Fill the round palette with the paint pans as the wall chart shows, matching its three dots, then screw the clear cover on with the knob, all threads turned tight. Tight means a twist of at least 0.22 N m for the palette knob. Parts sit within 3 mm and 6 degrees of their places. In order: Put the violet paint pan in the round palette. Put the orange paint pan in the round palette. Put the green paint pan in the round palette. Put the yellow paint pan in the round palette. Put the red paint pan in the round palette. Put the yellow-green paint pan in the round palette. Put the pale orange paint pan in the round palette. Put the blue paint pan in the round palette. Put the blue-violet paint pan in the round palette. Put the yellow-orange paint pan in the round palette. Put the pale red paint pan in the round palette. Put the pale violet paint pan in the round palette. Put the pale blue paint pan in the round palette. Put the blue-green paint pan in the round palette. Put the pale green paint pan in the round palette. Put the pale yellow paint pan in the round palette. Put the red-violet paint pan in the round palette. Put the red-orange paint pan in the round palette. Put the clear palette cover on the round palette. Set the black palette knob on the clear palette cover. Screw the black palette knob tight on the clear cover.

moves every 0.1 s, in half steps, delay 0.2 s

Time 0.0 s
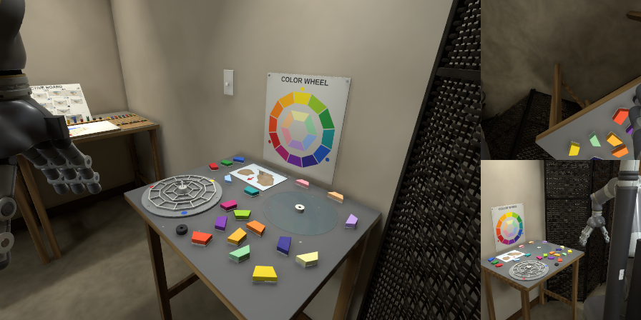C523 R422553333500600500494500600153t500408676i530590678m500590678r470590678e326462338

hold
Ri500503499r500503499
Ri500513494r500513494
Ri500520490r500520490
Ri500528483r500528483
Ri500522485r500522485
Ri500512491r500512491
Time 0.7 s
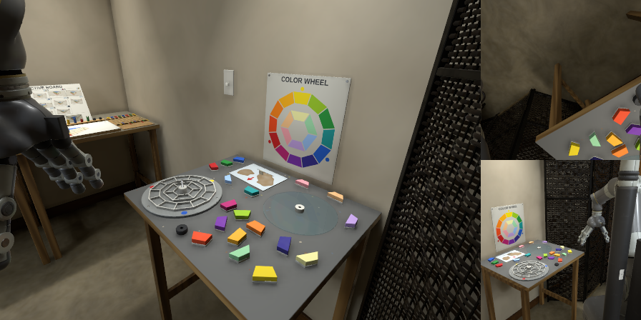C523 R422553333500600500494500600153t500408676i530605671m500590678r470605671e326462338

Ri500506494r500506494
hold
Ri500503497r500503497
Ri500503497r500503497 B500500494
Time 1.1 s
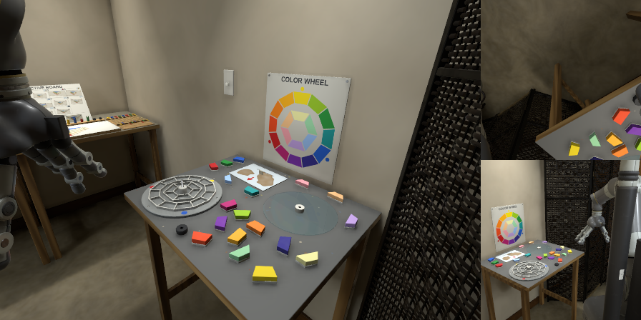C523 R422553333500600500494500600153t500407676i530622660m500590678r470622660e326462338

Ri500503497r500503497 B500500480
R500500498i500503497r500503497 B500500463
R500500496i500503497r500503497 B500500449
R500500496i500503497r500503497 B500500442
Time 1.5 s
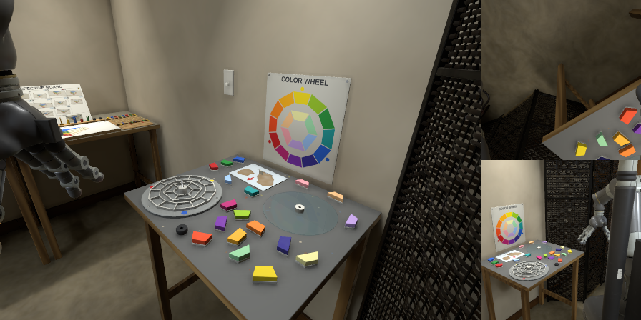C523 R422553327500600500498500600153t500407676i530619662m500590678r470619662e326462337

Ri500503497r500503497 B500500442
Ri500503497r500503497 B500500449
Ri500504497r500504497 B500500462
B500500480
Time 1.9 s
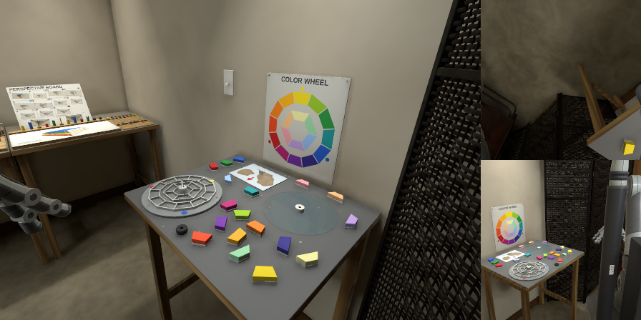C523 R418553305500600500514500599153t500407676i530617663m500590678r470617663e325462329

R500500504 B502500495
Ri500505496r500505496 B508500504
R502500502i500505496r500505496 B517500508
Ri500504496r500504496 B526500512
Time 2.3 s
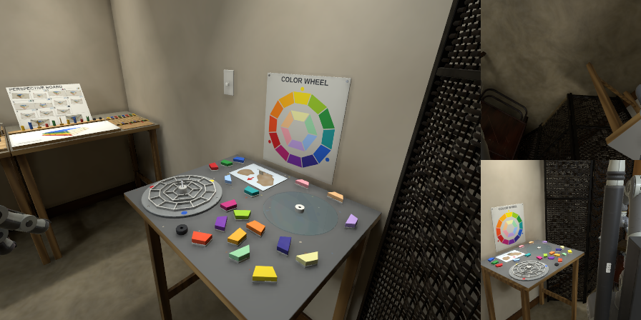C523 R415553295500600500521500598153t500407676i530620661m500590678r470620661e324462325

B533500515
Ri500503497r500503497 B540501517
Ri500503497r500503497 B546501520
B552501521
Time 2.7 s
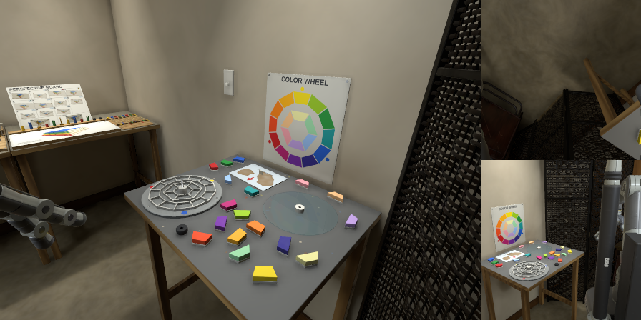C523 R427553297500600500518500598153t500407676i530622660m500590678r470621660e335462325

B558501524
B563502526
R502502502i500503497r500503497 B565502527
R500500502 B568502527
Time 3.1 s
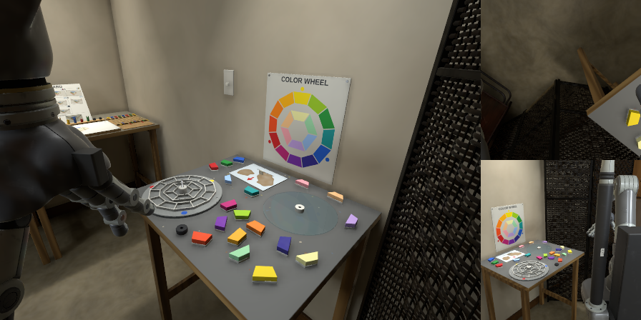C523 R456553304500600500510500599153t500407676i530621661m500590678r470621661e358462325

B569502528
Ri500503497r500503497 B569502528
B568502527
Ri500503497r500503497 B567502527
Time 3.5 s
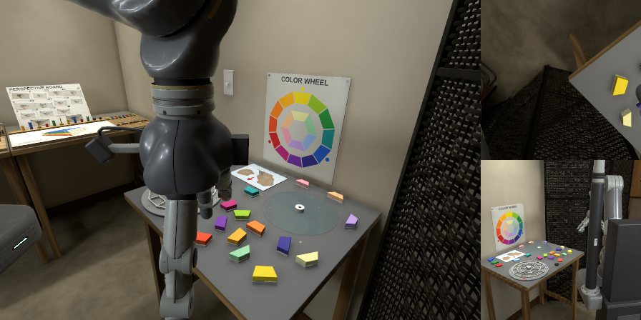C523 R484553314500600500502500600153t500407676i530619662m500590678r470619662e389462327

Ri500503497r500503497 B564502526
Ri500503497r500503497 B560501524
Ri500503497r500503497 B555501522
Ri500504496r500504496 B550501521
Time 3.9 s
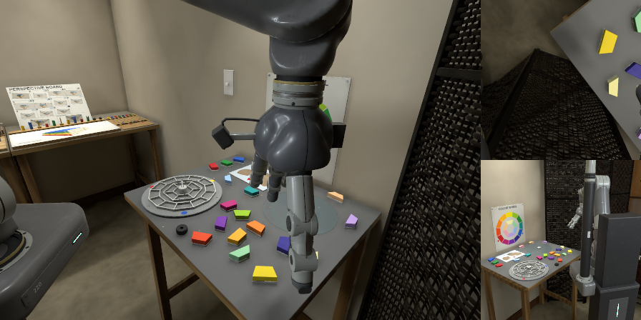C523 R519553329500600500493500600153t500407676i530617664m500590678r470617664e419462332

B543501518
Ri500506495r500506495 B536501515
R498498498 B529501511
B521500507
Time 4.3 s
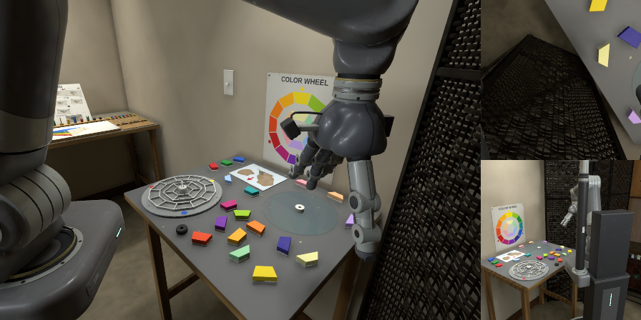C523 R540553340500600500487500599153t500407676i530615665m500590678r470615665e441462337

Ri500505496r500505496 B512500504
Ri500505496r500505496
Ri500505496r500505496
Ri500504496r500504496
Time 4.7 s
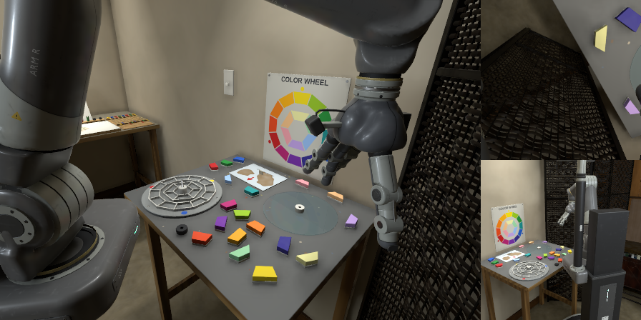C523 R547553344500600500485500599153t500407676i530619662m500590678r470619662e451462340

Ri500503497r500503497
hold
hold
hold
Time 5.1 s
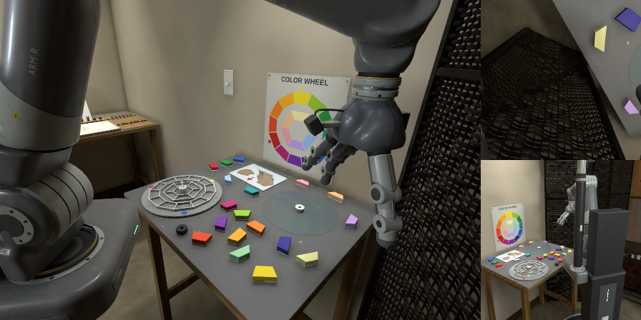C523 R547553344500600500485500599153t500407676i530623658m500590678r470623658e451462340

hold
R500496500
R500486500e500486500
R500474500e500472500
R500462500e500462500
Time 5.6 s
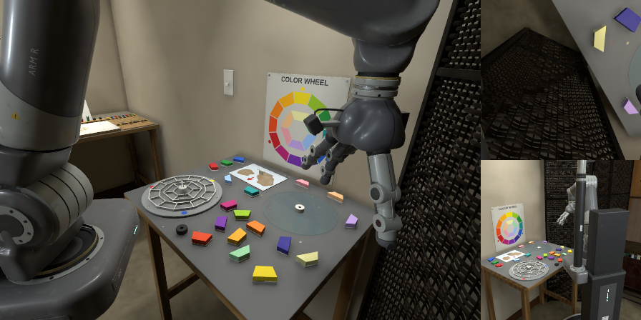C523 R547553344500600500485500599153t500407676i530624657m500590678r470624657e451462340

R500454500e500460500
R500450500e498458500
R498454500e498458500
R500458500e500458500
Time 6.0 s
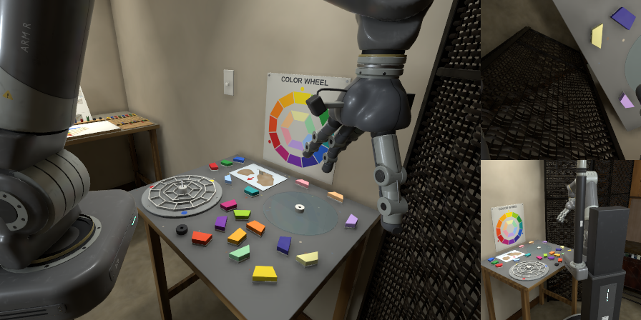C523 R547544344500600500484500599153t500407676i530624657m500590678r470624657e451455340

R500460500e502460500
R500460500e500460500
R500460500e500460500
R500462500e500460500
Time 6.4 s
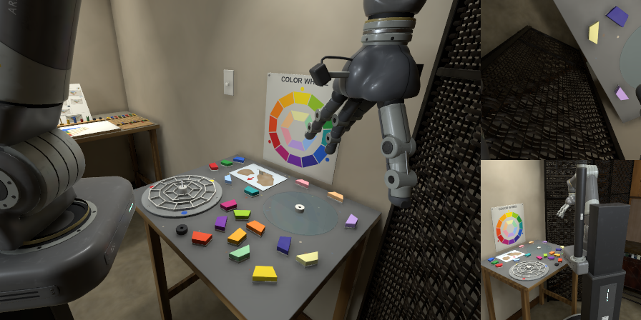C523 R547535344500600500485500599153t500407676i530624657m500590678r470624657e450445340

R500460498e500460500
R500460498e500460500
R500460500e500460500
R500462500e500460500
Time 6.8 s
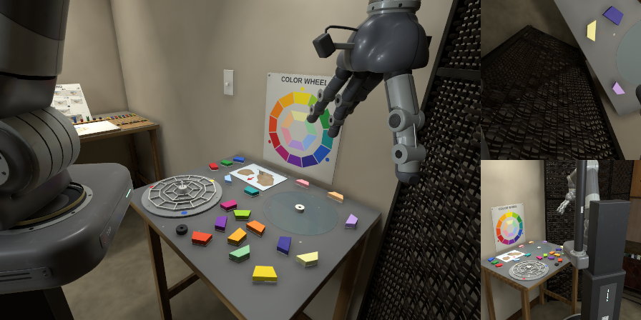C523 R547527344500600500485500599153t500407676i530624657m500590678r470624657e450437340

R500464500e500460500
R500472500e502460500
R500484500e502474500
hold
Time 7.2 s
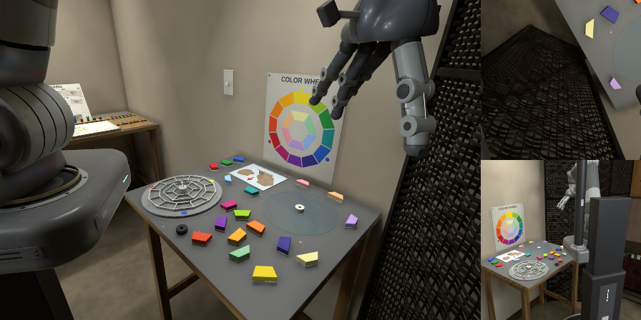C523 R547517344500600500485500599153t500407676i530624657m500590678r470624657e450428340

hold
hold
hold
hold
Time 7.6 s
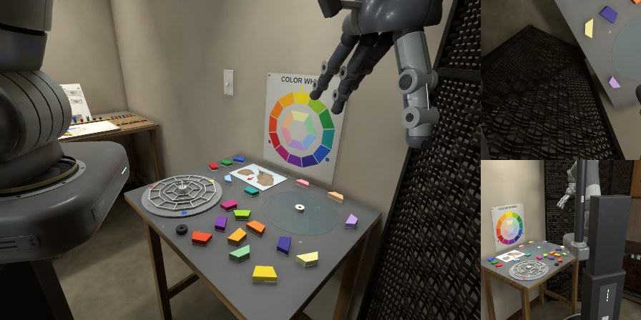C523 R547515344500600500485500599153t500407676i530624657m500590678r470624657e451424340

R493500509500496500500t500507500m500493500
R480500520500492500500t500512500m500488500
R456498544500482500500t500511500m500489500
R431498566500470500500t500509499m500490499
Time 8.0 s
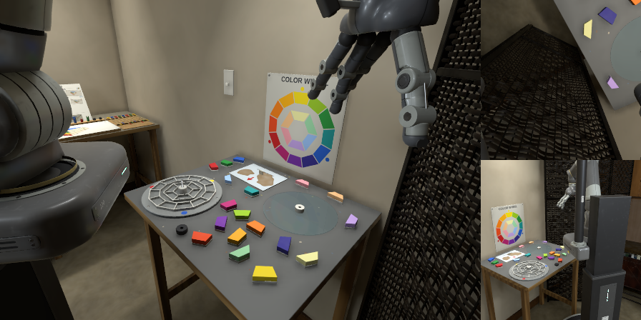C523 R547515344500600500483500599153t500409676i530624657m500589678r470624657e450424340

R415498582500464500500t500508499m500489499
R408498592500460500500t500507500m500489500
R406498594500460502500t500507500m500488500
R406500593500460502500t500507500m500488500
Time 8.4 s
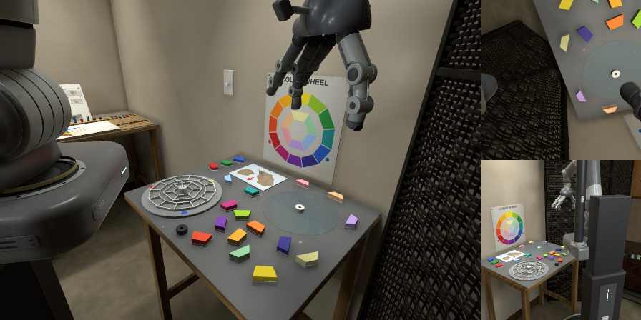C523 R531515361501600500460500592124t500423676i530624657m500571678r470624657e439421342

R406500593500458502500t500507500m500488500
R406498593500458502500t500508500m500488500
R406498594500460502500t500508499m500488500
R406500594502460502500t500509500m500488500
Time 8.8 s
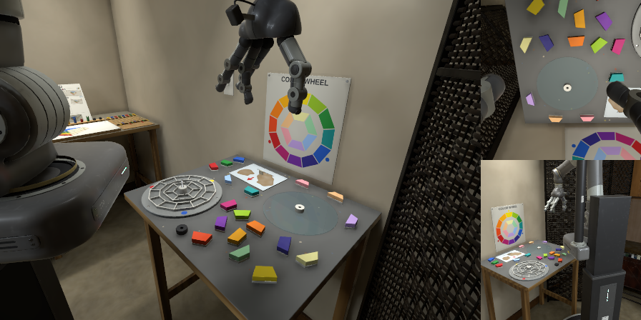C523 R510515382501600499433501574103t500431676i530624657m500557678r470624657e425418343

R406500593502458502500t500510500m500488500
R407500590500460502500t500510500m500488500
R415506586500464502500t500510500m500488500
R426526575502468502500t500509500m500490500
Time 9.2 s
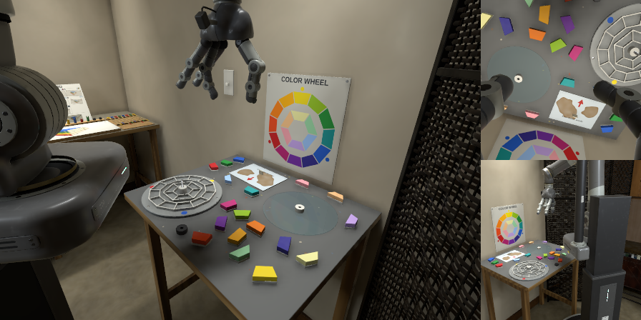C523 R489515403501600499413501549079t500440676i530624657m500543678r470624657e416418343

R454590548502478502500t500511500m500495500
R480656522502490502500t500512500m500497500
R493686511502496502500t500512500
R493632507t500512500
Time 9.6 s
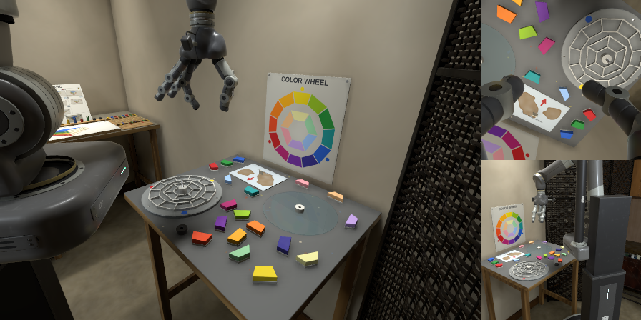C523 R476529417501600499405501530058t500452676i530625657m500532678r470625657e419418346

R494552501t500502499m500497499
R498506496t500507498i500496503m500486496r500496503
R502500496502500500500t500505500i500501500m500499500r500501500
R504500500t500508499i500498502m500493499r500498502
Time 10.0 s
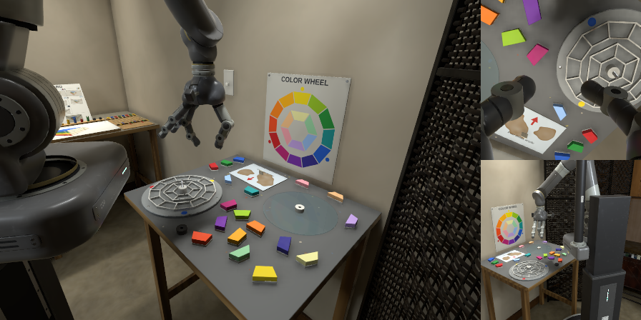C523 R474551419500600499404500529045t500462676i530625657m500530678r470624657e434420354

R504494500t500503501i500502498m500507502r500502498
R502484496500498500500i500501499r500501499
R507480487500496500500
R512480481500494500500
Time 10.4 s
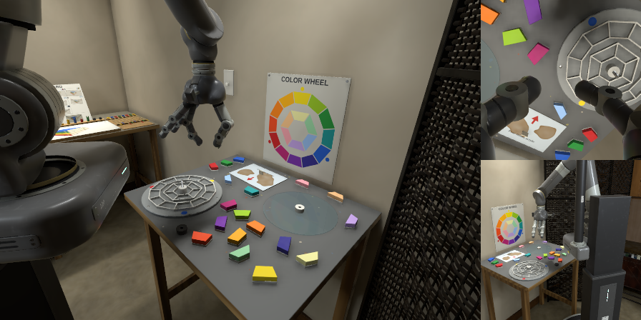C523 R475550418500600500404500529035t500468675i530623658m500526677r470623658e433420353

R514500477500494502500
R516528473500492504500
R518558472500492502500
R518580472500492502500
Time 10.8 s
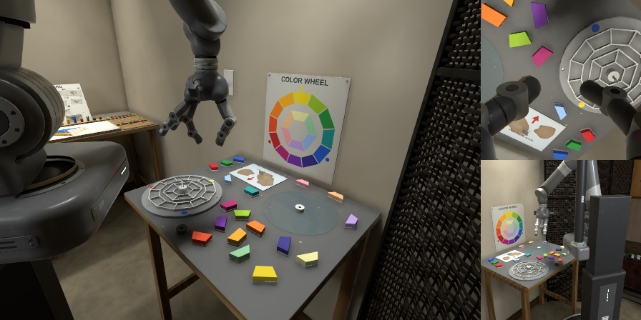C523 R477549414499600500403499524040t500467676i530624657m500530678r470624657e430420351

R518592472500490502500
R518602470502490502500
R516606471502492500500
R516604471500492500500
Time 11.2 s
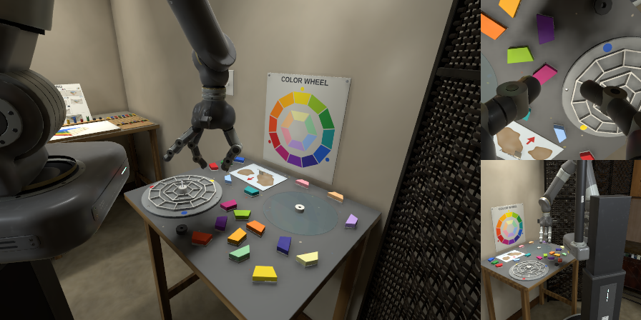C523 R481564408497600500402497518040t500467676i530624657m500530678r470624657e443423355

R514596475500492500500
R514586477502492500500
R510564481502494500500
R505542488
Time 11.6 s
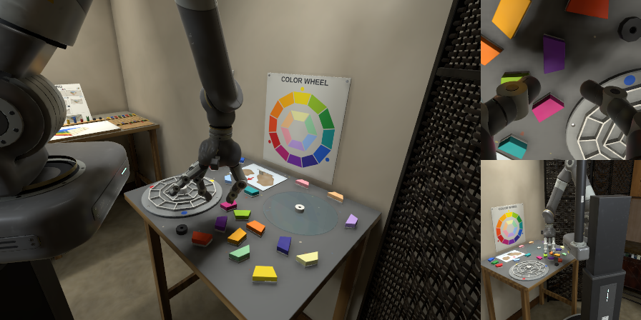C523 R484590402495600500401495511040t500467676i530624657m500530678r470624657e461432362

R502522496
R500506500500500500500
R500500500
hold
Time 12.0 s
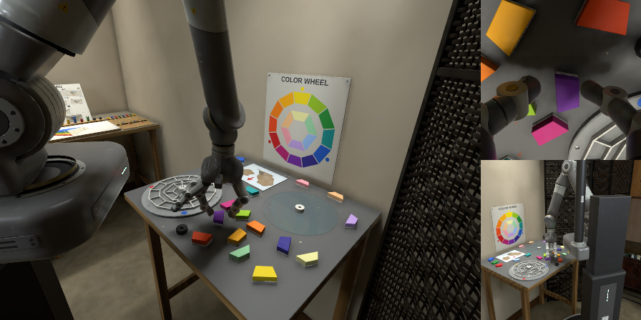C523 R486598400495600500401495509040t500467676i530624657m500530678r470624657e469438366

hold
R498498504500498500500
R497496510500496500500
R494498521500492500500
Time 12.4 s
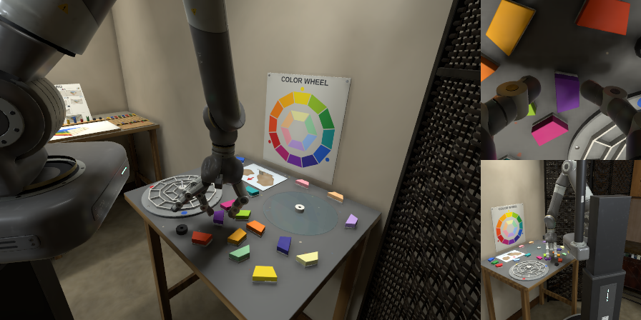C523 R486598400495600501401495509040t500467676i530624657m500530678r470624657e469438366

R489500531500488500500
R490500529500488500500
R494502521500492500500
R497502510500496500500
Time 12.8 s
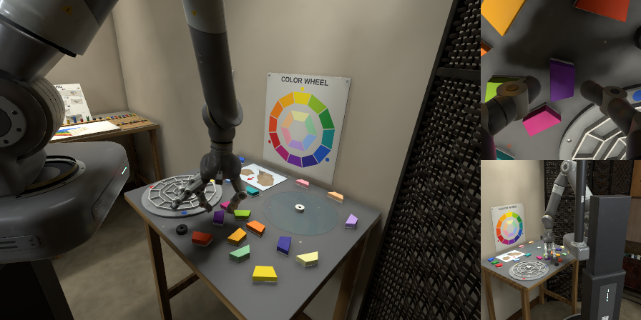C523 R484598405495600500400495502040t500467676i530624657m500530678r470624657e469439368

hold
hold
R500510498
R498520498
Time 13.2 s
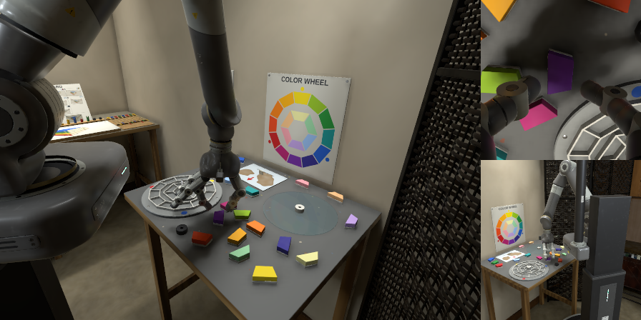C523 R483598407495600500400495499040t500467676i530624657m500530678r470624657e469439370

R500528500
R500530500
R500524500
R500516500
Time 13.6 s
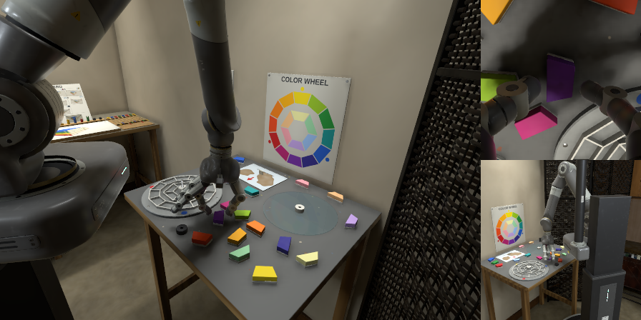C523 R483603407495600500400495499040t500467676i530624657m500530678r470624657e471442372

R500508500
hold
hold
Rt500506500i500502498m500492500r500502498
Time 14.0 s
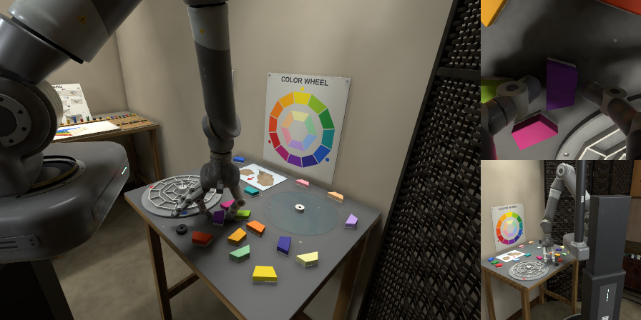C523 R483606407495600500400495499040t500467676i530624657m500530678r470624657e473445375

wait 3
Rt500503500m500498500
Rt500504499m500496500
Rt500505499m500495500
Rt500505498m500494499
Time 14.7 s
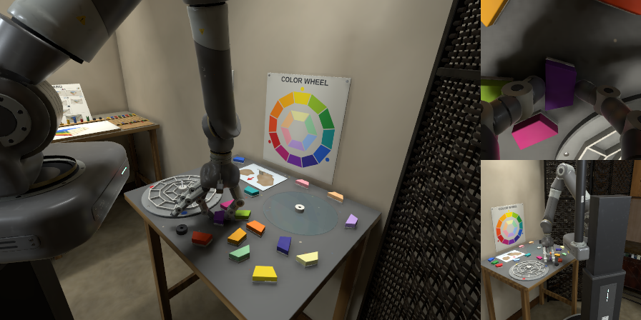C523 R483606407495600500400495499029t500472676i530626655m500524678r470626655e473444375

Rm500493498
hold
hold
R492486501500508500500
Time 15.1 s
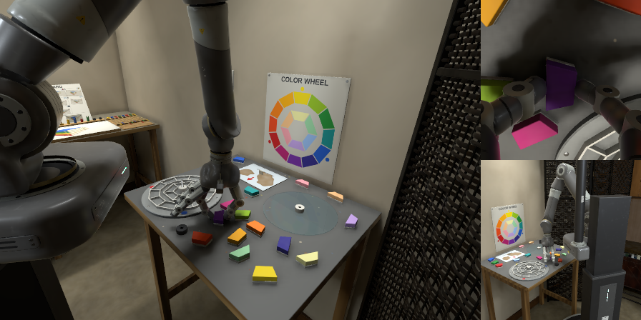C523 R483606407495600500400495499027t500474676i530626655m500523679r470626655e473444375

R482470506500522500500
R459454516500550498500
R438446523500578498500e416452509
R426456526500592500500e413458518
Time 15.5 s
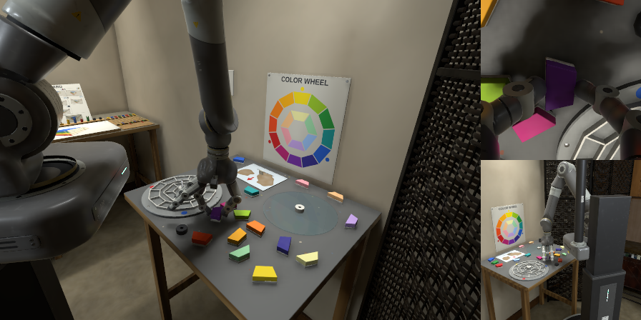C523 R480601408495600501401495512027t500473676i530626655m500523679r470626655e470442374

R424474525500596502500e420472523
R430488524500590502500
R434496524500584500500
R438498521500578500500
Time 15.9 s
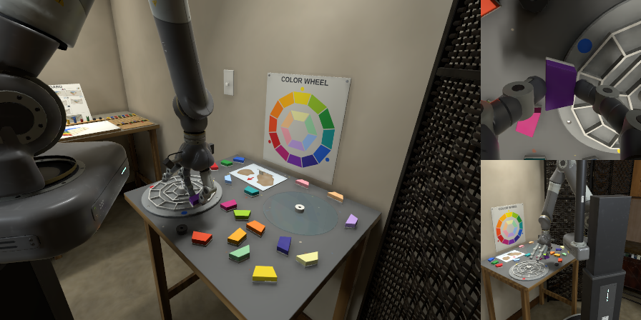C523 R464593414497600504433495574027t500473676i530626655m500523679r470626655e451433378

R440500521500574502500
R444500521502572502500
R444500521500572500500
R443500519500570500500
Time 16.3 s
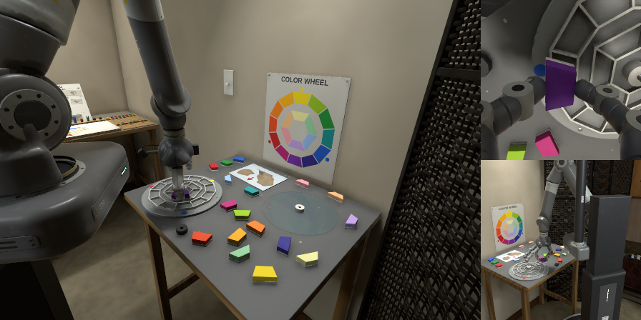C523 R451593419499600505487495599027t500473676i530626655m500523679r470626655e437431384

R443502519500568500500
R445502519500568500500
R447508519500564500500
R453518518500558500500
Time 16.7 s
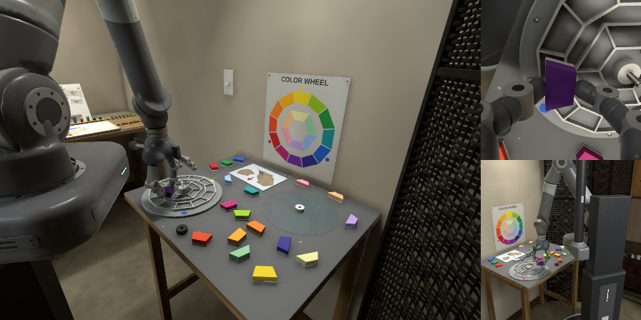C523 R439593424502600505541495591027t500473676i530626655m500523679r470626655e422432389

R469522513502540500500
R486522505502516500500
R496516498500504500500
R500510498500500500500
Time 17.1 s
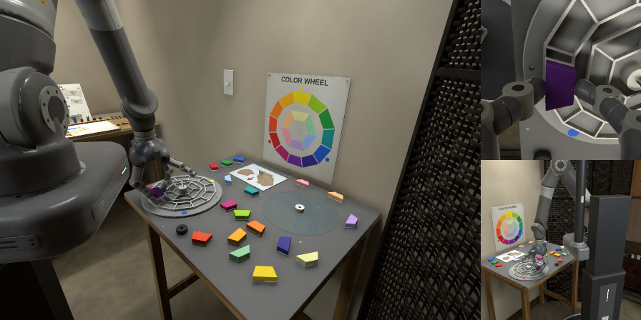C523 R430597427504600504571494570027t500473676i530626655m500523679r470626655e410435395

R500504500
hold
hold
R500500500
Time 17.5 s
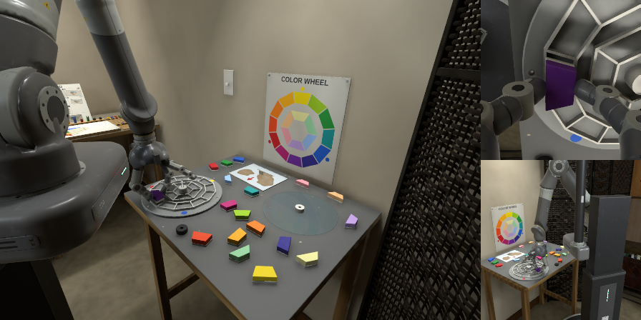C523 R430599427504600504572494570027t500473676i530626655m500523679r470626655e411437397

hold
R498502500498502496500
R496504502493502489500
R492504505490500483500
R495504506493500485500
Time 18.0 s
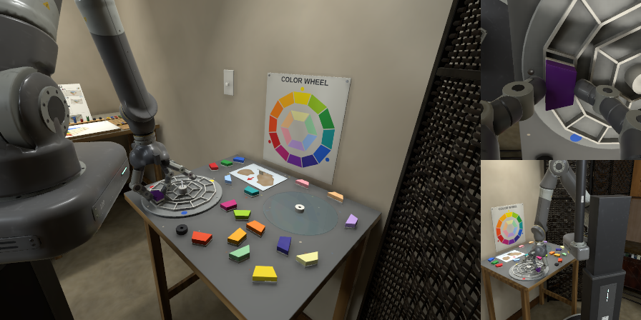C523 R430600427505600503572494569027t500473676i530626655m500523679r470626655e409437398

R498506502
R500506502
R498504502500500498500
R498504500502500502500
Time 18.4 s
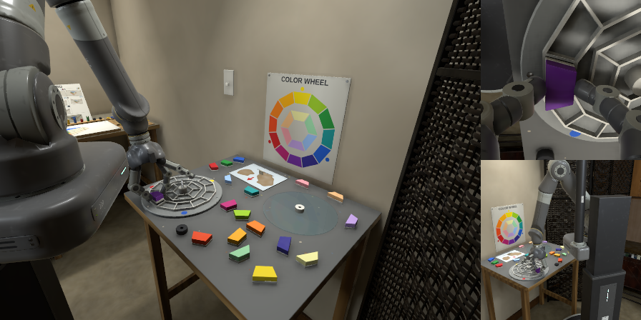C523 R429601428514599498572491569027t500473676i530626655m500523679r470626655e394442400

R500506498507500507500
R506508495511500511500
R506506495513500513500
R504502496509500509500
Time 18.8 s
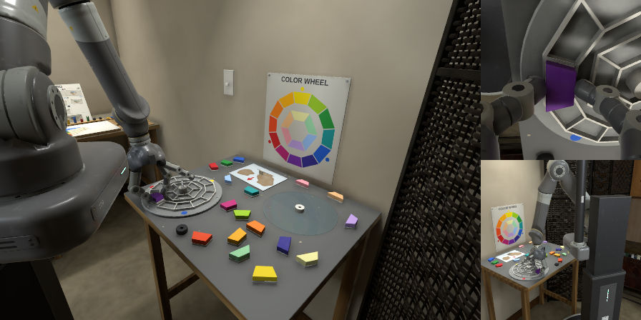C523 R429602428512599500572491569027t500474676i530626655m500523679r470626655e398441401

hold
hold
hold
hold
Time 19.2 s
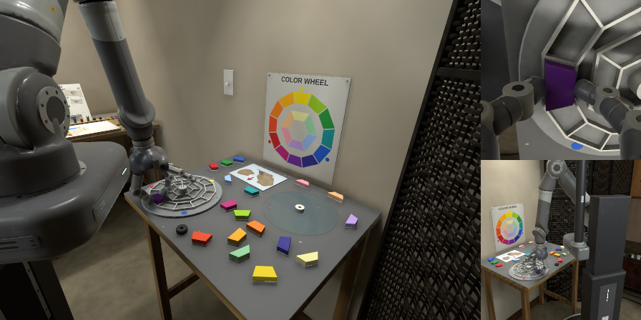C523 R430603428507600506572491569027t500473676i530626655m500523679r470626655e412439400

hold
R500502500t500500501m500499499
Rt500500501m500499500
R500500500t500499500m500501500
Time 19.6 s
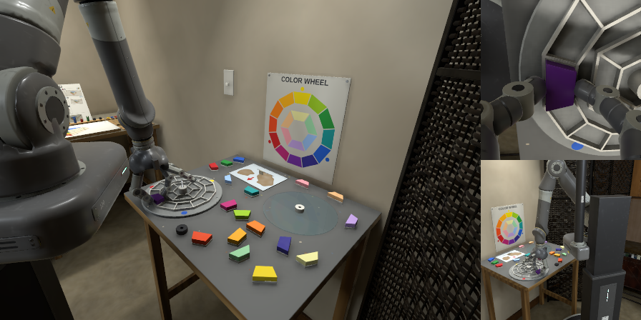C523 R430603428506600506572491568027t500473676i530626655m500523679r470626655e412439400

R502494498t500498499m500502500
R513482491t500497499m500503500
R528468479t500496500m500504500
R557462461500498502500t500496500i500499501m500505499r500499501
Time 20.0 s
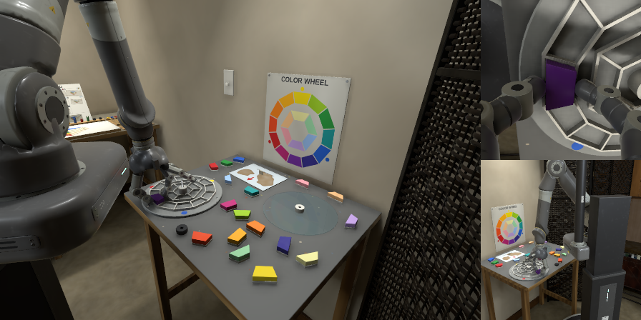C523 R430603428506600506572491568030t500472676i530626655m500525679r470626655e412439400

R581464443t500498500
R599478437498496500500e569478460
R605492437498496500500i500499501m500501500r500499501e568492476
R606500445498498500500e569500484
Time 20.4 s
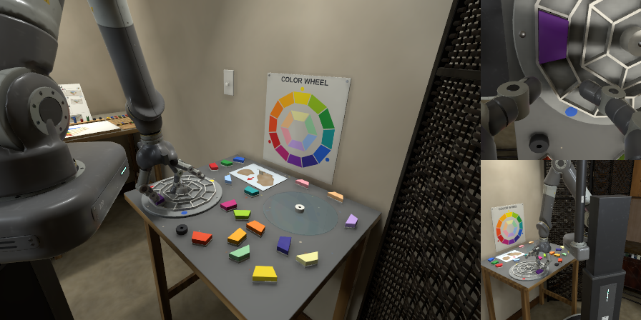C523 R439596421506600506572491569037t500469676i530626655m500529678r470626655e421432390

R608500450498498500500e569504482
R616500454498496500500e569508482
R625500457498496500500e571514484
R633500462498498500500
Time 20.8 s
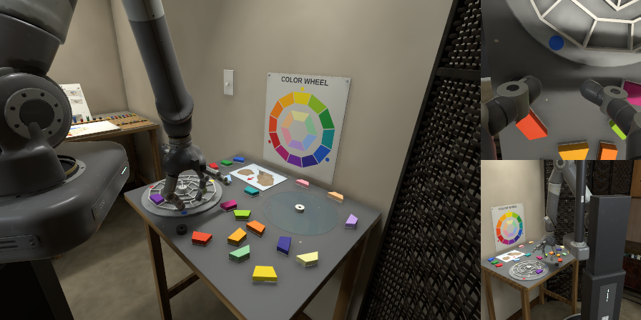C523 R465594406505600506570493571039t500468676i530625656m500531678r470625656e437431384

R638500468498498500500
R632506472498498500500
R621512478498498498500
R587516484
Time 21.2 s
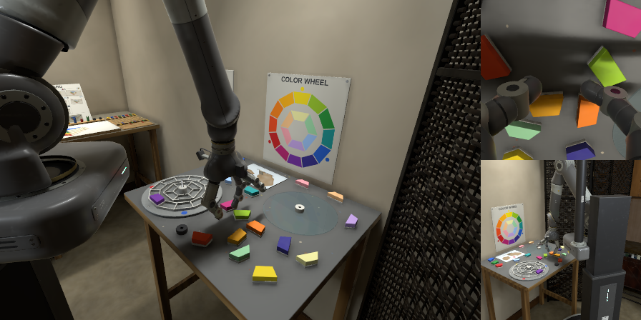C523 R494594397503600505568494573039t500468676i530625656m500531678r470625656e453435380

R547516492
R520510498t500499500
hold
hold
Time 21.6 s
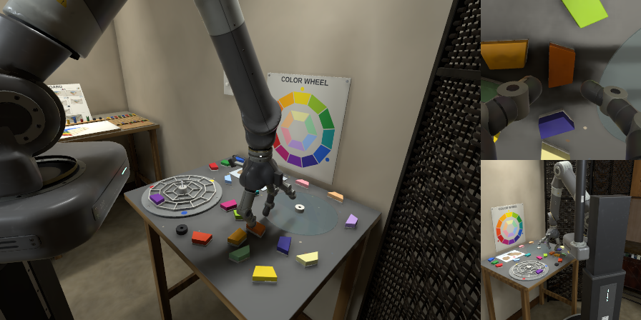C523 R513597393503600503567495574039t500468676i530625656m500531678r470625656e465442380

R498498500500498500500
hold
R500500500
hold
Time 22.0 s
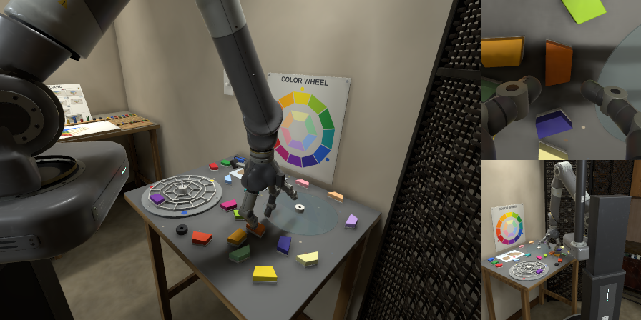C523 R514598393504600504567495574040t500468676i530625656m500531678r470625656e465442380

R500508498
R498518498500502500500
R500528498
R500532498
R500526500
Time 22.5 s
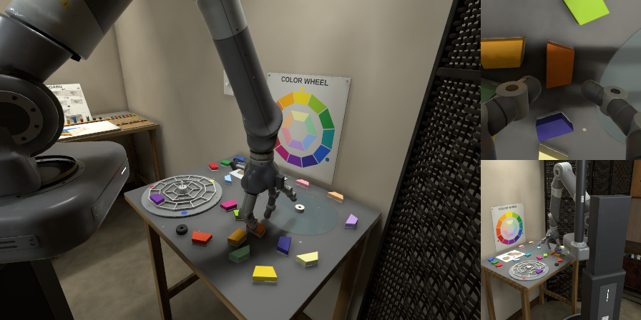C523 R514600393503600504567495574040t500467676i530625656m500531678r470625656e467443381

R500518500
hold
R498502500
hold
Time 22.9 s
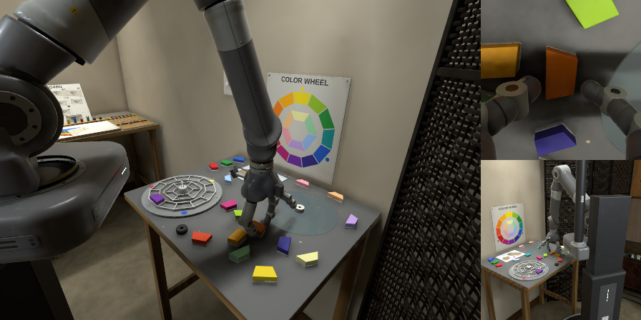C523 R514605393503600503567495574040t500467676i530625656m500531678r470625656e471447381

hold
Rt500506500i500501499m500494500r500501499
Rm500492500
hold
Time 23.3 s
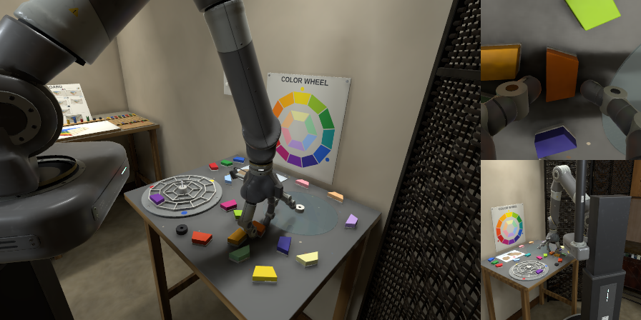C523 R514606393504600503567495574040t500467676i530625656m500531678r470625656e471447381

hold
Rm500497500
Rt500502500m500495499
Rt500503500m500494499
Rt500504500m500493498
Rt500505500m500493498
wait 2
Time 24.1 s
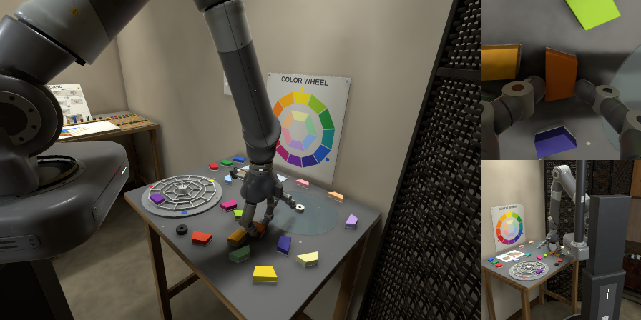C523 R514606393503600504567495574027t500473676i530626656m500523679r470626656e471447381

hold
R493486507500506500500
R483468517500514500500
R463452535500530500500e439466515
R444444551500544500500e423460515
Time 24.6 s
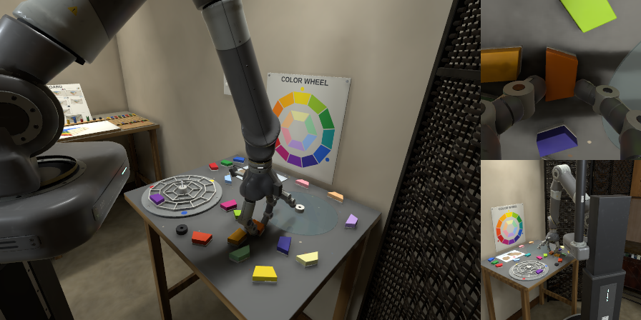C523 R512604394503600503570495572027t500473677i530626656m500523679r470626656e470446382

R437450560500550500500e419466515
R433460564500552500500e425474517
R433468564500554500500e431480518
R431480566500556500500e432492530
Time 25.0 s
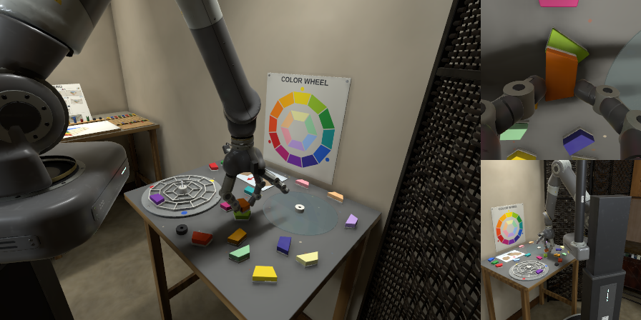C523 R501593405505600503589495544027t500473677i530626656m500523678r470626656e454438385

R429494566498556502500e429504542
R428500569498558502500
R428500572500560500500
R424500573500562500500
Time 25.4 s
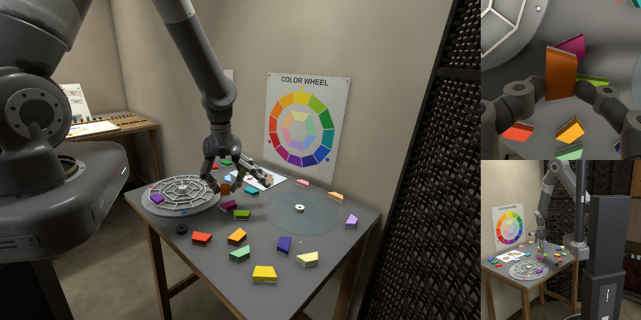C523 R488589418505600500600495508027t500473677i530626655m500523678r470626656e439436392

R420500575500564500500
R415500582500568500500
R411500586502570500500
R411500586502572500500
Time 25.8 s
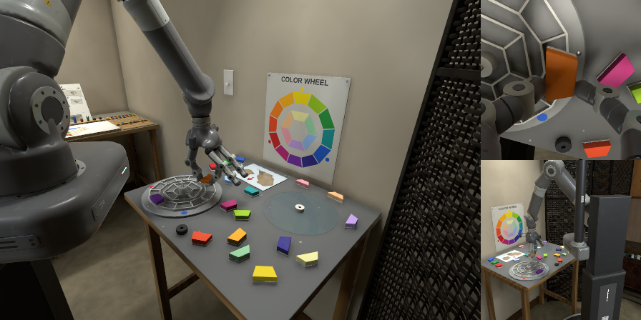C523 R469589437504600497589495454027t500473677i530626655m500523678r470626656e421440402

R411504586500572500500
R413512584500572500500
R428524571502560500500e446548527
R446534553502544500500e484534523
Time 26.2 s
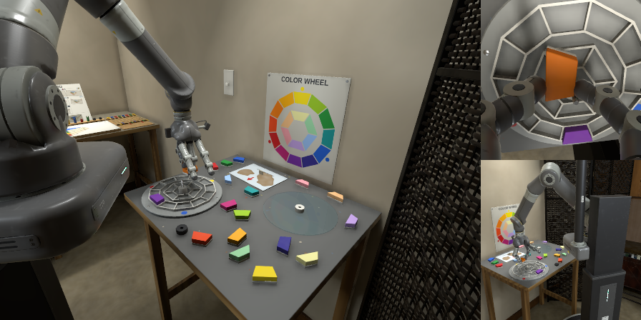C523 R449590457503600495551494414027t500473677i530626655m500523678r470626656e400449410

R470534529502526502500e512518519
R491530511e517512513
R498522502e511508509
R502512500502500500500e506504505
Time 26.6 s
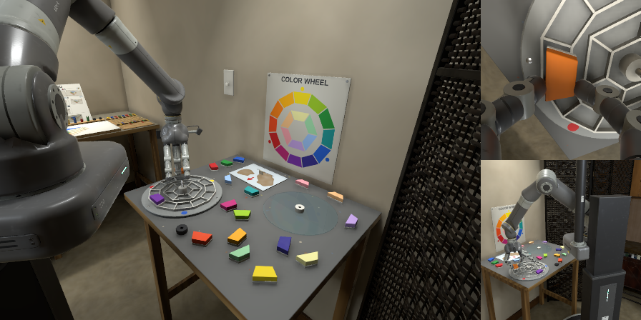C523 R439597467501600495524495403027t500473677i530626655m500523678r470626656e394458415

R502504500
hold
hold
R502500500499500512500
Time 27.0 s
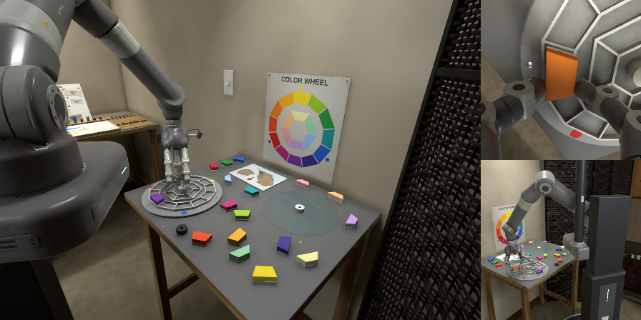C523 R439599467501600495523495403027t500473677i530626655m500523678r470626656e395459417

R504504502498498524500
R508506503500498518500
R504506502
R498504500
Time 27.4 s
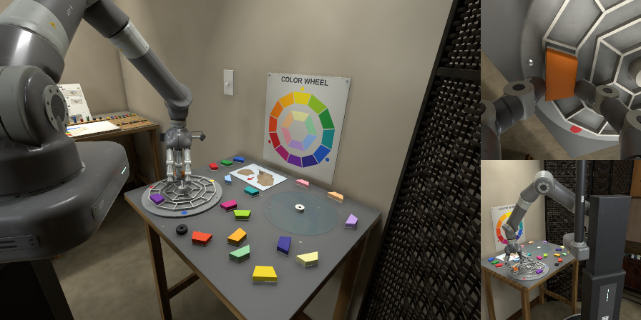C523 R440600468491599495525497403027t500473677i530626655m500523678r470626656e401459418

R502502500
R504504500501502494500
R498508498505500486500
R492510497505500484500
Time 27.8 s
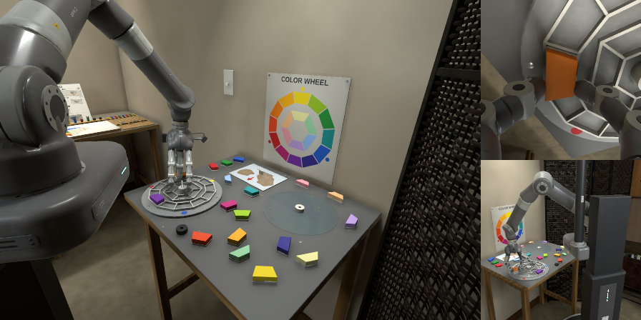C523 R440601468490599495525498403027t500473677i530626655m500523678r470626656e404460419

R494508497505500486500
hold
hold
R500500500500500498500
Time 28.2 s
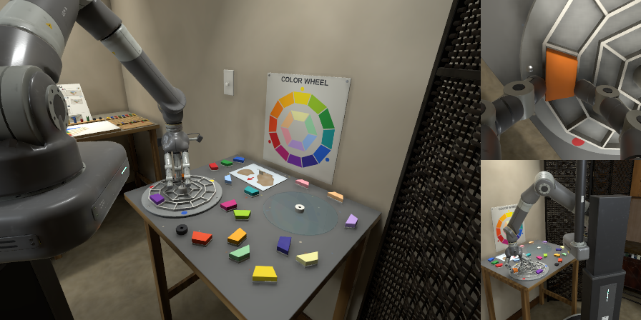C523 R439603467501600498524498403027t500473677i530626655m500523678r470626656e397460418

hold
hold
Rt500500499m500499500
R500502500m500499500
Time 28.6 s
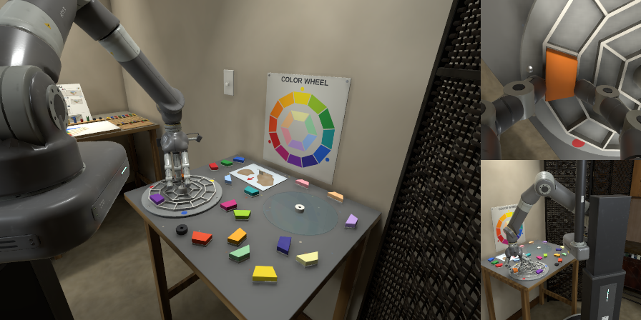C523 R439603468502600498524498403027t500473677i530626655m500523678r470626656e396461418

R500500500t500499500m500501500
R502494500t500498500m500502500
R511478511500494500500t500497500m500503499
R526464526498488500500t500496500m500504500
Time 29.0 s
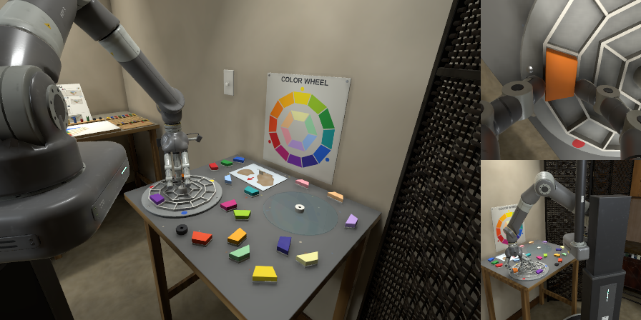C523 R439603468502600498524498403030t500472677i530626655m500524679r470626656e395461418

R552456550498478500500t500492500i500500501m500509500r500500501
R574456572498468500500t500494499i500499501m500507500r500499501
R588470585498462500500t500496499
R592486588498460500500t500499499
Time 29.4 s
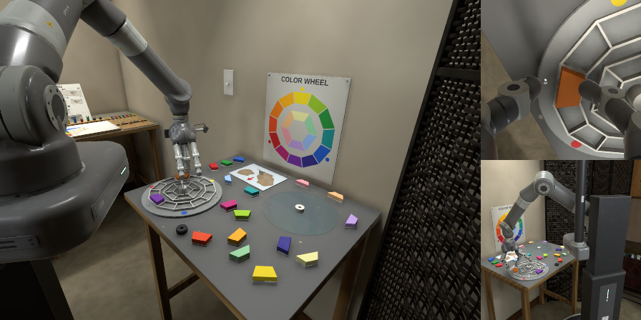C523 R448595476503600498537497407041t500466677i530626655m500531679r470626655e399460418

R592496590500458500500
R592502588500458500500
R585512579500464500500
R572522570502468500500
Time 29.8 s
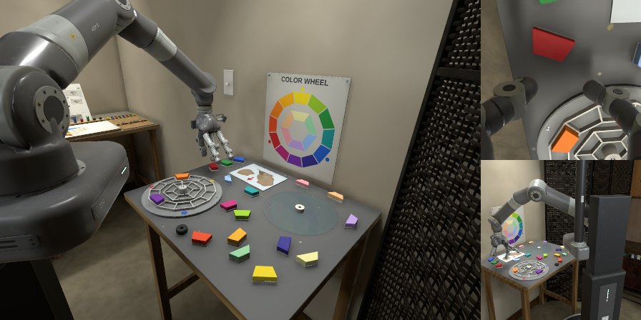C523 R468592495504600496564495423046t500464676i530625657m500533678r470625657e416470426

R550528550502478500500
R527526528502488500500
R509516511
R502504504
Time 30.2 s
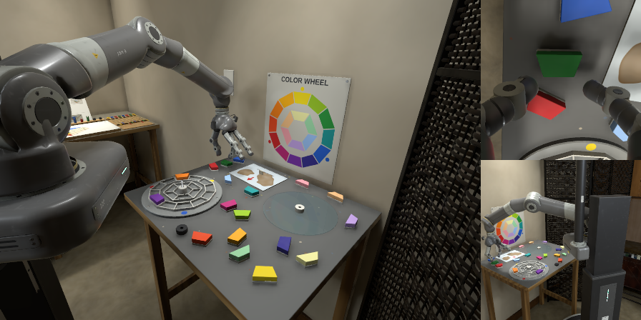C523 R482596507504600496578494438046t500464676i530625657m500533678r470625657e432489432

R500500500502500500500
hold
Rt500497500m500503500
R498508500t500494500m500506500
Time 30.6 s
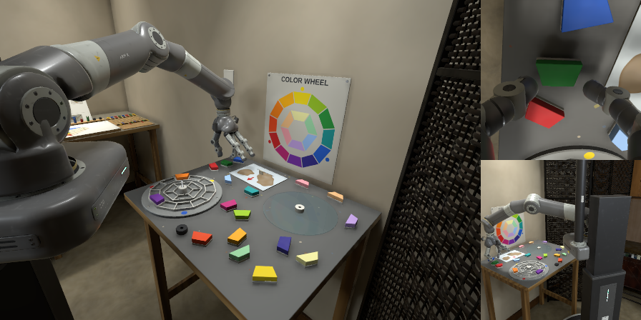C523 R483598509504600497579495439046t500464676i530625657m500533678r470625657e434492432

R498520500
R500528500
R500530500
R500524500
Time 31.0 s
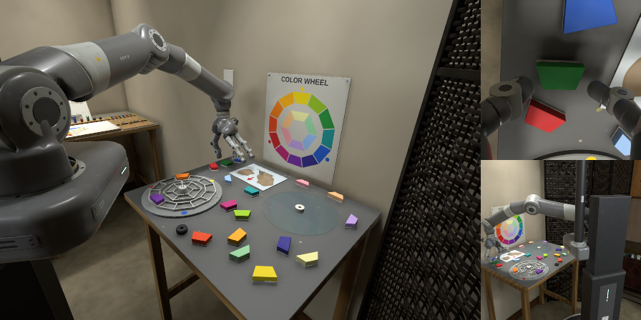C523 R483601509504600497579495440055t500460676i530625657m500538678r470625657e434493432

R500518500
R500508500
hold
hold
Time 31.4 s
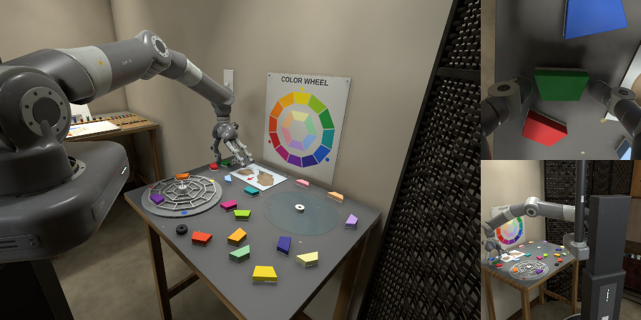C523 R483606509504600497579495439057t500459676i530625657m500539678r470625657e435496433

hold
Rt500506500i500502499m500491500r500502499
hold
hold
R500500500t500503500
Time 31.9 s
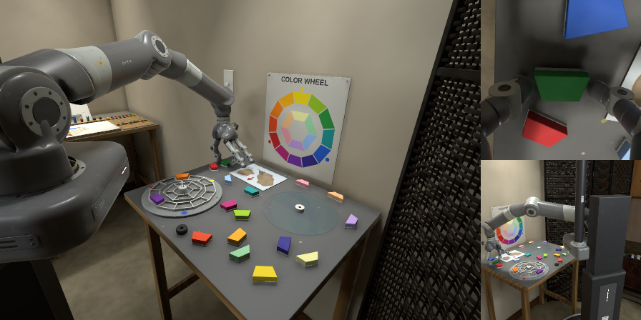C523 R483606509504600497579495439055t500460676i530625656m500538678r470625656e435496433

Rt500504500m500497499
Rt500506500m500495498
Rt500507500m500493498
Rt500508499m500492497
Rm500490498
Rt500507498m500488497
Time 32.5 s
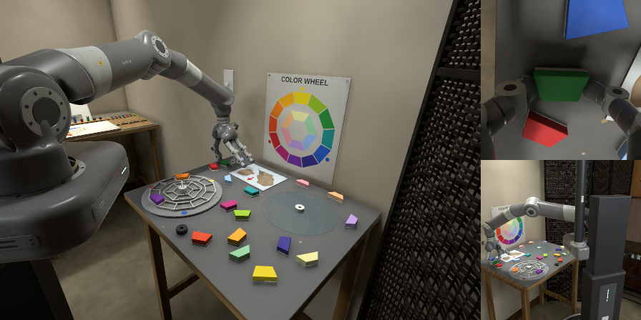C523 R483606509504600497579495439045t500465676i530627655m500533678r470627655e435497433

hold
hold
R499484490500504500500
R496468476500512500500
R492452451502524500500
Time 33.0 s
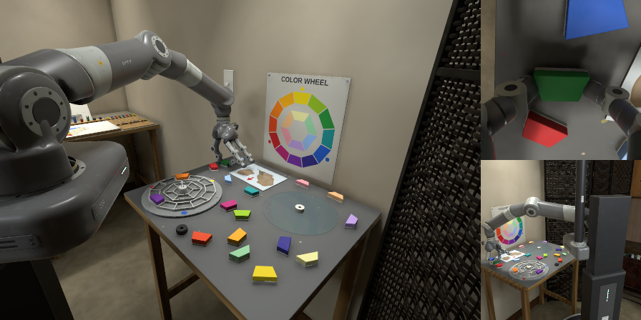C523 R483606509504600497579495439044t500466676i530626655m500532678r470626655e435496433

R489446425500536500500
R486452403498546500500e451408470
R482466389498552500500e449416466
R482482383498556500500e455428466
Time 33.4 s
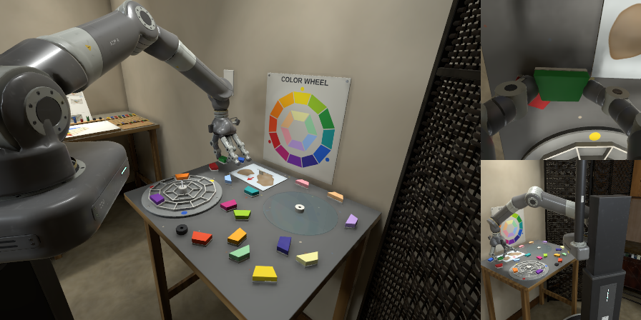C523 R481596496504600497564496423044t500466676i530626655m500532678r470626655e429481430

R484492383498556500500e461440467
R484500381498556500500e465450471
R484500381498556500500e469456471
R484502383498556500500
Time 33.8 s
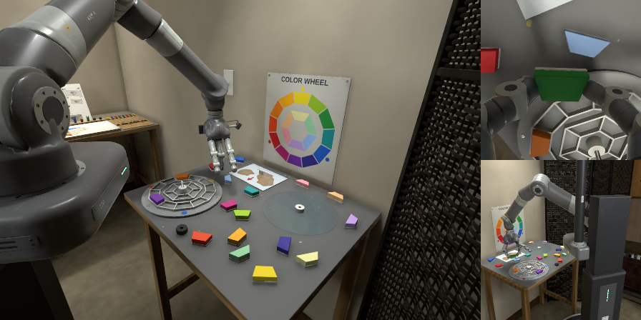C523 R477592470502600497527496404044t500466676i530626655m500532678r470626655e419463422

R484504387498554502500
R486512405496546502500
R490522431496534500500
R495526460498518500500
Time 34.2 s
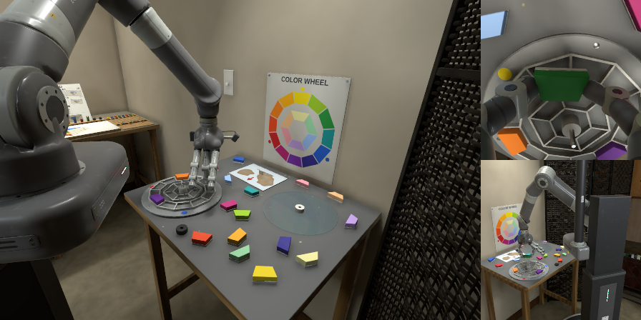C523 R473593448500600497489497401044t500466676i530626655m500532678r470626655e413453415

R499524484498508500500
R500518496
R500512500
hold
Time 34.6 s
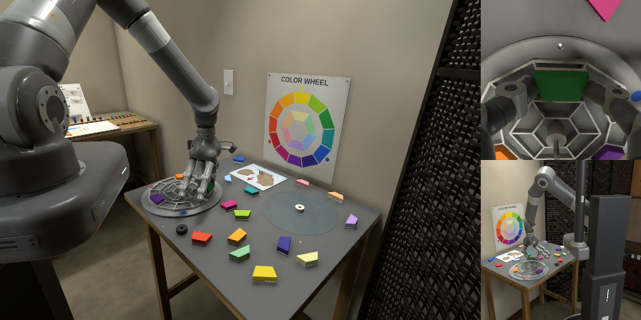C523 R471599438499600495472495404044t500466676i530626655m500532678r470626655e413454415

hold
R500500500
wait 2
R502502498503498512500
R506504497508498527500
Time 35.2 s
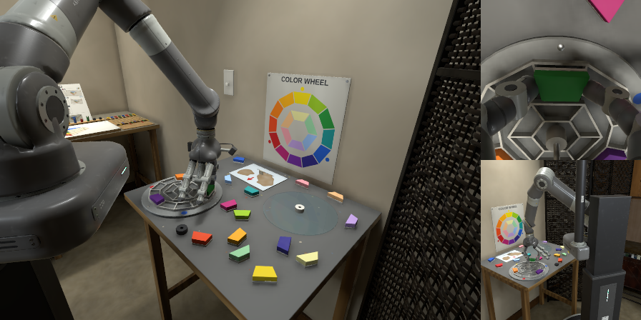C523 R471600438499600495472495404044t500466676i530626655m500532678r470626655e414455416

R508506499508500523500
R506506499
R498504500
R502502500
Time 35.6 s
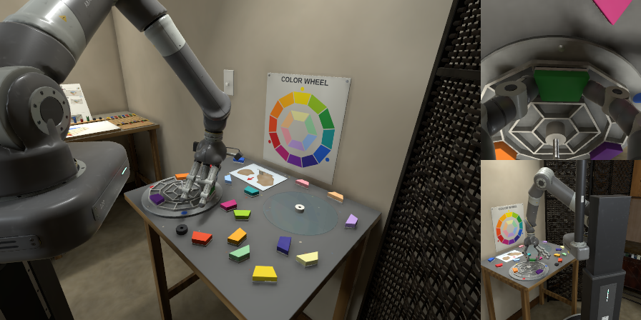C523 R472601438487599499473495404044t500466676i530626655m500532678r470626655e425455415

R504504500497500494500
R498506500497500484500
R490506501494500480500
R490506501494500480500
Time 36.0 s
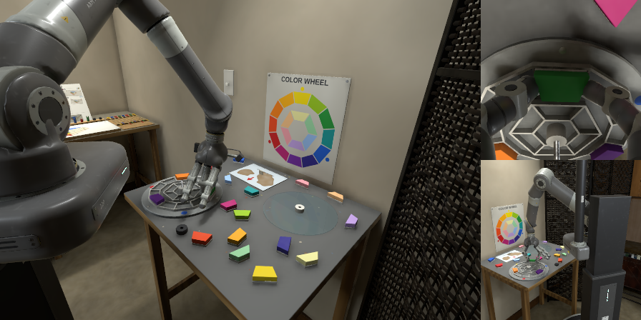C523 R472602438487599499474495404044t500466676i530626655m500532678r470626655e424455416

R496506500497500486500
hold
hold
hold
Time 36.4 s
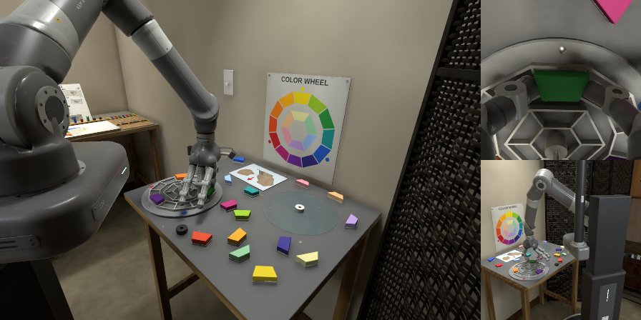C523 R471603438500600495473495404044t500466676i530626655m500532678r470626655e414457417

R500500500t500499500m500498500
R500502500t500499500m500499500
R500500500m500501500
R500494500t500499500m500502500
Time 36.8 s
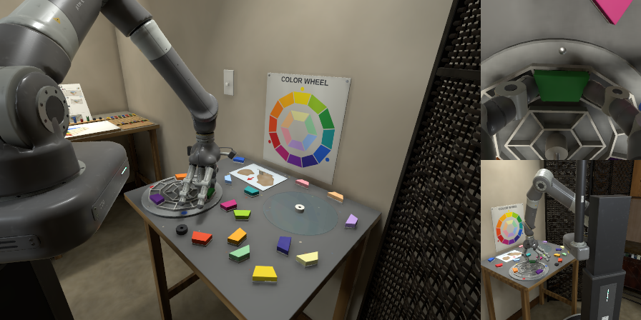C523 R471603438500600495473495404044t500465676i530626655m500533678r470626655e414457418

R500480498t500498500m500503500
R503468494t500497500
R512462475500498500500m500501500
R526464450500496500500i500499501r500499501
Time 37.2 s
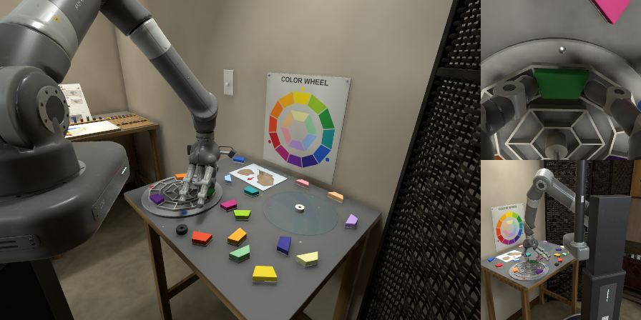C523 R471602438500600495473495404048t500464676i530626655m500535678r470626655e413456417

R541478422500494502500
R555492399498492502500
R563500388498492500500i500499501r500499501
R562500386500492500500
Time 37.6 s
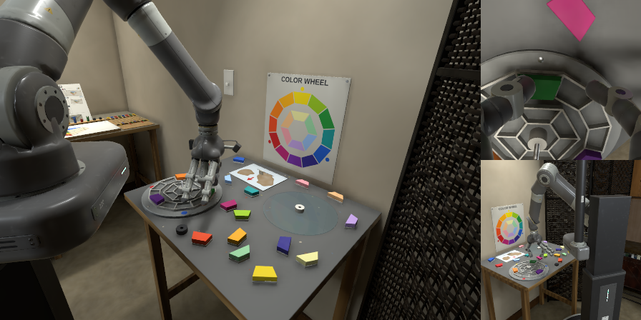C523 R475595430500600496475496403051t500462676i530626656m500536678r470626656e418448410

R560500384500490500500
R562500384500490500500
R562500384498492500500
R562500384498492500500
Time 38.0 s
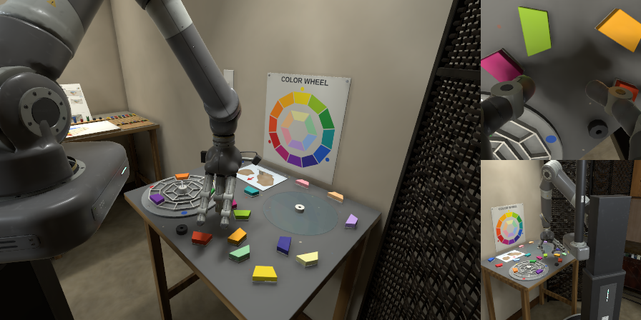C523 R490595402500600496483496402052t500461676i530625657m500536678r470625657e435443402

R562500384500490500500
R560500386500490500500
R557506395498492500500
R548514409498494500500
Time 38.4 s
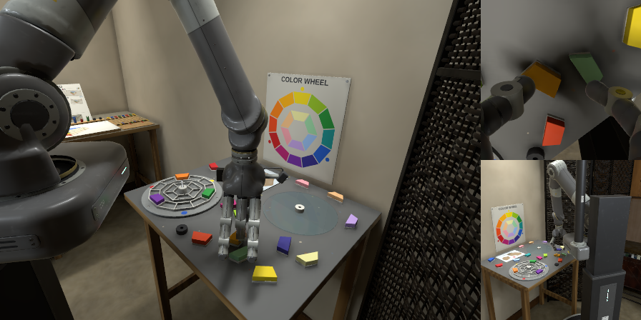C523 R501595379500600496489496401052t500461676i530625657m500536678r470625657e453441390

R533516439498496500500
R519516466
R505510488
R500502498
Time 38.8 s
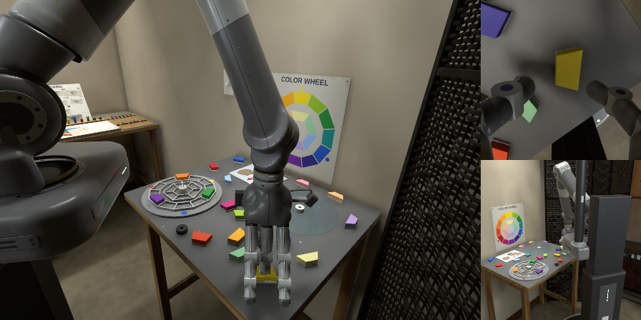C523 R512597357499600496496496400052t500461676i530625657m500536678r470625657e467443381

hold
hold
R498510500t500505500m500495500
R496522500500498500500t500506500m500494500
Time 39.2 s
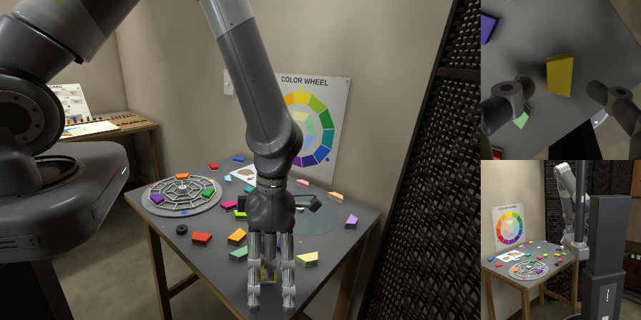C523 R514598354499600495496495400052t500461676i530625657m500536678r470625657e469444380

R498528500t500501500m500499500e518516502
R500530502t500507498i500498502m500490497r500498502e520518502
R500524502t500501500i500499500m500499500r500499500e518514498
R500516500t500507498i500498501m500491498r500498501e512508497
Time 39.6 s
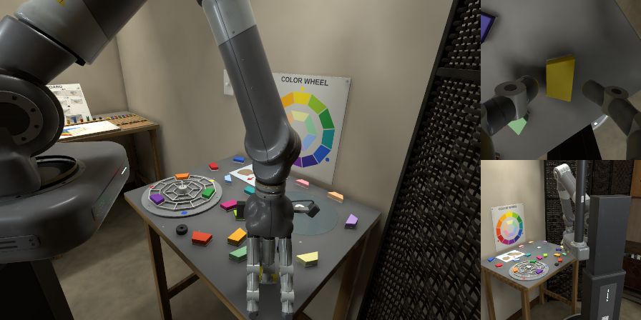C523 R513602354499600495497495400043t500465676i530625657m500532678r470625657e472447380

Rt500500501i500501499m500503501r500501499e506502497
Ri500503497r500503497
Rt500498501i500503497r500503497
Ri500505496r500505496
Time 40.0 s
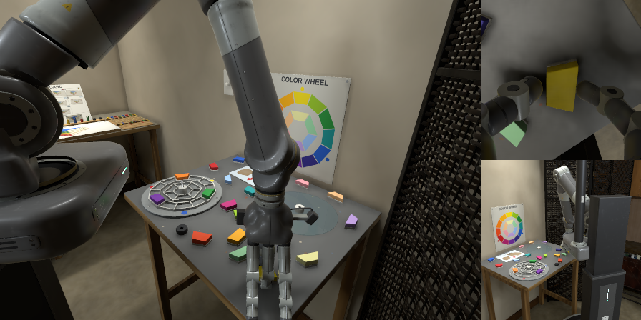C523 R513606354499600495497495400034t500469675i530620661m500526677r470620661e475449380

Rt500505500m500493501
Ri500505495m500493500r500505495
Ri500505495r500505495
Ri500505495r500505495
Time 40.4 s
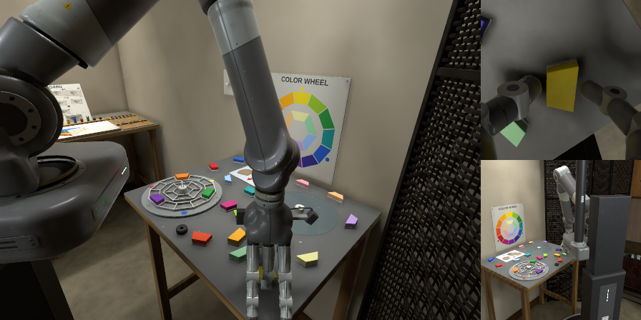C523 R513606354500600495497495400038t500468676i530622660m500529678r470622660e475449380

Rt500502500i500505495m500497500r500505495
Rt500503499i500505495m500496499r500505495
Rt500504499i500505495m500494500r500505495
Rt500505499m500494499
Rt500506499m500493499
Rt500506498i500505495m500493497r500505495
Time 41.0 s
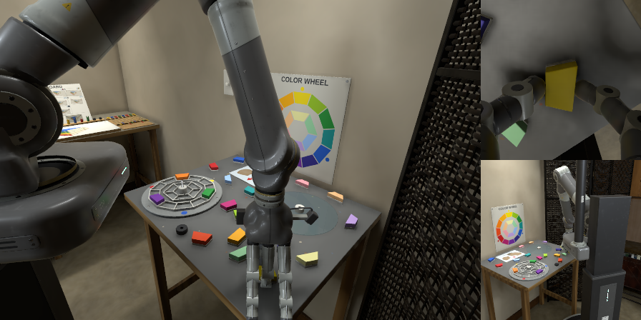C523 R513606354500600495497495400028t500472676i530623659m500524678r470623659e474449380

hold
hold
R495486508500494500500
R488468523500486500500
R474452552500468498500
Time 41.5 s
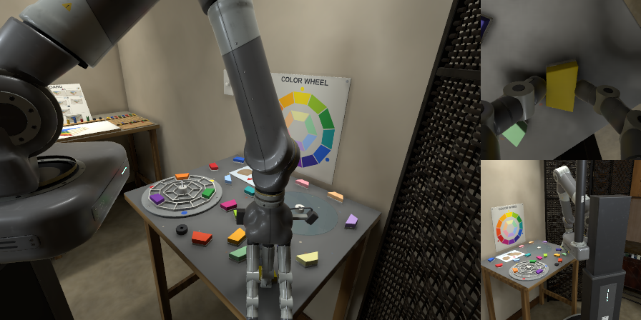C523 R513606355500600495497495400027t500474676i530625657m500524678r470625657e475449380

R461444580500448500500
R453454600500436500500
R449470609500432500500
R447486611498428502500
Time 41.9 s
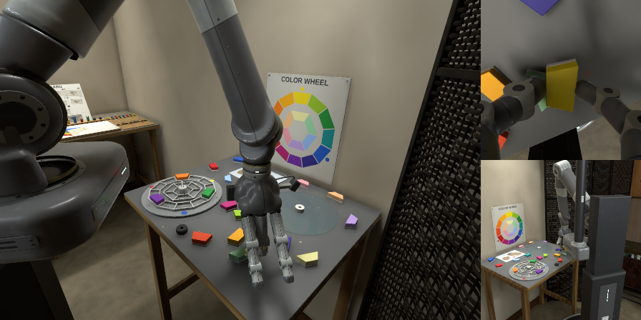C523 R507595369502600496527495404027t500474676i530625657m500524678r470625657e462441382

R445496611498428502500
R448500613500430500500
R448500613502428500500
R445500611502428502500
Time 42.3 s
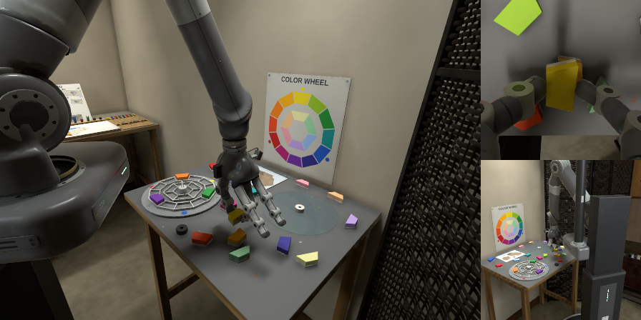C523 R496593394504600496574494433027t500474676i530625657m500524678r470625657e448437388

R445500611500430502500
R447500611500430500500
R447500611500430500500
R447498611502430502500
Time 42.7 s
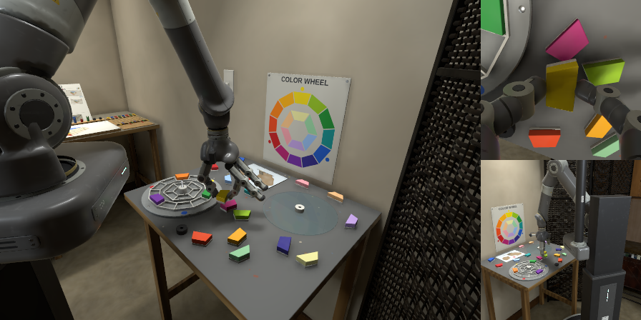C523 R484593419505600498598495482027t500474676i530625657m500524678r470625657e440438393

R447498611502428502500
R449502611500430500500e485522531
R451506605500434500500e489528535
R459514584502446502500e499528532
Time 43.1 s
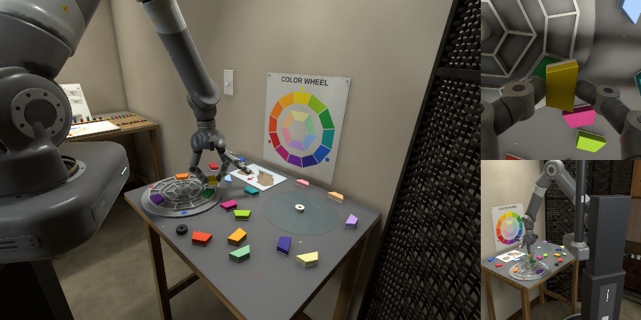C523 R473593444505600501593495537027t500474676i530625657m500524678r470625657e436441399

R473522561502462502500e504528528
R487526531502480500500e508524521
R495524510502492500500
R500516502
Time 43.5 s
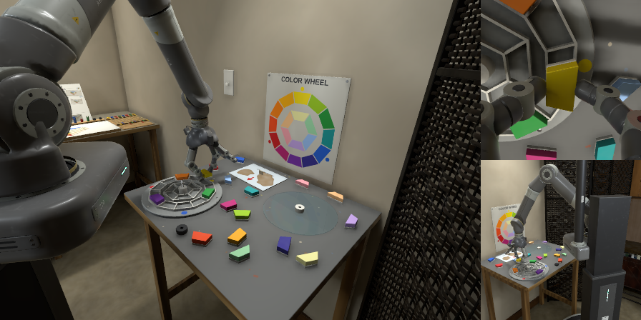C523 R466597461504600502573495568027t500474676i530625657m500524678r470625657e434447407

R502508498
hold
hold
R500500500
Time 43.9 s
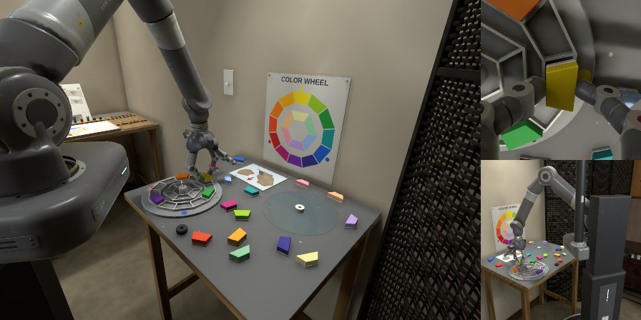C523 R465600462504600503572495570027t500474676i530625657m500524678r470625657e436450409

hold
R500500500500500498500
R498502500493500489500
R494506501486500481500
R494508503489500485500
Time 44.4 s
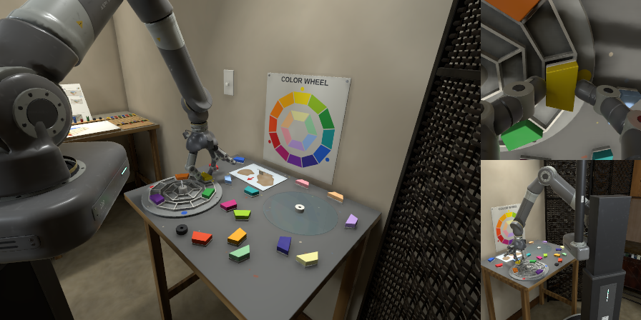C523 R466600462506600502572494569027t500474676i530625657m500524678r470625657e435450409

R498508502495500492500
R500504500
R498502502
R498504500505498506500
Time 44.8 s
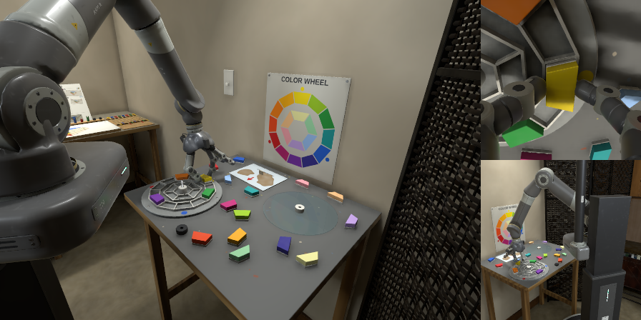C523 R465602462514599496572493570027t500474676i530625657m500524678r470625657e426454414

R504506496511500511500
R505506494513500511500
R504506496511500509500
R502504498
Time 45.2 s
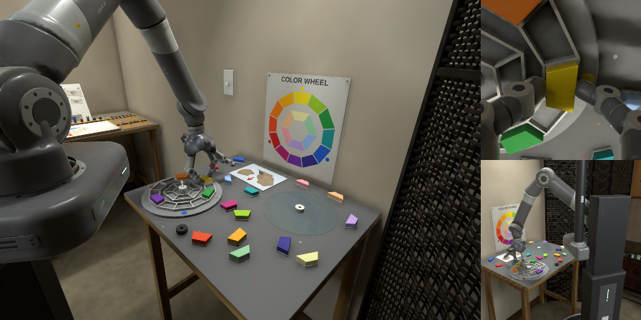C523 R465603462510599500572493569027t500474676i530625657m500524678r470625657e430453413

R504500500502500504500
Rt500499501m500499500
R500500500m500498500
Ri500503497r500503497
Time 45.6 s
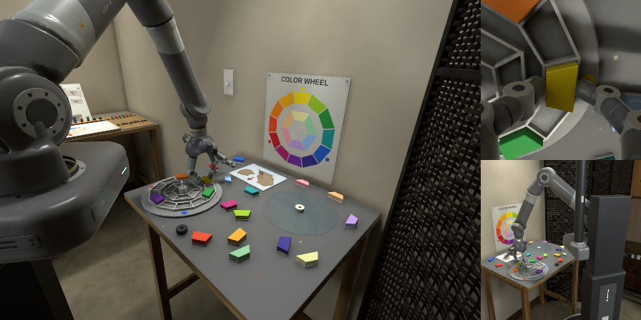C523 R465603461505600505572493569027t500474676i530625657m500524678r470625657e436452411

R500502500t500501500i500501499m500499500r500501499
Rt500501499i500501500m500501500r500501500
Rt500499499m500502499
R500496500t500497499i500501499m500503499
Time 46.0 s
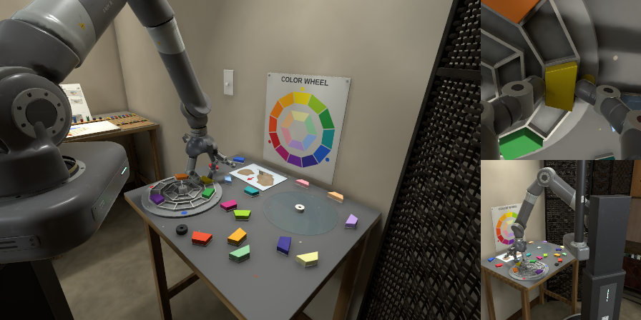C523 R465604462505600505572493569029t500472677i530625657m500524679r470625657e436452411

R500484500i500498502m500503500
R501470506500502500500m500503500
R503466530500508500500i500500501r500499501
R505472558498516500500m500501500r500500501
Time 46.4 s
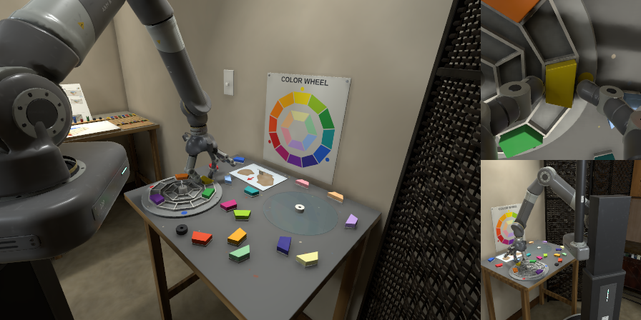C523 R465601462505600505572493569034t500470676i530624657m500527678r470625656e436451410

R508486594498528502500
R510496620500536502500
R511502624500534502500
R510506610500530500500
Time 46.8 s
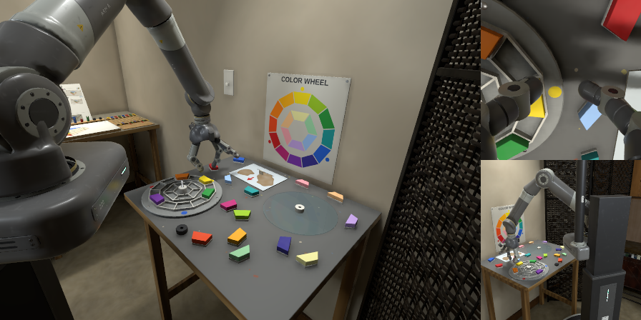C523 R467596478505600503583494556036t500469676i530624657m500528678r470625656e433454413

R507508576500522500500
R503508540502510500500
R503504514504504500500
hold
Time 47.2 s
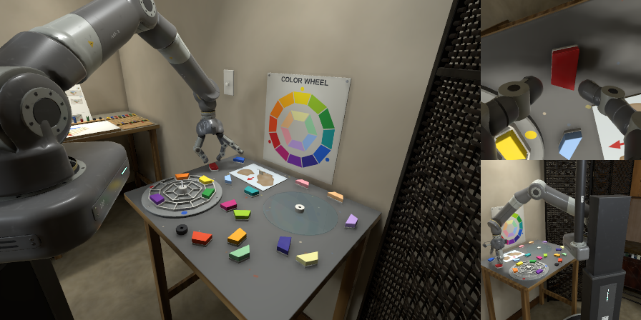C523 R469598497505600501592495539036t500469675i530624658m500528678r470625657e431470424

R500500500
hold
R500502500t500498500m500502500
R502508500
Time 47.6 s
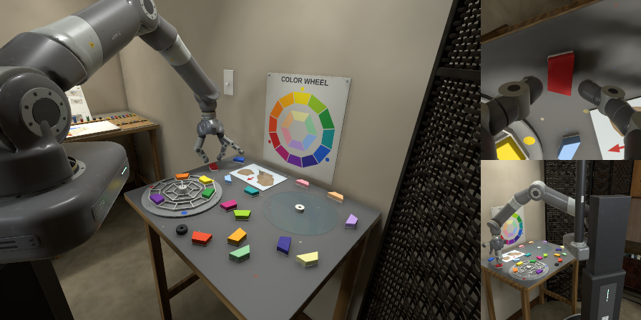C523 R469598499505600502593495538036t500469675i530624658m500528678r470625657e432472425

R502518500
R502528500
R500530500
R500524500
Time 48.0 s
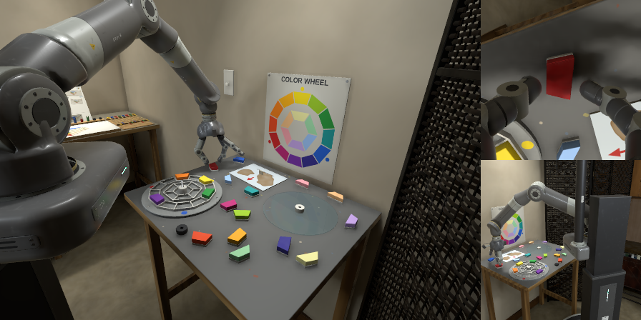C523 R470601499505600502592495538039t500468676i530624658m500530678r470625657e432473426

R500516500500502500500
hold
R500500500500500500500
hold
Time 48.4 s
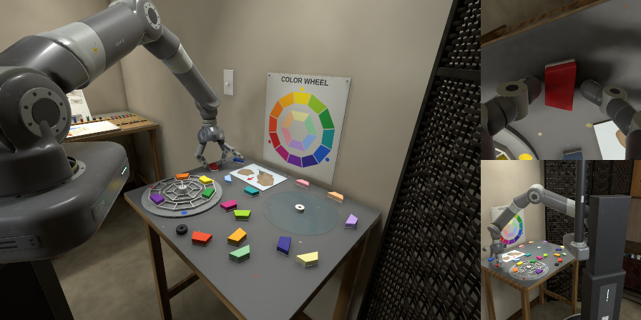C523 R470606499505600502593495537040t500468676i530624658m500530678r470625657e433477427

R500500500
Rt500506500i500503497m500492500r500501499
hold
Ri500503497
Ri500503497r500501499
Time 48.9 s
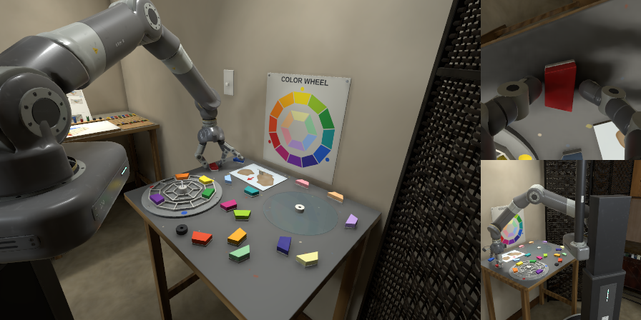C523 R470606500505600502593495537038t500468676i530624657m500529678r470625657e433477427

Rt500502500m500497499
Rt500503501m500496499
Rt500504500m500495498
Rt500505500m500494498
Rm500493498
Rt500505499m500493498
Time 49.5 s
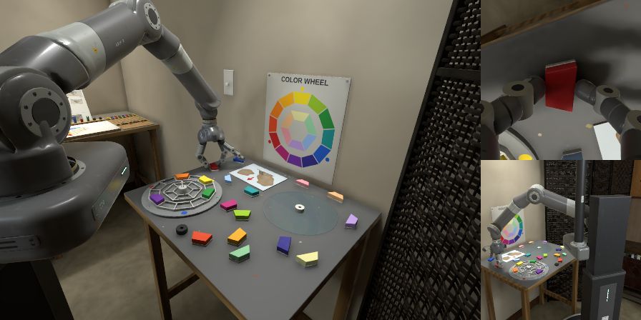C523 R470606500505600502593495537028t500473677i530625657m500524678r470626655e433477427

hold
hold
R495486494500492500500
R487468485500480500500
R471452466500456500500
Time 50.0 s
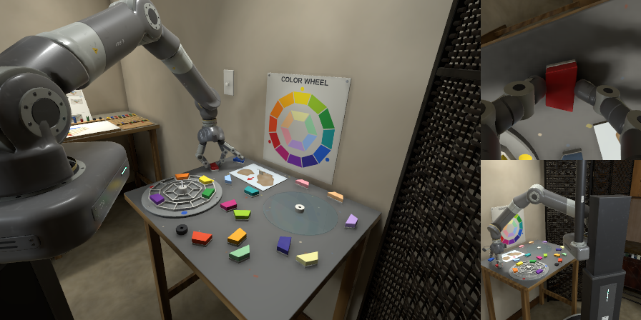C523 R470606499505600502592495538027t500473677i530625657m500523678r470626655e433477427

R457444449500430500500
R446454438500414500500
R440470433498406500500
R438486431498402500500
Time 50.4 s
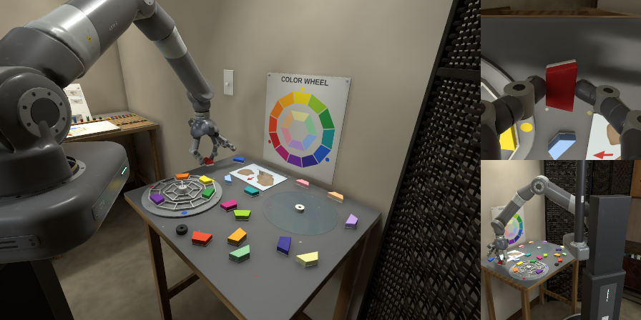C523 R462595491504600505569494572027t500473677i530625657m500523678r470626655e432464420

R440496431498402500500
R440500431498402500500e511464465
R438500433498404500500e511470467
R436500433498404500500e515474469
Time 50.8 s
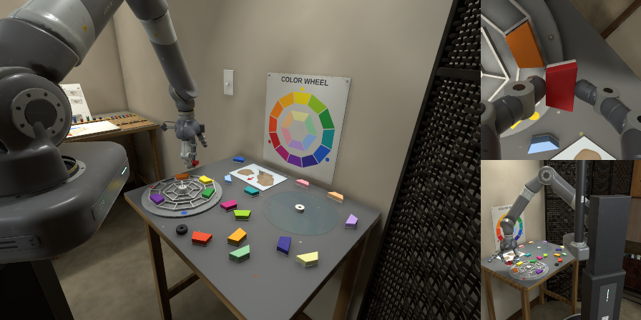C523 R448593476501600506500494600027t500473677i530625656m500523678r470626655e435450409

R440500433498404500500
R440502433498404500500
R442506437498408500500
R453514448498426500500
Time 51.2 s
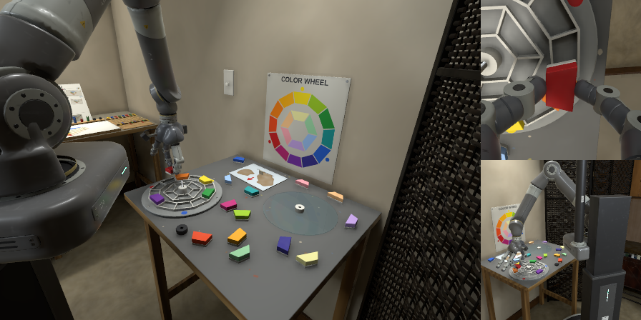C523 R434593462497600505432495573027t500473677i530625656m500523678r470626655e438444402

R469520463498448500500
R482524479498472502500
R493524493498490502500
R500518498
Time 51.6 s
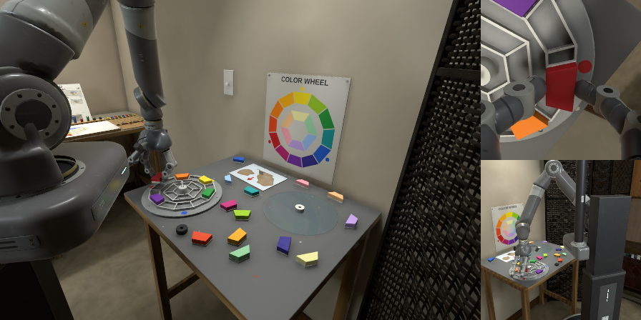C523 R425596452496600502405496532027t500473677i530625657m500523678r470626655e439442400

R500508500
R500502500
hold
R500500500
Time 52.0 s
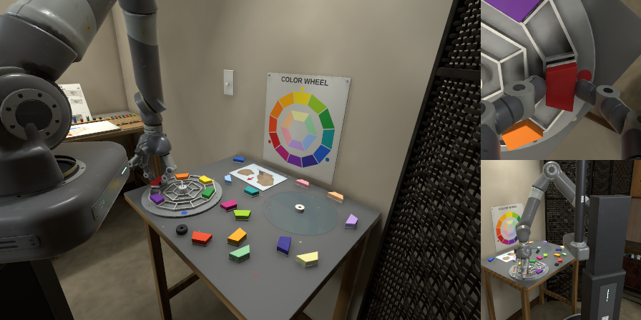C523 R424599451495600501404495527027t500473677i530625656m500523678r470626655e440445402

hold
R500500500502500498500
R500502498511500493500
R497504494521500490500
R495506494518500494500
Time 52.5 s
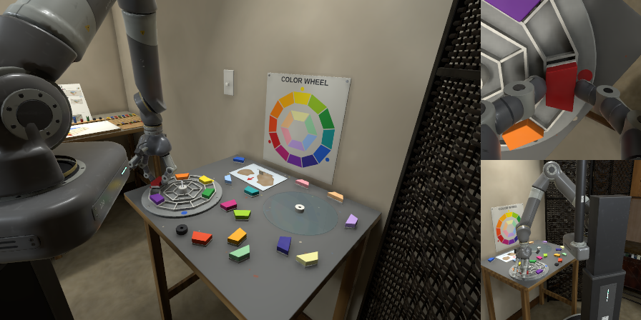C523 R424600451496600502404495528027t500473677i530625657m500523678r470626655e439445402

R498506496
R502504498
R500502496
R500504498494500501500
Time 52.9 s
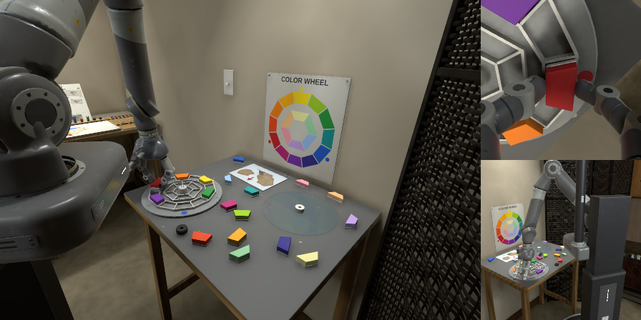C523 R424601451500599512404496527027t500473677i530625656m500523678r470626655e431442402

R502506504486500503500
R503508508484500503500
R501508506486500503500
R500504502490500503500
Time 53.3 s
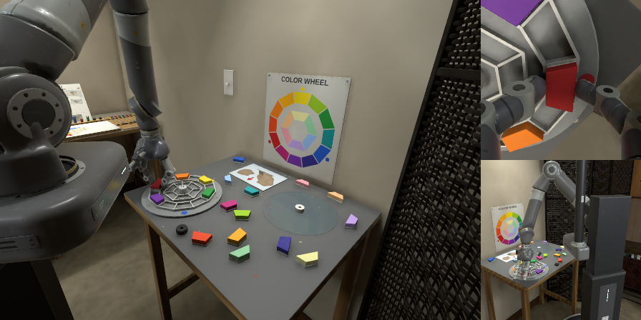C523 R424602451499600507404497527027t500473677i530625656m500523678r470626655e434444403

hold
hold
hold
Rt500500499i500502498m500499500
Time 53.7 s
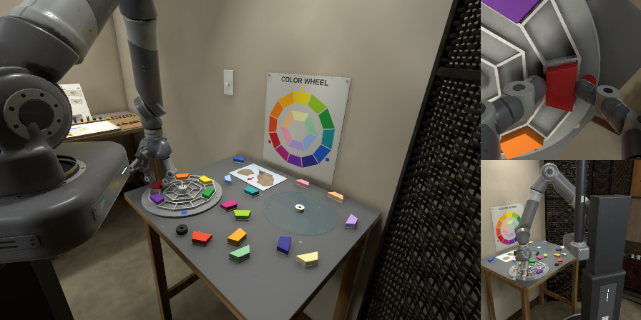C523 R424603451497600500404497528027t500473677i530625656m500523678r470626655e439447405

R500502500t500500499i500501499
R500500500t500499500i500501500m500501500
R500494500t500498500m500502499
R500478498t500497500m500503499
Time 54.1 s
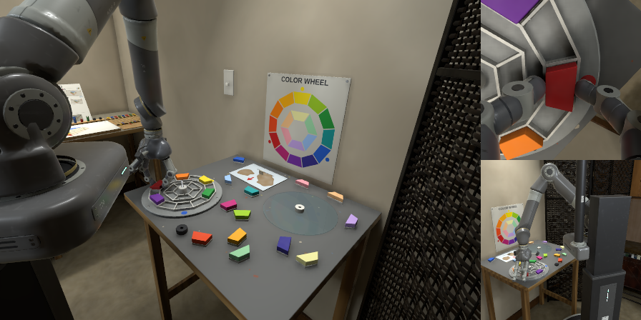C523 R424603451497600500404497528029t500472676i530625657m500524679r470626655e439447406

R504462496500504500500t500496500i500501499m500504500
R523452488498512500500t500496500r500499501
R546452478496522502500t500498499i500501499
R573466464492536505500i500501499
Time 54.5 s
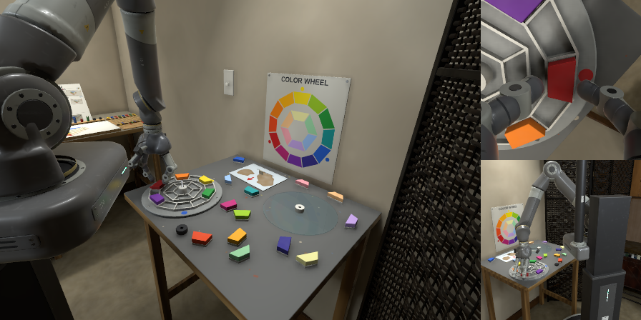C523 R425597451497600500405497530035t500469677i530624657m500527678r470626655e439444402

R594484452491546507500r500499501
R604496447491550507500
R608500446491552507500
R608500444491552509500
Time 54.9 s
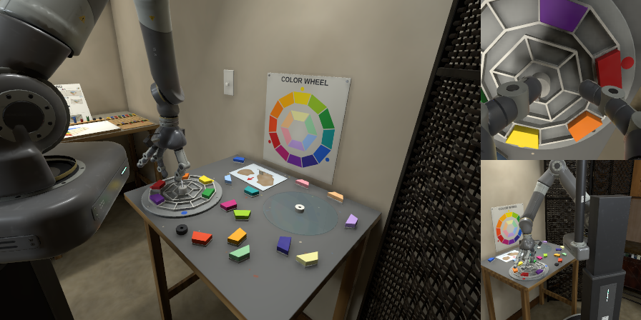C523 R442591442493600497418496556037t500468676i530623658m500529678r470625656e446439392

R608500444491552511500
R606500445493552511500e553508461
R608500444495552510500
R608502444495552510500
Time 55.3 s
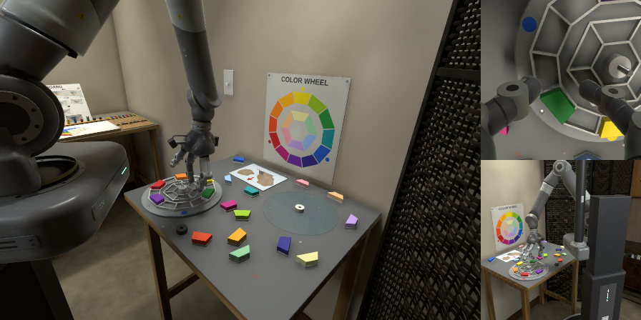C523 R465591429484599495447495585038t500468676i530623658m500529678r470625657e460440382

R608504444497550510500t500501500
R600516447499546510500
R584526455499542510500
R558530469499528506500
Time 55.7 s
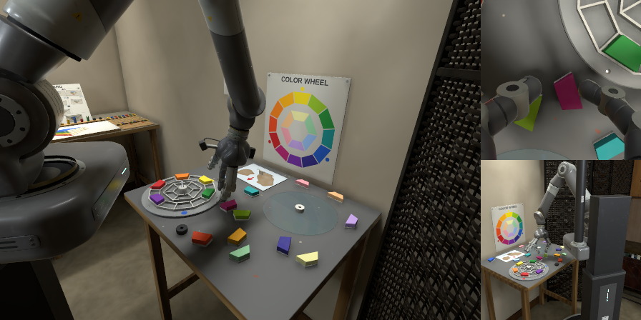C523 R486591418475597500480495598038t500468676i530623658m500529678r470625657e471442372

R531526483500514502500
R509516493500506500500
hold
hold
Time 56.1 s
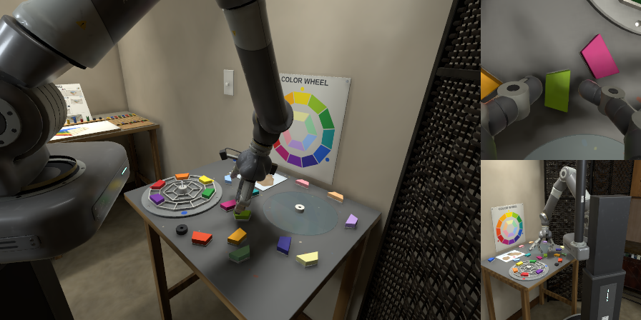C523 R499598410470595506503495600037t500469676i530623658m500529678r470625657e481449367

hold
R498508500t500499500m500502500
R498520500
R498528500
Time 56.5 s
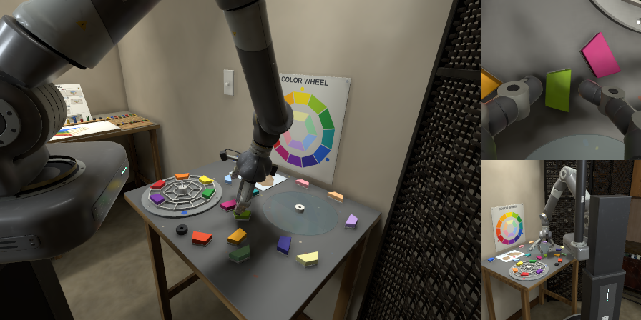C523 R499598410471595506503495600037t500469676i530623658m500529678r470625657e482449367

R498530500
R500524500
R500516500
R500508500
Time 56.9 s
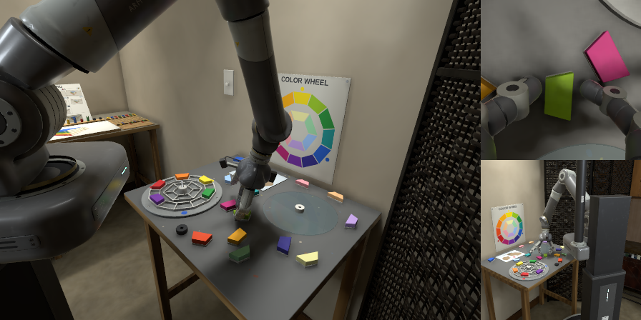C523 R499604410471595506503495600039t500468676i530623658m500530678r470625657e485453369

hold
hold
hold
Rt500505500i500504496m500492500r500501499
hold
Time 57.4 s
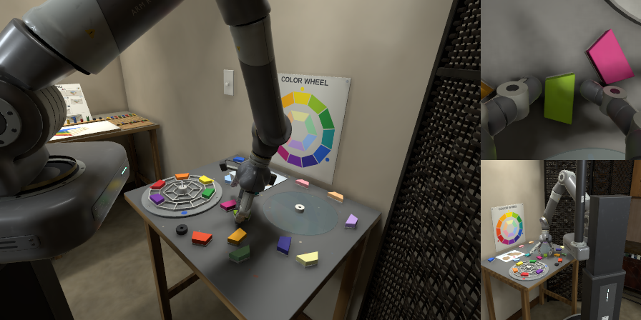C523 R499606410471595506503495600039t500468676i530623658m500530678r470625657e486454369

hold
Ri500504496
Rt500502500m500497499
Rt500504501m500496499
Rt500505500m500495498
Rt500505500m500494498
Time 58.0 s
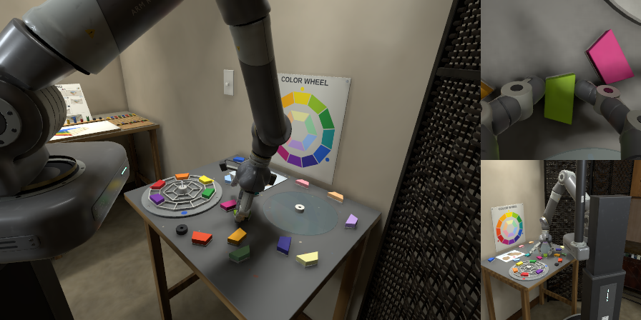C523 R499606410471595506503495600029t500472676i530625657m500524678r470626656e486454369

Rt500505499m500493498
Rm500492497
hold
hold
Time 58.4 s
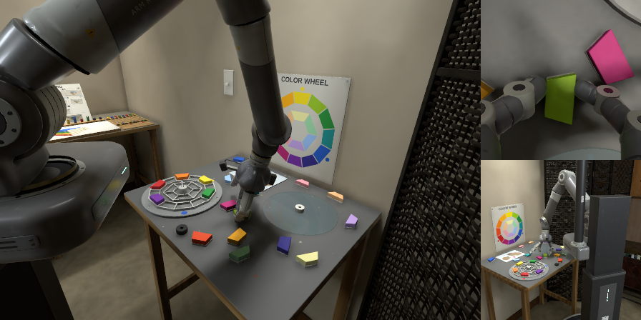C523 R499606410471595506503495600027t500474677i530625657m500524678r470626656e486454369

R498486500
R498468502500502500500
R491454513500514500500
R479448530500528500500
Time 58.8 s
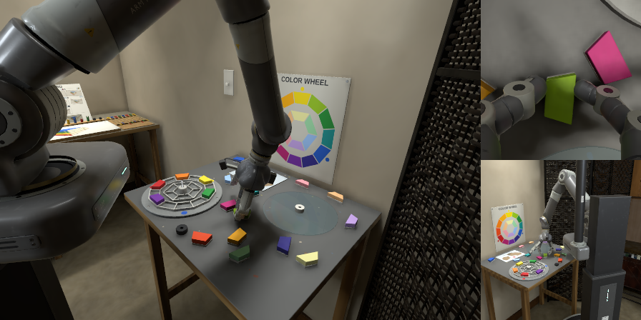C523 R499604410471595506503495600027t500473677i530625657m500523678r470626656e485454369

R459458558500550500500
R441474579500570500500
R432488592500582500500e443474541
R432496596500586500500e440480549
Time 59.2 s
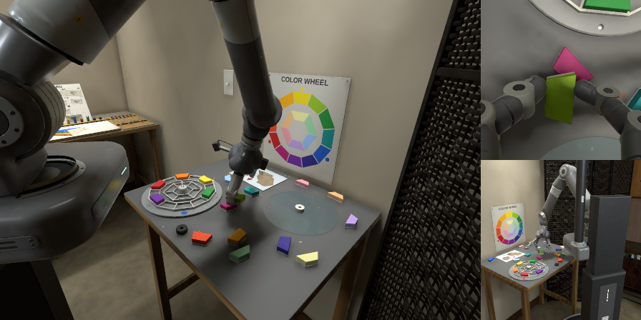C523 R492594420474596514533495594027t500473677i530625657m500523678r470626656e477446369

R432500592502582500500e440486551
R437502586502576500500
R446508573502566500500
R457516558502552498500
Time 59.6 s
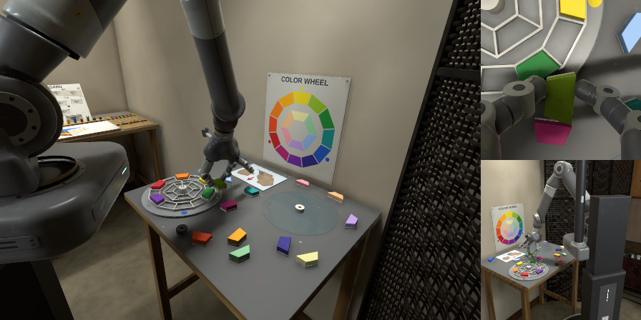C523 R478593441487596526583495556027t500473677i530625657m500523678r470626656e464441380

R475522536502532498500
R489522515500514500500
R498516504
R500510500
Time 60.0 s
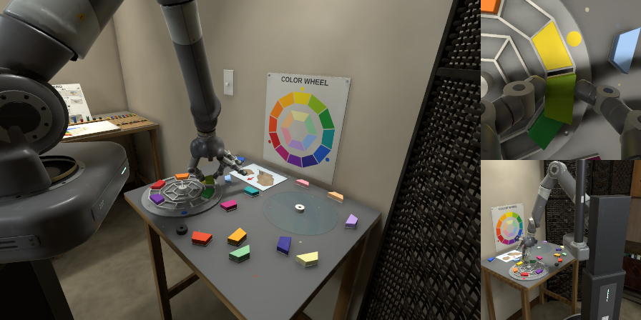C523 R471597452497596529596495527027t500473677i530625657m500523678r470626656e455442391

R500504498502498498500
hold
hold
R500500500
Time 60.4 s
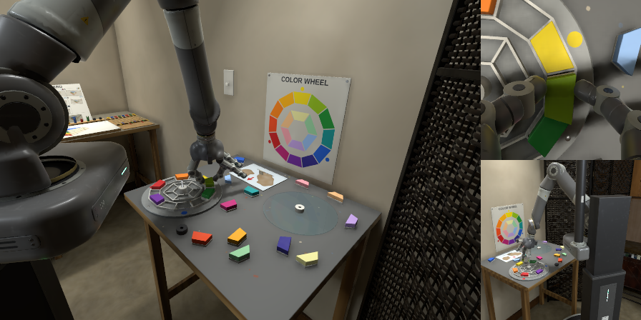C523 R471599452497596529597495525027t500473677i530625657m500523678r470626656e456444392

hold
R500502502494500501500
R500504504486500499500
R499504506482498498500
R501504506484498497500e447510539
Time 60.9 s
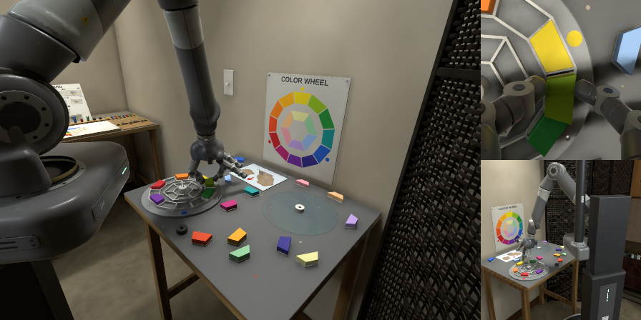C523 R471600452497596528597495525027t500473677i530625657m500523678r470626656e455444394

R502504502
R500506500
R498504502
R498504502
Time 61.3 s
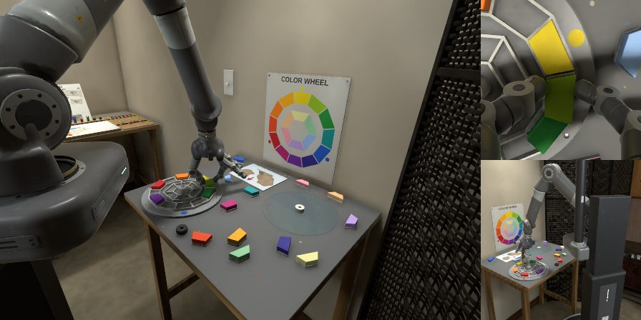C523 R471601453498598518596497527027t500473677i530625657m500523678r470626656e445446402

R500506498508500501500
R502506496514500505500
R503506494516500505500
R501504494512500505500
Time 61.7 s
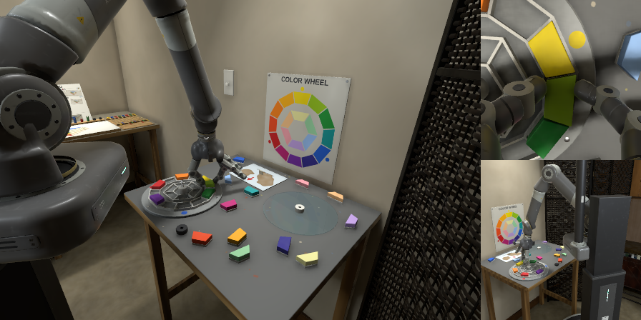C523 R470602453498598520596497527027t500473677i530625657m500523678r470626656e447447401

R500502496506500503500
Rt500499499m500499501
Rt500499498m500498501
Rm500497501
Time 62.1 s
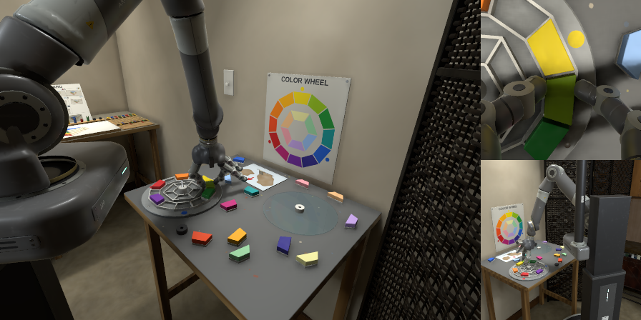C523 R471603453495596528596497526027t500474677i530625657m500523678r470626656e460447394

R500500498t500498498m500494499
Rt500498499m500492498
Rt500499501m500492497
Rt500500502m500494497
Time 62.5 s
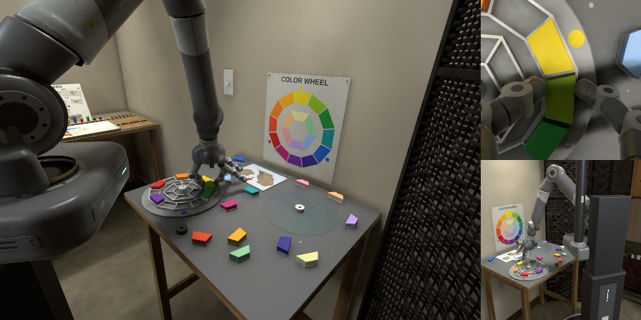C523 R471603453495596529596497526028t500473675i530625657m500524680r470626656e460447393

Rt500502503m500495497
Rt500503504m500496497
Rt500504503
hold
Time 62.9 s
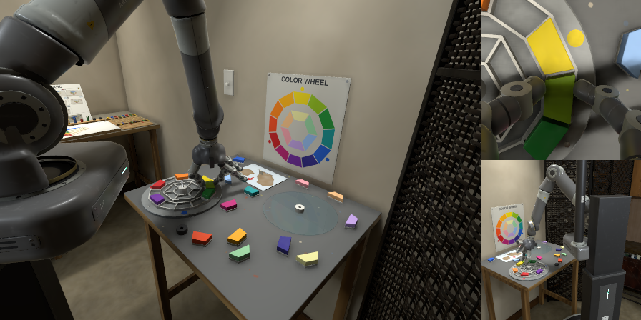C523 R471603453495596529596497526027t500473676i530625657m500523678r470626656e460447393

Rt500501500i500502498m500496498
Rt500499499i500501499m500498500
R502506502t500498499i500501500m500500501
R500504500t500496499m500501500
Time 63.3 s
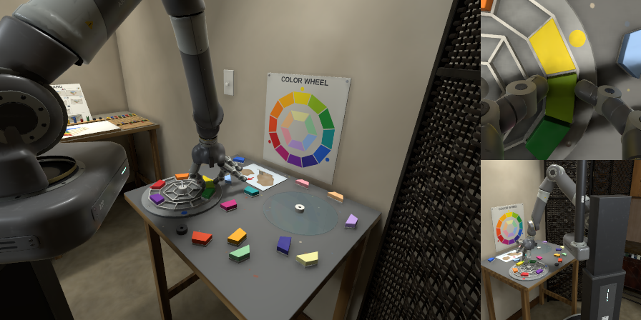C523 R471602452494596529596498526027t500475678i530625657m500525678r470626656e460447393

R500496500t500495500m500503500
R502480500t500495500
R510466499500494498500t500495501
R534462497496480496500t500497500m500499500
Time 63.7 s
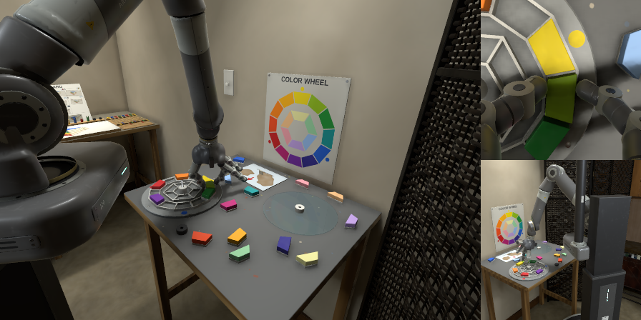C523 R471602453495596529596497526030t500473677i530625657m500526678r470626656e460447393

R566466496492462497500t500499499m500499500r500499501
R600480493487440493500t500501499
R628494489485426489500i500499500
R637500488485422485500e546544520
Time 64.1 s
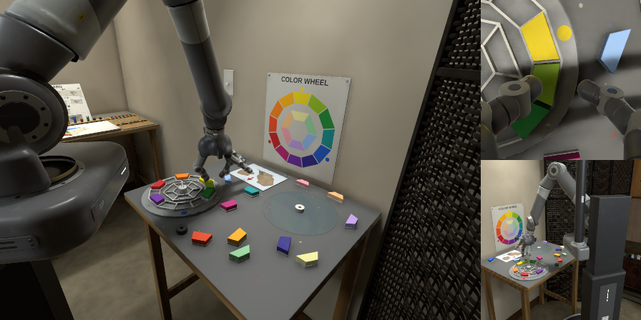C523 R476596452494596526593496537036t500469677i530625657m500527678r470626656e456444391

R637500486486420481500i500501499
R633500488490418481500i500505496
R635500486492420479500i500505496
R637500486496420478500
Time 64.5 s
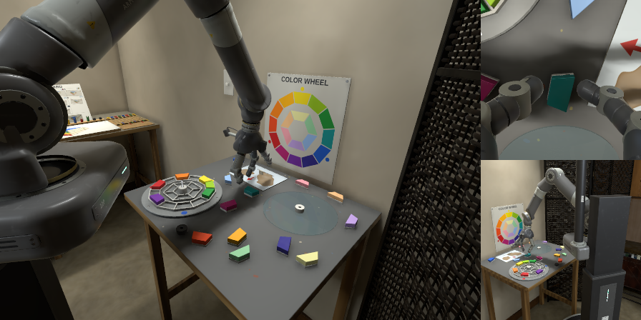C523 R507594448493599509551496586034t500470676i530620661m500527678r470625657e466452394

R633500486502420478500
R635500484506420477500
R633498484508420479500
R625500485510424481500
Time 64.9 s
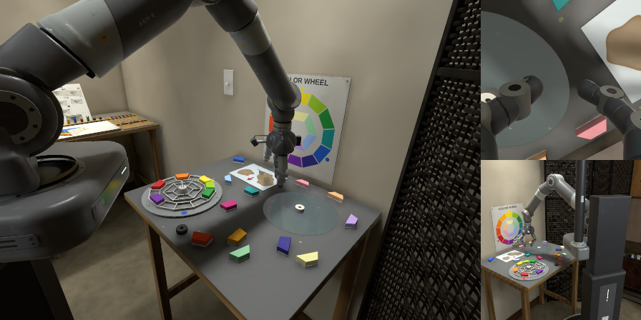C523 R534594445502600504498496600034t500470676i530624658m500527678r470625657e479461390

R619502486513428483500
R613506486515434485500
R605512489515438489500
R578516491511454493500e548578450
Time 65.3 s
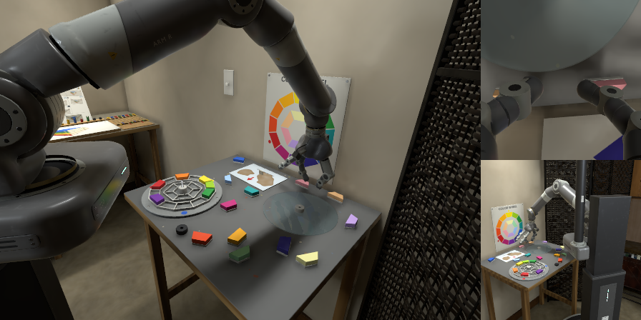C523 R566594441512598516435495576034t500470676i530623658m500527678r470625657e495472377

R546516494508474495500
R518510500506488495500
hold
hold
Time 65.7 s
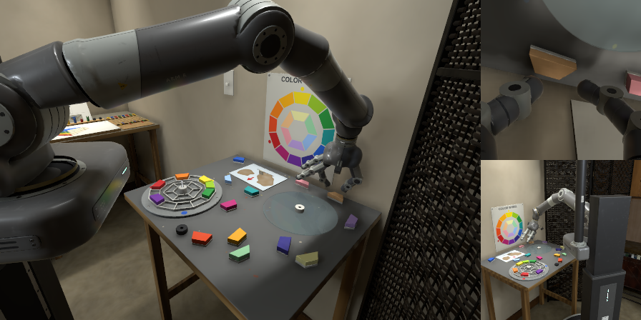C523 R583597438509596527413495548034t500470676i530623658m500527678r470625657e505488367

hold
R500510498t500499500m500502500
R500520498t500490500m500511500
R498530498t500487500m500514500
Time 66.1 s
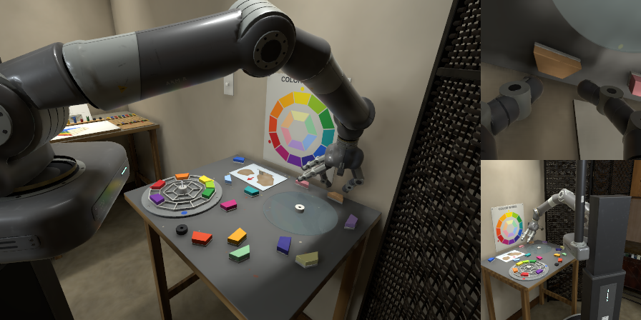C523 R584598438510595528412496547034t500470676i530623658m500527678r470625657e505489366

R498530500
R500524500
R500516500
R500508500
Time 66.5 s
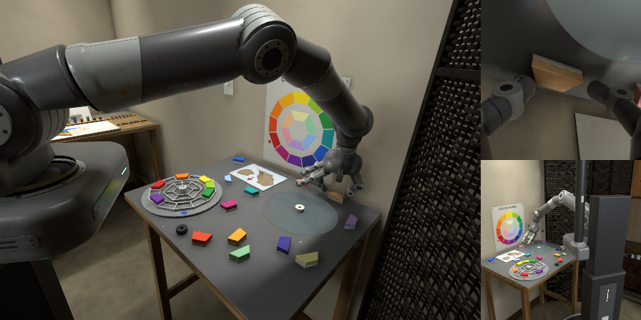C523 R584604438510595528412495547056t500460676i530623658m500539678r470625657e506492366

hold
hold
Rt500506500i500504496m500492500r500501499
hold
Ri500504496
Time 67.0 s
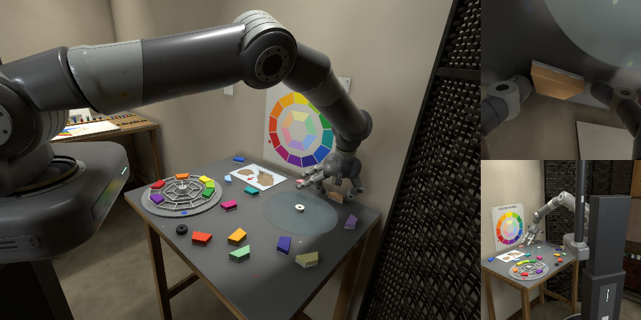C523 R584606438510595528412495547061t500457676i530623658m500541678r470625657e507494367

Rt500504500i500504496m500496500
Rt500505499m500494499
Rt500507498m500491498
Rt500508498m500489498
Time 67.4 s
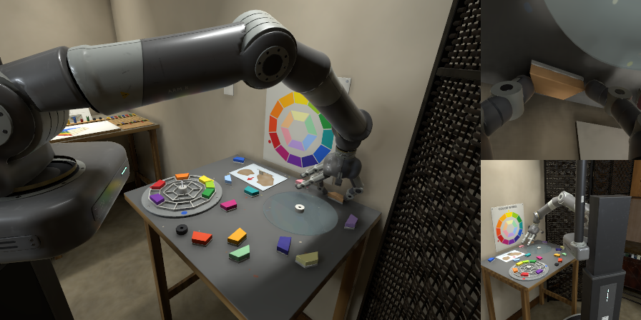C523 R584606438510595528412495547051t500461677i530625657m500535679r470626656e507494367

Rt500509497m500487497
Rt500509497m500486497
Rt500509497
hold
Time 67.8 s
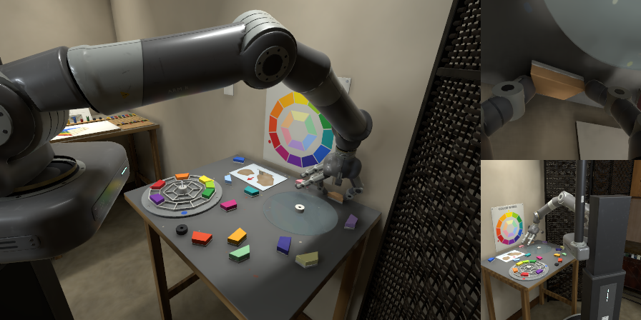C523 R584606438510595528412495547049t500463676i530625656m500535679r470626656e507494367

hold
R488484501500506502500
R474466502500512500500
R446450507500522500500
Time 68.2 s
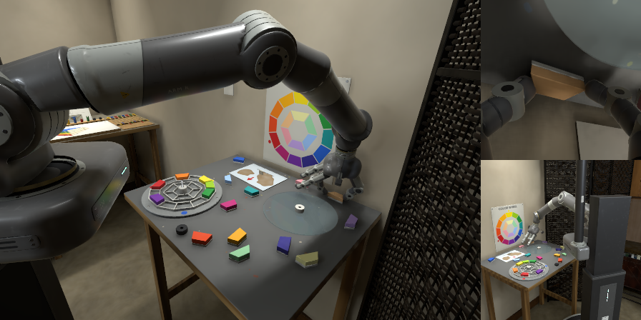C523 R584606438510595528412495547049t500463675i530625656m500535679r470626656e507494367

R420444509500532500500
R401446513498540500500
R383452514498546502500
R381466514498548502500
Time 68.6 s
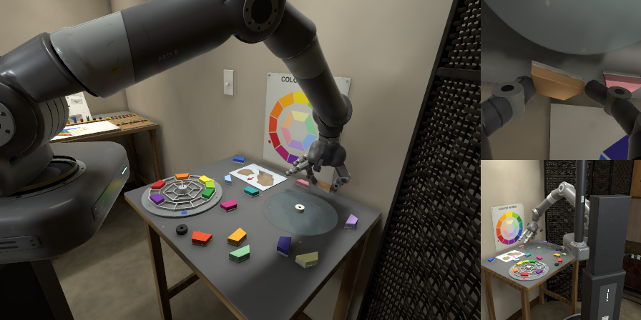C523 R573596440515595527421495561049t500463675i530625656m500535679r470626656e500476367

R389484512498546500500
R397496511498544500500
R399500513498542500500
R399500513498542502500e414470556
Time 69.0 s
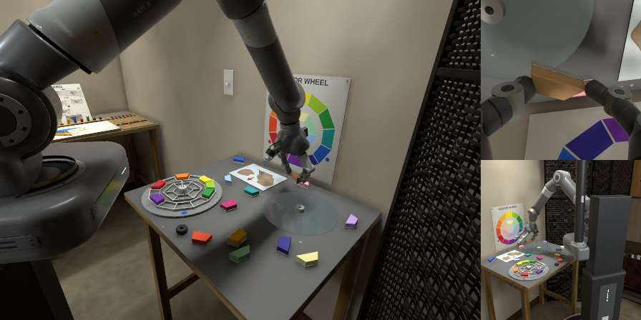C523 R545589443524595519451495587049t500463675i530625656m500535679r470626656e481455379

R397500513498542502500e424476545
R397500513498544500500e425482539
R393500515498544500500e429486534
R389500516498546500500e427490534
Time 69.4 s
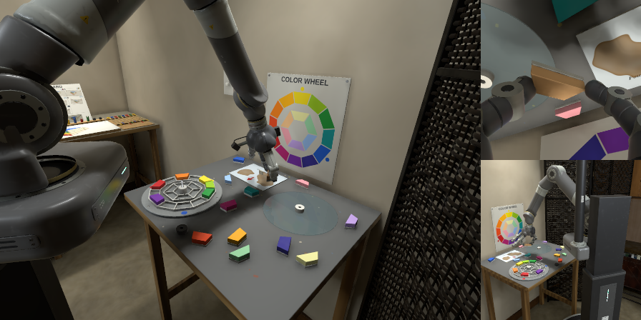C523 R523589446528595510482494598049t500463675i530625656m500535679r470626656e462447392

R385500514498548500500e419494537
R379500517498550500500e413498536
R371500517498554500500e415502534
R369500517498556500500
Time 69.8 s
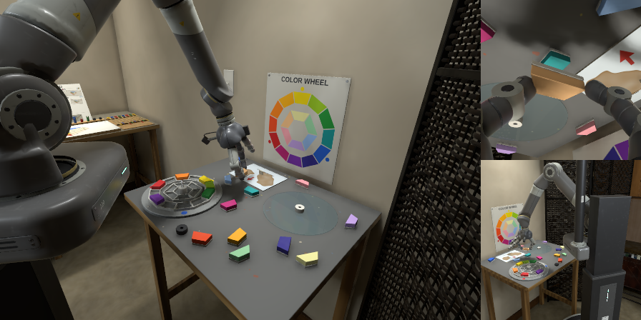C523 R498589450530595499518495598049t500463675i530626656m500535679r470626656e445444400

R369500517498556500500
R369504517498554502500
R373510517498552502500
R391522513500546500500
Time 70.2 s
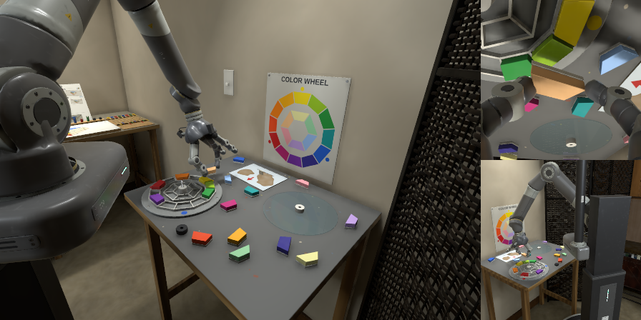C523 R472589453528595488553495585049t500463675i530626656m500535679r470626656e427445406

R416532509500536500500
R448534506498522502500
R478532504
R496524500
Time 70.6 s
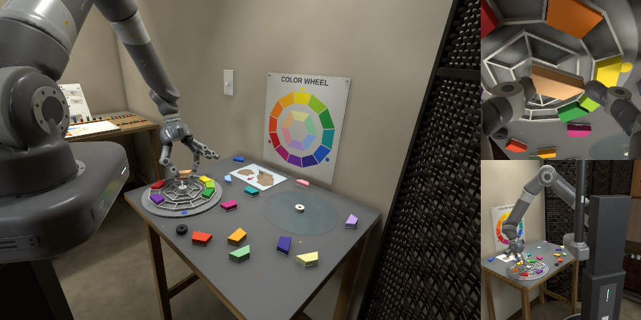C523 R447594457522595479580495559049t500463675i530626656m500535679r470626656e415450412

R500516498
R500506500502500500500
hold
hold
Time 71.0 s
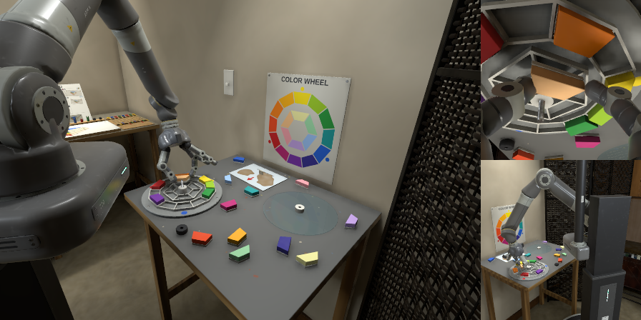C523 R445599457521595478581496558049t500463675i530626656m500535679r470626656e415454415

R502500498
R502502496504498500500
R502504496510496499500
R503502494519498508500
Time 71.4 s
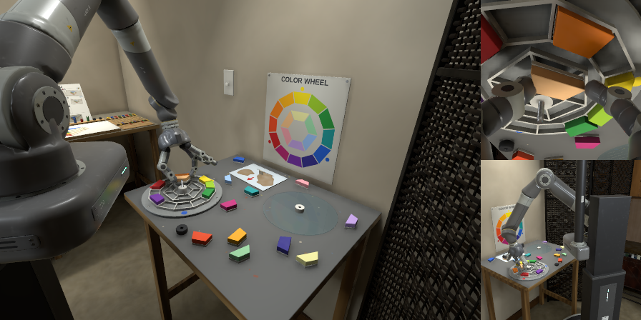C523 R445599457521595479581495558049t500463675i530626656m500535679r470626656e415454415

R505502492526500518500
R505504494519500514500
R502506498
R498504500
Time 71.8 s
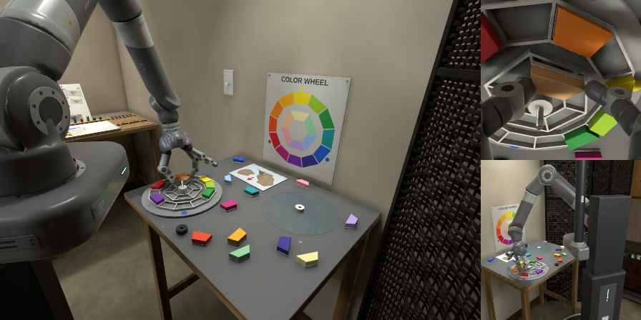C523 R446600456514599493581492558049t500463675i530626656m500535679r470626656e419449411

R502504496
R502504498494500495500
R498506502485500489500
R495508506483500487500
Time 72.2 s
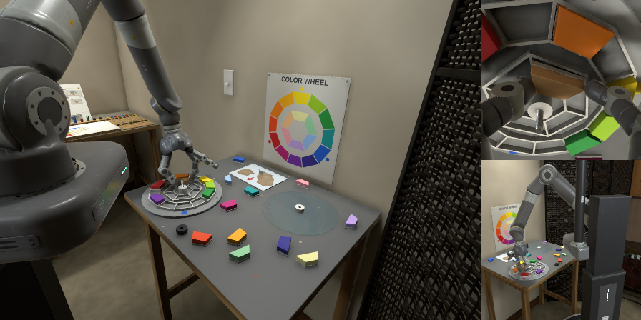C523 R446601456514599494581492558049t500463675i530626656m500535679r470626656e421448410

R497508506487500489500
R498504502493500493500
R498502500
hold
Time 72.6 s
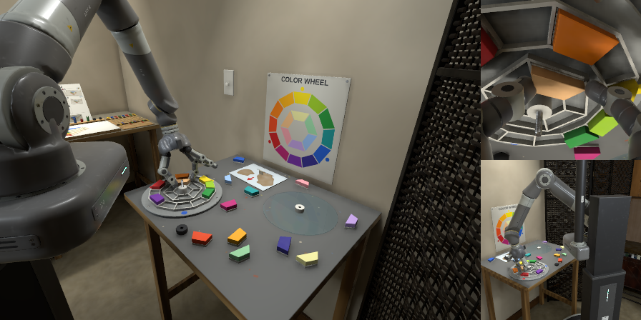C523 R446603457521596483580492559049t500463675i530626656m500535679r470626656e415454415

hold
Rt500500501i500502498m500498500
Ri500501499m500499500
Rt500499500i500501500m500501500
R500494500t500499499m500502500
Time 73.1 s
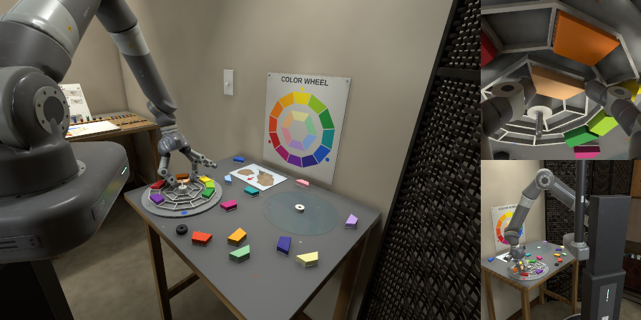C523 R446603457522596483580492559049t500463675i530626656m500535679r470626656e414455416

R500480500t500498499m500503500
R504468504498496500500
R518462521498480500500t500499500i500501499
R536464543500458500500m500501499r500499501
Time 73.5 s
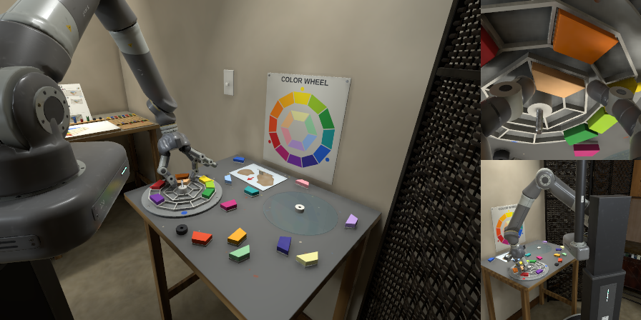C523 R446601457522596483580492559054t500461675i530624657m500538679r470626656e414453415

R558478569498434500500t500499500
R574492590498414500500t500499501i500501499
R583498599500406500500
R583500601500404500500
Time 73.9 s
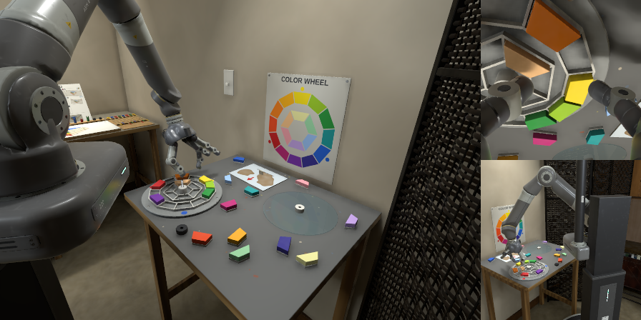C523 R454594466526596490558493581056t500460675i530624658m500539678r470625656e419451413

R579500596502408498500i500502498
R576500590502414498500
R571500582502420500500
R567500575502428500500
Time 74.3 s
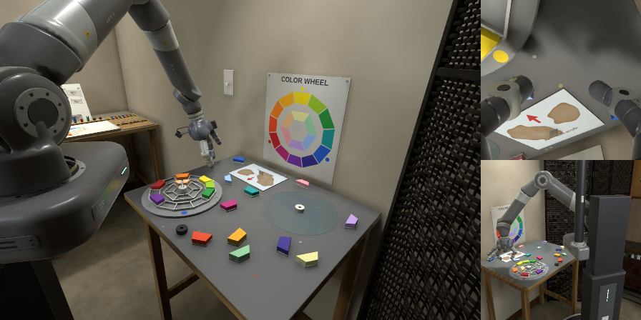C523 R472594488527596508489495599057t500459676i530623659m500539678r470625657e436457415

R560502571502432500500i500503497
R556506571504434500500e601568487
R556510567504436500500e607586485
R555512559502442500500e591596486
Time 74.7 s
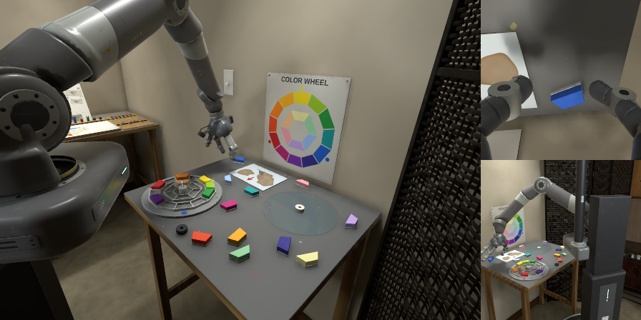C523 R487594505519596521437496577057t500459676i530623659m500539678r470625657e456468414

R540514543504460502500e552574497
R522516524504478502500
R507508511502490500500
hold
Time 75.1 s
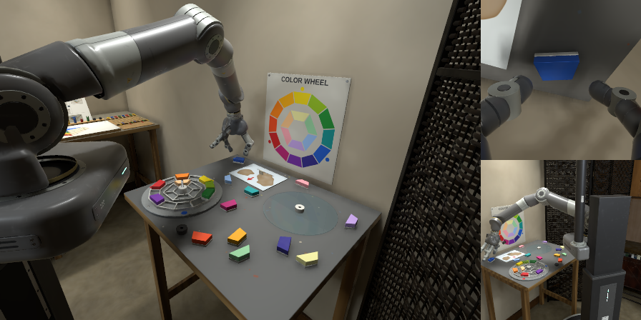C523 R498597518509596527411495545057t500459676i530622659m500539678r470625657e474486412

R498500500502500500500
hold
hold
R500510498
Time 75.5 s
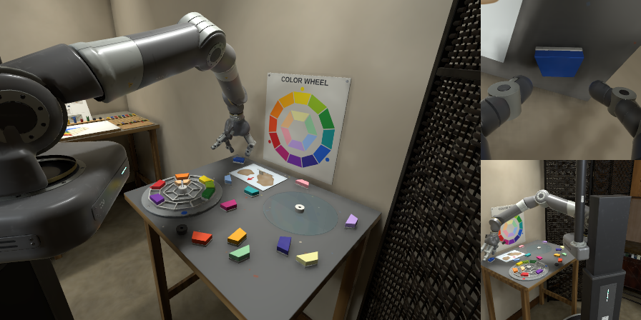C523 R499598519507596529409495541057t500459676i530622659m500539678r470625657e474489412

R500522498
R500530498
R500528498
R500524498
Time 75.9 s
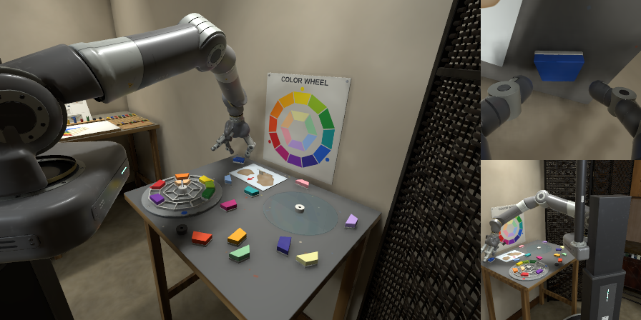C523 R499600519507595529409495541057t500459676i530622659m500539678r470625657e475490413

R500516500
R500508500
hold
hold
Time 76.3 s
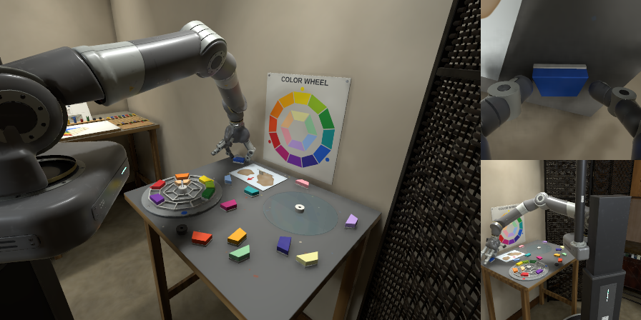C523 R499605519507595529409495541057t500459676i530622659m500539678r470625657e475493414

hold
Rt500506500i500505495m500491500r500501499
hold
hold
Rt500503500i500505495
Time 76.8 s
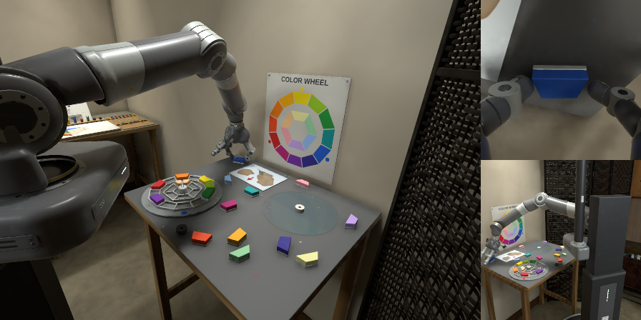C523 R499606519507595529409495541052t500461676i530623659m500536678r470625656e475493414

Rt500504500m500496500
Rt500506499m500494499
Rt500507499m500492499
Rt500508499m500491499
Rt500509498i500504496m500489498
Rm500488497
hold
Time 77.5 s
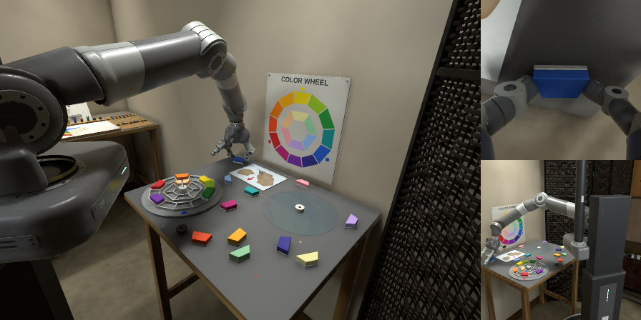C523 R499606519507595529409495541044t500465676i530624657m500532679r470626656e475493414

hold
R495486490500498500500
R490468475500496500500
R479450448500490500500
R467444423500486500500
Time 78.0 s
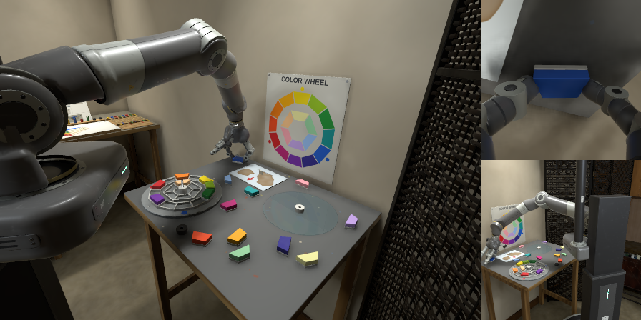C523 R498604518507595529408495540044t500466676i530625656m500532679r470626656e475492413

R459452403500482500500
R452466392498480500500
R450482384498478502500
R450494382498478502500
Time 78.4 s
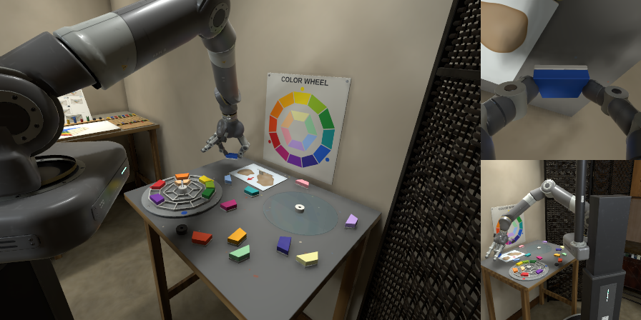C523 R490593500505595530404495529044t500466676i530625656m500532679r470626656e478472401

R449500380498478502500
R447500380498476502500
R447500380498476502500
R447500380498478502500
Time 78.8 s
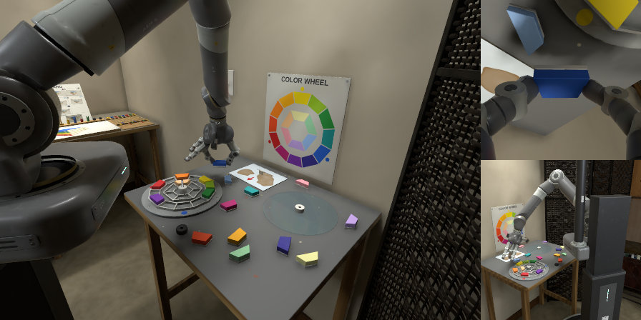C523 R479592477500595531401495515044t500466676i530625656m500532679r470626656e477456386

R447502380498478500500
R447502380498476500500
R448504382498476502500
R450506384498478502500
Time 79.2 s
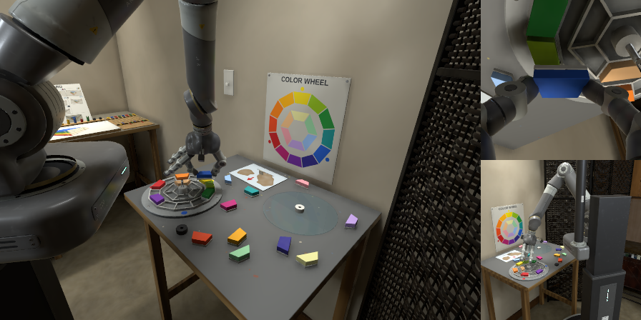C523 R467592451495595530400495497044t500466676i530625656m500532679r470626656e474445373

R457512401498482502500
R468522427498486502500
R480530456498490500500
R490528483
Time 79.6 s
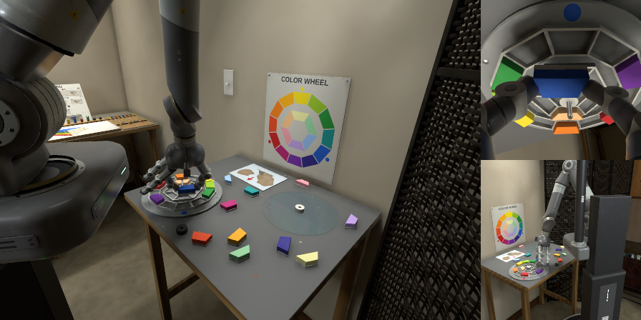C523 R455593424489595528402495480044t500466676i530625656m500532679r470626656e468437365

R496520496
R500512498
hold
R500500500500500500500
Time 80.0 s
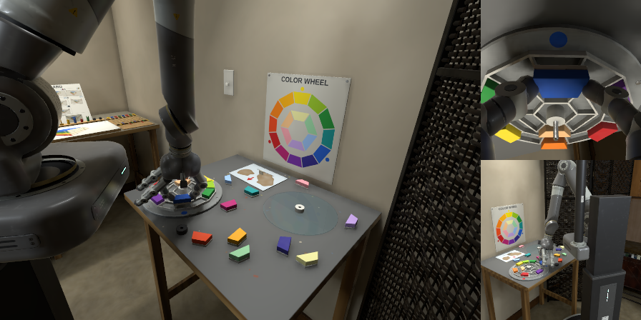C523 R453599420488595527403495477044t500466676i530625656m500532679r470626656e464438373

hold
hold
R502502500498500500500
R504502502494498501500
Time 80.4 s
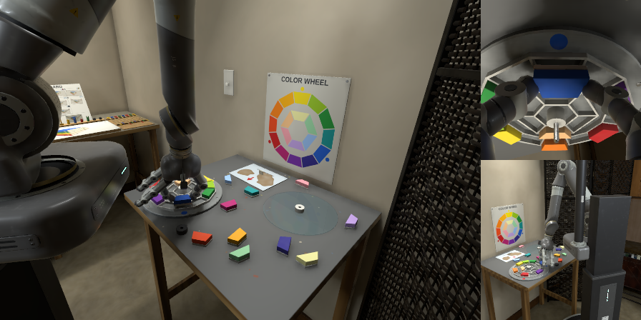C523 R453599420488595528403495477044t500466676i530625656m500532679r470626656e464438374

R503502506482498498500
R501502508471500492500e522518504
R497504508477500494500e504512520
R496506504490500497500
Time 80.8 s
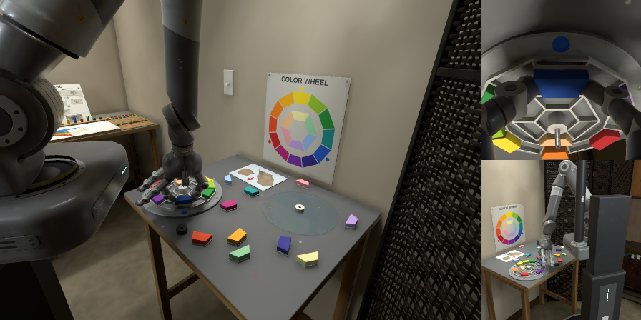C523 R454600420489597521403494476044t500466676i530625656m500532679r470626656e469440372

R500506500
R500504502
R500504502508500503500
R502506496516500505500
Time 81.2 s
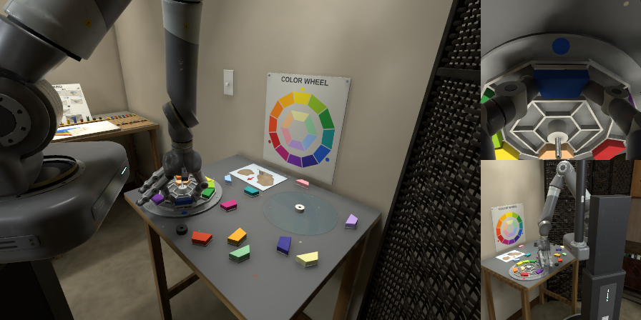C523 R453601421491599511403494477044t500466676i530625656m500532679r470626656e469442375

R501506490520500504500
R501506492518500504500
R500504496512500503500
R502502498
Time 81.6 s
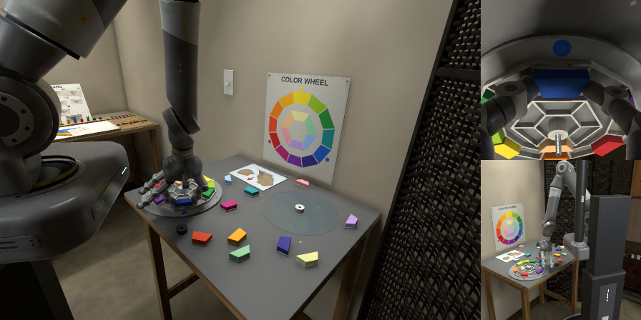C523 R453602421489597522403494476044t500466676i530625656m500532679r470626656e467441377

hold
hold
Rt500499500i500502498m500499500
R500502498t500499500i500501500
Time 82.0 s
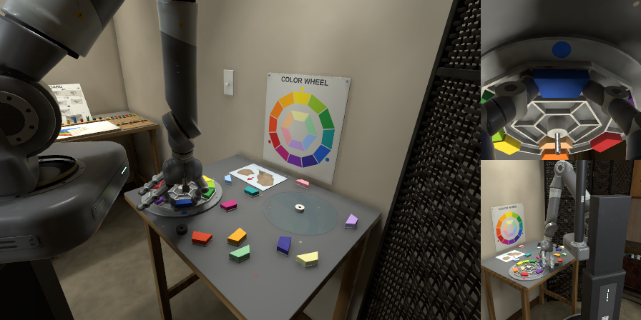C523 R454603420488596526403494476044t500466676i530625656m500532679r470626656e464440379

R500500498t500499500m500501500
R500494500t500498500m500502500
R500480500500500502500t500497500i500499501m500504500
R504470498i500501500
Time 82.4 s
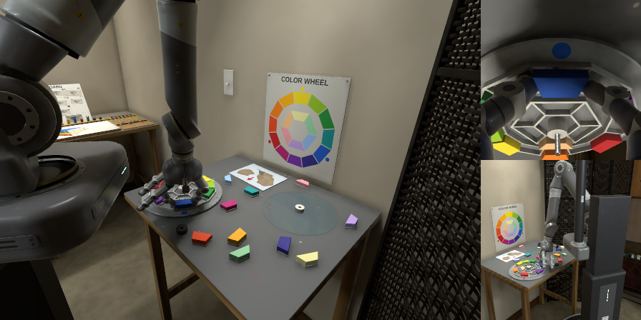C523 R454603420488596526403494476046t500464676i530625657m500533679r470626656e464441379

R517468490498504500500i500499501
R527472486498506498500i500500501m500500499r500499501e532496427
R535476483498508498500t500500499e521496436
R558486469494512501500e526502433
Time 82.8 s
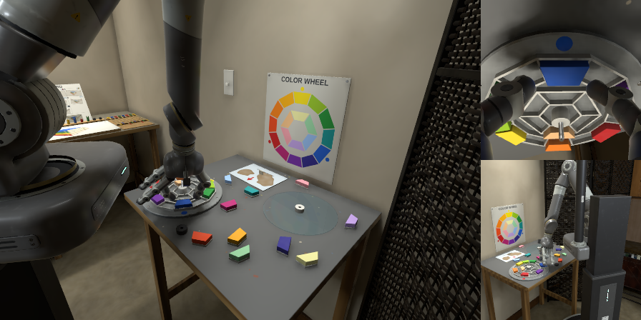C523 R455597419488596525403494478052t500462676i530626656m500537679r470626656e470439366

R584496453490518499500e532510429
R598500445490522499500e532514429
R603500443490522499500e524512434
R603500443488522499500t500500501e519512444
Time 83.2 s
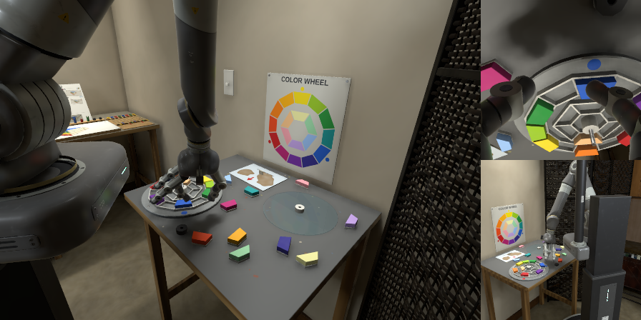C523 R468594412491597521401494487051t500462675i530625657m500536678r470625657e475439351

R604500445488524499500
R606500445488524499500
R603500443488522499500
R605500443488522499500
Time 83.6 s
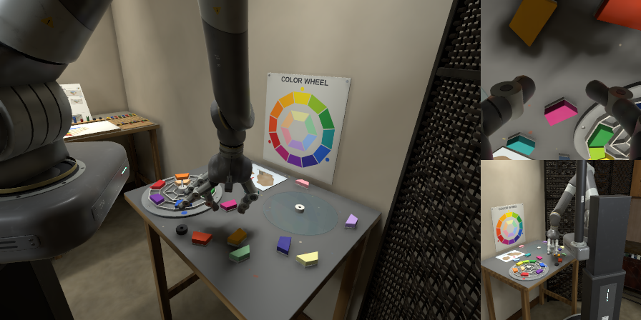C523 R491594399494599515400494505052t500461676i530625657m500536678r470625657e480442337

R603500443488522499500
R596506450488520501500
R584514455488518501500
R562516469492514499500
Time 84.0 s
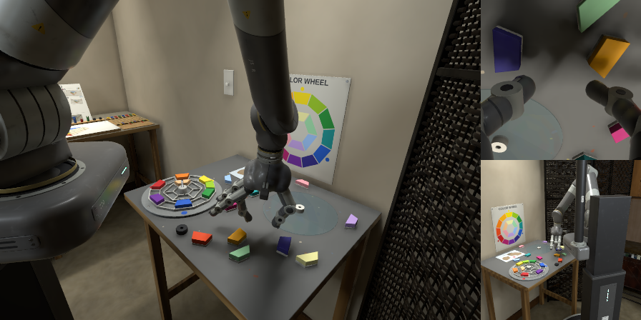C523 R516594384496600506403494524052t500462676i530625657m500536678r470625657e484447329

R533516483496508498500
R511510493
hold
hold
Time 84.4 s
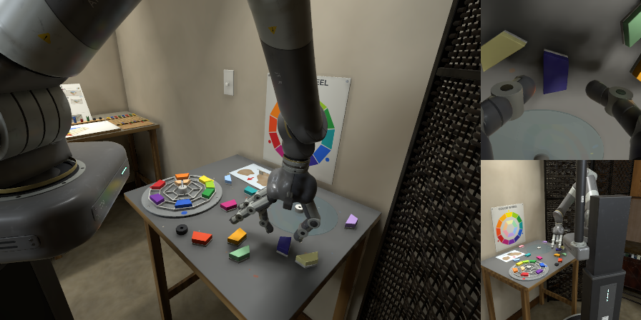C523 R527597377495600502406494533052t500462676i530625657m500536678r470625657e489452328

hold
R502510502t500506500m500495500
R502522504
R502530504m500495500
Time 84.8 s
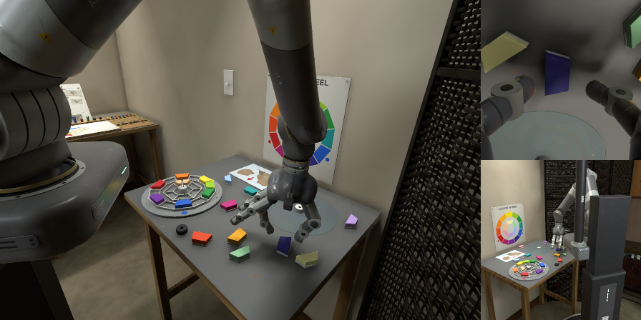C523 R528598377495600502406495533052t500462676i530625657m500536678r470625657e489452328

R502530502500502500500t500504499i500499501m500495499r500499501
R500524500t500508498i500494505m500488497r500495504
R498516500t500501500i500500501m500499500r500499500
R500508500t500499500i500501499r500501499
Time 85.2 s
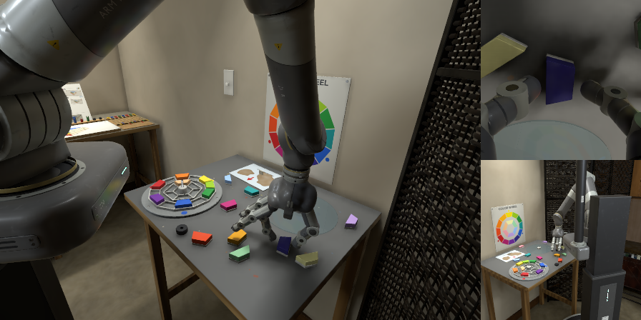C523 R528604378495600502406495534039t500468676i530624657m500530678r470625657e493456330

R500502498
Rm500503501
hold
Rt500505500i500502498m500493500r500501499
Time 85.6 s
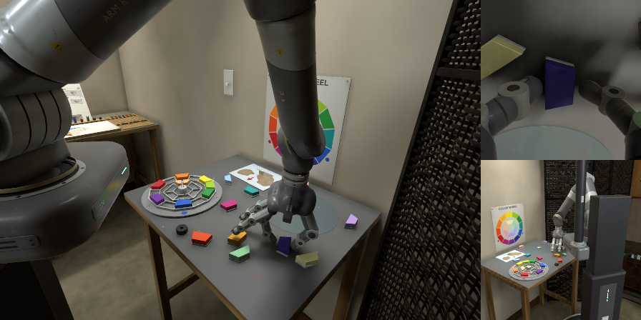C523 R528606378495600502406495534037t500469676i530624657m500529678r470625657e494458330

hold
hold
Rr500501499
Rt500502500m500497500
Rt500503501m500496500
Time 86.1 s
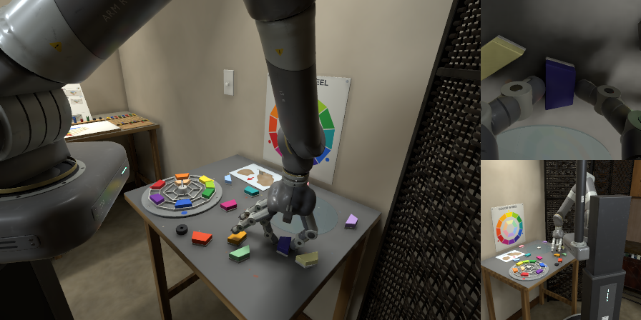C523 R528606378495600502406495534029t500472676i530626655m500524678r470626655e494458330

Rt500504500m500495499
Rt500505500m500494499
Rt500505499m500494498
Rt500505499m500493498
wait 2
R490486505500504500500
R475468512500512500500
R444452527500528500500
R411444542500542500500
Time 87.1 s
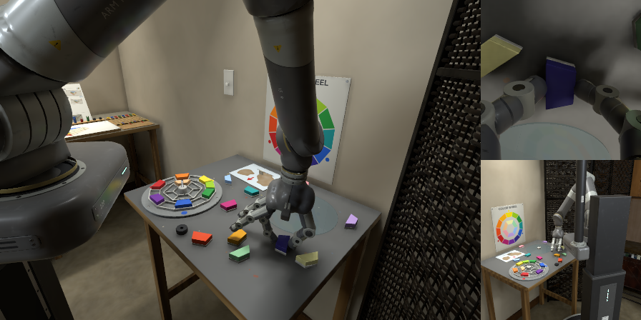C523 R527603378495600502407495536027t500473677i530626655m500523679r470626655e493457331

R390452552500552500500
R380468557500558500500
R380484557500558502500
R384496554500556502500
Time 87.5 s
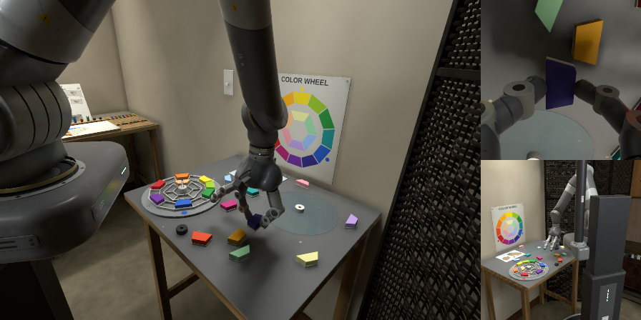C523 R507593388497600503425496566027t500473677i530626655m500523679r470626655e481443338

R394500547500552502500
R403500545500548502500
R409500542500544502500
R415500539500540502500
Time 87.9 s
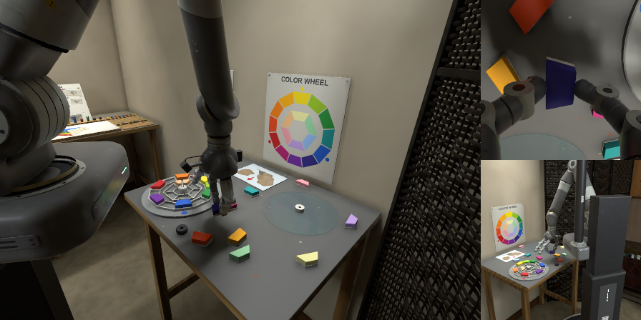C523 R482592400499600504458496591027t500473677i530626655m500523679r470626655e468435355

R419500537500538500500
R421500537500538500500e452492544
R417502537502540500500e457496540
R417502539502542500500e457500540
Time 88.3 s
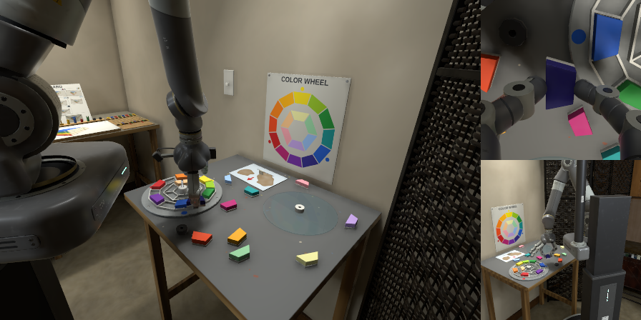C523 R466592409500600504485496599027t500473677i530626655m500523679r470626655e456431369

R419508537500540502500e460504544
R429516532500534502500e462510549
R446524523500526500500e464514551
R471526513500514500500e476516542
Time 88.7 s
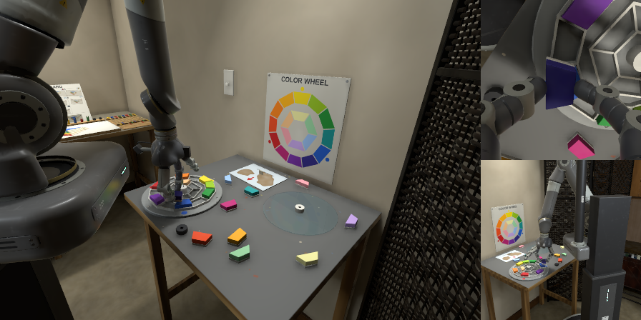C523 R446593418501600504519496598027t500473677i530626655m500523679r470626655e446431379

R490522505
R498514500
R500506500
R500502500502500500500
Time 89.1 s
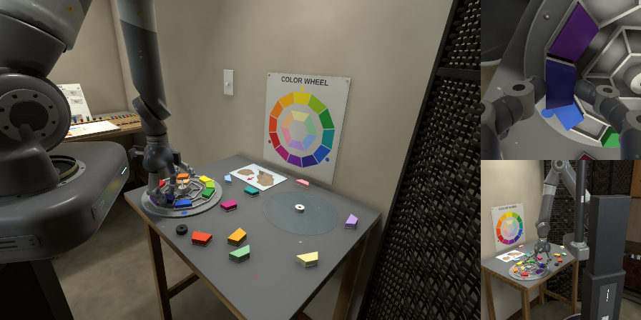C523 R440599421502600504528496596027t500473677i530626655m500523679r470626655e440435389

hold
hold
R498502500497500492500
R498504500495500484500e438502527
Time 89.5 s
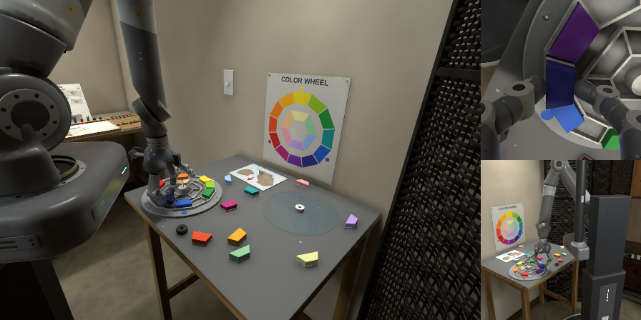C523 R440599421502600505528495596027t500473677i530626655m500523679r470626655e440435390

R496504502494500482500
R498506502497500488500
R498506500
R498504500
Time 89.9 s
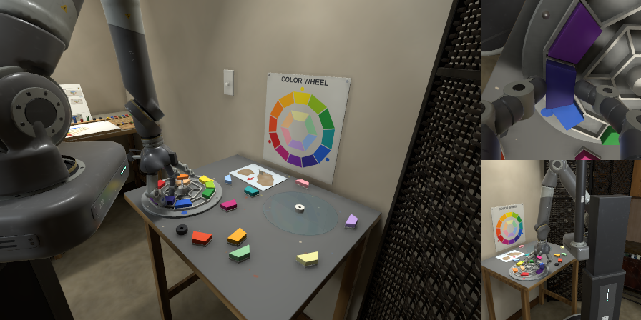C523 R440600421511599501528496596027t500473677i530626655m500523679r470626655e430436394

R496502500
R500504498501500506500
R506506497503500514500
R510508497504500518500
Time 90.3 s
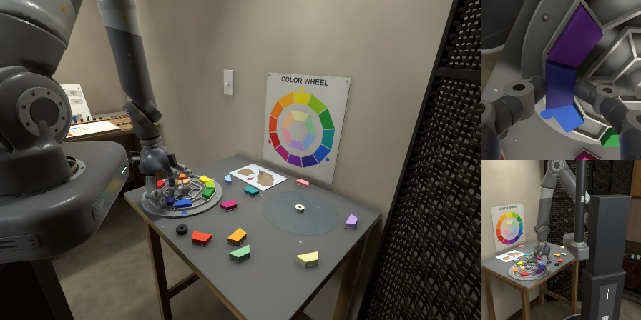C523 R440601421512599501528496596027t500473677i530626655m500523679r470626655e427437396

R506506497503500514500
R502504500503500508500
hold
hold
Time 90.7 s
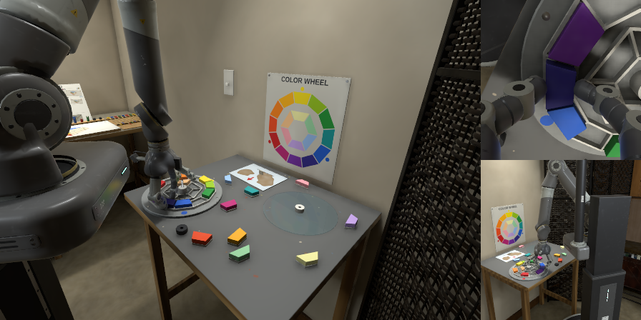C523 R441603421502600504528496596027t500473677i530626655m500523679r470626655e440438394

Rt500500499m500499499
hold
R500502500t500501500m500499500
R500500500t500499500m500501500
R504494500t500497500m500503500
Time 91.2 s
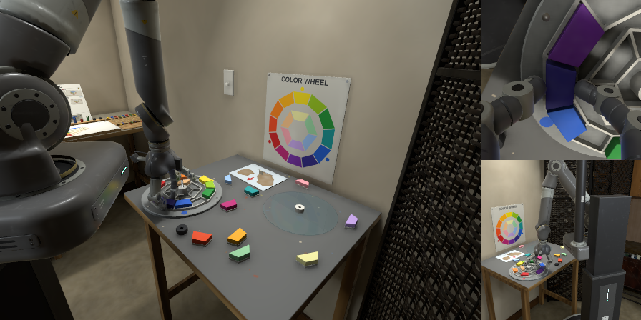C523 R441603421501600504528496596029t500472676i530626655m500524678r470626655e441438393

R518480496500492498500t500496500m500504500
R535468491500482496500t500494500m500506500
R569466482499468492500t500496500i500499501r500499501
R598468475499454488500t500498499m500502499
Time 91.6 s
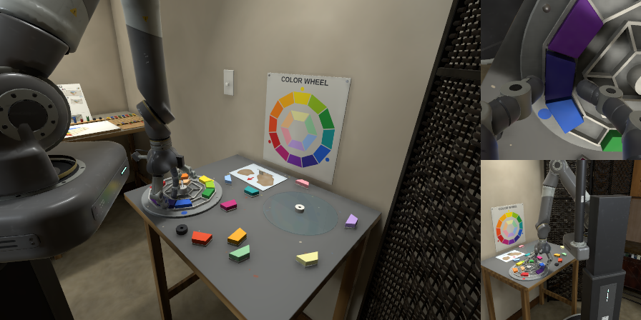C523 R442601421502600504526496596033t500470676i530626655m500526679r470626655e443437391

R612480468501446486500
R611494460501444486500r500499501
R599498455503446486500
R590498452505450486500t500501500
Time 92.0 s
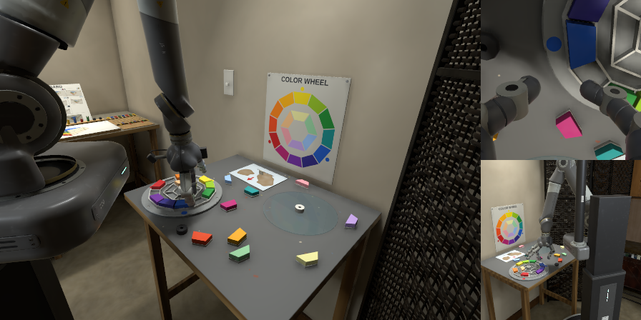C523 R465595414509599506487495599040t500467676i530625656m500530678r470625656e450433378

R570498454503458490500
R545498464501470492500e475500518
R537498469503478494500e463502535
R532496475503478494500e478502524
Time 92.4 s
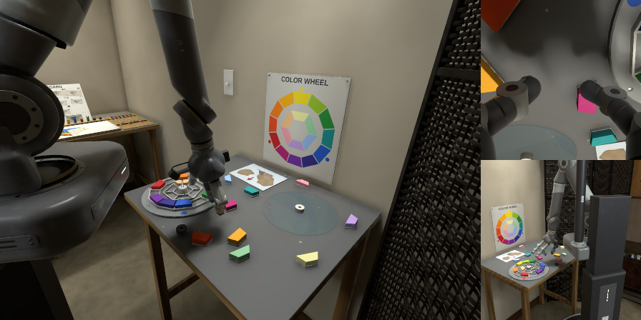C523 R482595404514598513453495588039t500468676i530625656m500530678r470625657e453432374

R534496473503478494500
R541500462503476494500
R549508446505466492500
R553514441507462491500e550522500
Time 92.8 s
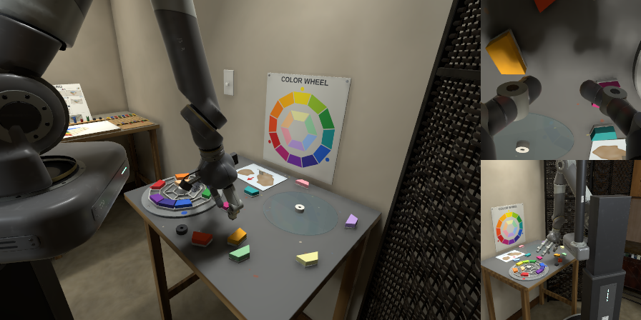C523 R490594397515597519438495578039t500468676i530625656m500530678r470625657e450433379

R539516459506474495500e546522498
R520512478502488498500
R505506494
R500502500500500498500
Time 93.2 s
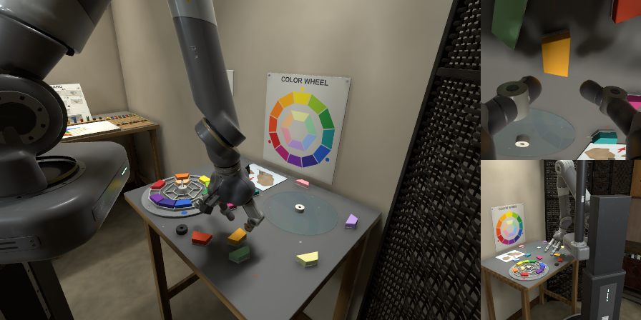C523 R499597387514596526421495562039t500468676i530625656m500530678r470625657e458437379

hold
hold
R498510500
R500520500
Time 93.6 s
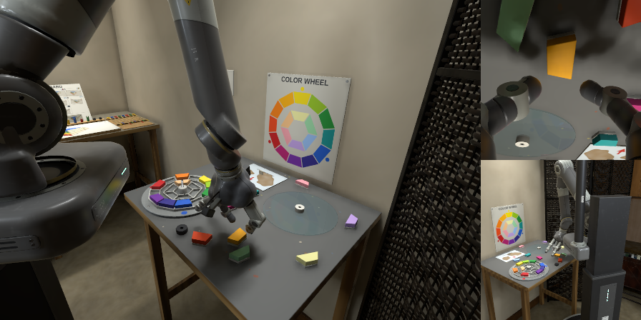C523 R499598386515595526421496561039t500468676i530625656m500530678r470625657e459438380

R500528500500498502500
R500530500
R500526498
R500516500
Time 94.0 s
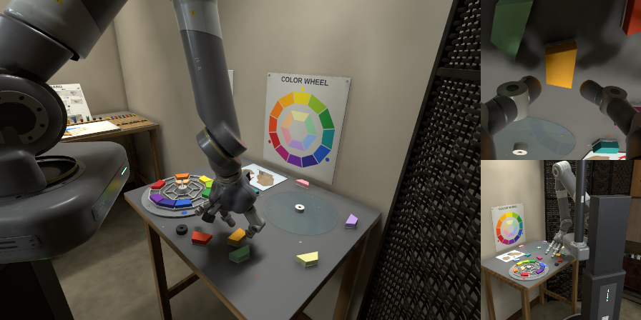C523 R499603386514596526420495560039t500468676i530625656m500530678r470625657e462442383

R500506500
hold
hold
R500500500t500505500i500501499m500492500r500501499
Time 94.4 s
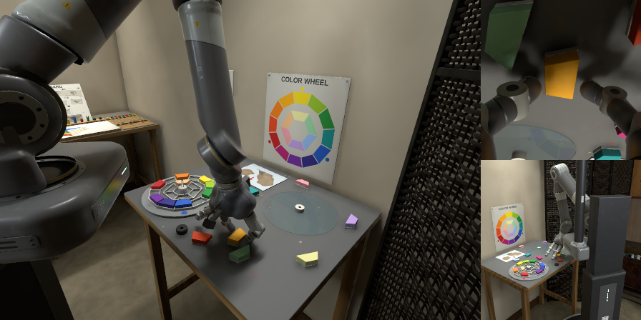C523 R499606386514596526420495560039t500468676i530625656m500530678r470625657e465445386

hold
Rm500494500
Rr500501499
Rt500503500m500498500
Rt500504500m500496500
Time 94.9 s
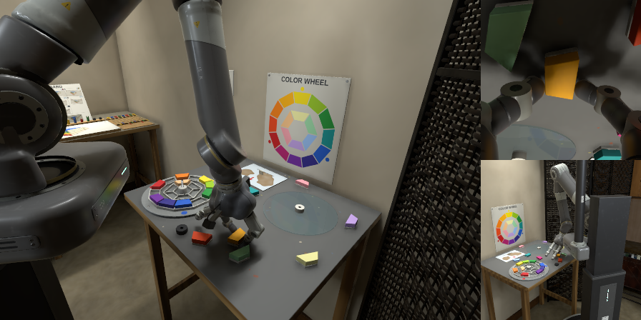C523 R499606386514596526420495560030t500471676i530626656m500524678r470625656e465446386

Rt500505500m500495500
Rt500505500m500494500
Rm500493499
Rt500505499m500492498
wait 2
R495486508500504500500
R486470523500510500500
R470452553500522500500
R455444580500534500500
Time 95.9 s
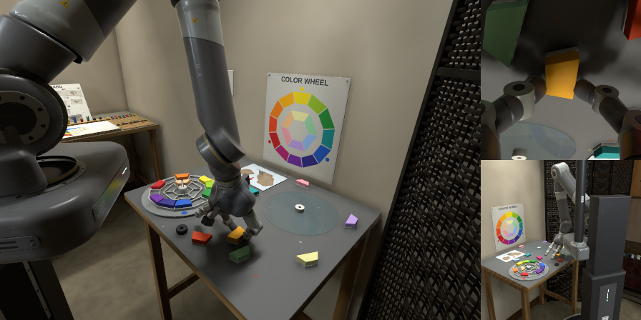C523 R498604388514596526422495562027t500473677i530626655m500523679r470626655e464444385

R444452599500542498500
R439468608500546500500
R441484604500544500500
R446494597500540500500
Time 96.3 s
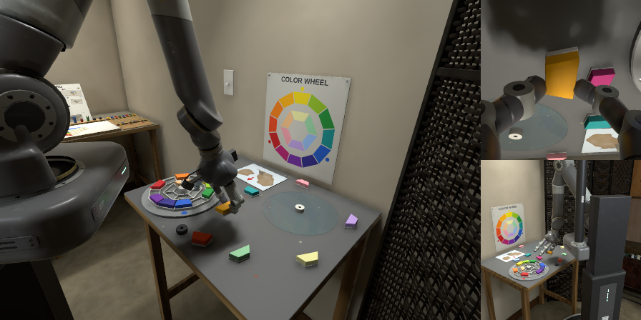C523 R489593406521595521442495581027t500473677i530626655m500523679r470626655e447434383

R444500597500540500500
R441500606500542500500
R437500612500546500500
R437500612500546500500
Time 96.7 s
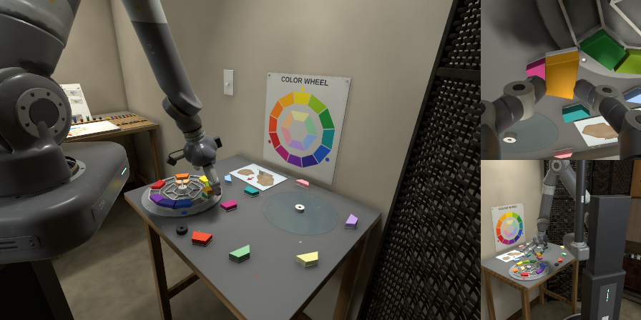C523 R477592429527596513472495596027t500473677i530626655m500523679r470626655e430435392

R437502612502546500500
R439504610502544500500e454544550
R448510595502538500500
R462520572502530500500
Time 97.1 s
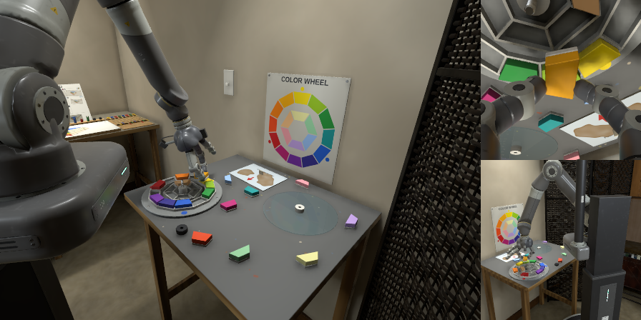C523 R465592451529596504504495600027t500473677i530626655m500523679r470626655e416442404

R478526542502518500500
R491524517
R498518504
R500512500
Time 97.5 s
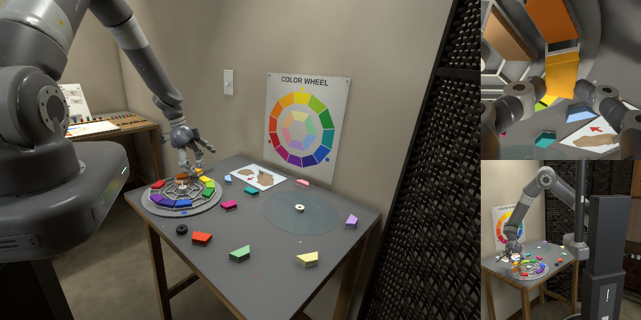C523 R456597467530595497528495596027t500473677i530626655m500523679r470626655e410453414

R500506498500500502500
hold
R502498500
hold
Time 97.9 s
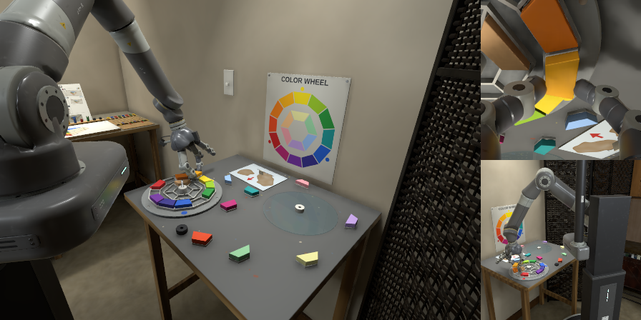C523 R456599468529596497528495596027t500473677i530626655m500523679r470626655e410455416

R500500500
R504502498503502510500
R508506497506502524500
R512506499506500524500e569490490
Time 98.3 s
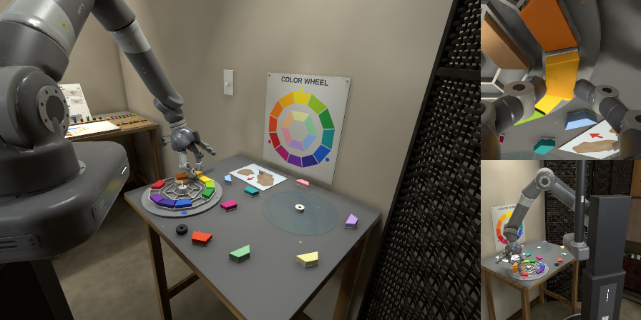C523 R456599468529596497527495596027t500473677i530626655m500523679r470626655e410454416

R508506499e532498497
R498506500
R502504498
R506502497500500496500
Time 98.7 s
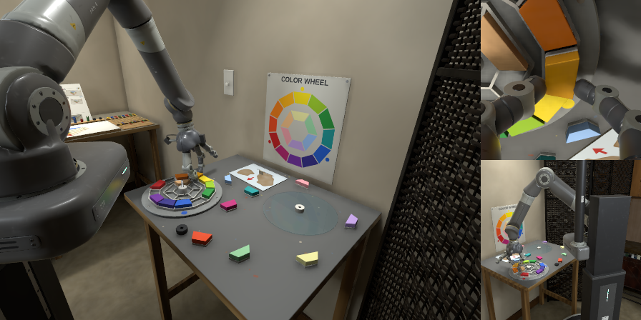C523 R457601467517599500529495596027t500473677i530626655m500523679r470626655e421453414

R500504500499500490500
R492506501497500484500
R492506501495500484500
R496504500497500488500
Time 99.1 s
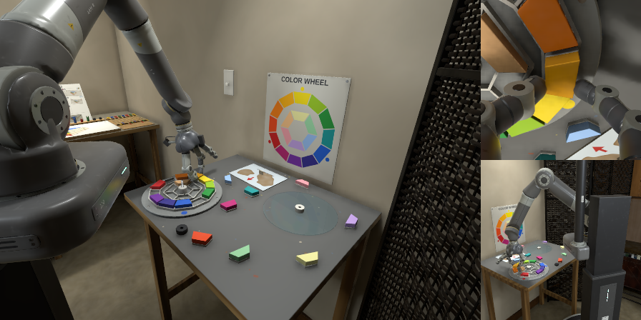C523 R457602467521598499528494596027t500473677i530626655m500523679r470626655e419454415

R498502500
Rt500500498m500499498
Rt500499498m500500498
Rt500499497m500500498
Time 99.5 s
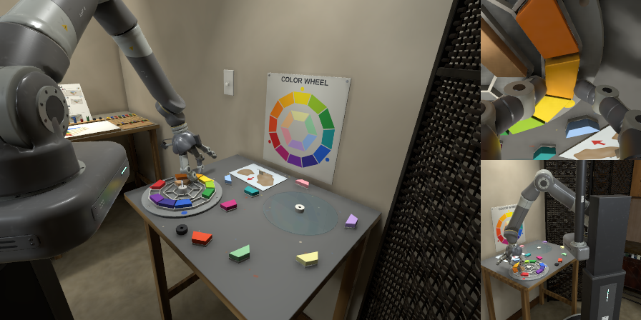C523 R457603468528596497528494596027t500474677i530626655m500523679r470626655e410457417

Rt500500499m500499500
R500502500t500501501m500499501
Rt500499502m500501501
R500498500t500497502m500502501
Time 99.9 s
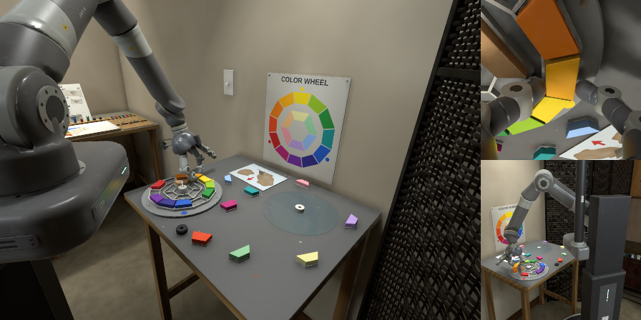C523 R457603468528596497528494596029t500473674i530626655m500525678r470626655e410457417

R510486499500496500500t500495501m500504500
R526470498500490500500
R558456495500478500500
R592450494500464500500t500500499i500499501m500500499r500499501
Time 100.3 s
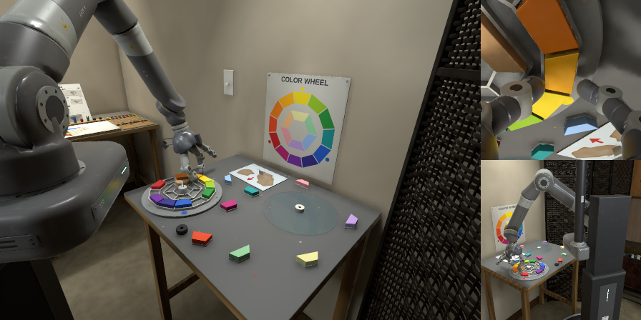C523 R458601468528596498526495596034t500470676i530626655m500528679r470626655e411456417

R614460494500456500500t500501500
R618478494500454500500
R618492494500454500500t500501500m500499500r500499501e596496476
R614496496502456500500e587504480
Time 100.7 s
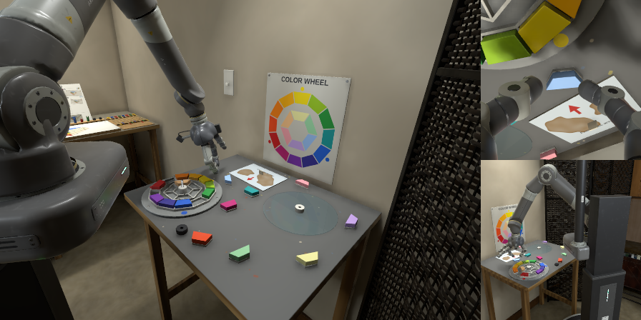C523 R479592466528596506497495600036t500469676i530625656m500528678r470626656e425449410

R612500494502456498500e584510479
R612500492502456498500e586514474
R608498495500458500500e588518472
R606498495500458500500e590522468
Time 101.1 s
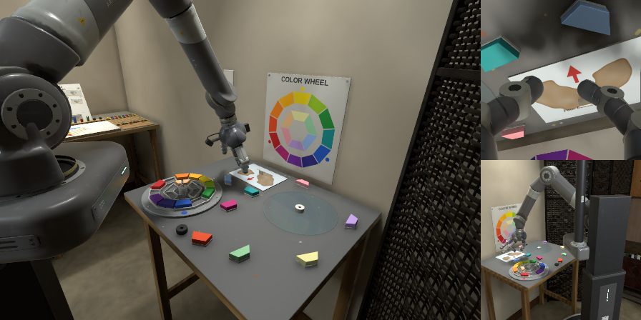C523 R504592465525596515463495593034t500470676i530625656m500527678r470625657e445449405

R604500495502460500500e597526457
R606502495502458500500e604534449
R614500494502454500500e607546443
R620504494502454500500e605562443
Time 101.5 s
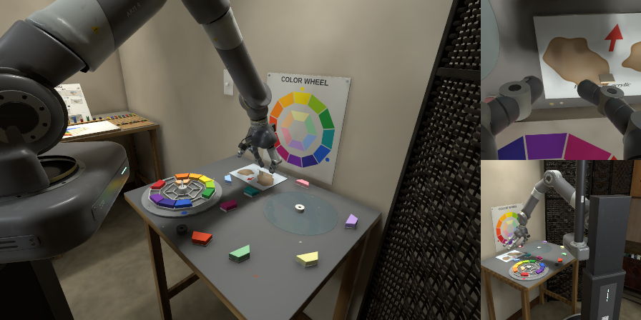C523 R527591463519596522436496577034t500470676i530625656m500527678r470625657e465454397

R616516494502456500500e596578452
R600526495502460500500e581586463
R566530498504474500500e552568479
R534524499504486500500
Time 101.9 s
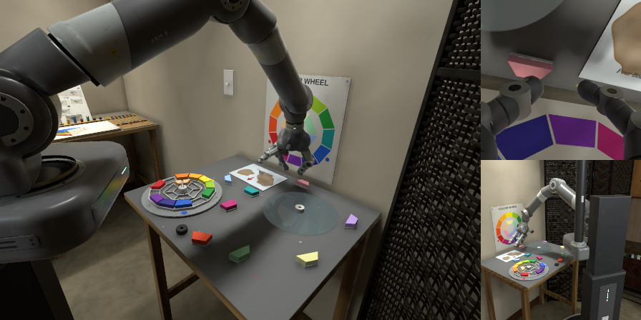C523 R553594462510596527414495550034t500470676i530625656m500527678r470625657e487468386

R512512499
hold
R500500502500500498500
hold
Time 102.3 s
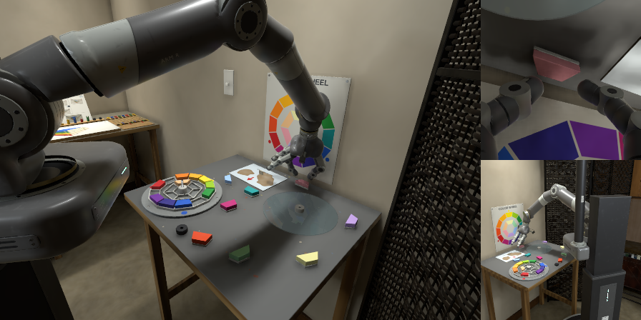C523 R560598461507595529409494541034t500470676i530625656m500527678r470625657e495479383

R498502502t500495500m500505500
R500510500t500487500m500513500
R500520502m500513500
R500528504
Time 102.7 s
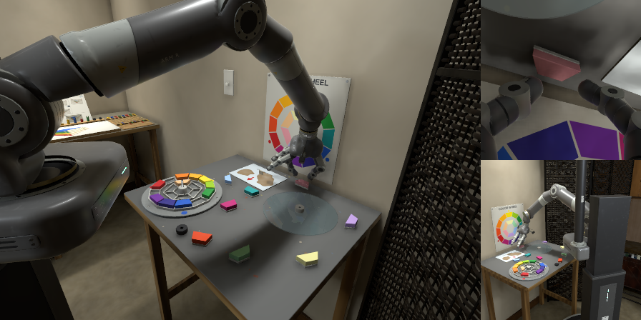C523 R560598462508595529409495541038t500468676i530625656m500529678r470625657e495479383

R500532502
R500526500
R502514500
R500506500t500499500
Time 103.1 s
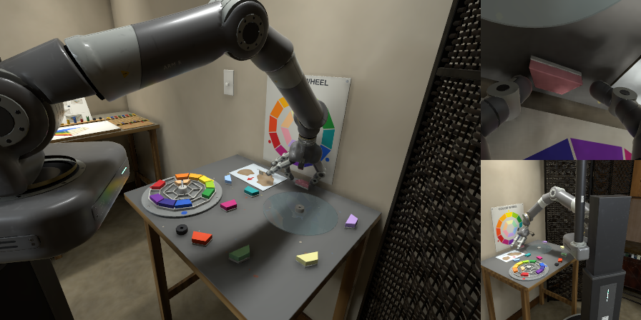C523 R560604462508595529409495541059t500458676i530625656m500540678r470625657e496483384

hold
R500500498
hold
hold
Rt500502500i500501499m500498500r500501499
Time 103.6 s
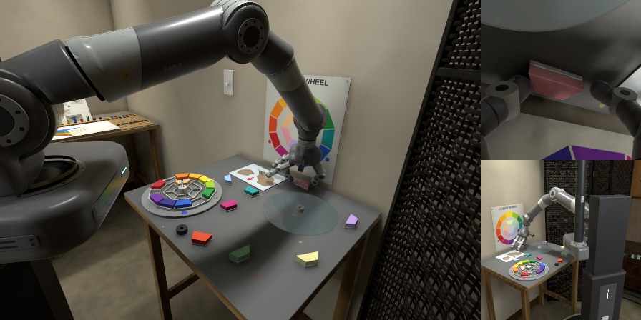C523 R560606462508595529409495541061t500457676i530625656m500541678r470625657e496485385

Rt500506500m500492500
hold
Rr500501499
Rt500504500m500496500
Rt500505500m500493499
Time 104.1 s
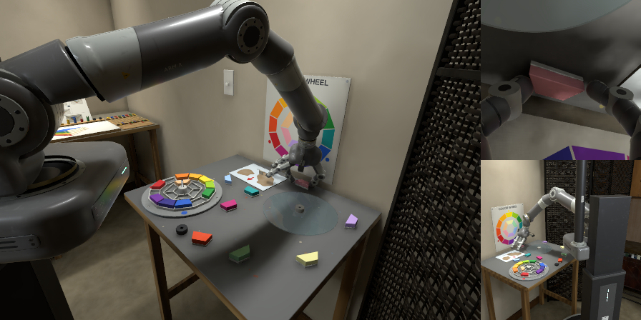C523 R560606462508595529409495541052t500460676i530626656m500536678r470626656e496484384

Rt500507499m500491498
Rt500508499m500489498
Rt500509498m500487497
Rt500510498m500486497
Rt500511497
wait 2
R490484499500502500500
R474464496500506500500
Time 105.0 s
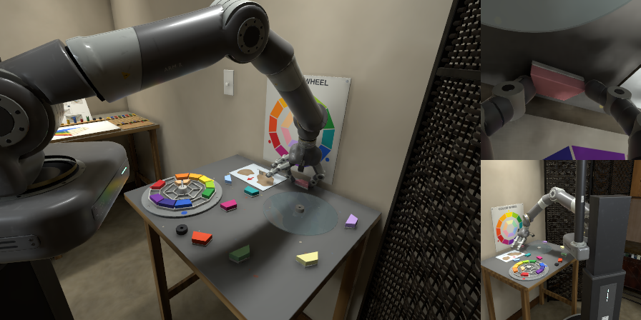C523 R560606462508595529409495541049t500463676i530626655m500535679r470626655e496484384

R439442493500514500500
R409428490500522500500
R388424486500526500500
R378426484498528500500
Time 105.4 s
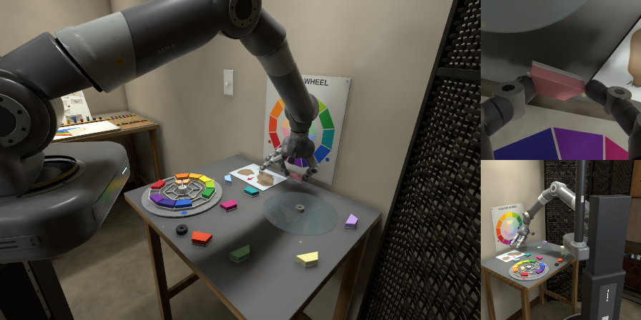C523 R553599461510595529411495546049t500463676i530626655m500535679r470626655e492474384

R372442483498530502500
R368460485498532502500
R372480485498532500500
R378492484498530500500
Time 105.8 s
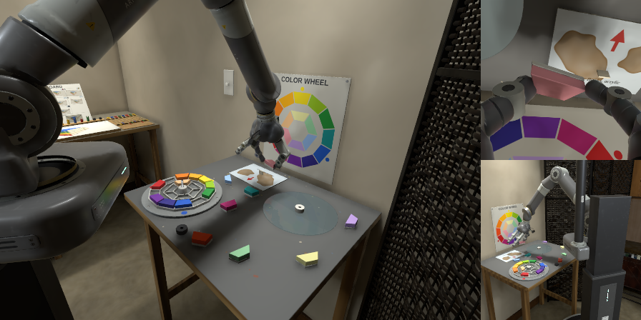C523 R523583458517595526426495567049t500464676i530626655m500535679r470626655e471449385

R378500484498528502500e409468518
R380500486498528500500e417474511
R380500486498528500500e416478509
R380500486498528500500e418482507
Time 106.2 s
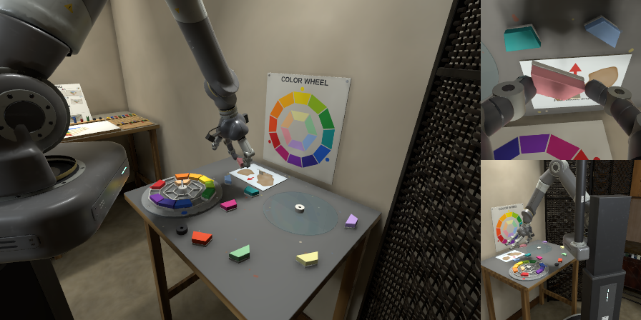C523 R496581455522595522443494582049t500464676i530626655m500535679r470626655e449438390

R380502486498528500500e422486505
R380504486498530500500e430490502
R380510484498530500500e442496503
R382526486498528500500e447506515
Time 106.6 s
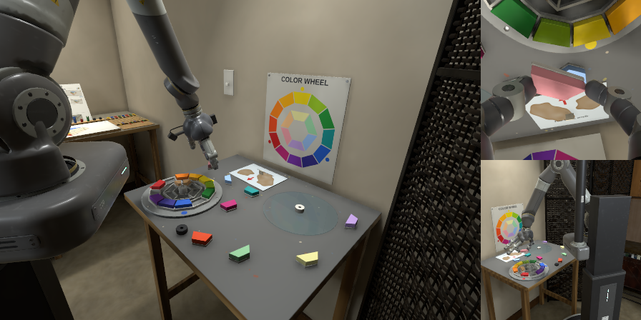C523 R470581453526595516462495592049t500464676i530626655m500535679r470626655e430434391

R386540486500528500500e438516529
R403550488500524502500e435526538
R423554491500518502500e441532541
R453550494500510500500e459534538
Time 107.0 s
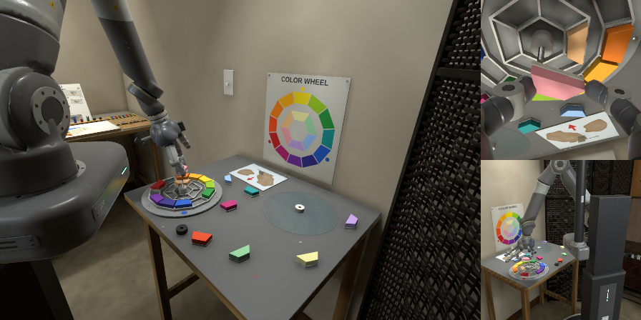C523 R444588450529595510482495598049t500464676i530626655m500535679r470626655e417435395

R482542498500504500500e477530530
R496530498e490520521
R502516498e497510512
Re500504504
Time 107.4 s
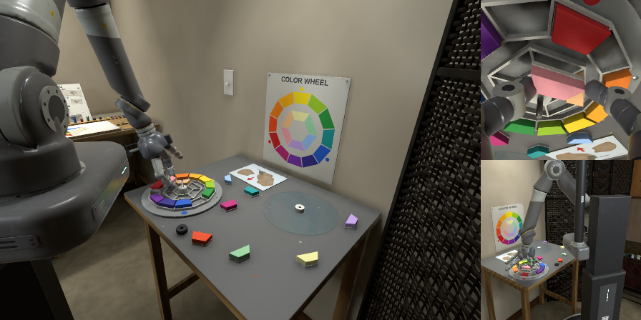C523 R436598449530595507490495599049t500464676i530626655m500535679r470626655e406442403

R500502500
R500500500
hold
hold
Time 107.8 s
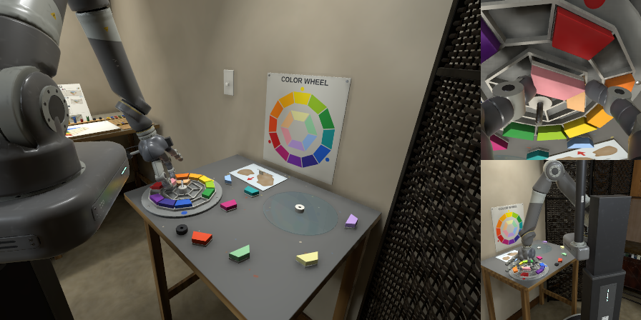C523 R436600449529595508489495599049t500464676i530626655m500535679r470626655e406443405

R498502498503500492500
R496506496506498481500e422518501
R492506497506498477500
R496506498505498484500e442520501
R500506500
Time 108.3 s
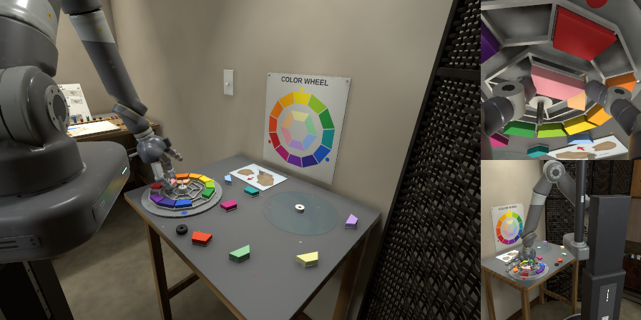C523 R436600449535593510488494599049t500464676i530626655m500535679r470626655e398445405

R498504500
R496502500500500502500e514498503
R498504498499500510500e551490506
R506504499498500518500
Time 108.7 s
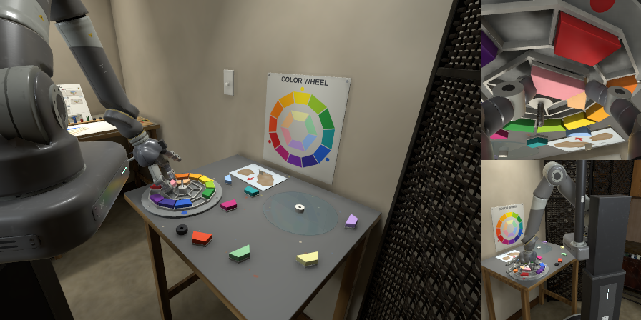C523 R435601449542590512487493599049t500464676i530626655m500535679r470626655e391448406

R510504501498500520500
R508500501497500516500
R504498500499502510500t500499500m500495498
Rt500499501m500493498
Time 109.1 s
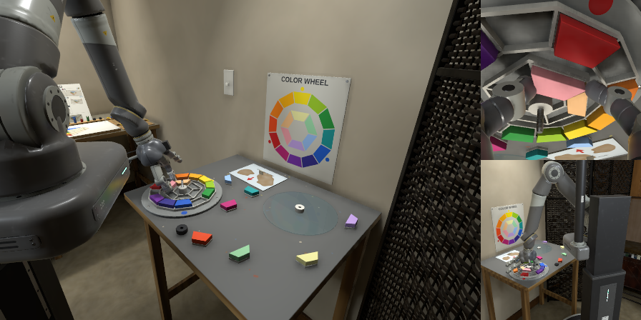C523 R436602449532594511488493599049t500464676i530626655m500535679r470626655e404445406

Rt500499501m500491497
R502500500500500500500t500501500m500489497
Rt500502500m500492498
R502502498t500501500m500499500
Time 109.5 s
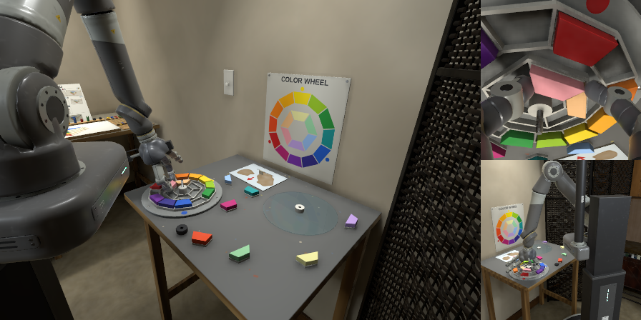C523 R436602449528595510489493599051t500461676i530626655m500535678r470626655e409444406

Rt500500499m500502501
R500500498t500498500m500504501
R500494500t500497500m500504501
R502482500t500495500m500505500
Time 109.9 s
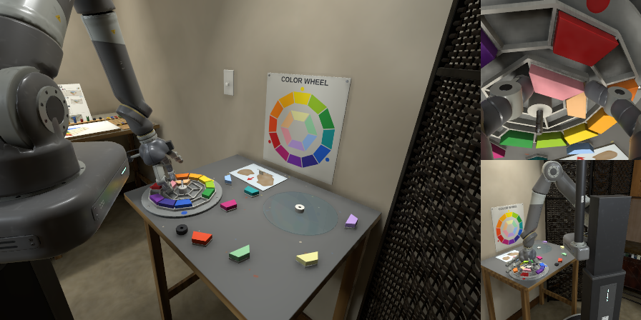C523 R436602449528595511489492599052t500460677i530626655m500535678r470626655e409444406

R508470497t500497500
R529466489500502500500i500499501r500499501
R557470483498504500500
R590482476498508500500
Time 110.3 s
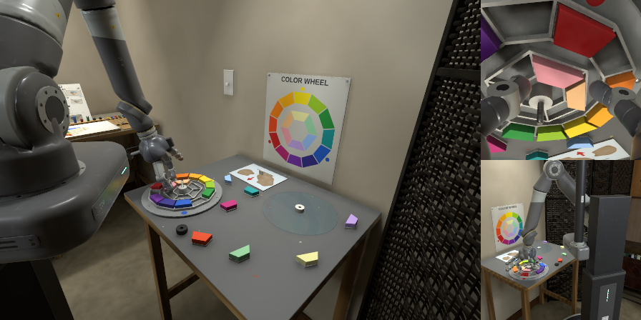C523 R437599449528595510489492599060t500457676i530626655m500540678r470626655e411442403

R614494470500510500500r500499501
R623500465500510500500
R627500463500510500500
R629500463500510500500
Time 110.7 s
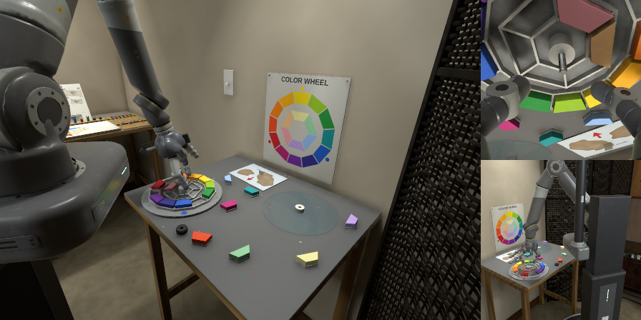C523 R455594443529595509494493600061t500457676i530625656m500541678r470625656e422438399

R627500463500510500500
R625498465500510498500
R627498465500508498500
R627498465500508498500
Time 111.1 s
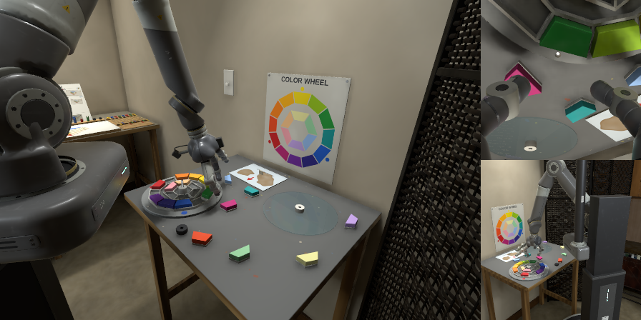C523 R480595435529596506500493600061t500457676i530625656m500541678r470625657e440439395

R627500465500510500500
R627500465500510500500
R629498463500510500500
R627498465500510498500
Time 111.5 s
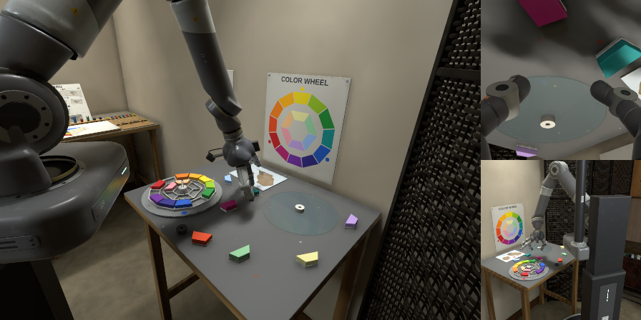C523 R511594426529596503508494599061t500457676i530625656m500541678r470625657e458442388

R627498465500510498500
R625500465500510500500
R627500463500510500500
R625500463500510498500
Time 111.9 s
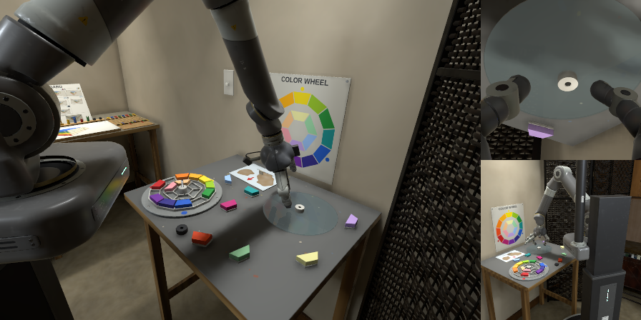C523 R540594417530596500516495599062t500457676i530625656m500541678r470625657e475449378

R623500465502508498500
R616506468502508498500
R600512471500508498500
R565516484
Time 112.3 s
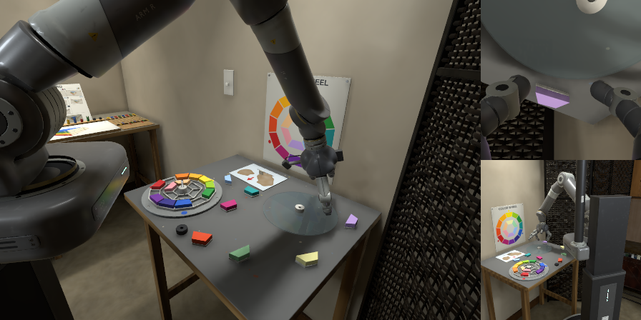C523 R567594409529596498523495597062t500457676i530625656m500541678r470625657e490459369

R534516493
hold
hold
R498500500
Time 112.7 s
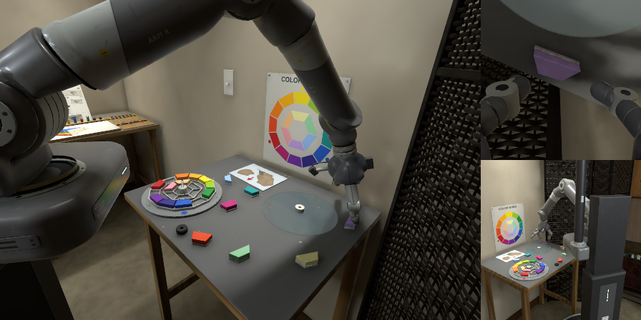C523 R583598404529596497527495596062t500457676i530625656m500541678r470625657e497470366

hold
R500502500500502500500
R500510500
R500522502
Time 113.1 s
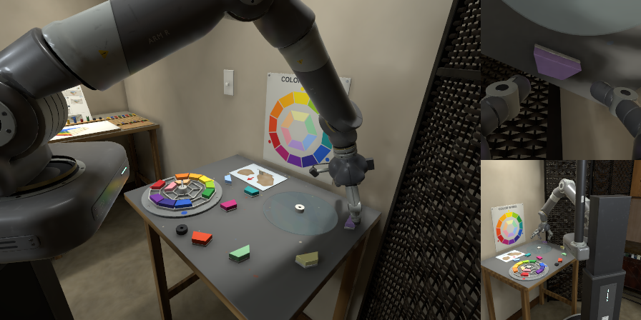C523 R583598404530595497526495596062t500457676i530625656m500541678r470625657e497470366

R500530500
R500530500
R500522500
R500516500
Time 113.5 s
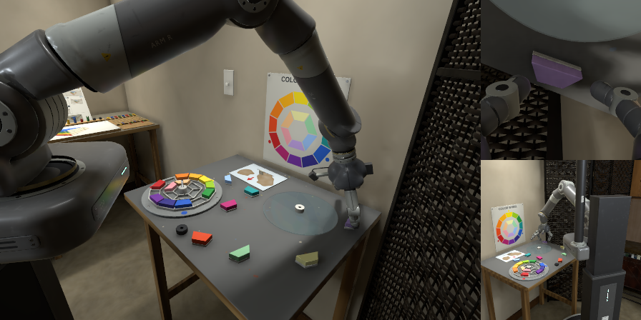C523 R583602404529596496527495596062t500457676i530625656m500541678r470625657e498472368

hold
hold
hold
hold
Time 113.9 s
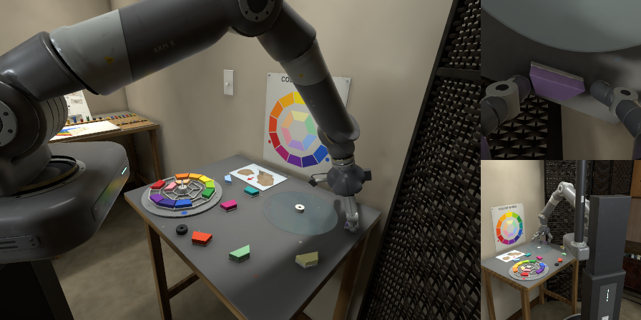C523 R583606404529595496527495596062t500457676i530625656m500541678r470625657e499475368

Rt500507500i500501499m500491500r500501499
hold
Rm500493500
Rt500504499m500496500
Rt500505498m500494499
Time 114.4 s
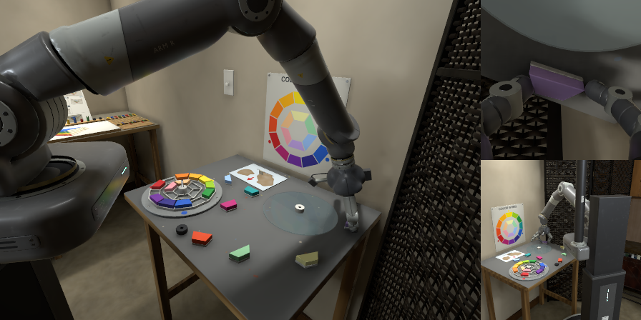C523 R583606404530595496527495596051t500461677i530626656m500535678r470626656e499475368

Rt500507498m500492499
Rt500508498m500489498
Rt500509498m500487497
Rm500486497
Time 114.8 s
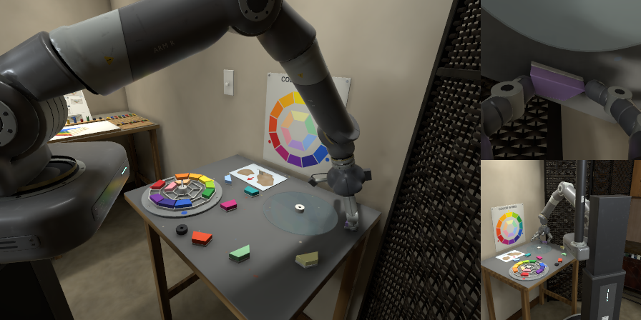C523 R583606404530595496527495596050t500462676i530626655m500535679r470626656e499475368

Rt500510498
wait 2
R490486501500496500500
R474468504500492500500
R441450511500484500500
R409444518500476500500
R389452522500470500500
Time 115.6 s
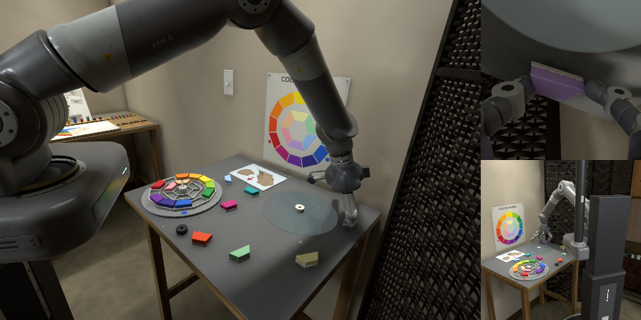C523 R582604404530595497525495597049t500463676i530626655m500535679r470626656e497471368

R378468523500466500500
R374486525498466502500
R374498525498466502500
R374502525500466502500
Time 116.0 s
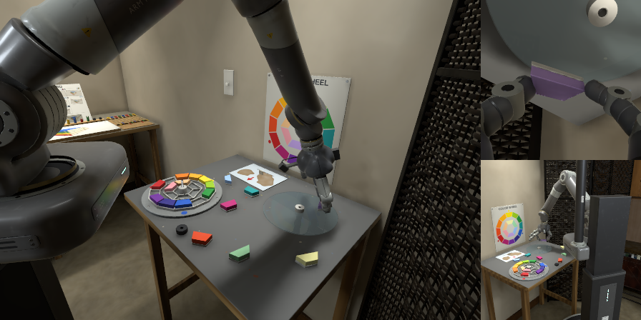C523 R558593409531595505502494600049t500463676i530626655m500535679r470626656e485453367

R374502525500466502500
R376500523498466502500
R376500525498466502500
R385502522500468500500
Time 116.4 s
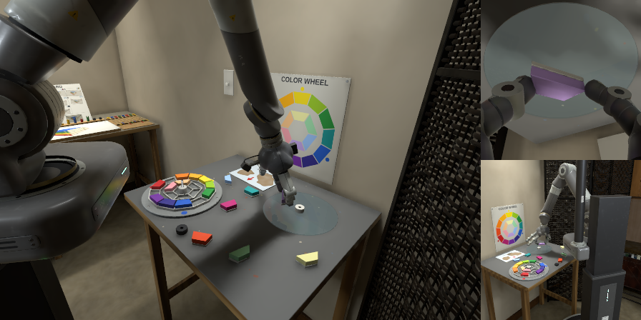C523 R534592415529595511479495598049t500463676i530626655m500535679r470626656e472443371

R395502519500470500500
R401502521498472502500
R407502518498476502500
R409502516500476500500
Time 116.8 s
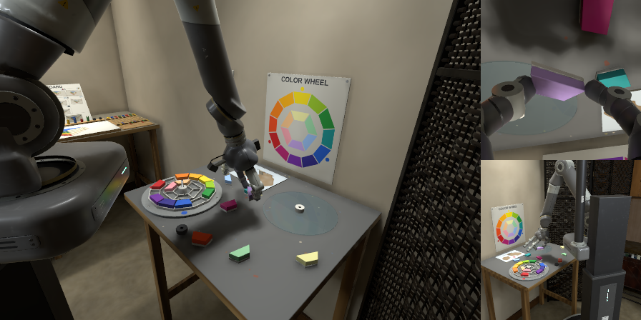C523 R504592422525595519452495588049t500463676i530626655m500535679r470626656e457437380

R399502519500472500500
R386500524500468500500e431490520
R378500525500466500500e433490514
R376500523498466502500e427494514
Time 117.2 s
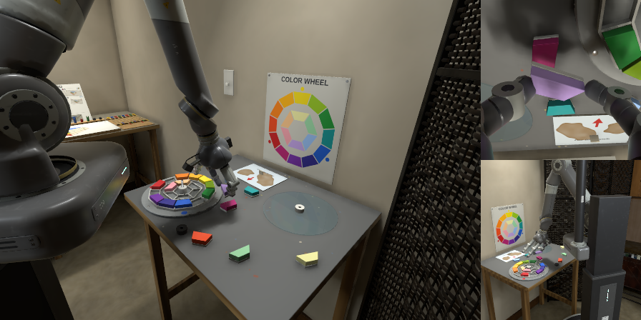C523 R483593426520595523436495576049t500463676i530626655m500535679r470626656e442435387

R378502525498466502500e427496512
R380506524500466500500e431500510
R397514519500470500500
R421522515500478500500
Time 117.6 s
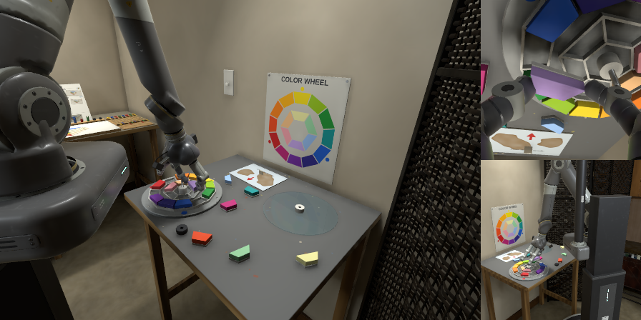C523 R456593433513596526418495557049t500463676i530626655m500535679r470626656e425433391

R455526510500486502500
R482524504
R498518500
R500512500
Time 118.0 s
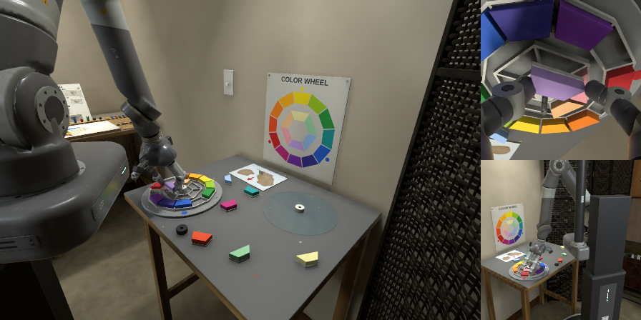C523 R439596436509595528410496543049t500463676i530626655m500535679r470626656e414436396

hold
hold
R500500498
hold
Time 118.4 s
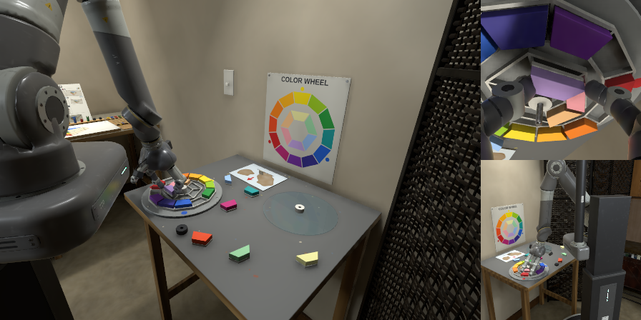C523 R438600437508596528409495542049t500463676i530626655m500535679r470626656e413438399

R500500500
R500500500498500502500
R500500500494498505500
R502500502492498505500
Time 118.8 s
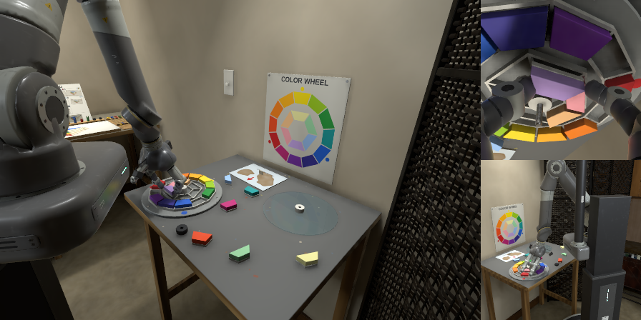C523 R438600437508596528409495542049t500463676i530626655m500535679r470626656e413438399

R502502500491498507500
R500502500491498507500
R504500502493498507500
R502502502491498507500
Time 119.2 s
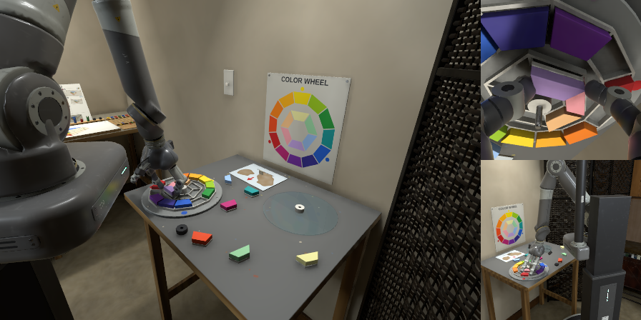C523 R438600437505597524409494541049t500463676i530626655m500535679r470626656e423438398

R502502502491500507500
hold
R500504500
R498506502
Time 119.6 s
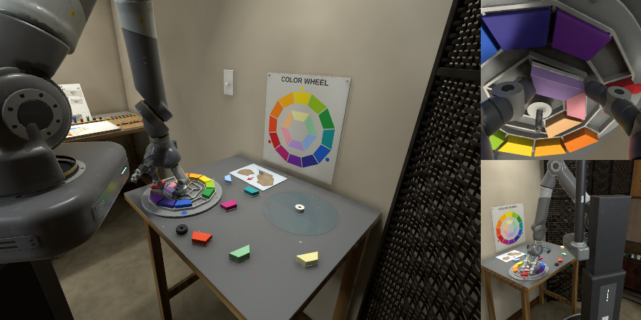C523 R438601437500599517409493540049t500463676i530626655m500535679r470626656e439438395

R502504504
R502504502502500500500
R500504498508500497500
R495504494510500497500
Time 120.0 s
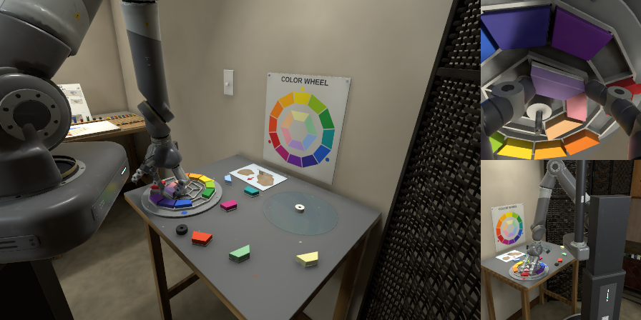C523 R438601438499599516409492541049t500463676i530626655m500535679r470626656e441439395

R498502496510500495500t500500501m500497499
R497504494512500495500m500495499
R495502492513500493500m500492498
R500498496511500493500t500503499m500489497
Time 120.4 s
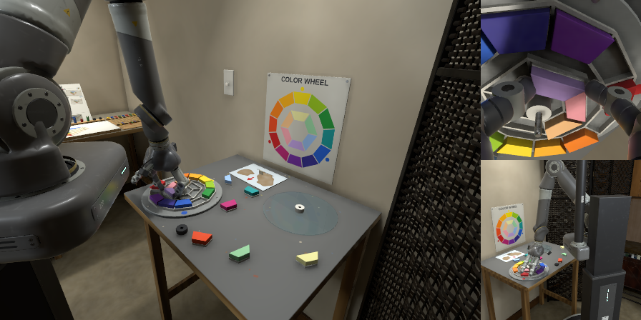C523 R438602437501597523409491540049t500463676i530626655m500535679r470626656e428439399

Rt500505499m500488497
Rt500508497m500488497
R502500500
Rt500502499m500499500
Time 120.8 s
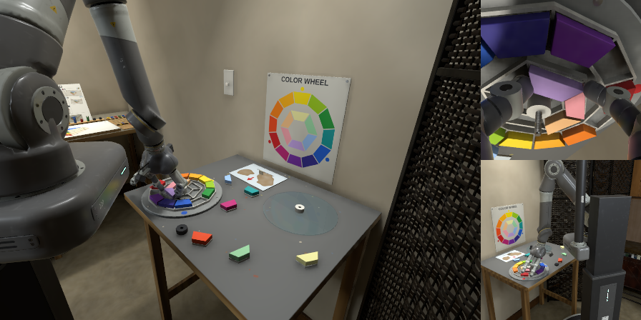C523 R438602436504595530408492539050t500460677i530626655m500533678r470626656e416440402

Rt500501500
R500502500t500499501m500499500
R500500500t500498501m500501500
Rt500497501m500502500
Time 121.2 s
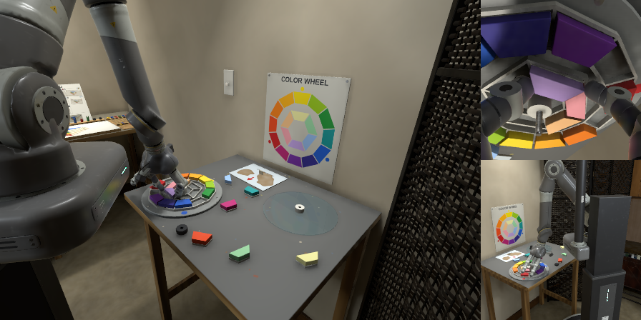C523 R438602436504595530408492539051t500461676i530626655m500535678r470626656e416440402

R502488500t500498500
R502474502t500499500
R504474504498498500500t500500499m500501500e516478473
R511482507t500501499i500499501m500501500r500499501e525486482
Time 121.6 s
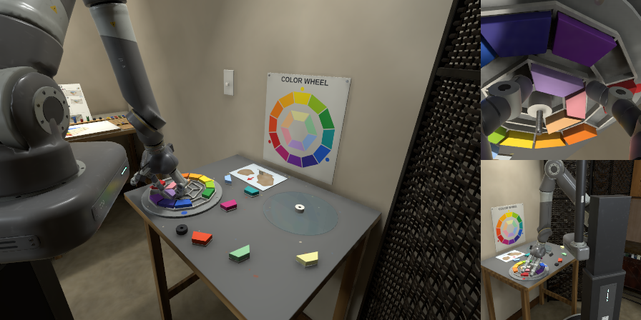C523 R438602437504595530408492539055t500458677i530626655m500536678r470626656e416440401

R515490513496496502500m500501500e541492486
R515490513494496503500t500501500m500501500e553492483
R515490511494498503500e565494480
R515490511496496502500e572496478
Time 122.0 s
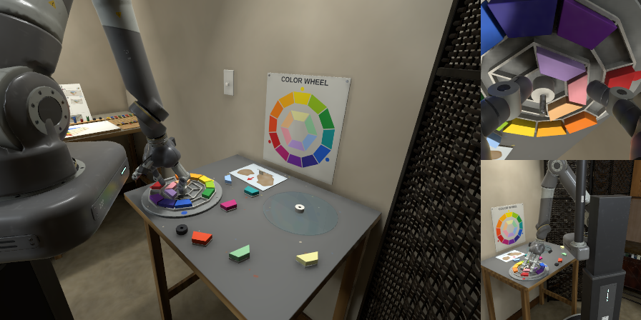C523 R440597438504596528408492538055t500459676i530626656m500537678r470626656e422436396

R517496513496496500500e578502477
R517500511496498500500e580508479
R515498513496498502500
R515498513496496502500
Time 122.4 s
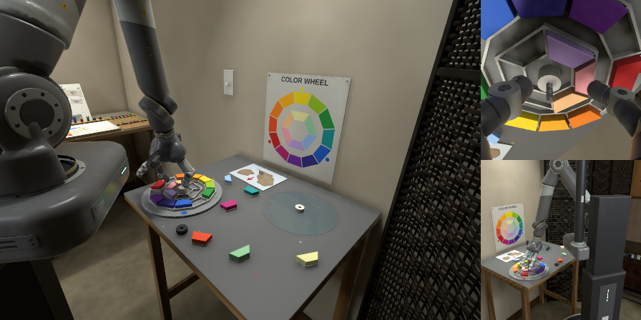C523 R443595441502597524407493535055t500459676i530625656m500538678r470625657e436435391

R517500513498496502500
R513500511498496502500
R513500511496498500500
R515500511496498500500
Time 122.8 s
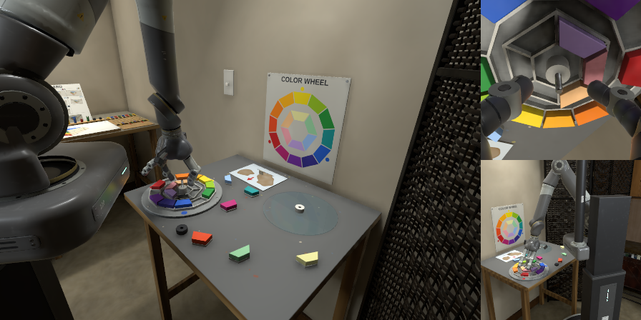C523 R447595443500598522406493533055t500459676i530625656m500538678r470625657e452438387

R515500513496496502500
R515500511496496502500
R515500511496496502500
R515500513496498500500
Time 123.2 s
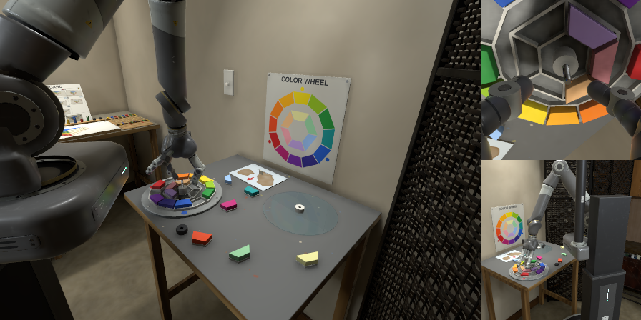C523 R450595445500598519405493532055t500459676i530625656m500538678r470625657e460441384

R526500520494496501500
R552500542486488503500
R575500558480484504500
R586500567478482504500
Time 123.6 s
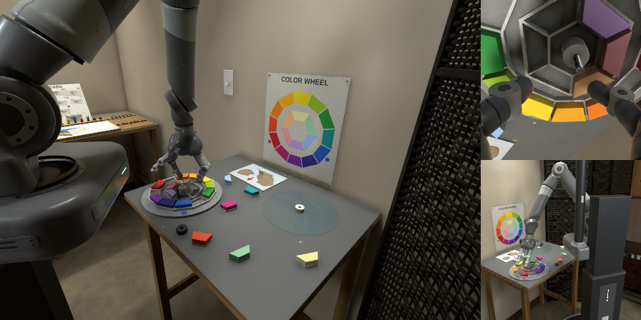C523 R455595449498599515404493529055t500459676i530625656m500538678r470625657e467445383

R584500569476482502500
R582504565476482500500
R578510562480484500500
R560512547484488499500
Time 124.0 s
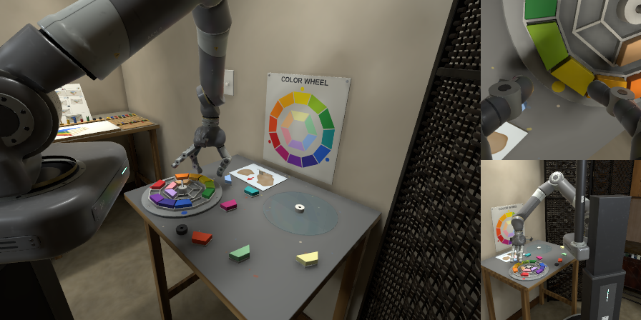C523 R473595462494600498402494517055t500459676i530625656m500538678r470625657e480462388

R534514527490492497500
R515510513496496496500
R504504504
hold
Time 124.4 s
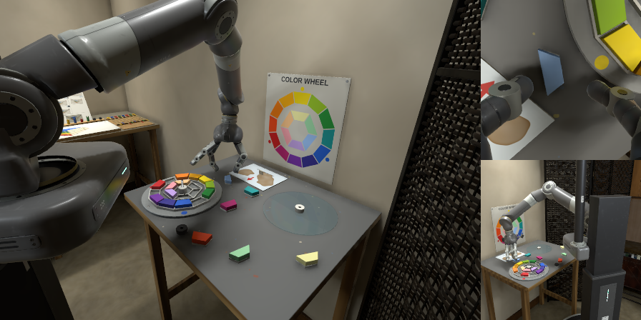C523 R486597472493599485400494508055t500459676i530625656m500538678r470625657e481475400

hold
R500502500t500501500m500499500
R502510500t500510500m500495500
R502518498t500511500
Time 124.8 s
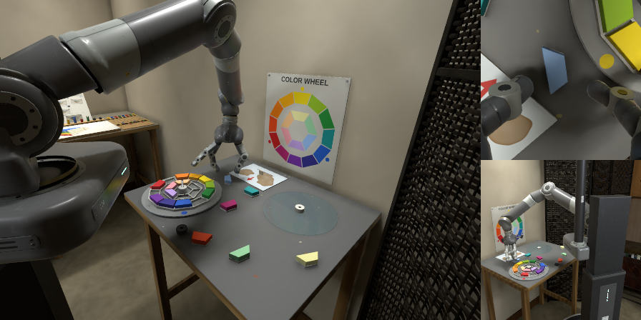C523 R486598472494599484400495507055t500459676i530625656m500538678r470625657e481476401

R502526498t500506500m500495500
R502530500t500504500m500495500
R500524500t500502500m500495500
R500516500t500504499i500499501m500496499r500499501
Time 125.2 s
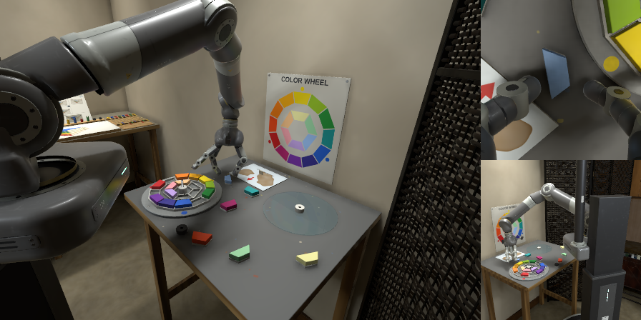C523 R487602472494599484400495507042t500468676i530625656m500533678r470625657e481479401

R500508500t500510498i500495504m500488497r500494505
Rt500503499i500499501m500496499r500499501
Rt500498500i500501499m500501501r500501499
hold
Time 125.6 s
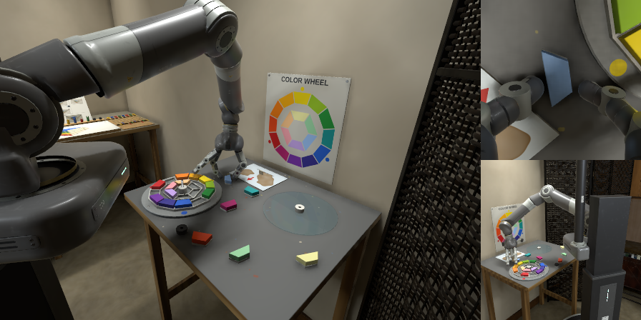C523 R487606472494599484400495507032t500472675i530624657m500527677r470624658e481481403

hold
hold
Rt500507500i500502499m500493500r500502498
Rm500493500
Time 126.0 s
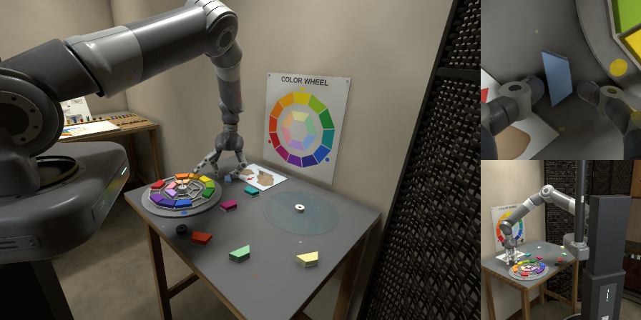C523 R487606472494599484400495507033t500471675i530625657m500527678r470624657e481481402

hold
hold
Rt500503501m500497500
Rt500504501m500495499
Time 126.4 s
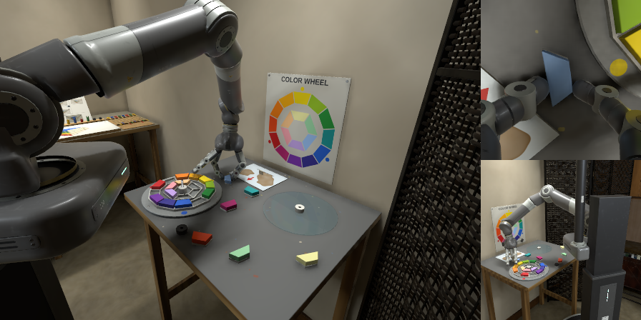C523 R487606472494599484400495507023t500476676i530626655m500522678r470626655e481481402

Rt500505501m500494499
Rt500506500m500492498
Rt500506498m500491497
Rt500506497m500490496
hold
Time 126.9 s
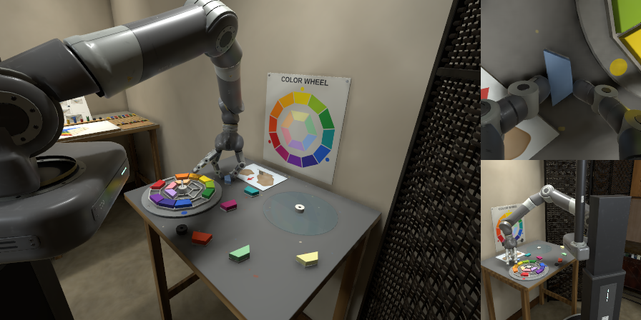C523 R487606472494599484400495507021t500478677i530626655m500522679r470626655e481481402

hold
R493484491500508500500
R484466479500522500500
R464448453502548500500
R442440429500574500500
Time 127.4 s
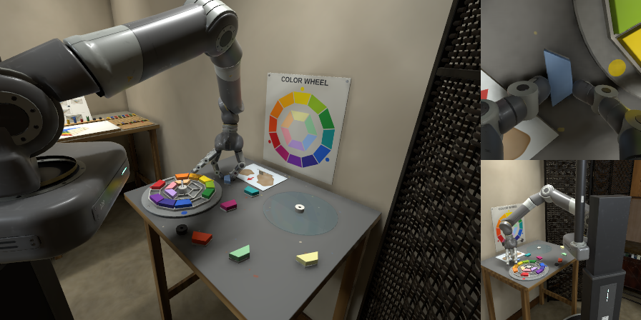C523 R486605471494599484401495510021t500477676i530626655m500522678r470626655e481480402

R433448418500584502500
R433462418500584502500
R433480418498588502500e460418451
R428496412498592502500e431418472
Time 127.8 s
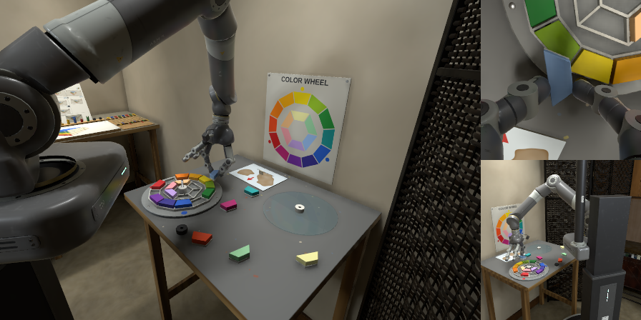C523 R477594460489599489413496549021t500477676i530626655m500521678r470626655e479461390

R430510416500586502500e432432480
R446520432500570502500
R464530451498550502500
R480532476498524502500
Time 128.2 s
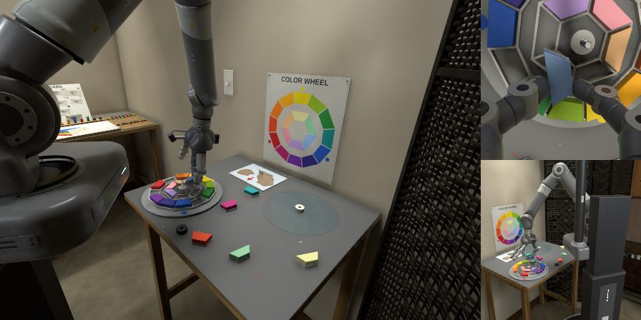C523 R459592440485599500471495595021t500477676i530626655m500521678r470626655e466444382

R492526495500506502500
R500516498
R502508500500500500500
R500502500
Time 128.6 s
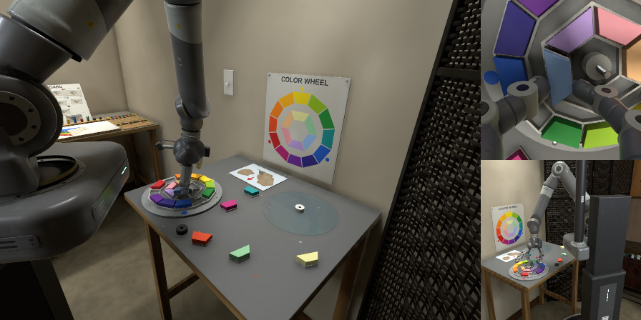C523 R453598434484599504495495600021t500477676i530626655m500521678r470626655e464443384

hold
hold
R502504500499498512500
R504508502498496522500
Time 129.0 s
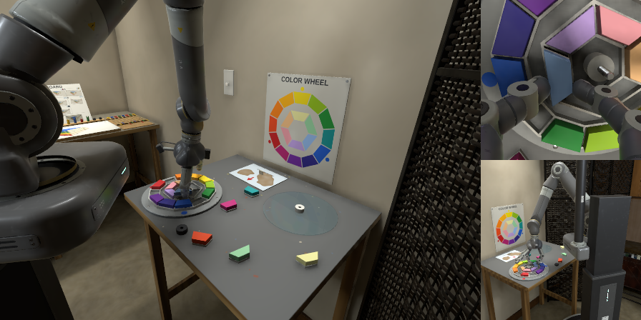C523 R454599434484599504495495600021t500477676i530626655m500521678r470626655e465444385

R508510501497498516500
R502510500
R498506500500500502500
R504504500
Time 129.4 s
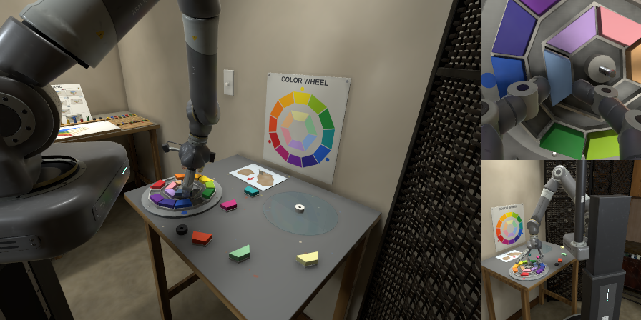C523 R455601434474596502493496600021t500477676i530626655m500521678r470626655e474449382

R504504500501500494500
R496504500501500488500
R492504499501500486500t500500499m500499500
R496504498501500486500t500499499m500498500
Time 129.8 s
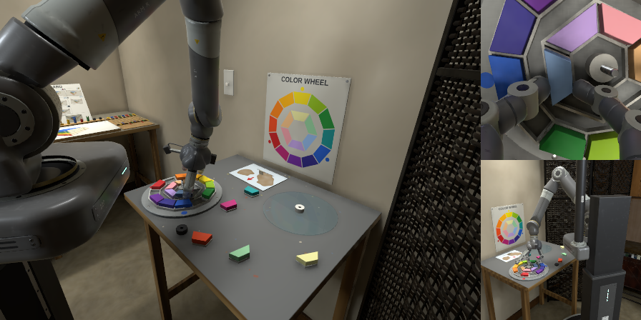C523 R455602434475597503493495600021t500478676i530626655m500522678r470626655e474450383

R498504498m500497500
Rt500501499m500496500
Rt500503499m500496500
Rt500505499m500496500
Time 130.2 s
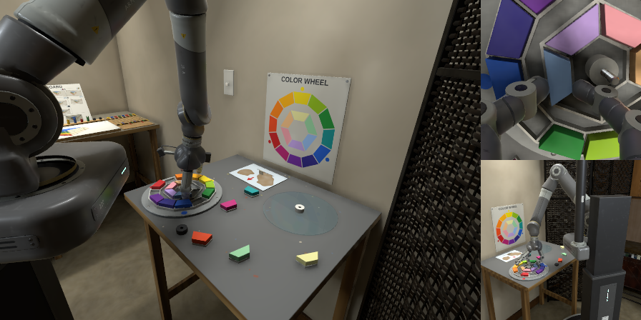C523 R454603434484599503493495600022t500476676i530626655m500521678r470626655e466447387

Rt500506499
R500500500500500500500t500507499m500495500
Rt500508499
Rm500494499
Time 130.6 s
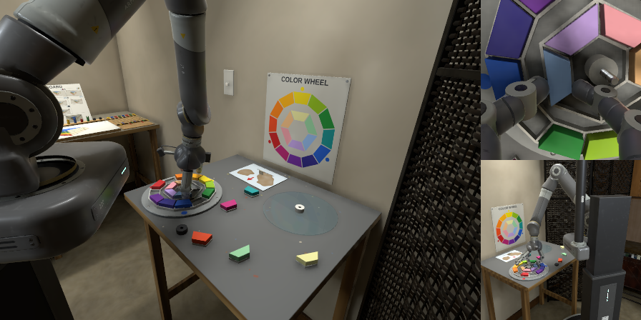C523 R454603434484599504493495600022t500476676i530626655m500521678r470626655e466447387

Rt500508498m500494498
Rt500507497m500493497
Rt500506497m500495497
Rt500503499m500497499
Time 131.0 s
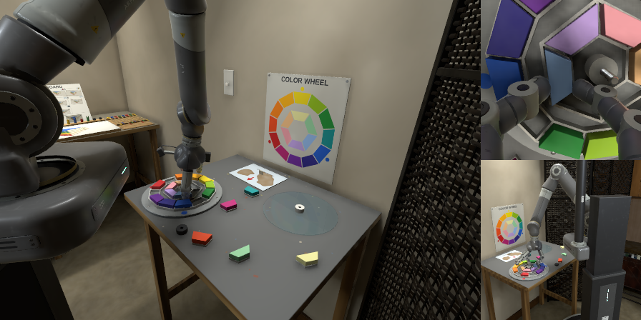C523 R454602434484599504493495600021t500478676i530626655m500522679r470626655e466446387

R500502502t500499501m500500501
Rt500498501m500501501
R500500500t500497500m500503501
R510488503500504500500t500496499m500505500
R527474506500512502500t500496499m500505500
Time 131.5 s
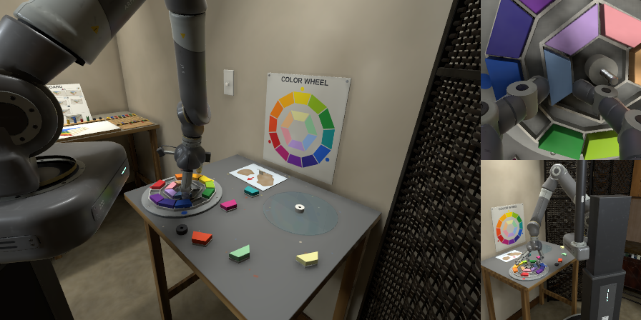C523 R454603434484599504493495600023t500476677i530626655m500522679r470626655e466446387

R555468513500524504500t500498499i500499501m500502499r500499501
R586470521501536508500m500500499
R605480527501544510500m500499500
R613494528501548508500i500499501m500499500r500499501
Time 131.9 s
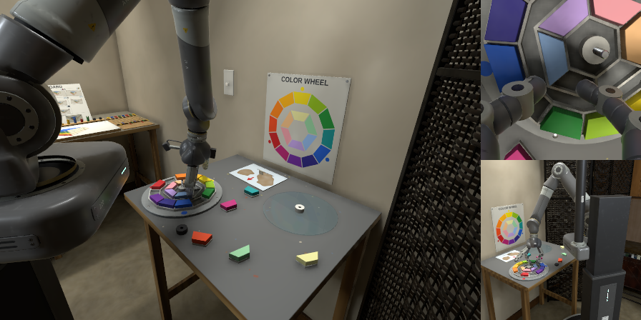C523 R460598436483598506503495600031t500472676i530626656m500526679r470626655e468445382

R615500528501550508500
R615502528503550508500
R609504525505548508500
R596508522506542505500
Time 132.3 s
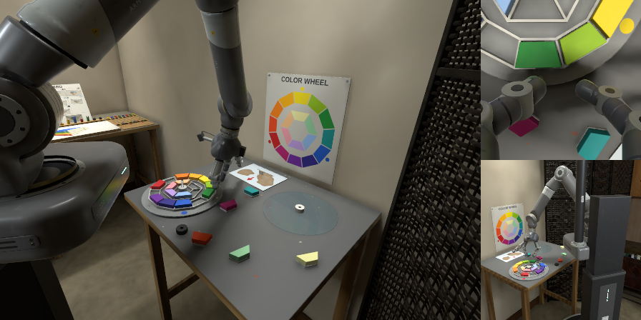C523 R481595441480597512534496594030t500473676i530625656m500525678r470625656e478450377

R570512518504530502500
R541514510502518500500
R516510505502508500500
hold
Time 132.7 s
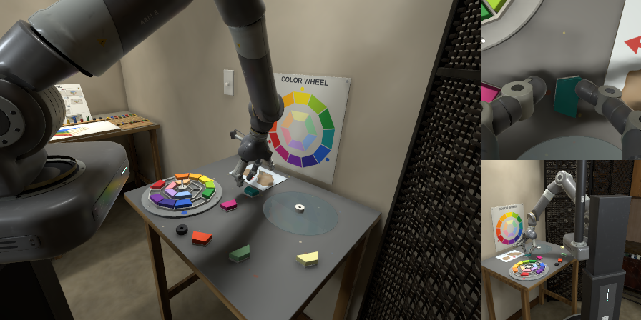C523 R506597447480596522565496576030t500473676i530625657m500525678r470625657e485457375

hold
hold
R500510500500502500500t500498500m500502500
R500520500500504500500t500495500m500505500
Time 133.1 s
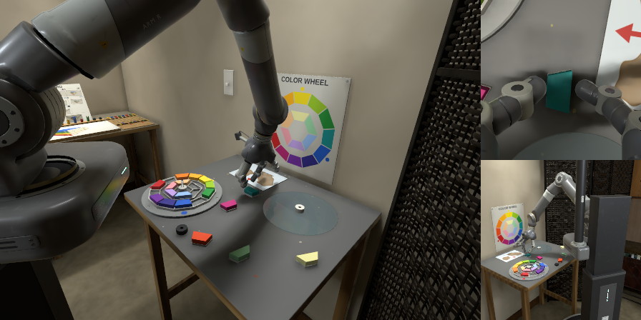C523 R508598447481595523568496573030t500473676i530625657m500525678r470625657e487459375

R500528502
R500530502502502498500
R500524500
R498516498500500500500
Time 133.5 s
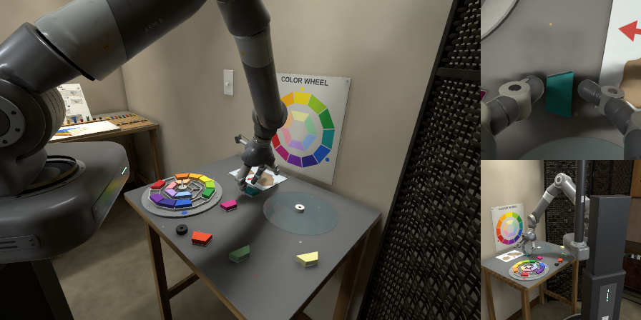C523 R508602447481595523569496572037t500469676i530625657m500529678r470625657e488461376

hold
R500502500
hold
hold
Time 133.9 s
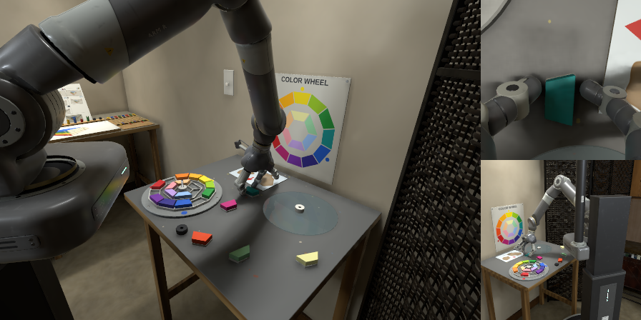C523 R508606447482595524569495572039t500468676i530625657m500530678r470625657e489463377

Rt500505500i500502498m500492500r500502499
hold
Rt500505500
Ri500502498
Rt500503500m500498499r500502498
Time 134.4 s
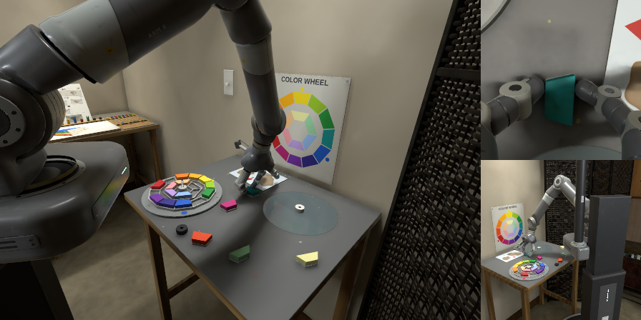C523 R508606447482595524569495572030t500471676i530625656m500524678r470626656e489463377

Rt500504500m500497499
Rt500505500m500496498
Rm500495498
Rt500505499m500493498
Rt500504498m500492498
hold
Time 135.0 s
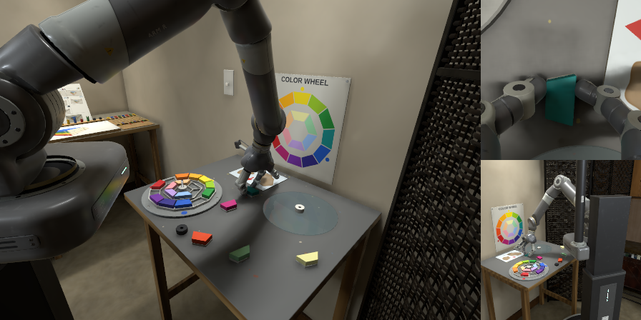C523 R508606447482595524569495572027t500474677i530626656m500524678r470626656e489463377

hold
R494486497500508500500
R483468491500520500500
R460452481500542500500
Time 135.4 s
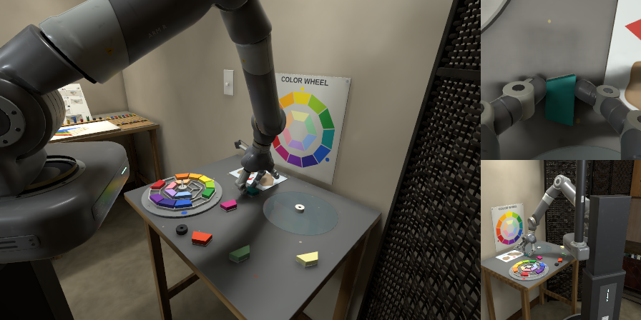C523 R508606447482595524570495571027t500473676i530626656m500523678r470626656e489463377

R437448469500564500500
R422460463500580500500
R418476463500586500500
R427490466498580500500
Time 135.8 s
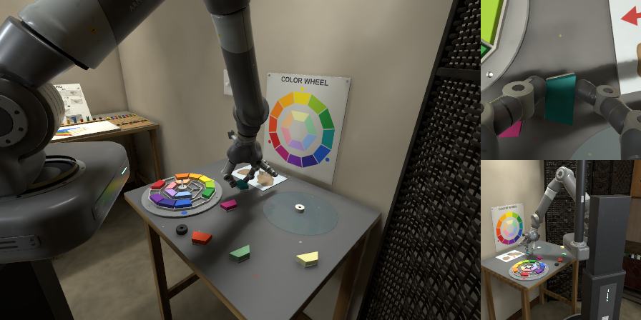C523 R497596443493595529592495539027t500473676i530626656m500523678r470626655e479450375

R435496469498572500500
R439500473500566500500
R444502475500560500500
R448502476498556500500
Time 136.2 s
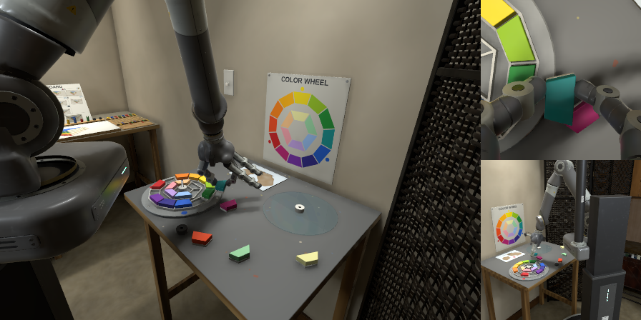C523 R482594436510595528598495480027t500473676i530626656m500523678r470626655e459438380

R450504480498554500500e421492537
R452512482498550498500
R460520481498542498500
R475524490498524500500
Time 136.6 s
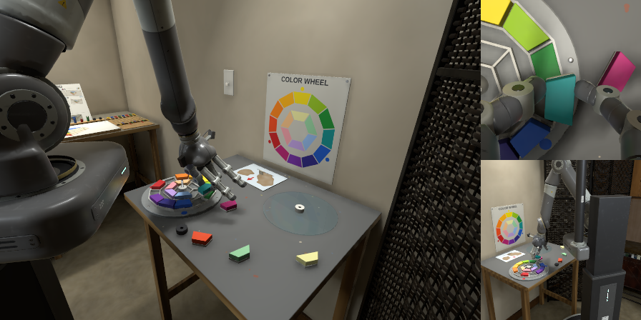C523 R471594431521595521580496440027t500473676i530626656m500523678r470626655e443435387

R490522497500508500500
R498516500
R500508500
hold
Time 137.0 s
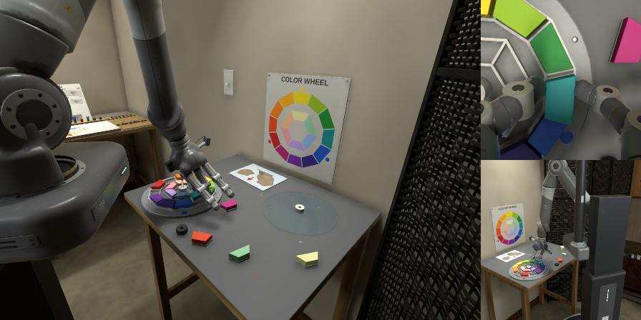C523 R466599429525595517569495428027t500473676i530626656m500523678r470626655e439437393

hold
R500500500498500502500
R501506494492500505500
R502506496491502507500
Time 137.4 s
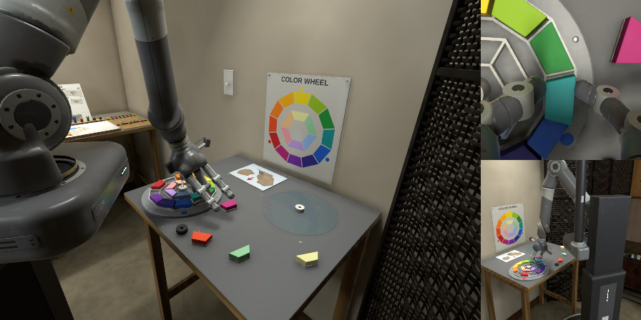C523 R466600429524595517570495428027t500473676i530626656m500523678r470626655e441438393

R500502504493500509500
R501504506493500509500
R502506502491500507500
R505498506492500505500e425528535
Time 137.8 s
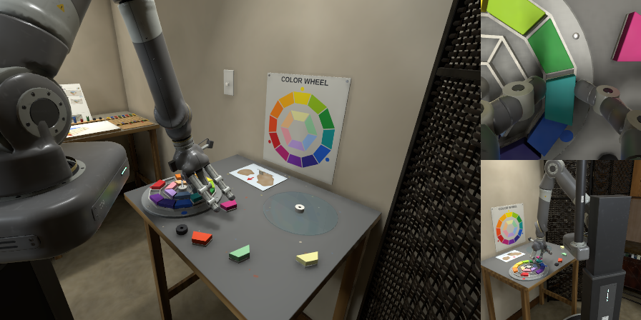C523 R466601428519597512570495428027t500473676i530626656m500523678r470626655e430439399

R504500502
R502504500
R504506500e497508506
R502506502e508504503
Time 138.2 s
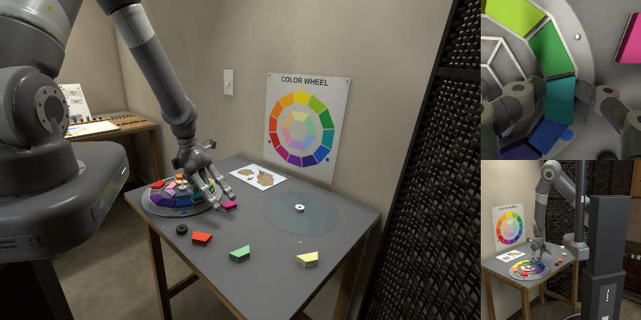C523 R467601429515599507570495429027t500473676i530626656m500523678r470626655e416444406

R498512500504500498500e549492492
R498514498506500497500e582482477
R498504496506500495500t500499500m500499500
R498496498505500494500t500498501m500498500e589480456
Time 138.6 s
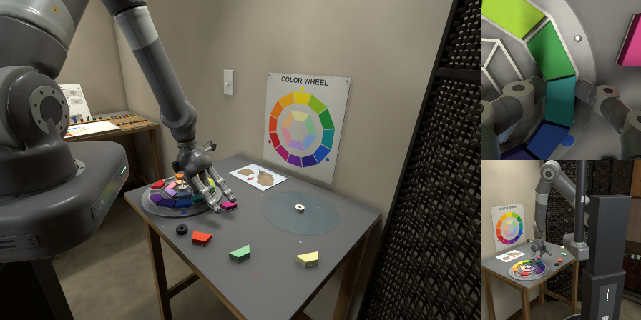C523 R467603429516598508570495428027t500474676i530626656m500523678r470626655e420445406

R497498490503500492500t500498502m500497500
R497502492507500491500t500497502m500495499
R496502502509500493500m500494498r500501499
Rt500500501
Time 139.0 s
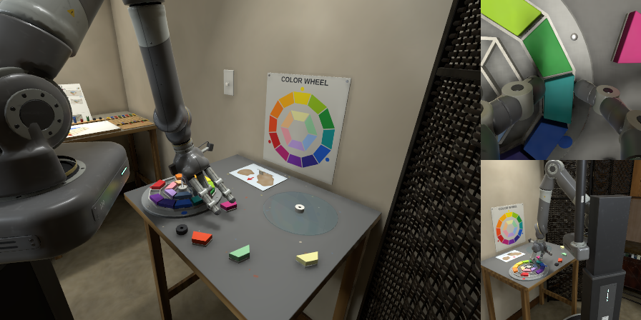C523 R467603428522597512569493428028t500472676i530626656m500523679r470626655e438441398

Rt500501500m500494497
Rt500501499
Rt500501498
R500500500t500501497m500493497
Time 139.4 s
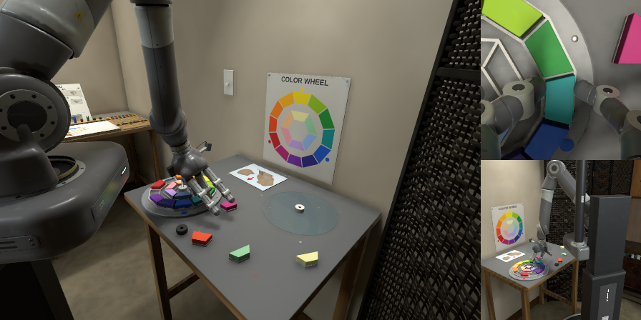C523 R467603428525596516569494428027t500473677i530626656m500523678r470626655e446441394

Rm500493498
Rt500503498m500493498
Rt500504499m500493499
Rt500506500m500494500
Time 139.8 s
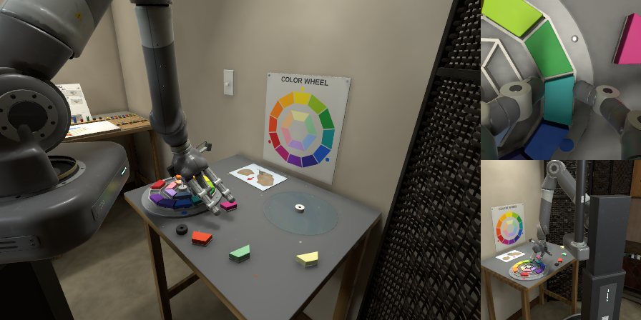C523 R467603428524596516569494428027t500472675i530626656m500522677r470626655e446441394

Rt500503500i500501499m500496500
R500500500t500499500i500501500m500499499r500501500
Rm500500498
Rm500500499
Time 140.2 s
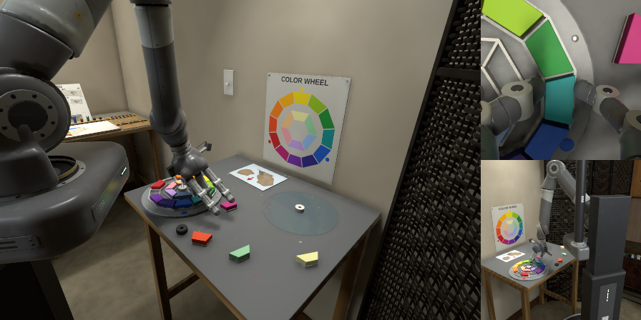C523 R467603428524596515569494428027t500473675i530626656m500523679r470626655e446441394

R500490500i500500501r500503497
R500476498i500501500
R507466487498502500500i500499501
R517464466496508502500m500502500r500504497
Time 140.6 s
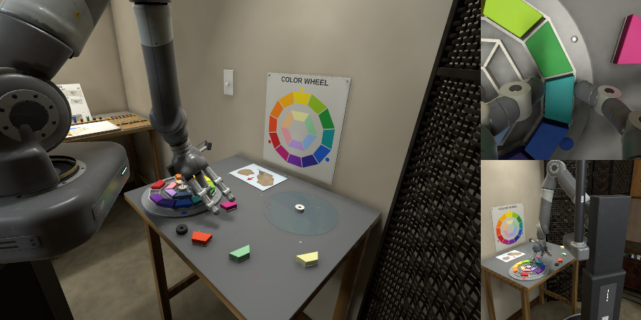C523 R467602429524596516569494428029t500471675i530626655m500524678r470622660e445440394

R524470454496510504500m500503500
R526484452497510506500t500500501r500502498
R528496451497510506500t500499501e509494485
R528500451494510505500e540494472
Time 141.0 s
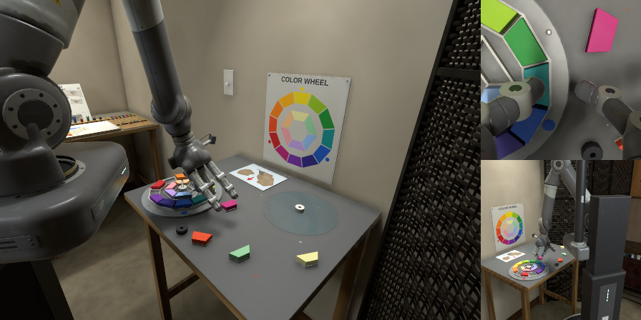C523 R470594421523597513565495424031t500471675i530625656m500526678r470625657e437434389

R528502449494510505500
R528502447495510506500m500501500
R527502445495512506500
R533500441495512506500
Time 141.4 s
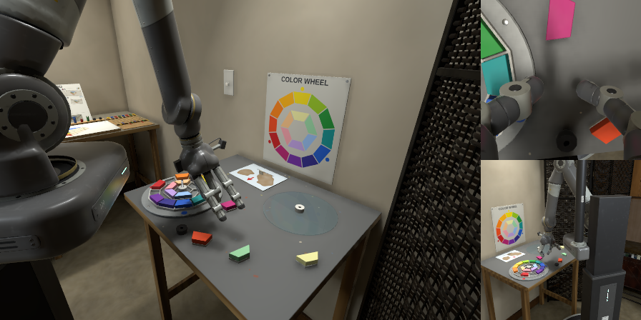C523 R476594410520598508559495419033t500471676i530625656m500526678r470625656e442432383

R533500441495512506500
R531500441497512508500
R533500439497512508500
R535500437495514508500
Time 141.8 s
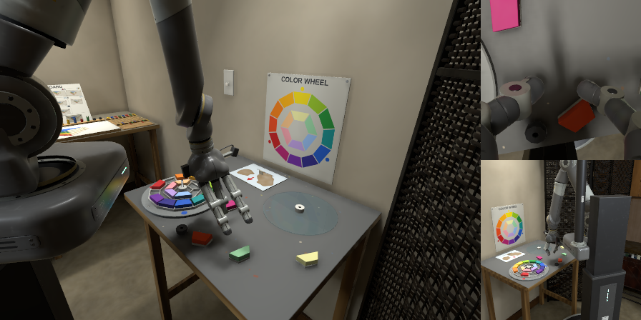C523 R483594397515599503551494414034t500471676i530625656m500527678r470625656e454432371

R535502439495514508500
R538504432497514508500
R543508420497516510500
R545512420495516510500
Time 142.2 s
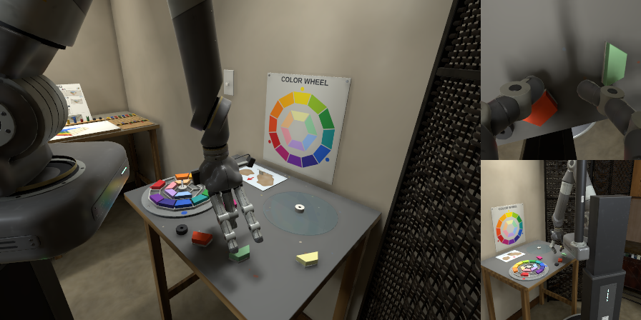C523 R490594383509600499543495410034t500471676i530625656m500527678r470625656e464432357

R531516445497512506500e527516468
R516514473498506502500
R503506490
R502500496498502500500
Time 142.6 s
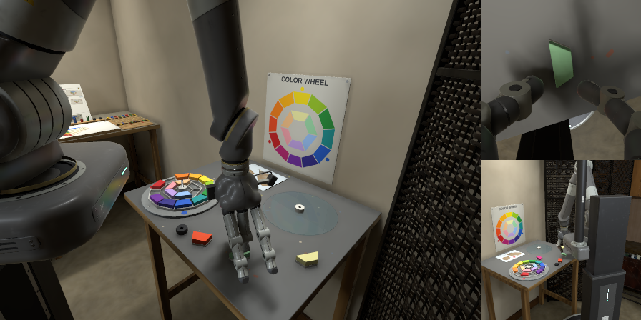C523 R498597368502600496534496406034t500471676i530625656m500527678r470625656e472436344

hold
hold
hold
R502510500
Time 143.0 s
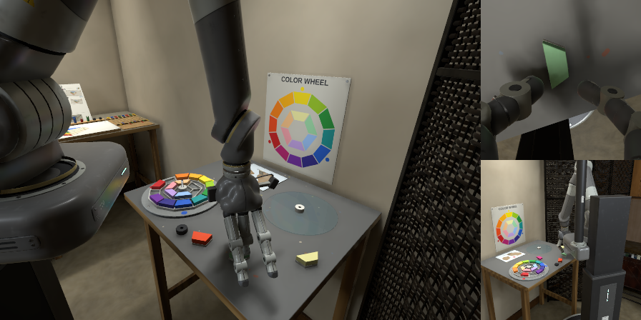C523 R498598368502600495533495406034t500471676i530625656m500527678r470625656e473437344

R502522500
R502530502
R502530502
R500524500
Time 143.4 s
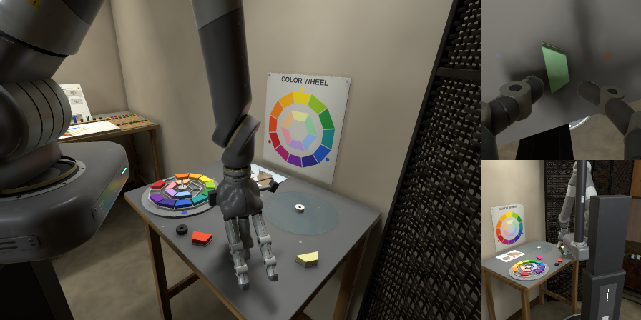C523 R498601368502600495533495406034t500471676i530625656m500527678r470625656e475438345

R500516498
hold
hold
hold
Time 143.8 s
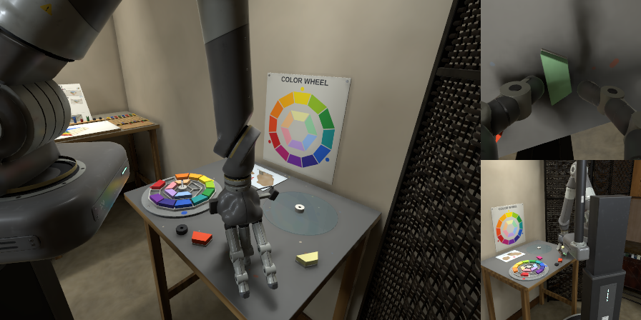C523 R498606368502600495533495406034t500471676i530625656m500527678r470625656e479442349

Rt500507500i500501499m500493500r500501499
hold
hold
hold
Rt500504499m500496500
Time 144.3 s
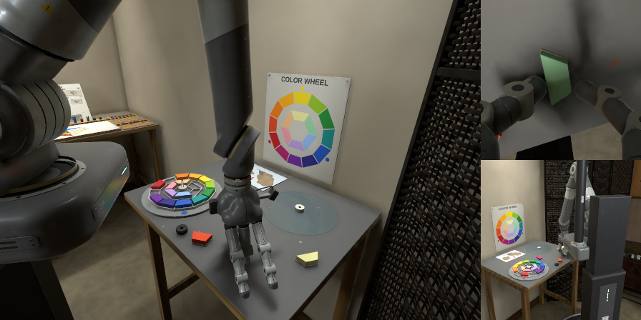C523 R498606368502600495533495406025t500474676i530626656m500523678r470626656e479442350

Rt500505499m500495500
Rt500506499m500493500
Rt500506499m500492499
Rt500506499m500491498
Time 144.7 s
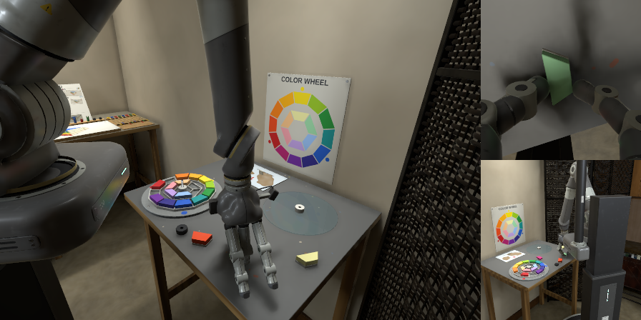C523 R498606368502600495533495406023t500476676i530626656m500522679r470626656e479442350

Rt500506498m500490496
hold
hold
R495486510500508500500
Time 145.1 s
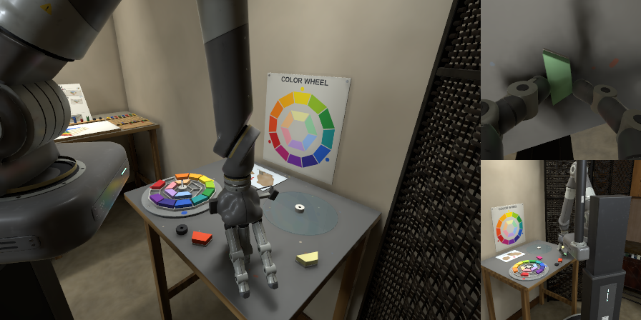C523 R498605368502600495533495406021t500477676i530626656m500521679r470626656e479442350

R486468525500522500500
R469452557500552500500
R453444588500578500500
R445454605500594500500
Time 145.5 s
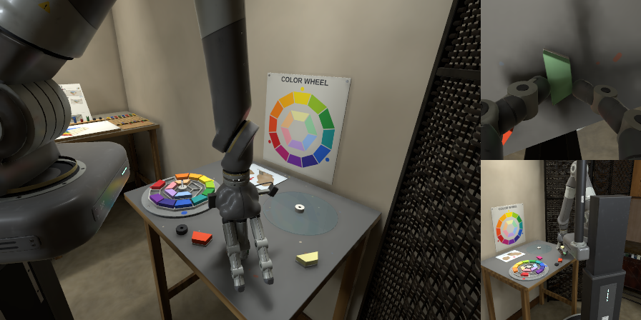C523 R497602370502600495525495403021t500477676i530626656m500521679r470626656e476439350

R441470609500598500500e450484569
R449484601502590502500e467496559
R455494586502576502500e489506539
R460500576500568502500e500510528
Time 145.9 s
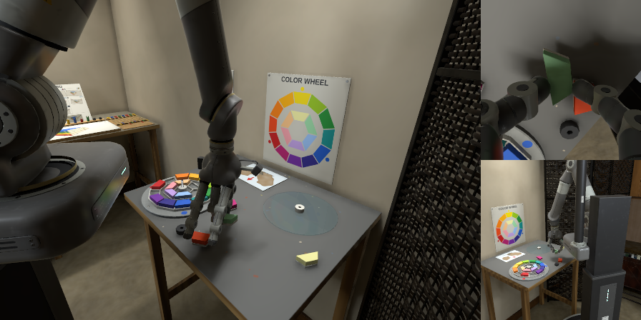C523 R486592392499600495459495409021t500477676i530626655m500521679r470626656e463433362

R460500576500568502500e504512528
R459500578502570500500e503512530
R459500578502570500500e499512532
R457502578502572502500e497516536
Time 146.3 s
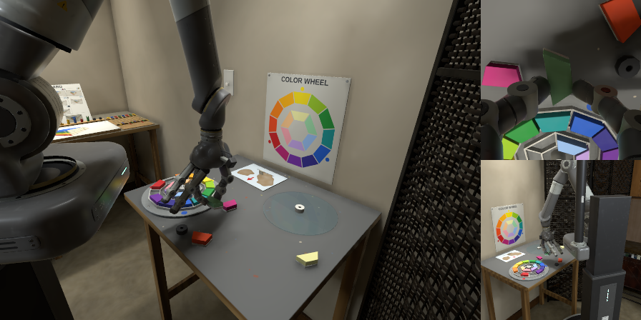C523 R477592410496600497416495446021t500477676i530626655m500521679r470626656e462435370

R457502580502574500500e495516539
R455502582500574500500e492518541
R457508578500570500500e494522543
R464518567502562500500e500528544
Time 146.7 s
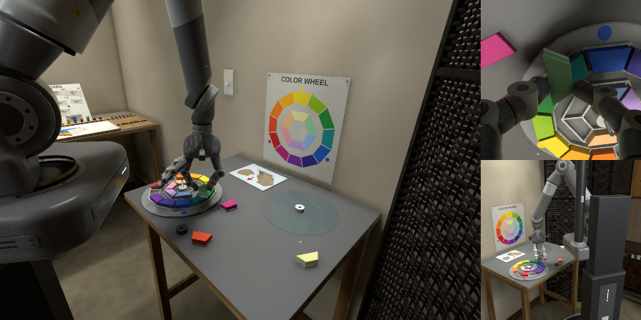C523 R468592428495600500400495499021t500477676i530626655m500521679r470626656e461438378

R476524546502544500500e507526536
R488526521502522502500e512522523
R497520506e513516511
R500512500e512510503
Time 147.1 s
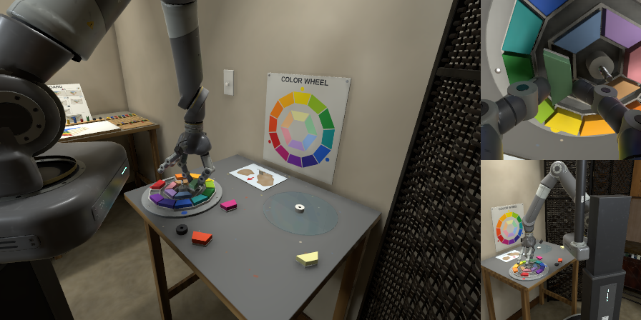C523 R460595442496600502409496541021t500477676i530626655m500521679r470626656e461444388

R500506498500500500500e510506499
hold
hold
R502504502490498505500e528522502
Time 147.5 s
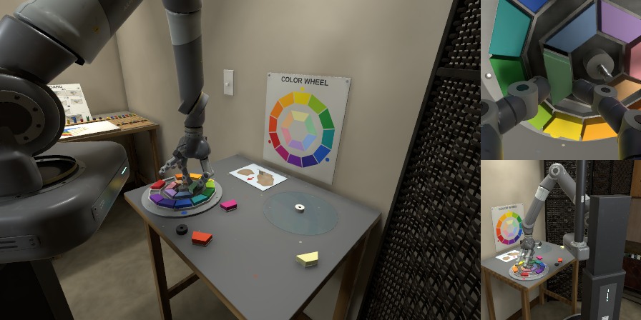C523 R459599444495600502411495546021t500477676i530626655m500521679r470626656e463446389

R502508504481496512500e553544505
R504512504485498509500e543538504
R502510502e524522502
R498504502e516512497
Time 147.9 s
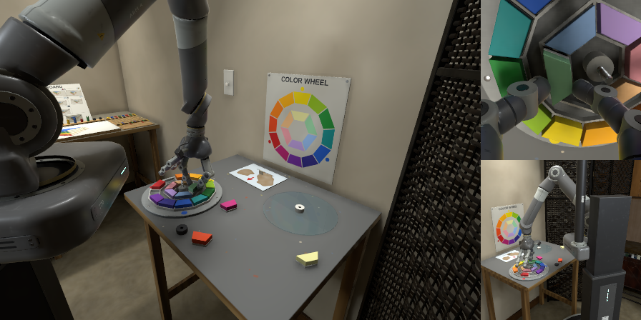C523 R459600444491599495411494545021t500477676i530626655m500521679r470626656e469451390

R502502502502500500500e512506495
R502504500506500497500e503498492
R500502496512500495500e497488488
R497500494513500493500e495484488
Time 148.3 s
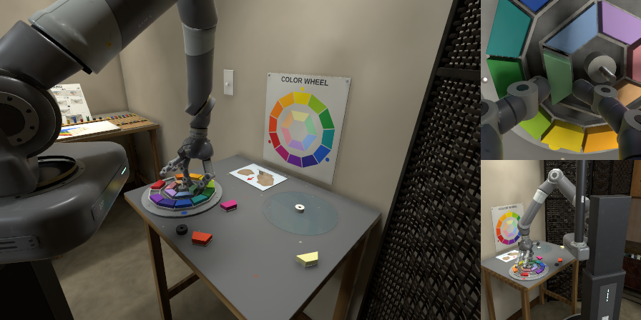C523 R460601445490599493411494545021t500477676i530626655m500521679r470626656e473454389

R497500494512500495500
R498500496508500497500
hold
hold
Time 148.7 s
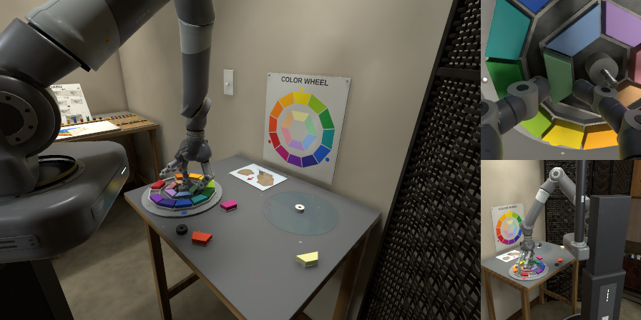C523 R459602444494600500411494545021t500477676i530626655m500521679r470626656e472452387

hold
R500502500t500500499m500499500
Rt500500499
R500500500t500499500m500501500
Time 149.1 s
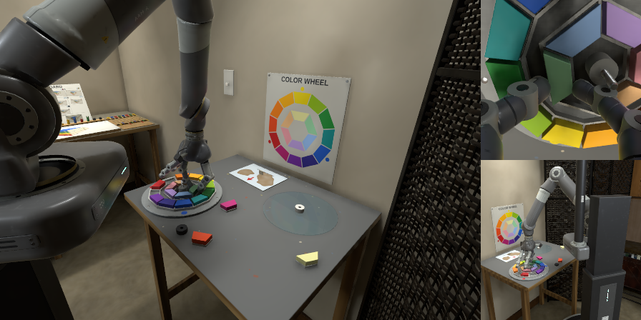C523 R459602444495600503411494544021t500477676i530626655m500521679r470626656e471451387

R500494500t500499500m500502499
R502480500t500497500m500503499
R506470495500496500500t500496500m500503500
R522466480500480500500t500497500m500502500
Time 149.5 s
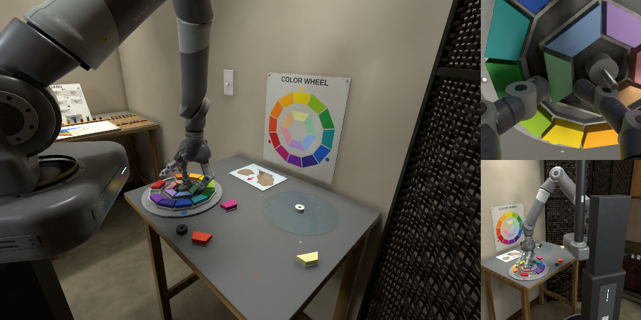C523 R459602444495600503411494544024t500476676i530626655m500523679r470626656e471451387

R543468460498464500500t500499500i500499501r500499501
R567480440498446500500m500499500
R584494426500430500500
R593500418500422500500e566522400
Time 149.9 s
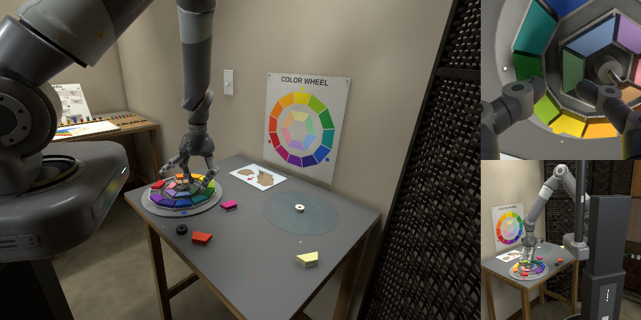C523 R464594439495600502405494531030t500473676i530626656m500526679r470626656e474447378

R597502413500420500500e561528394
R599500411500418500500e551528393
R597500413500418500500e543530394
R597502415500418498500e535534395
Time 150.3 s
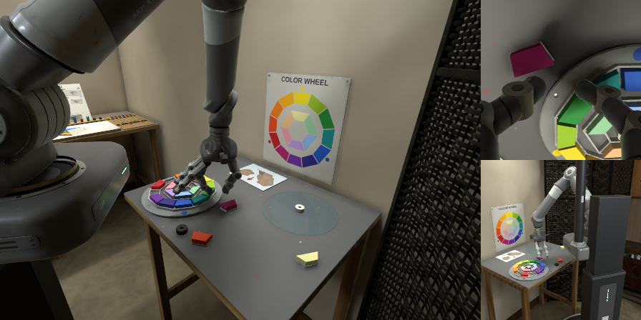C523 R481594424495600499402495481029t500473676i530625656m500525679r470625656e487451356

R595502415500420498500e525536397
R593500416500420498500e517538400
R593500416500420498500e512540403
R591502418500422500500e508546407
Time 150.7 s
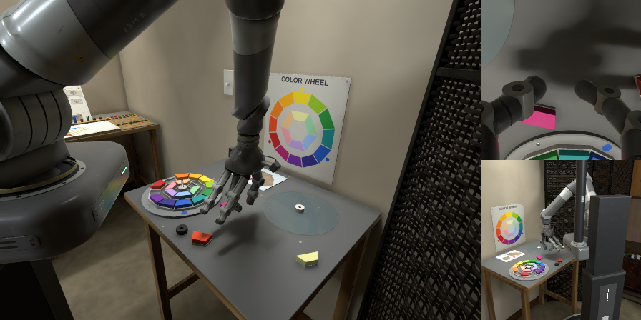C523 R505594402497600496438495421029t500473676i530625656m500525679r470625656e494459332

R591500420500424500500e504550409
R589500420500426498500e499550416
R588508422500426498500e497556424
R580514427500432498500e498560434
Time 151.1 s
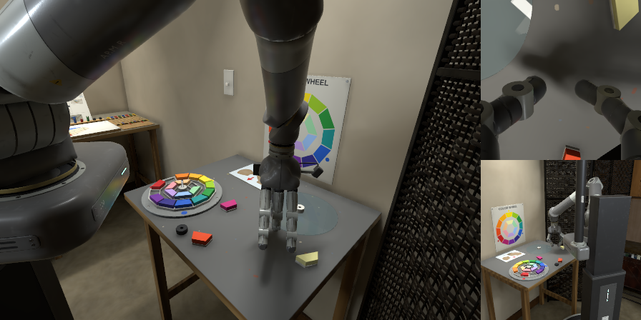C523 R525594383499600496495495400029t500473676i530625656m500525679r470625656e496469310

R558516447500452498500e498546452
R532516471500474498500
R511512491498488498500
hold
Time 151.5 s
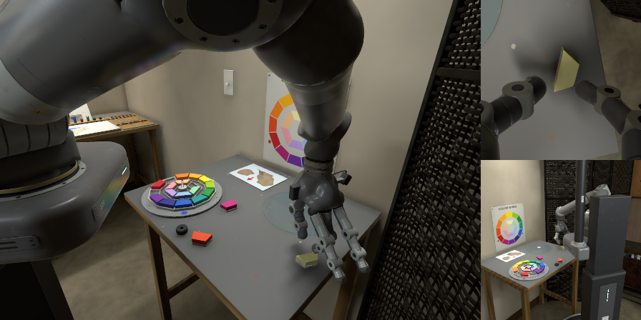C523 R542596367502600496542496409029t500473676i530625656m500525679r470625656e495481295

hold
hold
hold
R500510502t500498500m500503500
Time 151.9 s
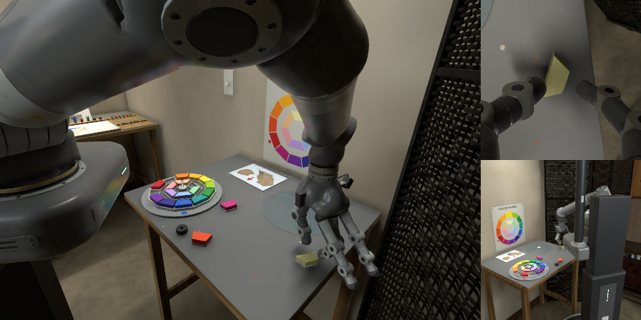C523 R543598365503600495547495412029t500473676i530625656m500525679r470625656e495483294

R500520502500498500500t500497500
R502528502
R500530502
R500526500
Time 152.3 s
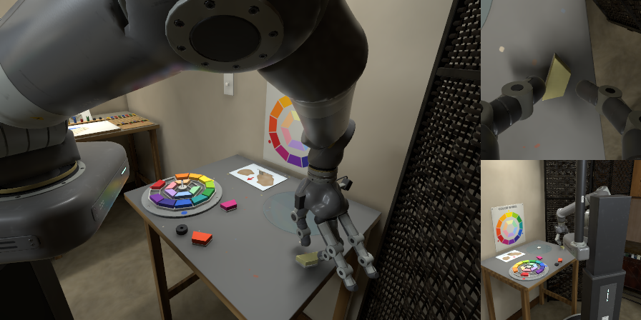C523 R543600366503600495548495412032t500472676i530625656m500526679r470625656e496484295

R500516500
R500508500
hold
hold
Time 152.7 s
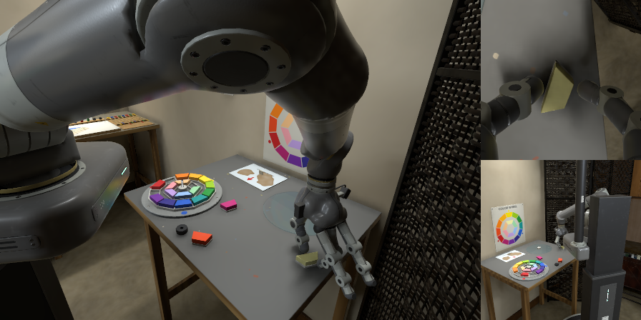C523 R544605366503600495548495412035t500470676i530625656m500527679r470625656e498487295

hold
Rt500507500i500501499m500493500r500501499
hold
hold
Rm500497499
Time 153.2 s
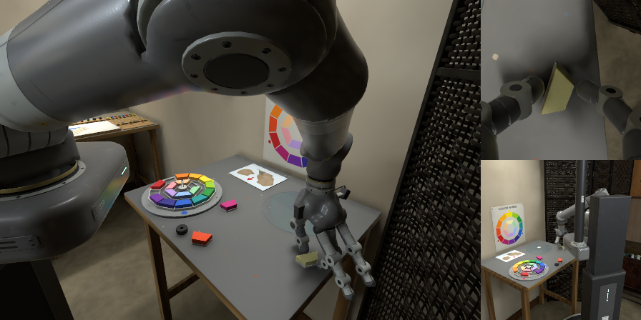C523 R544605366503600495548495412029t500472676i530625656m500525679r470625656e498487295

Rt500504499m500497498
Rt500506499m500495498
Rt500507498m500494498
Rt500508498m500493498
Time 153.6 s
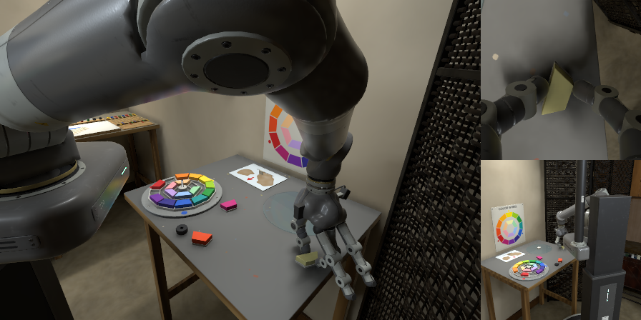C523 R544605366503600495548495412023t500476676i530626656m500522678r470626656e498487295

Rt500507497m500491497
Rm500490497
hold
hold
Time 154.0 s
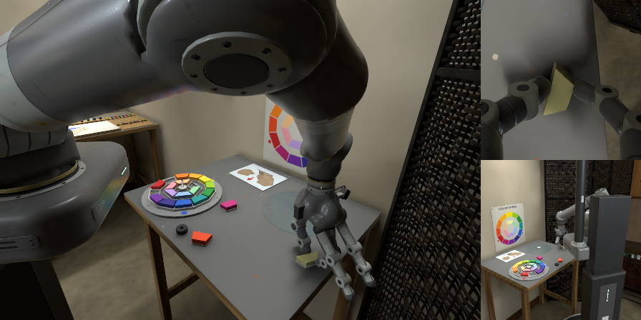C523 R544605366503600495548495412021t500478676i530626656m500522678r470626656e498487295

R493484507500502500500e496494496
R481466518500506500500
R457452540500514500500
R433444564500524500500
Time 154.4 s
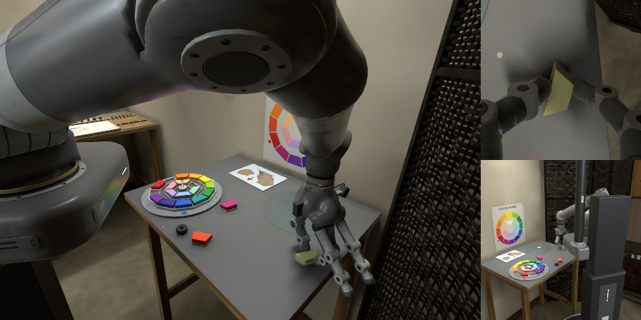C523 R542603367503600496547495412021t500478675i530626656m500522678r470626656e497487295

R417454580500528500500e499438556
R409468586500530502500e504450568
R407484588500532502500e507460578
R407494590500532502500
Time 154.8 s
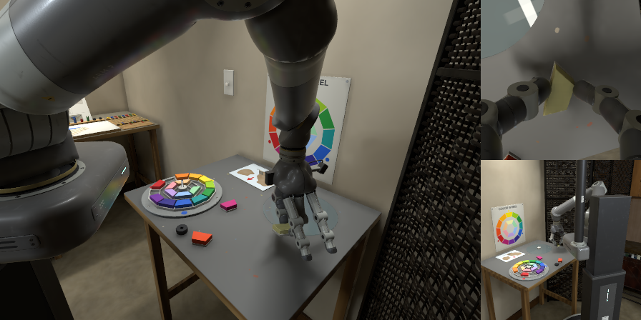C523 R527593382503600495530495405021t500478675i530626655m500522678r470626656e496474303

R405500591500532502500
R407500588500532502500e502476594
R407498588500530500500e500482594
R407498586500530500500
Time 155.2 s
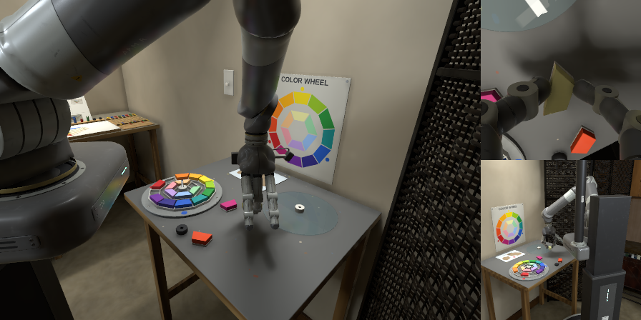C523 R507592402501600495505495400021t500478675i530626655m500522678r470626656e498466323

R407500588502532502500
R407500588502532502500
R409498588500530500500e479494600
R407498588500530500500e474500599
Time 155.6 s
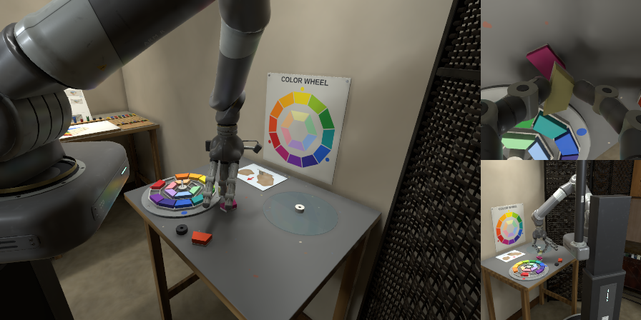C523 R487592422499600495480495402021t500478675i530626655m500522678r470626656e497462345

R407502586500532502500e468502597
R413506582502530500500e464504593
R429514566502524500500
R448522547502516502500
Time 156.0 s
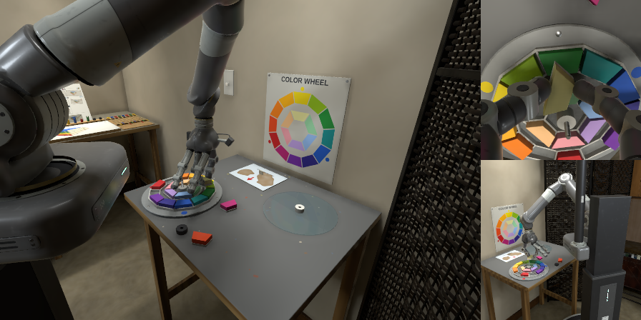C523 R467592442498600495457494410021t500478675i530626655m500522678r470626656e491461369

R474524524502508502500
R493522509
R498516502500500500500
R500510500
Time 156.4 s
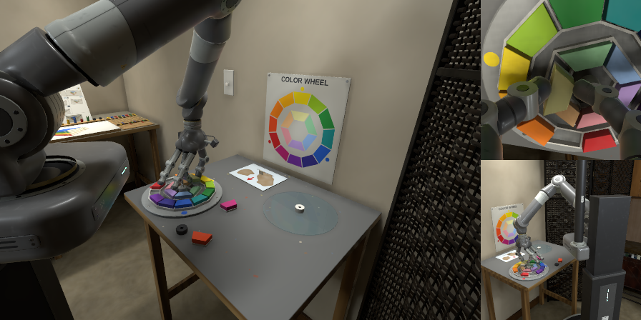C523 R458597451497600495447495415021t500478675i530626655m500522678r470626656e486464383

hold
R500500498502500500500
hold
hold
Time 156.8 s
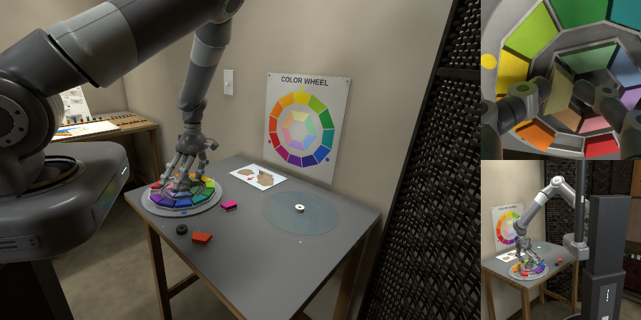C523 R457599451497600495447495415021t500478675i530626655m500522678r470626656e487466384

R504504500503504514500
R508508499506510524500
R508510497506508518500
R502508500
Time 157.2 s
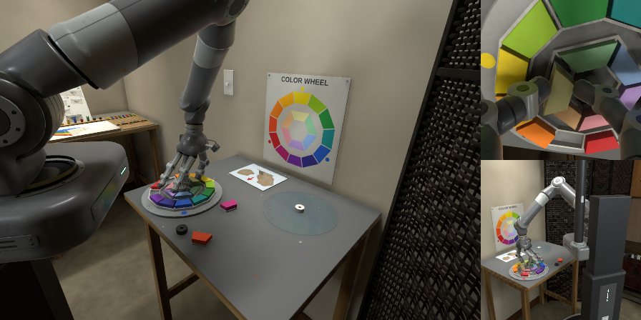C523 R458599451491600498446493416021t500478675i530626655m500522678r470626656e489467382

R500506500
R504504498
R502504498497500494500
R496504500493500489500
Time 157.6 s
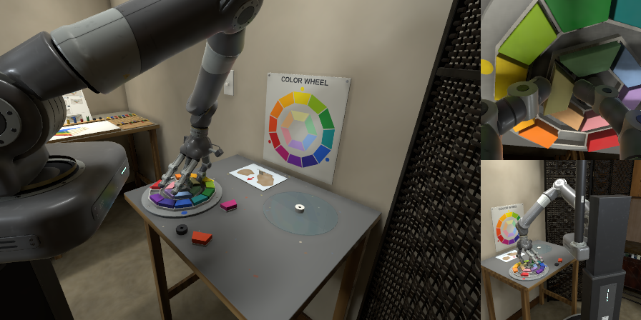C523 R458601451486599500444492417021t500478675i530626655m500522678r470626656e493471378

R494506503491500487500
R496506502493500489500
R498504502
hold
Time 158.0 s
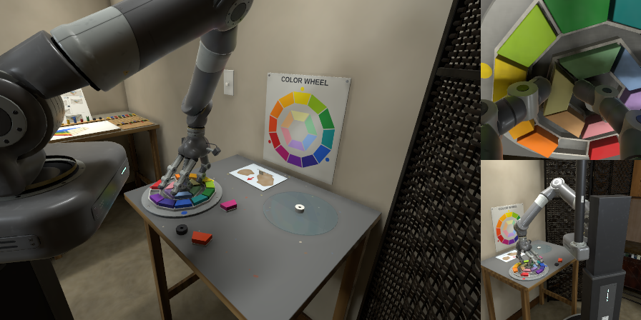C523 R458602451493600495444492418021t500478675i530626655m500522678r470626656e489469384

hold
hold
Rt500499500m500499500
R500500500t500500501m500499500
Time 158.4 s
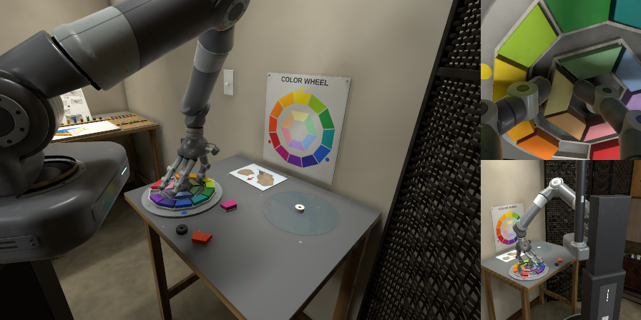C523 R458603451495600494443492418021t500478675i530626655m500522678r470626656e488469386

Rt500499500m500501500
R500496500t500497500m500502500
R502484498m500502500
R504470496500496500500
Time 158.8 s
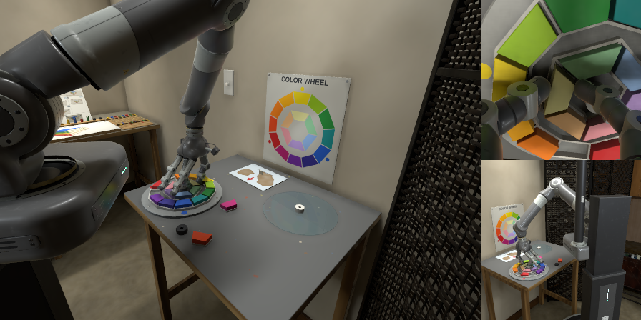C523 R458603451495600494443492418023t500477676i530626655m500523679r470626656e488469386

R517466483500482500500t500498500e511488469
R533470467500464500500t500498500i500499501m500500499r500499501
R556482447500442500500
R570496432502424498500
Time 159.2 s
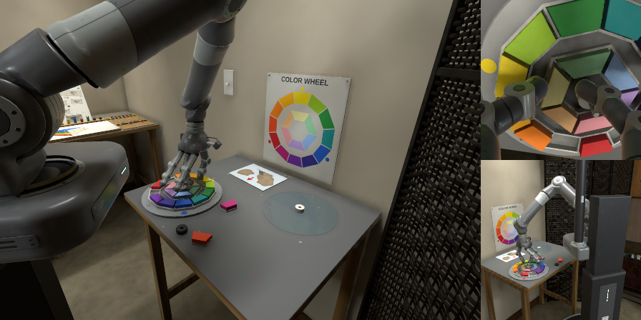C523 R460596449496600494452492413028t500474676i530626655m500525679r470626656e488466382

R578502425502416500500e550522405
R580502425502414500500e549528395
R574504429502420500500e539530398
R563506438502432500500e530530409
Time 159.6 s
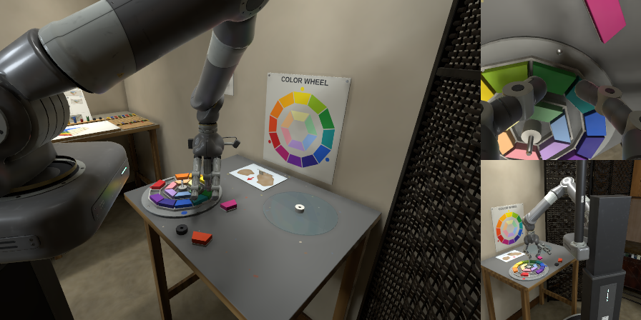C523 R473595436500600494500494400029t500473676i530625656m500525678r470625656e497467364

R545510458500454500500e519524440
R524510478500476500500e510516471
R507506493500490498500e505508492
Re500500502
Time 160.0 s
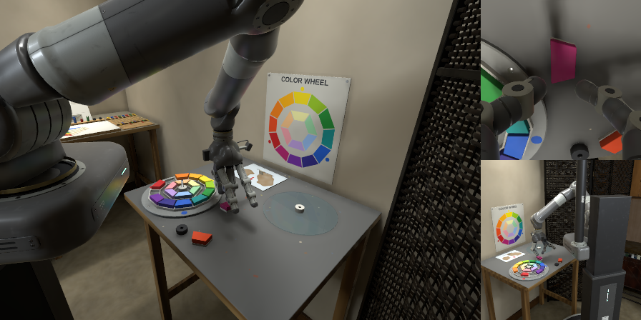C523 R487596422502600496549496413029t500473676i530625656m500525678r470625656e503474344

hold
hold
R500510500t500495500m500504500
R500522500t500494500m500505500
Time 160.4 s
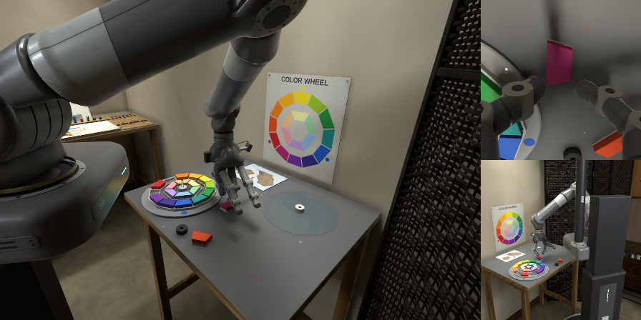C523 R488597421503600496553495415029t500473676i530625656m500525678r470625656e504475343

R500530500t500495500
R500532500
R500524500
R500516500
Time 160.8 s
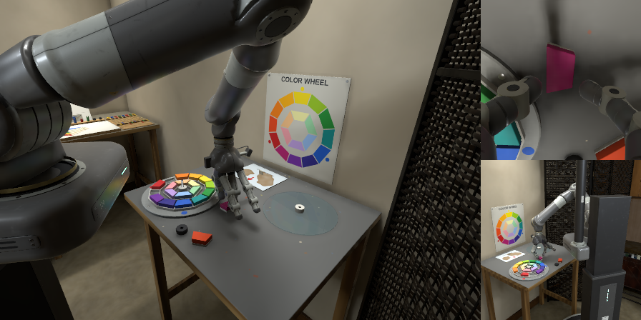C523 R488602421503600496553495415038t500468676i530625656m500529678r470625656e505477344

R500508500
hold
hold
Rt500506500i500501499m500493500r500501499
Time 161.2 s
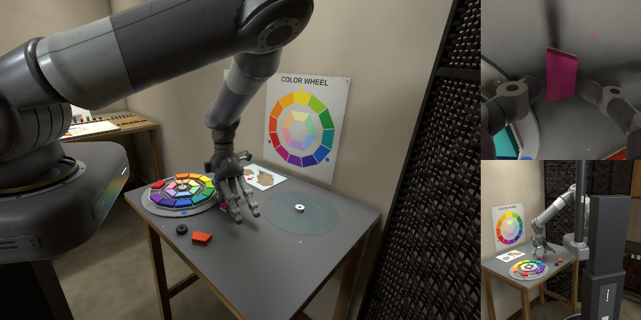C523 R488605421503600496553495415039t500468676i530625656m500530678r470625656e506480346

hold
Rt500505500
Rm500497500
Rt500502500m500497500
Rt500503500m500495500
Rm500494500
Rt500504500m500493499
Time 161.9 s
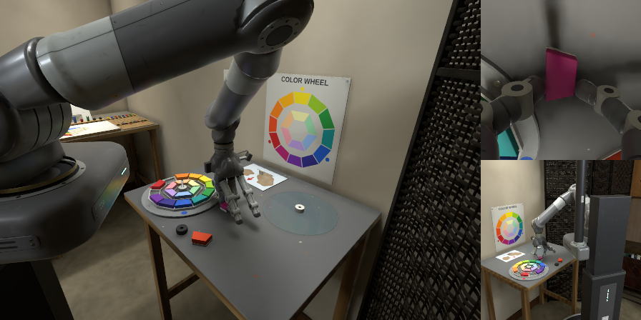C523 R488605421503600496553495415029t500472676i530626655m500524678r470626656e506480345

Rt500504499m500492498
Rt500505499m500492497
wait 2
R488486503500494502500
R472468506500486502500e494486501
R443452511500468500500e489476511
R409446518500450500500e484472527
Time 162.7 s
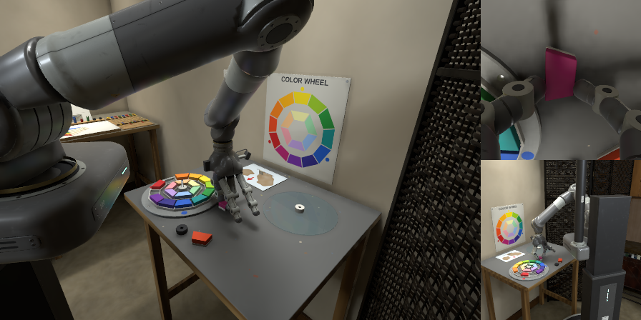C523 R487603422502600496556496417027t500473677i530626655m500523679r470626656e506479345

R386454524500436500500e484482548
R376470525500430500500e487498563
R374486527500430500500e489512577
R374496527500430500500e486522590
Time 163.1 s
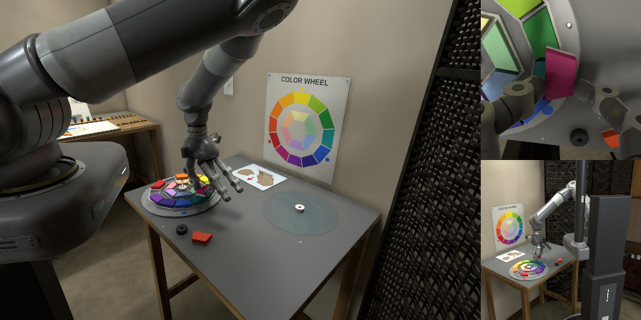C523 R466593427504600498584495446027t500473677i530626655m500523679r470626655e503474351

R374502525500430500500e482526594
R380504524500432502500e476532594
R401512521500444502500e477534582
R431520514500462502500e481534562
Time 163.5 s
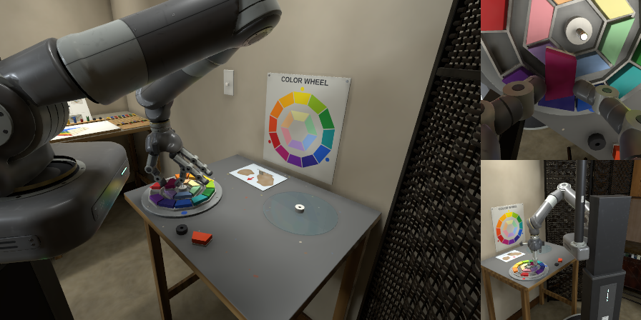C523 R438592433506600500600494498027t500473677i530626655m500523679r470626655e500477371

R462524507500480502500
R488524501
R498516500502498502500
R500508500
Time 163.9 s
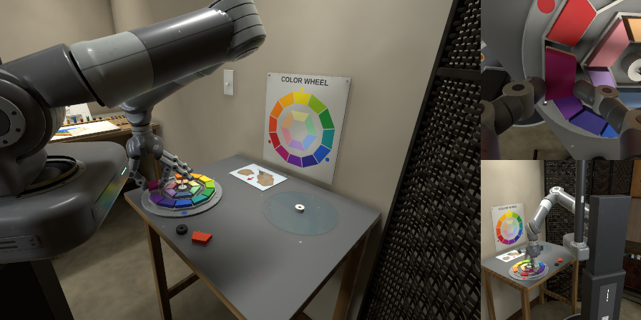C523 R425597436505600501597495523027t500473677i530626655m500523679r470626655e495484386

hold
R502500500500502500500
hold
R500500500
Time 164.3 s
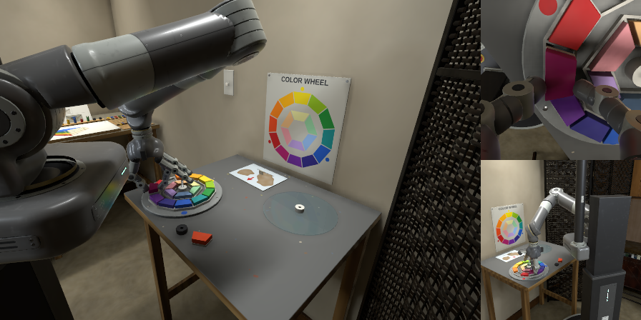C523 R425599436504600502597495524027t500473677i530626655m500523679r470626655e496486386

R500500500498500500500
R500502502486500497500
R498504504477500494500
R497506506484500495500
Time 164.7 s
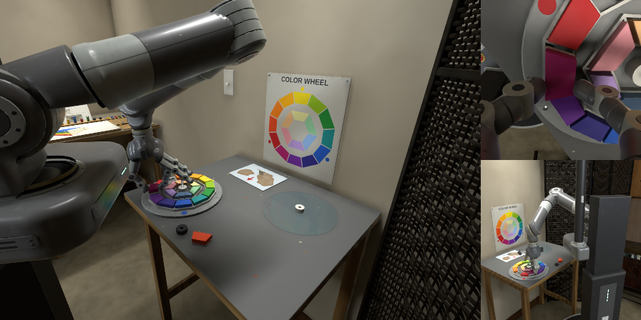C523 R425599436505600500597496523027t500473677i530626655m500523679r470626655e496486386

R498508502
R500506500
R498502502
R500504500506498501500e511510489
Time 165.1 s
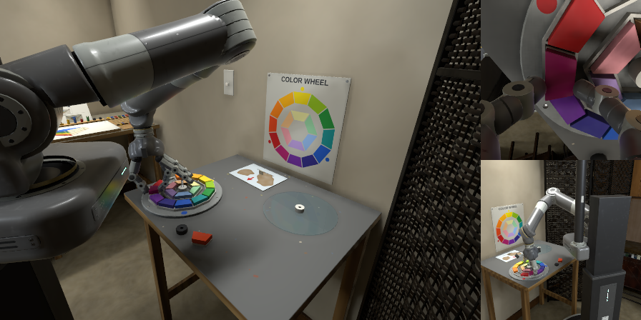C523 R425600437507599490597496524027t500473677i530626655m500523679r470626655e491486393

R502506496514498503500e522514476
R503504492516500505500
R501502492514500505500
hold
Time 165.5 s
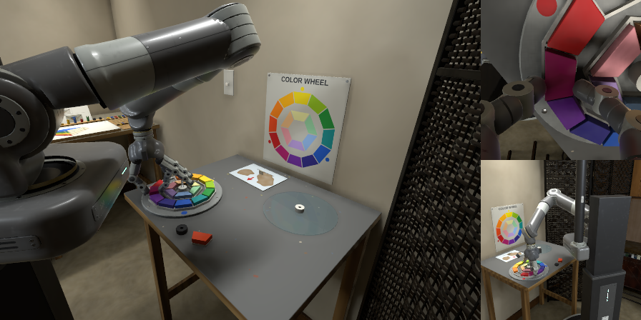C523 R425601437506600497597495524027t500473677i530626655m500523679r470626655e493487391

hold
hold
R500502500t500500499m500500499
Rt500499500m500499500
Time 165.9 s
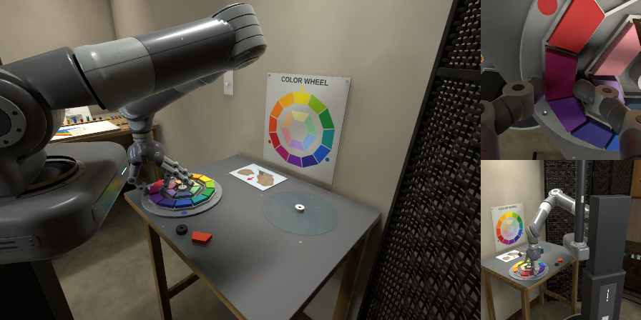C523 R425602436504600501597496524027t500473677i530626655m500523679r470626655e496488387

R500498500t500498500m500501500
R502494498500504500500t500498500m500502500
R511482487500514500500t500496500m500504500
R524470474498530500500t500498500m500504500
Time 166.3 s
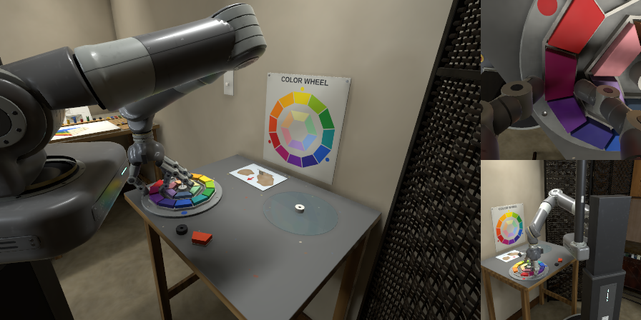C523 R425602436504600501597496524029t500471677i530626655m500524679r470626655e496488387

R544466452496556500500t500500499i500499501r500499501e511446439
R562470430494580501500e515438414
R577482417492596501500m500500499e515440398
R581494413490600503500e512450389
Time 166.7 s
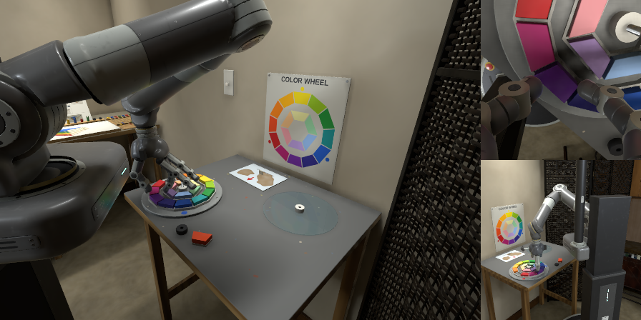C523 R432595428504600498599496491035t500469676i530626656m500528679r470626656e497480379

R583500413490602505500e510456379
R583500413493602507500e499462372
R581500413493600507500e492464364
R577502415495596506500e480470367
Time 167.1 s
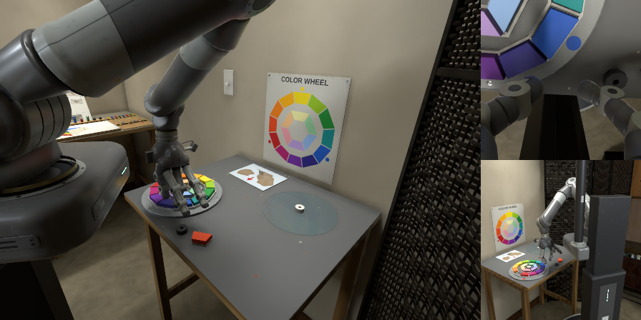C523 R449594408496600492564496423034t500470676i530625656m500527678r470625656e500468354

R573506419497590506500e473476376
R566512426499582506500
R548516448498558504500
R526516474498530502500
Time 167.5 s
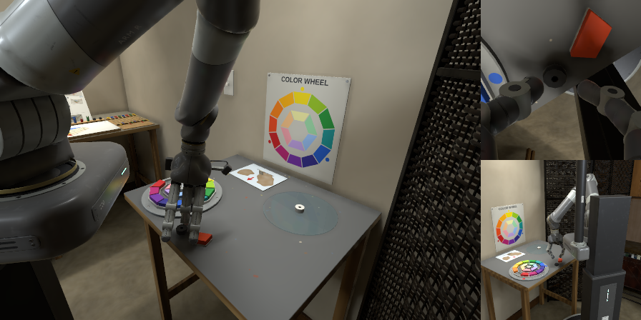C523 R464594392486599495505496400034t500470676i530625656m500527678r470625656e495461324

R511510491500512500500
hold
hold
hold
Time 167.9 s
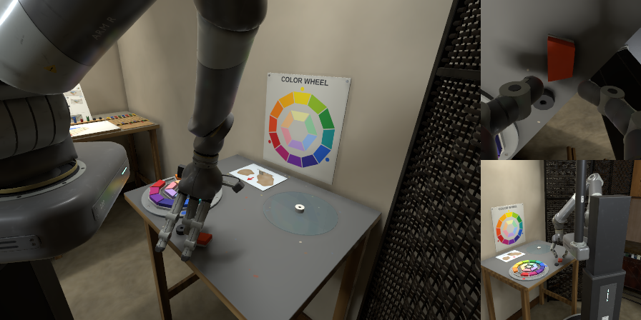C523 R471597384483599500475495403034t500470676i530625656m500527678r470625656e492461313

hold
hold
R500510500t500497500m500503500
R500522500498498500500
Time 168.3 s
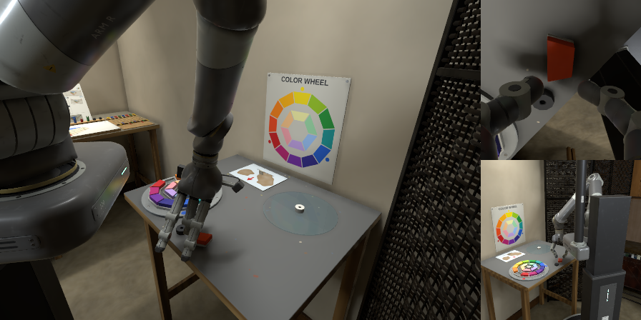C523 R470597384483599500475495403034t500470676i530625656m500527678r470625656e492460314

R500528500t500498500
R500530500e519526508
R500524498
R500516500
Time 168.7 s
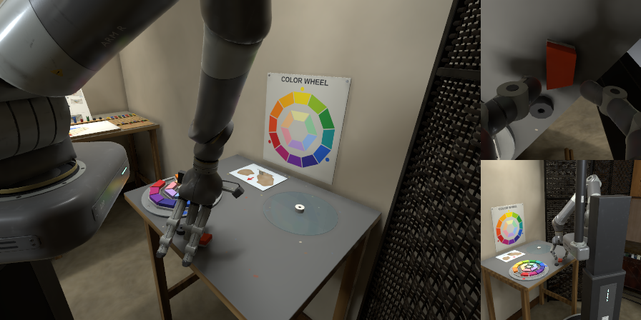C523 R470601384483599499476494403039t500468676i530625656m500530678r470625656e495463316

R500508500
hold
hold
hold
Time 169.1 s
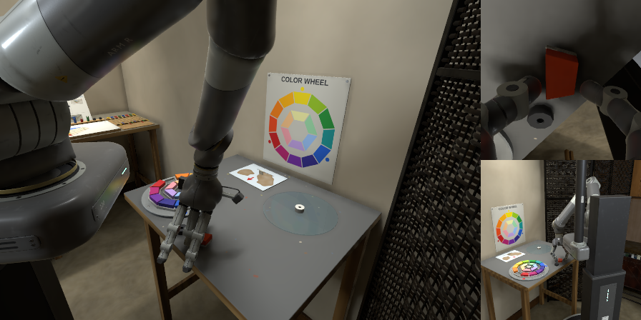C523 R470606384483599498476494403039t500468676i530625656m500530678r470625656e497467317

Rt500505500i500501499m500492500r500501499
hold
Rt500505500
hold
Rt500503500m500498500
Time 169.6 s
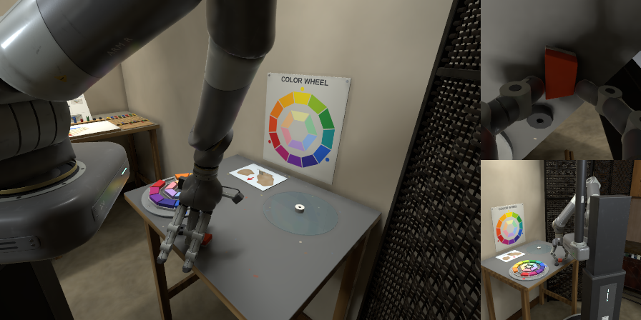C523 R470605384483599499476494403030t500471676i530626656m500524678r470626656e497467317

Rt500503500m500496500
Rt500504500m500495500
Rt500505500m500494500
Rm500493499
Rt500505499m500493498
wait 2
R495486508500496500500
R488466521500492500500
R472446549500482500500
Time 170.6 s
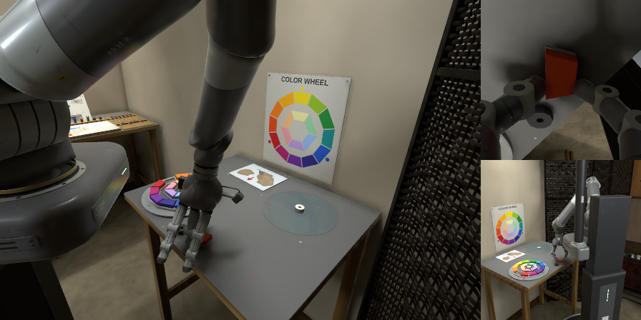C523 R470605384483599499476494403027t500473677i530626655m500523679r470626655e497467317

R458432576500472500500e495472557
R448432595500464500500e501482578
R441440604500462502500e504494594
R439462608500460502500e508510610
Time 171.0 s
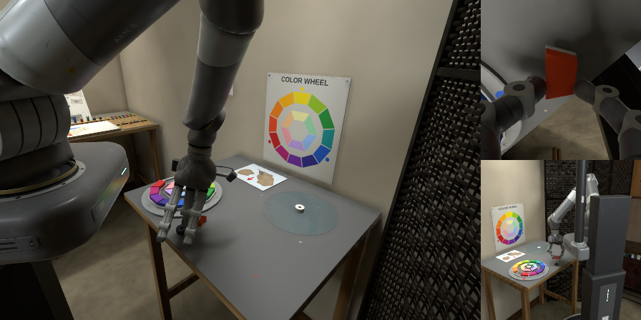C523 R465594394484599496489495401027t500473677i530626655m500523679r470626655e495461325

R439482608500460502500e509526622
R439494608500460502500e505534624
R439498606502460500500e497538623
R441500604502462500500e486540618
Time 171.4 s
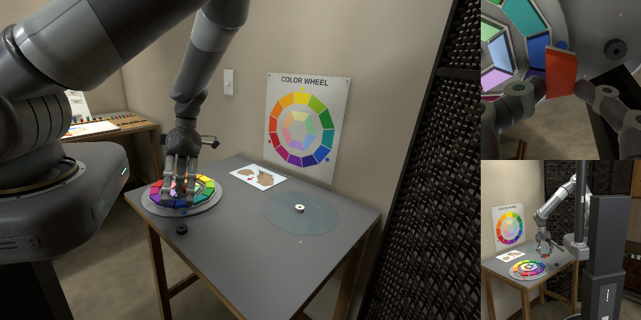C523 R454585414485599492516494401027t500473677i530626655m500523679r470626655e496462349

R441502604502462500500e476542615
R441514604502462500500e470548613
R442524599502464500500e465554607
R455536580502470500500
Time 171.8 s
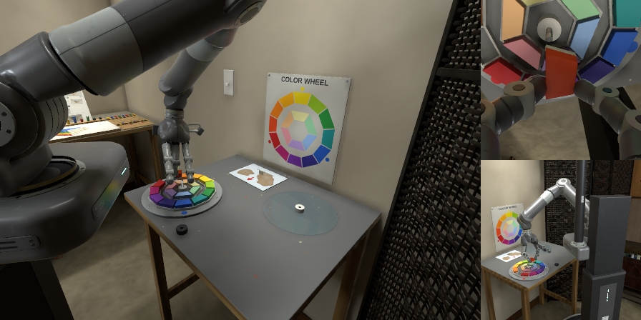C523 R440585441489598487548494413027t500473677i530626655m500523679r470626655e494471376

R469544557502478500500
R484542529504488500500
R495534510
R502522500
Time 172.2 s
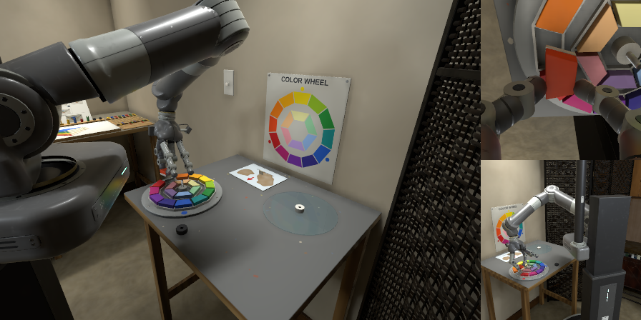C523 R430591458492598484566493425027t500473677i530626655m500523679r470626655e487483397

R502514498
hold
hold
R502498500
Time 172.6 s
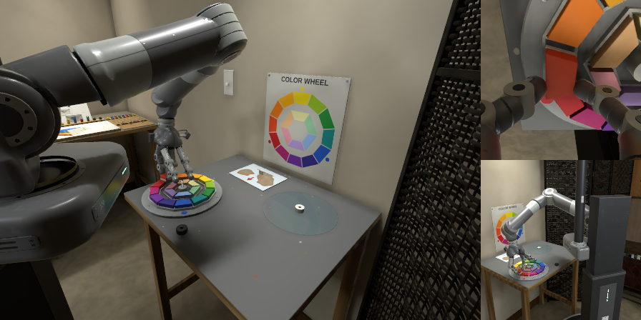C523 R429599461492599485569494428027t500473677i530626655m500523679r470626655e486486400

hold
hold
hold
R498504498509500489500
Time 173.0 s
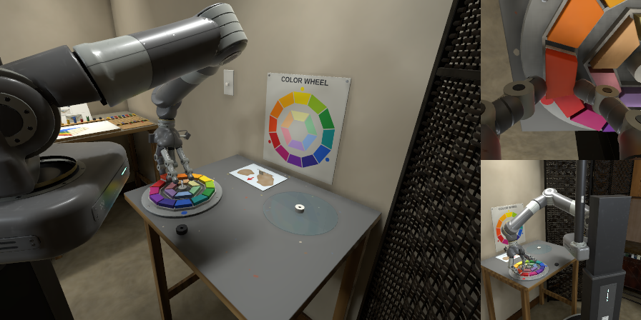C523 R429599461492599485569495427027t500473677i530626655m500523679r470626655e487486399

R496510496518500480500e484470503
R494510495515498487500
R498508496
R500504498
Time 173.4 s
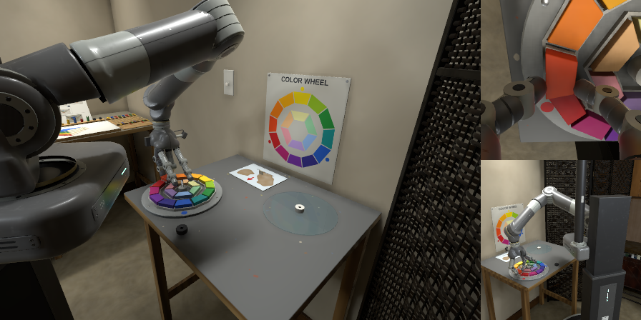C523 R428600460501600493568495427027t500473677i530626655m500523679r470626655e485483400

R496502496
R498502498494500505500
R504504502489500509500
R506504505489500511500
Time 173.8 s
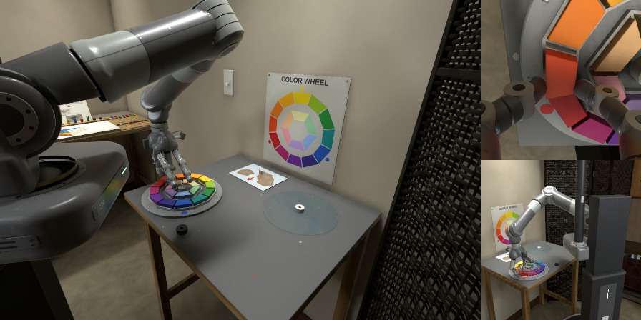C523 R428601460501600494569495427027t500473677i530626655m500523679r470626655e484483400

R502502504491500511500
R502500502495500506500
hold
hold
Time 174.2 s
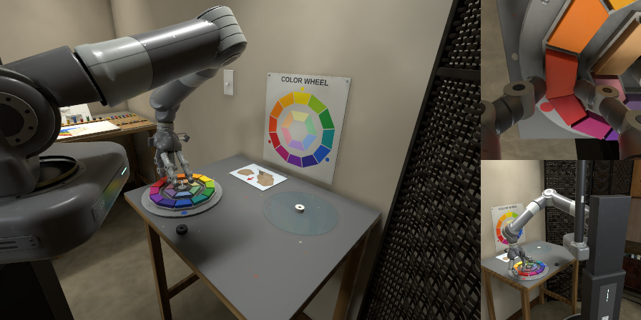C523 R429602461493599486569495428027t500473677i530626655m500523679r470626655e486487400

hold
R500502500t500500499m500500499
Rt500499500m500499500
Rt500498500m500501500
R500494500t500497500m500502500
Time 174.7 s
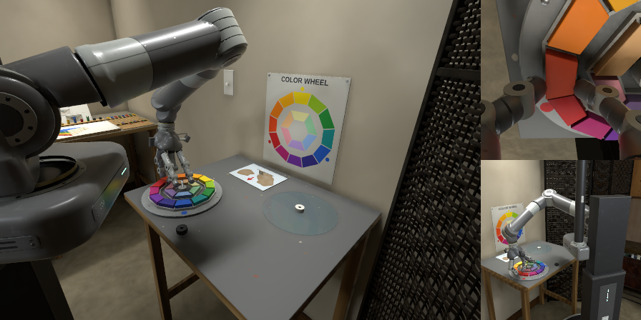C523 R429602461493599486569495428027t500473677i530626655m500524679r470626655e487488400

R502482498t500496500m500504500
R508472497t500497500m500505500
R527470492500496500500t500499499i500499501m500503499r500499501
R553474481500490500500t500501499m500500499e529488459
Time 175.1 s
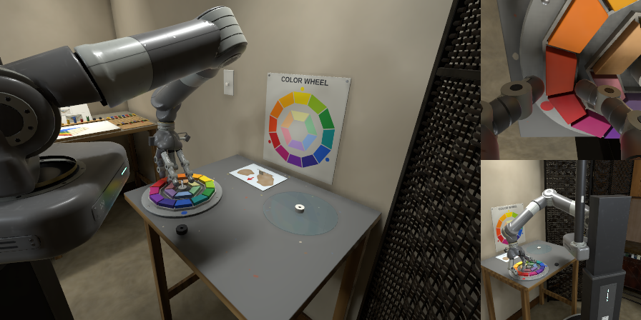C523 R429600461493599486569495428033t500470677i530626655m500526679r470626655e487487400

R586484472502484500500e545498440
R613494464504480498500i500499501r500499501e554502423
R625500459504476498500t500501500e555506413
R627502459504476498500e549508411
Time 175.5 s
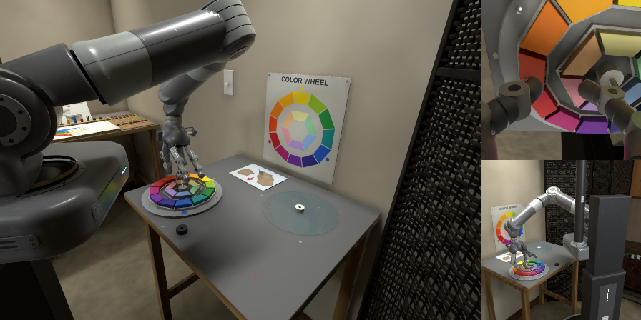C523 R441595457494599487574495433035t500470676i530625656m500528678r470625656e492484391

R627500459504476498500e544514410
R627500459504478498500e539518412
R629500459504478498500e533520413
R627500459504476498500e527522415
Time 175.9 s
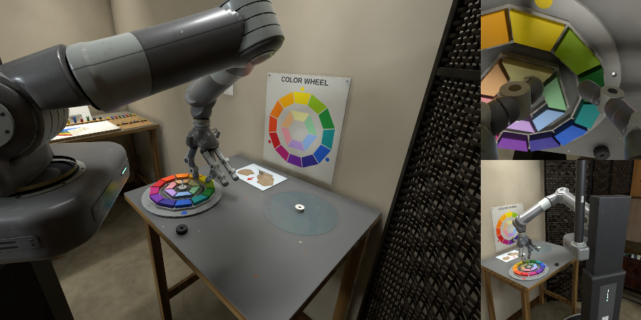C523 R465595448497599489584496446035t500470676i530625657m500528678r470625657e503486370

R627500461504476498500e523526418
R625500461504478500500e518528426
R627500461504478500500e514532429
R627500459506476499500e510534435
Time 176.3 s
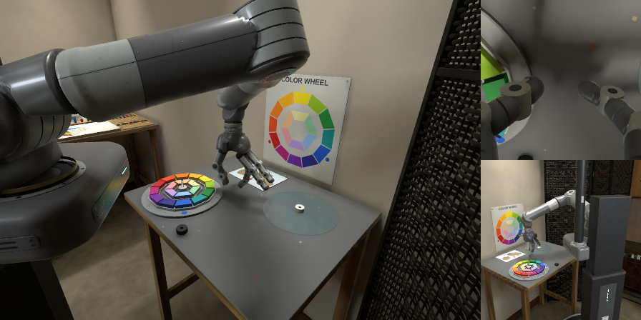C523 R497595438500600493593497464034t500470676i530625657m500528678r470625657e509492351

R629502459506476497500e507534443
R627502459504478498500e506542453
R617506464504480500500
R602514467504482500500
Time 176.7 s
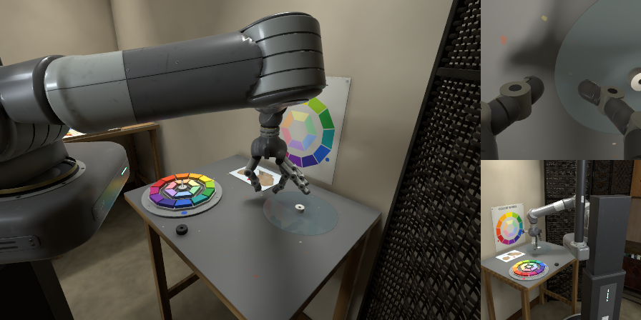C523 R525595428501600497598499482034t500470676i530625657m500528678r470625657e512500336

R568518478504488498500
R535516489502494498500
R514508499
R502502502
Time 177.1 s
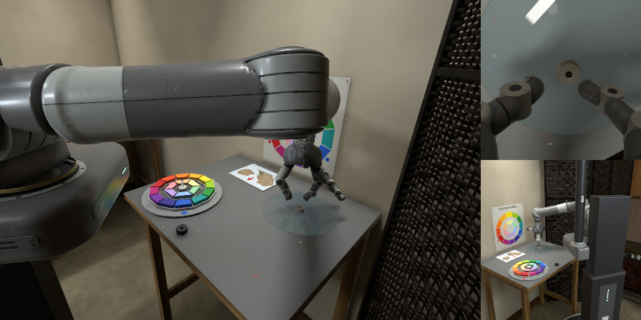C523 R546597421500600499600500494034t500471676i530625657m500528678r470625657e512508330

hold
R498500500
R498502500t500497500m500502500
R498510502
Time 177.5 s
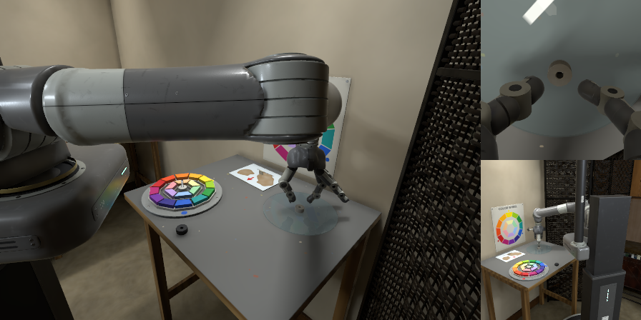C523 R549599420501600500600499496034t500471676i530625657m500528678r470625657e512509330

R498520502
R500528500e500522498
R500530500e502526500
R500524500
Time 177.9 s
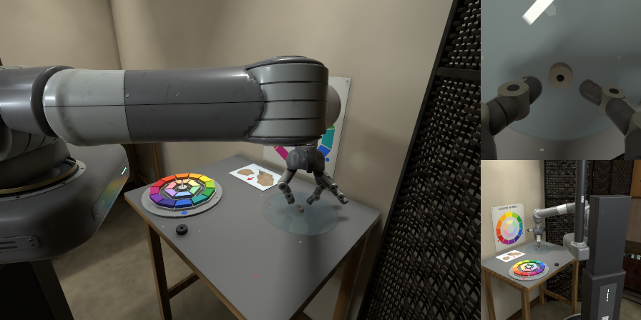C523 R548601420501600500600499496038t500468676i530625657m500529678r470625657e512510331

R500516500
hold
hold
R502506500t500504500m500495500
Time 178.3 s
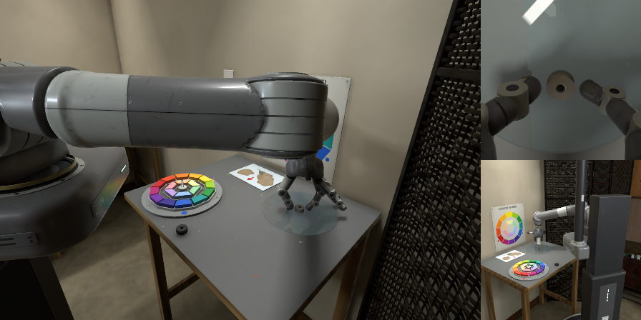C523 R549606420501600500600499496039t500468676i530625657m500530678r470625657e513514331

Rt500510500m500494500
R502508500
Rt500505500m500494500
Rt500505500m500495500
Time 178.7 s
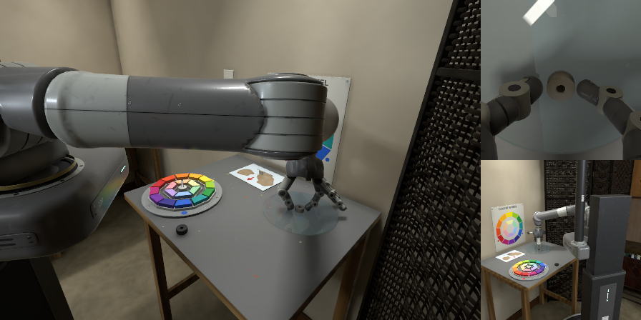C523 R548606421501600500600499496031t500471676i530625657m500526678r470625657e513514331

R502508498t500508497i500497502m500486495r500497502
Rt500518494i500493506m500474489r500493506
Rt500524490i500493506m500465483r500493506
R500504498i500492506m500465483r500492506
R492490501500498498500t500524490i500492506m500464482r500492506
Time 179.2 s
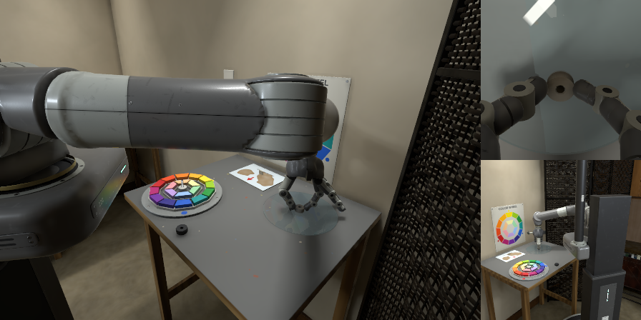C523 R549607421501600500600500496024t500475675i530621660m500522678r470621660e512515331

R476472504500494498500i500492506r500492506
R443444513500488498500t500521492i500492505m500468485r500492505
R411424520500482498500t500523491i500492505m500464483r500492505e497448492
R392422523500476500500i500492505r500492505e496448498
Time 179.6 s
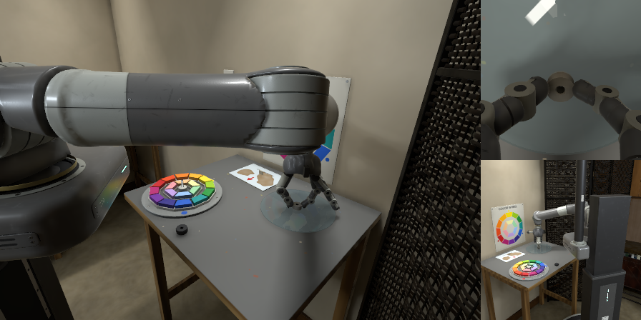C523 R546604421501600500600499498023t500476675i530612667m500522678r470612667e512512331

R382432524500474502500i500492505r500492505e495448506
R378454525498474502500i500492504r500493504e496458518
R376474527498474500500e498474526
R376490527498472502500e499484536
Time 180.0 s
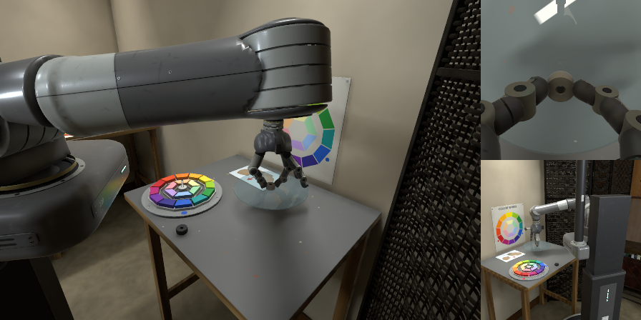C523 R521587427502600501599498517023t500476675i530602673m500522678r470602673e511501329

R376498527498472502500i500497501m500465483r500498501e500490544
R378498527500474502500e498494550
R378498527500474502500e497494556
R378500527500474502500e494494567
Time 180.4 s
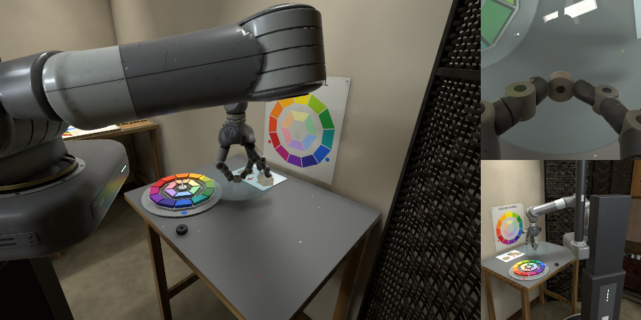C523 R493586434502600500593498537023t500476675i530596676m500522678r470598675e511496337

R378500527500474502500e490496575
R380500526500474502500e487500579
R386502524500476500500e483502582
R407508518500480500500e482506572
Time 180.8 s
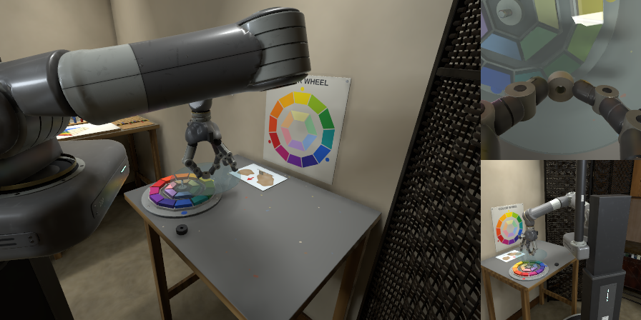C523 R466586440502600501584498555023t500476675i530595676m500522678r470598676e510495352

R433516514500486502500e487512553
R464518507500492502500e494516529
R488518501
R498512500
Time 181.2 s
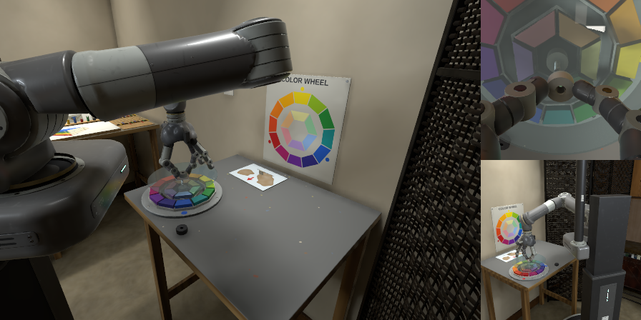C523 R449588444502600501576498565023t500476675i530595676m500522678r470598676e507495368

R500506500
hold
hold
hold
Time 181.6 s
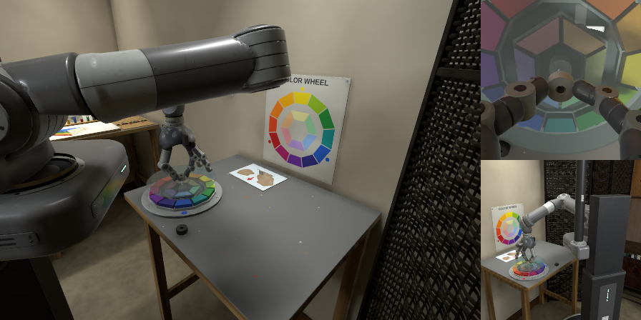C523 R447591445502600501575498566023t500476675i530595676m500522678r470598676e507498370

R500498500
R500494502
R498494502
R498498502
R500502500
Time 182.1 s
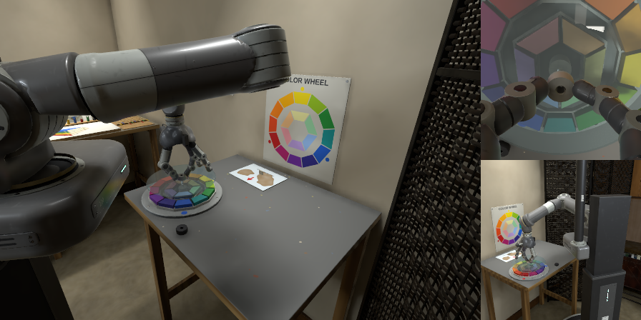C523 R447591445502600501575498566023t500476675i530595676m500522678r470598676e507498370

R502504500
R500506500
R500508500
R500510500
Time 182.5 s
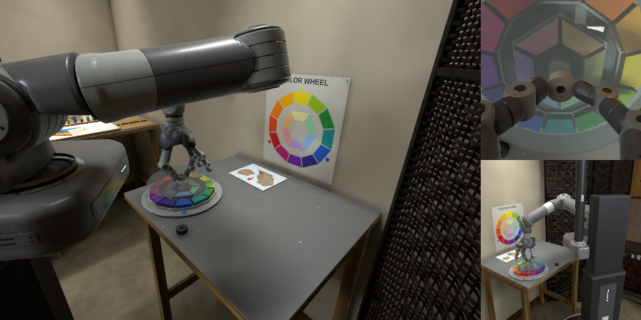C523 R447591445502600501575498566023t500476675i530595676m500522678r470598676e507498370

R500510498
R500510498
R500510500
R500510500
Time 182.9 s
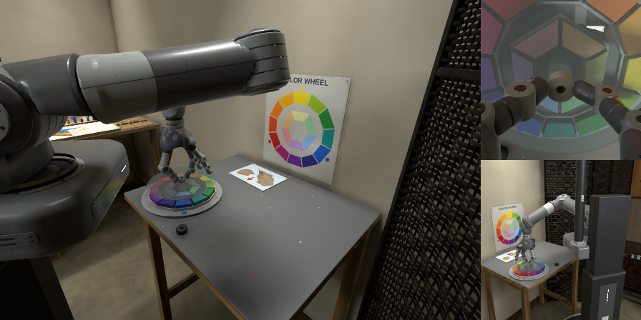C523 R447594445502600501575498566023t500476675i530595676m500522678r470598676e507499370

R500510500e502514500
R500508500
R500508500
R500508500
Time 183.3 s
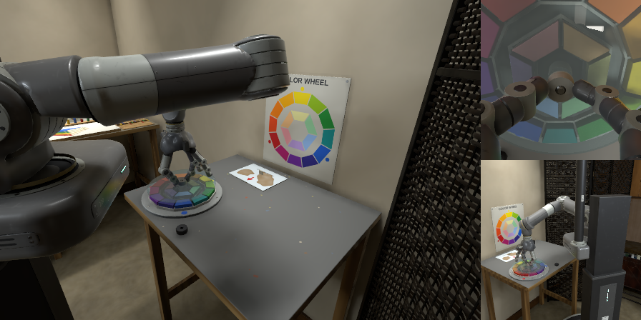C523 R447596445502600501575498566023t500476675i530595676m500522678r470598676e507501371

R500508498
hold
R500502500
R500500500
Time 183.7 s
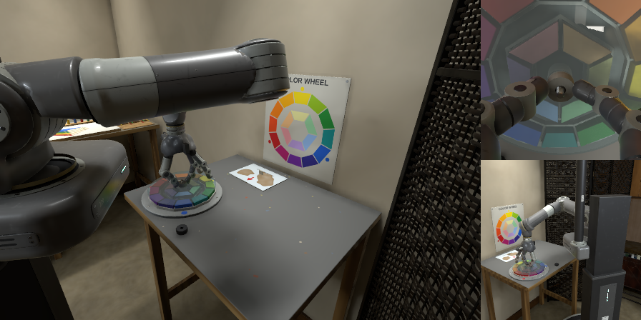C523 R447598445502600501575498566023t500476675i530595676m500522678r470598676e507503371

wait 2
R500500500t500512496m500481493
Rt500501500m500499500
Rt500499500m500501500
R502494496500502500500t500497500m500502500
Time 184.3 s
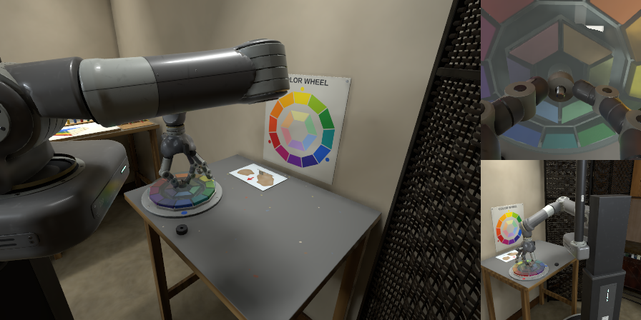C523 R447598445502600501575498566023t500476675i530595676m500522678r470598676e507503371

R503486486500508500500t500496499m500503499
R507478467498516498500t500492500i500508496m500507500r500508496
R513478437496530496500t500494500i500516491r500516491e507456459
R518482412494542497500i500517490m500505500r500516490e507448441
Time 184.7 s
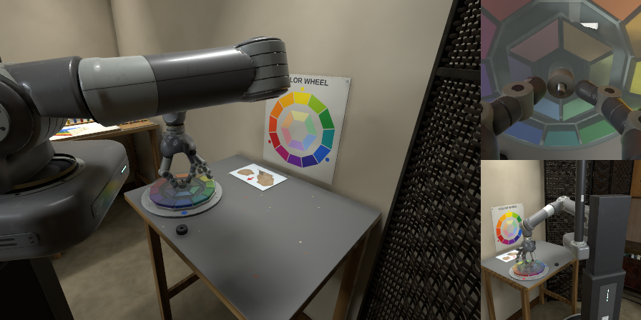C523 R448597444502600501577498564029t500473675i530595676m500525678r470598676e507501370

R523490398492550497500i500516490r500512492e504446433
R525496391490554497500i500512491e502448428
R527500391490554497500i500510492r500506495e499454424
R527504391488554497500i500508494r500505496e499462420
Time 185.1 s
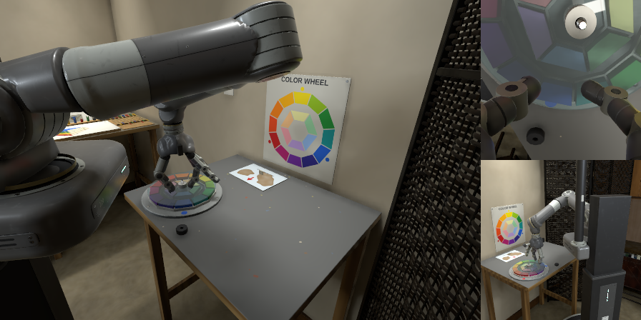C523 R451593426504600496592498539041t500467675i530612666m500531678r470612667e508490358

R523514398488550499500r500505496e497474424
R520524412490544501500r500506495e496488432
R515528440494530501500e500500454
R509524467496516500500r500505496e502510480
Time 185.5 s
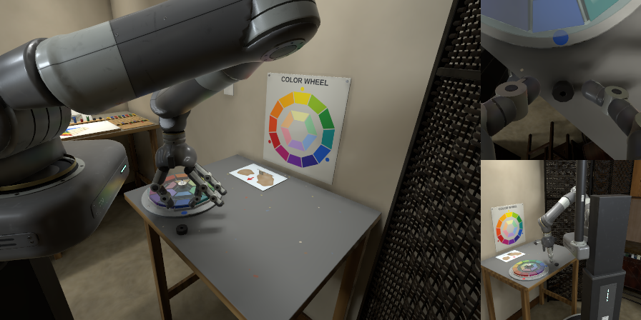C523 R456594405503599488600497503042t500467675i530624658m500532678r470616664e508482340

R503514488r500505496
Rr500505496
hold
hold
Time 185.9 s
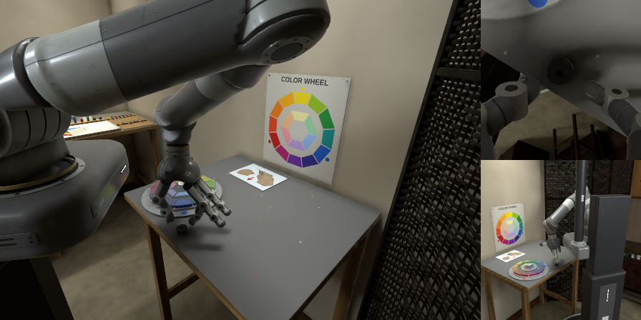C523 R458599393499599484599498484042t500467675i530624657m500532678r470622659e508484332

R498510500
R498520500
R498526500
R500530500
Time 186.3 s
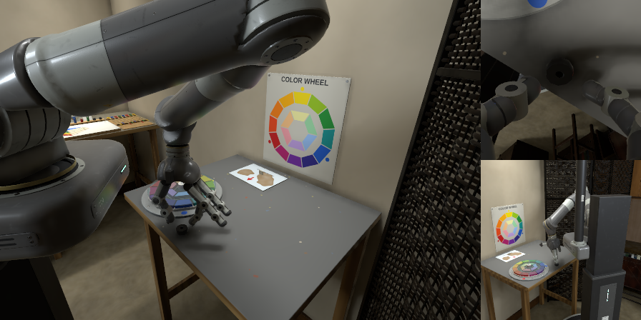C523 R458600393500599484599498484042t500467675i530624657m500532678r470625657e508484333

R500524500
R500516500e504518504
Re502512502
hold
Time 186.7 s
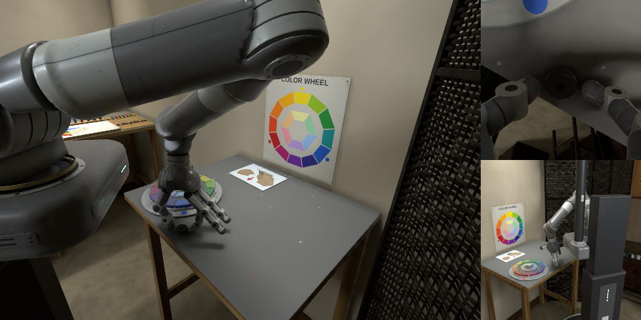C523 R458606393499599484599498484042t500467675i530624657m500532678r470625657e509488336

Rt500499501
hold
Rt500498501
R500500498
R500498498
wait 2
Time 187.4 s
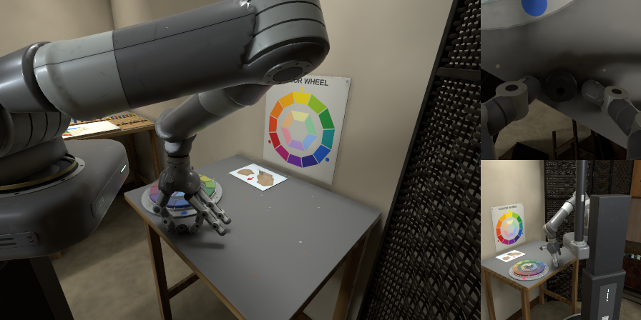C523 R458607393499599484599498484042t500467676i530624657m500532678r470625657e510490335

hold
Rt500507500i500502498m500491500r500502498
hold
Ri500503497r500501499
hold
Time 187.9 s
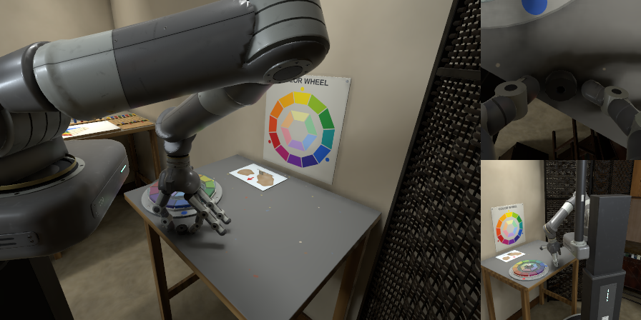C523 R458607393500599484599498484041t500467676i530625657m500530678r470625657e510489335

Rt500505499m500495499
Rt500507499m500493499
Rt500508498m500490499
Rt500509498
Rt500509497m500488497
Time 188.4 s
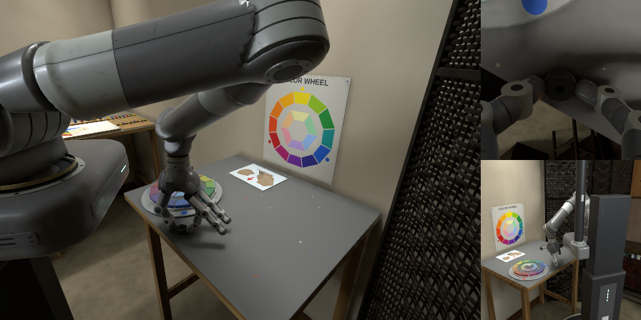C523 R458607393500599484599498484030t500472676i530625656m500525678r470626655e510489335

Rt500509497m500487496
hold
R500500500500502500500
hold
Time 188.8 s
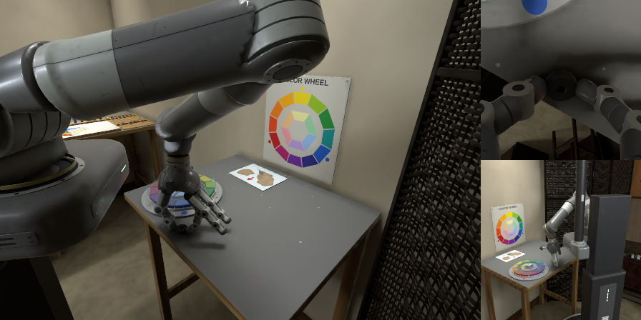C523 R458607393500599484599498484028t500473676i530625656m500525680r470626655e510489335

hold
R498486504500490500500
R497466512500478500500
R492446529500452500500e490474525
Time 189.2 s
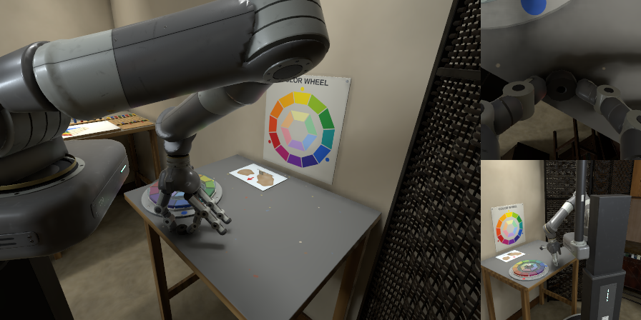C523 R458607393500599484599498483028t500474676i530625656m500525680r470626655e510489335

R488432545498426500500e491476539
R487432555498408500500e492484547
R485440560500398500500e496496545
R485460560500394500500e504522542
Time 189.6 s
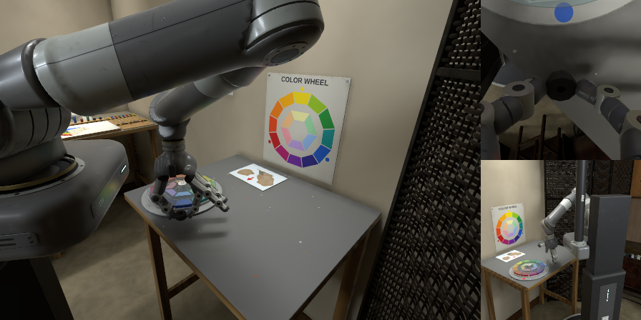C523 R457595399505599485598498519028t500474676i530625656m500525680r470626655e508484340

R485482560498394500500e510546543
R485496562500394500500e511562539
R487500559500396500500e513570529
R487500555500400500500e512574519
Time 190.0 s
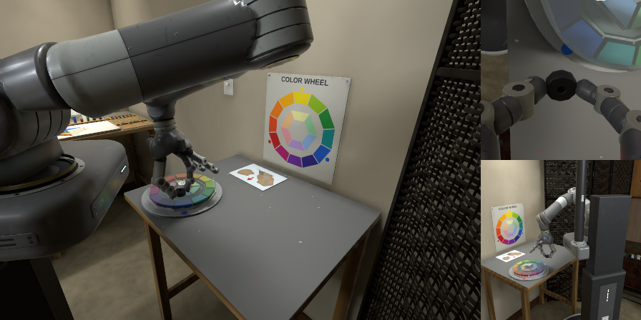C523 R454586412514599493554498584028t500474676i530625656m500525680r470626655e509488350

R489500555500402500500e509578513
R491500555502406500500e505580510
R488500551502408500500e503580508
R488500549502410500500e497584508
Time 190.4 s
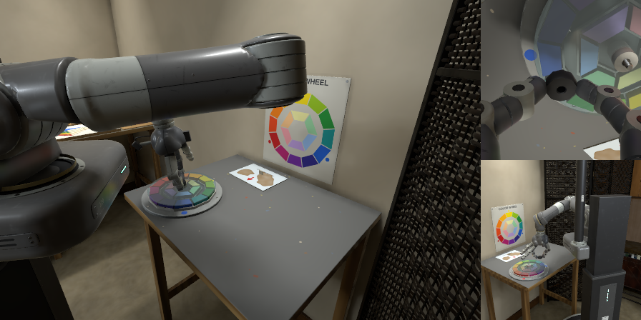C523 R451586426515599504479499598028t500474676i530625656m500525680r470626655e511504355

R490502549502412500500e493584509
R492504547502418500500e491580507
R493508539502430500500e489570507
R495512531500448500500e489558509
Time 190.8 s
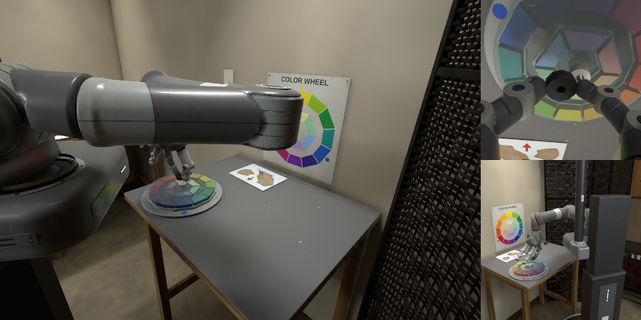C523 R449586437508599513421498561028t500474676i530625656m500525680r470626655e511522356

R496516518500472500500e489550507
R499516506502490498500e490540501
R500510500e494524499
R500504498e498514496
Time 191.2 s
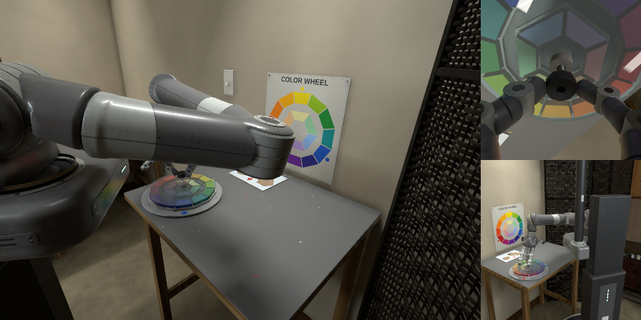C523 R448589444502599515403498525028t500474676i530625656m500525680r470626655e508536358

hold
hold
hold
R500502500
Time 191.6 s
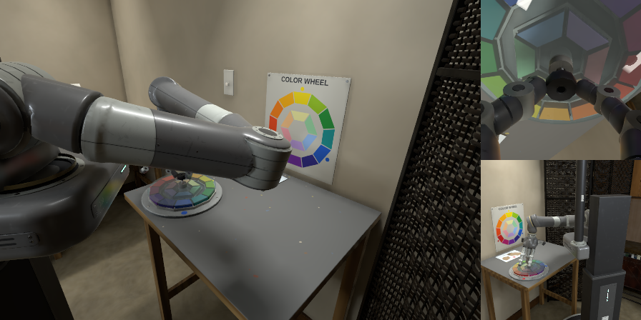C523 R448590444502599516403499524028t500474676i530625656m500525680r470626655e508540358

hold
R500504498
R500506498
R500508500e496516498
R500508500e496520496
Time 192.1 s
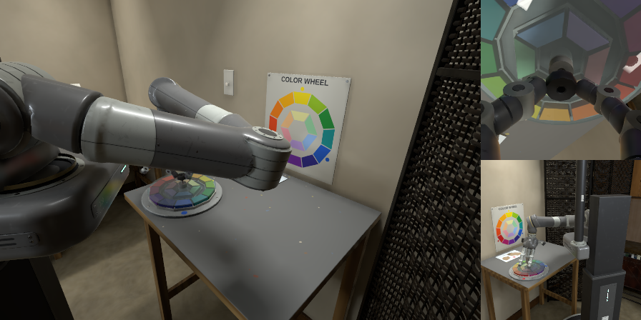C523 R448591444503599516403499524028t500474676i530625656m500525680r470626655e507540358

R502506500
R500506500
R500504500
hold
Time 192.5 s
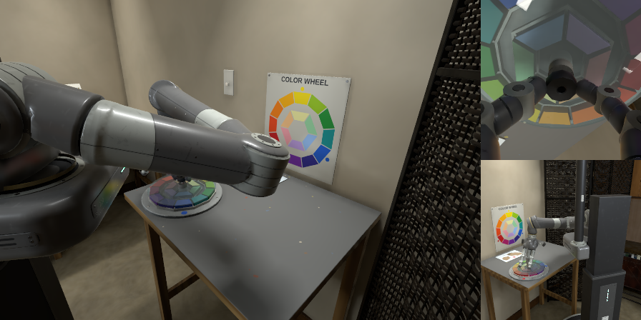C523 R448593444503599516403499524028t500474676i530625656m500525680r470626655e507543357

R500500498
hold
hold
Rt500499500i500502498m500498499
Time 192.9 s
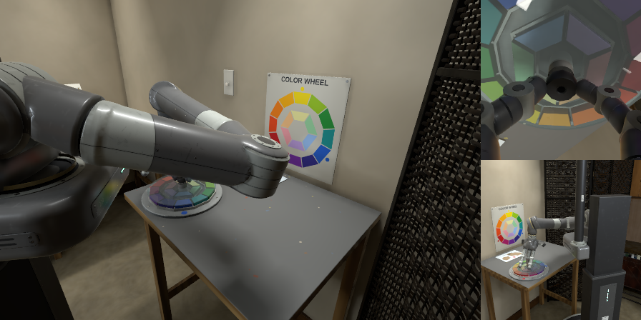C523 R448593444502599516403498524030t500473676i530625656m500526679r470626655e507543357

R500502500t500499500i500501499m500499500
Ri500501500m500501500
Rt500499500m500502500
Rt500497500m500503500
Rt500496500i500499501m500505500
Rt500495500i500499501m500504499r500499501
Rt500497500i500500501m500502499
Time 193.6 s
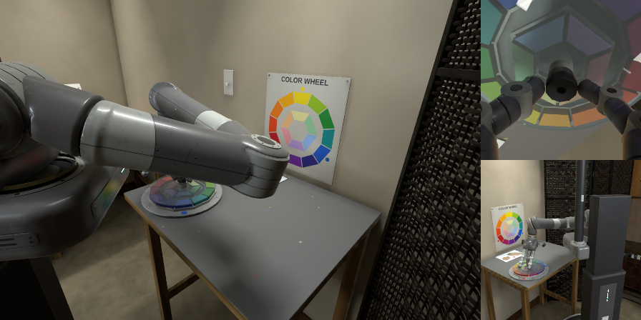C523 R448594444503599516403499524035t500471676i530625656m500528680r470626655e507543357

Rm500500499
hold
R500500500498500500500
R500500500494500501500e499498510
R500502502490500501500e500490518
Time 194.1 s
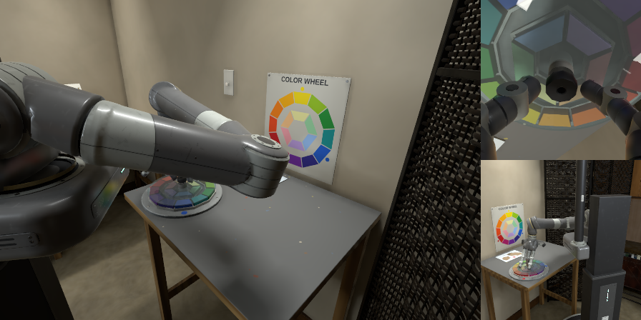C523 R448594444503599516403499524040t500467676i530625656m500531678r470625656e506543357

R500504504486500501500
R502504504482500502500
R500504502484500503500
R500502502488500503500
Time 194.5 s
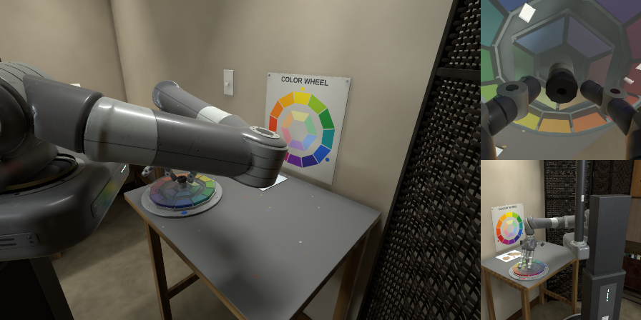C523 R448594444502600509403500524040t500467676i530625657m500531678r470625656e506541361

hold
hold
Rt500502500m500498500
Rt500506500m500494500
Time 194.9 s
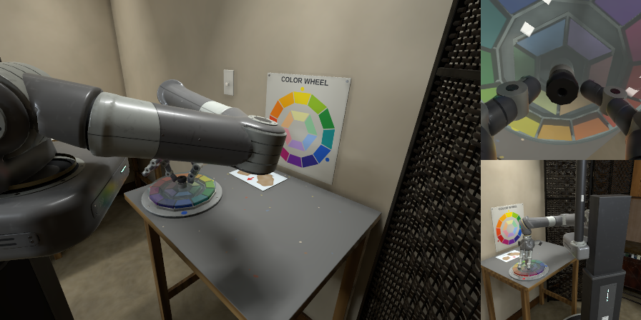C523 R448595445500600500403500524040t500467676i530625657m500531678r470625656e506536366

hold
Rt500506500m500494500
R500500500t500502499i500499501m500497499r500499501
Rt500505498i500496503m500491497r500496504
Rt500509497i500493506m500484494r500493506
R500500500t500511496i500493506m500481493r500493506
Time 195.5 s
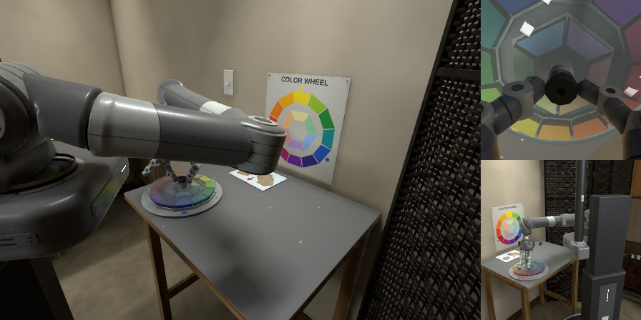C523 R448595445500600500403500524031t500472676i530625657m500526679r470625657e506536366

Rt500511496i500492506r500492506
R500500500500512498500t500512496i500492506m500480493r500492506
R500500500500532498500i500492506r500492506e502486504
R500500500500558500500i500492505r500492505
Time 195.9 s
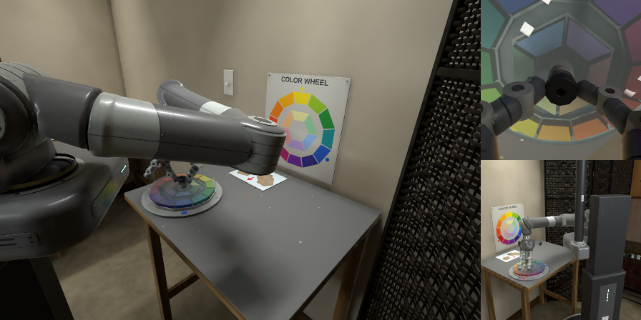C523 R448595445500600500403500524028t500474675i530617663m500525678r470618663e506536366

R502500500500584500500i500492505r500492505e508458501
R500500500500600500500i500492505r500492505
R500500500502604500500i500492505r500492505e508450499
R500498500502602500500e506454499
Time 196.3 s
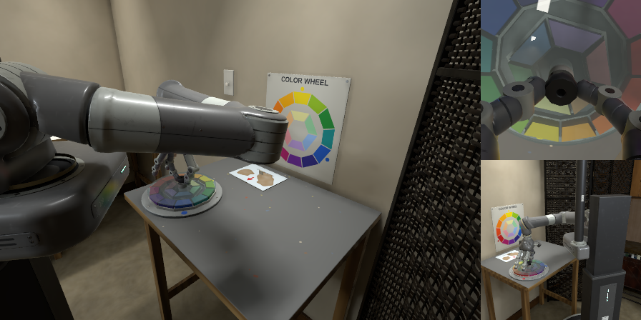C523 R448595445501600500417501555028t500474675i530608670m500525678r470609669e507530367

R500500500500602502500e501452506
R500500500500602500500e501450506
R500500500500604500500
R500500500502604500500e500450500
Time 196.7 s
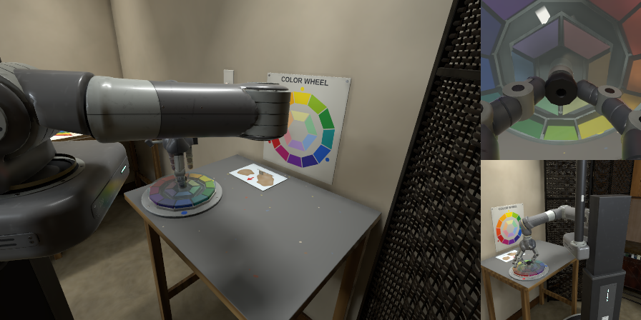C523 R448595445501600500491500600028t500473675i530600675m500524678r470600675e509518368

R502498500502602500500
R502498500500602502500e494452505
R500500500500604500500e493456509
R500500500502604500500
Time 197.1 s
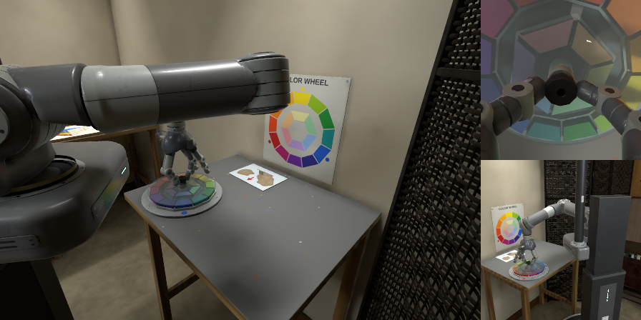C523 R448595445501600500558500582028t500473675i530599675m500524678r470600675e508506369

R500500500502602500500e488446505
R502500500500602500500e487450507
R502500502500602500500e485452509
R502500500500602500500
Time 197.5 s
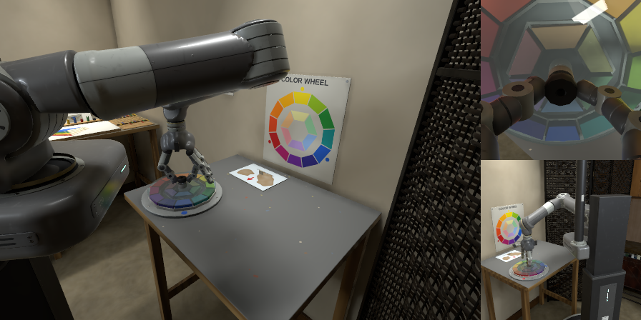C523 R448595445501600500600499506028t500473675i530599675m500524678r470600675e506495371

R502500500500604500500e479450512
R500500500500604500500
R502498500500602500500e475452512
R502500500500602498500e473454512
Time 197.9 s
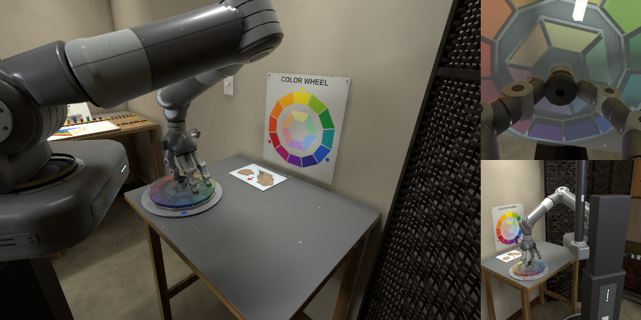C523 R448595445500600500574500432028t500473675i530599675m500524678r470600675e501483374

R502500500500604498500
R502498500500604500500e467452515
R502500500500602500500
R502500500500602500500e463456515
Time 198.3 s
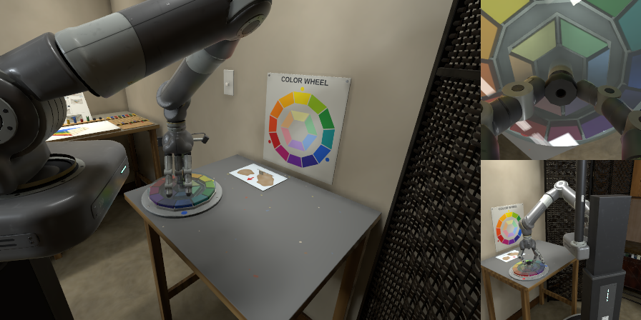C523 R448595445500600500503500400028t500473675i530599675m500524678r470600675e495472377

R502500500500602498500
R502500500500590498500e465464515
R502500500500570500500
R502500500500544500500
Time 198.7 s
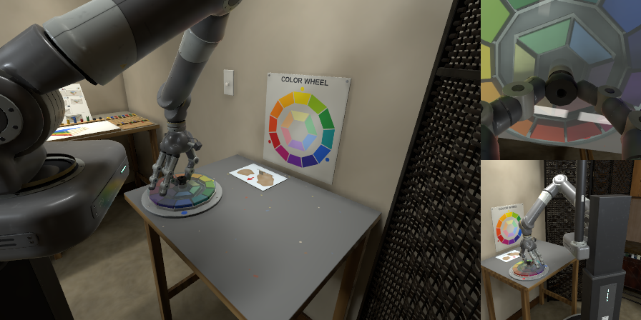C523 R448595445500600500430500428028t500473675i530599675m500524678r470600675e486462381

hold
R502498500500502500500
hold
R500500500500500500500
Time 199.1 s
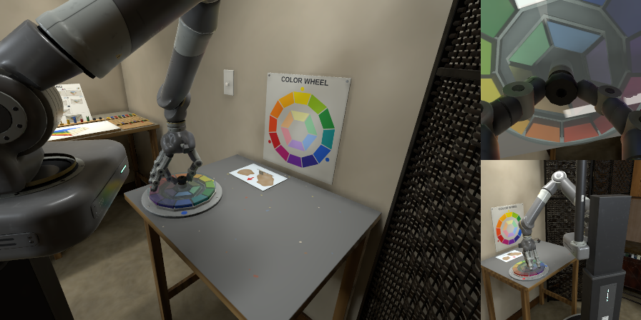C523 R448595445501600500409500458028t500474675i530599675m500525678r470600675e482458383

hold
hold
hold
hold
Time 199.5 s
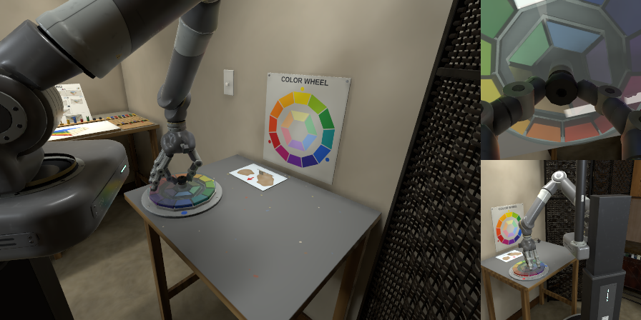C523 R448595445500600500409500458028t500474675i530599675m500525678r470600675e482458382

R500500500500500500500
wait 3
Rt500508498m500487496
Rt500502499m500497499
Rt500499500m500501500
Rt500498500m500502500
Rt500496500m500503500
hold
hold
Ri500511493m500501500r500511493
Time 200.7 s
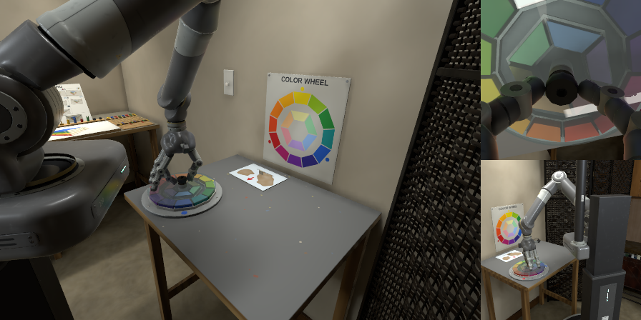C523 R448595445500600500409500458034t500471676i530599675m500528678r470600675e483458382

R500500500500492500500t500499500i500514491r500514491
R500500498500474500500i500515490r500515490
R502498498500450500500i500515489r500514489
R502498500500422500500i500512490r500512491e535534487
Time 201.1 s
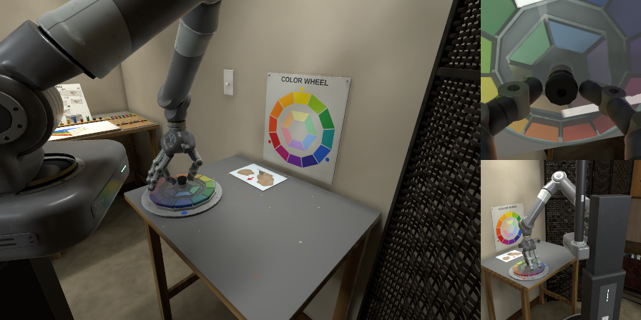C523 R448595445500600500411500454037t500469676i530609669m500529678r470610669e483458382

R500500500500400500500i500509493r500509493
R500502500500394500500e541548484
R500500500500394500500i500502498r500501499
R500500500500394500500e537552483
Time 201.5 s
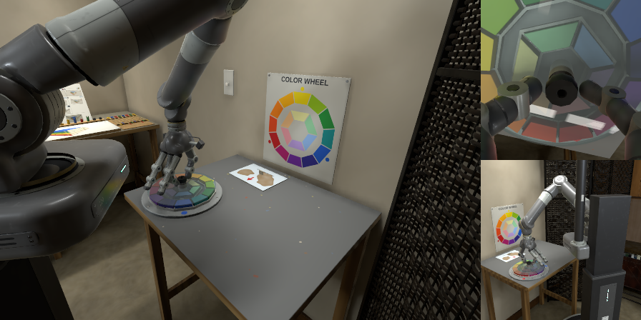C523 R448595445500600500457500410038t500469676i530624658m500529678r470624658e489465379

R500500500500394500500i500500499
R500500500500394500500i500503497r500502498e531552485
R500500500500394500500i500503497
R500502498500394500500i500503497e525554488
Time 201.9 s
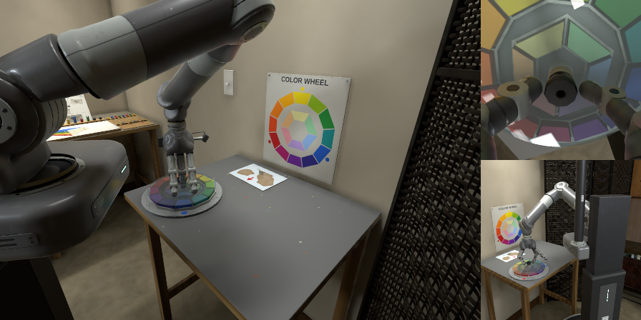C523 R448595445501600500538500407038t500469676i530620661m500529678r470623659e497476376

R500502498500394500500e525556486
R498500500500396500500i500503497e521554488
R500500500500398500500i500503497
R500500500498400500500i500503497e515548491
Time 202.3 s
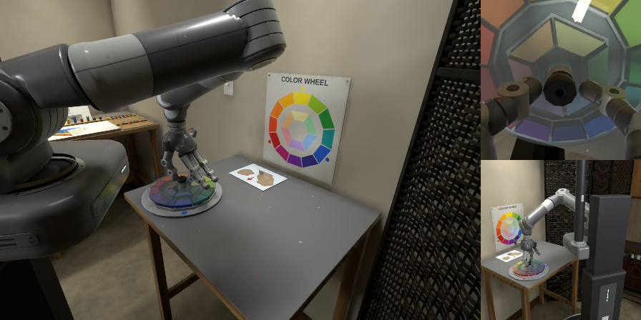C523 R448595445500600500594500465038t500469676i530618663m500529678r470623659e503488372

R500500500498400500500i500504497e513554493
R500500500500398500500
R500500500500398500500e511550489
R500500500500400500500i500505496e506554495
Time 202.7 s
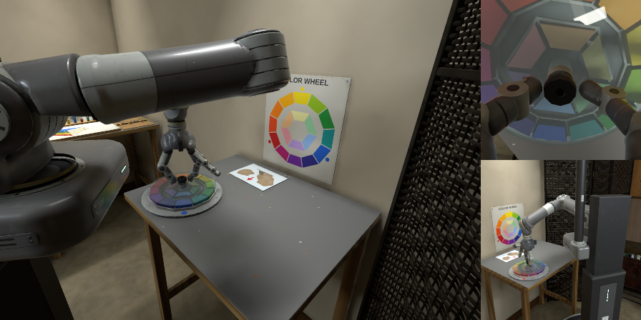C523 R448595445500600500591500542038t500469676i530617664m500529678r470623659e507499370

R500502500500400500500i500505496e505550494
R500500498500400500500e503548494
R500500498500398500500e500554496
R500500500500398500500i500502498e498550498
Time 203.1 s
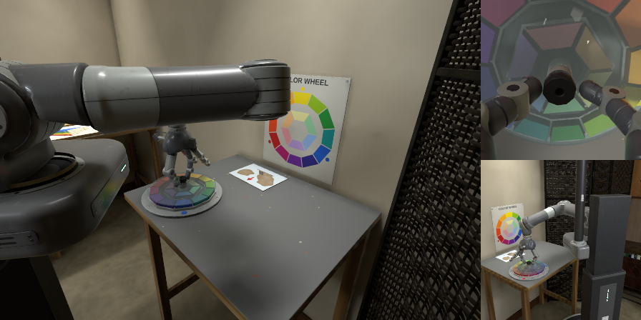C523 R448595445500600500534500594038t500469676i530623659m500529678r470623659e508511368

R500500500500400498500e496548500
R500500500500400498500e496550498
R500500500500398500500i500503497e494554497
R500502500498396500500e492552499
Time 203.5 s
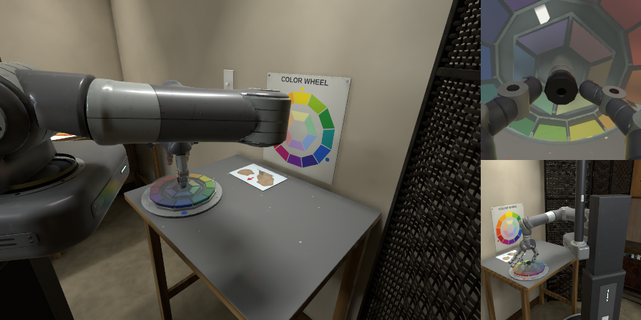C523 R448595445500600500457500590038t500469676i530623659m500529678r470623659e509523367

R498500500500406498500
R498500500500428498500e492532503
R500500500500454500500
R500500500500480500500
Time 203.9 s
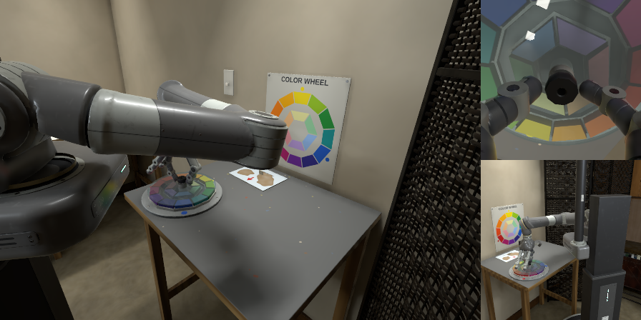C523 R448595445500600500410500544038t500469676i530622659m500529678r470623659e507534366

hold
hold
hold
Rt500504500i500502498m500495500r500502498
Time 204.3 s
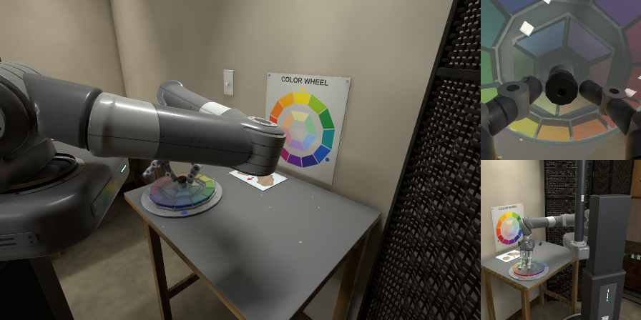C523 R448595445500600500403500523038t500469676i530622659m500529678r470623659e506537366

hold
Rt500504500m500495500
Rt500504500m500500499
Rt500502499m500495498
Rt500506498i500500499m500487496r500499500
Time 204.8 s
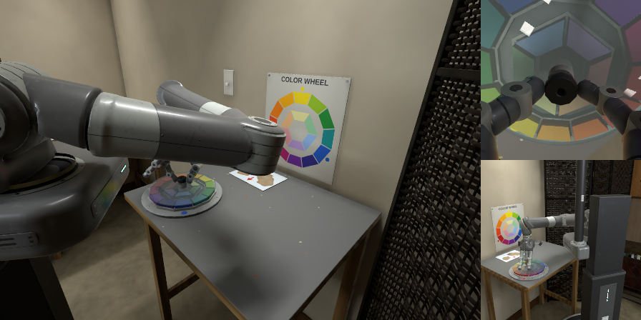C523 R448595445500600500403500524032t500472676i530621660m500527678r470622660e506537366

Rt500510497i500496503m500480494r500495504
Rt500511496i500493506m500480493r500492506
R502500500500512500500t500512496i500494505r500494505
R502500500500530500500i500495503r500496503
R500500498500556500500i500496503r500498501e506476499
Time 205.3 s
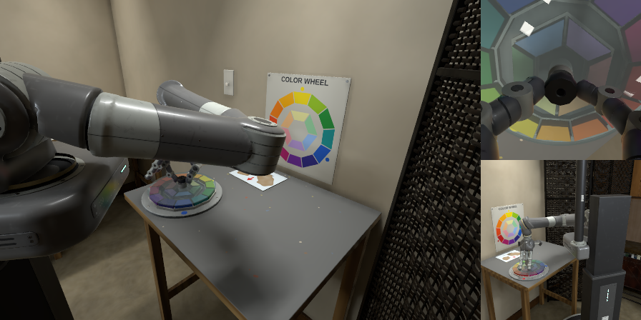C523 R448595445500600500403500524029t500473675i530614666m500525678r470614666e506537366

R500500498500582500500i500498502
R500500500500598500500e508450503
R500500500500604500500m500481494r500496503e506452503
R500498500500604500500i500498501r500494503e506450501
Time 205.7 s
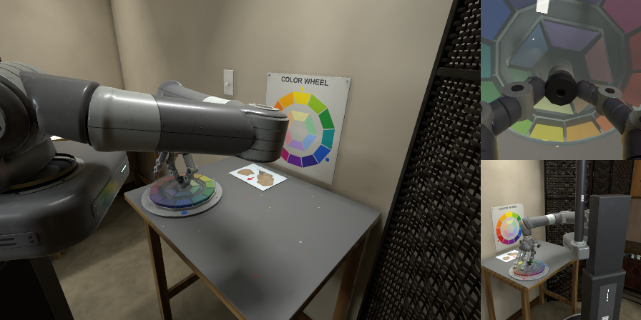C523 R448595445500600500421500561028t500473675i530608671m500525678r470608670e508530366

R500500500500602500500i500496502r500496503
R500500500500602500500r500499500e502448504
R500500500500602500500i500496502r500499501e500456504
R500500500502604500500i500495502r500502498
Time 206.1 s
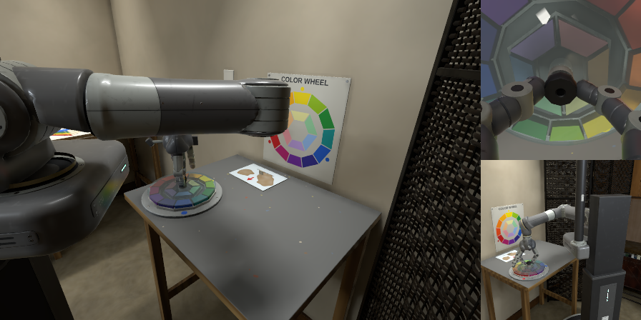C523 R448595445501600500489500599028t500473675i530606671m500524678r470604673e508518368

R500500500502604500500e495448506
R500500500500602500500i500495502m500482494e495458506
R500498500500602502500i500494502
R500500500502602500500e491450507
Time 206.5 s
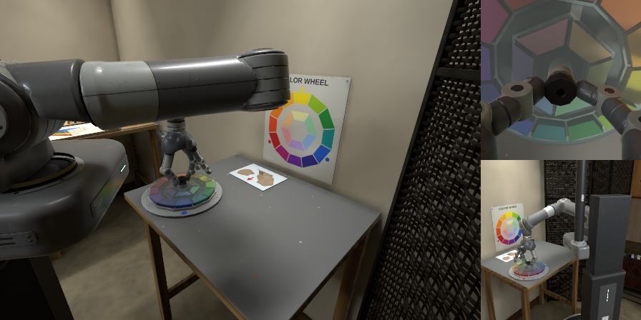C523 R448595445501600500564499577028t500473675i530600674m500524678r470602674e508507369

R500500500502602500500
R500500500500604500500e487448507
R500500502500604500500
R500500502500602500500e483454512
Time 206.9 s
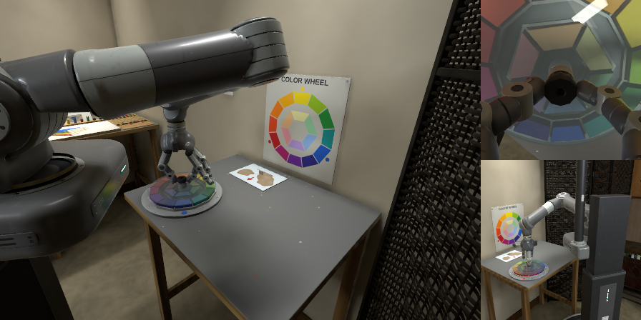C523 R448595445501600500600499498028t500473675i530594676m500524678r470602674e506495371

R502500500500602500500
R502500500502602500500e479452510
R500500500502602500500
R502500500500604500500e473452512
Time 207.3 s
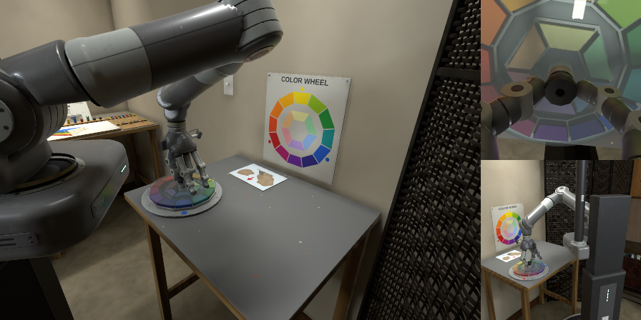C523 R448595445500600499568499427028t500473675i530594676m500524678r470602674e501484374

R502500502500604500500
R502500502500602500500e469454515
R502500500500602500500
R502500500500604500500e463456515
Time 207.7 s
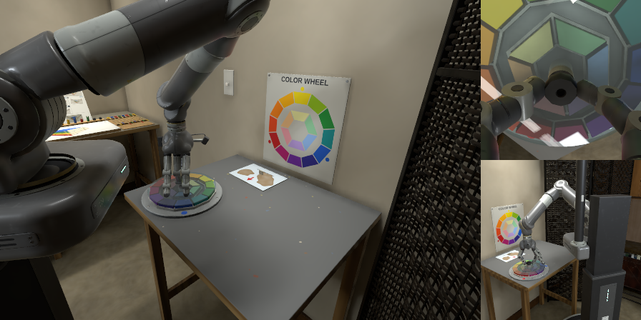C523 R448595445500600500495500400028t500473675i530594676m500524678r470602674e495473377

R502500500500604498500
R502500500500590498500e465462515
R502500500500572500500
R502500500500546500500
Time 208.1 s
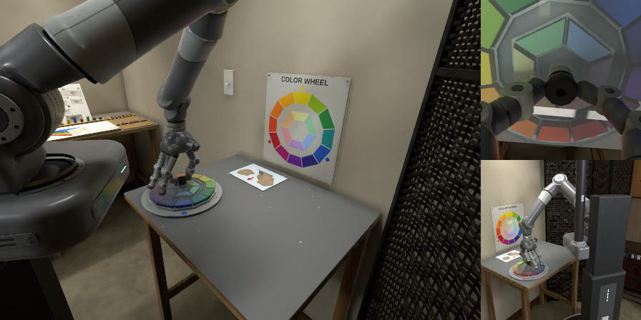C523 R448595445500600500425500434028t500473675i530594676m500525678r470602674e487462381

R502500500500518500500
hold
hold
Rt500506498m500490497r500503498
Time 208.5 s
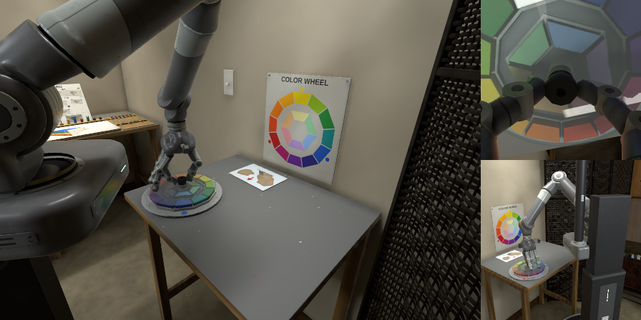C523 R448595445500600500409500458028t500473675i530594676m500525678r470602674e483458382

Rt500499500m500499500r500501500
Rt500498500m500501500
Rt500497500m500502500
Rt500497500m500502500
Ri500502499m500502500
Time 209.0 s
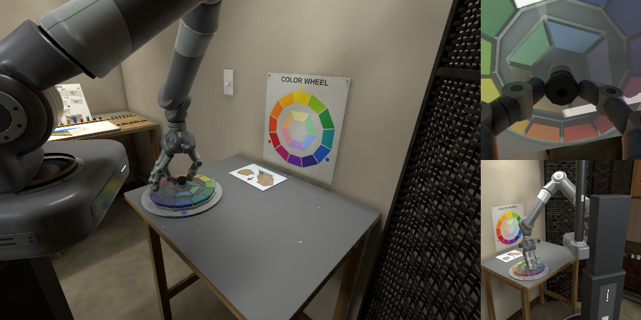C523 R448595445500600500410500457032t500472675i530594676m500527678r470601675e483458382

Rt500499500i500506498r500504498
hold
R500500498500490500500i500512494r500509494
R500500498500470500500t500499501i500516490r500508495
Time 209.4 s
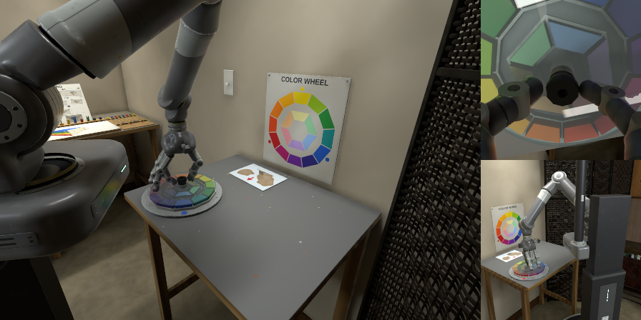C523 R448595445500600500410500457037t500470675i530596675m500529678r470603673e483458382

R500500500500442500500i500516490r500514490e525526490
R500500500500414500500i500514490r500509493
R500500500500398500500t500499500i500510492r500507494e543546482
R500500500500392500500i500508494r500505496
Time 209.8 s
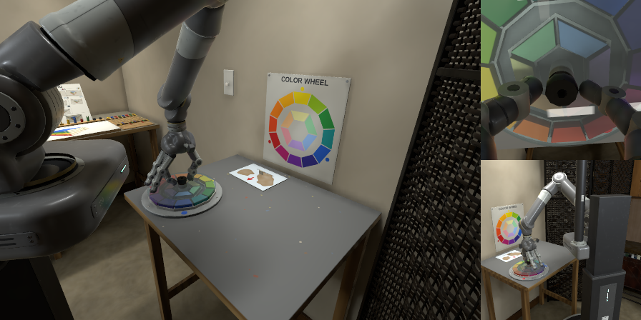C523 R448595445500600500423500436037t500469676i530612666m500529678r470612667e486461381

R500500500500392500500i500505496e539548483
R498500500500394500500r500506495e537550483
R500500500500396500500r500505496e533552485
R500500500500394500500i500503497r500505496
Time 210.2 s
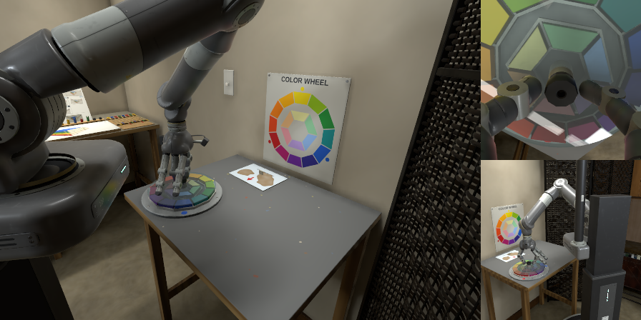C523 R448595445500600500494500400038t500468676i530625657m500529678r470618663e495472377

R500500500500394500500e527552486
R500500500500394500500
R500502498500394500500r500502498e521554488
R500502498500398500500e519558490
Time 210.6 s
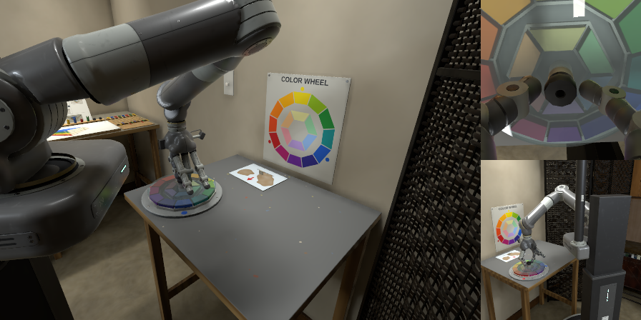C523 R448595445501600500569500428038t500468676i530622660m500529678r470623659e501483374

R500500500498400500500r500503497
R500500500500398500500e513548491
R498500500500398500500e513558491
R500500500500400500500
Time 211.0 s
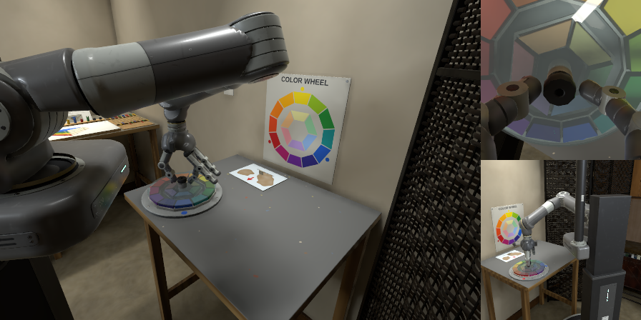C523 R448595445500600500600500500038t500468676i530622659m500529678r470622659e505494371

R500500500500400500500e506550495
R500500498498398500500
R500500498498398500500e504554496
R500500500500400500500
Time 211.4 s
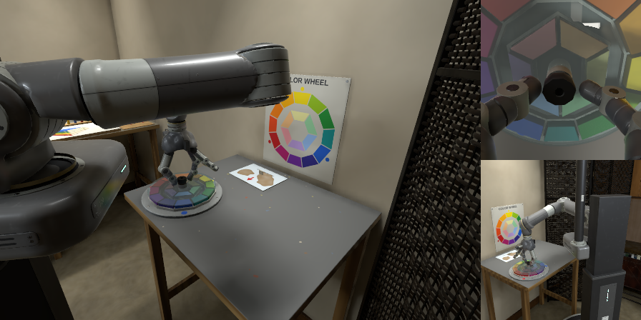C523 R448595445500600500577500564038t500468676i530622659m500529678r470622659e508506369

R500500500500400500500e501550494
R500500500500398500500
R500502500500398500500e496552498
R500502500500400498500e496556496
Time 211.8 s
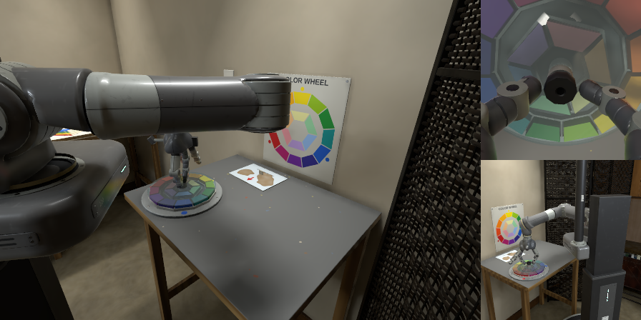C523 R448595445500600500499500600038t500468676i530622659m500529678r470622659e509518367

R498500500500398498500
R500500500500396500500e492546499
R500500500500412500500e492548497
R500500500500436498500
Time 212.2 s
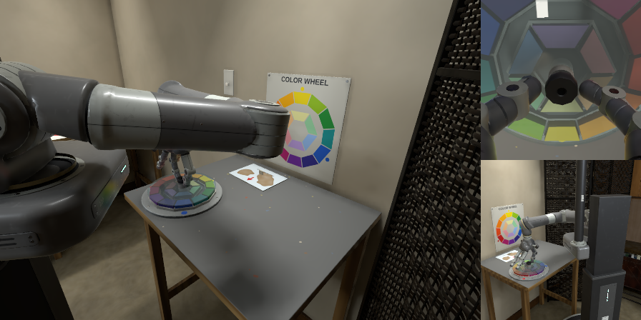C523 R448595445500600500428500569038t500468676i530622659m500529678r470622659e508529366

R500500500500462498500
hold
hold
Rt500503500i500503498m500497500r500502498
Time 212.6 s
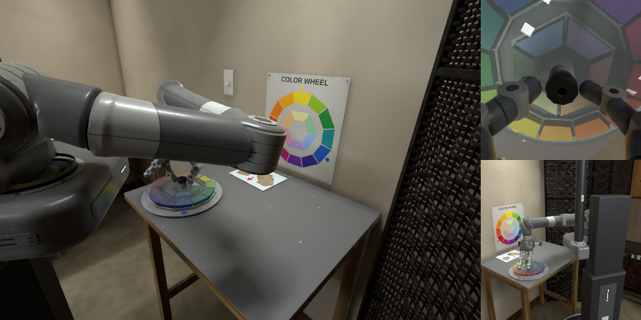C523 R448595445500600500403500524038t500468676i530622659m500529678r470622659e506536366

Rt500505500m500494500
Rt500505500
Rt500505500m500499500
R500500498t500501499m500495498
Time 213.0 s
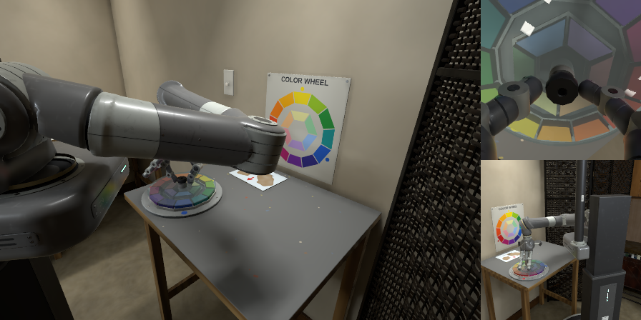C523 R448595445500600500403500524035t500470676i530623658m500528678r470622660e506536366

Rt500505498i500496504m500488496r500501499
Rt500510496i500493506m500481493r500497503
Rt500511496i500493506m500479493r500493506
Rt500511496i500492506r500492506
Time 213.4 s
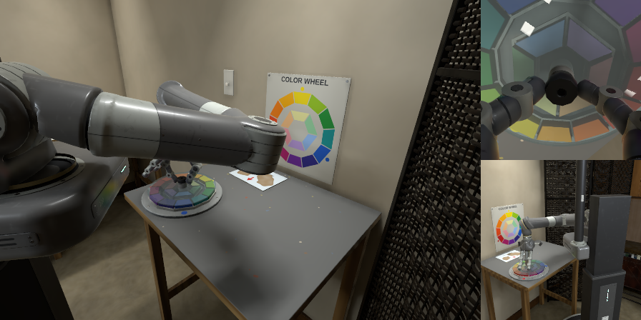C523 R448595445500600500403500524030t500473675i530623658m500526678r470621661e506536366

R500498500500516500500t500511497i500492506r500492506e500496502
R500498500500538500500i500492506r500493505
R502498500500564500500i500492505r500493504e506470501
R502498500500588500500i500492505
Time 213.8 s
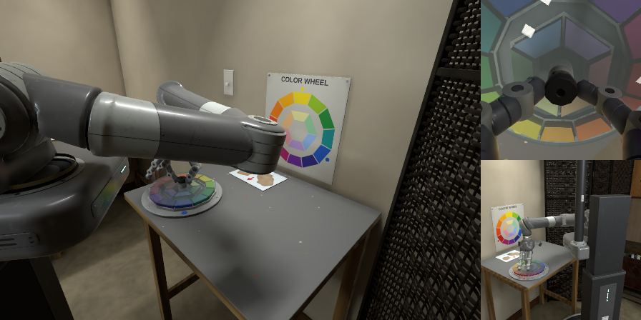C523 R448596445500600500404500529029t500473675i530615665m500525678r470613667e506536366

R500498500500600500500i500492505r500496502e508448503
R500500498500604500500i500492505r500494503e506454501
R500500500502604500500i500494503r500493504
R500500500502604500500e504448502
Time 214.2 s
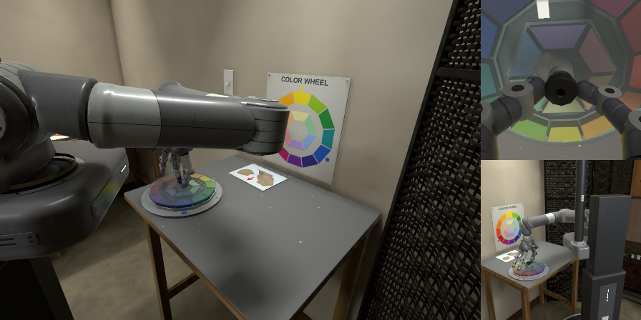C523 R448596445501600500439501579029t500473675i530605671m500525678r470606671e508527367

R500498500500604500500r500495502
R500498500500602502500i500497501e500454502
R500500500502602502500
R500498500502602500500i500496501m500482494r500498501e496452504
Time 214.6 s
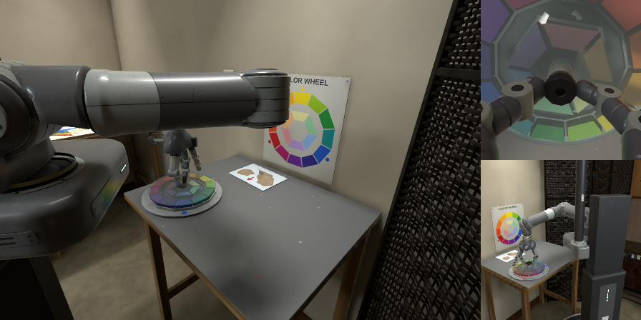C523 R448596445501600499525500597028t500473676i530599675m500524678r470598675e508514369

R500500500500604500500
R500500500500604500500e494450505
R500498500502602500500
R500500500502602500500e489452507
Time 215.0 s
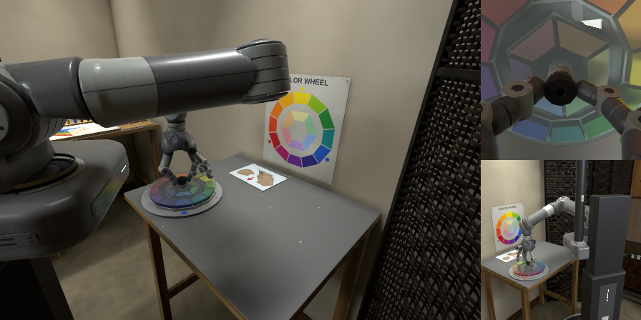C523 R448596445501600500581500558028t500473676i530595676m500524678r470596676e507503370

R500500500500604500500
R500500502500604500500e483454514
R500500502500602500500
R502498500502602500500e479450510
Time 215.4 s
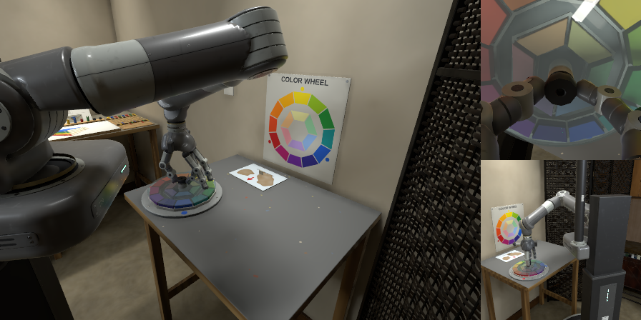C523 R448596445500600500596500472028t500473676i530594676m500524678r470595676e504492372

R502500500500602500500e479452510
R502500502500602500500e475452512
R502500502500604498500e471452517
R502500500500604498500
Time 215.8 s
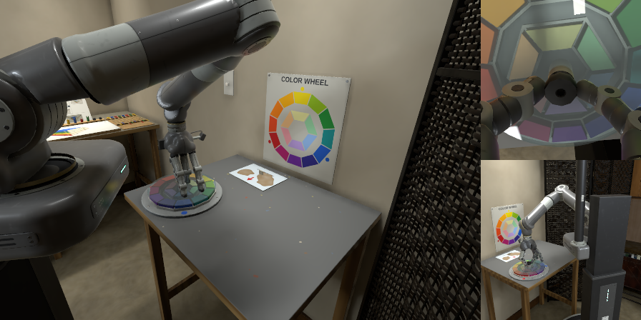C523 R448596445500600500547500412028t500473675i530594676m500524678r470595676e500481375

R502500500500602500500e469452513
R502498500500602500500
R502500500500604500500e463454515
R502500500500602498500
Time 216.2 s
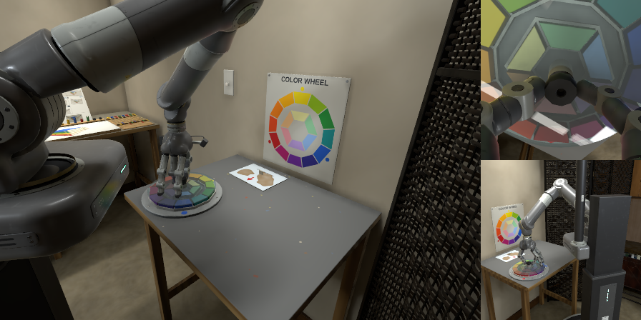C523 R447596445500600500479500402028t500473675i530594676m500525678r470595676e493470378

R502498500500586498500e467466513
R502500500500564500500
R502500500500536500500
R502500500500512500500
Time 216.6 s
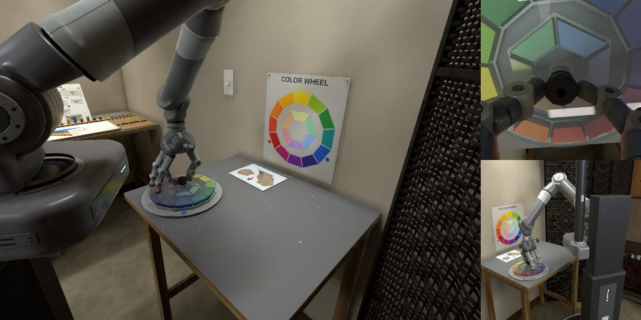C523 R448596445501600500418500443029t500473675i530594676m500525678r470595676e485461382

R502500500500502500500
hold
Rt500510497m500483495
Rt500504499m500493498
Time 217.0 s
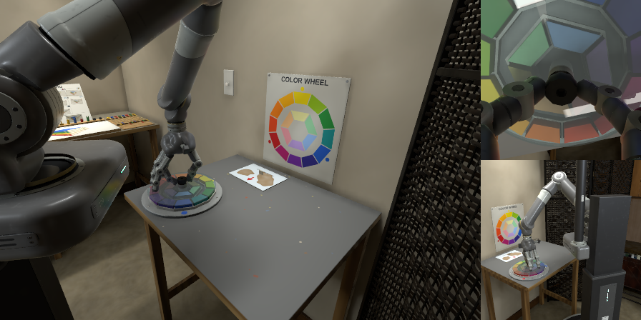C523 R448596445500600500409500458028t500473675i530594676m500525678r470595676e483459382

Rt500499500m500501500
Rt500498500m500502500
Rt500496500m500502500
R500500498t500496500m500502500
Ri500502499m500502500r500502499
Rt500499500
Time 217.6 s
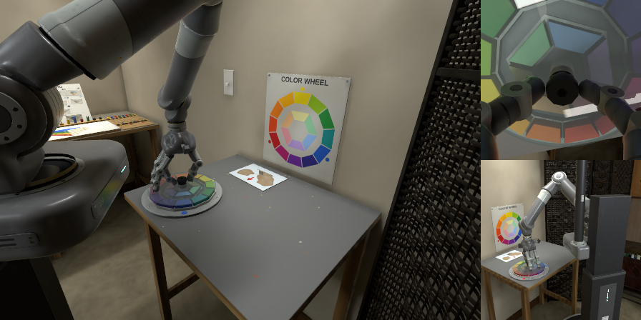C523 R448596445500600500409500458034t500472676i530594676m500528679r470595676e483459382

R500500500500498500500t500499500i500516492r500515492
R500500500500484500500i500520489m500500499r500519489
R500500500500462500500r500519488
R500500498500434500500i500514490r500515489e529528489
R500500498500406500500i500511492r500511491
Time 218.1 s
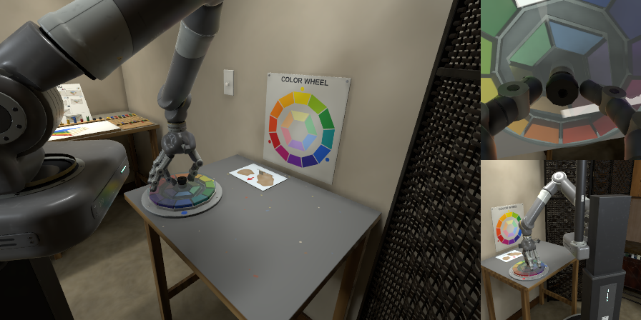C523 R448596445500600500412500453038t500469676i530607670m500530679r470607670e484459382

R500500500500394500500i500509493e541548484
R500500500500394500500r500504497
R500500500500394500500e537552485
R500500500500394500500r500501499
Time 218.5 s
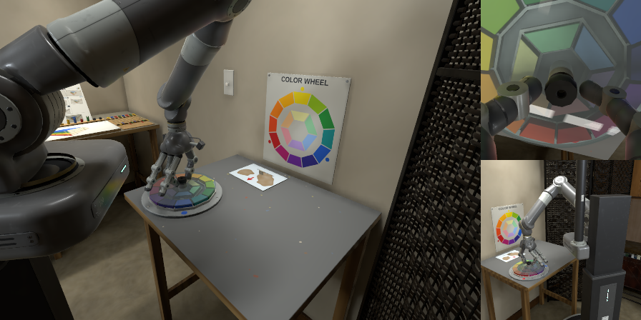C523 R448596445500600500450500413038t500468676i530622660m500530678r470622659e491467379

R500502500500394500500e531552485
R500502500500394500500
R500500500500394500500r500504497e525550486
R500498500500398500500e525554486
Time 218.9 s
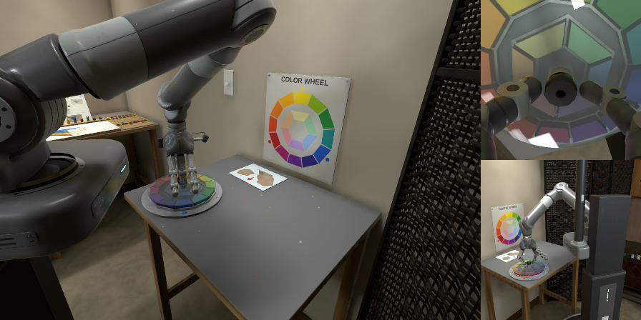C523 R448596445500600500540500408038t500468676i530625657m500530678r470623659e499479375

R500500498498398500500r500503497
R500502498500400500500e517548488
R498502500500400500500e517556488
R500500500500398500500
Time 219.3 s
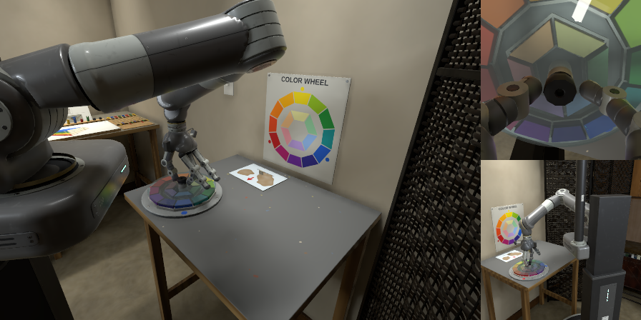C523 R448595445500600500594499465038t500468676i530625657m500530678r470625657e504490373

R500500500500398500500e513550489
R500500498500400500500e511552489
R500500498498400500500e509552491
R500500500498398500500
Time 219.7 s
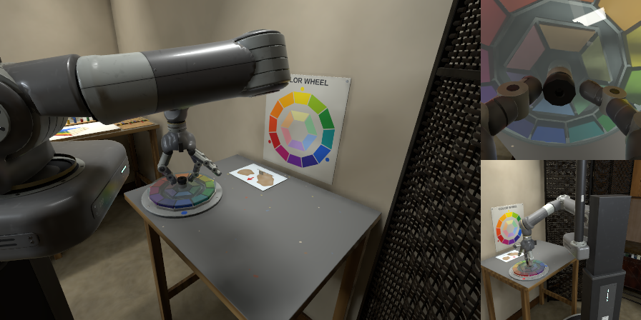C523 R448596445500600500594500533038t500468676i530625657m500530678r470625657e507501370

R500500502500398500500e504550496
R500500500500400500500e502550496
R500500498500400500500e498552498
R500500500500398498500
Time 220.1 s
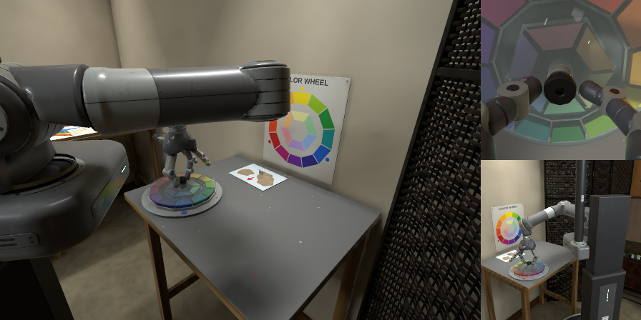C523 R448596445500600500534500594038t500468676i530625657m500530678r470625657e509513368

R500500500500398498500e496550498
R500502498500400500500
R500500500500398500500e494550497
R500500500500398498500e490550501
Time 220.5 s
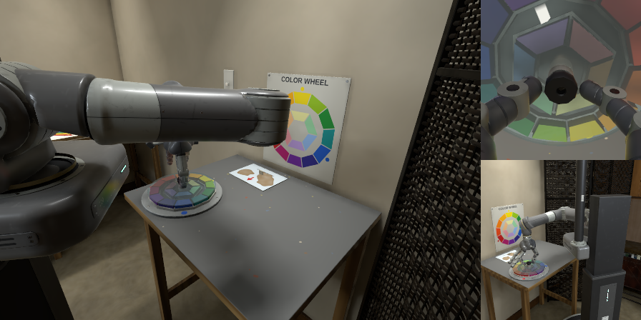C523 R448596445500600500457500590038t500468676i530625657m500530678r470625657e508524367

R498500500500416498500
R500500500500440500500e492530501
R500500500500468500500
hold
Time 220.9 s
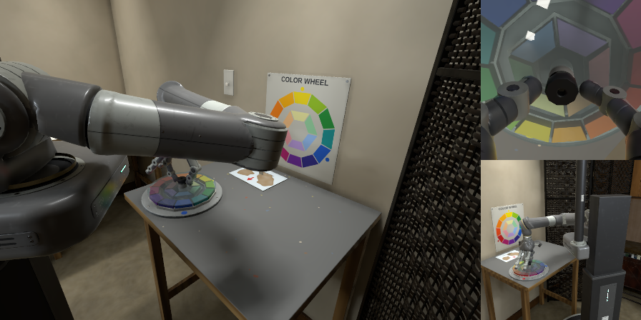C523 R448596445500600500410500543038t500468676i530625657m500530678r470625657e507535366

hold
hold
Rt500505500m500496500
hold
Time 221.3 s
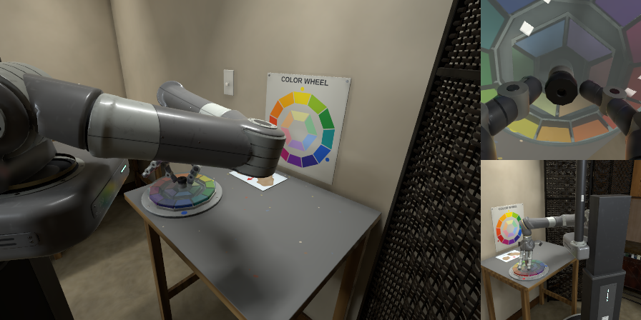C523 R448596445500600500403500524038t500468676i530625657m500530678r470625657e506538366

Rm500496500
Rt500504500m500496500
Rt500503499i500499501m500494498r500498502
Rt500508498i500496504m500487496r500493506
Rt500512496i500492507m500481493r500493506
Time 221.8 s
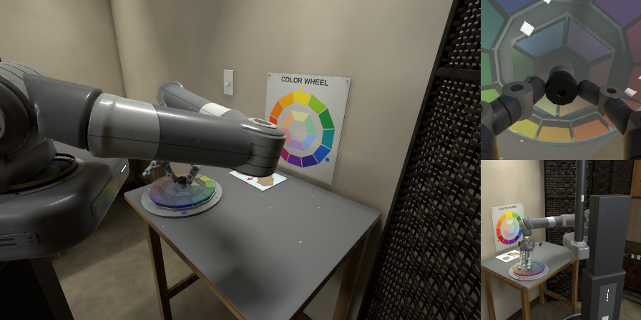C523 R448596445500600500403500524031t500473676i530625657m500526678r470625657e506537366

Ri500491507r500492506
R500500500500510500500t500512496i500492506m500481494r500492506
R500500500500530500500i500492506r500492506
R500500500500556500500i500492505r500492505e506472501
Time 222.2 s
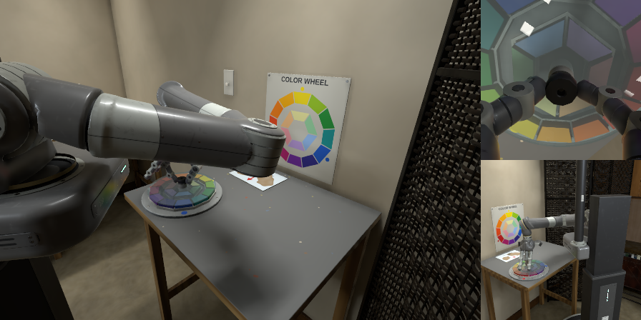C523 R448596445500600500403500525028t500474675i530616664m500525677r470617663e506537366

R500500500500582500500i500492505r500492505e506458505
R500500500500598500500i500493504r500492505e508452503
R500500500500602500500i500493504r500492505e508450501
R500500500500602500500i500493504r500492505e505448506
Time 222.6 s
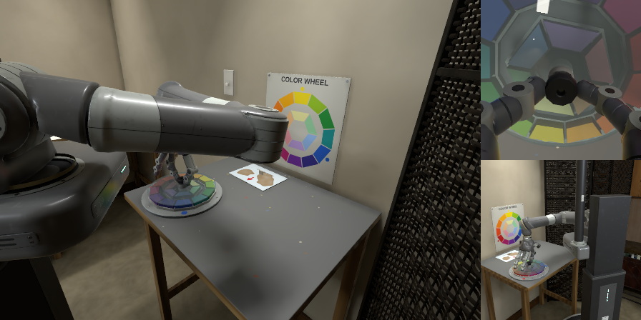C523 R448596445501600500428501569028t500474675i530607671m500525678r470607670e507531367

R500500500500604500500e503452506
R500500500502604500500
R500500500502602500500i500497501r500499500e500452502
R500500500500602502500
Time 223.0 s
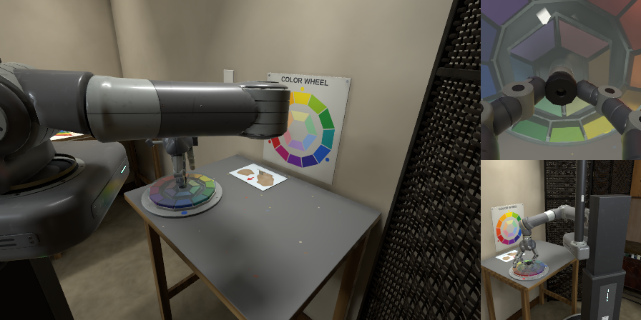C523 R448596445501600499499501600028t500473676i530600674m500524678r470599675e508519368

R502500500500604502500e496452504
R500500500500604500500i500497501r500498501e495452506
R500500500500602500500e494452505
R500500500502602500500e491450507
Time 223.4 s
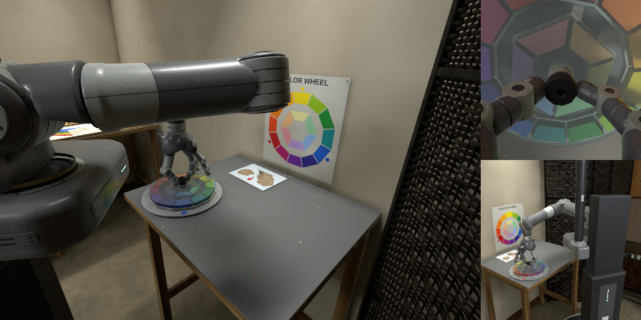C523 R448596445500600500564500577028t500473676i530597675m500524678r470598675e508508369

R500500500502604500500e489448507
R502500500500604500500e487450509
R502500502500602500500e485454511
R502500502500602500500
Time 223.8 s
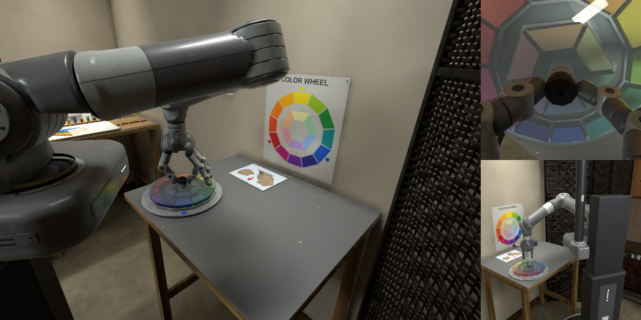C523 R448596445500600500600500498028t500473676i530595676m500524678r470596676e506496371

R502500500500604500500e481450510
R502500500500604500500e479454510
R502500500500602498500e477452512
R502500500500602498500
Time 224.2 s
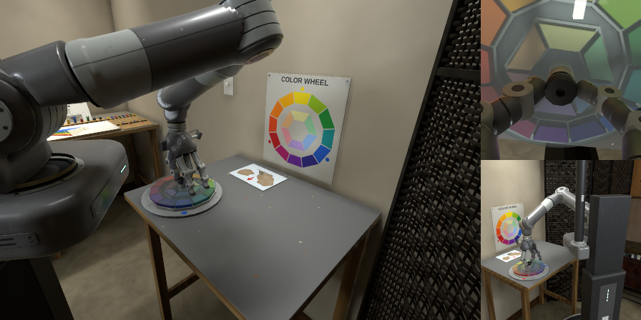C523 R448596445500600500568500426028t500473676i530595676m500524678r470596676e502485374

R502500500500602500500e473452512
R502500500502602500500
R502500500500602500500e467454515
R502500500500604498500e465458515
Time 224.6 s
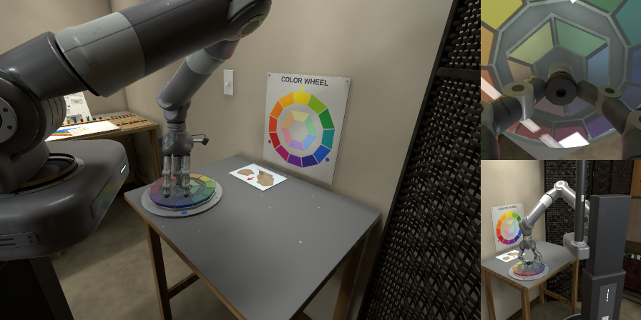C523 R448596445500600500495500400028t500473676i530595676m500524678r470596676e496474377

R502500500500604498500
R502500500500592500500
R502500500500572500500e473472510
R502500500500546500500
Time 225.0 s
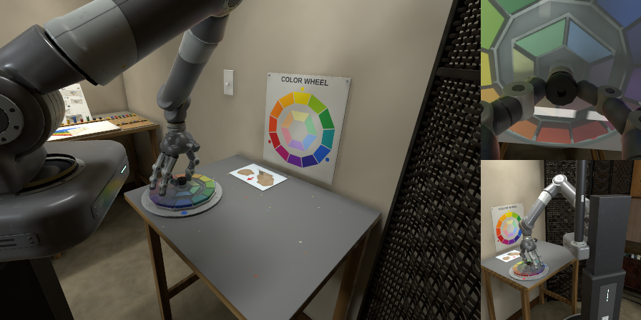C523 R448596445501600500425500433028t500474675i530595676m500525678r470596676e488464381

R502500500500518500500
hold
hold
Rt500506498m500490497
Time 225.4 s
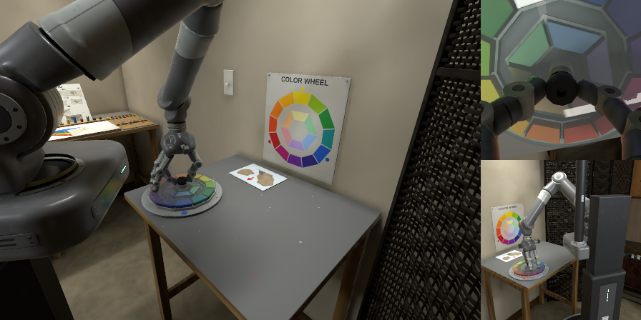C523 R448596445500600500409500458028t500474675i530595676m500525678r470596676e484459382

Rt500499500m500499500
Rt500498500m500501500
Rt500497500m500502500
R500500498t500496500m500503500
Rt500497500
hold
Rt500499500i500514492r500514492
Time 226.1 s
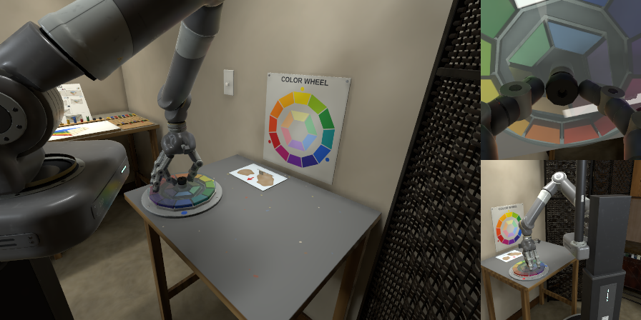C523 R448596445500600500410500457035t500470676i530595676m500529678r470596676e484459382

R500500500500490500500t500499500i500520489r500517490
R500500500500470500500i500520488r500516490
R500500500500442500500i500517488r500516489
R500500500500414500500i500511491r500513490e539540487
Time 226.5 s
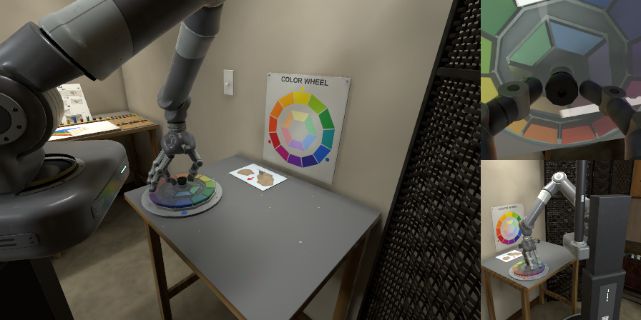C523 R448596445500600500413500451038t500469676i530610668m500530678r470609669e484460382

R500500500500398500500i500508494
R500500500500394500500r500504496e539550485
R500500500500392500500i500502499r500505496
R500500500500392500500e535552485
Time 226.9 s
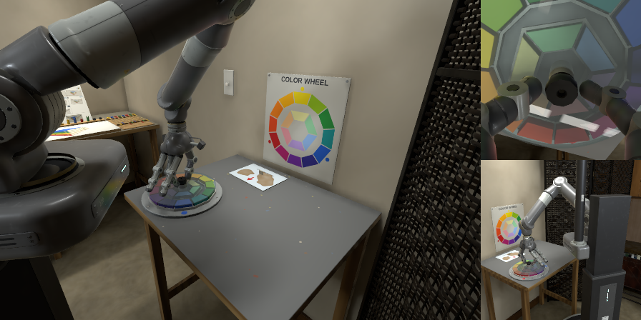C523 R448596445500600500463500407038t500468676i530624658m500530678r470621661e491467379

R500502498500394500500r500504496
R500502498500396500500i500501499r500501499e529552485
R500500500500396500500i500502498
R500500500500396500500e523550486
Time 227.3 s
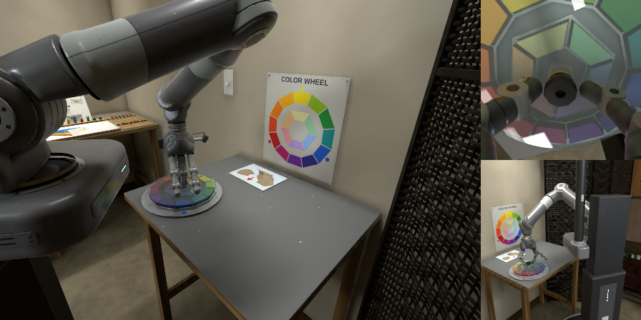C523 R448596445500600500534500406038t500468676i530623658m500530678r470625657e499478376

R500500500500398500500e521554488
R498500500498400500500e519554490
R500500500500398500500i500503497
R500500500500398500500e513548491
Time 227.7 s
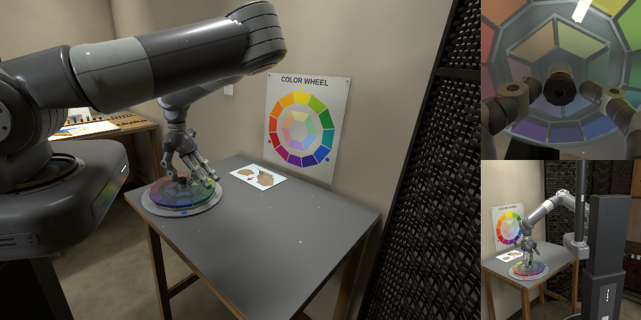C523 R448596445500600500595500469038t500468676i530623659m500530678r470625657e504490372

R500500498500400500500e511552491
R500502500500400500500e511552489
R500500498498400500500e509550491
R500500498498400500500
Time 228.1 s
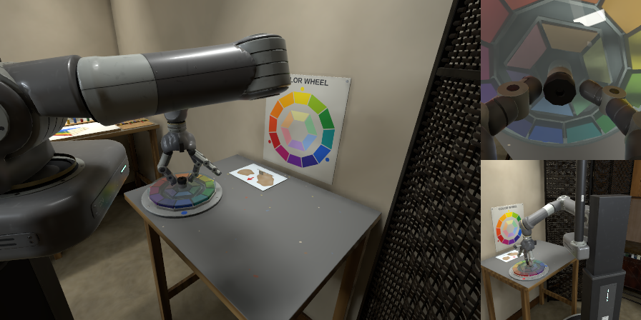C523 R448596445500600500589500546038t500468676i530623659m500530678r470625657e507501370

R498500500500400500500e502548498
R500500500500398500500
R500500500500398500500e500552496
R500500500500398500500e499554494
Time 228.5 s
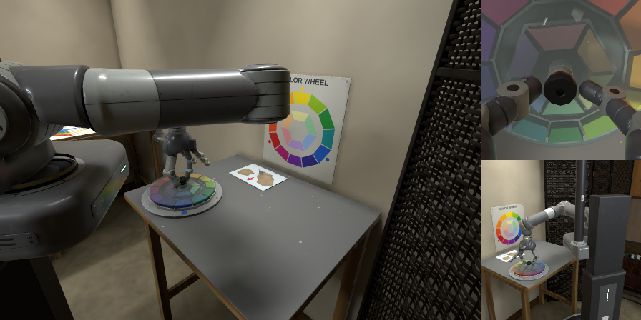C523 R448596445500600500530500595038t500468676i530622659m500530678r470625657e508512368

R500502500500400500500e496550498
R500502500500400498500e496546498
R500500500500398498500e494548499
R500500500500396500500e492552497
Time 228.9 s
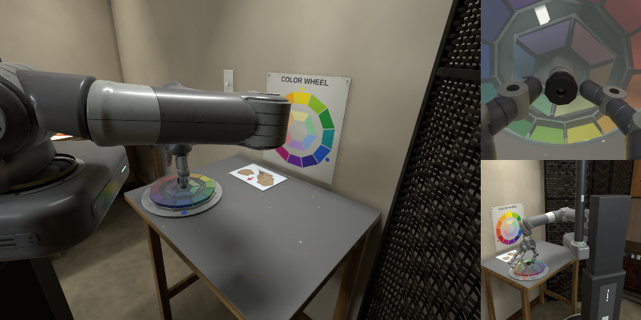C523 R448596445500600500454500589038t500468676i530622659m500530678r470625657e508524367

R500500500500410500500e492546497
R500500500500432498500
R498500500500460498500
hold
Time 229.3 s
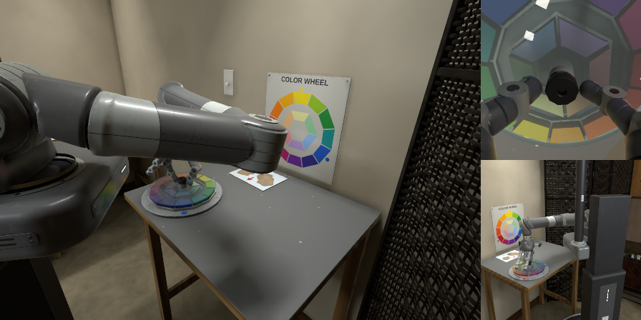C523 R448596445500600500406500535038t500468676i530622659m500530678r470625657e507535366

hold
Rt500501500i500502498m500498500
Rt500505500m500494500
hold
Rm500494500
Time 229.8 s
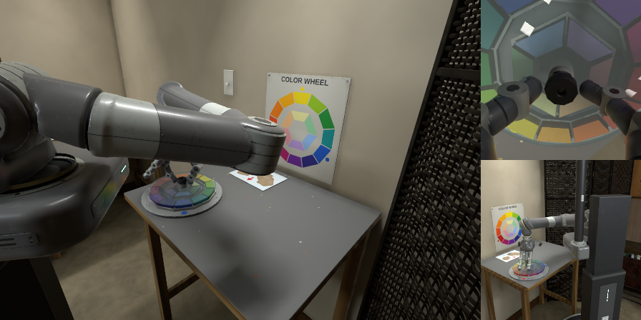C523 R448596445500600500403500524038t500468676i530622659m500530678r470625657e506537366

Rt500501500m500497499
Rt500507498i500501499m500487496r500496503
Rt500514495i500497502m500477491r500493506
Rt500518493i500494505m500472488r500493506
Rt500517494i500493506r500492506
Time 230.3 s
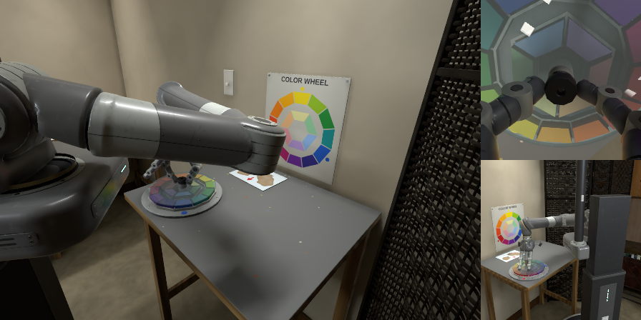C523 R448596445500600500403500524030t500472676i530621660m500525678r470624658e506537366

R502498498500514500500t500518494i500495504m500472489r500492506e500498500
R502498498500534500500i500495503r500492506
R502498500500562500500t500517494i500496503r500492505e506470501
R500498500500588500500r500492505
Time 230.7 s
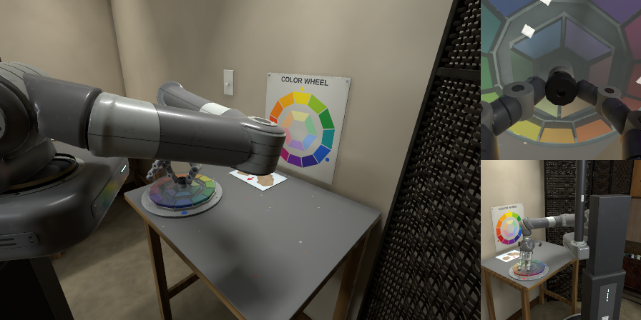C523 R448596445500600500405500532027t500474675i530612667m500524678r470613666e506537366

R500498498500602500500m500471488r500492505e508448503
R500498498500604500500i500501499r500492505
R500498500500604500500e505448506
R500498500500604500500e501452508
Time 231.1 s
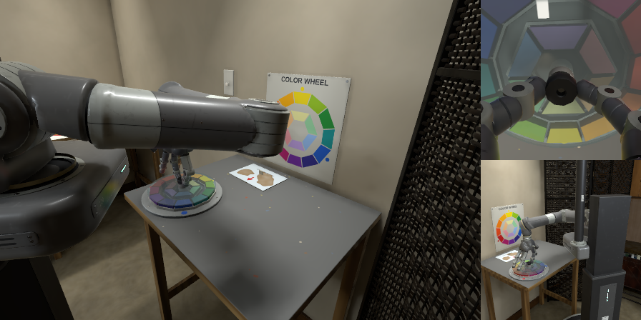C523 R448596445500600500447501585027t500474675i530608670m500524678r470604672e508528367

R500498500502604500500e502450502
R500498500502604500500
R500500500500604500500e497450508
R500498500500604500500
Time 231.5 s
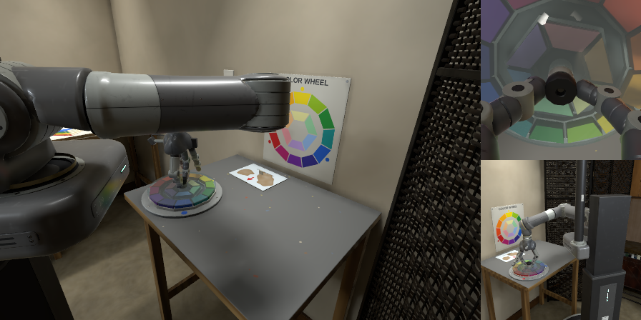C523 R448596445501600500524500597027t500474675i530604673m500524678r470599675e509516368

R500498500500604500500m500473489e493452509
R500498500502604500500
R500498500502604500500e491454507
R500500502500604500500
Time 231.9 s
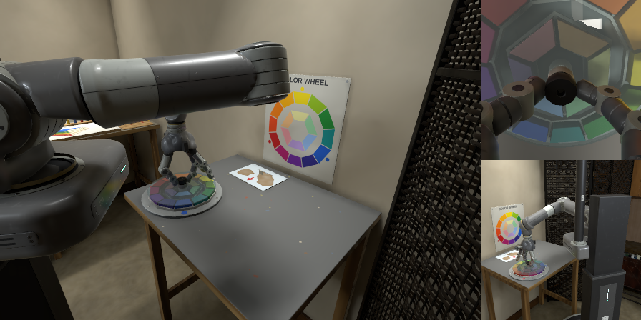C523 R448596445501600499581500558027t500474675i530603673m500524678r470599675e507504370

R502498502500604502500e487448507
R502498502502604500500e485452507
R502498502502596498500
R502498502500582500500e485460509
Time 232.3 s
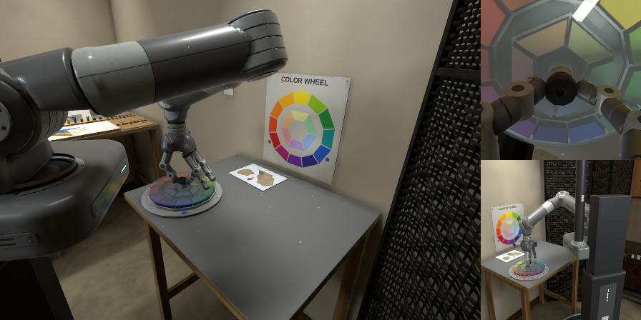C523 R448596445500600500596500471027t500473675i530603673m500524678r470599675e505493372

R502498502500570500500
R502498502500560500500e489474507
R502498502500554500500
R502498500500554500500
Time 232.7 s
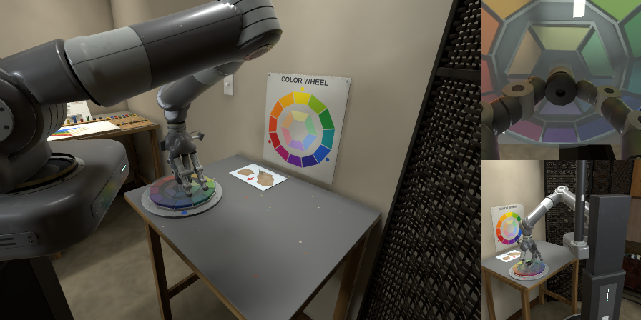C523 R448596445500600500562499422027t500474675i530603673m500524678r470599675e501483374

R502498500500554498500e486474505
R502498502500554498500
R502498500500550500500
R502498500502546500500
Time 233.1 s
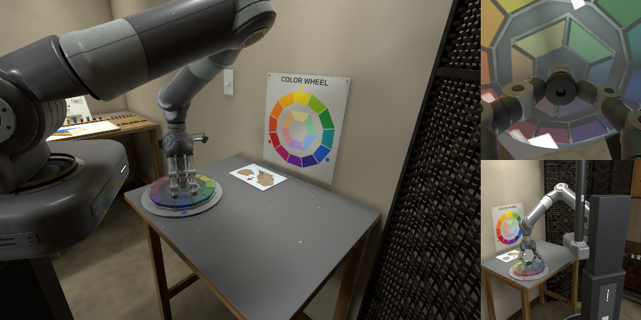C523 R447596445500600499530499405027t500474675i530603673m500524678r470599675e498478376

R502498500500532500500e494488503
R500498500500514500500
hold
hold
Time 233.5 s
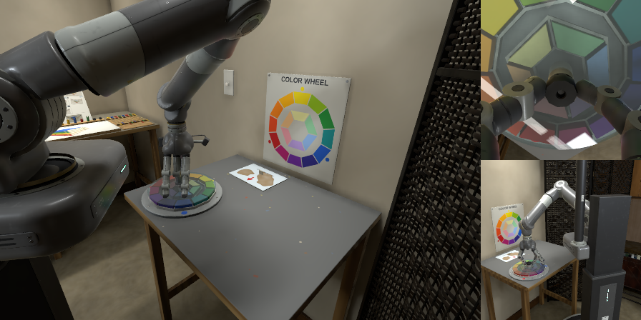C523 R448596445500600500498500400028t500474675i530603673m500524678r470599675e496473377

R498498500500518500500
R498498500500536500500
R496498500500544500500
R494498501500546502500e486484505
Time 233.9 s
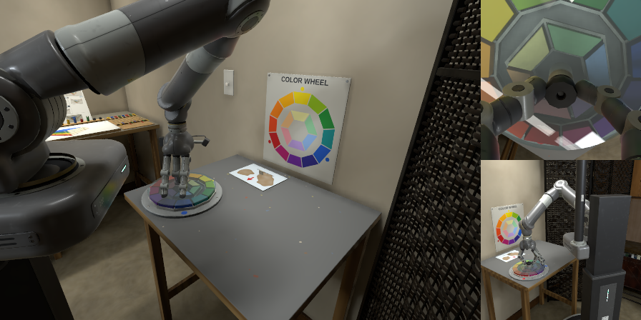C523 R448596445501600500492500400027t500474675i530603673m500524678r470599675e495473377

R494498501500542502500
R496498500500532500500
R494498503502518500500
Rt500515495m500474490
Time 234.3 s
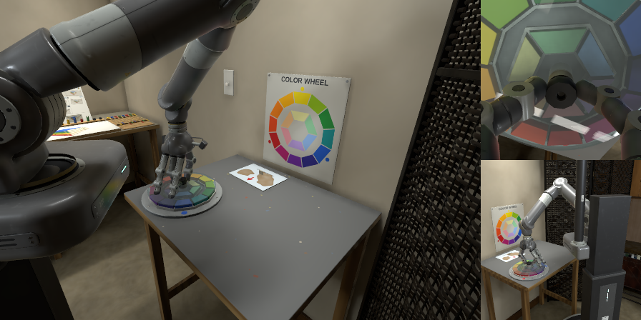C523 R449596444501600499459500409027t500474675i530603673m500524678r470599675e492468379

R494498503500502502500
hold
Rm500475490
Rt500511496i500503498m500481493
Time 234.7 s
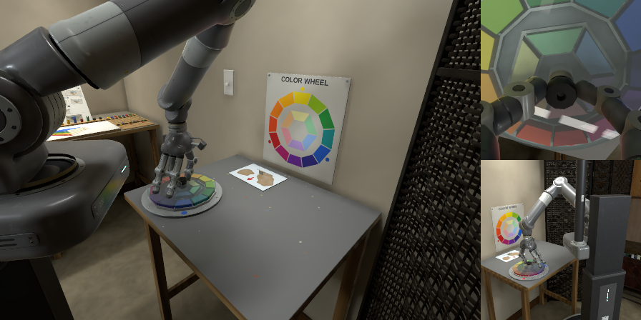C523 R449596444501600500455500411027t500474675i530603673m500524678r470599675e491467379

R494500503t500504499i500501499m500493498
Rt500499500i500501500m500501500
Rt500498500m500502500
Rt500497500m500502500
R496498500t500496500i500501499m500503500
R498494500t500486500i500511493m500512499r500512492
R500486498t500483500i500514490m500517499r500519488
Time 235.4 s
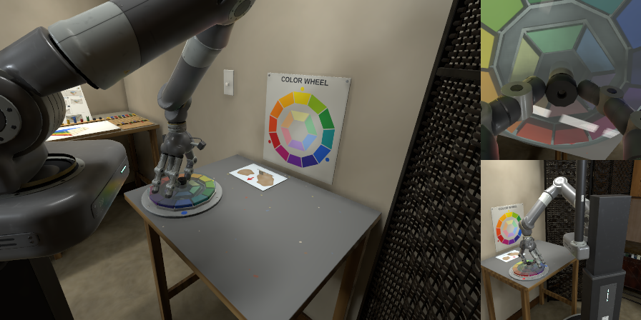C523 R448596445500600500454500411033t500472675i530603673m500528678r470599675e491467379

R500474498i500516488m500514500r500519487e499488486
R500454498t500492500m500507500r500514490e496474478
R499436494i500509493e489460469
R497422492i500509492e485452461
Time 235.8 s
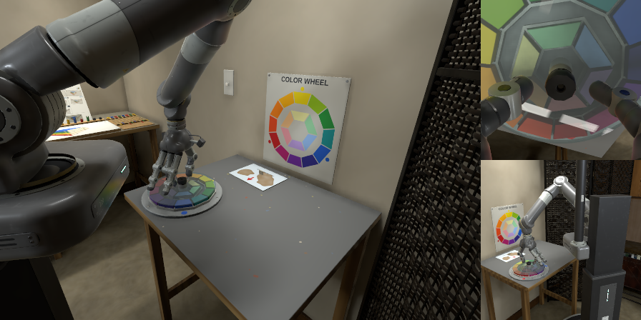C523 R448594445500600500454500411057t500460676i530613667m500540678r470613666e491465378

R497418488i500505496r500505496e482452457
R497420486i500504496r500505496e480454456
R495428484e482460457
R495446486e485472469
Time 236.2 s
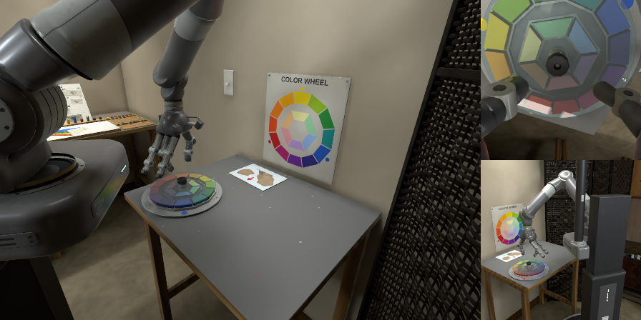C523 R447576443500600500454500411066t500455676i530623659m500544678r470621661e487455369

R497466490r500502498e490482481
R500484496e495492490
R500494500e500498498
Re502502502
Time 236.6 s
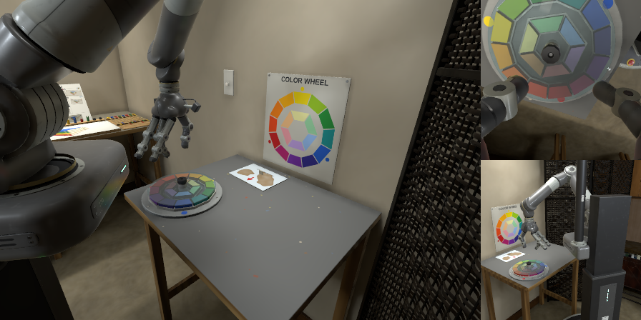C523 R446564440500600500454500411066t500455676i530624657m500544678r470623659e484448362

hold
hold
hold
hold
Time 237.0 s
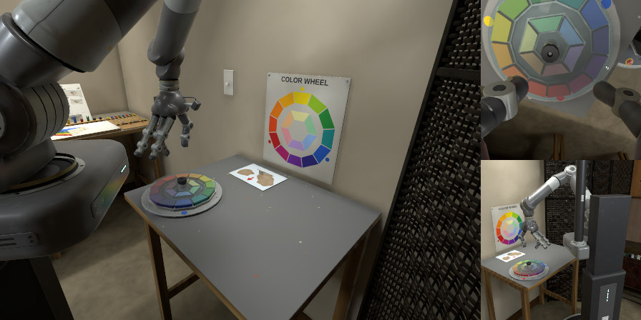C523 R446563440500600500454500411066t500455676i530625657m500544678r470623659e484448361

hold
hold
hold
hold
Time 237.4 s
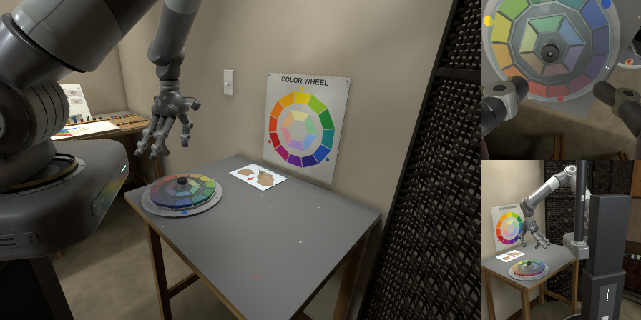C523 R446563440500600500454500411066t500455676i530625657m500544678r470623659e484448361

hold
hold
hold
hold
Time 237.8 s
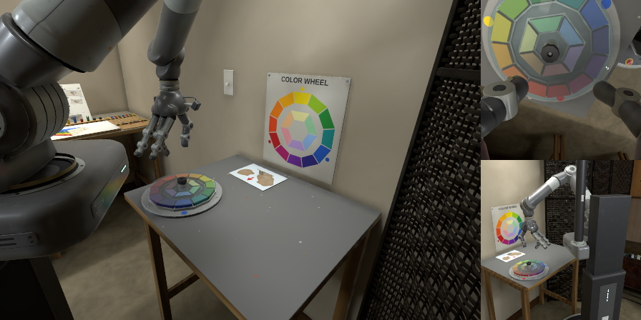C523 R446563440500600500454500411066t500455676i530625657m500544678r470623659e484448361

done
